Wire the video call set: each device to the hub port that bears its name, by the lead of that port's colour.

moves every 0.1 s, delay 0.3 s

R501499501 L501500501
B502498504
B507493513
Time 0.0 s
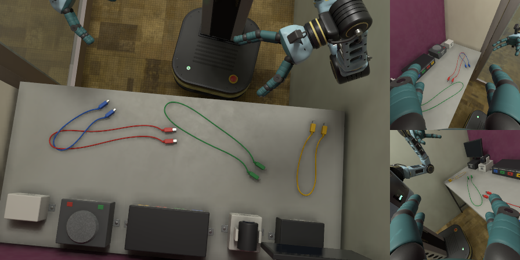C582 R436723361584531455446537424112t519434631i519566631m481566631r481434631e415742448 L534690317416544468462495592111t519566631i519434631m481434631r481566631e611736334

B513487525
L498500499 B520481538
B526476549
B531472559
B535468566
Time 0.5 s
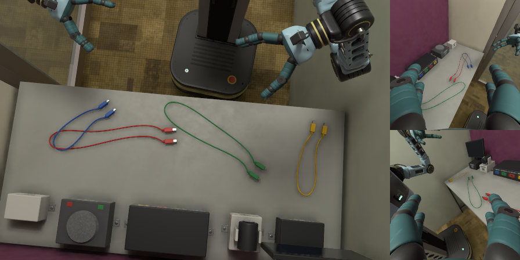C582 R435723353586531460450537421112t519434631i519566631m481566631r481434631e411742441 L536690315418544463457495590111t519566631i519434631m481434631r481566631e611736335

R501500500 B538466571
B539465574
B540464575
B539465573
B537467569
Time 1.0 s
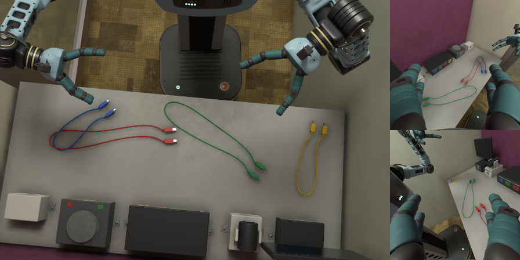C582 R434723316593531482471537412112t519434631i519566631m481566631r481434631e391741399 L541690304430544445436495577111t519566631i519434631m481434631r481566631e610736341

B533469563
B529473555
B524478545
B517484534
B510490521
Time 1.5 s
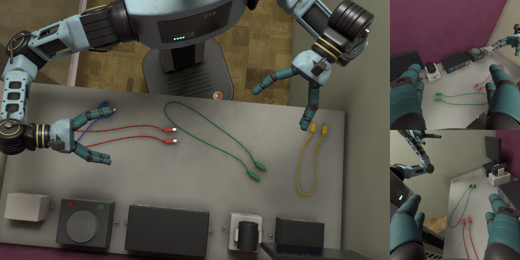C582 R444723278595531507495537407112t519434631i519566631m481566631r481434631e380742345 L550691293446544428418495558111t519566631i519434631m481434631r481566631e607736348

B504496508
hold
hold
hold
hold
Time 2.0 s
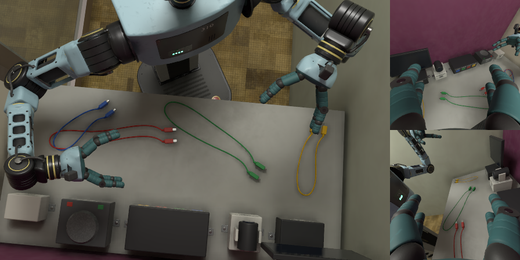C582 R450723266594531516503537407112t519434631i519566631m481566631r481434631e381742323 L554691291453544424414495550111t519566631i519434631m481434631r481566631e606736351

hold
hold
hold
R515494500507501491500t500506500i500494500m500494500r500506500
R530488497514502481500t500512500i500488500m500488500r500512500
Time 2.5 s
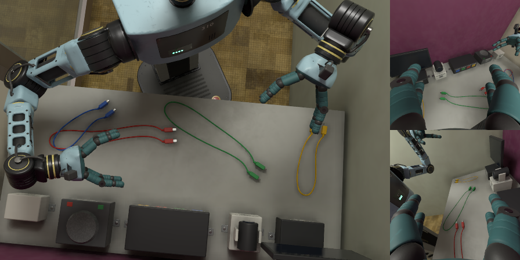C582 R450723266594531516503537407112t519434631i519566631m481566631r481434631e380742323 L554691291453544424414495550111t519566631i519434631m481434631r481566631e606736351

R545479493524503471500t500512500
R553473490532503465500t500511500i500489500m500489500r500511500e511515491
R557468487539502461500t500511500i500489500m500489500r500511500e515518487
R557466484545500461500t500511500i500489500m500489500r500511500
R555468481550498463500t500511500i500489500m500489500r500511500
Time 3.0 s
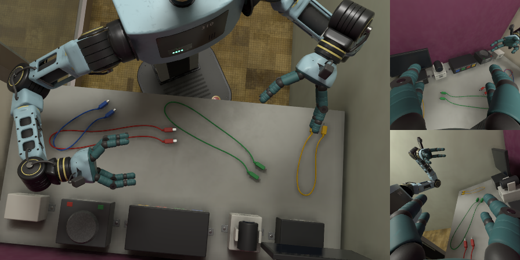C582 R460718265598508517511551414093t519446631i519555632m481555631r481445631e382743322 L554691291453544424414495550111t519566631i519434631m481434631r481566631e606736351

R554471478553495467500t500511500i500490500m500490500r500511500
R556478476555492471500t500511500i500489500m500489500r500511500
R559484475556489476500t500512500i500489500m500489500r500511500
R565493476558486481500t500512500i500489500m500489500r500511500
R571501479558484487500t500511499i500488499m500488499r500512499 L500501501499501499500t500494500i500506500m500506500r500494500
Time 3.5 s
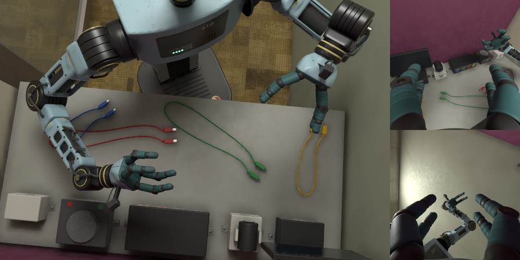C582 R483704256586449505548578460062t519462631i519540632m481540632r481460632e390753314 L554691291453544424414495550111t519566631i519434631m481434631r481566631e606736351

R576511484557482492500t500506499i500489499m500489499r500511499 L500507499498506492500t500488500i500512500m500512500r500488500
R580519489555482498500t500504500i500494500m500494500r500506500 L499515497496513484500t500488500i500512500m500512500r500488500
R581526496552482503500t500501500i500499500m500499500r500501500 L499523495493521476500t500489500i500511500m500511500r500489500
R581531503549482508500t500507498i500491497m500491497r500509497 L499530494491526471500t500489500i500511500m500511500r500489500
R578537510545483512500t500501500i500499500m500499500r500501500 L500535494490530469500t500489500i500511500m500511500r500489500
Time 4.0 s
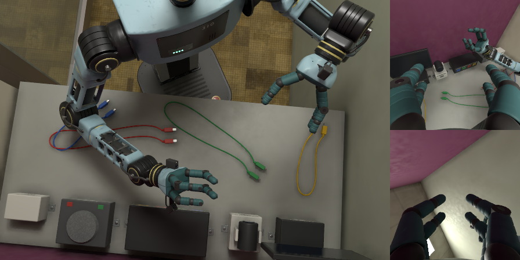C582 R510703245574438474567566534031t519477631i519525631m481525631r481475631e411765304 L554692291453546425415500553100t519558631i519441631m481441631r481559631e606736351

R575541515542485516500t500506498i500490497m500490497r500510497e538493476 L501537494489532469500t500489500i500511500m500511500r500489500
R570546519540487520500t500497501i500502501m500502501r500498501e538492478 L502537495487533470500t500489500i500511500m500511500r500489500
R566550524538488523500e540490480 L502537497487534472500t500489500i500511500m500511500r500489500
R560554528536489526500e541487481 L504538498486534474500t500488500i500511500m500511500r500489500
R554558530535491530500i500502501m500502501e543485483 L505538499486534477500t500488500i500512500m500512500r500488500
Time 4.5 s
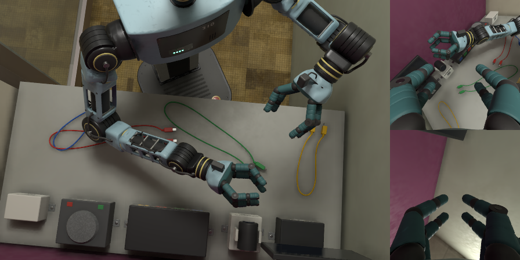C582 R542718245587469461549532581020t519482630i519518630m481518630r481482630e429766295 L555705288447557437449538577068t519541631i519457631m481457631r481543631e605740353

R545564530534494534500 L506538500485534479500t500488500i500512500m500512500r500488500
R535569530533497539500 L507538501484534480500t500494500i500511500m500511500r500489500
R521574528530502544500 L508538503483534482500t500496500i500506500m500506500r500494500
R507576524527506548500 L509538504482533484500t500497499i500504499m500504499r500496499
R490572518523510549500 L510539505481532485500t500491497i500512496m500512496r500488496
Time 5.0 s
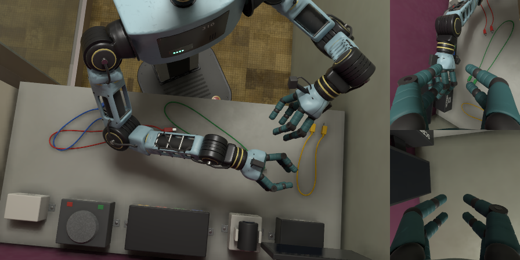C582 R566743256592523469532501595026t519479631i519522631m481522631r481479631e445762289 L557721287440564452505563578034t519524631i519473632m481473632r481527632e604746357

R477565512519514549500 L511540506481531486500t500499500i500502500m500502500r500498500
R470552507514515545500 L512545507481531487500
R469539502509514538500 L513550508480530489500
R477523501505510525500 L514556509480528490500e489519526
R486510500 L514559510480526491500t500501500i500499500m500499500r500501500
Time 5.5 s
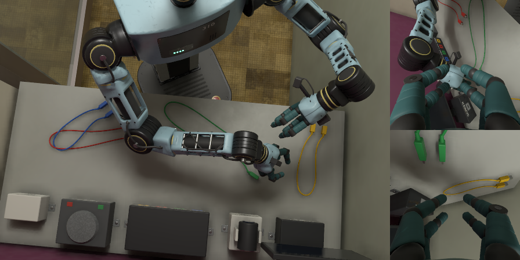C582 R566774263554582480546491588027t519479631i519522631m481522631r481479631e463754286 L561738289435567464550574546019t519518630i519482630m481482630r481518630e602752364

R493503500501502506500 L513557510482522492500
R497500500 L511549508485517493500
L507533506490511495500
L503517503
hold
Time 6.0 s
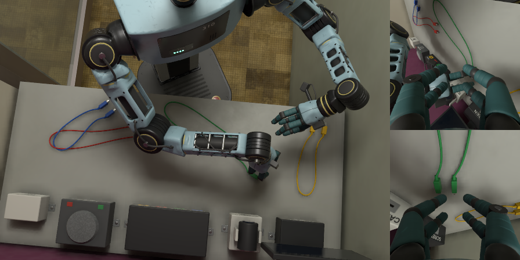C582 R558782264527594481557500582027t519479631i519522631m481522631r481479631e470750286 L567761292430565470568573502025t519521631i519479631m481479631r481521631e598759375

hold
L499500501
hold
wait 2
R498499501 L498498501
R497499501
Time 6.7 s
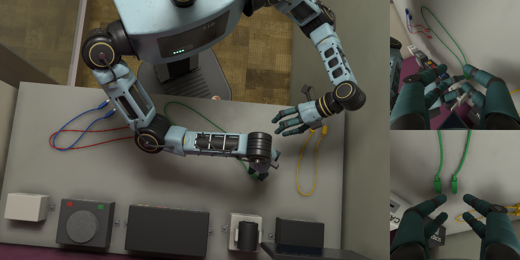C582 R558782264526595482557500582027t519479631i519522631m481522631r481479631e470749286 L569767293430566471570571493025t519521631i519479631m481479631r481521631e597761379

hold
R498499501 L498499501
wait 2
R503507498t500502499i500496499m500496499r500504499
R506514495t500510497i500484495m500484495r500515495
R509521493500500499500t500504499i500493498m500493498r500506498
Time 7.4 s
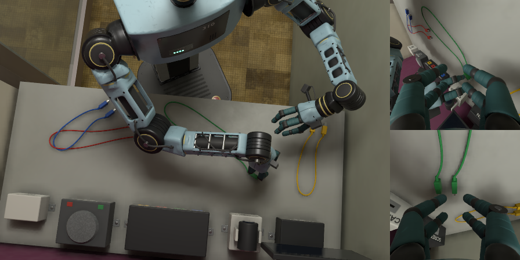C582 R558782264526595482557500582027t519479631i519522631m481522631r481479631e470750286 L569767293430566471570571493025t519521631i519479631m481479631r481521631e597761379

R509524493t500511497i500483494m500483494r500516494
R507523495t500496502i500507503m500507503r500494503
R504520497i500508503m500508503
R502518498
R501516499
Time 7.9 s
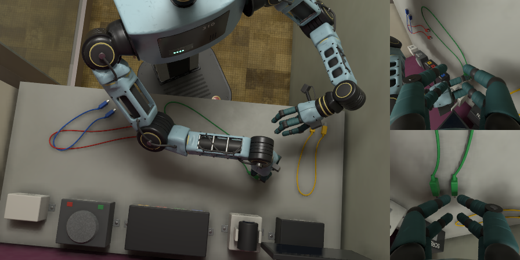C582 R561789262527595482557500582005t519487629i519509627m481509627r481491627e472750287 L569767293430566471570571493025t519521631i519479631m481479631r481521631e597761379

hold
R499505500
Rr500499500
Rt500505500i500495500m500495500r500505500
hold
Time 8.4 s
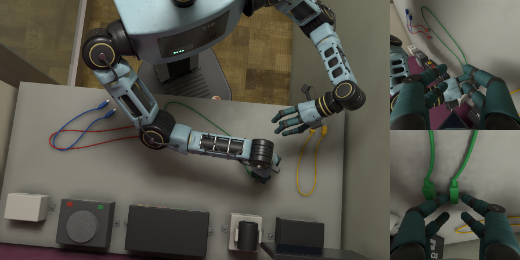C582 R563796261527595482557500582021t519481631i519518631m481518631r481482631e473751289 L568767293430566471570571493025t519521631i519479631m481479631r481521631e597761379

Rt500505500i500495500m500495500r500505500
Rt500505500i500495500m500495500r500505500
Rt500507498i500489496m500489496r500511496
Rt500518491i500473485m500473485r500527485
Rt500526484i500462473m500464474r500536474
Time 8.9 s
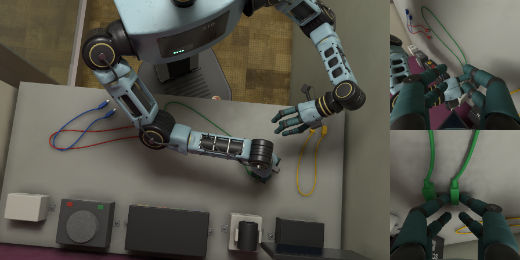C582 R562796261527594482557500582012t519486631i519514631m481514631r481486631e473751289 L568767293430566471570571493025t519521631i519479631m481479631r481521631e597761379

Rt500522487i500467478m500474482r500526482
Rt500520489i500468480m500476484r500525484
Rt500519490m500476485r500524485
hold
hold
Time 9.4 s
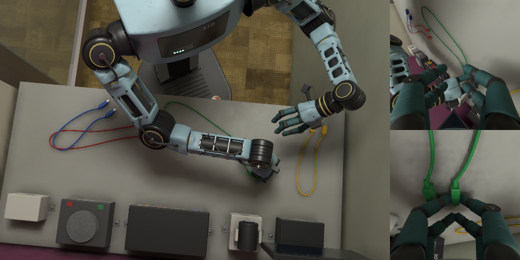C582 R562796261527594482557500582006t519489630i519512631m481505628r481495628e473751289 L568767293430566471570571493025t519521631i519479631m481479631r481521631e597761379

R498490500i500469481m500477485
R498481499500502500500r500523485
R498476498500509500500t500518491i500470482
R498476498500518499500m500478486r500522486
R498477498502526498500
R497478497505532495500
R496480496509533488500
R494482493512532482500 L499500499
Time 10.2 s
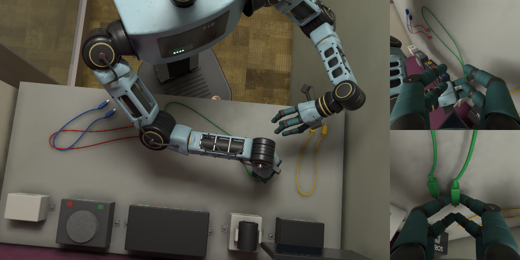C582 R562790260526594479564500577006t519489630i519512631m481505628r481495628e474749288 L568767293430566471570571493025t519521631i519479631m481479631r481521631e597761379

R492485491513530476500 L498502491
R491487489512529473500 L498504482
R490490488510529471500 L498507471
R490492487507528471500 L498508463500500499500
R490494487505527471500 L498510459
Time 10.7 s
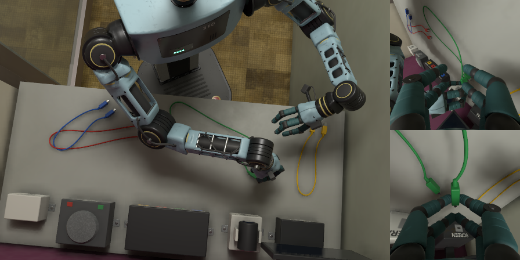C582 R561782258533592479588478541006t519489630i519512631m481505628r481495628e472752290 L569767293430566471570571493025t519521631i519479631m481479631r481521631e597761378

R490495488502525473500 L498509459
R491496491501520478500e482523524 L498508464
R494497494500515484500 L498506471
R496498497499509490500 L499504482
hold
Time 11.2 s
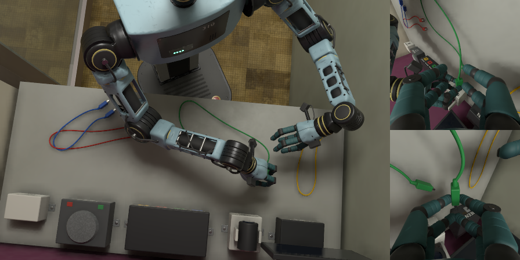C582 R558778252557576469580441503006t519489630i519512631m481505628r481495628e460764296 L568771278430566472570571493025t519521631i519479631m481479631r481521631e595760365

hold
Rt500517492i500471483m500479487r500521487
hold
hold
hold
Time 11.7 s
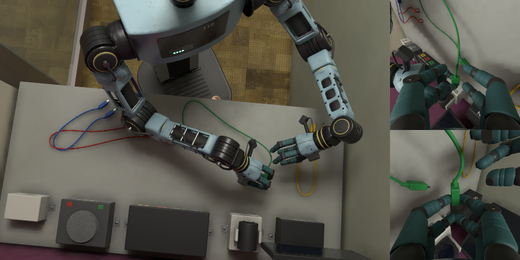C582 R557778251563567461571429493006t519489630i519512631m481505628r481495628e457769302 L568773271431566471570571493025t519521631i519479631m481479631r481521631e593759359

hold
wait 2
L494505498499501503500t500498499i500502499m500502499r500498499
L490511495499502505500t500494498i500509497m500509497r500491497
L486515494499502505500t500498499i500504499m500504499r500496499
L485515494t500494498i500509497m500509497r500491497
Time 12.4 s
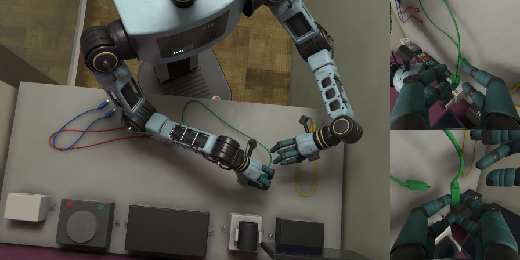C582 R557778251563567461570429493006t518489630i519512631m481505628r481495628e457769302 L568773270431566471570571493025t519521631i519479631m481479631r481521631e593759359

L485514495500501502500t500502501i500497501m500497501r500503501
L485512496t500498500i500504499m500504499r500496499
L489508497t500504502i500496502m500496502r500504502
Lt500498499i500505499m500505499r500495499
Lt500502501i500497502m500497502r500503502
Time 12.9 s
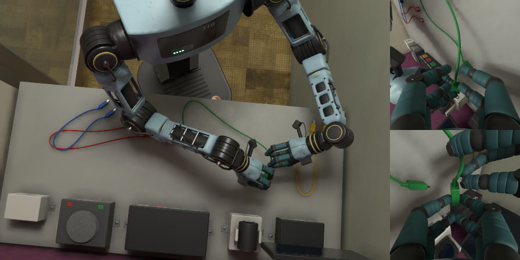C582 R557778251563567461570429493006t518489630i519512631m481505628r481495628e457769302 L563779268426562472566574491015t519516630i519485629m481485629r481515629e590761357

Lt500497500i500502501m500502501r500498501
Rt500516493m500480488r500520488 Lt500498501i500501501m500501501r500499501
Lt500496501i500503501m500503501r500497501
Lt500496500i500504500m500504500r500496500
Lt500495500i500504500m500504500r500496500
Ri500473484m500481488r500519488 Lt500495500i500505500m500505500r500495500
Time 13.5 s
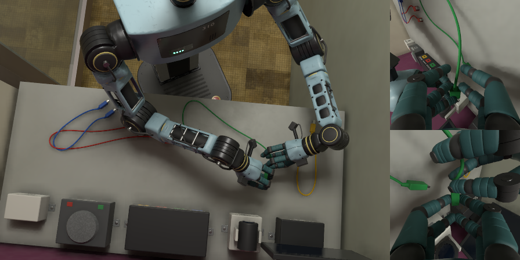C582 R557778251563567461570429493006t518489630i519512630m481505628r481495628e457769302 L561780267426562473566575491013t519516631i519486631m481486631r481514631e589762357

Lt500495500i500504500m500504500r500495500
Rt500516493i500474485m500482489r500519489 Lt500495500i500504500m500499500r500501500
Lt500495500i500505500m500499500
Rr500518489 Lt500495500r500501499
Lt500494500i500505500
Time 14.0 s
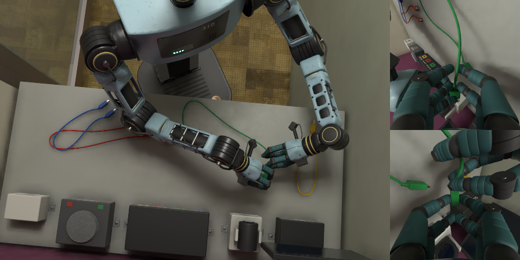C582 R557778251563567461570429493007t518489630i519512630m481505628r481495628e457769302 L561780267426562473566575491001t519509631i519492631m481490631r481510632e589762357

Li500507500
Lt500495498i500507497m500506498r500495499
Lt500492496i500512494m500511496r500490497
Lt500487493i500519490m500517493r500483493
Lt500484492i500524487m500521490r500479490
Lt500485492
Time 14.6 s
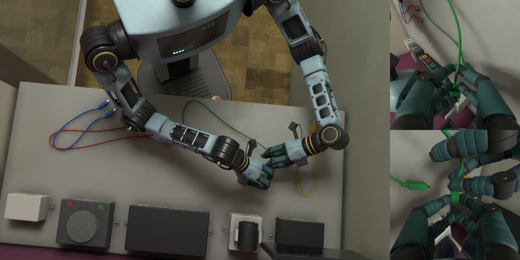C582 R557778251563567461570429493007t518489630i519512630m481505628r481495628e457769302 L561780267426562473566575491000t519505633i519493633m481490631r481511631e589762357

Rt500508497i500486494m500491495r500509495 Li500523487
Rt500501500i500501500m500501500r500501500
Rt500498500i500502500m500502500r500498500
Rt500496500i500504500m500504500r500496500
Rt500491500i500508500m500509501r500489501
Rt500490500i500508500m500511502r500488502
Rt500494500i500505500m500510502r500489502
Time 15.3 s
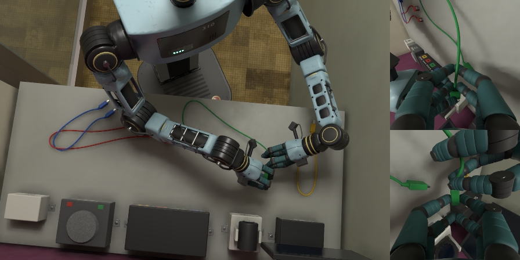C582 R557778251563567461570429493010t518487631i519514631m481507629r481494629e457769302 L561780267426562473566575491000t519504632i519494632m481492631r481510631e589762357

Rt500498500m500507501
Rr500496501
hold
Rm500502500
Rr500499500
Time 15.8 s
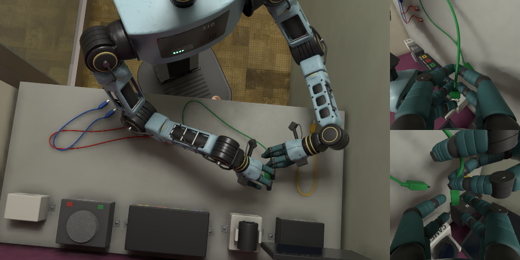C582 R557778251563567461570429493027t518478631i519521631m481519630r481481631e457769302 L561780267426562473566575491000t519504632i519494632m481492631r481510631e589762357

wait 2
R490491504t500499500i500502500m500502500r500498500
R482482506 L500500500499500499500
R476477508 L504501497499500495500
R477477508 L510502494499499490500
R484484506 L518504489499499483500
R491491503 L526506485498499477500
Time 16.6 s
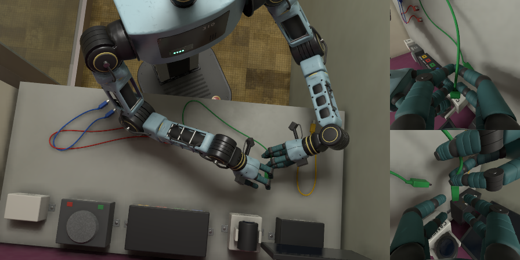C582 R553774252563567461570429493029t518477631i519523631m481523631r481477631e455769302 L561780267426562472566574490000t519504632i519494632m481492631r481510631e589762357

L533508480498499470500
L539510477498499465500
L541513475498498462500
L540515476498498462500
L535517479498498465500
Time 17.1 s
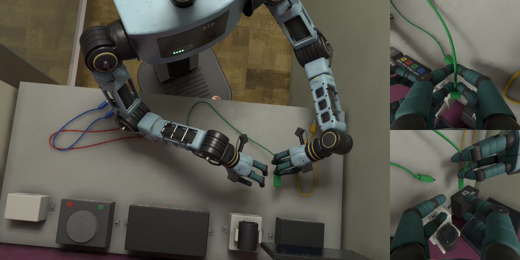C582 R549769253563567461570429493030t518477631i519523631m481523631r481477631e452770301 L571784261447579470584552489000t519504632i519494632m481492631r481510631e592757353

L530517482499498469500
L523516486499499478500
L518513490499499486500
L511508494
hold
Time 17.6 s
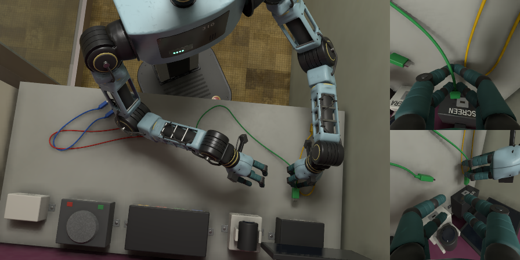C582 R549769253563567461570429493030t518477631i519523631m481523631r481477631e452770301 L586791252490594468599508490000t519504632i519494632m481492631r481510631e593751346

L501501500500500498500
L499500500500500499500
hold
hold
L499499501
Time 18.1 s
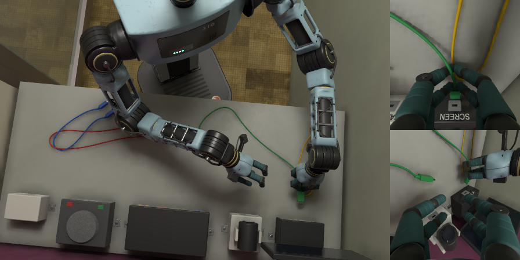C582 R549769253563567461570429493030t518477631i519523631m481523631r481477631e452770301 L591794249498594467600499491000t519504632i519494632m481492631r481510631e592750344

hold
L499499497
L498499489
L497499481
L496498477
L496498477
L497498479
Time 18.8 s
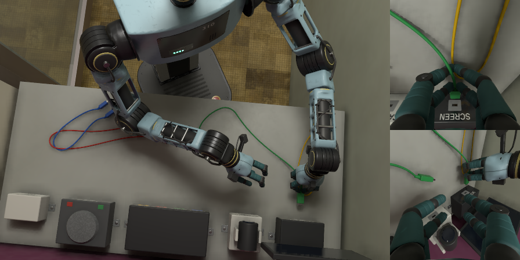C582 R549769253563567461570429493030t518477631i519523631m481523631r481477631e452770301 L590794248498594467600499491000t519504632i519494632m481492631r481510631e591749343

L498498483
L498498487
L498499490
L498499491
L498499493
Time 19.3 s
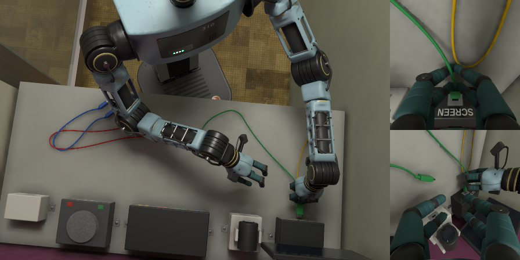C582 R548769253563567461570429493030t518477631i519523631m481523631r481477631e452770301 L589794238498594467600499491000t519504632i519494632m481492631r481510631e586745334

hold
hold
hold
hold
hold
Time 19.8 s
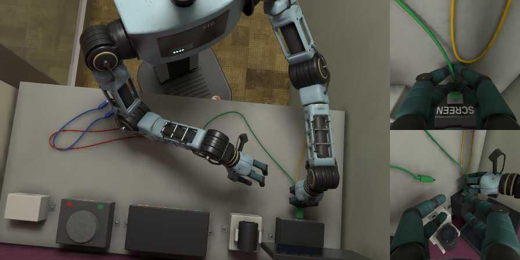C582 R549769254563567461570429493030t518477631i519523631m481523631r481477631e452770301 L589794236498594467600499491000t519504632i519494632m481492631r481510631e583742330

hold
L498499496500500499500
L498498495501500499500
L498498494
L497498493
L498498492500500500500
L498499492
hold
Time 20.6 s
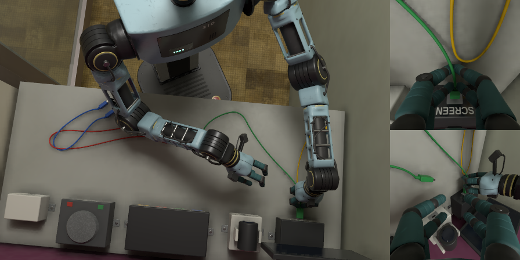C582 R549769254563567461570429493030t518477631i519523631m481523631r481477631e452770301 L589794235499595468600498491000t519504632i519494632m481492631r481510631e582741329

R499500500
hold
L498499495
hold
hold
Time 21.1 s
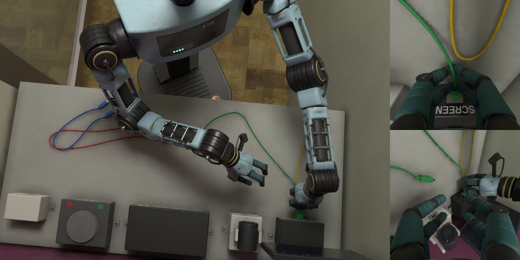C582 R549769254563567461570429493030t518477631i519523631m481523631r481477631e452770301 L589794234499595469600498491000t519504632i519494632m481492631r481509631e580739327

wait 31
R488500502i500499500r500502500 L498499497t500486493i500522488m500519490r500481491
R475501506t500506498i500490497m500491498r500510497 L499499499t500496496i500511493m500510495r500490495
R458502511500501500500t500502500i500498500m500498500r500502500 Lt500510499i500494498m500495499r500504499
R446502515t500507498i500489496m500489497r500511496 L498499499t500517499i500485499m500487500r500512500
R439502518t500498501i500503501m500502501r500497501 L498499499500500500500t500516500i500484500m500486500r500514500
R435501520t500498501 L498497501t500505500i500493500m500492500r500508501
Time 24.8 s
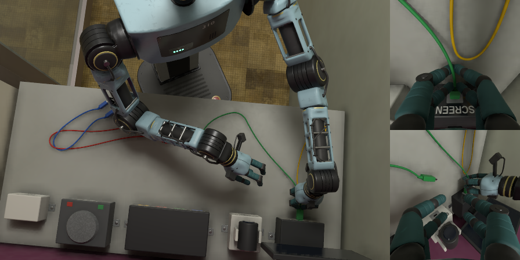C582 R546769255563567460570429493027t518478630i519521631m481522630r481479631e450771302 L589794234499595469600498491000t519504632i519494632m481491631r481509631e581740327

R435501521499500500500r500494502 L499489507t500503500i500495500m500492500r500509501
R439501520 L499479514500499500500m500498500r500503500
R450501518 L496471518500494500500r500501500
R462501514 L491468519500487500500m500501500
R477501508 L479469516500477501500t500501500i500499500
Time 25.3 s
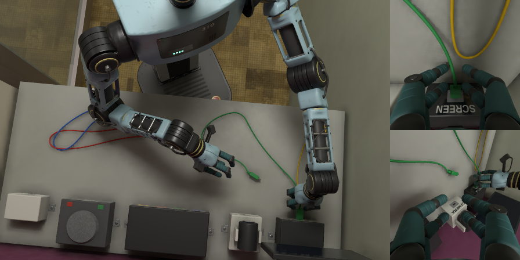C582 R522770261563566460570429493024t518479631i519520630m481520630r481481631e427774310 L589793234499595469600498491021t519519631i519481631m481479631r481521631e582740328

R488500504 L468472514500468501500
L456476511499462501500
L448482509499458501500
L444490508499456501500
L443497508499456500500
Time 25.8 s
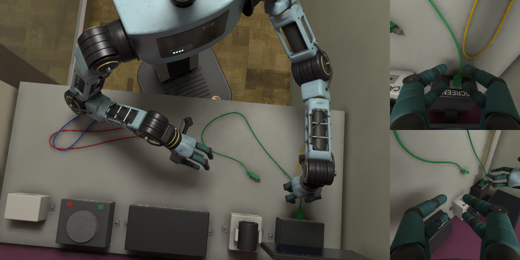C582 R507770266563566459570429494025t518479631i519521631m481521631r481479631e412771318 L584781241506595469599498513026t519522631i519479631m481478631r481522631e586744333

L447503507499459500500
L453506506499464500500
L464507505499472500500
L474506505499479500500
L485504504
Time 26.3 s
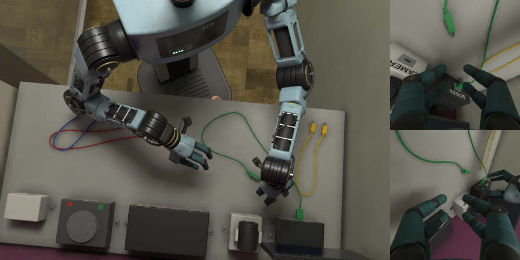C582 R507770266563566459570429493025t518479631i519521631m481521631r481479631e412771318 L565777244521595475578499562027t519522631i519478631m481478631r481522631e573747327

L493501502500494500500
hold
L500499501
hold
hold
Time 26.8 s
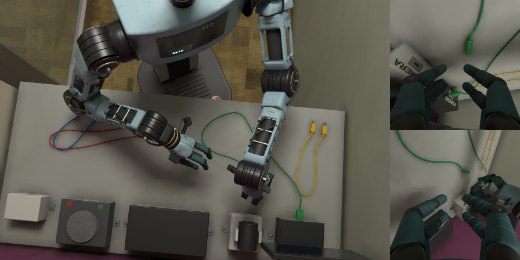C582 R507770266563566459570429493025t518479631i519521631m481521631r481479631e412771318 L552780246528594483553500585027t519522631i519478631m481478631r481522631e564747324

hold
hold
R501500501 L501500502
hold
hold
L501499501
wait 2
B496502500
B487509499
B478515498
B476516497
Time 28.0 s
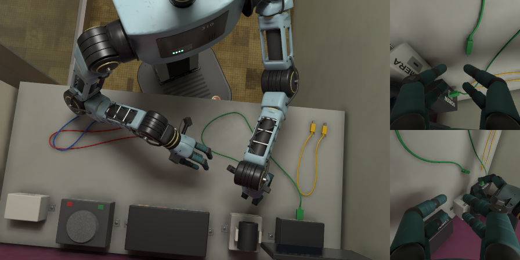C582 R507771266563566459570429493025t518479631i519521631m481521631r481479631e412771318 L552780246528594483552500585027t519522631i519478631m481478631r481522631e564747324

B484511498
R500501499
hold
hold
hold
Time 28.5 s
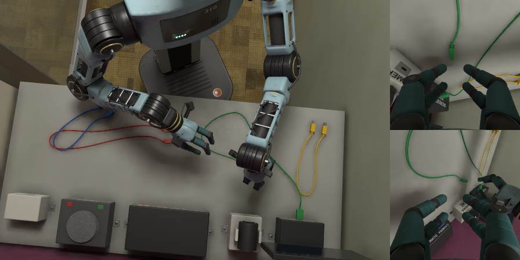C582 R509770279563566458570429494025t518479631i519521631m481521631r481479631e413771329 L554779258528594482553500585027t519522631i519478631m481478631r481522631e566747335

hold
hold
hold
hold
hold
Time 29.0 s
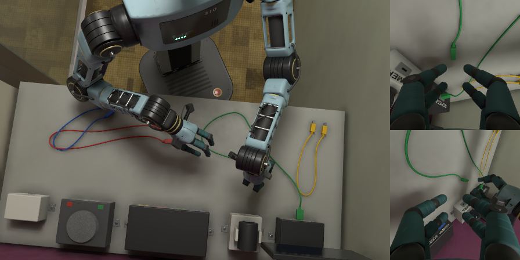C582 R508770277563566459570429493025t518479631i519521631m481521631r481479631e413771329 L554780256528594483553500585027t519522631i519478631m481478631r481522631e566747335

hold
hold
hold
hold
L503509498t500497499i500505498m500504499r500496499
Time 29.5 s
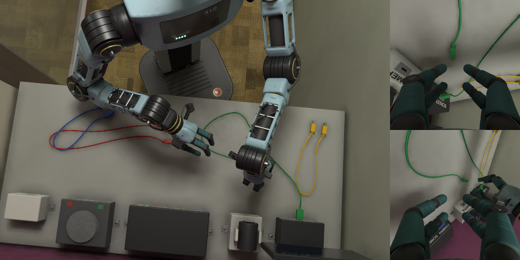C582 R508771277563566459570429493025t518479631i519521631m481521631r481479631e414771329 L554780256528594483553500585027t519522631i519478631m481478631r481522631e566747335

L505518496t500489497i500517494m500516495r500483495
L507526494t500496499i500508498m500507498r500493498
L507530493t500488496i500518493m500518493r500482493
L506528494t500504502i500492503m500493503r500507503
L505524496
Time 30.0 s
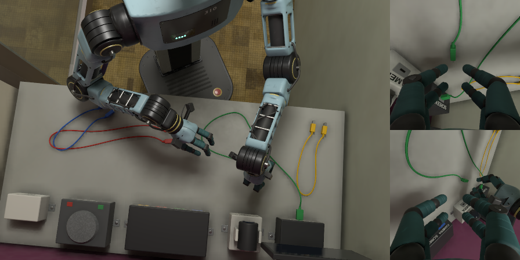C582 R508771277563566459570429493025t518479631i519521631m481521631r481479631e414771329 L554782255528594483553499585019t519518630i519483630m481482630r481518630e565747335

L503520498499500501500
L502518500
L501513501
Lr500501500
hold
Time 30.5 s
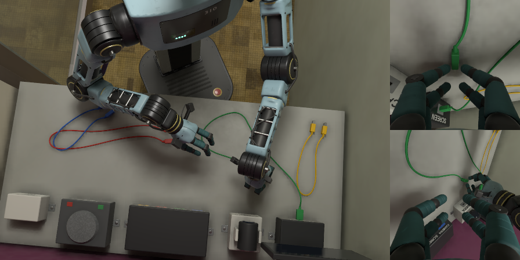C582 R508771277563566459570429493025t518479631i519521631m481521631r481479631e414771329 L556793253528594483553499585018t519518631i519483630m481483630r481517631e564748335

Lt500495500i500504500m500505500r500494500
L501499501r500495500
Lt500495500i500505500m500505500r500495500
Lt500495500i500505500m500505500r500495500
Li500504500m500504500
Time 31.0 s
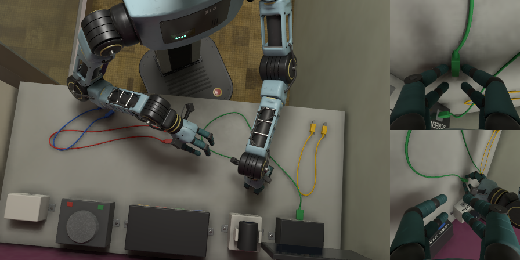C582 R508771277563566459570429493025t518479631i519521631m481521631r481479631e414771329 L557797253528595483553500585020t519518631i519481631m481482631r481518631e563749335

Lt500495498i500507497m500507497r500492497
Lt500486493i500522489m500520489r500479489
Lt500480489i500530482m500528482r500472482
Lt500484491i500526485m500520488r500480487
Lt500484492i500526486m500520489r500481489
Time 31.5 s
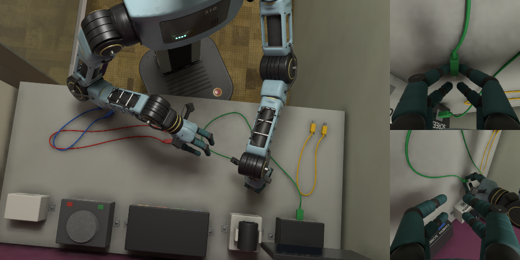C582 R508771277563566459570429493025t518479631i519521631m481521631r481479631e414771329 L557796252528595483553500585010t519512631i519486631m481489631r481510631e564749335

Lt500484492i500527485r500480488
Lt500482491i500530483m500523486r500478486
Lt500481491
hold
Lt500482491i500529483m500522486
L499494502
L497485502500501500500t500483491i500528484m500521487r500479487
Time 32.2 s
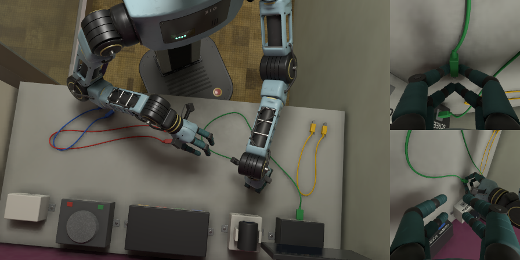C582 R508771277563566459570429493025t518479631i519521631m481521631r481479631e414771329 L557797252528595483553500585006t519510630i519488630m481495628r481505628e564749335

L495477503500505500500
L493473503500512500500t500483492i500527485m500520488r500480488
L489472505499521501500
L483472507498529502500
L479476509495534507500
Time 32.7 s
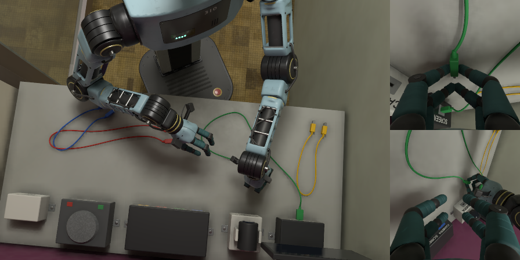C582 R508771277563566459570429493025t518479631i519521631m481521631r481479631e414771329 L556792253527595482555500583006t519510630i519488630m481495628r481505628e564748335

L476481510490534514500
L475487511487533521500t500484492
L474491511486531526500
R505500503 L474493511487531529500
R512502506 L473495510489531531500
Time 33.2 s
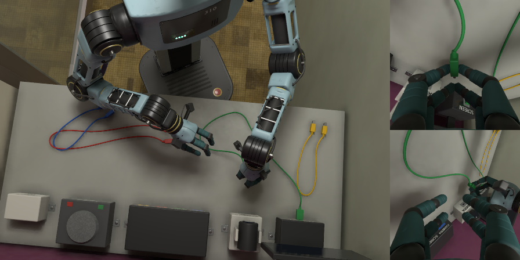C582 R508771277563566459570429493025t518479631i519521631m481521631r481479631e414771329 L547782255507594467583512554006t519510630i519487630m481495628r481505628e571752340

R521505509 L474497509492530530500
R529507513499500500500 L475497507495528529500
R531507513 L479498506497524526500
R528506513 L483497505498519521500
R520504510 L488498504499513515500
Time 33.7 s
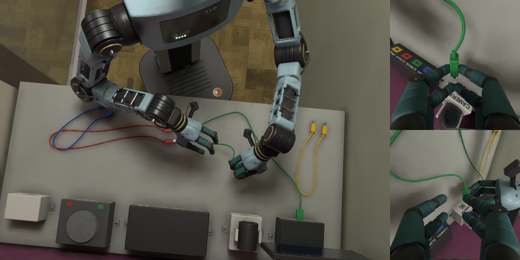C582 R513772279563566459570429493025t518479631i519521631m481521631r481479631e416772329 L535780259456581462585552511006t519510630i519488630m481495628r481505628e577760350

hold
R504501503500500500500
L499499501
hold
R500499501
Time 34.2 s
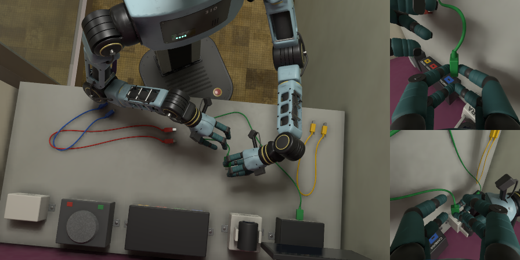C582 R522774282563566458570429493025t518479631i519521631m481521631r481479631e425775329 L529779261431567474571570493006t519510630i519488630m481495628r481505628e574760349

hold
R501500500t500501500i500499500m500499500r500501500
R505506496499499499500t500504499i500495499m500495499r500506499
R510511493t500503500i500497500m500497500r500503500
R513513491499499499500t500504499i500494498m500494498r500507498
R513514491499499499500t500499500i500501500m500501500r500499500
R513513493t500504499i500494498m500494498r500507498
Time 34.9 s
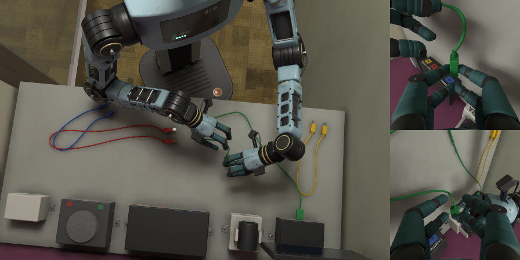C582 R523775282563566458570429494021t518481631i519519630m481519630r481482631e425775329 L529779261430567474570571493006t519510630i519488630m481495628r481505628e574760349

R511511494t500499501i500502501m500502501r500499501
R507507497t500504499i500494499m500494499r500506498
Rt500508497i500488496m500488496r500512495
R501501500t500499500i500502501m500502501r500496501
Rt500501501i500500502m500500502r500500502
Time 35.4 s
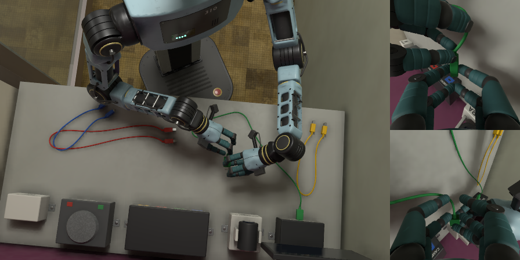C582 R528780278564565459569428495016t518483630i519515630m481515630r481486630e428775328 L529779261430567474570571493006t519510630i519488630m481495628r481505628e574760349

Rt500500502i500502503m500506503r500494503
Rt500502501
Rt500503501i500496501r500497501
Rt500504500i500496500
Rt500505500i500495500
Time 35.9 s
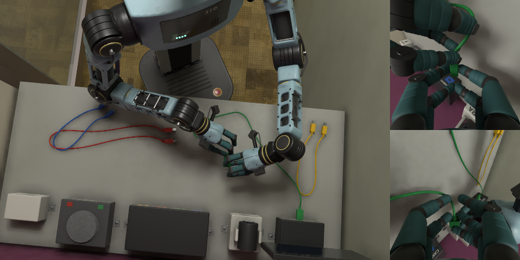C582 R529781278564565458569428495009t518487631i519512631m481514631r481487631e429776328 L529779261430567474570571493006t518510630i519488630m481495628r481505628e574760349

Rt500505500i500495500
Rt500505500i500495500
Rt500505500i500495500
Rt500506500i500494500
Rt500507499i500494499
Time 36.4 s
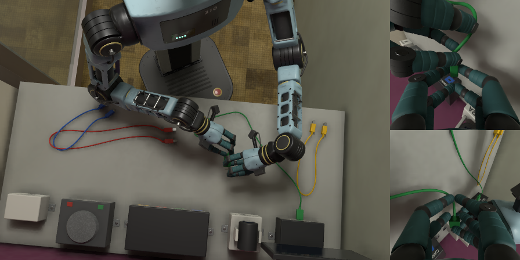C582 R529781278564565458569428495000t518492631i519506631m481516631r481485631e429776328 L529779261430567474570571493006t518510630i519488630m481495628r481505628e574760349

Rt500506497i500492496m500493498r500507498
Rt500511494i500483491m500485495r500515495
Rt500515491i500476486m500479491r500521491
Rm500483492r500517492
hold
Lt500485493i500526486m500519489r500481489
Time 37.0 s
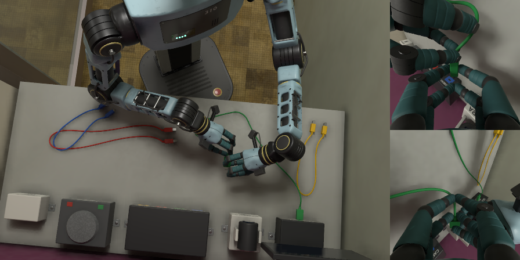C582 R529781278564565458569428495000t518495632i519506632m481509630r481491630e429776328 L529779261430567474570571493006t518510630i519488630m481495628r481505628e574760349

Lt500493497i500513494m500509495r500490495
Lt500501500i500499500m500499500r500501500
Lt500502500i500498500m500498500r500502500
Lt500504500i500496500m500496500r500504500
Lt500509500i500492500m500490501r500511501
Lt500509501i500491500m500489502r500512502
Lt500506501i500495500m500490502r500511502
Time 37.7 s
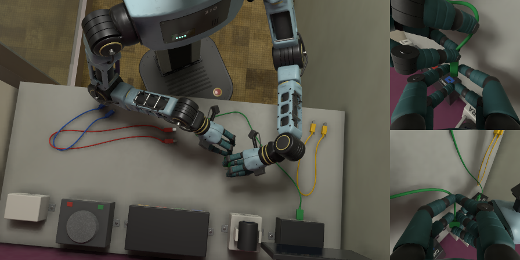C582 R529781277564565458569428495000t518495631i519506632m481509629r481491630e429776328 L529779261430567474570571493011t518513630i519485631m481492629r481507629e574760349

Li500499500
Lm500496501r500504501
hold
hold
hold
Lm500499500
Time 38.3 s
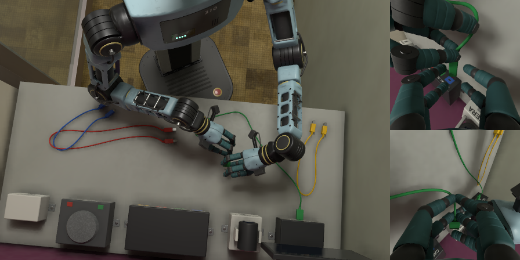C582 R529781277564565458569428495000t518495631i519506632m481509629r481491630e429776328 L529779261430567474570571493026t518521631i519478631m481480631r481521631e574760349

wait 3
L509491503t500502500i500498500m500498500r500502500
R499500500500500501500 L517482504
R493501497500499505500 L523476505
R486502493501499510500 L523477505
R475504488502499516500 L516483503
R466505483503498522500 L508491502
R457508478504498529500
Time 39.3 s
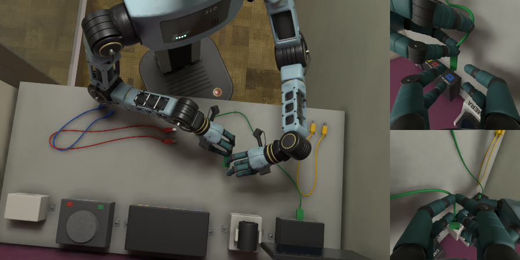C582 R528781277563566459571429495000t518495631i519506632m481509629r481491630e429775327 L533775261430567474570571493030t518523631i519477631m481477631r481523631e577759349

R451510474505498534500
R448513473505498537500
R448515473505498537500
R453516476505499534500
R460517479504499529500
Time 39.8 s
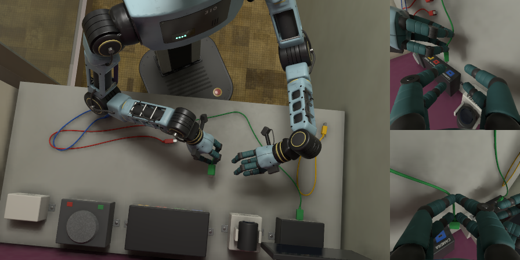C582 R514785270540584463589455495000t518495631i519506632m481509629r481491630e428771316 L538771262430567474570571493030t518523631i519477631m481477631r481523631e579758349

R468516484503500521500
R476513488502500514500
R485508494
hold
hold
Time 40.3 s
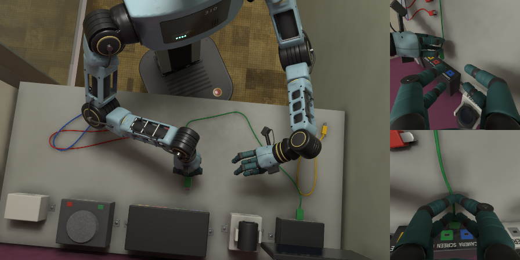C582 R495792261501595470600497495000t518496631i519506632m481509629r481491630e428765306 L538771262430567474570571493030t518523631i519477631m481477631r481523631e579758349

hold
hold
R499498492
R498497483
R497496476
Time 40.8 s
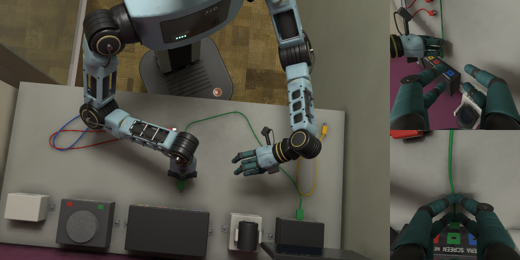C582 R491794259495596471600504495000t518496631i519506632m481509629r481491630e427764305 L538771262430567474570571493030t518523631i519477631m481477631r481523631e579758349

R498496475
R498497478
R498498482
R498498486
R499499488
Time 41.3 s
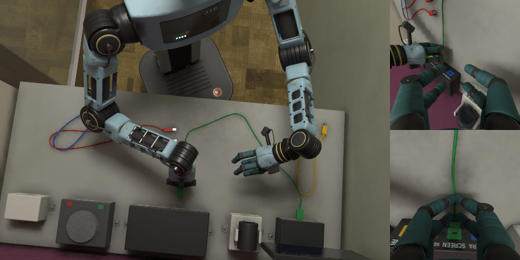C582 R490794252495596472600504495000t518496631i519506632m481509629r481491630e428762303 L538771262430567474570571493030t518523631i519477631m481477631r481523631e579758349

R499499490
R499499492
R499499495
hold
hold
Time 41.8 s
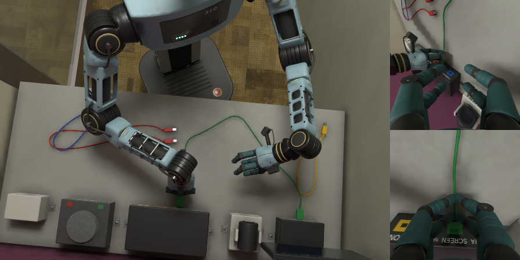C582 R489793245495596472600504495000t518496631i519506632m481509629r481491630e429761300 L538771262430567474570571493030t518523631i519477631m481477631r481523631e579758349

R500500497
hold
hold
hold
R500500496498501500500
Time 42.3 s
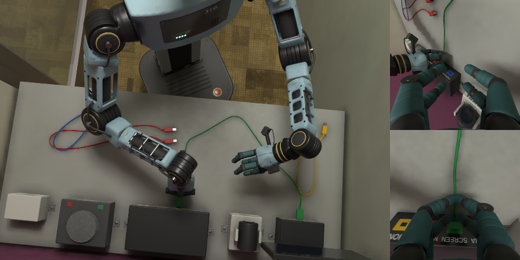C582 R489793245495596471600504495000t518496631i519506632m481509629r481491630e430760300 L538771262430567474570571493030t518523631i519477631m481477631r481523631e579758349

R500501495497502500500
R500501494
R499501493
R499501492
R499501492
hold
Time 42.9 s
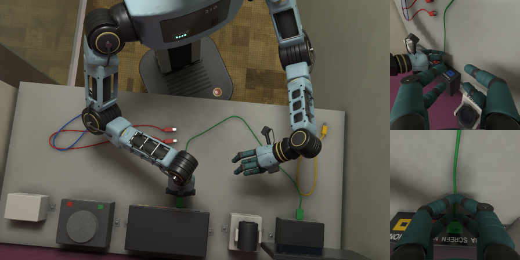C582 R489793245494595470600504494000t518496631i519506632m481509629r481491630e430761300 L538770262430567474570571493030t518523631i519477631m481477631r481523631e579758349

hold
hold
hold
R499499497t500512494i500480489m500487494r500513494 L494501505500496500500t500497499i500503499m500503499r500496499
R500499499t500500498i500494495m500497498r500503498 L488502513500492500500t500491497i500512497m500513496r500487496
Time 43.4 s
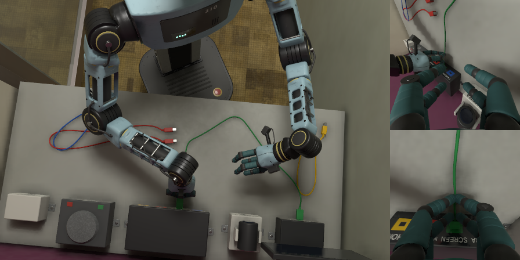C582 R490794243494595470600504493000t518496631i519506632m481509629r481491630e430760300 L538770262430567474570571493030t518523631i519477631m481477631r481523631e579758349

Rt500487500i500510498m500509501r500492501 L480504524500487500500t500496499i500505499m500505499r500494499
R499499500t500483500i500516499m500513502r500487502 L473505534500482500500t500491497i500514496m500514496r500486495
R499499500i500516500m500514502r500486502 L467505542499478500500t500504502i500495502m500495502r500506502
R499497501t500496500i500507500m500506501r500489502 L463505546499476500500
R500489507t500499500i500504500m500503500r500493501 L463504546499476500500
R501480514500499500500r500499500 L467503542499479500500e480521543
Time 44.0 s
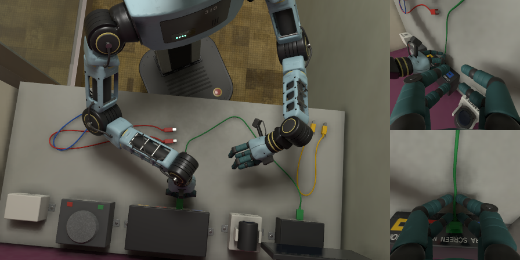C582 R490794243494595469600504493009t518486631i519511631m481514630r481488629e430760300 L533772268435567465571570502016t518517629i519485629m481485629r481514629e579764358

R500474518500492500500t500499500r500501500 L474501533499483501500e481515533
R498474520501484500500 L482501524499488501500
R495477521503473501500e483496501 L489500514
R493480523504465501500m500499500
R491484524504459501500 L498500503500499500500
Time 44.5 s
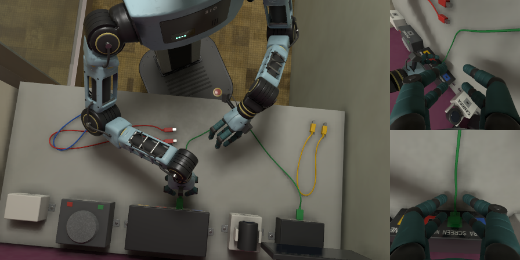C582 R490789246495595469600503496025t518480631i519521631m481522631r481477631e429760300 L520774285450567445567570524026t518521631i519479631m481480631r481520631e573774377

R490486526504456501500
R489488526504455502500
R488489527504455503500
R488491527504455503500
R487492527504454503500
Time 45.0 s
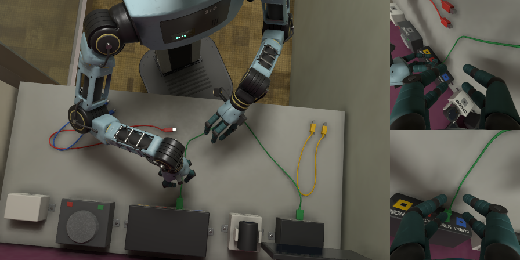C582 R487781255508596474591504542026t518479631i519521631m481521631r481479631e419757301 L517774288453566442565570528026t518521631i519479631m481480631r481521631e571776381

R487493528504454503500
R487494528503454504500
R488496528503455504500
R488498528502455504500e486490503
R488499528502454504500e485485501
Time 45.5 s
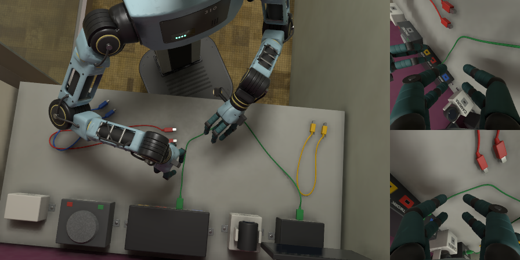C582 R483777266517598487548503588026t518479631i519521631m481521631r481479631e408751302 L517774288453566442565570528026t518521631i519479631m481480631r481521631e571776380

R488501529501454504500e484481500
R488502529500454505500e486481499
R488504529500455505500
R488504528499455504500
R489505528499456504500
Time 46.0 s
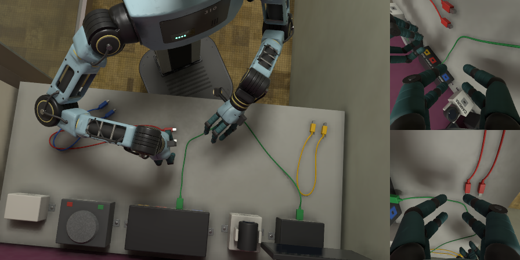C582 R478776278516599500485502599026t518479631i519521631m481521631r481479631e401745303 L517774288453566442565570528026t518521631i519479631m481480631r481521631e571776380

R489505527499458504500
R490504525498461503500
R492503521499467503500
R494503516499475502500
hold
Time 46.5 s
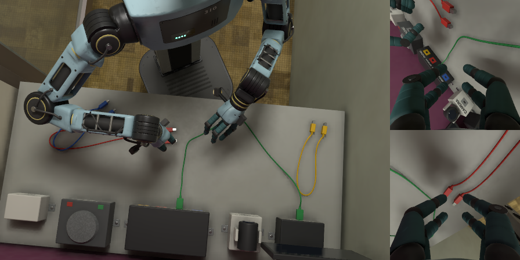C582 R473778289507600506429501571026t518479631i519521631m481521631r481479631e397739304 L517774288453566442565570528026t518521631i519479631m481480631r481521631e571776380

R498500505500493500500
hold
hold
hold
hold
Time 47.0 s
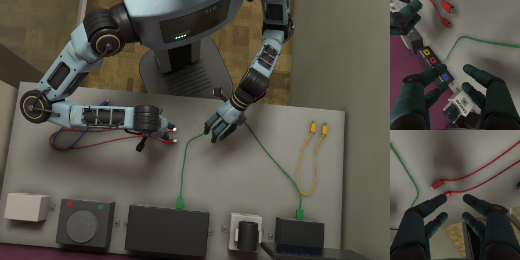C582 R471780295503600506410500544026t518479631i519521631m481521631r481479631e395738305 L517774288453566442565570528026t518521631i519479631m481480631r481521631e571776380

B500500496
B500500486
B500500472
R500500501 B500500458
B500500446
B500500437
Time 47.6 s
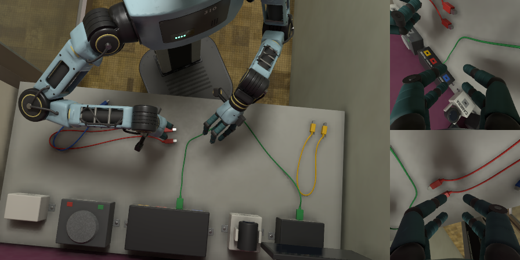C582 R470779295503600506410500544026t518479631i519521631m481521631r481479631e393737306 L516774288452566442566570527026t518521631i519479631m481480631r481521631e571776379

B500500431
B500500429
B500500431
B500500436
B500500444
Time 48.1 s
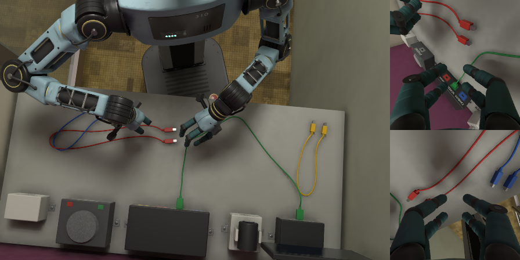C582 R451780302505600505422500562026t518479631i519521631m481521631r481479631e379738329 L494774285441566454570570512026t518521631i519479631m481480631r481521631e568776362

B500500454
B501500468
B501500483
hold
hold
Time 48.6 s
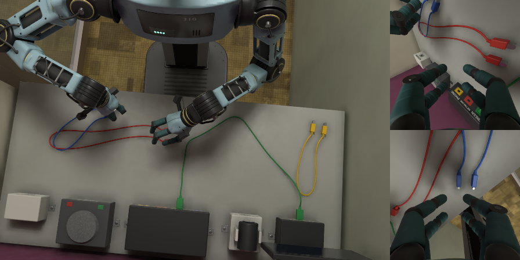C582 R433780313506600504438500579026t518479631i519521631m481521631r481479631e369738355 L471774286432567469571570496026t518521631i519479631m481480631r481521631e561776345

hold
hold
hold
hold
R501510500t500503499i500496499m500497499r500504499
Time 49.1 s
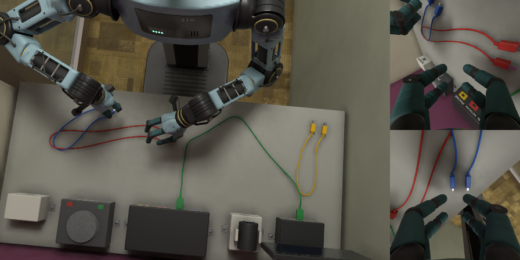C582 R431780315506600504441500580026t518479631i519521631m481521631r481479631e368738359 L469774287431566471571570494026t518521631i519479631m481480631r481521631e559776343

R502520499500499500500t500509497i500487496m500487496r500514496
R502530498500498500500t500504499i500495499m500495499r500506499
R503534497500498500500t500510497i500486495m500486495r500515495
R502532498t500496502i500505502m500505502r500495502
R502527499
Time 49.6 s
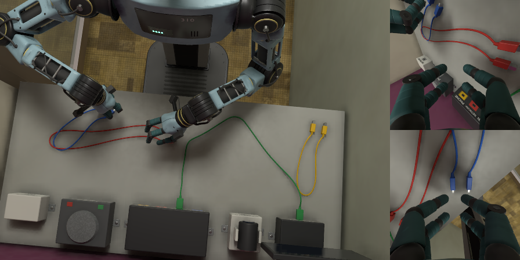C582 R431784314506600504440500580014t518484630i519515629m481515629r481485630e368738359 L469774287431566471571570494026t518521631i519479631m481480631r481521631e559776343

R502522501
R502518502
R502512502
hold
R501502501r500499500
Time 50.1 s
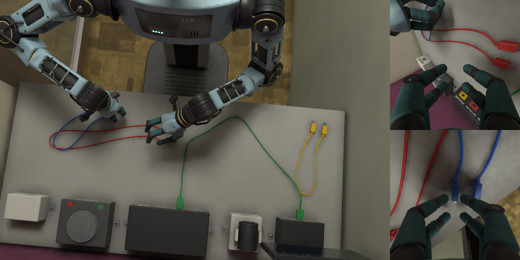C582 R431796313506600505439500579019t518482631i519517631m481517630r481483631e370742360 L469774287431567471571570494026t518521631i519479631m481480631r481521631e559776343

Rt500506500i500496500m500496500r500505500
hold
Rt500506500i500496500m500496500r500505500
Rt500505500i500496500m500496500r500505500
Ri500496500m500496500
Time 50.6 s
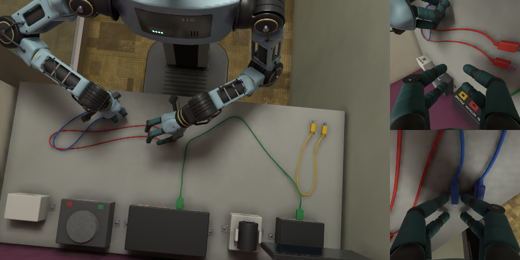C582 R432798314506600504439500579017t518484631i519517631m481517631r481484631e370743361 L469774287431566471571570494026t518521631i519479631m481480631r481521631e559776343

Rt500505498i500493498m500494498r500507497
Rt500515492i500478489m500480490r500521489
Rt500521487i500469481m500472482r500529481
Rt500517491i500473485m500480488r500520488
Rt500516492i500474486m500481489
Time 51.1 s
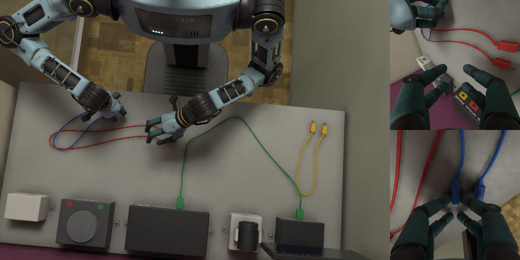C582 R432798314506600504439500579008t518489631i519513631m481510630r481491630e370743361 L469774287431566471571570494026t518521631i519479631m481480631r481521631e559776343

Rt500517492i500472484m500480488r500520488
Ri500471483r500521487
hold
hold
R502490498500501500500i500472484r500520488
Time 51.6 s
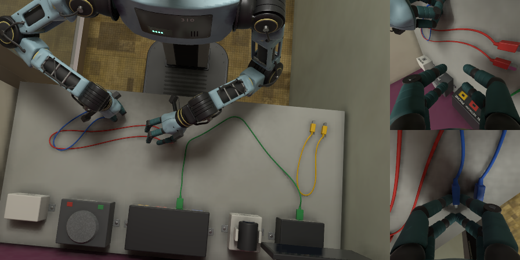C582 R432798314506600504439500579006t518491630i519513631m481506628r481496628e370743361 L469774287431566471571570494026t518521631i519479631m481480631r481521631e559776343

R503480496500503500500
R504474494500510500500
R505473494500518501500
R508473489500528501500t500516492i500473485m500481489r500519489
R512474484500535500500
R516478477500540500500e515510474
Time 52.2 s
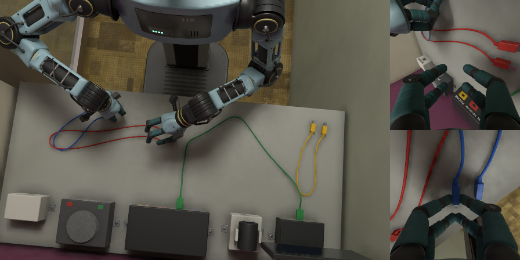C582 R432793312506600504442500581006t518491630i519512631m481506628r481496628e371743359 L469774287431566471571570494026t518521631i519479631m481480631r481521631e559776343

R518484473501543500500e516506469
R519489471505543500500e517499462
R520493470511542500500e516493459
R519495470515541498500e518492461
R518496469517540496500e517492466
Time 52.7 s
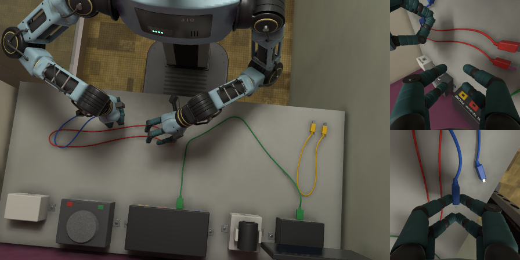C582 R437784305507600501487499599006t518491630i519512631m481506628r481496628e375746351 L469774287431567471571570494026t518521631i519479631m481480631r481521631e559776343

R518496470517540493500e515494474
R518497470516540491500e514498481
R518497470515540489500
R517497471514540487500
R517498471512540485500
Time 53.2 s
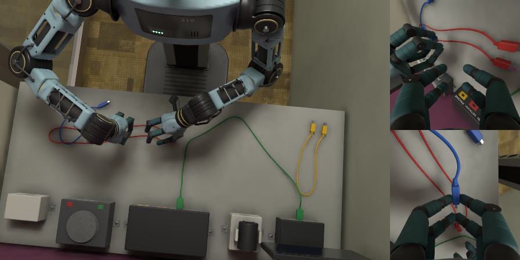C582 R443782294513598514538482591006t518491630i519512631m481506628r481496628e382743336 L469774287431567471571570494026t518521631i519479631m481480631r481521631e559776343

R517498472510540484500
R516498472508540483500
R516498473506540482500e503518514
R516498474504538482500
R514499477502535483500
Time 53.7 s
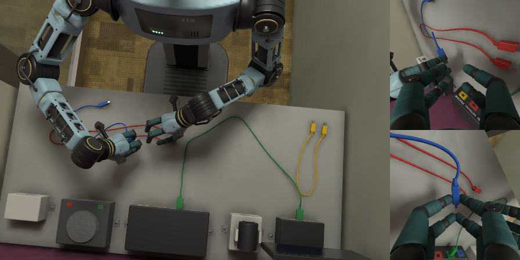C582 R452781280543588518576454546006t518491630i519512631m481506628r481496628e387746332 L469774287431566471571570494026t518521631i519479631m481480631r481521631e559776343

R512499481501529486500 L502499501
R508499487500522489500 L504499500499499501500
R505499492
hold
R501500500499503499500 L501500501500499500500
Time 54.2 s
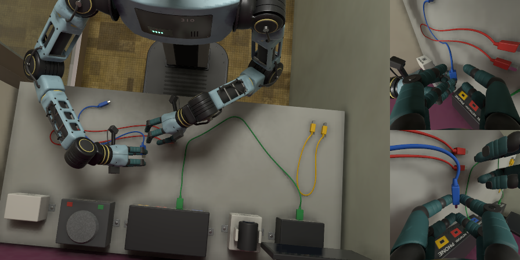C582 R459780269566575496575434502006t518491630i519512631m481506628r481496628e388752338 L469774287431566471571570494026t518521631i519479631m481480631r481521631e559776343

R501500501 L501500501
Rt500515493i500472484
hold
hold
hold
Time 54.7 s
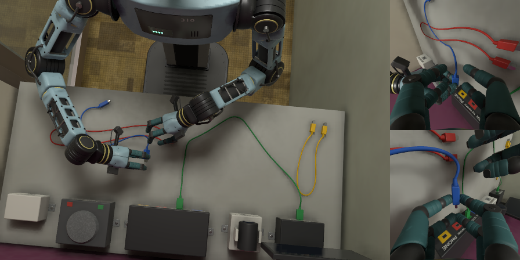C582 R460780266569571487571430494006t518491630i519512631m481506628r481496628e387754341 L470774286431566470570571494026t518521631i519479631m481480631r481521631e560776344

hold
L496506494498500502500
L491512487497499504500
L487515485496499504500
Ri500473484m500482490r500518489 L486515486497499504500
L486514489
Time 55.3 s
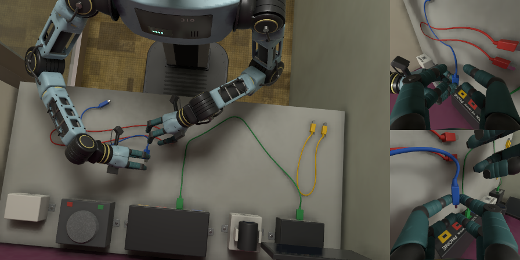C582 R460780266569571487571430494006t518490630i519512631m481506628r481496628e387754341 L469774286431565469570571494026t518521631i519479631m481480631r481521631e560776344

L487512492
L491508495
L495504498
hold
Lt500495500i500505500m500504500r500495500
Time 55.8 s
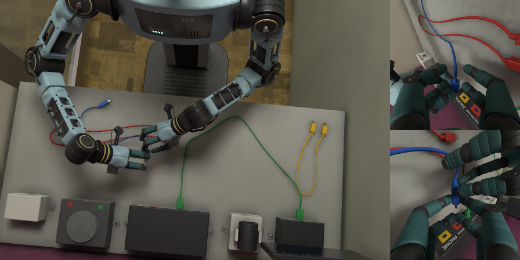C582 R460780266569571487571430494006t518490630i519512630m481506628r481496628e387754341 L463781280428561467567574492026t518521631i519479631m481480631r481521631e557776344

hold
Lt500494500i500505500m500504500r500495500
Lt500494500i500505500m500504500r500495500
Lt500494500i500505500m500504500r500495500
Lt500494500i500505500m500504500r500499500
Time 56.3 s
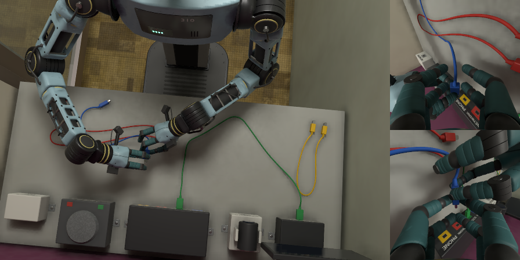C582 R460780266569571487571430494006t518490630i519512630m481506628r481496628e387754341 L462782280428561466567574492020t518518631i519482631m481482631r481518631e556776344

Lt500494500i500505500m500499500r500500499
Lt500494500i500505500m500499500r500500499
Lt500495500i500505500
Li500505500
Li500503500m500501500
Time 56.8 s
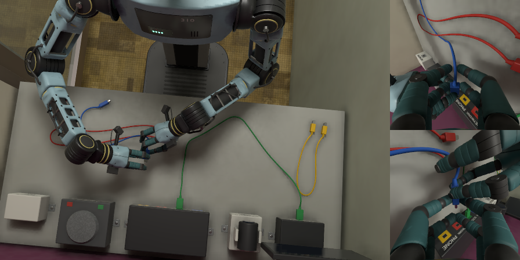C582 R460780266569571487571430494006t518490630i519512630m481506628r481496628e387754341 L462782280428561466567574492004t518509631i519488631m481484631r481516632e556776344

Lt500492495i500512494m500513495r500488495
Lt500496498i500504497m500506498r500495498
Lt500496498i500505497m500506498r500494498
Lr500495499
hold
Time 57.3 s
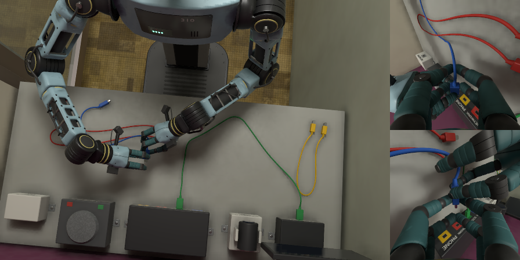C582 R460780266569571487571430494006t518490630i519512630m481506628r481496628e387754341 L462782280428561466567574492000t518505631i519493631m481485631r481515630e556776344

Rt501515494i499473484 Lt500497499i500504499
Rt500508497i499485493m500490495r500509495
Rt500500499i500501500m500501500r500501500 Li500504498
Rt500498500i500502500m500502500r500498500
Rt500496500i500504500m500504500r500496500
Rt500491500i500508500m500508501r500489501
Rt500491500i500509500m500510502r500488502
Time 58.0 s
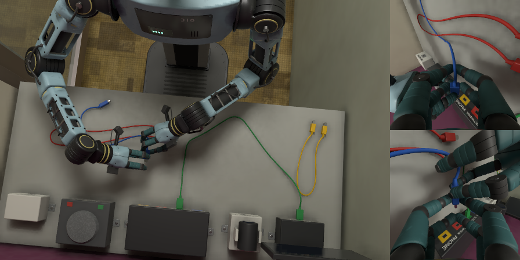C582 R460780266569571487571430494007t518489631i519513631m481507628r481495628e387754341 L462782280428561466567574492000t518504631i519492631m481485631r481515631e556776344

Ri500505500m500509502r500489502
Ri500501500m500506501
Rm500504501r500496501
Rr500497501 Lt500498498
hold
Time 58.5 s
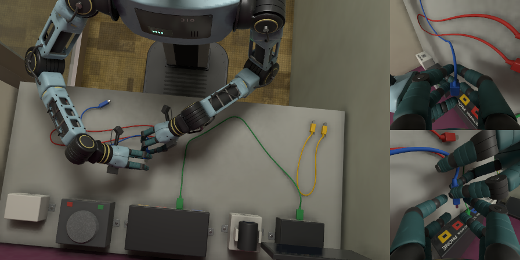C582 R460780266569571487571430494026t518480631i519522631m481517630r481484630e387754341 L462782280428561466567574492000t518504631i519492631m481485631r481516631e556776344

hold
Lt500498499
hold
R500498501t500498500i500502500m500503500r500498500
R495494500
R489489500r500498500 L501498501i500503498
R483483500 L502487500499500499500
R480479500 L502473499499500497500
R481480500 L503456497500500495500i500503499
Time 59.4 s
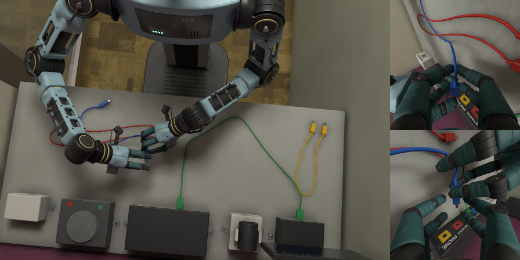C582 R459779266569571487571430494028t518477631i519522631m481522631r481478631e387754341 L462782280428561466567574492000t518505630i519492630m481485631r481516631e556776344

R485483500 L504443496500500494500
R490489500 L505434496500500493500e475484457
L505430496500501493500e471478453
L506428496500501493500t500487493i500520489m500521490r500478490e468471450
L506427496500501492500t500477485i500534476m500536477r500463477e468463449
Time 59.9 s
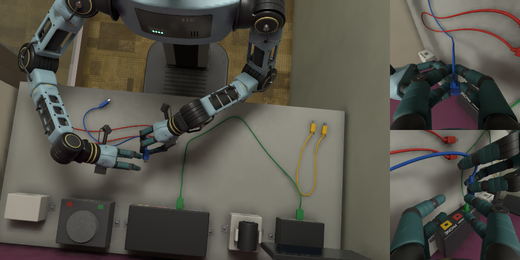C582 R452772266569571487571430494030t518477631i519523631m481523631r481477631e383750341 L463770279431564466570571492000t518505630i519492630m481485631r481516631e553774337

L505427496500501492500t500472480i500540467m500543468r500457468e474454446
L505427496500501492500e485442443
L507427496500501493500e498432444
L510428496500500493500m500541469e508424449
L517430495500500493500t500473481i500539467e515422458
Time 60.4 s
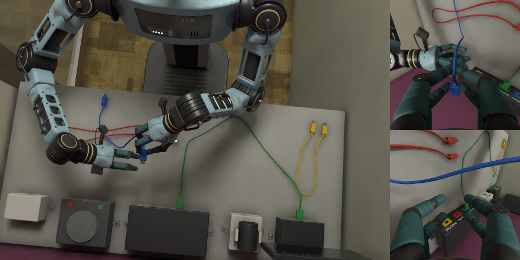C582 R450771266569571487571430494030t518477631i519523631m481523631r481477631e383750341 L465741276438571467577563491000t518503629i519494630m481487630r481514631e541762317

L524434495500500493500e523423468
L535441494500501493500e535427478
L545449494500501493500e545435488
L556461493500500493500e556447498
Re501500499 L563472493500500493500e562457507
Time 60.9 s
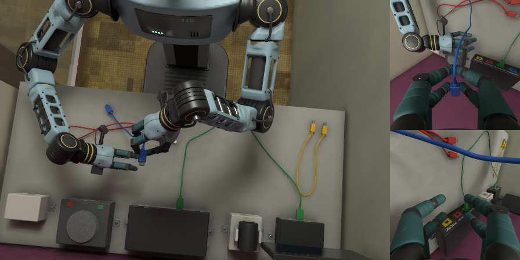C582 R450771266569571487571430494030t518477631i519523631m481523631r481477631e383750342 L469713274446577467583554491000t518503629i519494630m481487630r481514631e543733297

L568483493500500493500e567466516
L570491493500501493500e567472523
L571498493500501493500e566477530
L571503492501501492500e562481535
L569511491501500492500e554489536
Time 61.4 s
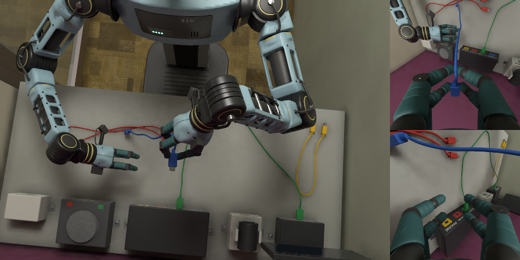C582 R450771266569571487571430494030t518477631i519523631m481523631r481477631e383750342 L491698270454582467589545490000t518503629i519494630m481487630r481514631e565711295

L566518490501500492500e545500534
L559529488500500492500
L551539486500500492500
L541549484500500492500
L532557484500500492500
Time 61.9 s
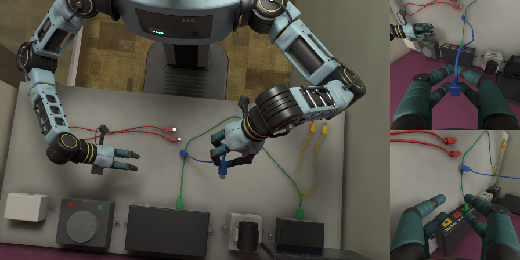C582 R451771266569571487571430494030t518477631i519523631m481523631r481477631e383750341 L520700266463587467593536489000t518503629i519494630m481487630r481514631e591704308

L524562484501500492500
L518565485500500492500
L513566487500500492500
L511567488500500492500
L509568490500500492500
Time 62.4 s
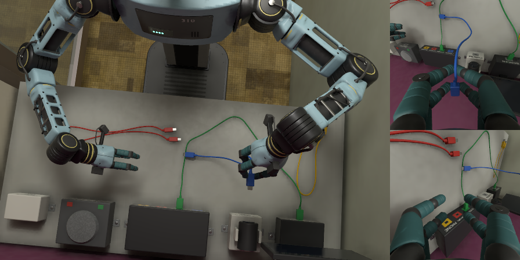C582 R451771266569571487571430494030t518477631i519523631m481523631r481477631e383750341 L537721259472590468596526489000t518503629i519494630m481487630r481514631e601712318

L508569490500500492500
L506569492500500492500
L505570493500500492500
L504570494500500492500
L504570495499500492500
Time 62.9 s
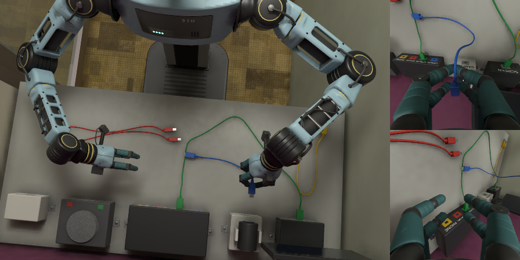C582 R451771266569571487571430494030t518477631i519523631m481523631r481477631e383750341 L542749253482593468598516489000t518503629i519494630m481487630r481514631e603720323

L503568495499500493500
L503565495499499494500
L503554496499499495500
L502542497499500496500
L501525499
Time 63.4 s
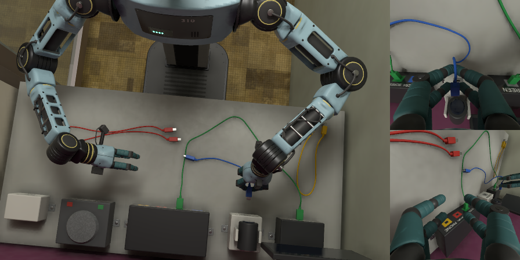C582 R451771266569571487571430494030t518477631i519523631m481523631r481477631e383750341 L544778250492595469599505489000t518503629i519494630m481487630r481514631e602728323

Lt500474481
Lt500479486i500533475m500536476r500463476
Lt500484490i500526483m500529484r500471483
L499500501t500490494i500517490m500520490r500479490
Lt500497498i500508496m500511496r500488495
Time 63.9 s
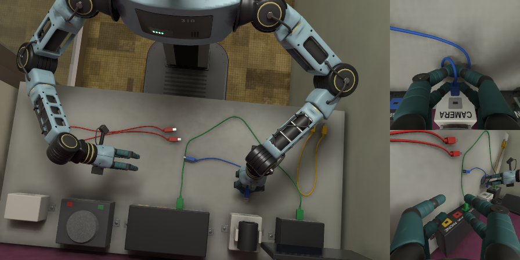C582 R451771266569571487571430494030t518477631i519523631m481523631r481477631e383750341 L545794248497595468599500489000t518503629i519494630m481487630r481514631e599733322

L499499496501500500500t500502500i500500499m500504499r500496498
L498498489503499500500i500500499
L498497482504499500500t500501500i500500499
L497497479504499500500
L497498480t500489494i500517491m500521490r500478490
L498498482t500479486i500531477m500536477r500463477
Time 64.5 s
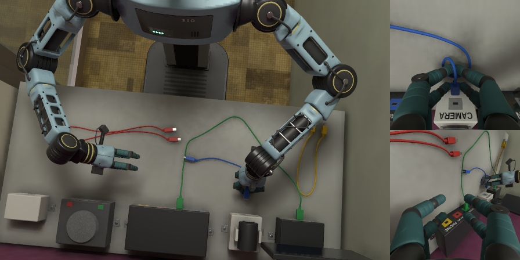C582 R451771266569571487571430494030t518477631i519523631m481523631r481477631e383750341 L545794247497595469599500489000t518506630i519492630m481485631r481516631e598734321

L499499485t500477483i500533472m500540471r500459472
L499499487500500500500t500483489i500525481m500533480r500467480
L499499489t500490494i500517489m500525487r500475487e492496491
L499499491t500497498i500508495m500516493r500484493e492497491
L500499493t500503501i500498501m500506498r500494498
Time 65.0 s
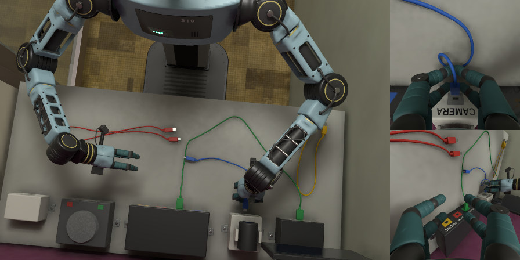C582 R451771266569571487571430494030t518477631i519523631m481523631r481477631e383750341 L544794239497596473599500490000t518504628i519494628m481486631r481514630e592735315

Lt500504502i500496502m500504499r500496499
hold
Lt500497498i500505497m500513495r500487495
Lt500484490i500523485m500530484r500471484
Lt500474482i500536470m500542469r500458470
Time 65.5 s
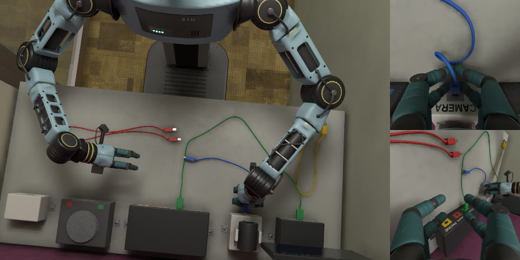C582 R451771266569571487571430494030t518477631i519523631m481523631r481477631e383750341 L544793235497596473599500490000t518507629i519492628m481485631r481515631e589734313

L500499502t500478485i500532474m500540471r500460471
Lt500484491i500524483m500532480r500467480
L499500501t500491495i500516491m500523488r500477488
Lt500497499i500507497m500514494r500485494
Lt500503501i500497501m500505498r500495498
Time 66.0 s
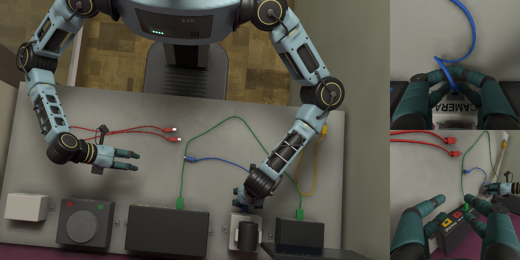C582 R451771266569571487571430494030t518477631i519523631m481523631r481477631e383750342 L544794235497596473599500490000t518504627i519494627m481488630r481512630e589734312

Lt500504502i500495502m500502499r500497499
Lm500503499r500497499
Lt500496499i500506498m500511496r500489496
Lt500483491i500524486m500528485r500472485
Lt500473482i500537471m500540470r500460470
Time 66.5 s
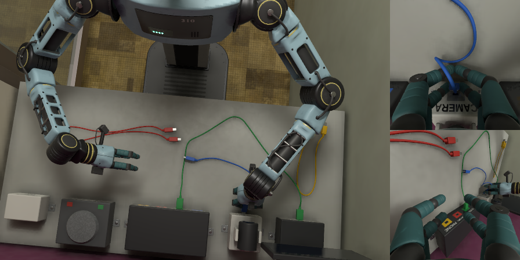C582 R451771266569571487571430494030t518477631i519523631m481523631r481477631e383750341 L544794235497596473599500490000t518507628i519492628m481487630r481514631e589734312

Lt500478485i500531475m500538473r500462473
L500499499t500484490i500524483m500531481r500470481
L500499497t500490495i500516490m500522488r500478488
L499500496t500496499i500507497m500514494r500486494
L499500496t500503502i500497502m500504499r500496499
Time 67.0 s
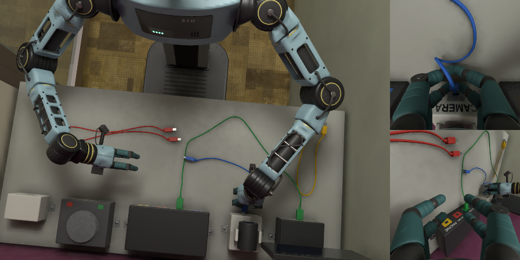C582 R451771266569571487571430494030t518477631i519523631m481523631r481477631e383750341 L544794235497596473599500490000t518504627i519495627m481488630r481512630e589734312

L499500495t500504502i500495502m500503499r500497499
L500500495r500497499
L500500496t500496498i500506497m500511495r500489495
Lt500483490i500525485m500528484r500472484
Lt500473482i500537471m500541470r500459470
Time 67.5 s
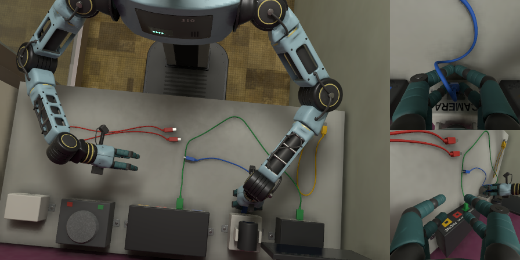C582 R451771266569571487571430494030t518477631i519523631m481523631r481477631e383750341 L543794233497596473599500490000t518507629i519492629m481486631r481514631e588735311

L500499501t500477484i500532474m500539472r500461472
Lt500483490i500524483m500532480r500468480
Lt500489494i500516490m500524487r500476487
Lt500496498i500507496m500516493r500484493
L500499498t500502501i500498501m500506498r500494498
L499499493t500504502i500496502m500504499r500496499
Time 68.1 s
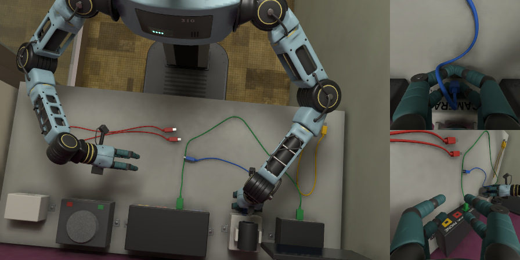C582 R451771266569571487571430494030t518477631i519523631m481523631r481477631e383750342 L543794232497596473599500490000t518504628i519495627m481487630r481513630e587735311

L499499492t500495498i500508496m500516493r500485493
Lt501482489i500525483m500532481r500468481
Lt501473481i500536470m500543468r500457468
Lt500474482i500535471
Lt500474483i500535472
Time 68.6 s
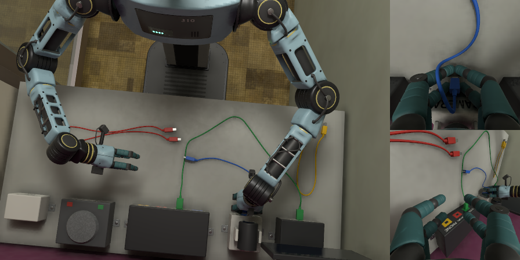C582 R451771266569571487571430494030t518477631i519523631m481523631r481477631e383750341 L543794230497596473599500490000t518507629i519492628m481485631r481515631e586735310

hold
Li500536472r500459469
Lt500474483
Li500537471
Lt500473482
Li500537470
hold
Lt500472481i500538469
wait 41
L496499507497500500500
L491500514495499500500
L484500519493499500500
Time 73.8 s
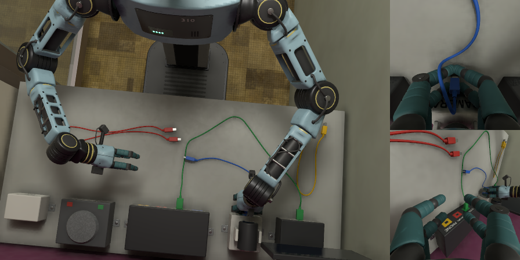C582 R451771266569571487571430494030t518477631i519523631m481523631r481477631e383750341 L543794230497596473599500490000t518503629i519494629m481486630r481513630e585735309

L478501520492499501500
L472502516492500501500
L466503510493500501500
L464503507494500500500
L465503505495500500500
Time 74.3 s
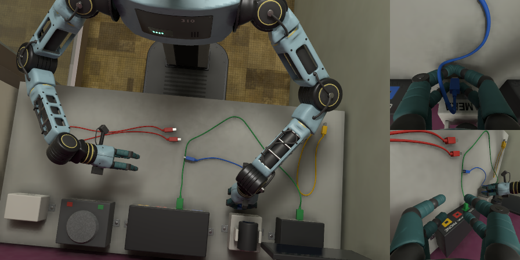C582 R451771266569571487571430494030t518477631i519523631m481523631r481477631e383750342 L539794234498594467600499491000t518503629i519494629m481486630r481513630e589736312

L472504507
L481505508500500500500
L490505510503500500500
L495505510507500500500
L498504510512500500500
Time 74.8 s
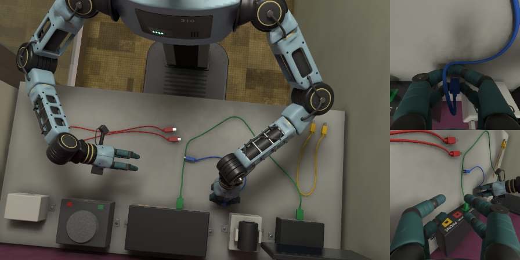C582 R451771266569571487571430494030t518477631i519523631m481523631r481477631e383750341 L525796238497591459600499491000t518503629i519494629m481486630r481513630e584739311

L499504510517500499500
L500504511521500498500
L500504510522500498500
L501503510521500499500
L500501509519500499500
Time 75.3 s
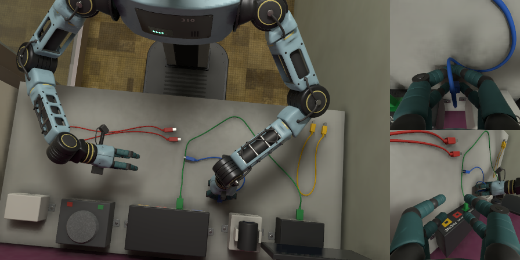C582 R451771266569571487571430494030t518477631i519523631m481523631r481477631e383750341 L523798242498596472600499491000t518503629i519494629m481486630r481513630e581740309

hold
hold
L501501503503500500500
hold
hold
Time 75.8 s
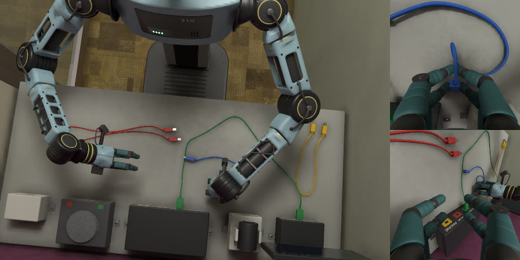C582 R451771266569571487571430494030t518477631i519523631m481523631r481477631e383750341 L523798245500600496600500491000t518503629i519494629m481486630r481513630e574739305

Lt501477485i500533476m500536476r500464476
Lt500483490i500526484m500529484r500471484
Lt500489494i500517490m500521490r500480490
Lt500496498i500508497m500512496r500489496
Lt500501500i500500499m500504499r500496499
Lt500497499i500504498m500508497r500492497
Lt500485492i500522487m500526487r500474487
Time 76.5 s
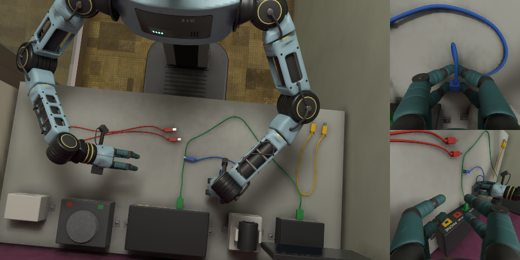C582 R451771266569571487571430494030t518477631i519523631m481523631r481477631e383750342 L523798245500600497600500491000t518504630i519494629m481486631r481514630e574739304

Lt500475483i500536473m500540473r500461473
Lt500473480i500539468m500543468r500458468
hold
Lt501473481r500459469
Lt501477485i500534474m500538473r500462474
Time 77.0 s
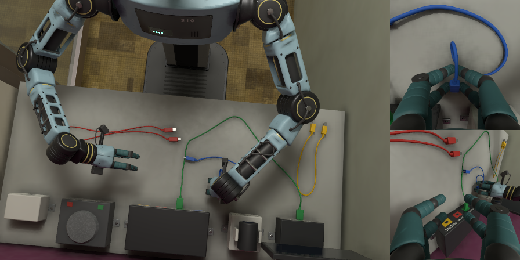C582 R451771266569571487571430494030t518477631i519523631m481523631r481477631e383750341 L523798246500600498600500491000t518503629i519494629m481486631r481513630e574739304

Lt501495495i500515490m500520488r500480489
Lt500517502i500488501m500495499r500506499
Lt500524502i500477502m500485500r500515500
Lt500527502m500483501r500517501
Lt500524501r500515501
Lt500519501m500494501r500506501
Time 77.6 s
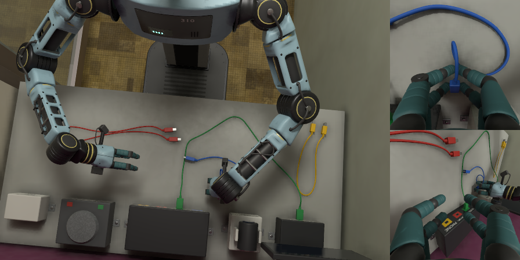C582 R451771266569571487571430494030t518477631i519523631m481523631r481477631e383750341 L523799246500600498600500491001t519509629i519492628m481484630r481516630e574739304

Lt500513500m500499500r500501500
Lm500501500
Lt500504500r500499500
Lt500500501
Lt500498501
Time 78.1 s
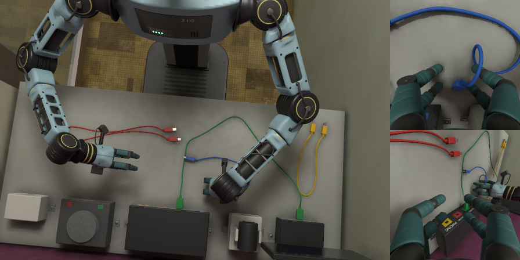C582 R450771266569571487571430494030t518477631i519523631m481523631r481477631e383750342 L523798246500600498600500491049t519537630i519471631m481470631r481530631e573739304

Lt500496501
Lt500495501
Lt500494501
Lt500493500
L499497501t500492500
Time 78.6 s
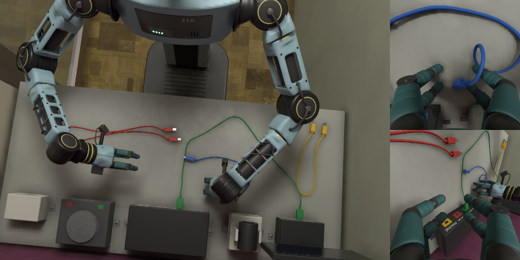C582 R451771266569571487571430494030t518477631i519523631m481523631r481477631e383750341 L523798246501600498600499491049t519536631i519471631m481470631r481529631e573739304

L500488503t500493500
L500477506500500500500t500496500
L501471509501500500500t500500499
L501471512502500500500
L501475514503500500500t500502500e507489499
L500481512
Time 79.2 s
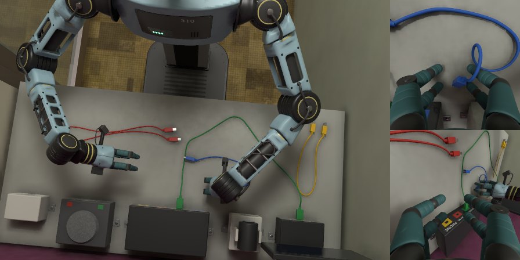C582 R451771266569571487571430494030t518477631i519523631m481523631r481477631e383750341 L523795246500600498600499491040t519528632i519471631m481470631r481529631e575738304

L500489508
L500495505
hold
hold
hold
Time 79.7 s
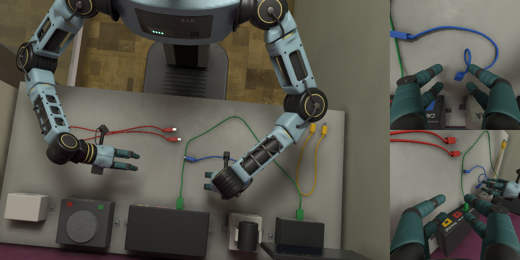C582 R451771266569571487571430494030t518477631i519523631m481523631r481477631e383750342 L523786250501600500600500491042t519529631i519471631m481470631r481529631e578734304

L504498500504505501500t500499500i500501500m500501500r500499500
L508497500508510502500t500494499i500508499m500509499r500491499
L512496499511516503500t500499500i500501500m500501500r500499500
L514496499513519504500t500492498i500512497m500512497r500488497
L514497499513518504500t500501500i500498500m500498500r500502500
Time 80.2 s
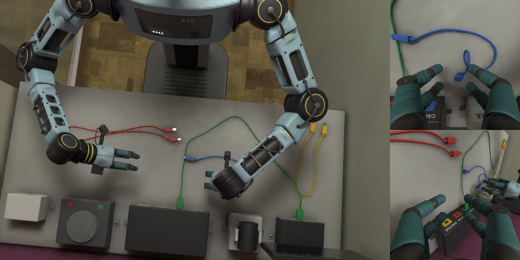C582 R451771266569571487571430494030t518477631i519523631m481523631r481477631e383750342 L524786251500600503599500488041t519529631i519471631m481471631r481529631e578734304

L512497500511515503500i500497501
L507497501507510502500
Li500497501m500497501r500503501
hold
L501500501
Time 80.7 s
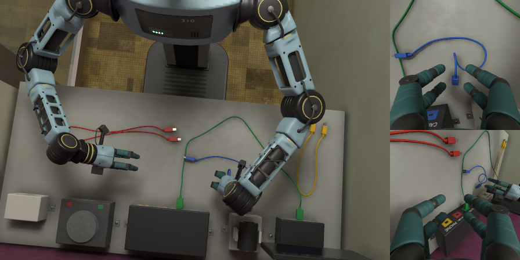C582 R451771266569571487571430494030t518477631i519523631m481523631r481477631e383750342 L529784250498598520594509466035t519526631i519475630m481475630r481525630e575732302

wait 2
L499506502500500497500t500499500i500503500m500503500r500497500
L499512504501500495500t500495499i500508498m500509498r500492498
L498517505501500494500t500496500i500505500m500505500r500495500
L499518505501500495500t500496500i500504500m500505500r500496500
L500517505t500497501r500498501
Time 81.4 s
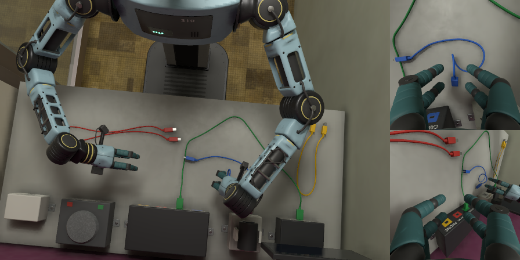C582 R451771266569571487571430494030t518477631i519523631m481523631r481477631e383750342 L529785251499598522593509464037t519527631i519474631m481473631r481527631e574732302

L500515504t500496500i500506499m500506499r500494499
L500510503t500498500i500501500m500501500r500499500
Lt500496498i500507498m500507498r500493498
Lt500501500i500498501m500498501r500502501
Lt500496501i500503501m500503501r500497501
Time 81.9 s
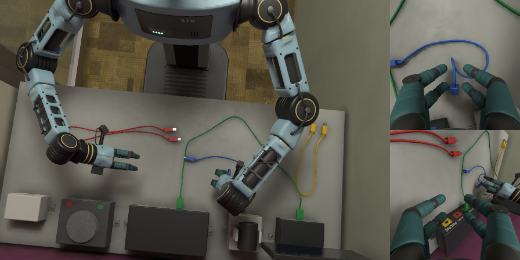C582 R451771266569571487571430494030t518477631i519523631m481523631r481477631e383750342 L529792252505597523593504464024t519521631i519480631m481480631r481520631e571734302

Lt500498501i500502501m500502501r500498501
Lt500496500i500504500m500504500r500496500
Lt500495500i500505500m500505500r500495500
Lt500495500i500504500m500505500r500495500
Lt500496500i500504500m500505500r500496500
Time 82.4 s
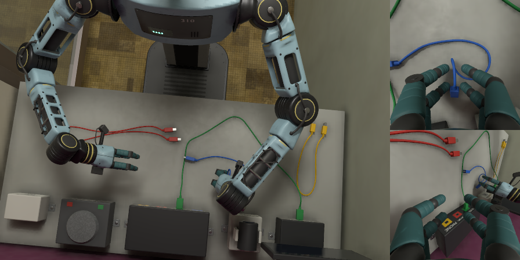C582 R451771266569571487571430494030t518477631i519523631m481523631r481477631e383750342 L529793252505597523593504464017t519517631i519483631m481484631r481517631e571735302

Lt500495500i500504500m500505500r500495500
Lt500495500i500504500m500505500r500495500
Lt500495500i500504500m500501500r500499500
Lt500495500i500504500m500500499r500501499
Lt500495500i500504500m500500499
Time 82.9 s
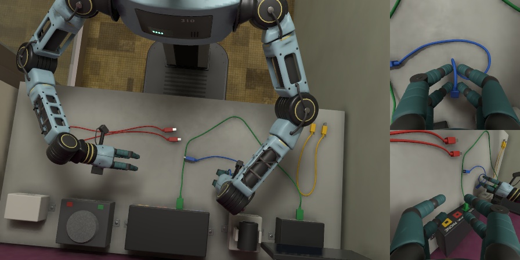C582 R451771266569571487571430494030t518477631i519523631m481523631r481477631e383750342 L529793252505597523593504464006t519512631i519489631m481489631r481511631e571735302

Lt500495500i500505500
Lt500494500i500506500
Lt500495499i500507499
Lt500497498i500506497m500504499r500496499
Lt500490495i500514493m500512496r500489496
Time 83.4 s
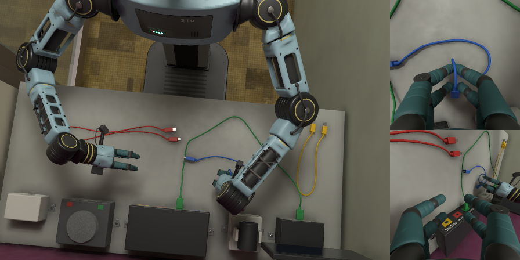C582 R451771266569571487571430494030t518477631i519523631m481523631r481477631e383750342 L529793252505597523593504464000t519505632i519492632m481490631r481512631e571735302

Lt500486493i500521489m500518492r500482493
Lt500484491i500523487m500520490r500481491
Lr500481491
L503495501t500485492
L508488501498499500500
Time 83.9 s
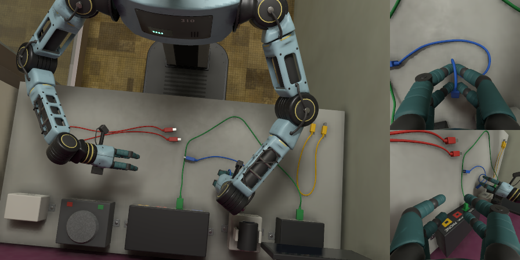C582 R451771266569571487571430494030t518477631i519523631m481523631r481477631e383750342 L529793252505597523593504464000t519504632i519493632m481492631r481510630e571735302

L513485502493496502500
L518486505485492504500
L522493508476488506500
L526501512469485507500
L527508514466484507500
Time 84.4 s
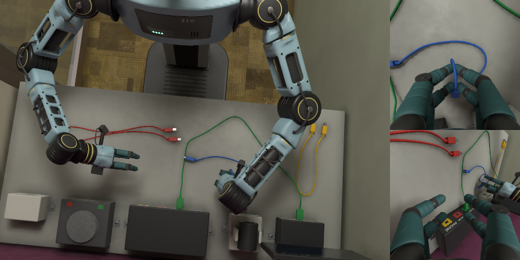C582 R451771266569571487571430494030t518477631i519523631m481523631r481477631e383750342 L531791252504598521594503465000t519503632i519493632m481492631r481509630e574734303

L525511514466485506500
L520512511472488505500
L517513507481492503500
L512510504489496502500
L507506502
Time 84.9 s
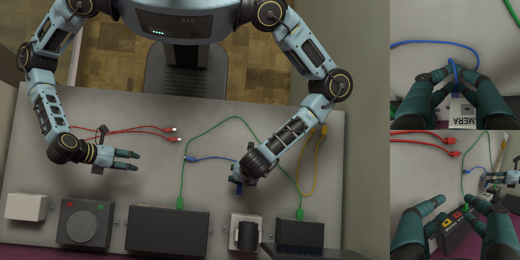C582 R451771266569571487571430494030t518477631i519523631m481523631r481477631e383750342 L541791255496598479599501484000t519503632i519493632m481492631r481509630e597734320

hold
hold
hold
L499499490
L498498480
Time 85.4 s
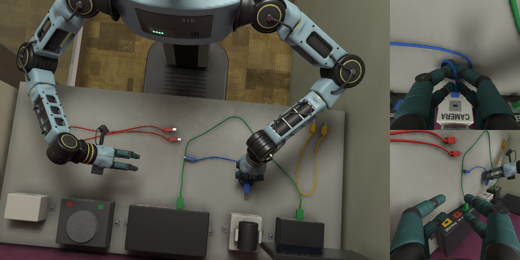C582 R451771266569571487571430494030t518477631i519523631m481523631r481477631e383750341 L546795256495592462600502490000t519503632i519493632m481492631r481509630e604733329

L498497471
L497497469
L498497472
L498498477e488501485
L499498483
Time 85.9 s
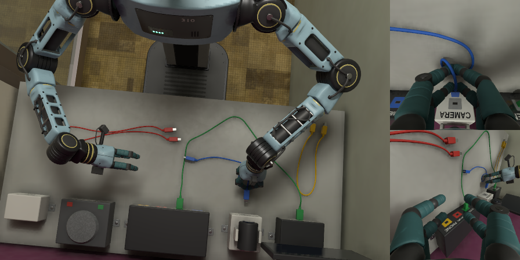C582 R451771266569571487571430494030t518477631i519523631m481523631r481477631e383750341 L545795249495593463600502490000t519503632i519493632m481492631r481509630e601734326

L499499488
L499499490
L499499492
L500499494
hold
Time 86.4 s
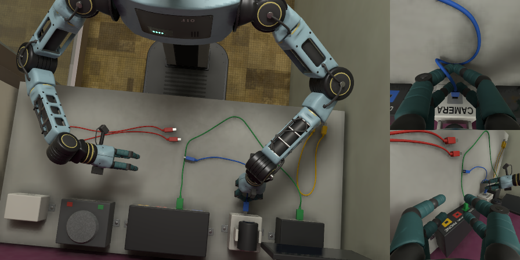C582 R451771266569571487571430494030t518477631i519523631m481523631r481477631e383750342 L544794241495593463600502490000t519503632i519493632m481492631r481509630e597735320

hold
hold
hold
hold
hold
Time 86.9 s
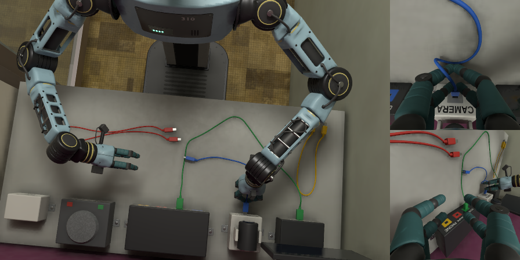C582 R451771266569571487571430494030t518477631i519523631m481523631r481477631e383750341 L544794240495593463600502490000t519503632i519493632m481492631r481509630e595735319

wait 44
L500500498
L500500501
L500500504
L500500506
L500499506
hold
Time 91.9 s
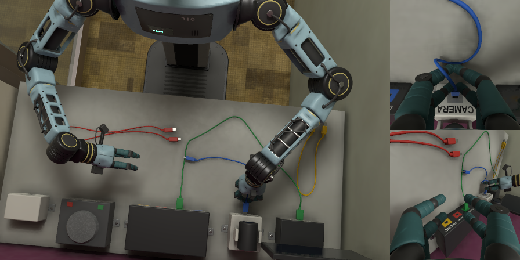C582 R451771266569571487571430494030t518477631i519523631m481523631r481477631e383750341 L544794240495592462600502490000t519503632i519493632m481492631r481509630e596735319

L500499504
hold
hold
hold
L500499501
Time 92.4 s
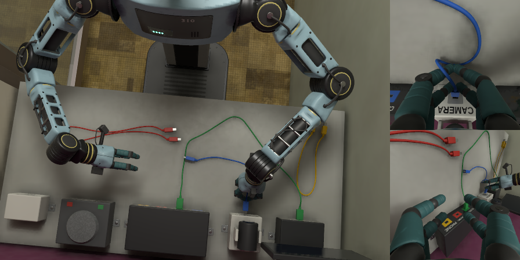C582 R451771266569571487571430494030t518477631i519523631m481523631r481477631e383750342 L544794241495592462600502490000t519503632i519493632m481492631r481509630e597735320

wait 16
L500500501496500502500
L500501500492501503500
L501501501492501503500
L501500501
L500500499
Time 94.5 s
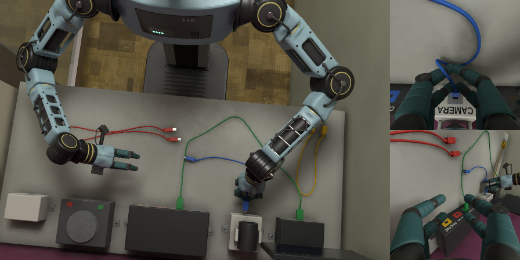C582 R451771266569571487571430494030t518477631i519523631m481523631r481477631e383750342 L544794242494592461600502490000t519503632i519493632m481492631r481509630e597735321

L499500495
L499500493
L499499493
L500499495
hold
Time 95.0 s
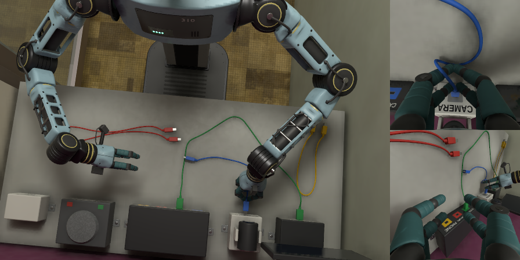C582 R451771266569571487571430494030t518477631i519523631m481523631r481477631e383750342 L544795241491589455599504489000t519503632i519493632m481492631r481509630e599735323

hold
hold
hold
hold
hold
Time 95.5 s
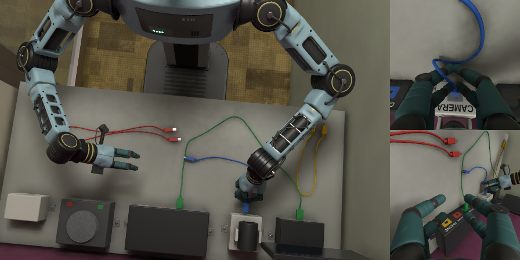C582 R451771266569571487571430494030t518477631i519523631m481523631r481477631e383750341 L544795239491589455599504489000t519503632i519493632m481492631r481509630e598736322

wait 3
L500500497
L500500496
L500500495
L500500494
L499500493
L499500493
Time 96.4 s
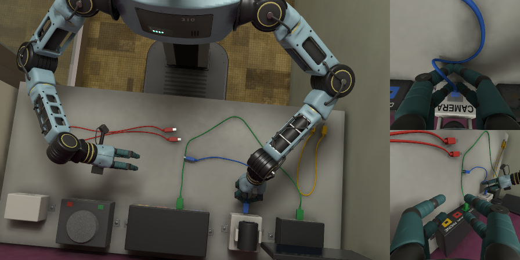C582 R451771266569571487571430494030t518477631i519523631m481523631r481477631e383750341 L544795239491589455599504489000t519503632i519493632m481492631r481509630e598736322

L499500493
hold
hold
hold
hold
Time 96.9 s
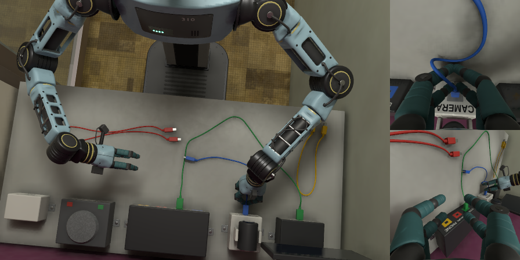C582 R451771266569571487571430494030t518477631i519523631m481523631r481477631e383750341 L544795238491589456599504489000t519503632i519493632m481492631r481509630e597736321

hold
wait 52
R505501501501505502500t500502500i500496499m500496499r500505499 L500499498t500490494i500518490m500514493r500486493
R511502502501512505500t500509498i500485496m500485496r500516495 L500499500t500507499i500499497m500497499r500502499
R520503504502521510500t500504499i500494498m500493498r500507498 Lt500524500i500477499m500477501r500522501
R527504506503529513500t500511496i500483494m500483494r500517494 Lt500528501i500469500m500470501r500528501
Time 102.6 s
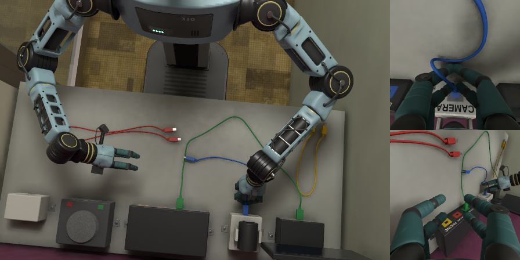C582 R451771266569571487571430494030t518477631i519523631m481523631r481477631e383750341 L544795238491589455599504489000t519503632i519493632m481492631r481509630e597736321

R532504507505534515500t500496501i500507502m500507502r500492502 Lt500528500i500472500m500469500r500530500
R535504508506538515500t500496502i500508503m500508503r500491503 Lt500516499m500483499r500517499
R536504507508540514500 L501499504m500494499r500506499
R537505506510541514500 L501500505
R537506505512541513500 L501500507
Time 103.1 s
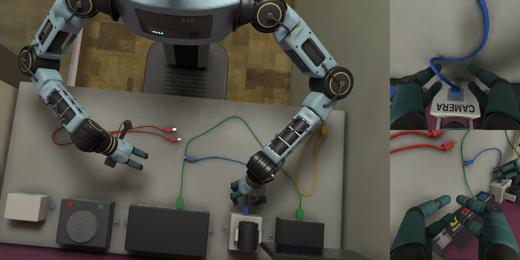C582 R460773267549582471574443465012t518484629i519512628m481512628r481488628e384751340 L544795237491589455599504489051t519533632i519466632m481464631r481536631e597736321

R536508505513541512500 L500500508
R535509506514541510500 L500498510
R535510506515541509500 L500496511i500501500m500501500r500499500
R534511506517540507500e560490477 L500489506t500496500i500507500m500507500r500493500
R534513506518539505500e551480477 L499482502500499501500t500498500i500502500m500503500r500497500
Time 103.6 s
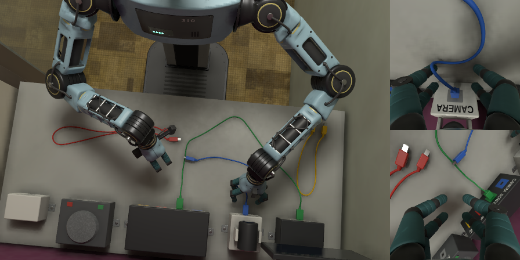C582 R474777268514594467549465420025t518479631i519521631m481521631r481479631e404754326 L544795239491589455599504489059t519538631i519462631m481461631r481539630e598736322

R531512505517538503500e541476480 L499475505501499503500t500494500i500508500m500508500r500492500
R527511504515535501500e533476484 L498471514502500506500t500499500i500499500m500499500r500500501
R521509503512528499500e524481489 L497468527503500513500t500501500
R515506503508521498500e515485492 L496468537504500520500t500502500
R508503503505512498500e508491495 L493469546506501525500r500502500
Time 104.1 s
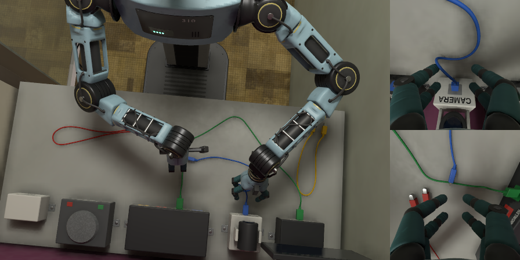C582 R488782270493599490500490400025t518479631i519521631m481521631r481479631e427749316 L545790242490589456599506490050t519534631i519467631m481467631r481533631e600734323

R504501502502506499500 L491470552507501529500
L489471556507502530500
L489472557507502531500
L490475553506502529500
L491479546505501526500
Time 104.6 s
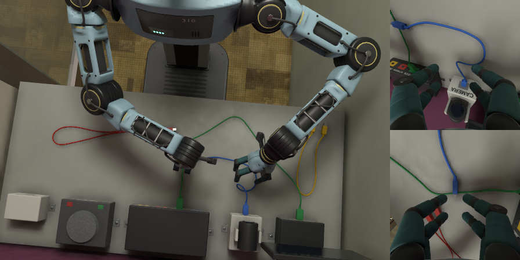C582 R493784271493600502476500403025t518479631i519521631m481521631r481479631e434743312 L542777258464585462593536491054t519535631i519465631m481464631r481535631e610724336

L493483535504501520500
L495487525503500515500
hold
L498496507501500505500
hold
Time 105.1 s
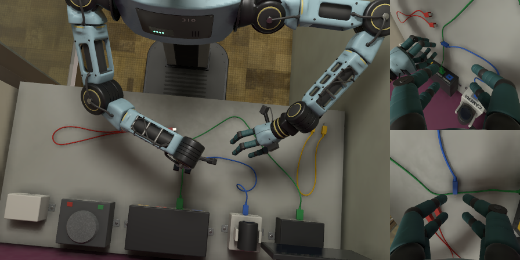C582 R493784271493600502476500403025t518479631i519521631m481521631r481479631e434743312 L538768278435570469575566493054t519535631i519465631m481464631r481536631e616707354

hold
hold
hold
hold
hold
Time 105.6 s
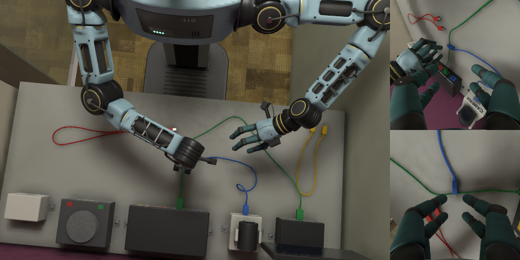C582 R493785271493600502476500403025t518479631i519521631m481521631r481479631e434743312 L538767280431566470570571494054t519535631i519465631m481464631r481536631e616704357

R497499501 L498499501
hold
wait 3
R499511502i500499500m500499500r500501500
R498522502500501499500t500505498i500492497m500491497r500509497
R497528502t500501500i500499500m500499500r500501500
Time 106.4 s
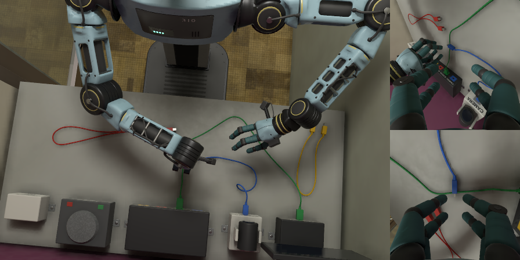C582 R492784271493600502476500403025t518479631i519521631m481521631r481479631e434743312 L538767280431566470570571494054t519535631i519465631m481464631r481536631e616704357

R497528502t500507498i500489497m500489497r500511497
R497525502499501500500t500498501i500502501m500502501r500498501
R497522502t500505499i500493498m500492498r500508498
R498514502t500497502i500505502m500505502r500495502
Rt500498501m500504501r500496501
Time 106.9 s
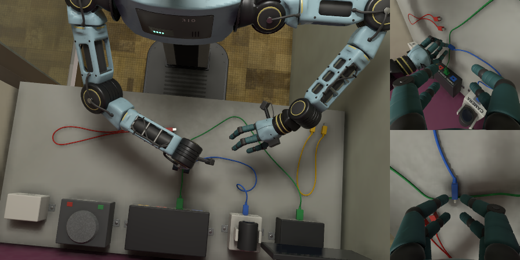C582 R492793271494600502475501403015t518484630i519515630m481514630r481485630e433746314 L538767280431566470570571494054t519535631i519465631m481464631r481536631e616704357

hold
Rt500505500i500497501m500496501r500504501
R499500501t500505500m500496500r500504500
Rt500505500i500495500m500495500r500505500
Rt500503500
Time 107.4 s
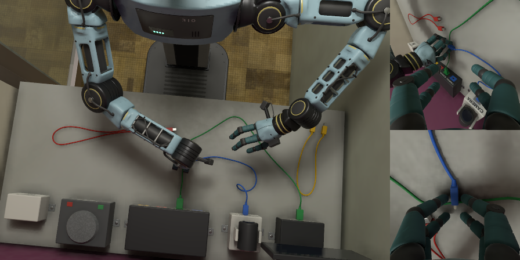C582 R492798272493600502474500403020t518481631i519518631m481517631r481483631e433749315 L538767280431566470570571494054t519535631i519465631m481464631r481536631e616704357

Rt500508497i500488495m500488495r500512495
Rt500518491i500473485m500474486r500526486
Rt500525485i500463475m500465476r500535476
Rt500522487i500467478m500473481r500527481
Rt500521489i500467479m500474483r500526483
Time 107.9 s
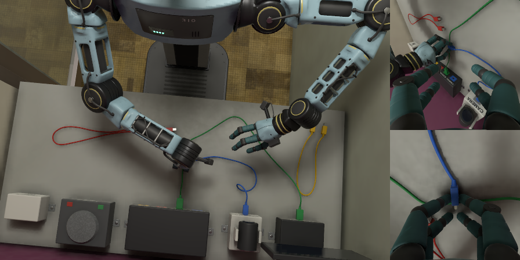C582 R492798272494600501474500403007t518488631i519512631m481508629r481492629e433749315 L538767280431566470570571494054t519535631i519465631m481464631r481536631e616704357

hold
Ri500466478m500474482r500526482
hold
Ri500467479r500526483
R499494501t500520489i500468479m500475483r500525483
R500485500
R500479499500494500500t500519490i500468480
R501479499500485500500
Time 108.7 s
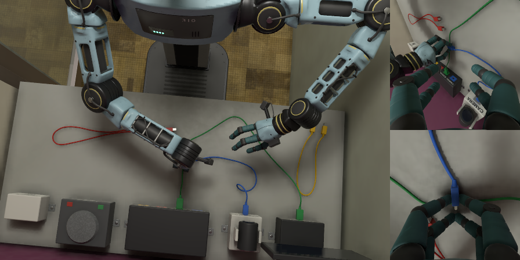C582 R492798272493600501474500403005t518490630i519511630m481505628r481495628e433749315 L538767280431566470570571494054t519535631i519465631m481464631r481536631e616704357

R501482499500474500500
R501484500500466500500
R500484499498461500500e492487493
R500484499494460499500e486489494
R501485499488461496500e478493496
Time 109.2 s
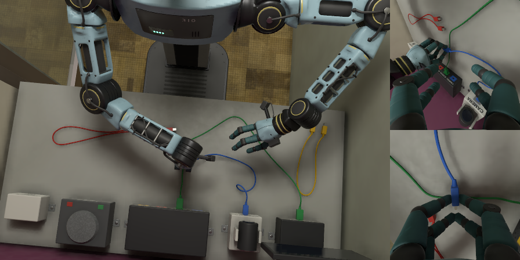C582 R492791271493600500493500400005t518490630i519511630m481505628r481495628e433746314 L538767280431566470570571494054t519535631i519465631m481464631r481536631e616704357

R501487499484462493500
R501488498482463490500
R501489497482464487500
R502491496483464485500 L492501502t500488500i500512500m500512500r500488500
R503492494484464483500 L481504503
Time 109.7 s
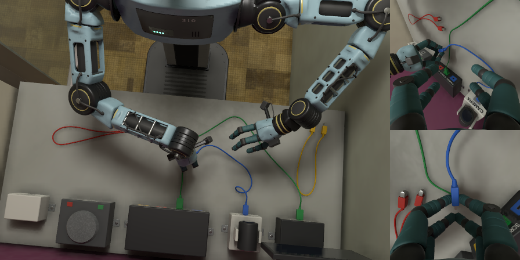C582 R493785270501599484546485413005t518490630i519511630m481505628r481495628e426743312 L538767280431566470570571494054t519535631i519465631m481464631r481536631e616704357

R503494493485464481500 L467508504500501500500t500488500i500512500m500512500r500488500
R503494491487464479500 L456511505t500498499i500503499m500503499r500496499
R503495490490465479500 L449512505t500494499i500510498m500510498r500490498
R503496490492467479500 L445513506t500498499i500503499m500503499r500496499
R502496490494472481500 L448511505t500493499i500510498m500509498r500490498
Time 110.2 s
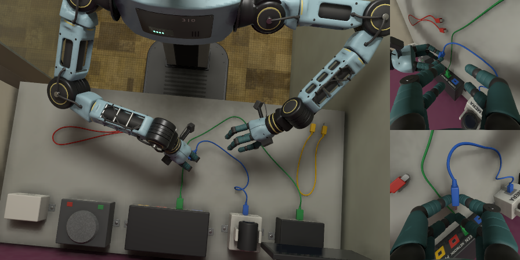C582 R495782267535589471575455452005t518490630i519511630m481505628r481495628e410745316 L531768281431566470570571494031t519523631i519476631m481475631r481525631e616707354

R502496492496478484500 L455509505t500501501i500498501m500498501r500501501
R501498495498485488500 L467506504t500497500i500505499m500505499r500494499e488526478
L481503503t500502501i500496501m500497501r500504501
R500499500 Li500497501m500498501
L497500502
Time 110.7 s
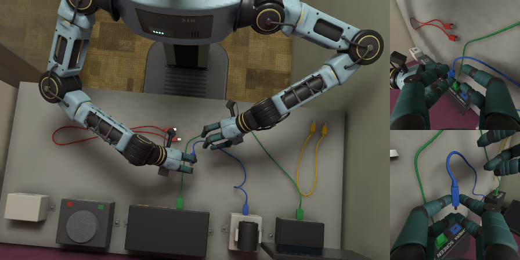C582 R497780263566574484573432489005t518490630i519511630m481505628r481495628e403747321 L511774283431566471570571494021t519519630i519482630m481481630r481518630e612723342

hold
hold
hold
Ri500467479 L495507498497502501500i500501500
L490513496494503502500t500496499i500506499m500506499r500494499
L486517494493503503500t500497500i500503500m500503500r500497500
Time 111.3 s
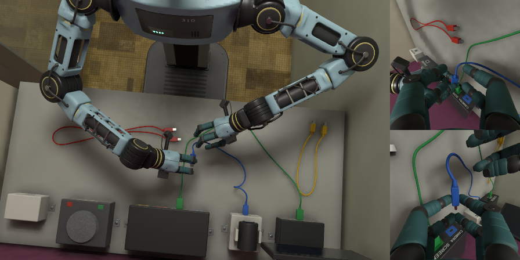C582 R498780263570570487570429493005t518490630i519511630m481505628r481495628e403748322 L508774283431566470570571494025t519521631i519479631m481479631r481521631e610726339

L485516493t500496499i500506499m500506499r500494499
L485514493497501501500t500501500i500499500m500499500r500501500
L485513495t500496499i500507498m500507498r500493498
L489508497t500500501i500498501m500499501r500501501
L494504499t500500501
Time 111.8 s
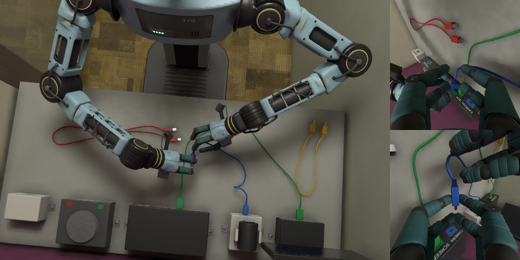C582 R498780263570571487570429493005t518490630i519511630m481505628r481495628e403748322 L503779281428562469568572487017t519517630i519484630m481484630r481517630e608731337

hold
Lt500496501i500504501m500503501r500497501
Lt500495500i500505500
Lt500494500i500505500m500505500r500495500
Lt500494500i500506500m500506500r500494500
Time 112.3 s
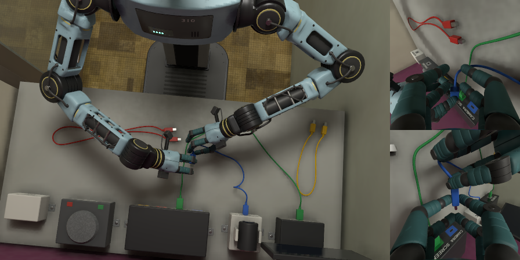C582 R498780263570571487570429493005t518490630i519511630m481505628r481495628e403748322 L500782279428562468568572486018t519517631i519483631m481483631r481517631e605736334

Lt500494500i500505500m500506500r500494500
Lt500494500i500505500m500506500r500495500
Lt500493500i500506500m500500499r500499500
Lt500494499i500505500m500500499
Lt500494499i500506500
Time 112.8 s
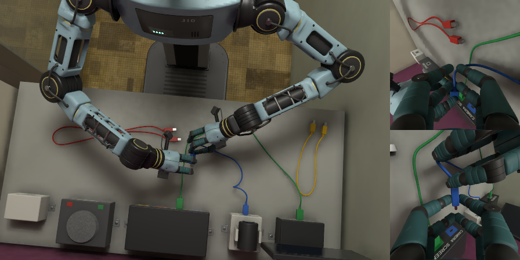C582 R498780263570571487570429493005t518490630i519511630m481505628r481495628e403748322 L500782279428562468568572486001t519509632i519491631m481490632r481510632e605736334

Li500507499
Lt500493497i500509496m500508497r500491497
Lt500488494i500517491m500516493r500484493
Lt500484491i500523486m500522489r500478489
Rt501517492i499470481m500477485r500523485 Lt500486493i500520489m500519491r500482491
Rt500508497i500485493m500489494r500511494 Lt500486493
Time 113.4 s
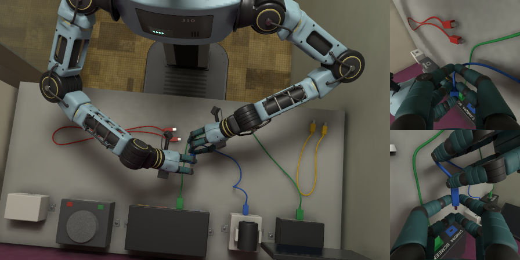C582 R498780263570571487570429493005t518490630i519511630m481505628r481495628e403748322 L500782279428562468568572486000t519505633i519493633m481489631r481509632e605736334

Rt500499500i500501500m500501500r500499500 Li500520489r500482491
Rt500498500i500503500m500503500r500497500 Lm500519491
Rt500496500i500504500m500504500r500496500 Lt500486492i500521488r500481490
Rt500491500i500507500m500510501r500490501 Lt500485492m500520490
Rt500491501i500508500m500511502r500489502 Li500522488r500480490
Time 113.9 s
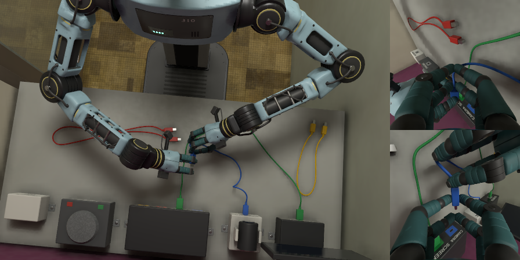C582 R498780263570571487570429493008t518488630i519513631m481506629r481493628e403748322 L500782279428562468568572486000t519504632i519494632m481490631r481508631e605736334

Rt500494501i500505500m500510502r500490502 Lr500480489
Rm500507502
Rm500504501r500496501
hold
hold
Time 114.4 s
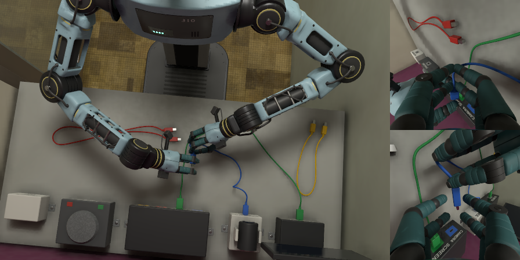C582 R498780263570571487570429493026t518479631i519521631m481518630r481482630e403748322 L500782279428562468568572486000t519504632i519494632m481491631r481508631e605736334

R491491501t500498500i500502500m500503500r500497500
R481483501 L499500500500500499500
R470476501 L500501496500500495500
R463474501500499500500 L501502491499500489500
R463477501e475487508 L503504484499500482500
R467482501 L504506478500500475500
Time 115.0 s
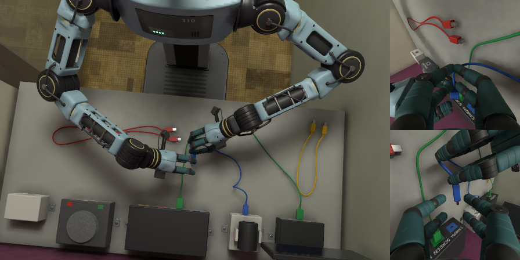C582 R494777263570571487570429493029t518477631i519523631m481522631r481478631e401747322 L500782279428562468568572486000t519504632i519494632m481491631r481508631e605736334

R478489501 L506508473500500469500
L506509470501499464500
L507511468502499461500
L506512469502498461500
L505513473502497464500
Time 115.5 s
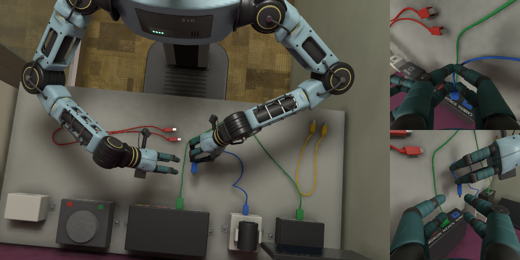C582 R482769263570571487570429494030t518477631i519523631m481523631r481477631e392743325 L502786271450580468586548485000t519504632i519494632m481491631r481508631e599739326

L504513478502497468500
L504513482501498477500
L504512486501498485500
L503509491500499492500
hold
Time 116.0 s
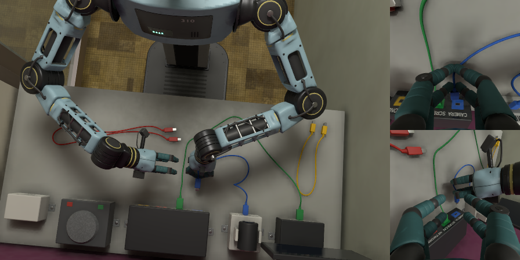C582 R481769263570571487570429494030t518477631i519523631m481523631r481477631e391742326 L505792259495595470599502488000t519504632i519494632m481491631r481508631e580741309

hold
hold
hold
hold
hold
L501500501
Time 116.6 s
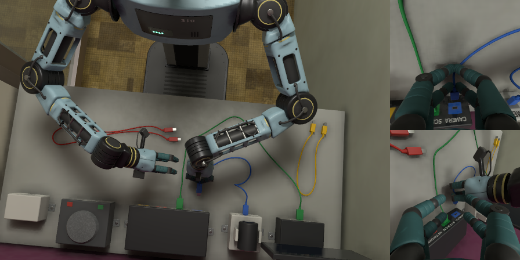C582 R481769263570571487570429494030t518477631i519523631m481523631r481477631e391742326 L506795256504595470599492489000t519504632i519494632m481491631r481508631e573741305

R501500501
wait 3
R500499501 L499499492
L498498484
L498497479
L498498478
L498498480
L499498483
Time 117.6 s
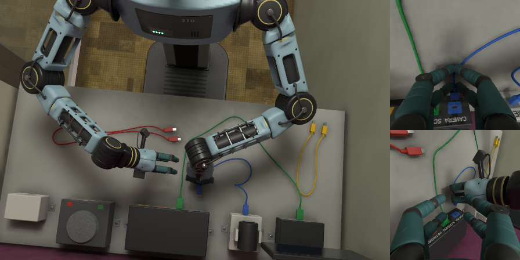C582 R481769263570571487570429494030t518477631i519523631m481523631r481477631e391743325 L506795254504595471599492489000t519504632i519494632m481491631r481508631e572740305

L499498486
L499499489
L499499490
L499499492
L500499494
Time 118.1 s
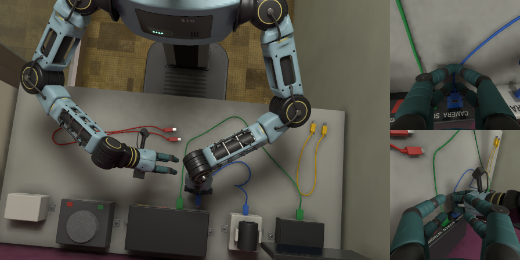C582 R481769263570571487570429494030t518477631i519523631m481523631r481477631e391742326 L505794245504596471599492489000t519504632i519494632m481491631r481508631e568739302

hold
hold
hold
hold
hold
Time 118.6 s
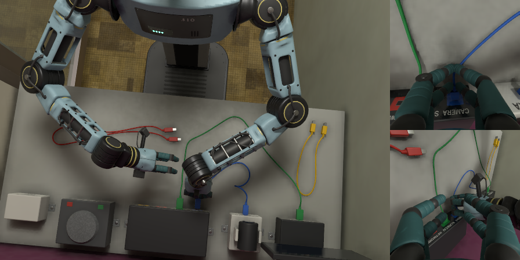C582 R481769263570571487570429494030t518477631i519523631m481523631r481477631e391743325 L505794243504596471599492489000t519504632i519494632m481491631r481508631e566739302

L500498496501500499500
L500498495502500498500
L500498494
L500499493
L500500492
L500501493
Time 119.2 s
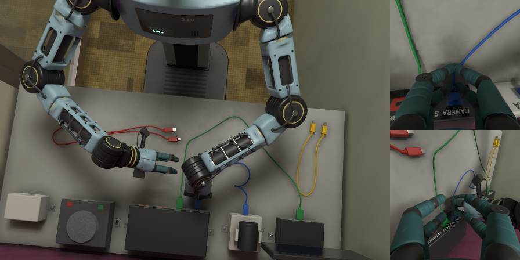C582 R481769263570571487570429494030t518477631i519523631m481523631r481477631e391743325 L505794243505596472599492489000t519504632i519493632m481491631r481508631e565739301

L501500495
hold
hold
hold
R492501505499501500500 L500499497r500481490
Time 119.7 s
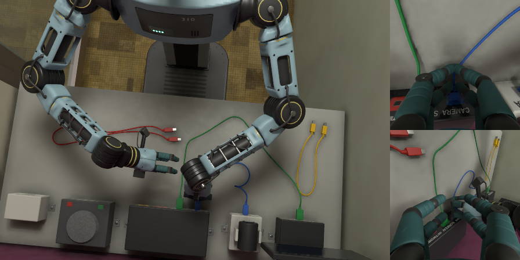C582 R481769264570571487570429494030t518477631i519523631m481523631r481477631e391743325 L505794242506596473599491489000t519504632i519494632m481491631r481508631e564738301

R482502511497503500500t500506498i500492498m500492498r500508498 L500499499500500500500t500493496i500513492m500513494r500488494
R468503519495505500500t500502500i500498500m500498500r500502500 L500499500t500508498i500497497m500498498r500503498
R458503525494506500500t500507498i500489497m500489497r500510497 Lt500517500i500485499m500488500r500514500
R451504530493507501500t500499501i500500501m500500501r500499501 Lt500519500i500484500m500486500r500515500
R448504533493507501500i500502501m500502501r500498501 L501498501t500517501m500486501r500515501
R447504535493507501500 L502490508t500506500m500493500e505494499
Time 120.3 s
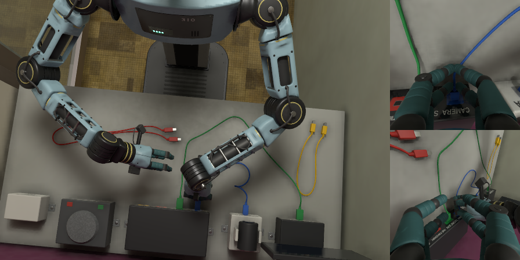C582 R476769266569570483570429494023t518480630i519519630m481519630r481481630e386743330 L505794242506596473599491489000t519505631i519493631m481490631r481509631e564738301

R447504535493507501500r500497501 L502480514500499500500m500498500r500502500
R449503534493507501500m500502500 L501473519501494500500t500498500m500501500r500499500
R452504531493507501500i500501500 L499472521502488501500
R461503525494505501500 L495473525503477502500
R471502518496504500500 L491476529504468502500
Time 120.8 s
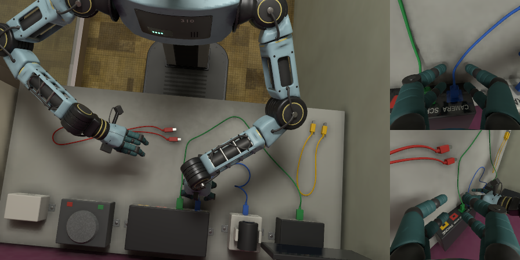C582 R455771278566568469570429493024t518480631i519520631m481520631r481480631e368734353 L505791243506596473599491489030t519524631i519478631m481476631r481525631e565737301

R483501511498502500500 L487478534504461503500
L485482537505457503500e483500495
L483486539504456504500e486494494
L482490540504455505500e490486492
L482496541503455505500e494484493
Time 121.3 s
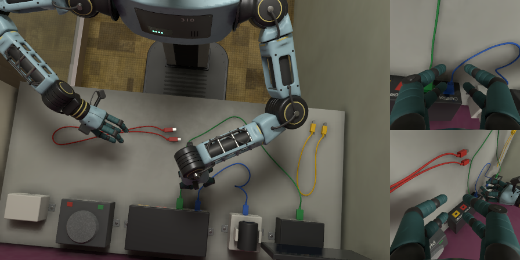C582 R440772288563566458570429493025t518479631i519521631m481521631r481479631e362717370 L503781253511597479598493521029t519523631i519477631m481477631r481523631e564736300

L482501542503455505500e495483493
L482507541502455506500e497490496
L483512540502455506500e497502500
L485514538501458506500e496511503
L486515534500462506500
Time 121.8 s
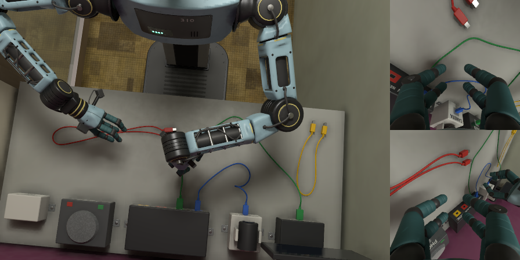C582 R439773288563566458570429494025t518479631i519521631m481521631r481479631e361716371 L495778270514599492567497574029t519523631i519477631m481477631r481523631e560732297

L489512527500470505500
L492509520500477503500
L496505512
L499502507500493501500
L500500503
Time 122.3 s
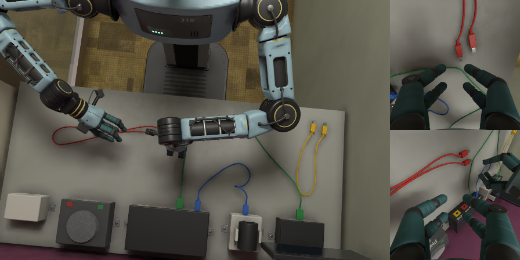C582 R439773288563566458570429494025t518479631i519521631m481521631r481479631e361716371 L489783284508600499517500599029t519523631i519477631m481477631r481523631e559735298

hold
hold
hold
hold
hold
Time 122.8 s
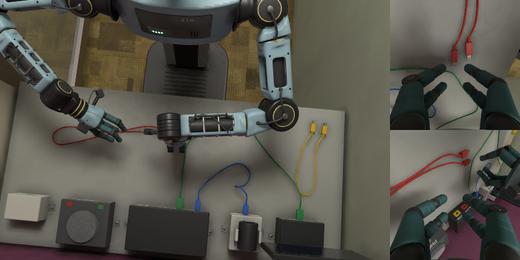C582 R439773288563566458570429494025t518479631i519521631m481521631r481479631e361716371 L488784287507600500504500600029t519523631i519477631m481477631r481523631e559737299

L502500501
R502499501
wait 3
R501500501 L501511500500499500500t500499500i500501500
L502522500500497500500t500493498i500510497m500509497r500491497
L502528500500497500500t500497500i500503500m500503500r500497500
L502528500500497500500t500492498i500512497m500512497r500488497
L502525500t500501501i500498501m500498501r500502501
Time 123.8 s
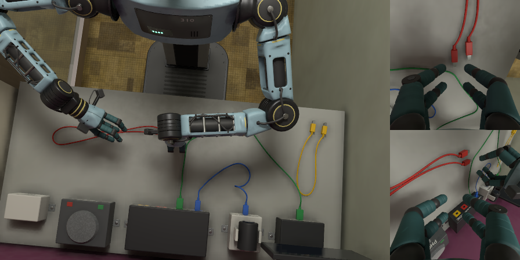C582 R439772288563566458570429494025t518479631i519521631m481521631r481479631e361716371 L488785287507600500504500600029t519523631i519477631m481477631r481523631e559737299

L502522501i500497501
L502515501
Lm500497501
hold
Lt500495500i500505500m500504500r500496500
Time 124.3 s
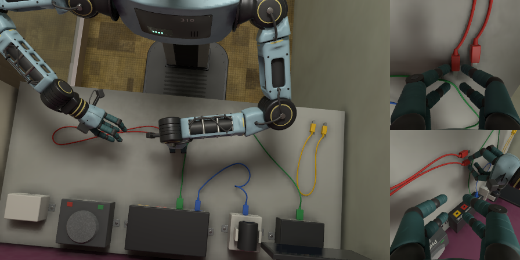C582 R439773288563566458570429494025t518479631i519521631m481521631r481479631e361716371 L488796287508600500500500600018t519518631i519483630m481483630r481517630e559741301

Lm500504500
Lt500495500i500505500m500504500
Lt500496500i500505500m500504500r500496500
Lm500504500r500496500
Lt500499500i500501500
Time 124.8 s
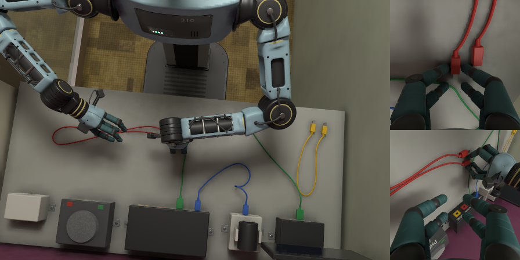C582 R439773288563566458570429494025t518479631i519521631m481521631r481479631e361716371 L488798287507600500500500600016t519516631i519483631m481483631r481518631e560742302

Lt500493497i500510496m500508497r500493497
Lt500483492i500525487m500522489r500479489
Lt500477487i500534479m500529482r500471482
Lt500480489i500530482m500521487r500479487
Lt500481491i500529484m500518490r500482490
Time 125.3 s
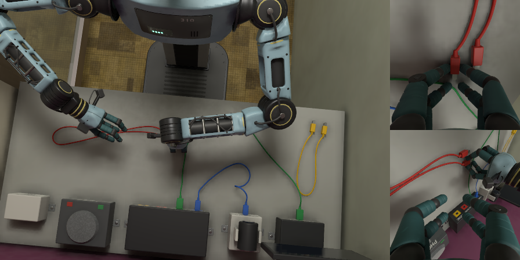C582 R439773288563566458570429494025t518479631i519521631m481521631r481479631e361716371 L488798287507600500500500600012t519514631i519486632m481488630r481512630e560742302

Lt500482492m500517490
hold
hold
L499490500t499483492i500528485m500516491r500484491
L497481498500501500500i500527486
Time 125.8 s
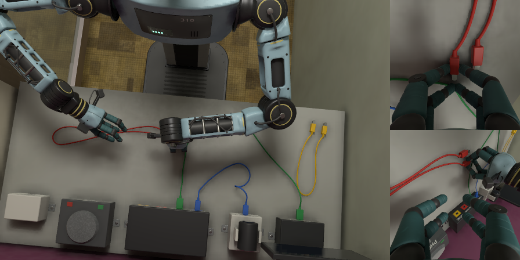C582 R439773288563566458570429494025t518479631i519521631m481521631r481479631e361716371 L488798287507600500500500600008t519511630i519487631m481495627r481506627e560742302

L495474497500508500500t500484493i500526486m500515492r500485492
L494473497500517500500m500514492
L489473494500527500500t500485493r500486492
L484474491499535501500e486479489
L478477488496538502500i500525488m500513493r500486493
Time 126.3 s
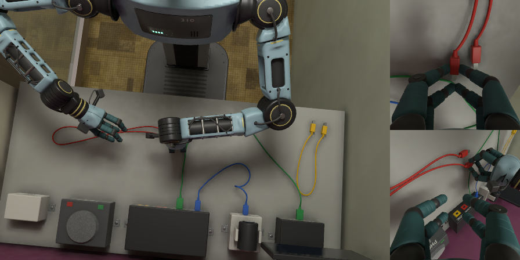C582 R439773288563566458570429494025t518479631i519521631m481521631r481479631e361716371 L487794286507600500503500600008t518512630i519487631m481495627r481506627e559741301

L475482487492539504500
L474487486487538508500i500525487
L474491485484537512500t500485494r500487493
L475494485483536516500
L476496485483535518500
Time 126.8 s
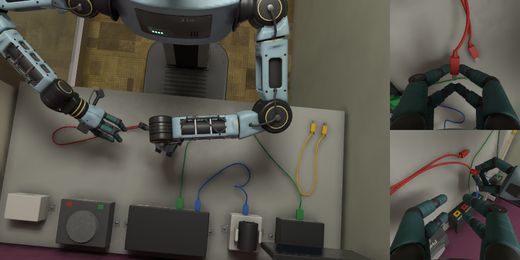C582 R439773288563566458570429493025t518479631i519521631m481521631r481479631e361716371 L481784283505600495542502591009t518512630i519487631m481495628r481506627e554733297

R501499501 L476497485485535520500t500486494i500524488m500512494r500488494
L476497485487535522500t500487494i500522489m500511494r500489494
L476497484489535523500t500488495i500521490m500510495r500490495
R502500501 L476497484492535524500m500509495r500491495
R509501501 L477497484494533524500
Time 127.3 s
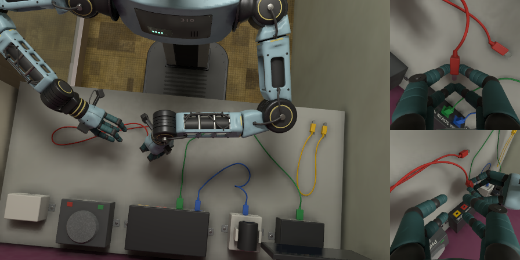C582 R439773288563566458570429494025t518479631i519521631m481521631r481479631e361716371 L468781275476594477580533550009t518512631i519487631m481495628r481506628e558733297

R517503501 L479497484496530522500i499520491m500509496r500491496
R521504500 L484497486497524519500
R521503500 L488497490499517515500e495507502
R515502500 L493498494499510510500
Lt500489496i499520491m500508496r500492496
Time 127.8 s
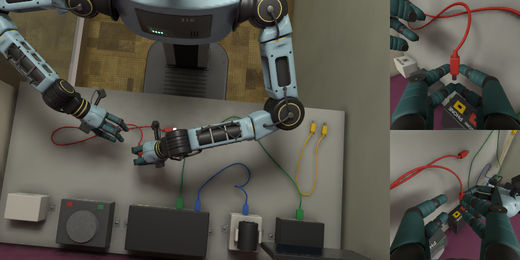C582 R441773288563566459570429494025t518479631i519521631m481521631r481479631e362718370 L457780269440579490579561506009t518512631i519487631m481494628r481506628e563737300

Li499519491
Lt500490496i499519491
Li499518492m500507497r500493497
Li499518492r500494497
R504503500498500501500t500502500i500498500m500498500r500502500 Lt500490496i499517492m500506497
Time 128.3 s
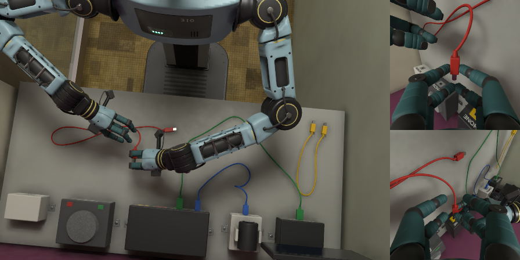C582 R447774288563566458570429493025t518479631i519521631m481521631r481479631e363723367 L453779267429570499570571493009t518512631i519487631m481494628r481506628e562739301

R509508497496501501500t500506499i500491498m500491498r500509498 Li499517492
R514513494495502501500t500502499i500497499m500497499r500503499 Lt500491496i499517492
R516515492t500506498i500490497m500490497r500510497
R515514492497501500500t500499501i500502501m500501501r500498501 Li499517492
R514513492 Lt500489496i499518492m500507496r500493496
R511510494i500504502m500504502 Lt500488495i499520490m500509495r500491495
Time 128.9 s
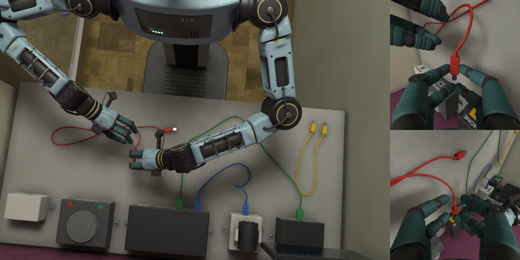C582 R449776287562565456571430495016t518483630i519516630m481516630r481484630e363726366 L453779267429570499570571493009t518512631i519487631m481494628r481506628e562739301

Lt500487495i499521490m500510495r500490495
R504502499 Li499522490
Lt500486494i499522489m500511494r500489494
Rt500506500i500495500m500495500r500505500 Li499522489
Lt500487495i499522490r500490495
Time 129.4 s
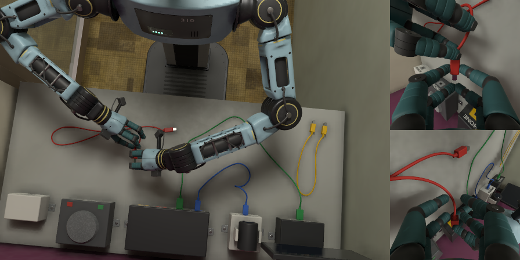C582 R454781283562564454571429496018t518482631i519517631m481517631r481483631e366734362 L453779267429570499570571493009t518512631i519487631m481494628r481506628e562739301

Rt500506500i500495500m500495500r500505500 Li498522490
Rt500506500i500495500m500495500r500505500 Li498522489
Rt500506500i500495500m500495500r500505500 Li498522489m500510495
Rt500506500i500495500m500495500r500505500 Li498521490
Rt500506500i500495500m500497500r500501500 Lt500488495i498520490m500509495r500491495
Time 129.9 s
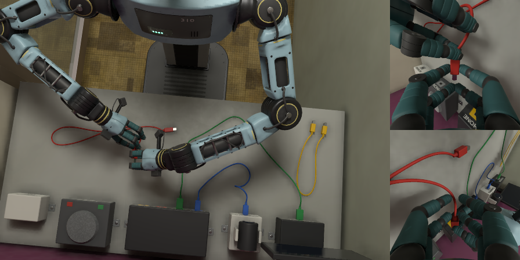C582 R454782283561564454571429496010t518487631i519514631m481513631r481486631e366734362 L453779267429570499570571493009t518512631i519487631m481495628r481506628e562739301

Rt500507500i500494500m500500499 Li498520490r500491496
Rt500507499i500493499m500500499r500500499 Li498520490m500509496
Rt500504498i500496498m500498499r500502499 Li498520490
Rt500509496i500488495m500490497r500510497 Li498520490
Rt500512494i500484493m500486495r500514495 Li498520490
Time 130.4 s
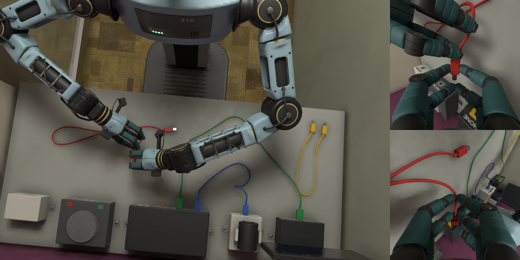C582 R454782283561564454571429496000t518494633i519510633m481510632r481489632e366734362 L453779267429570499570571493009t518512631i519487631m481494628r481506628e562739301

Rt500510495i500486494m500489496r500511496 Li498520491r500492496
Rt500510495m500489496 Li498519491m500508496
Rt500511495i500486494m500488495r500511495 Lt501489496i498519491
Ri500485494 Li498519491
Ri500485493r500512495 Li498519491
Rm500487495 Li498518491m500507496r500493496
Rt500512494i500484492m500487494r500513494 Lt500492497i498514494m500505497r500495497
Lt500497499i499505498m500502499r500498499
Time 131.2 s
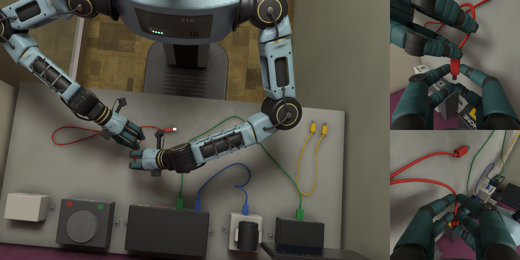C582 R454782283561564454571429496000t518494633i519510633m481509631r481490631e366734362 L453779267429570499570571493009t519513631i519487631m481494628r481506628e562739301

Ri500483492m500486494r500514494 Lt500501500i500499500m500499500r500501500
Lt500503500i500497500m500497500r500503500
Rt500513494m500485493 Lt500505500i500495500m500495500r500505500
Ri500482492r500515493 Lt500509500i500491500m500488502r500511502
Li500493500m500488503r500512503
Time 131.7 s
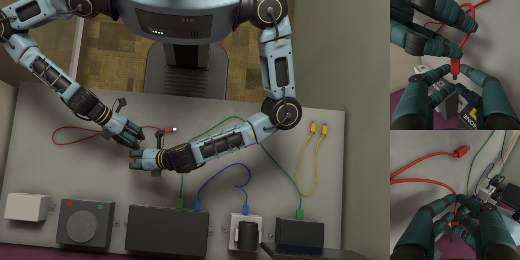C582 R454782283561564454571429496000t518495633i519510632m481508631r481490631e366734362 L453779267429570499570571493010t519513631i519486631m481494628r481507628e562739301

Ri500481491 Lt500504500m500490503r500510503
Rt500514493m500484492r500516492 Lm500494502r500507502
hold
Ri500480491m500483492r500517492 Lm500498500
hold
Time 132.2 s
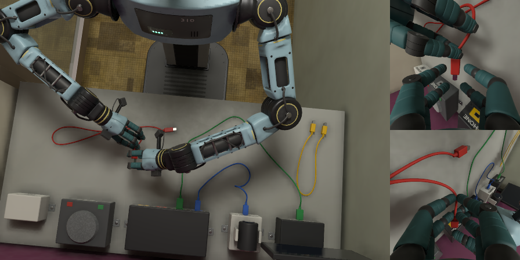C582 R454782283561564454571429496000t518495633i519510632m481508631r481490631e366734362 L453779267429570499570571493029t519523631i519478631m481481630r481519630e562739301

Ri500479490m500483491 Lm500499500
Rt500515492m500482491r500518491
hold
Ri500479489
Ri500478489m500481491r500519491
Rt500516492m500481490r500519490 L504497501m500499500r500501500
Rm500480490r500520490 L509492500
R495500500500500502500i500477488 L515486498
R485501499500500505500t500517491m500480489 L520481497
R470502497501500509500r500521489 L521480497
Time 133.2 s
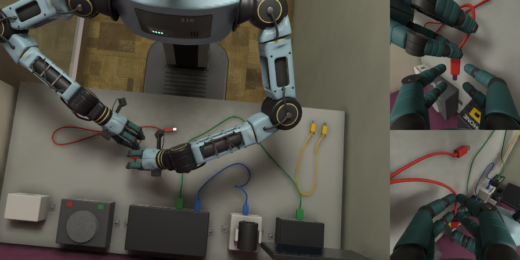C582 R454782283561564454571429496000t518495632i519509632m481508631r481491631e366734362 L454779267429570499570571493029t519523631i519477631m481478631r481522631e562739301

R455503494501500513500 L518481498
R444504493502500515500 L513486498
R438504492502500517500
R434505491502500518500
R433505491502500519500
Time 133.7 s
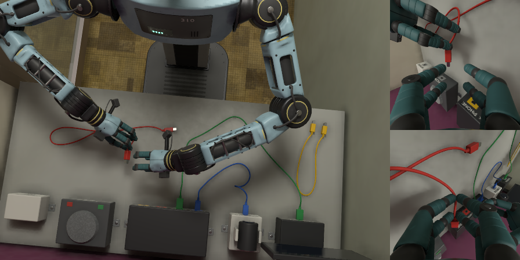C582 R445783282556569454576436496000t518495632i519509632m481508631r481491631e365730364 L460773265428570499570571493029t519523631i519477631m481477631r481523631e568736301

R433505491502501520500
R433505491502501520500
R433506491503501520500
R433507491503501519500i500477488
R433509491503501519500
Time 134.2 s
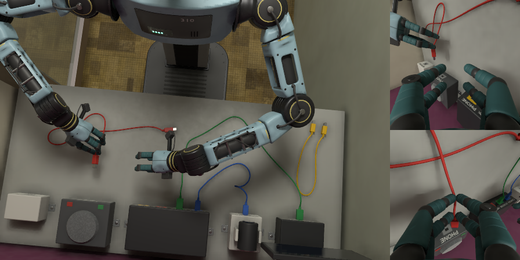C582 R418785279537582457590456494000t518495632i519509632m481508631r481491631e362721368 L462771265429570499570571493029t519523631i519477631m481477631r481523631e569735301

R433511491502501520500
R435513492502501520500
R438514492502501519500
R446513493502501516500
R457511495502501512500
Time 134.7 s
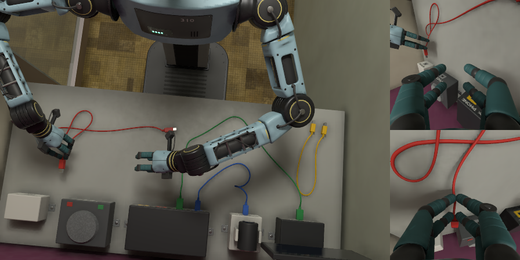C582 R390789275514591460598482492000t518495632i519509632m481508631r481491631e362719368 L462771265429570499570571493029t519523631i519477631m481477631r481523631e569735301

R471508497
hold
R494501500500500502500
hold
hold
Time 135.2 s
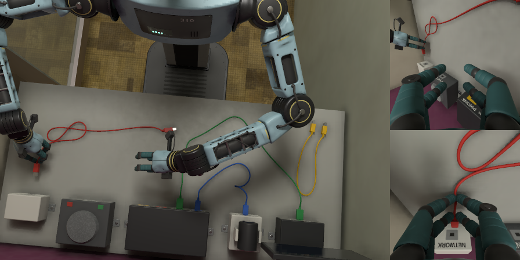C582 R368794272496593463600501491000t518495632i519509632m481508631r481491631e362722366 L462771265429570499570571493029t519523631i519477631m481477631r481523631e569735301

hold
R501499490
R501498480e505513482
R500498472
R500497470
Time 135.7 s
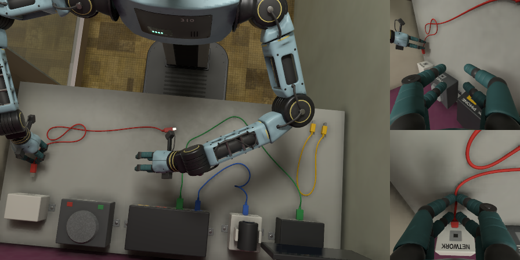C582 R366795272494593463600503491000t518495632i519509632m481508631r481491631e363722366 L462771265429570499570571493029t519523631i519477631m481477631r481523631e569735301

R500498473
R500498477
R500498483
R500498487
R500499490
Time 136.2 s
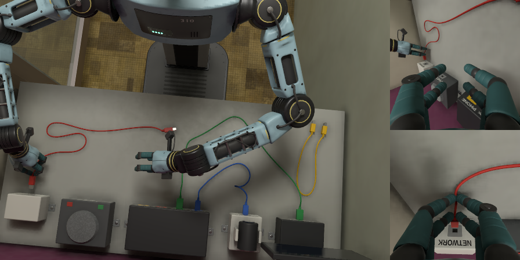C582 R366794261495593464600502492000t518495632i519509632m481508631r481491631e365728358 L462771265429570499570571493029t519523631i519477631m481477631r481523631e569736301

R501499490
hold
hold
hold
hold
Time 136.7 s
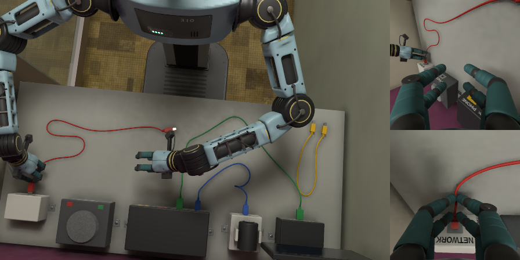C582 R365794256494593463600503491000t518495632i519509632m481508631r481491631e368731352 L462771265429570499570571493029t519523631i519477631m481477631r481523631e569736301

R500499497500500500500
R500498495501500500500
R500498494
R501499493
R501500493
R501499492
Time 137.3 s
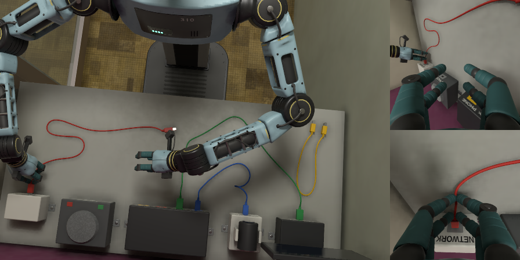C582 R365794255494593464600503491000t518495632i519509632m481508631r481491631e368732351 L462771265429570499570571493029t519523631i519477631m481477631r481523631e569736301

R500499493
hold
hold
L501500500
hold
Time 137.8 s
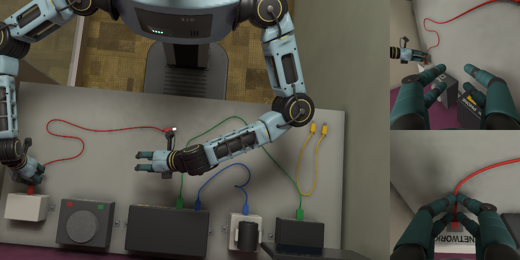C582 R365794254494593465600503491000t518495632i519509632m481508631r481491631e369732349 L462771265429570499570571493029t519523631i519477631m481477631r481523631e569736301

hold
R501499498t500513493i500480490m500482491r500517491 L512500505499499500500t500496499i500505499m500505499r500495499
R501499499t500501497i500493495m500494496r500506496 L524500510497497500500t500493498i500510497m500510497r500490497
Rt500487498i500508498m500509499r500492499 L540500518495494500500t500497499i500504499m500504499r500496499
R502499499t500483499i500513499m500514500r500487500 L552499524493492500500t500502501i500498501m500498501r500502501
Rt500483500i500516500m500515501r500485501 L560499529492492500500
R502497502t500491501i500510501m500512501r500487501 L563499531492491500500e561484546
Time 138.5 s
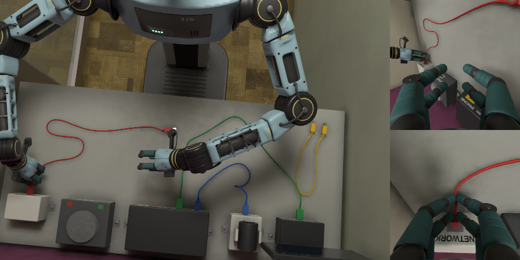C582 R365794254494593465600503491000t518494632i519509632m481509631r481491631e369732349 L465771266429570497570571493022t519520631i519481630m481481631r481519631e573736303

R501488509t500498500i500504500m500504500r500495500 L562499532492491500500
R502479515r500499500 L559499531492492500500
R507471519500496500500r500502500 L549499526493494500500
R514470521500492500500m500499500 L537499519495496500500
R527474522501486500500 L522500511497497500500
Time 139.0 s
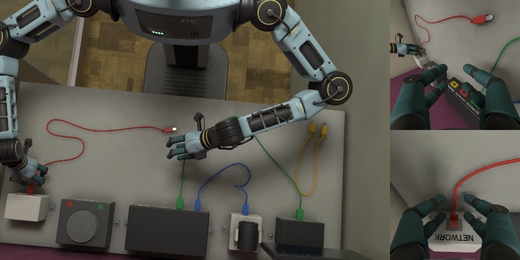C582 R366793254494593464600503491030t518477631i519523631m481524631r481475631e369732350 L488771276430568480570571494026t519521631i519479631m481479631r481521631e597731318

R540480522501481500500 L511500506
R552485522501476500500
R560487522501473499500
R565489523501472499500 L501500501
R567490523502471499500
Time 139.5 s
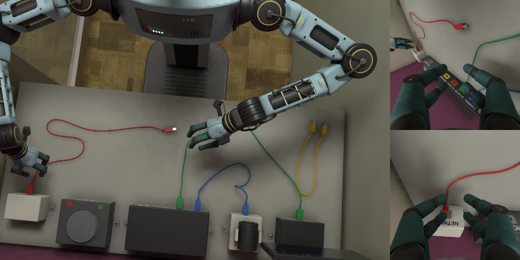C582 R373783262498593464600503504029t518477631i519523631m481523631r481477631e365725358 L503770282431566471571571494026t519521632i519479631m481479631r481521631e608725333

R568492524502470499500
R568493523501470499500
R568495523501470499500
R569496523501471499500
R569498523501471499500
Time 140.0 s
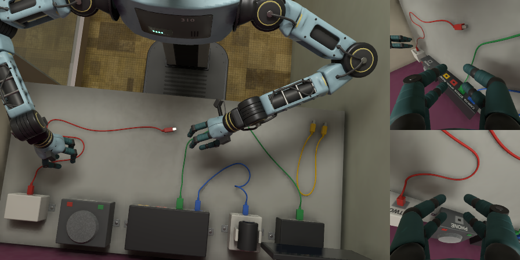C582 R399778270512594467591503542029t518477631i519523631m481523631r481477631e364724359 L503770283431566471571570494026t519521632i519479631m481479631r481521631e609725333

R568500523501471500500
R568503523501470500500e517519471
R567505523501470500500
R567507522501471500500
R567508522501471500500
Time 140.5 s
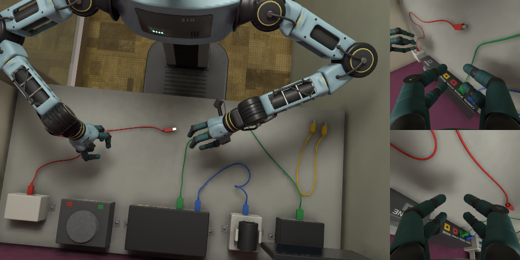C582 R427777279524594476567502575029t518477631i519523631m481523631r481477631e367730353 L503770283431567471571570494026t519521632i519479631m481479631r481521631e609725333

R567509522501471500500
R566510523501471500500
R563509521501473500500
R557508520500475500500
R546507516500480500500
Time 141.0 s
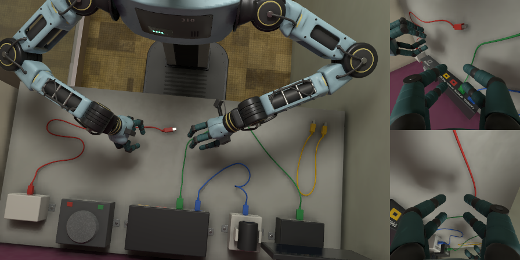C582 R455780287531595489530501595029t518477631i519523631m481523631r481477631e377739339 L503770283431567471571570494026t519521632i519479631m481479631r481521631e609724333

R534505512500485500500
R520503508
hold
hold
hold
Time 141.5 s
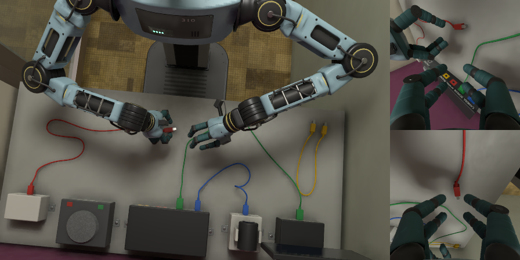C582 R477784294532595500498500600029t518477631i519523631m481523631r481477631e392745327 L503770282431566471571570494026t519521632i519479631m481479631r481521631e609724333

hold
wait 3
R498499500 L499499501
hold
hold
R499500501 L499500501
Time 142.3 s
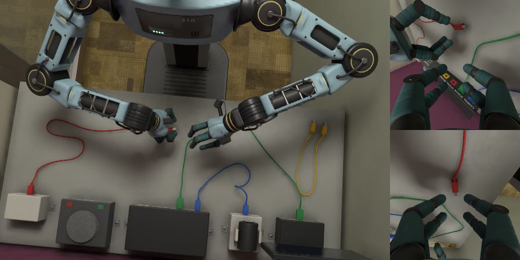C582 R480784295532595501495500600029t518477631i519523631m481523631r481477631e394746326 L503770283431566471571570494026t519521632i519479631m481479631r481521631e609724333

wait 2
R505509502500497500500
R510518503500494499500t500507498i500490497m500490497r500510497
R512524503500494499500t500503500i500497500m500497500r500503500
R510525503500495499500t500509497i500487496m500486496r500514496
R506524502t500498501i500502501m500502501r500499501
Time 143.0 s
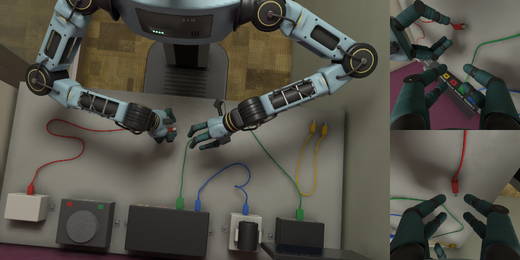C582 R480785295532595502494500600029t518477631i519523631m481523631r481477631e394746326 L503770282431566471571570494026t519521632i519479631m481479631r481521631e608725333

R503521502r500497501
R501514502t500496502i500506502
hold
R500503501
Rt500505500i500496501m500496501r500504501
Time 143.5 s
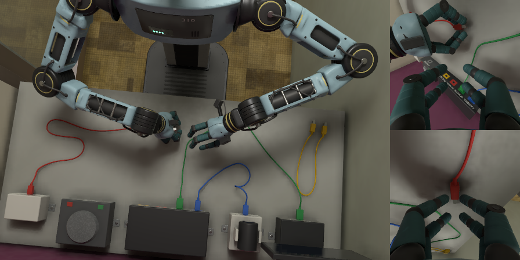C582 R483795296533594504488500599019t518482630i519517630m481516630r481484630e397749327 L503770282431566471571570494026t519521632i519479631m481479631r481521631e608725333

hold
Rt500505500r500505500
Rt500505500i500495500m500494500r500506500
Rt500506497i500490496m500490496r500510496
Rt500516492i500475487m500475487r500525487
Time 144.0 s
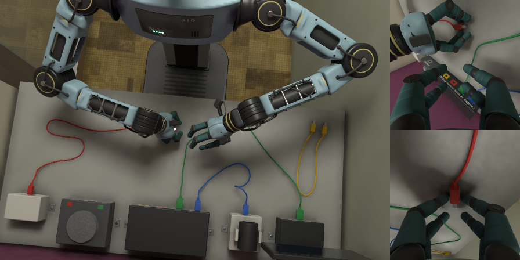C582 R484797296533594504488500599018t518483631i519517631m481517631r481483631e397750327 L503770282431566471571570494026t519521632i519479631m481479631r481521631e608725333

Rt500514493i500477488m500479489r500521489
Rt500509497i500485494m500492496r500508496
Ri500485494m500492497r500508497
Rt500509497i500484494
hold
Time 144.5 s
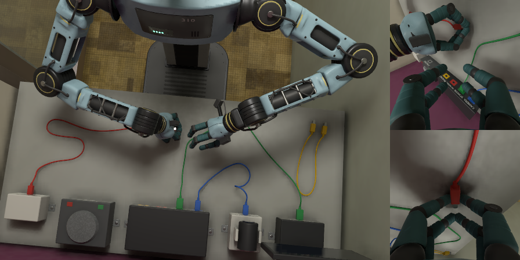C582 R484797296533594504488500599009t518488630i519513630m481506628r481495628e397750327 L503770282431566471571570494026t519521632i519479631m481479631r481521631e608725333

hold
R499490499500501500500t500508497i500486494m500494497r500506497
R499481497500503500500i500487494
R498475495500511500500i500488495m500495498r500505498
R498474494500520500500t500507498
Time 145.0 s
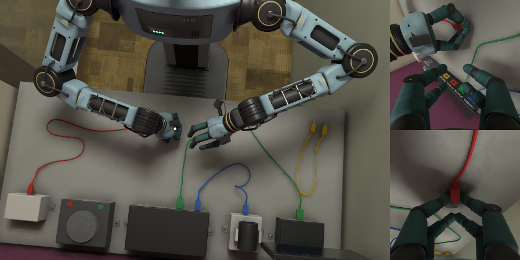C582 R484797296533594504488500599010t518487630i519513631m481506628r481494628e397750327 L503770282431566471571570494026t519521632i519479631m481479631r481521631e608725333

R497475491500530500500m500496498r500504498
R497476488501537500500t500508497i500486494m500493497r500507497
R496479483504540499500t500510496i500484493m500491496r500509496
R496483480509541497500t500511495i500483492m500490495r500510495
R495487477513540493500t500512495i500481491m500489494r500511494
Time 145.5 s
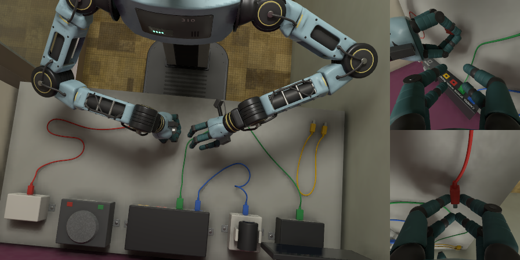C582 R483788293533594498507500600010t518487631i519513631m481506629r481494629e396748326 L503770282431566471571570494026t519521632i519479631m481479631r481521631e608725333

R494491477516539489500t500513494i500480490m500487493r500513493
R493494476517538486500i500479489
R492495476516537484500i500478489m500486492r500514492
R492496476515537482500t500513494
R493497476513537480500t500514494i500477489m500485492r500515492 L498500501
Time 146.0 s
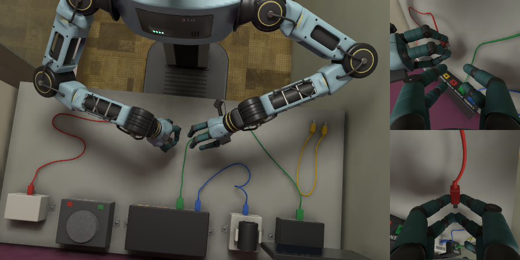C582 R481782285535593491559486580009t518488630i519513631m481506628r481495628e397749326 L503770282431566471571570494026t519521632i519479631m481479631r481521631e608725333

R493497476510537479500i500477488m500485491r500515491 L490501502
R493498477508537478500 L481504503
R493498479505535478500 L471506504
R493498481503533479500 L465508505
R495498485501527483500 L466507505
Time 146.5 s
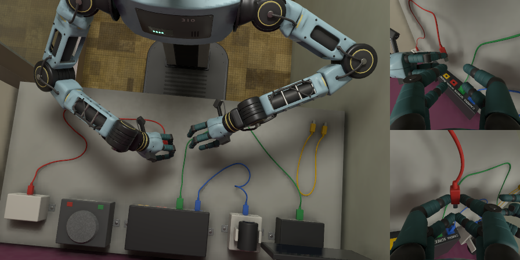C582 R479780275553584487582454534009t518488630i519513631m481506628r481495628e395753331 L502771282431566471571570494026t519521632i519479631m481479631r481521631e608725332

R496499489500520487500 L472506504
R498499494499512492500 L482503503499500501500
Rt500512495i500480491m500488494r500512494
Rt500507497i500487494m500495497r500505497
Rt500506498i500489496m500497499r500503499
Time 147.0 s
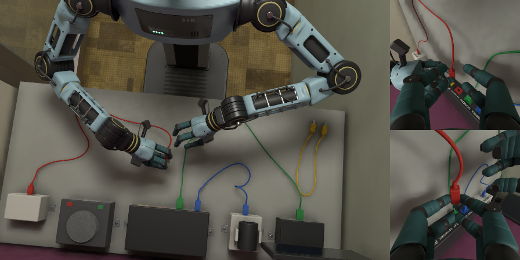C582 R477779266563569466573432497009t518488630i519513631m481505628r481495628e393759341 L490774284431567471571570494026t519521632i519479631m481479631r481521631e600733324

hold
Ri500488495m500495498r500505498
hold
hold
hold
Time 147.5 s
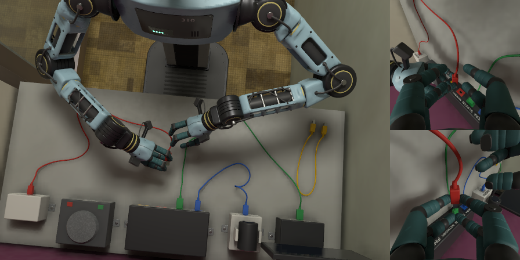C582 R477779265564567462570429494010t518487630i519513631m481507629r481494629e392760343 L488774284431566470570571493026t519521632i519479631m481479631r481521631e599735323

Ri500489496 L494507500499499501500t500496500i500503500m500504500r500496500
L488513498497498503500t500495498i500506498m500507498r500493498
L484517496t500498499i500502499m500502499r500498499
L484516495498499502500t500499500i500501500m500501500r500499500
L484514495
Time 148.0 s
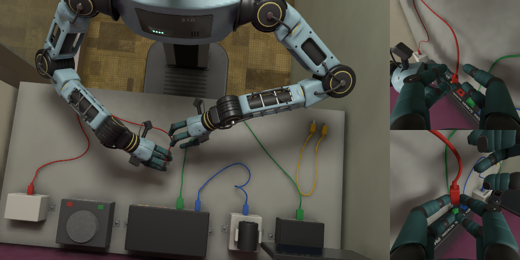C582 R477779265564567462571429494010t518487631i519513631m481506629r481494629e392760343 L487775284431565470570571493023t519520632i519480631m481480631r481520631e599735323

L486512495499499501500
Rm500496498r500504498 L490509497
hold
hold
Lt500495500i500505500m500505500r500495500
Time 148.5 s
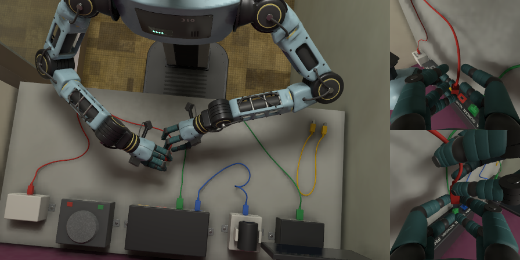C582 R477779265564567462571429494010t518487631i519513631m481506629r481494629e392760342 L480781282429563467568573493019t519518631i519482631m481482631r481518631e593742321

hold
Lt499495500i500505500m500505500r500495500
Lt499495500i500505500m500505500r500495500
Lt500495500i500505500m500505500r500495500
Lt500495500i500505500m500505500r500495500
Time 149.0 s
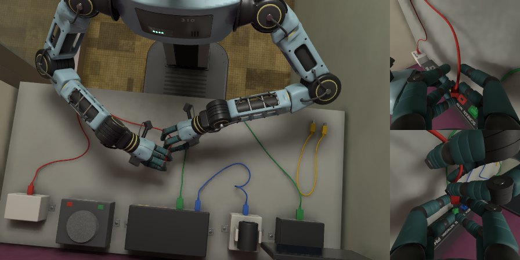C582 R477779265564567462571429494010t518487631i519513631m481507629r481494629e392760343 L479782281429562467568573493011t519514631i519486631m481486631r481514631e592743321

Lt500495500i500505500m500505500r500495500
Lt500496500i500505500m500501500r500499500
Lt500498499i500503499m500504498r500496498
Lt500494497i500510496m500512495r500488495
Lt500489494i500516491m500519491r500481491
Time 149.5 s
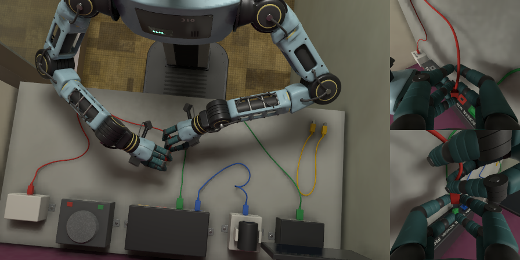C582 R477779265564567462571429494010t518487631i519513631m481507629r481494629e392760343 L479782281429562467568573493000t518507631i519492631m481490632r481510632e592743321

Lt500487494i500520490m500522489r500478489
Lt500487494i500519490r500478489
Lt500488494
Lr500479489
Rt500503499i500494498m500498499r500502499
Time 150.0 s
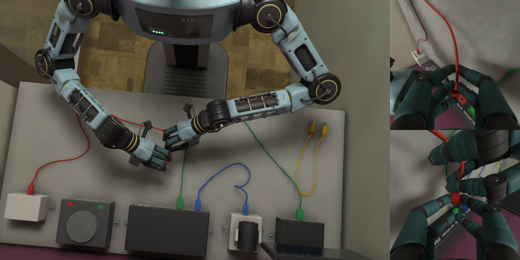C582 R477779265564567462571429494010t518487631i519514631m481507629r481494629e392760343 L479782281429562467568573493000t518505630i519494631m481492631r481508631e592743321

Rt500499500i500499500m500499500r500499500
Rt500498500i500502500m500502500r500498500
Rt500496500i500504500m500504500r500496500
Rt500491500i500509500m500511501r500489501
Rt500493501m500512502r500488502
Rt500495500i500505500m500511502r500489502
hold
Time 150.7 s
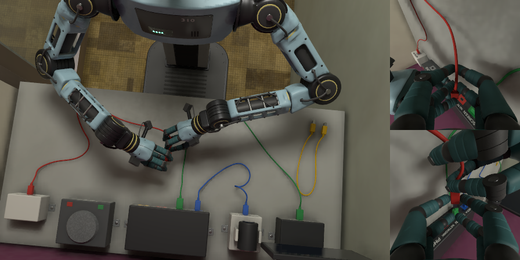C582 R477779265564567462571429494015t518485631i519516631m481508629r481492629e392760343 L479782281429562467568573493000t518504630i519494631m481492631r481508631e592743321

Rm500504501r500496501
hold
Rm500502500
Rr500499500
Rm500501500
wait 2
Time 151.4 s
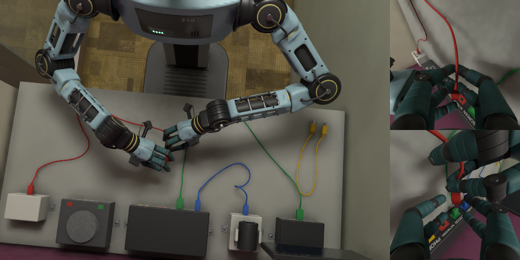C582 R477779265564567462571429494029t518478631i519523631m481522631r481478631e392760343 L479782281429562467568573493000t518504630i519494631m481492631r481508631e592743321

R494492503r500499500
R486485506 L500500500500500499500
R475478508 L499501496500501494500
R466476509 L498503491499501487500
R458477508 L495506483499501478500
R454480507 L494509476499501470500e459490460
R458484505 L492512471499501463500e444486454
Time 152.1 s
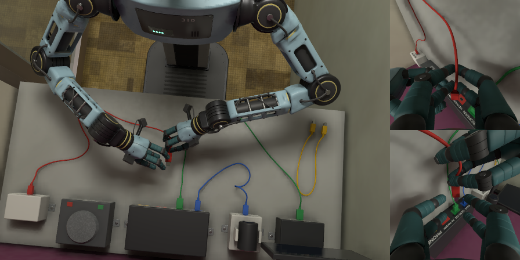C582 R472774267564567461571429494029t518478631i519523631m481523631r481477631e389758344 L480783280431565467570571493000t518504630i519494631m481492631r481508631e591743320

R466488504 L492515470499501459500e434483455
R479492503 L493516473499501460500
L494517477499500463500
L496516482499500472500
L498515486499499482500
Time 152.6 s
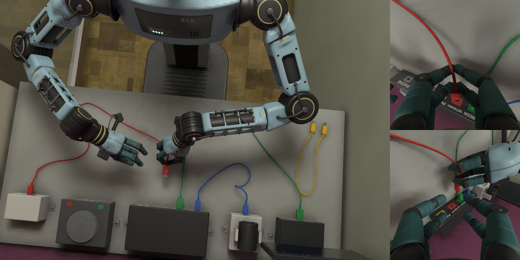C582 R455767269564567461570429494029t518478631i519523631m481523631r481477631e379751351 L477789270466588467594533490000t518504630i519494631m481492631r481508631e574740305

L499510491
R501499501 L500505496499500496500
hold
hold
L501500501500500500500
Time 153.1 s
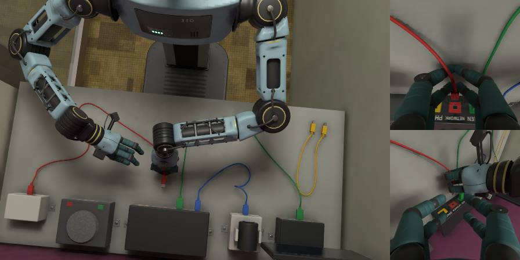C582 R453767270564567462570429494029t518478631i519523631m481523631r481477631e377749352 L476795263494594466599503490000t518504630i519494631m481492631r481508631e554736298

hold
hold
hold
R502499501 L502500501
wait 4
L500498490
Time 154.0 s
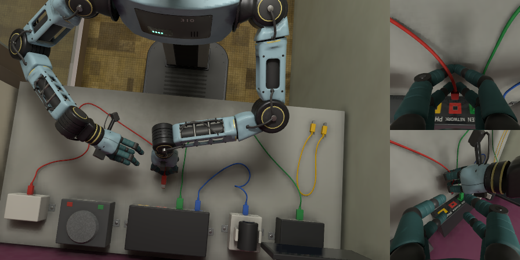C582 R454767270564567462570429494029t518478631i519523631m481523631r481477631e377749352 L476795263495594465599501490000t518504630i519494631m481492631r481508631e553736298

L499498479
L499497471
L498497469
L499497472
L499498477
L500499483
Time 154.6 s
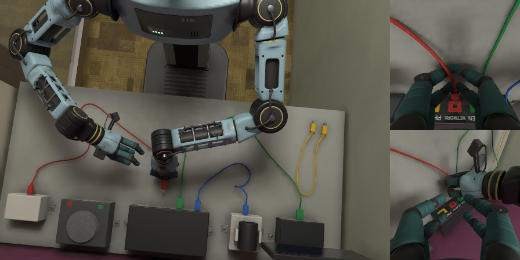C582 R454767270564567462570429494029t518478631i519523631m481523631r481477631e377750352 L476795259495594466599501490000t518504630i519494631m481492631r481508631e552736298

L500499487
L500499489
L500499491
L500499494
L501499496r500483491
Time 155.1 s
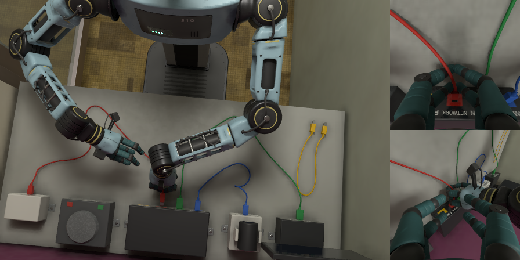C582 R454767270564567462570429494029t518478631i519523631m481523631r481477631e377749352 L475795248495594466599501490000t518504630i519494631m481492631r481508631e548735297

hold
Li500518490m500518490
Lt500495497i500509495m500509495r500492496
Lt500499499i500503498m500503498r500498499
Lt500499499i500502498m500502498r500499499
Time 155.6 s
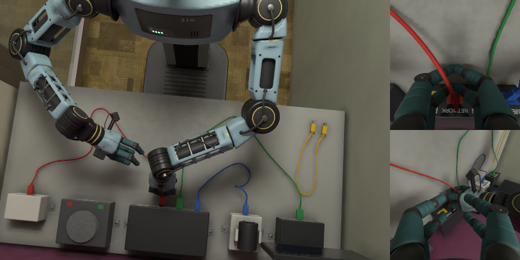C582 R454767270564567462570429494029t518478631i519523631m481523631r481477631e377750352 L475795245495594466599501490000t518504630i519494631m481494631r481505630e546734297

Lt500499499
Lm500498500r500502500
L501499499501499500500m500498500
L500499498502499499500m500498500r500503500
L500499496m500498500
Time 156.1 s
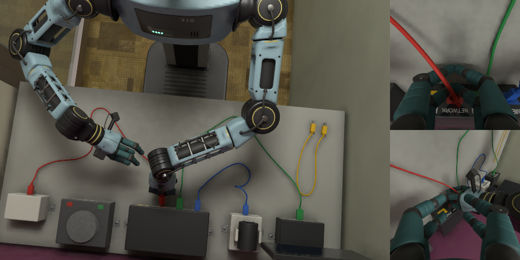C582 R454767270564567462570429494029t518478631i519523631m481523631r481477631e377749352 L475795245495594465599501490000t518506630i519493630m481496629r481503629e546734297

L500500495m500498500r500503500
L501500495m500498500
L501500495
hold
Lm500501500r500499500
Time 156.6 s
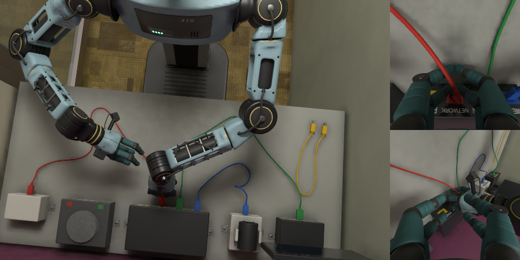C582 R454767270564567462570429494029t518478631i519523631m481523631r481477631e377749352 L475795244496594467600500491000t518506630i519493630m481494629r481507629e544734297

Lm500502500r500497500
Lm500503500
Lm500504500r500496500
Lr500497499
Lr500497499
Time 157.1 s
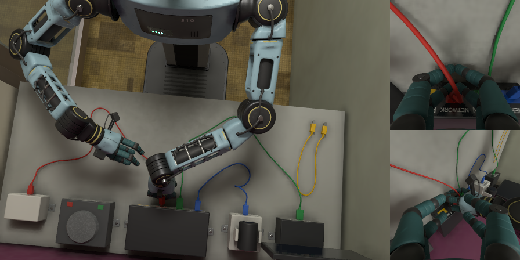C582 R454767270564567462570429494029t518478631i519523631m481523631r481477631e377749352 L475795242497594467600500491000t518506630i519493630m481492629r481508630e543734297

L500499498m500502499
L500499493m500501499r500499499
L500499492
Lm500500499r500500499
Lm500499500r500501500
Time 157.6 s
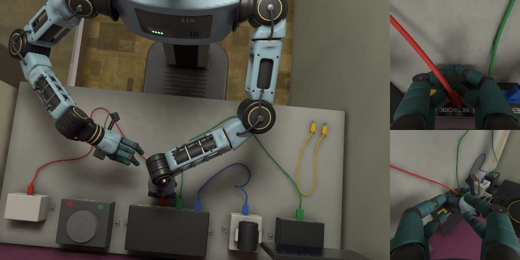C582 R454767270564567462570429494029t518478631i519523631m481523631r481477631e377749352 L474795242497594467600500491000t518506630i519493630m481495630r481505630e543734297

hold
hold
hold
Lm500501499
L502499503
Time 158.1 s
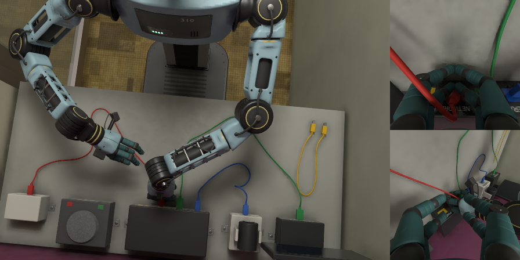C582 R454767270564567462570429494029t518478631i519523631m481523631r481477631e377750352 L474795240497594467600500491000t518506630i519493630m481493630r481507629e542733297

L502500508499500500500r500499499
L502501514
L500501519499499500500
L498501522r500499500
L496502524t500502501i500498501m500494502r500506502e504501500
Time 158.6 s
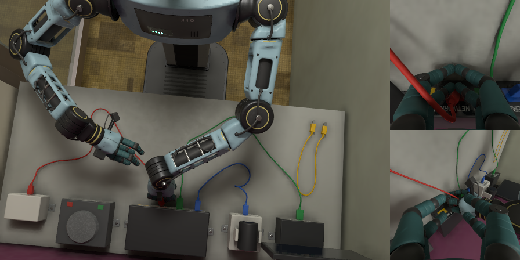C582 R454767269564567462570429494029t518478631i519523631m481523631r481477631e377749352 L474795240496594467600500491000t518506630i519493630m481493629r481507630e542734297

L495502525t500499501i500501501m500498502r500502502
L493502526t500498501i500502501
L493501526t500496500i500504500m500501501r500498501
L493501526t500495500i500505500m500503500r500497500
L493501526i500506499m500504500r500496500
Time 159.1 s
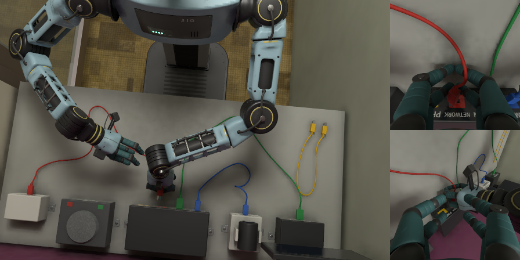C582 R454767270564567462570429494029t518478631i519523631m481523631r481477631e377750352 L473796249497594466600500491000t518507631i519492631m481490630r481510630e545735297

L493501525t500495499i500507499m500499500r500501500
L494501522t500494497i500509496m500506497r500493497
L496501515t500489494i500517491m500513493r500486493
Lt500485491i500523486m500520489r500479489
Lt500485492i500523487m500519490
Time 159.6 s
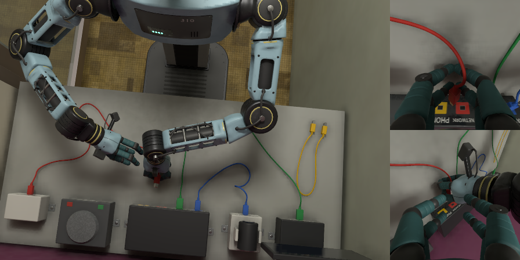C582 R454767270564567462570429494029t518478631i519523631m481523631r481477631e377750352 L470796259497594466600500492000t518505633i519492633m481492632r481508632e545736298

Lt500490495i500516492m500512495r500489495
Lt500496498i500507497m500503499r500497499
Lt500499498i500505497m500502499r500499499
Lt500499498m500502499
Lr500497499
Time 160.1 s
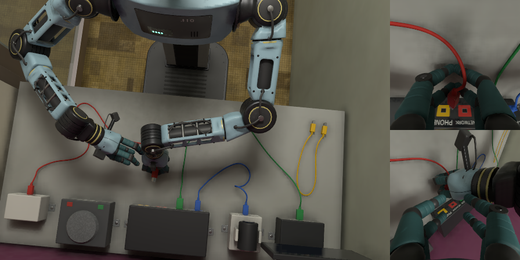C582 R454767270564567462570429494029t518478631i519523631m481523631r481477631e377750352 L469797263497594466600500491000t518504631i519493632m481494630r481505630e545737298

Lm500503499
Lr500496499
R494500502 L504500502504500499500t500498499
R485499502 L507501503509500499500
R478499503 L509502504514500499500r500497498
R477499503 L510503504516500499500
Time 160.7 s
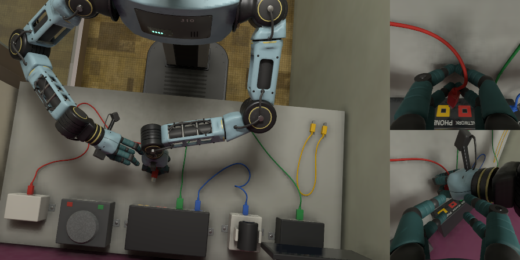C582 R454767270564567462570429494029t518478631i519523631m481523631r481477631e377750352 L469797263497594466600500491000t518506631i519493631m481493630r481506631e545737298

R482500502 L510504504516500499500
L510504504515501499500i500504498
L508503503511501499500t500503500i500499499m500499500r500501500
Lt500514501i500487501m500488501r500512501
R501499501 Lt500523501i500477501m500479501r500521501
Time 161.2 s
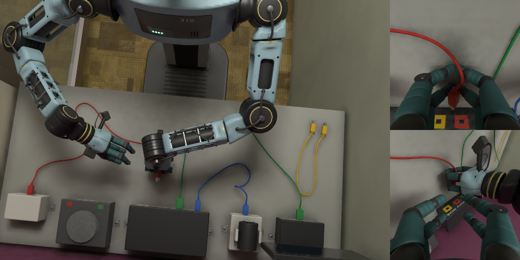C582 R446767270564567462570429494029t518478631i519523631m481523631r481477631e374747356 L472798264499599483600500491000t518506631i519494631m481493630r481506630e545737298

L502501501t500523500i500476500m500480500r500520500
Lt500518500i500479500r500514500
Lt500511499i500486499
Lt500505499i500490499r500502500
Lt500499499i500502499m500504499r500496499
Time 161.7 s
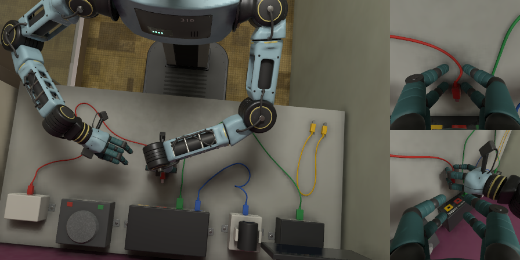C582 R445767270564567462570429494029t518478631i519523631m481523631r481477631e373746357 L474798265499600493600500491030t518525631i519479631m481477632r481522631e545737298

Lt500491499i500514498m500512497r500488497
Lt500485498i500523496m500519495r500481495
Lt500486498i500522496m500518495r500482495
Lt500502501i500495502m500491502r500509502
hold
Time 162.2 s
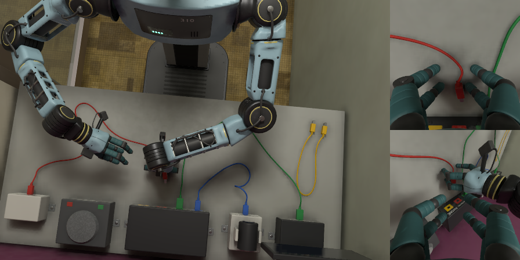C582 R445767270564567462570429494029t518478631i519523631m481523631r481477631e373746357 L474799265500600493600500491045t518532630i519470630m481475630r481525630e545737298

hold
Lt500505502i500491502
Li500493501
Li500494501
Li500495501
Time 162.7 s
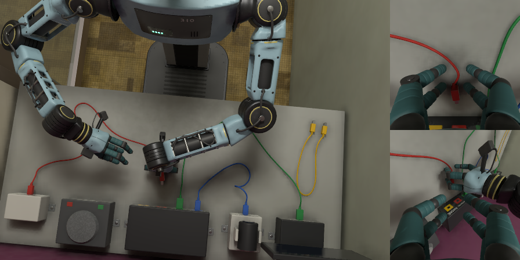C582 R445766270564567462570429494029t518478631i519523631m481523631r481477631e373746357 L474799265500600493600500491034t518527630i519477630m481475630r481525631e545737298

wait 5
L501501501
L501494501
L501484501
L501475503i500500501
L501470507t500499499i500502499
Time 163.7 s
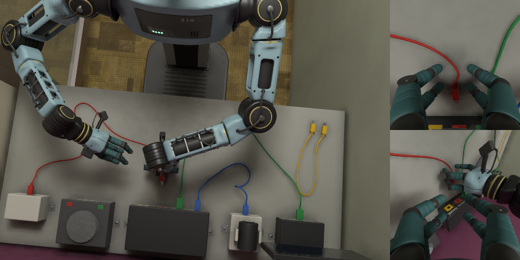C582 R445767270564567462570429494029t518478631i519523631m481523631r481477631e373746357 L474798265500600493600500491041t519528631i519471631m481472631r481528631e545737298

L501471510
L502474512i500502499
L502482510e503491497
hold
hold
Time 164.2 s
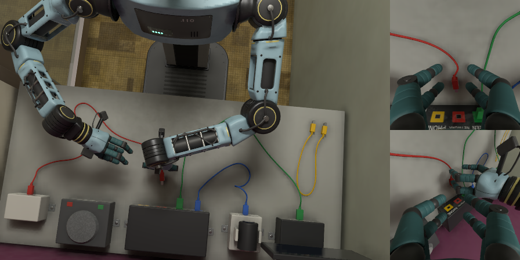C582 R445767270564567462570429494029t518478631i519523631m481523631r481477631e373746357 L474789267499600492600500490041t519528631i519471631m481472631r481528631e546734297

hold
L501499501
hold
R501500505t500501500i500496499m500497499r500503499 L501499498499499500500t500496500i500505500m500504500r500495500
R502501514500501500500t500506498i500489497m500490497r500510497 L500498491495497500500
R503502526499502500500t500502500i500496499m500497499r500504499 L499498481490495501500t500496500m500504500
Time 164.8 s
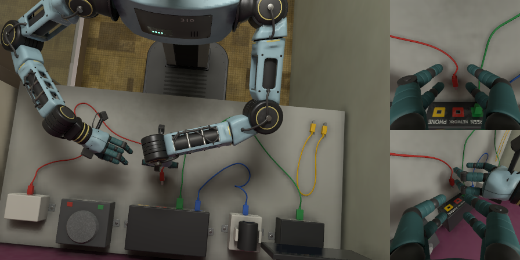C582 R445767270564567462570429494029t518478631i519523631m481523631r481477631e373746357 L474785269500600492600500491040t519528631i519472631m481472631r481528631e547732296

R504503538t500507498i500489496m500489497r500511497 L499497472484493501500t500499500
R504504544498502500500t500498502i500505502m500504502r500496502 L499497468482492501500t500495499i500508498m500508498r500492498
R505504540t500498501i500505502 L499496470483492500500t500499500i500502500m500501500r500498500
R505503531 L500497477487494500500t500494499i500509498m500508498r500491498
Lt500501501i500498501m500498501r500503501
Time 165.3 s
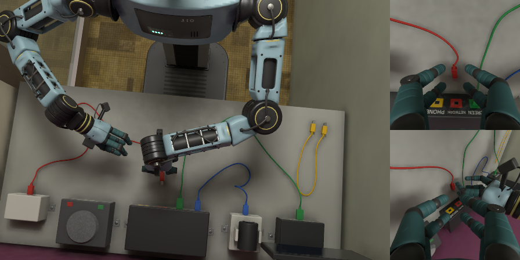C582 R446767279563566460570429493015t518483630i519514629m481515629r481485629e370743363 L473785262500598481600499496031t519524631i519476631m481476631r481523631e547731296

Ri500502500 L501499494i500497501
hold
R501499502
hold
L501500501t500498500i500502500m500502500r500498500
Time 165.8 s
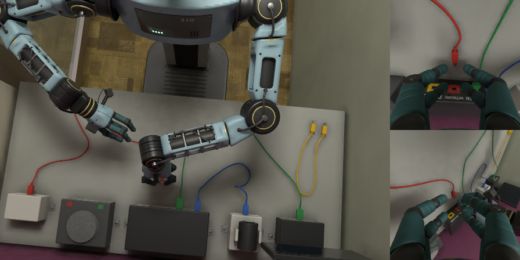C582 R447769288563566458570429493025t518479631i519520631m481520631r481479631e366734371 L473784254501595468600499503025t519522631i519480630m481480630r481520631e545730296

L501508497t500495499i500506499m500506499r500493499
L502518491499499501500t500498500i500502500m500501500r500498500
L502524489t500494498i500508498m500508498r500492498
L502526490t500501500i500499500m500499500r500502500
L501524493m500499501
L501522497500499500500r500504501
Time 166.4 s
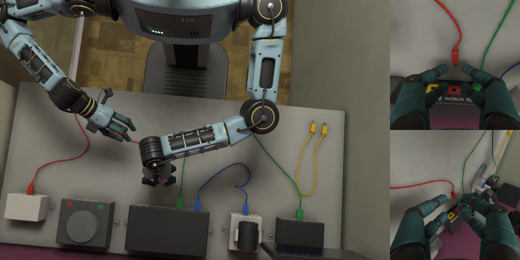C582 R447769288563566459570429493025t518479631i519521631m481521631r481479631e365734371 L473786253501595468600500503022t519519631i519481631m481481630r481518631e545731296

L501515499i500498501m500498501
L501508500
hold
Lt500497500i500503500m500504500r500497500
L501500501t500496500i500505500m500505500r500495500
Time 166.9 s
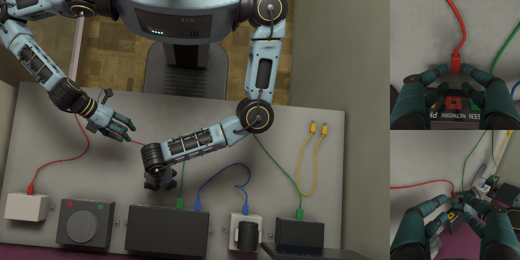C582 R447769288563566459570429493025t518479631i519521631m481521631r481479631e365734371 L473796250501595468600500505023t519520631i519481631m481481631r481520631e542735298

Li500505500m500505500
Lt500496500i500505500m500505500r500495500
Lt500496500i500505500m500504500r500495500
Lt500496500
Lt500493497i500513495m500512495r500488495
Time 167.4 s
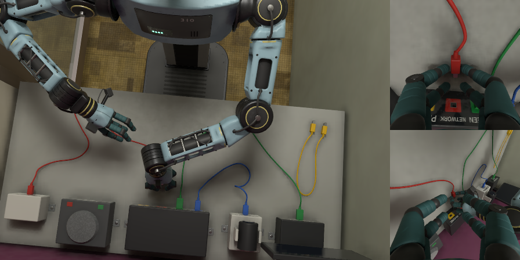C582 R447769288563566459570429493025t518479631i519521631m481521631r481479631e365734371 L473797249501595468600500505016t519517631i519484631m481484631r481516631e542735298

Lt500482491i500529484m500527484r500474485
Lt500477487i500536476m500533477r500468478
Lt500480490i500532480m500524484r500476484
Li500532480m500524485
hold
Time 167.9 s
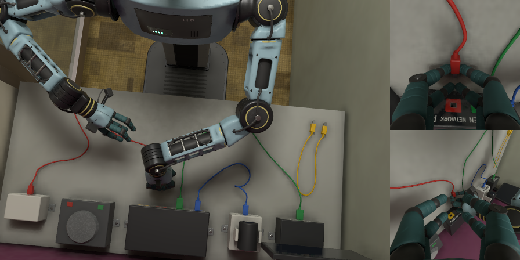C582 R447769288563566459570429493025t518479631i519521631m481521631r481479631e365734371 L473797249501595468600500505009t519513630i519487631m481494628r481506628e542735298

Lr500477485
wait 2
L502490504
L502480508t500482491i500531481m500522485r500478486
L503471512500503501500m500522486
R502500501 L503467515500505504500e519488495
R509502501 L505469516500506514500
R519504500 L506474517500506526500
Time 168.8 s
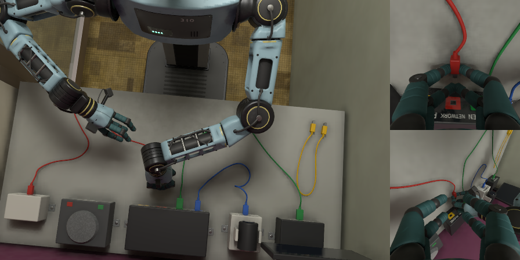C582 R447769288563566459570429493025t518479631i519521631m481521631r481479631e365734371 L473795250501595467600500505008t519512630i519488631m481495628r481505628e543735297

R530507499 L509480519500505536500
R539508498499500501500 L510484521501505541500
R543509497 L510488523501505541500
R542509498 L509490522501505538500
R536508498 L508493519501504531500
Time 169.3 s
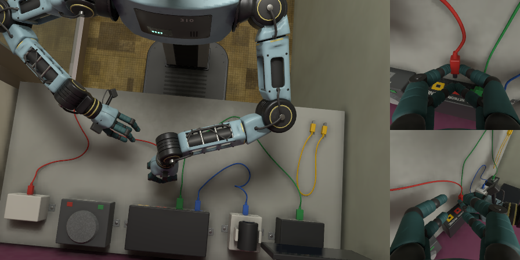C582 R451770288563566459570429493025t518479631i519521631m481521631r481479631e368740369 L474783256477592468597523498008t519512630i519488631m481495628r481505628e560734298

R528506499 L506495514501503523500
R518504500 L504497508501502514500
hold
hold
hold
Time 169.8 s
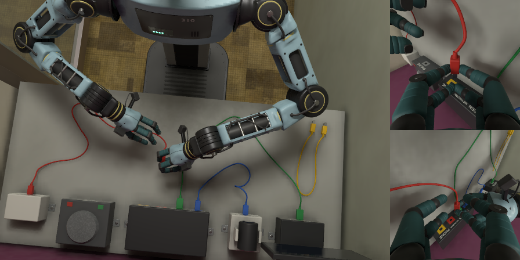C582 R467774286562566458571430494025t518479631i519521631m481521631r481479631e378755360 L477779264435571472575566494008t519512630i519488631m481495628r481505628e582742311

L500499502500500501500
hold
hold
hold
hold
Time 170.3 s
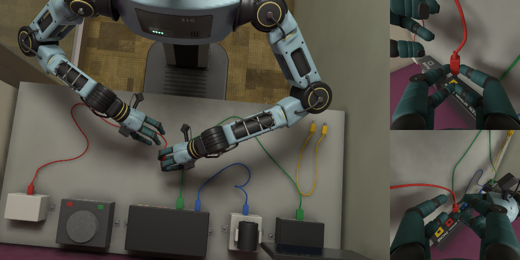C582 R469774286562566458571430494025t518479631i519521631m481521631r481479631e380756359 L477779265431567474571571493008t519512630i519488631m481495628r481505628e584742313

R506505498499501499500t500502499i500497499m500496499r500504499
R512511495497501498500t500506498i500490497m500490497r500510497
R516515493497501497500t500502500i500496499m500496499r500504499
R516515492t500506499i500491497m500491497r500509497
R515513492t500499500i500500501m500499500r500501500
R513511493t500505499i500493498m500492498r500508498
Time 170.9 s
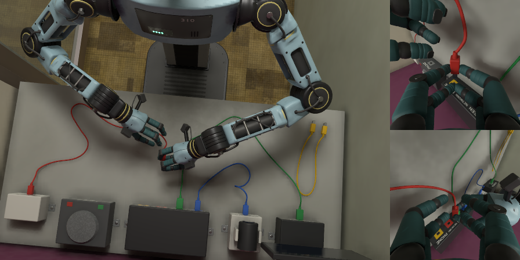C582 R471776285563565457570429494018t518483630i519517630m481516630r481484630e381758359 L477779265430567474570571493008t519512630i519488631m481495628r481505628e585742313

R509508495t500498501i500504502m500505502r500495502
hold
Rt500496501i500506502
Rt500503501i500498501m500498501r500503501 Lt500482492i500532480
Rr500504501
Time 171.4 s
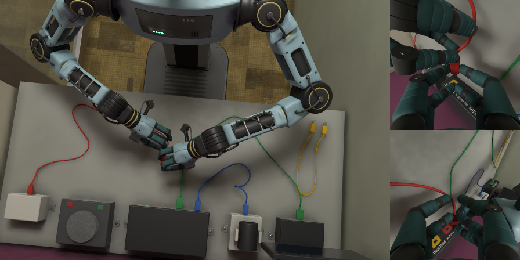C582 R476781282564563456569427495010t518486630i519512629m481510629r481489629e387762357 L477779265430567474570571493008t518512630i519488631m481495628r481505628e584742313

hold
Rt500505500i500495500m500495500r500505500
Rt500506500i500495500m500495500r500506500
Rr500506499 Lt500483492i500531481m500521487r500479487
Rt500506499i500495500m500501500r500501499
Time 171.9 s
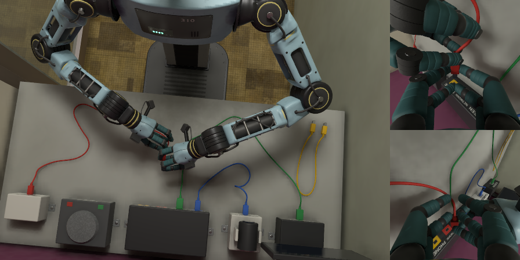C582 R477782281564563456569427495010t518487631i519513631m481512631r481488631e387762357 L477779265430567474570571493008t518513630i519488631m481495628r481505628e585742313

Rt500506500i500495500
Rt500506500
Rt500505500i500495500m500499500
Rt500506499i500493499m500499500
hold
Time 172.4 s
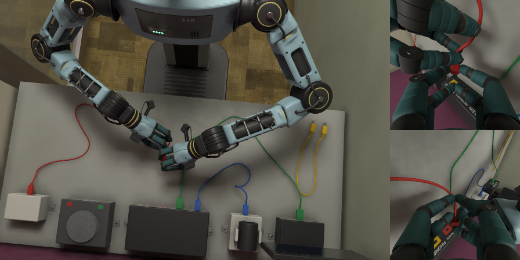C582 R477782281564563456569427495000t518494632i519507631m481511631r481489631e387762357 L477779265430567474570571493008t518513630i519488631m481495628r481505628e585742313

Rt500508496i500490495m500493497r500507497
Rt500513494i500482491m500485494r500515494
Rt500517491i500477486m500480490r500521490
Rt500514492i500480489m500484492r500517492
Rm500484492
Ri500479489
Rt500514493m500483492r500517492
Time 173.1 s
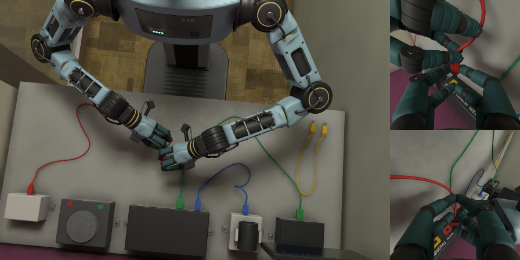C582 R477782281564563456569427495000t518497632i519507632m481509631r481491631e387762357 L477779265430567474570571494008t518513630i519488631m481495628r481505628e584742313

R499499501
Ri500478488m500482491r500518491
Rt500515492
hold
Ri500477487m500481490r500519490
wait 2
Lt500492497i500517492m500511494r500489494
Lt499500500i500501500m500499500r500499500
Lt500502500i500498500m500498500r500502500
Lt500504500i500496500m500496500r500504500
Lt500509500i500491499m500489501r500511501
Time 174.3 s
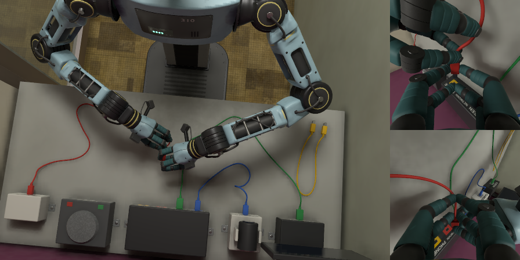C582 R477782281564563456569427495000t518497632i519507632m481509631r481491631e387762357 L477779265430567474570571494009t518513630i519488631m481495628r481506628e584742313

Lt500509501i500491499m500488502r500512502
Lt500505501i500493500m500489502r500511502
Li500498500m500492502r500507502
Lr500505501
hold
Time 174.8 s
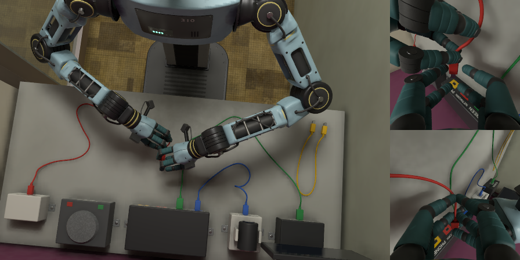C582 R477782281564563456569427495000t518497632i519507632m481509631r481491630e387762357 L477779265430567474570571494025t518521630i519479631m481486629r481514629e585742313

hold
hold
hold
L499500501
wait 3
L507492503t500501500m500499500r500501500
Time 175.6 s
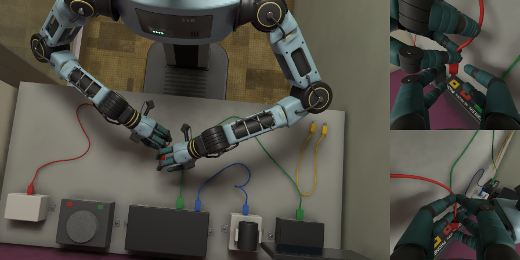C582 R477782281564563456569427495000t518497632i519507632m481509631r481491630e387762357 L477779265430567474570571493029t518522631i519477631m481478631r481522631e584742313

R500500500500500501500 L515485504
R500501496500500506500 L526479504
R501503490501499513500 L535476504
R502506482502499523500 L543477501
R502510474504498531500 L546480499
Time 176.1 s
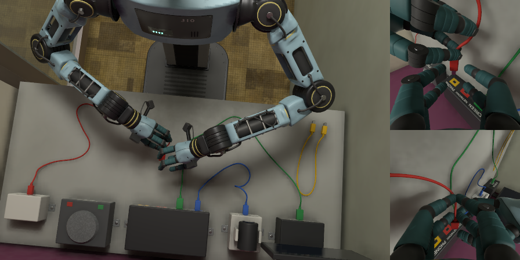C582 R477782281563564456569428495000t518497632i519507632m481509631r481491630e387762357 L480776266430567473570571493029t518523631i519477631m481478631r481523631e586741314

R502513470505498538500 L542484498
R502514468505498541500 L533488498
R502516471504499541500 L521492499
R501517475504499538500
R500516480503500529500
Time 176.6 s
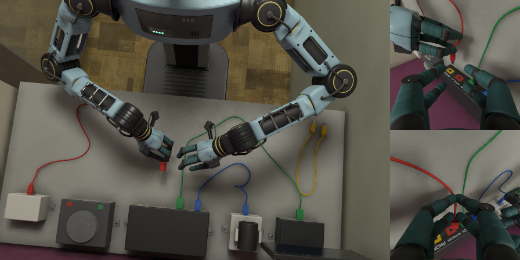C582 R477787272537584461591458494000t518497632i519507632m481509631r481491630e396762341 L496768266430567473570571494030t518523631i519477631m481477631r481523631e598734321

R499514485502500519500
R499510491
R499506496500500504500
hold
L499499501
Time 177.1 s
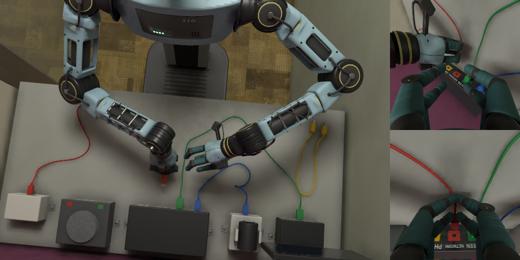C582 R476794262498594466600500494000t518497632i519507632m481509631r481491630e413755323 L500767265430567474570571494030t518523631i519477631m481477631r481523631e601731324

hold
hold
R499499501
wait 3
R498499491
R497499481
R496498474
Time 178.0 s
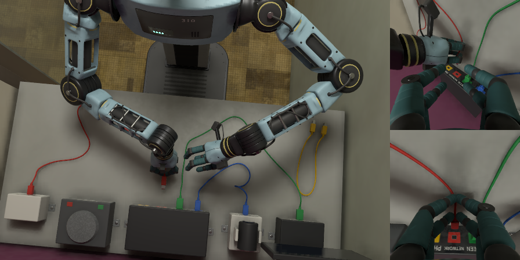C582 R476795262496594466600502494000t518497632i519507632m481509631r481491630e415755322 L500767265430567474570571493030t518523631i519477631m481477631r481523631e601731324

R497498472
R497498475
R497498479
R498498484
R499499489
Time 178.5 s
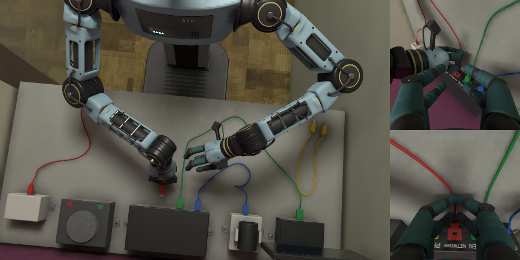C582 R475795253496594467600502494000t518497632i519507632m481509631r481491630e417753320 L500767265430567474570571494030t518523631i519477631m481477631r481523631e601731324

R498499491
R498499493
hold
hold
hold
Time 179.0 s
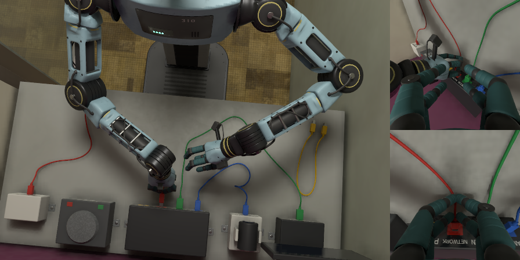C582 R474794247496594467600502494000t518497632i519507632m481509631r481491630e420750317 L500767265430567474570571493030t518523631i519477631m481477631r481523631e601731324

hold
R499500498
R499500496
hold
hold
hold
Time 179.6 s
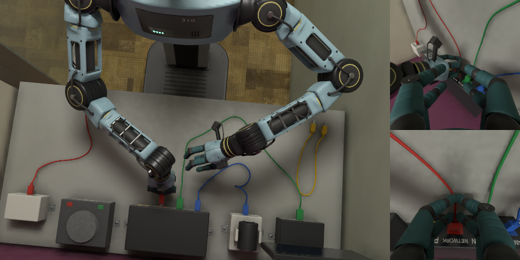C582 R474794246496594467600502494000t518497632i519507632m481509631r481491630e421750317 L500767265430567474570571493030t518523631i519477631m481477631r481523631e601731324

hold
R499498498501501500500
R499498496503501499500
R499498494
R498499493
R498500493r500519491
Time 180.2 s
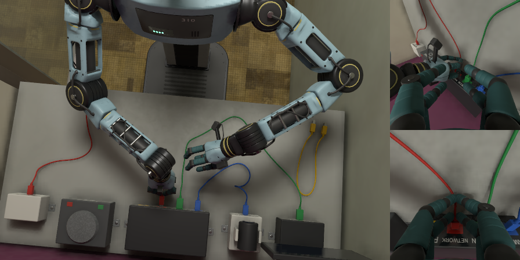C582 R474794245496594467600502494000t518497632i519507632m481509631r481491630e421749316 L500767265430567474570571493030t518523631i519477631m481477631r481523631e601731324

R498500492
hold
hold
hold
hold
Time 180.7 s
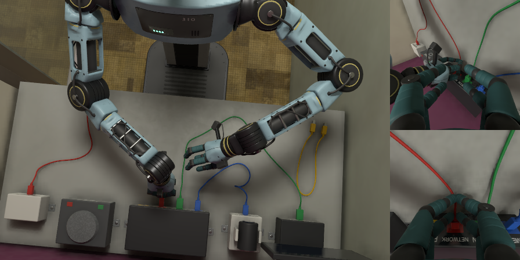C582 R474794244497595469600501494000t518497632i519507632m481509631r481492631e423748315 L500767265430567474570571493030t518523631i519477631m481477631r481523631e601731324

hold
R498499498t500512493i500480489m500484492r500516492 L509501504501501498500t500499500r500499500
R498499500t500500497i500494495m500495497r500505497 L521503508501503495500
Rt500486499i500509498m500508500r500491500 L536505513502504492500
R499499500t500482499i500515499m500513500r500487500 L547507518503505489500
Rt500485501m500513501r500485501 L555508521504506487500
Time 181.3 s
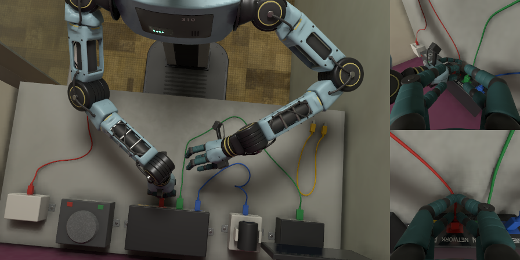C582 R474794244497595469600501494000t518496632i519507632m481509631r481491631e423748315 L502767266431567474571570493029t518523631i519477631m481477631r481523631e601731324

R499498502t500495501i500507501m500507501r500493501 L561508524505506486500
R499490508t500498500i500504500m500503500r500497500 L563508525505506485500
R500482513m500500499 L564509526505506484500
R502474518499500497500t500499500i500501500m500499500 L565509526505506484500
R503471522499500493500 L565509525505506484500
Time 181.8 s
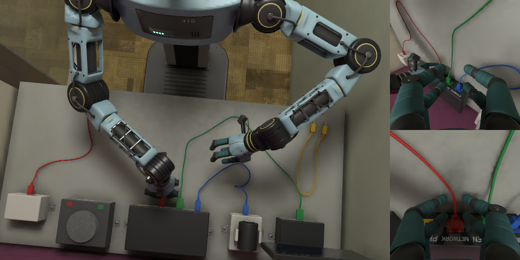C582 R474794243497595469600501493024t518480631i519520631m481522631r481478631e423748315 L523770273441578482581559491029t518522631i519477631m481477631r481522631e610723335

R506471528499500486500 L565509525506506484500
R509472535498501479500 L565510525506505484500
R513474544497501473500 L565510525506505484500
R517476551496502469500 L566510525505505484500
R520481555496502467500 L566510526505504484500e500483525
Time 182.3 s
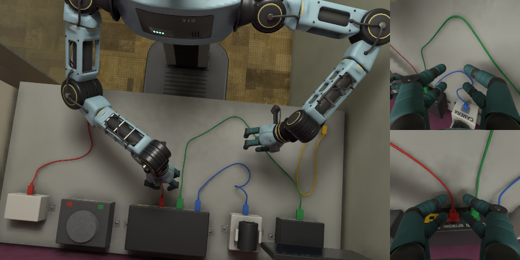C582 R476783252506594467599491493026t518479631i519521631m481521631r481479631e417749317 L550774282458590491590541487029t518522631i519477631m481477631r481522631e615712349

R522487556497501466500 L566511526506504484500
R521492552497501469500 L565511525506503484500
R518495546497501473500 L565511525506503483500
R514498536498501478500 L563511525505503484500
R510499527499501484500 L560510524505503484500
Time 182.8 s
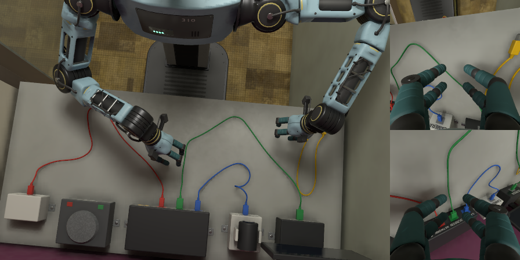C582 R485775272544581461586450493026t518479631i519521631m481521631r481478631e406761332 L578779292478597499596522483029t518522631i519477631m481477631r481522631e616703360

R506500517499500490500 L550508520504502487500
L537506515503501490500
R501500504500500498500 L522503509
L511501505501500496500
hold
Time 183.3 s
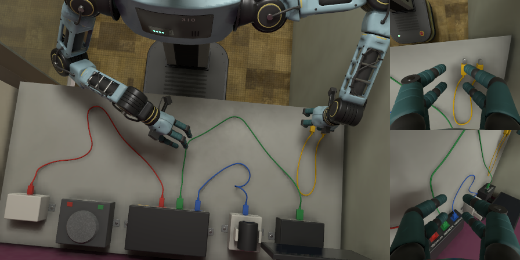C582 R491774284562566458571430494026t518479631i519521631m481521631r481478631e401768348 L602784301497600506598504481029t518522631i519477631m481477631r481522631e615697366

R499499501
hold
hold
L499511502t500497499i500504499m500505499r500496499
L499522502t500490497i500515496m500515495r500486496
L499528503t500496499i500506499m500507498r500494499
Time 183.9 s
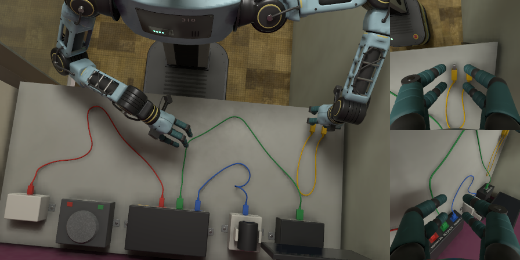C582 R491774284562566458571429494026t518479631i519521631m481521631r481478631e400768349 L606784302502600507598500481029t518522631i519477631m481477631r481522631e614696367

L499527502t500490497i500516495m500516494r500485495
L499525502t500504502i500494502m500494502r500506502
L498521502
L498514501
L499507501m500494502
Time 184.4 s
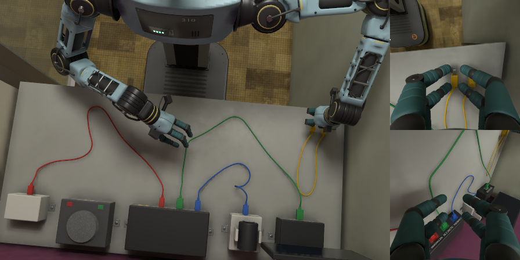C582 R491774284562566458571429494026t518479631i519521631m481521631r481478631e400768349 L606792303501600507598500481012t518515629i519487629m481488628r481513629e615698364

hold
Lt500495500i500504500m500504500r500496500
Lm500504500
Lt500495500m500505500
Lt500495500i500504500m500504500r500496500
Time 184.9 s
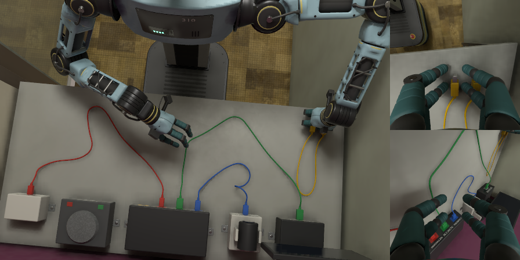C582 R491774284562566458571429494026t518479631i519521631m481521631r481478631e400768349 L606798303502600507598500481022t518519631i519481631m481481631r481520631e616701362

Li500504500m500504500r500496500
Lt500499500i500501500m500501500r500501500
Lt500495498i500508497m500509497r500492497
Lt500490494i500516492m500518491r500483492
Lt500486493i500521489m500523488r500477489
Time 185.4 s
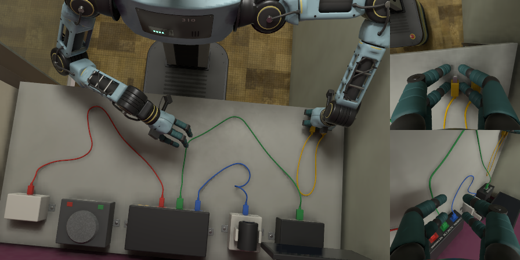C582 R491774284562566458571429494026t518479631i519521631m481521631r481478631e400768349 L606798303502600507598500481010t518512631i519486631m481485631r481515631e616701362

Lt500490495i500515492m500521489
Lt500498499i500504498m500512495r500487495
Lt500505502i500494502m500502499r500497499
Lt500506502i500493502r500498499
hold
Lt500495498i500507497m500514494r500486494
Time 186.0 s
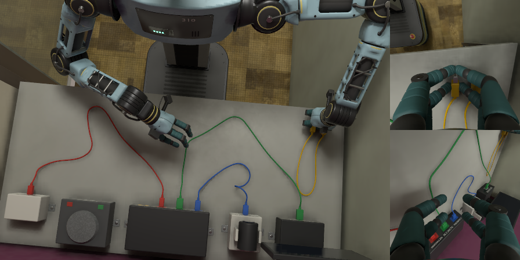C582 R491774284562566458571429494026t518479631i519521631m481521631r481478631e400768349 L606798303502600507598500481000t518506628i519495627m481488630r481513630e616701362

Lt500485492i500522488m500527486r500473486
Lt500476485i500533476m500538473r500462473
Lt500483489i500526482m500535476r500465477
L499498500t500489494i500517489m500527484r500472484
Lt500496498i500508496m500519491r500481491
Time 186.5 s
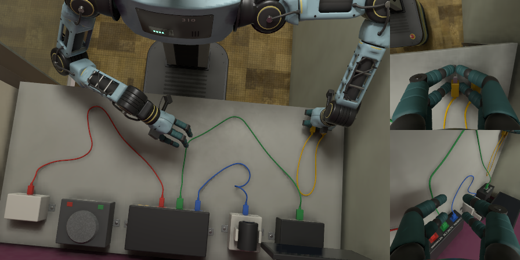C582 R491774284562566458571429494026t518479631i519521631m481521631r481478631e400768349 L606798303502600507598500481000t518506628i519495627m481488630r481513630e616701362

Lt500502501i500499500m500510496r500490496
L499499501t500508503i500490504m500502500r500498500
Li500490503m500502499
Lt500501500i500499500m500509496r500491496
Lt501486494i500519490m500525487r500475487
L499498501t501475485i500534476m500537473r500462473
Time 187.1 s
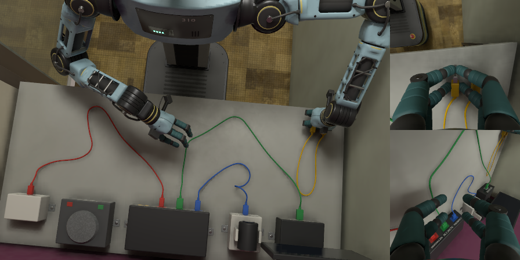C582 R491774284562566458571429494026t518479631i519521631m481521631r481478631e400768349 L606798303502600507598500481000t518509628i519493627m481487630r481514630e616701362

L497491501500499500500t500477485i500532475m500540470r500460470
L495481501500497500500t500484490i500523483m500534476r500465476
L492474501500493500500t500491495i500514491m500527484r500472484
L488471501500487500500t500497499i500506497m500519491r500481491
L481470499500478500500t500503501i500497501m500510496r500490496
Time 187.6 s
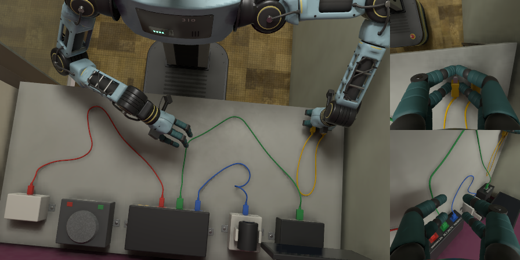C582 R491774284562566458571429494026t518479631i519521631m481521631r481478631e400768349 L606797303502600507598500481000t519506627i519496625m481488630r481513630e615700362

L472470498500470500500t500508503i500489504m500501499r500498499
L462474495500463500500t500508503i500489504e501504500
L453480492500459501500t500501501i500497501m500508497r500492497
L448486491500457501500t500486493i500519490m500526487r500475487
L446489490500456501500t500474484i500535475m500539473r500462473
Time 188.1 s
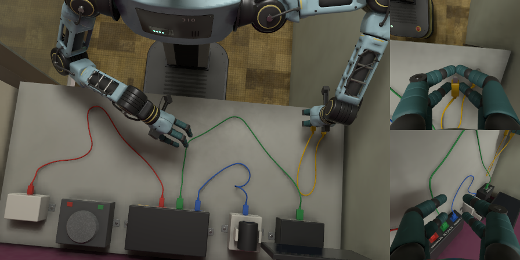C582 R491774284562566458571429494026t518479631i519521631m481521631r481478631e400768349 L600786302500600507600499503000t519509628i519493626m481487630r481514630e615697366

L445491490502456499500t500476485i500533475m500540470r500460470
L445492490503457497500t500485491i500522484m500534476r500465476
L445493489506457495500t500492495i500514491m500527484r500472484
L446493488509458494500t500498499i500505497m500519491r500480491
L447493487511458494500t500504502i500496502m500510496r500490496
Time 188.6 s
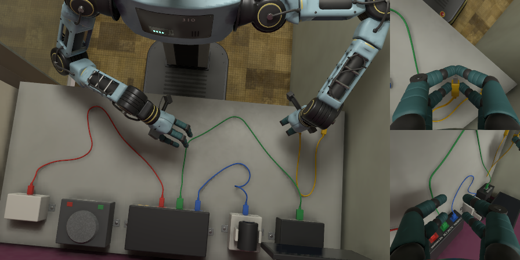C582 R491774284562566458571429494026t518479631i519521631m481521631r481478631e400768349 L580780299497600506581499559000t519506626i519496625m481489630r481513630e616702360

L447494486513458495500t500509504i500488505m500501500r500498500
L448495485513458496500
L448496484514459497500t500501501i500498501m500508497r500492497e472531451
L449497482514459499500t500485493i500520489m500526486r500474486
L450498481514459501500t500474484i500535475m500539472r500461472
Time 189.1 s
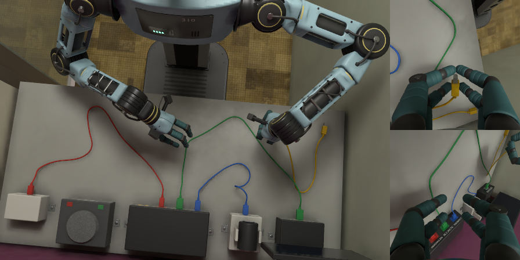C582 R491774284562566458571429494026t518479631i519521631m481521631r481478631e400768349 L558777294498598518533484593001t519510628i519492626m481487630r481514630e612719339

L451498479514459503500t500476485i500533475m500540469r500460470
L453500478513458505500t500485491i500522485m500535476r500465477
L454501476512458506500t500492495i500513492m500527483r500473484
L455502475511458508500t500498499i500505498m500519491r500481491
L456503473510458509500t500504502i500496502m500510496r500490496
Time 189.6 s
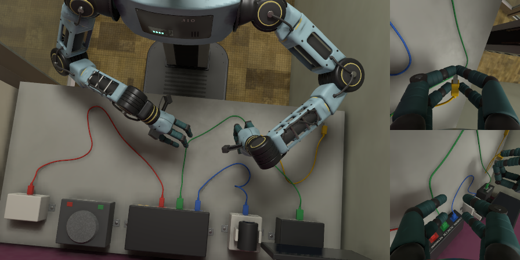C582 R491774284562566458571429494026t518479631i519521631m481521631r481478631e400768349 L539776288486594532482466592000t519506626i519496624m481488630r481513630e600730322

L457504472509458511500t500509504i500488505m500502499r500498500
L458505471508458512500m500502499
L459505471506458513500t500501501i500497501m500508497r500492497
L462505473505461513500t500485492i500520489m500526486r500474486
L466505476503464512500t500474484i500535475m500539472r500461472
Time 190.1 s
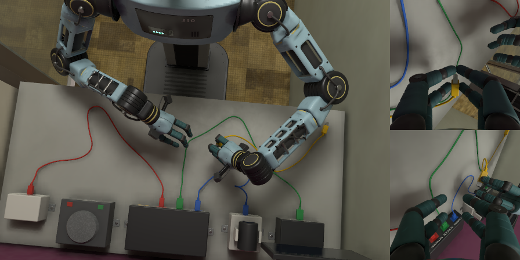C582 R491774284562566458571429494026t518479631i519521631m481521631r481478631e400768349 L517777276456584531437446556001t519510628i519493626m481487630r481514630e592737316

L473503481501471510500t500476484i500533475m500540469r500460469e500507505
R500500500 L480502487500478508500t500485491i500521485m500535476r500465476
L488501492499487505500t500492496i500513492m500527484r500473484
L495500496499493503500t500498500i500505498m500519491r500481491
L499500499t500504502i500496502m500510496r500490496
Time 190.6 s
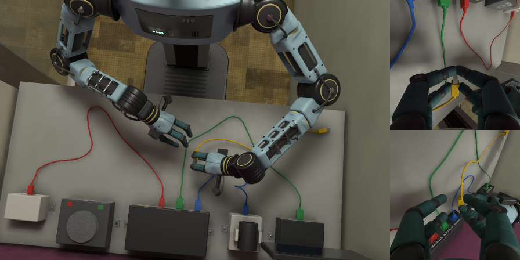C582 R491774284562566458571429494026t518479631i519521631m481521631r481478631e400768349 L501779265433573508428432515000t519506626i519496624m481488630r481512630e590742317

Lt500509503i500488505m500502499r500499499
Lt500508503m500502499r500498499
Lt500501501i500497501m500508497r500492497
Lt500485493i500519489m500526486r500474486
Lt500474484i500535475m500539472r500461473
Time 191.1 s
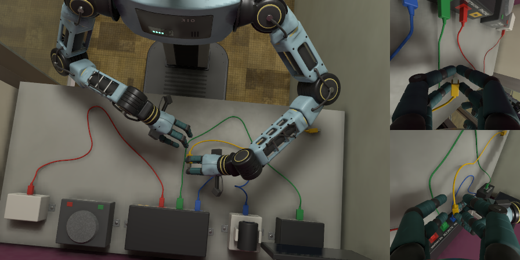C582 R491774284562566458571429494026t518479631i519521631m481521631r481478631e401768349 L498779263429570500430429506001t519510628i519493626m481487630r481514630e590743318

R500500501 L500500501t500476485i500533475m500540469r500460470
Lt500486492i500521486m500535476r500465477
Lt500492496i500513493m500528484r500473485
Lt500498499i500505498m500519490r500481491
Lt500504502i500496502m500510496r500490496
Lt500509504i500488505m500502499r500498499
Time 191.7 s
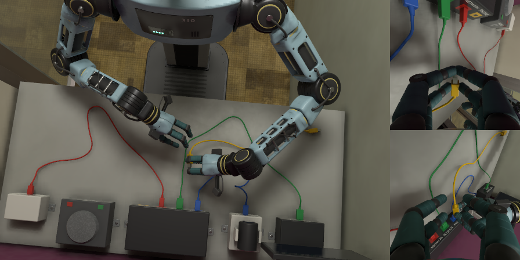C582 R491774284562566458571429494026t518479631i519521631m481521631r481478631e401768349 L498779263429570499430429507000t519506626i519496624m481488630r481512630e590743318

hold
Lt500500501i500499501m500510496r500490496
Lt500484492i500521488m500527485r500473485
Lt500473484i500536474m500540471r500461472
Lt500477485i500532476m500540470r500460471
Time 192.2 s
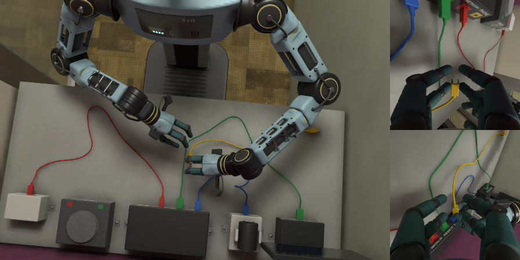C582 R491774284562566458571429494026t518479631i519521631m481521631r481478631e401768349 L498779263429570499430429507009t519514630i519488628m481486630r481514630e590743318

Lt500484490i500523484m500537474r500464475
Lt500490494i500515491m500530482r500471483
Lt500496498i500507497m500522489r500479490
Lt500502501i500498501m500513494r500487495
Lt500508504i500489505m500504499r500497499
Lt500508503i500488504m500502499r500498499
Lt500502501i500496502m500508497r500492497
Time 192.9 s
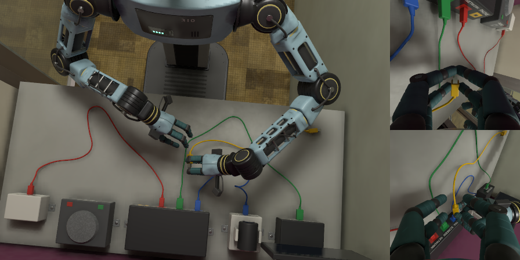C582 R491774284562566458571429494026t518479631i519521631m481521631r481478631e401768349 L498779263429570499430429507000t519507627i519496624m481488630r481513630e590743318

Lt500486493i500518490m500526486r500475487
Lt500474485i500534476m500539473r500461473
Lt500476485i500533475m500540469r500460470
Lt500485491i500521485m500535476r500465476
Lt500492495i500513492m500527484r500473484
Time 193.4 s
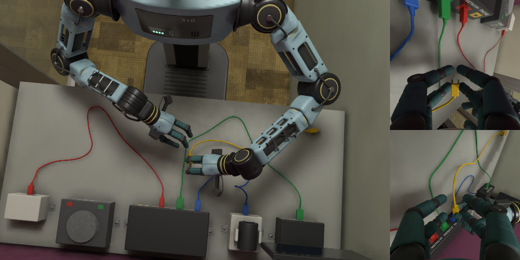C582 R491774284562566458571429494026t518479631i519521631m481521631r481478631e401768349 L498779263429570499430429507000t519507627i519495625m481488630r481513630e590743318

Lt500498499i500504498m500519491r500481491
Lt500504502i500495502m500510496r500490496
Lt500509504i500487505m500502499r500498499
Lm500502499r500498499
Lt500495498i500506497m500517492r500483492
Lt500480489i500527484m500533480r500467480
Lt500473483i500537473m500541469r500459470
Lt500481487i500527479
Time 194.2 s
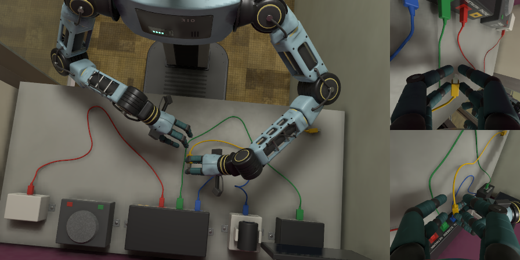C582 R491774284562566458571429494026t518479631i519521631m481521631r481478631e401768349 L498779263429570499430429507010t519514630i519488628m481486631r481514630e590743318

Lt500486492i500520486m500535476r500466477
Lt500492496i500512493m500528484r500473485
Lt500498499i500503498m500519490r500481491
Lt500504502i500495503m500510496r500490496
Lt500510504i500487506m500502500r500499500
Li500488505m500502499
Lt500496498i500505497m500517492r500483492
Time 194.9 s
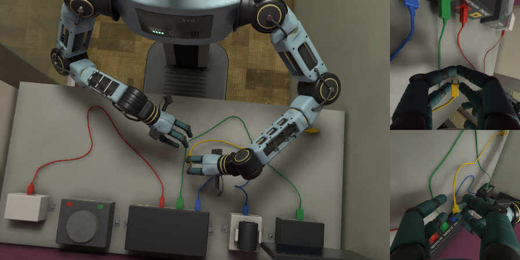C582 R491774284562566458571429494026t518479631i519521631m481521631r481478631e401768349 L498779263429570499430429507000t519507627i519496624m481488630r481513630e590743318

R501501501499499500500t500501500i500499500m500498500 Lt500480489i500527483m500533479r500467480
R506507498497498501500t500505499i500493499m500492498r500506499 Lt500472483i500537472m500541469r500459469
R511512495496497501500t500501500i500499500m500499500r500502500 Lt500481488i500526480m500539471r500461471
R514514493496498501500t500506498i500492497m500492497r500508498 Lt500488493i500517489m500533479r500468479
R514514492t500501500i500499500m500500501r500500501 Lt500494497i500509495m500525486r500475486
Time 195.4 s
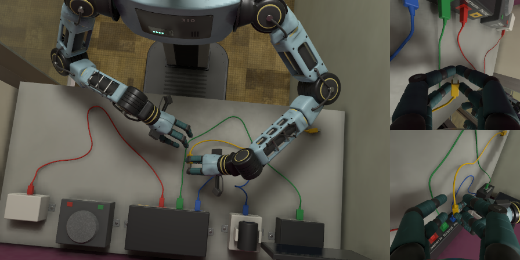C582 R492775284562566458571429494025t518479631i519520631m481520631r481478631e401768349 L498779263429570499430429507000t519506626i519496624m481488630r481513630e590743318

R513513492t500505499i500492498m500492498r500507499 Lt500500501i500501500m500517492r500484492
R511511494499499500500t500499501i500502501m500503501r500499501 Lt500506503i500492504m500507497r500493497
R507507496i500503501 Lt500509504i500487505m500502499r500498499
Lt500506503i500490504m500504499r500496499
Lt500491495i500512493m500522489r500478489
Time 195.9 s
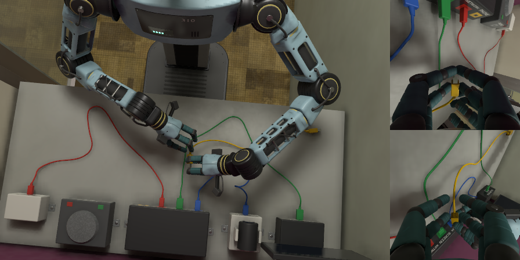C582 R497780280563565457571430499012t518485630i519513630m481513630r481485630e404769348 L498779263429570499430429507000t519508627i519496624m481488630r481513630e590743318

Rt500505500i500497500m500496500r500504500 Lt500477486i500531479m500536476r500464476
Ri500496500m500496500 Lt500474483i500535473m500540469r500460469
Rt500505500 Lt500482489i500525481m500539471r500461471
Rt500505500i500496500m500496500r500504500 Lt500489494i500517489m500532479r500468479
Rt500505500i500496500m500496500r500504500 Lt500494497i500509495m500525486r500475486
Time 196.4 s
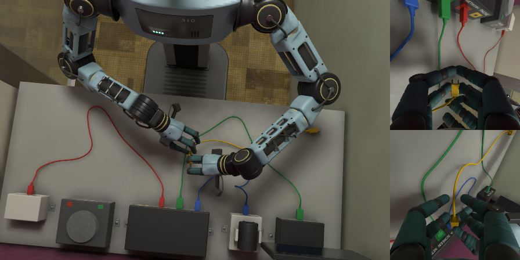C582 R498782279563565457572430499014t518485631i519516631m481515631r481485631e406770347 L498779263429570499430429507000t519506626i519496623m481488630r481513630e590743318

Rt500505500 Lt500501500i500500501m500517492r500484492
Rt500505500i500496500m500496500r500504500 Lt500507503i500491504m500507497r500493497
Ri500496500m500496500r500499500 Lt500510505i500486506m500502500r500498500
Rm500501500r500499500 Lt500506503i500490504m500504499r500496499
Rt500505500i500496500m500501500 Lt500490495i500512493m500522489r500478489
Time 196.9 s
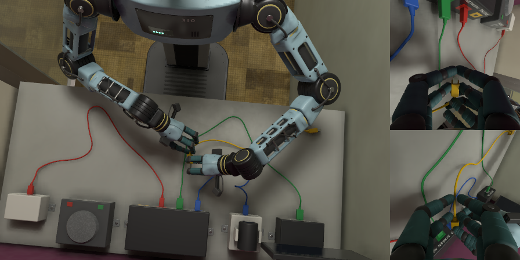C582 R498782279563565457572430499001t518493631i519510631m481510631r481489631e406770347 L498779263429570499430429507000t519508626i519496624m481488630r481513630e590743318

Ri500495500 Lt500476486i500532479m500537475r500463476
Lt500474484i500535474m500540469r500460470
Rt500504499i500493499 Lt500483489i500525481m500539470r500461471
Rt500502498i500494498m500496499r500504499 Lt500489494i500517489m500533479r500468479
Rt500503497i500493496m500495498r500505498 Lt500495497i500509495m500525486r500475486
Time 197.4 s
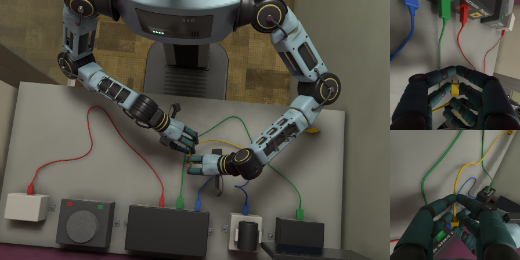C582 R498782279563565457572430499000t518496632i519509632m481511631r481488631e406770347 L498779263429570499430429507000t519506625i519496623m481488630r481512630e590743318

Lt500501501i500501500m500517492r500484493
Rt500509496i500491495m500493497r500507497 Lt500507503i500491504m500507497r500493497
Rt500514495i500484493m500486494r500514494 Lt500509504i500486505m500502499r500498499
Rt500517493i500479489m500481491r500519491 Li500488505r500498499
Rt500516492 Lt500505502i500492503m500501499r500499499
Rm500482491 Lt500506501i500493502m500496500r500503500
Lt500509501i500491502m500492501r500507501
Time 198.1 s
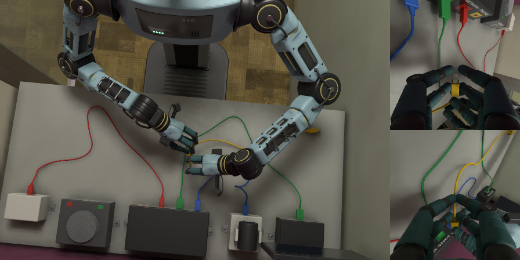C582 R498782279563565457572430499000t518497632i519508632m481508630r481490630e406770347 L498779263429570499430429507009t519514629i519488627m481487630r481514630e590743318

Rt500514492 Lm500492501r500507501
Lt500504501r500506501
hold
Li500500501
Lt500499500
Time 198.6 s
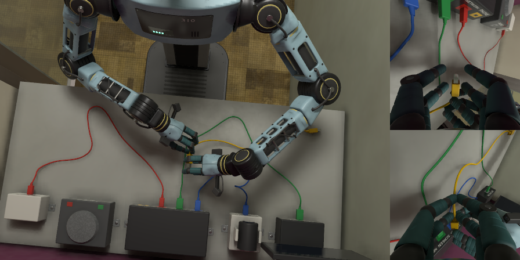C582 R498782279563565457572430499000t518498632i519508632m481508630r481490630e406770347 L498779263429570499430429507031t519524631i519477630m481480631r481520631e590743318

hold
Li500501500
hold
Lt500499500i500501500
hold
Li500501500
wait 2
L505494500m500499500
R499500501500500501500 L510489499
R493501498500500504500 L516483498
R486502495501501509500 L519479497
R475504490501501516500 L519480497
R467506486502501522500 L515484498
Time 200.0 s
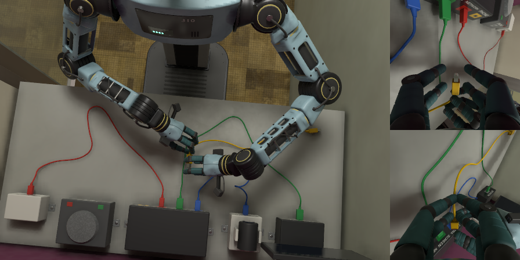C582 R498782279563565457572430499000t518498631i519508632m481508630r481490630e406770347 L500778262429570499430429507029t519523631i519477631m481478631r481522631e591742319

R458509482503501528500 L509490499
R451511479504502532500
R448513477505503534500 L501497500
R448515477505503535500
R454517480505503532500
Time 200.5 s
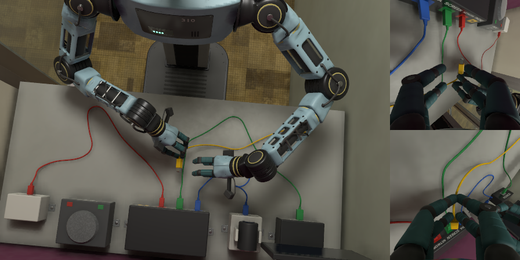C582 R488784275546578458586448497000t518498631i519508632m481508630r481490630e404766341 L506771261429570499430429507029t519523631i519477631m481477631r481522631e595739320

R461517483505502527500
R469515487504502520500
R477512491502501513500
R485508495
hold
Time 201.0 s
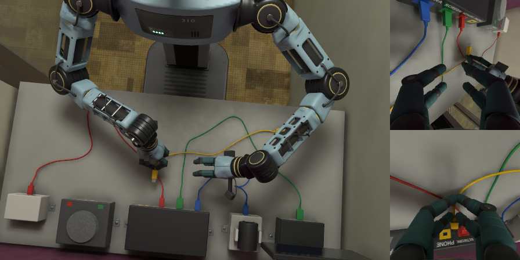C582 R468792266506593464599491492000t518498631i519508632m481508630r481490631e404758330 L507771261429570499430429507029t519523631i519477631m481477631r481522631e595738320

hold
hold
hold
hold
hold
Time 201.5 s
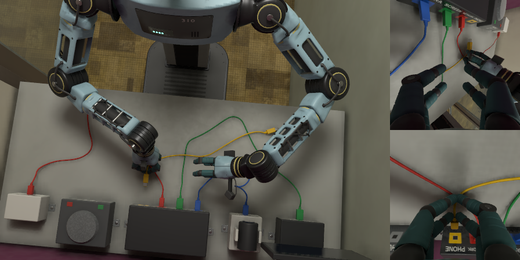C582 R461795264495594466600502491000t518498631i519508632m481508630r481490631e404757329 L507771261429570499430429507029t519523631i519477631m481477631r481522631e595738320

hold
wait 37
R500499499
R499499490
R499498480
R498498472
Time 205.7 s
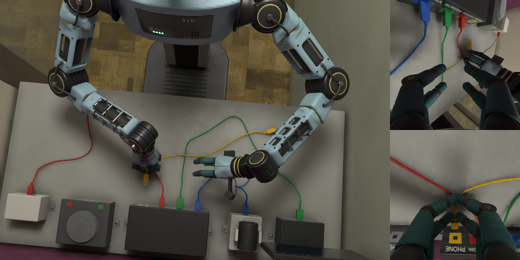C582 R461795264495594466600502491000t518498631i519508632m481508631r481491630e404757329 L507771261429570499430429507029t519523631i519477631m481477631r481522631e595738320

R498497470
R498498473
R498498477
R499499483
R498499487
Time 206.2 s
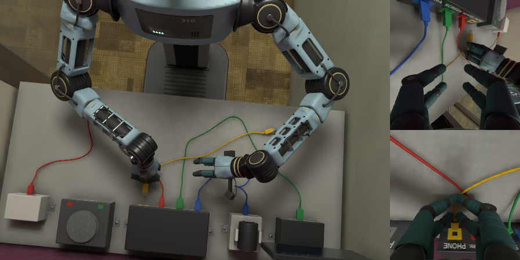C582 R461795255495594467600502491000t518498631i519508632m481508631r481491630e407755325 L507771261429570499430429507029t519523631i519477631m481477631r481522631e595738320

R498499490
R499499491
R499499493
hold
hold
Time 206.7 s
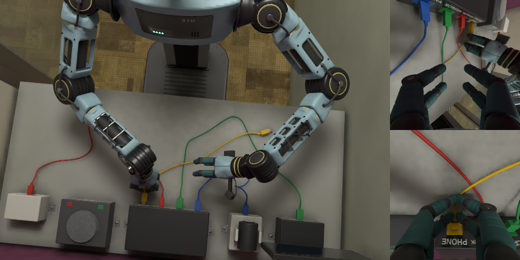C582 R460795248495594466600502491000t518498631i519508632m481508631r481491630e410753322 L507771261429570499430429507029t519523631i519477631m481477631r481522631e595738320

hold
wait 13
R498500497501500499500
R497500496502499499500
R497500494
R498500493
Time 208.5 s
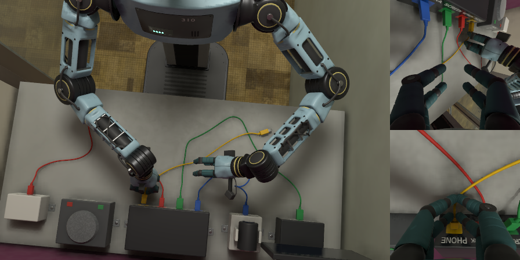C582 R460794247495594466600502491000t518498631i519508632m481508631r481491630e411752321 L507771261429570499430429507029t519523631i519477631m481477631r481522631e595738320

R498500492
R498500492
R498500493
hold
hold
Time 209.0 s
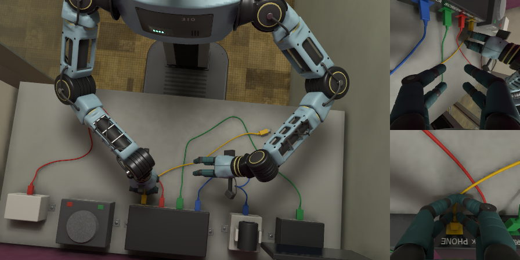C582 R460795246496595468600501492000t518498631i519508632m481508631r481491630e412751320 L507770261429570499430429507029t519523631i519477631m481477631r481522631e595738320

hold
hold
hold
hold
hold
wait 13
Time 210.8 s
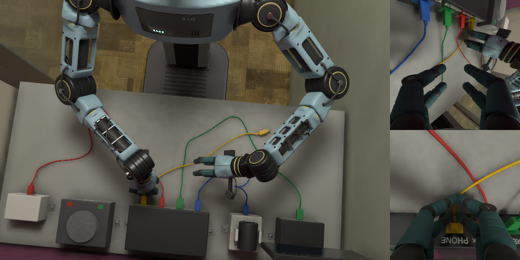C582 R460795245496595468600501492000t518498631i519508632m481508631r481491630e412751320 L507770261429570499430429507029t519523631i519477631m481477631r481522631e595738320

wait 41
R499500498t500513493i500479489m500483491 L502501502500507498500
R499500499t500505496i500488493m500491495r500510495 L506501503500515497500
R499500500t500490499i500503498m500504499r500497499 L511502506499526495500
Rt500481500i500513500m500513501r500488501 L515502508498534494500
Rt500482500i500514500m500514501r500487501 L517502510497540493500
R500497501t500494500i500506500m500508501r500493501 L519501512497543493500
R500490507t500496500i500505500m500505500r500495500 L519500514496545493500
R500481513t500499500m500501500r500499500 L520501514495545493500
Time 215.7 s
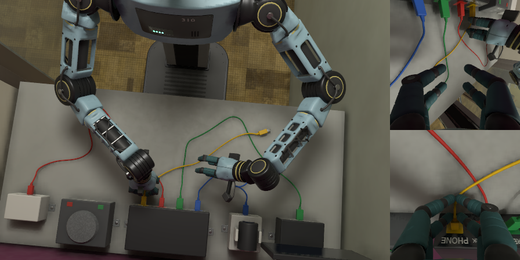C582 R460795245496595468600501492004t518490631i519510630m481512630r481488630e412751320 L510771263434573515431432524029t519523631i519477631m481477631r481523631e591738316

R499474519500500497500 L519501514494546494500e480488481
R498471523500501493500 L519502513493546495500e486481483
R493470530499501485500 L519501513493546496500e491475485
R488471538498501478500 L520502514492546497500e496470487
R482473546497501472500 L520502514492545498500e500471491
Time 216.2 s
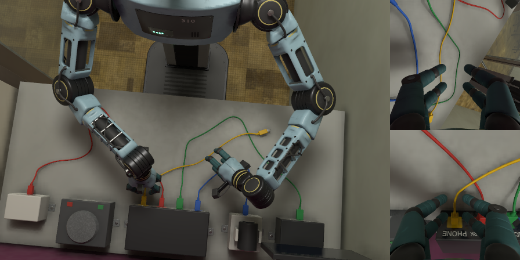C582 R460790248497594467600501492025t518479631i519520631m481521631r481479631e410751321 L519773268460580544453441566029t519523631i519477631m481477631r481523631e583735308

R478476553497501469500 L519502514492545499500e502472494
R476481558497501467500 L520502514492545500500e504476497
R476486560497501467500e448502586 L520503515492545501500e507482501
R478491556497500470500e455493587 L520503515492545502500e510482504
R481495550497500474500e464486580 L521504515493545503500e513485507
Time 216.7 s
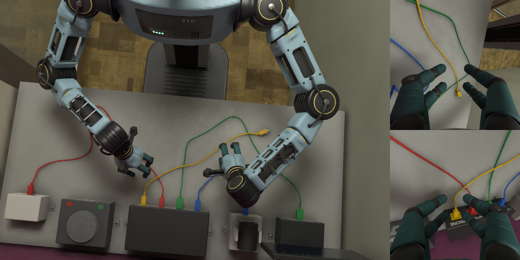C582 R456779263525590464595470491025t518479631i519521631m481521631r481479631e394756336 L528774273493587549503451587029t519523631i519477631m481477631r481523631e582724304

R486497538497500480500 L521504515494545504500
R490499528498500485500 L521505515495545505500
R494499516 L521505515495545506500
L521505515496544506500
R499500504 L522505515497544507500
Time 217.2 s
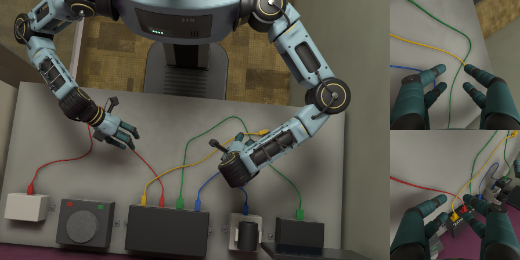C582 R448774284557571459576435493026t518479631i519521631m481521631r481479631e376754369 L537776279518592534558462572029t519523631i519477631m481477631r481523631e587717306

L521505515498545508500
L522506515499545508500
L521506515499545508500
L521506514500545508500
L521506514501545508500
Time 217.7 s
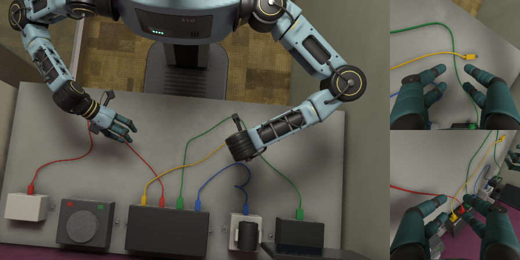C582 R447774288562566458571429494026t518479631i519521631m481521631r481479631e374751376 L546778284524596514593473524029t519523631i519477631m481477631r481523631e598717315

L522506514503545507500
L522506514504544507500
L522506514505545507500
L521506514505544506500
L521506513506543506500
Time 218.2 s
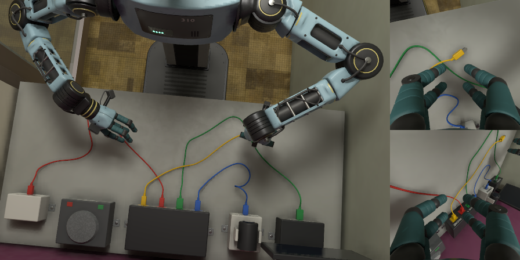C582 R447774288562566458571429494026t518479631i519521631m481521631r481479631e374751376 L554781289517598501591484462029t519523631i519477631m481477631r481523631e608716330

L519505512506540505500
L516504510505534503500
L512503508504526502500
hold
L503500503501507500500
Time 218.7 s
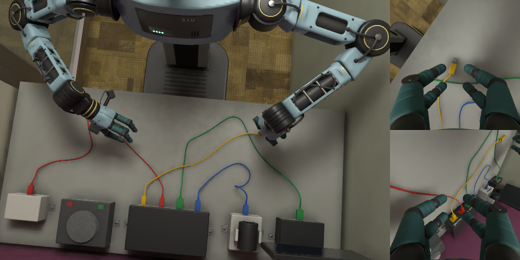C582 R447774288562566458571429494026t518479631i519521631m481521631r481479631e374751376 L563784294508600501553496415029t519523631i519477631m481477631r481523631e614714344

L501500501
L500500501500501500500
hold
hold
L500499501
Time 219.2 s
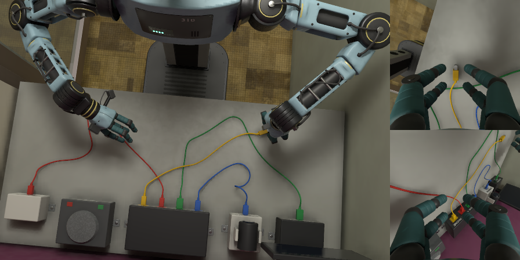C582 R447774288562566458571430494026t518479631i519521631m481521631r481479631e374751376 L566784296507600502532500405029t519523631i519477631m481477631r481523631e615713347

L501505500t500497499i500504499m500504499r500495499
L502516500t500491497i500514496m500514496r500486496
L502525500t500496499i500506499m500506499r500494499
L502528500t500490497i500514495m500514495r500486495
L501526500t500503502i500495502m500495502r500506502
L500523501
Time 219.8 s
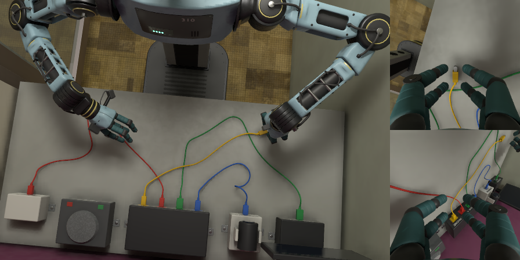C582 R447774288562566458571430494026t518479631i519521631m481521631r481479631e374751376 L566786295507600502532500405022t519520630i519481630m481481630r481519630e615713347

L500518501t500506502i500491503m500491503
hold
hold
hold
Lt500495500i500505500m500505500r500495500
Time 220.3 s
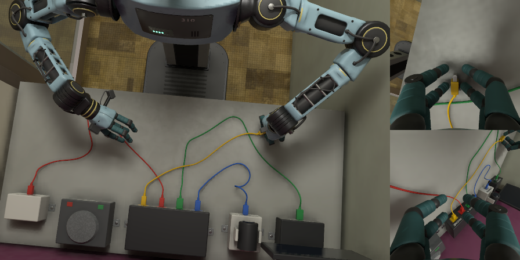C582 R447774288562566458571430493026t518479631i519521631m481521631r481479631e374751376 L567797295507600503532500405021t519519631i519481631m481481631r481519631e614716344

Li500505500m500505500
Lt500495500i500505500r500495500
Lt500495500i500505500m500505500r500495500
Lt500497499i500505499m500505499r500495499
Lt500488495i500518492m500518492r500481492
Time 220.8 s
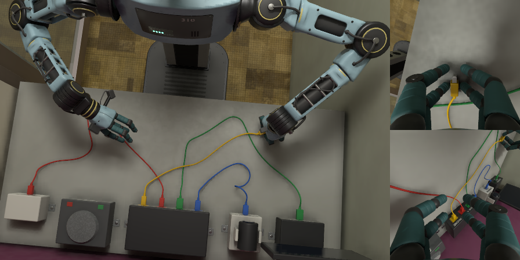C582 R447774288562566458571430493026t518479631i519521631m481521631r481479631e374751376 L567798295507600502532500405015t519516631i519484631m481484631r481516631e614716344

Lt500481489i500529482m500530482r500469481
Lt500482490i500527483m500531481r500468480
Lt500490495i500517490m500526486r500474485
Lt500497498i500507496m500517492r500483491
Lt500504501i500497501m500508497r500492497
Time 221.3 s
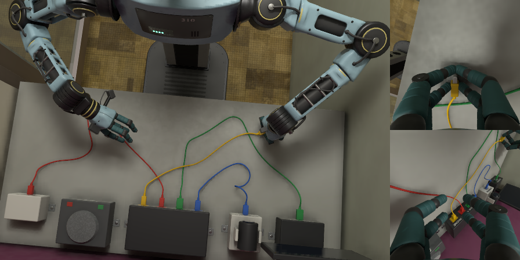C582 R447774288562566458571430494026t518479631i519521631m481521631r481479631e374751376 L567798295507600502532500405000t519506628i519496627m481487630r481512631e614716344

Lt500507502i500492502m500502499r500497499
Lt500506502
Lt500499500i500500499m500509496r500490496
Lt500487494i500519490m500526487r500475486
Lt500476486i500533477m500538474r500462473
L499499501t500478485i500531475m500541469r500459468
L496492501500499500500t500484490i500523483m500535476r500465475
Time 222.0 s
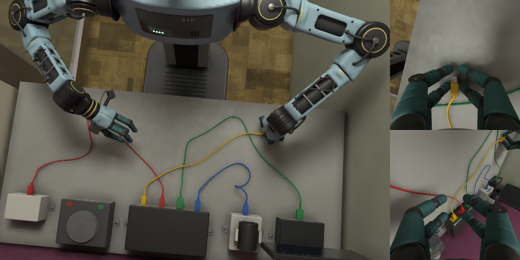C582 R447774288562566458571430493026t518479631i519521631m481521631r481479631e374751376 L567798295507600502532500405006t519513629i519490628m481486630r481513631e614716344

L491483500500496500500t500490495i500515491m500528484r500472484
L488477500500491500500t500497498i500506496m500520490r500480490
L485475500500486500500t500503501i500497501m500511496r500489496
L480475500500477500500t500508503i500489504m500502499r500498499
L476474501500469500500i500489504r500497499
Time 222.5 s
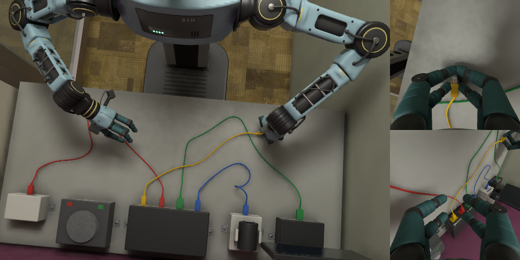C582 R447774288562566458571430493026t518479631i519521631m481521631r481479631e374751376 L566796295507600503533500406000t519507627i519497625m481487630r481512630e614716344

L469476502500462500500t500501501i500498501m500509497r500491496e495498480
L464480504500459500500t500486493i500519489m500526486r500474485e491498474
L460485505500457500500t500475485i500535475m500539472r500461472
L458489506500456501500t500477485i500532475m500541469r500459469
L456492508500456501500t500485491i500522485m500535476r500465476
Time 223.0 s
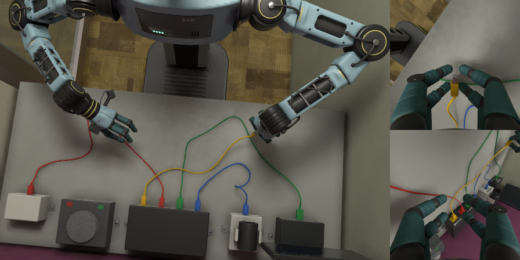C582 R447774288562566458571430493026t518479631i519521631m481521631r481479631e374751376 L559787295506600504558500419010t519514630i519488629m481486630r481514631e613715340

L456494508500456501500t500491496i500513492m500528484r500472484
L455495508500456501500t500497499i500505497m500520490r500480490
L456495508500456501500t500504502i500496502m500511496r500489496
L455495508500456501500t500509503i500488504m500502499r500498499
L456495507500456501500t500508503i500489504r500497499e476504470
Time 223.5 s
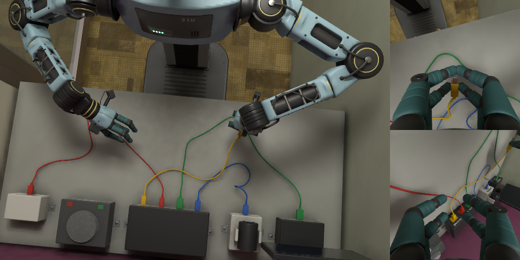C582 R447774288562566458571430493026t518479631i519521631m481521631r481479631e374751376 L540781298502600506596500473000t519507626i519497625m481487630r481512630e607716327

L455495506500456500500t500501501i500498502m500509497r500491497
L455495505501456500500t500485493i500520490m500526486r500474486
L455496503502456498500t500474485i500535475m500539472r500461472
L456496501504457496500t500476485i500533474m500541469r500459469
L457497499507457495500t500485491i500522484m500535476r500465475
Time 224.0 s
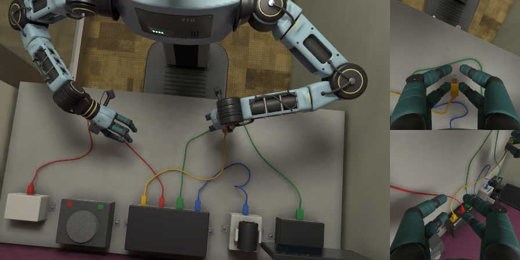C582 R447774288562566458571430493026t518479631i519521631m481521631r481479631e374751376 L521779300498600506594500534011t519515630i519487628m481486630r481513631e597719314

L457497497509458494500t500492496i500513492m500528484r500472484
L458497494511458494500t500498499i500505497m500520490r500480490e456504478
R501499501 L458498492512458495500t500504502i500496502m500511496r500489496
L460498488512458496500t500509504i500488505m500502500r500498500
L461499485513458498500m500503499r500497499
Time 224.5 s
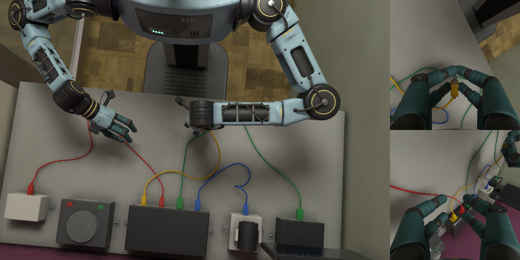C582 R447774288562566458571430493026t518479631i519521631m481521631r481479631e374751376 L503778301499599512557490582000t519507626i519497625m481487630r481512630e580722302

L463499482513459500500t500501500i500497501m500509496r500491496
L465500480513459502500t500485493i500520489m500527486r500474485
L467501477513458503500t500474484i500535474m500539472r500461471
L468502475512458505500t500476485i500533474m500541469r500459468
L470503473512458506500t500485492i500521485m500536476r500465476e495510502
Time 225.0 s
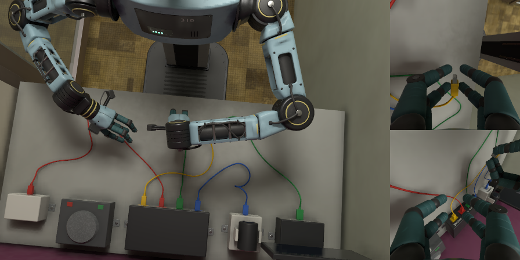C582 R447774288562566458571430493026t518479631i519521631m481521631r481479631e374751376 L486777296493595529501471596011t519515630i519487629m481486631r481513631e564725296

L472502471511458508500t500492496i500513492m500528484r500472483e498509502
L474503470510458509500t500498499i500504498m500520490r500480490
L474503469509458511500t500504502i500496502m500511496r500489496
L475503469507458512500t500509504i500488505m500502499r500498499
L475503470506458513500m500503499
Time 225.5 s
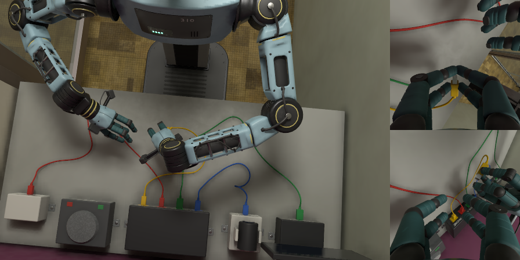C582 R447774288562566458571429493026t518479631i519521631m481521631r481479631e374751376 L471778286469588536451453574000t519507626i519497624m481487630r481512630e559729296

L477503472505460513500t500501500i500497501m500509496r500491496
L478502474503463512500t500485493i500519489m500527486r500474486
L483502479502470510500t500474485i500535475m500539472r500461472
R500500501500500499500 L487501485501477508500t500476485i500533475m500541469r500459469
L493500491500486506500t500486492i500521486m500535476r500465476
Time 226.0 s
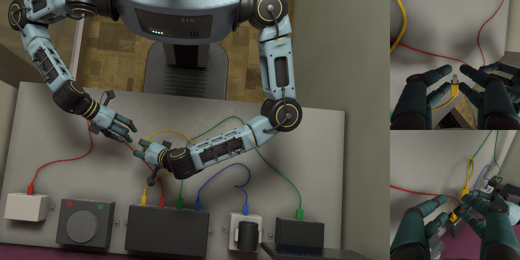C582 R447774288562566458571429493026t518479631i519521631m481521631r481479631e374751376 L459779274440578519428437530011t519515630i519487628m481486631r481513630e561734298

Lt500492496i500513493m500528484r500472484e503499500
R501499501 Lt500498499i500504498m500520490r500480490
Lt500504502i500495502m500511496r500489496
Lt500509504i500488505m500502499r500498499
Li500488505r500497499
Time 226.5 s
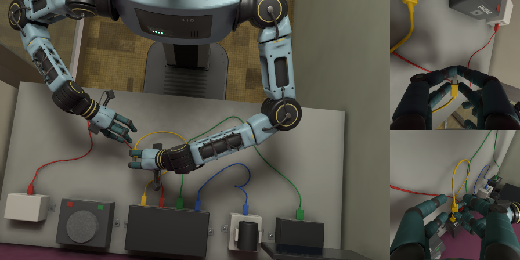C582 R447774288563566458570429493026t518479631i519521631m481521631r481479631e374751376 L453780267429571501429430507000t519507626i519497624m481487630r481512630e562737300

Lt500495498i500506498m500518492r500482492
Lt500480489i500527483m500534479r500467479
R502499501 L502500500t500473483i500536472m500541469r500459468
Lt500481487i500527478
Lt500487492i500520485m500535476r500465476
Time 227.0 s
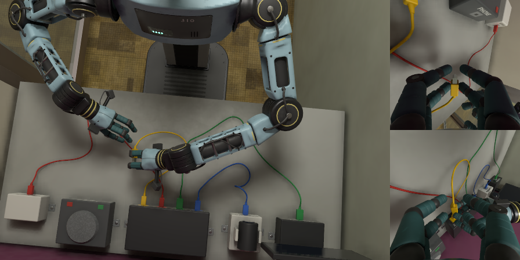C582 R447774288563566458570429493026t518479631i519521631m481521631r481479631e374751376 L453779267429570500430429507010t519514630i519488628m481486630r481513631e562736299

Lt500493496i500512492m500528484r500472483
L501499501t500499499i500503498m500520490r500480490
Lt500505502i500494502m500511495r500489495
Lt500510504i500487505m500502499r500498499
Lm500503499
Lt500499500i500501500m500513495r500488495
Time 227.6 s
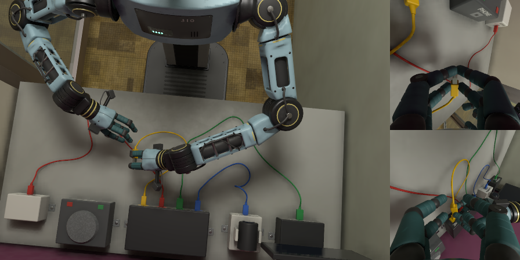C582 R447774288563566458570429493026t518479631i519521631m481521631r481479631e374751376 L454780267429570500430429507000t519509626i519497624m481487630r481512630e562737300

Lt500482492i500523488m500529484r500471484
Lt500472483i500537473m500541470r500459469
Lt500477486i500531477m500540470
Lt500485491i500521484m500537474r500463474
Lt500491495i500513491m500529482r500470482
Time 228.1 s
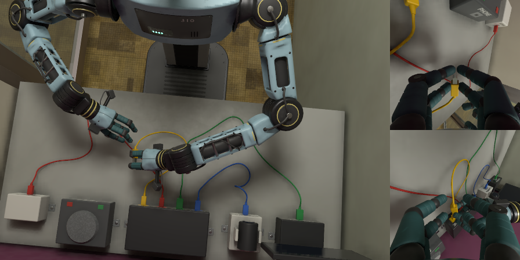C582 R447774288563566458570429493026t518479631i519521631m481521631r481479631e374751376 L454780267429570500430429507000t519508626i519497624m481487630r481512630e562736300

Lt500497499i500505497m500522489r500478489
Lt500503502i500496502m500513495r500487495
Lt500509504i500487505m500503499r500497499
Lm500502499r500497499
Lt500498499i500502499m500514494r500486493
Lt500482491i500523486m500531482r500469482
Lt500473483i500536473m500542469r500459468
Lt500480487i500529478m500541469r500460469
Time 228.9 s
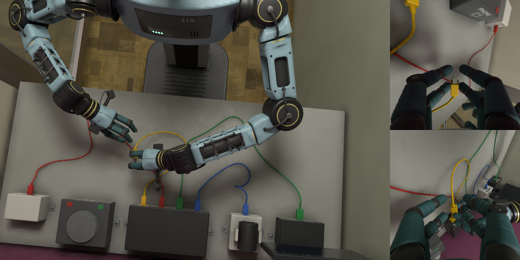C582 R447774288563566458570429493026t518479631i519521631m481521631r481479631e374751376 L454780267429570500430429507012t519515630i519487628m481486631r481513631e562736300

Lt500485491i500521485m500537474r500464474
Lt500491495i500513492m500530482r500470482
Lt500497499i500505498m500522489r500478489
Lt500504502i500496502m500513494r500487494
Lt500510504i500487506m500503499r500497499
Li500487505m500503499r500497499
Lt500498500i500501500m500514494r500486494
Lt500482491i500524486m500531482r500469482
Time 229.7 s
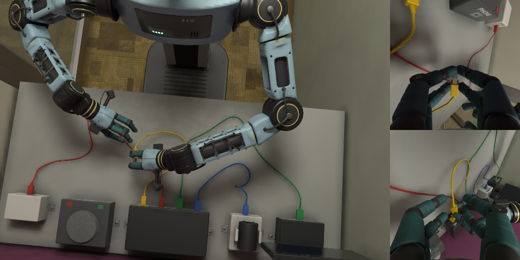C582 R447774288563566458570429493026t518479631i519521631m481521631r481479631e374751376 L454780267429570500430429507000t519509627i519496624m481487630r481512630e562736300

Lt500472483i500537472m500542468r500459468
Rt500502500i500498500m500498500r500502500 Lt500479486i500530477m500541469r500460469
R503504499498498501500t500503499i500496499m500496499r500503499 Lt500485491i500521485m500537474r500464474
R507511497495496503500t500501500i500499500m500499500r500501500 Lt500491495i500513492m500530482r500471482
R511516494493495503500t500503499i500495499m500495499r500505499 Lt500497499i500505497m500522489r500478489
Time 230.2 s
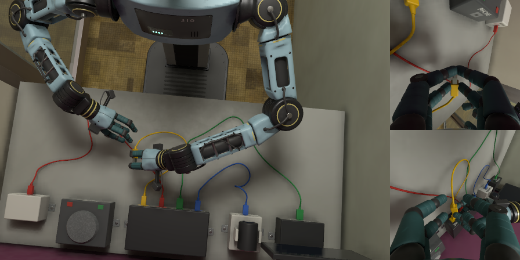C582 R447774288563566458570429493026t518479631i519521631m481521631r481479631e374751376 L454780267429570500430429507000t519507626i519498623m481487630r481512630e562736300

R513517493494496503500t500500501i500500501m500500501r500500501 Lt500503502i500497502m500513495r500487495
R514515492t500503499i500496499m500496499r500504499 Lt500509504i500487505m500503499r500497499
R513514493498499501500t500500501i500500501m500500501r500500501 Lt500509504i500488505m500503499r500497499
R511510495 Lt500499500i500501500m500514494r500486494
Lt500483491i500523487m500531482r500470482
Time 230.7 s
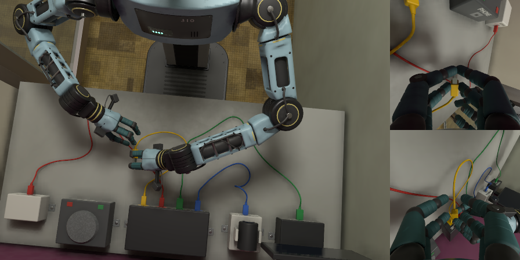C582 R450779286563565457572431502019t518482631i519518631m481518631r481482631e376754375 L454780267429570500430429507000t519509627i519495625m481487631r481512631e562736300

R503502499 Lt500472482i500537472m500542468r500459468
Rt500503500i500497500m500497500r500503500 Lt500478486i500530477
Rt500506500i500494500m500494500r500506500 Lt500485491i500521485m500537474r500464474
Rt500506500 Lt500491495i500513492m500530482r500471482
Rt500506500i500494500m500494500r500506500 Lt500497499i500505497m500522489r500478489
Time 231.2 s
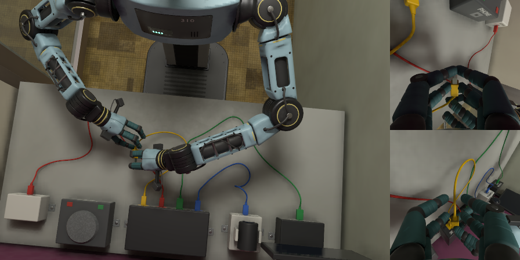C582 R453783284563565457572431503019t518482632i519517631m481517631r481483631e379757372 L454780267429570500430429507000t519507626i519498623m481487630r481512630e562736300

Rt500506500i500494500m500494500r500506500 Lt500503502i500497502m500513495r500487495
Rt500506500i500494500m500494500r500506500 Lt500509504i500487505m500503499r500497499
Rt500506500i500494500m500499500r500501500 Lm500503499r500497499
Rt500504498i500495498m500493497r500507497 Lt500498499i500501499m500514493r500486493
Rt500508496i500488495m500486494r500514494 Lt500483491i500523487m500531482r500470482
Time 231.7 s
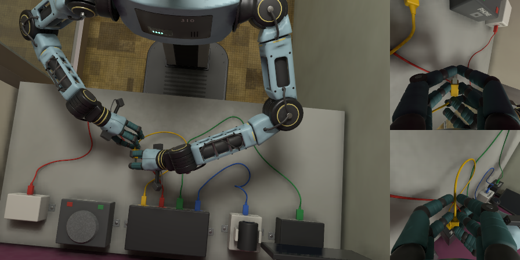C582 R453783284563565457572431503002t518491632i519509631m481510632r481490632e379757372 L454780267429570500430429507000t519509628i519496625m481487631r481513631e562736300

Rt500512494i500481490m500479490r500521490 Lt500473483i500536473m500542468r500459468
Rt500513494i500480489m500477489r500523489 Lt500479487i500529478m500541469r500460469
Rt500513494 Lt500485491i500521485m500537474r500464474
Rm500478488 Lt500491495i500513492m500530482r500470482
Lt500497499i500505498m500522489r500478489
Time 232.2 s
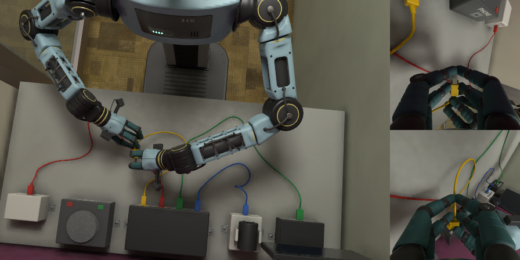C582 R453783284563565457572431503000t518495631i519506631m481508632r481491632e379757372 L454780267429570500430429507000t519507626i519498623m481488630r481512630e562736300

Rr500522488 Lt500501500i500501499m500518491r500482491
Lt500506502i500494502m500510495r500490495
Lt500515504i500482505m500498499r500503499
Lt500518505i500476507m500491501r500510501
Lt500513503i500481505m500490501r500511501
Li500490503
Lt500501500i500497501m500496501r500504501
Lt500499500i500500501m500499500
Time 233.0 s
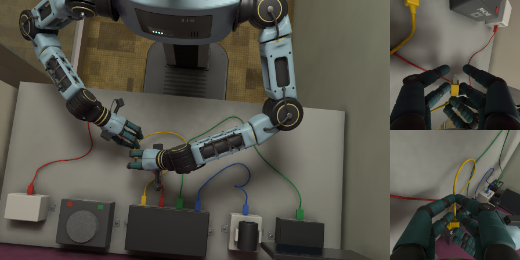C582 R453783284563565457572431503000t518495631i519506631m481509632r481491632e379757372 L454780267429570500430429507027t519523631i519480629m481483630r481517630e562736300

Lt500498500i500501500
Lt500498500i500502500r500499500
Lt500498500
Li500502500
hold
hold
Lt500499500i500501500
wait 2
L506494500r500501500
R500499501500500501500 L512488499
R494500498500500504500 L518482498
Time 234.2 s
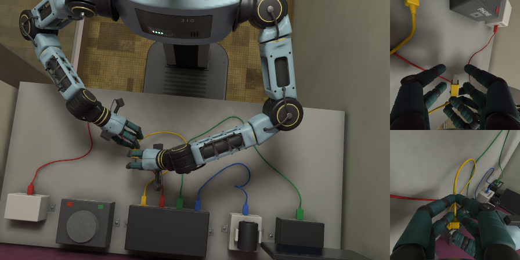C582 R453783284563565457572431503000t518495631i519506631m481509632r481491632e379757372 L454780267429570500430429507030t519523631i519477631m481477631r481523631e562736300

R487502494501501509500 L521479497
R477504489501502516500 L520480497500500500500
R469506484502503522500 L516484498
R460507479503503528500 L510489499
R453509476505504532500 L505494500
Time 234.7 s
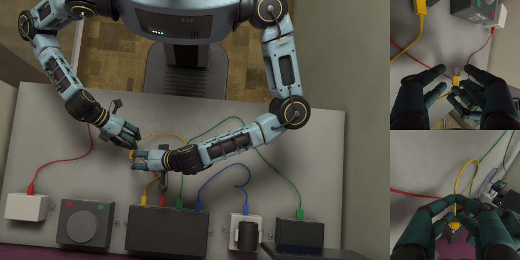C582 R451783282559568457576435502000t518495631i519506631m481509632r481491632e379757371 L459774266429570500430429507029t519523631i519477631m481477631r481523631e566735300

R449511475506505535500
R450514475506506535500
R456515478506506532500
R463515481505505527500
R471513486504504520500
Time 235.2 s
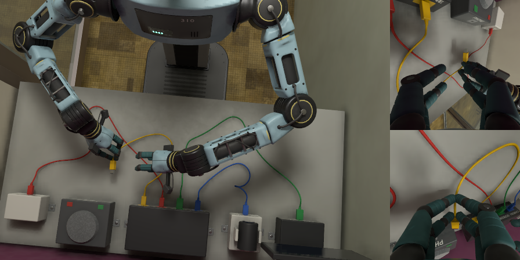C582 R432788274525588460596471495000t518495631i519506631m481508632r481491632e377753360 L462771265429570500430429507029t519523631i519477631m481477631r481523631e570733300

R478511490503503513500
R486508494
hold
hold
hold
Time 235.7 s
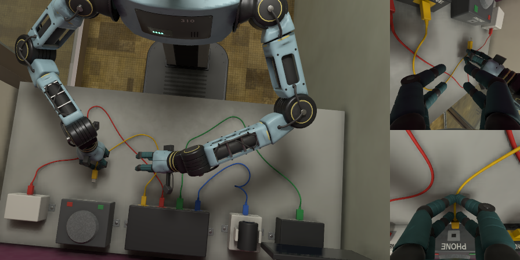C582 R418794267494594466599502488000t518495631i519506631m481508632r481491632e380753350 L462771265429570500430429507029t519523631i519477631m481477631r481523631e570733300

hold
hold
R501499501
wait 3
R500499492
R500498482
R500498475
R499497474
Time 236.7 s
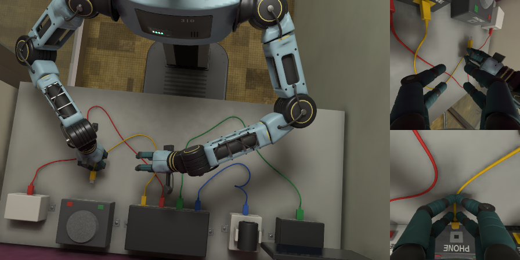C582 R417795266493594467599503488000t518495631i519506631m481508632r481491632e381753349 L462771265429570500430429507029t519523631i519477631m481477631r481523631e570733300

R499498476
R499498480
R499498485
R500498488
R500499489
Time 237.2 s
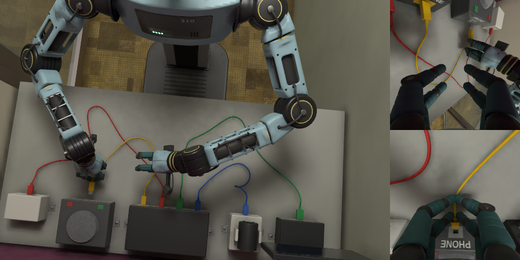C582 R416794256493594467599503488000t518495631i519506631m481508632r481491632e385753343 L462771265429570500430429507029t519523631i519477631m481477631r481523631e570733300

R500499490
hold
R500499496
hold
hold
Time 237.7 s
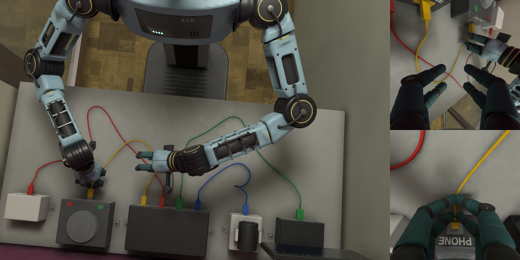C582 R416794251493594467599503488000t518495631i519506631m481508632r481491632e387753339 L462771265429570500430429507029t519523631i519477631m481477631r481523631e570733300

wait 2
R499498497501499499500
R498497496502498498500
R498498494
R499499494501499499500
R500500493
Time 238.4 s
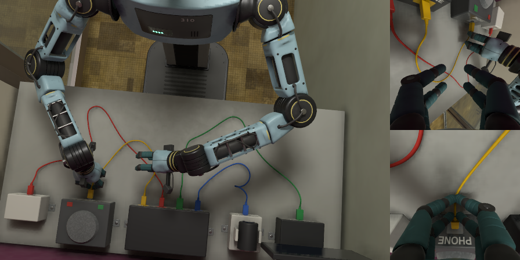C582 R416794251493594467599503488000t518495631i519506631m481508632r481491632e388753338 L462771265429570500430429507029t519523631i519477631m481477631r481523631e570733300

R500500492
hold
R500499496
hold
hold
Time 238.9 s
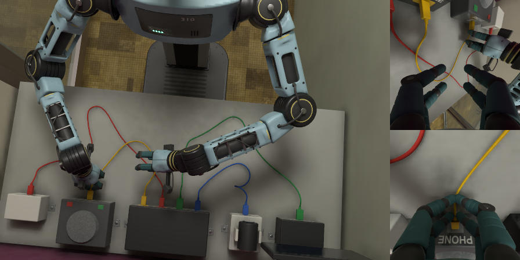C582 R415794249495595469599502489000t518495631i519506631m481509632r481491632e389752336 L462771265429570500430429507029t519523631i519477631m481477631r481523631e570733300

hold
R500499498t500509495i500484491m500481490r500519490 L507496505
R501499500t500497499i500498497m500495496r500505496 L513492511
Rt500484500i500514499m500511499r500489499 L518489515
Rt500480500i500520500m500517499r500484499 L520488517500500500500
Rm500519500r500482500 L520487519
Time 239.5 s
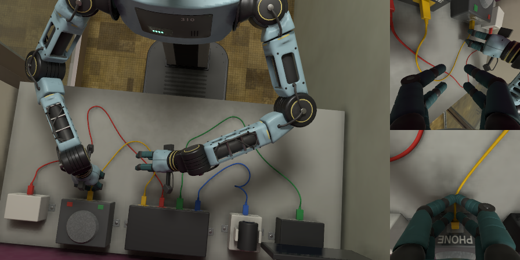C582 R415794249495595469599502490000t518495631i519506631m481509632r481491632e389752336 L463770266429570500430429507029t519523631i519477631m481477631r481523631e570733301

R501497503m500512500 L521486520
R501489508m500504500r500495500 L521486520
R501480514 L520486519
R501471520r500501500 L519488518
R502466526 L517489516
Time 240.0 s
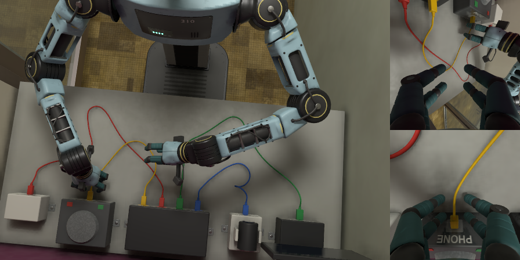C582 R415794249495595469599502490031t518476631i519523631m481524631r481476631e388752336 L470766271429570499430429506029t519523631i519477631m481477631r481523631e580731304

R503462536r500501500 L512492512
R503460545
R503460550
R504463551
R504470544
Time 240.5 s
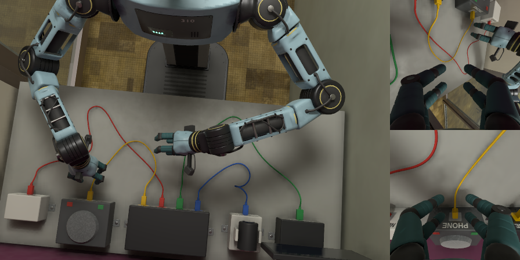C582 R416783257495595468599502490035t518474631i519526631m481526631r481474631e384750340 L478761278429570499430429507029t519523631i519477631m481477631r481523631e588728309

R503478535
R502487522
hold
hold
hold
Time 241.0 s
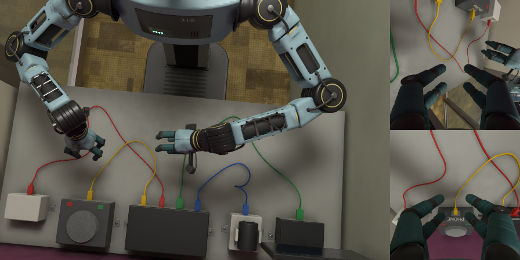C582 R418769275495594468599502489035t518474631i519526631m481526631r481474631e376746348 L479761279429570499430429507029t519523631i519477631m481477631r481523631e588728309

R500499501
hold
R500499501
hold
hold
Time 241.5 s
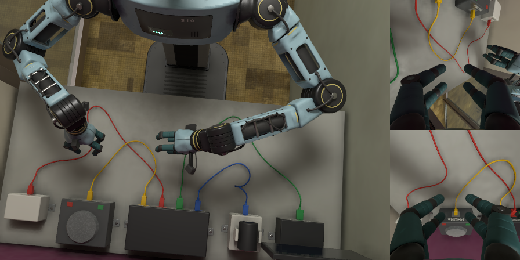C582 R418767278495595469599502489035t518474631i519526631m481526631r481474631e375745349 L479761279429570500430429507029t519523631i519477631m481477631r481523631e588728309

hold
hold
hold
hold
hold
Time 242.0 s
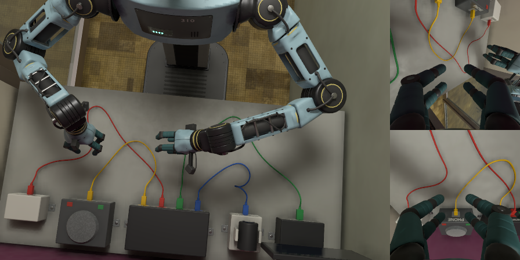C582 R418767278495595469599502490035t518474631i519526631m481526631r481474631e375745349 L479761279429570500430429507029t519523631i519477631m481477631r481523631e588728309

done
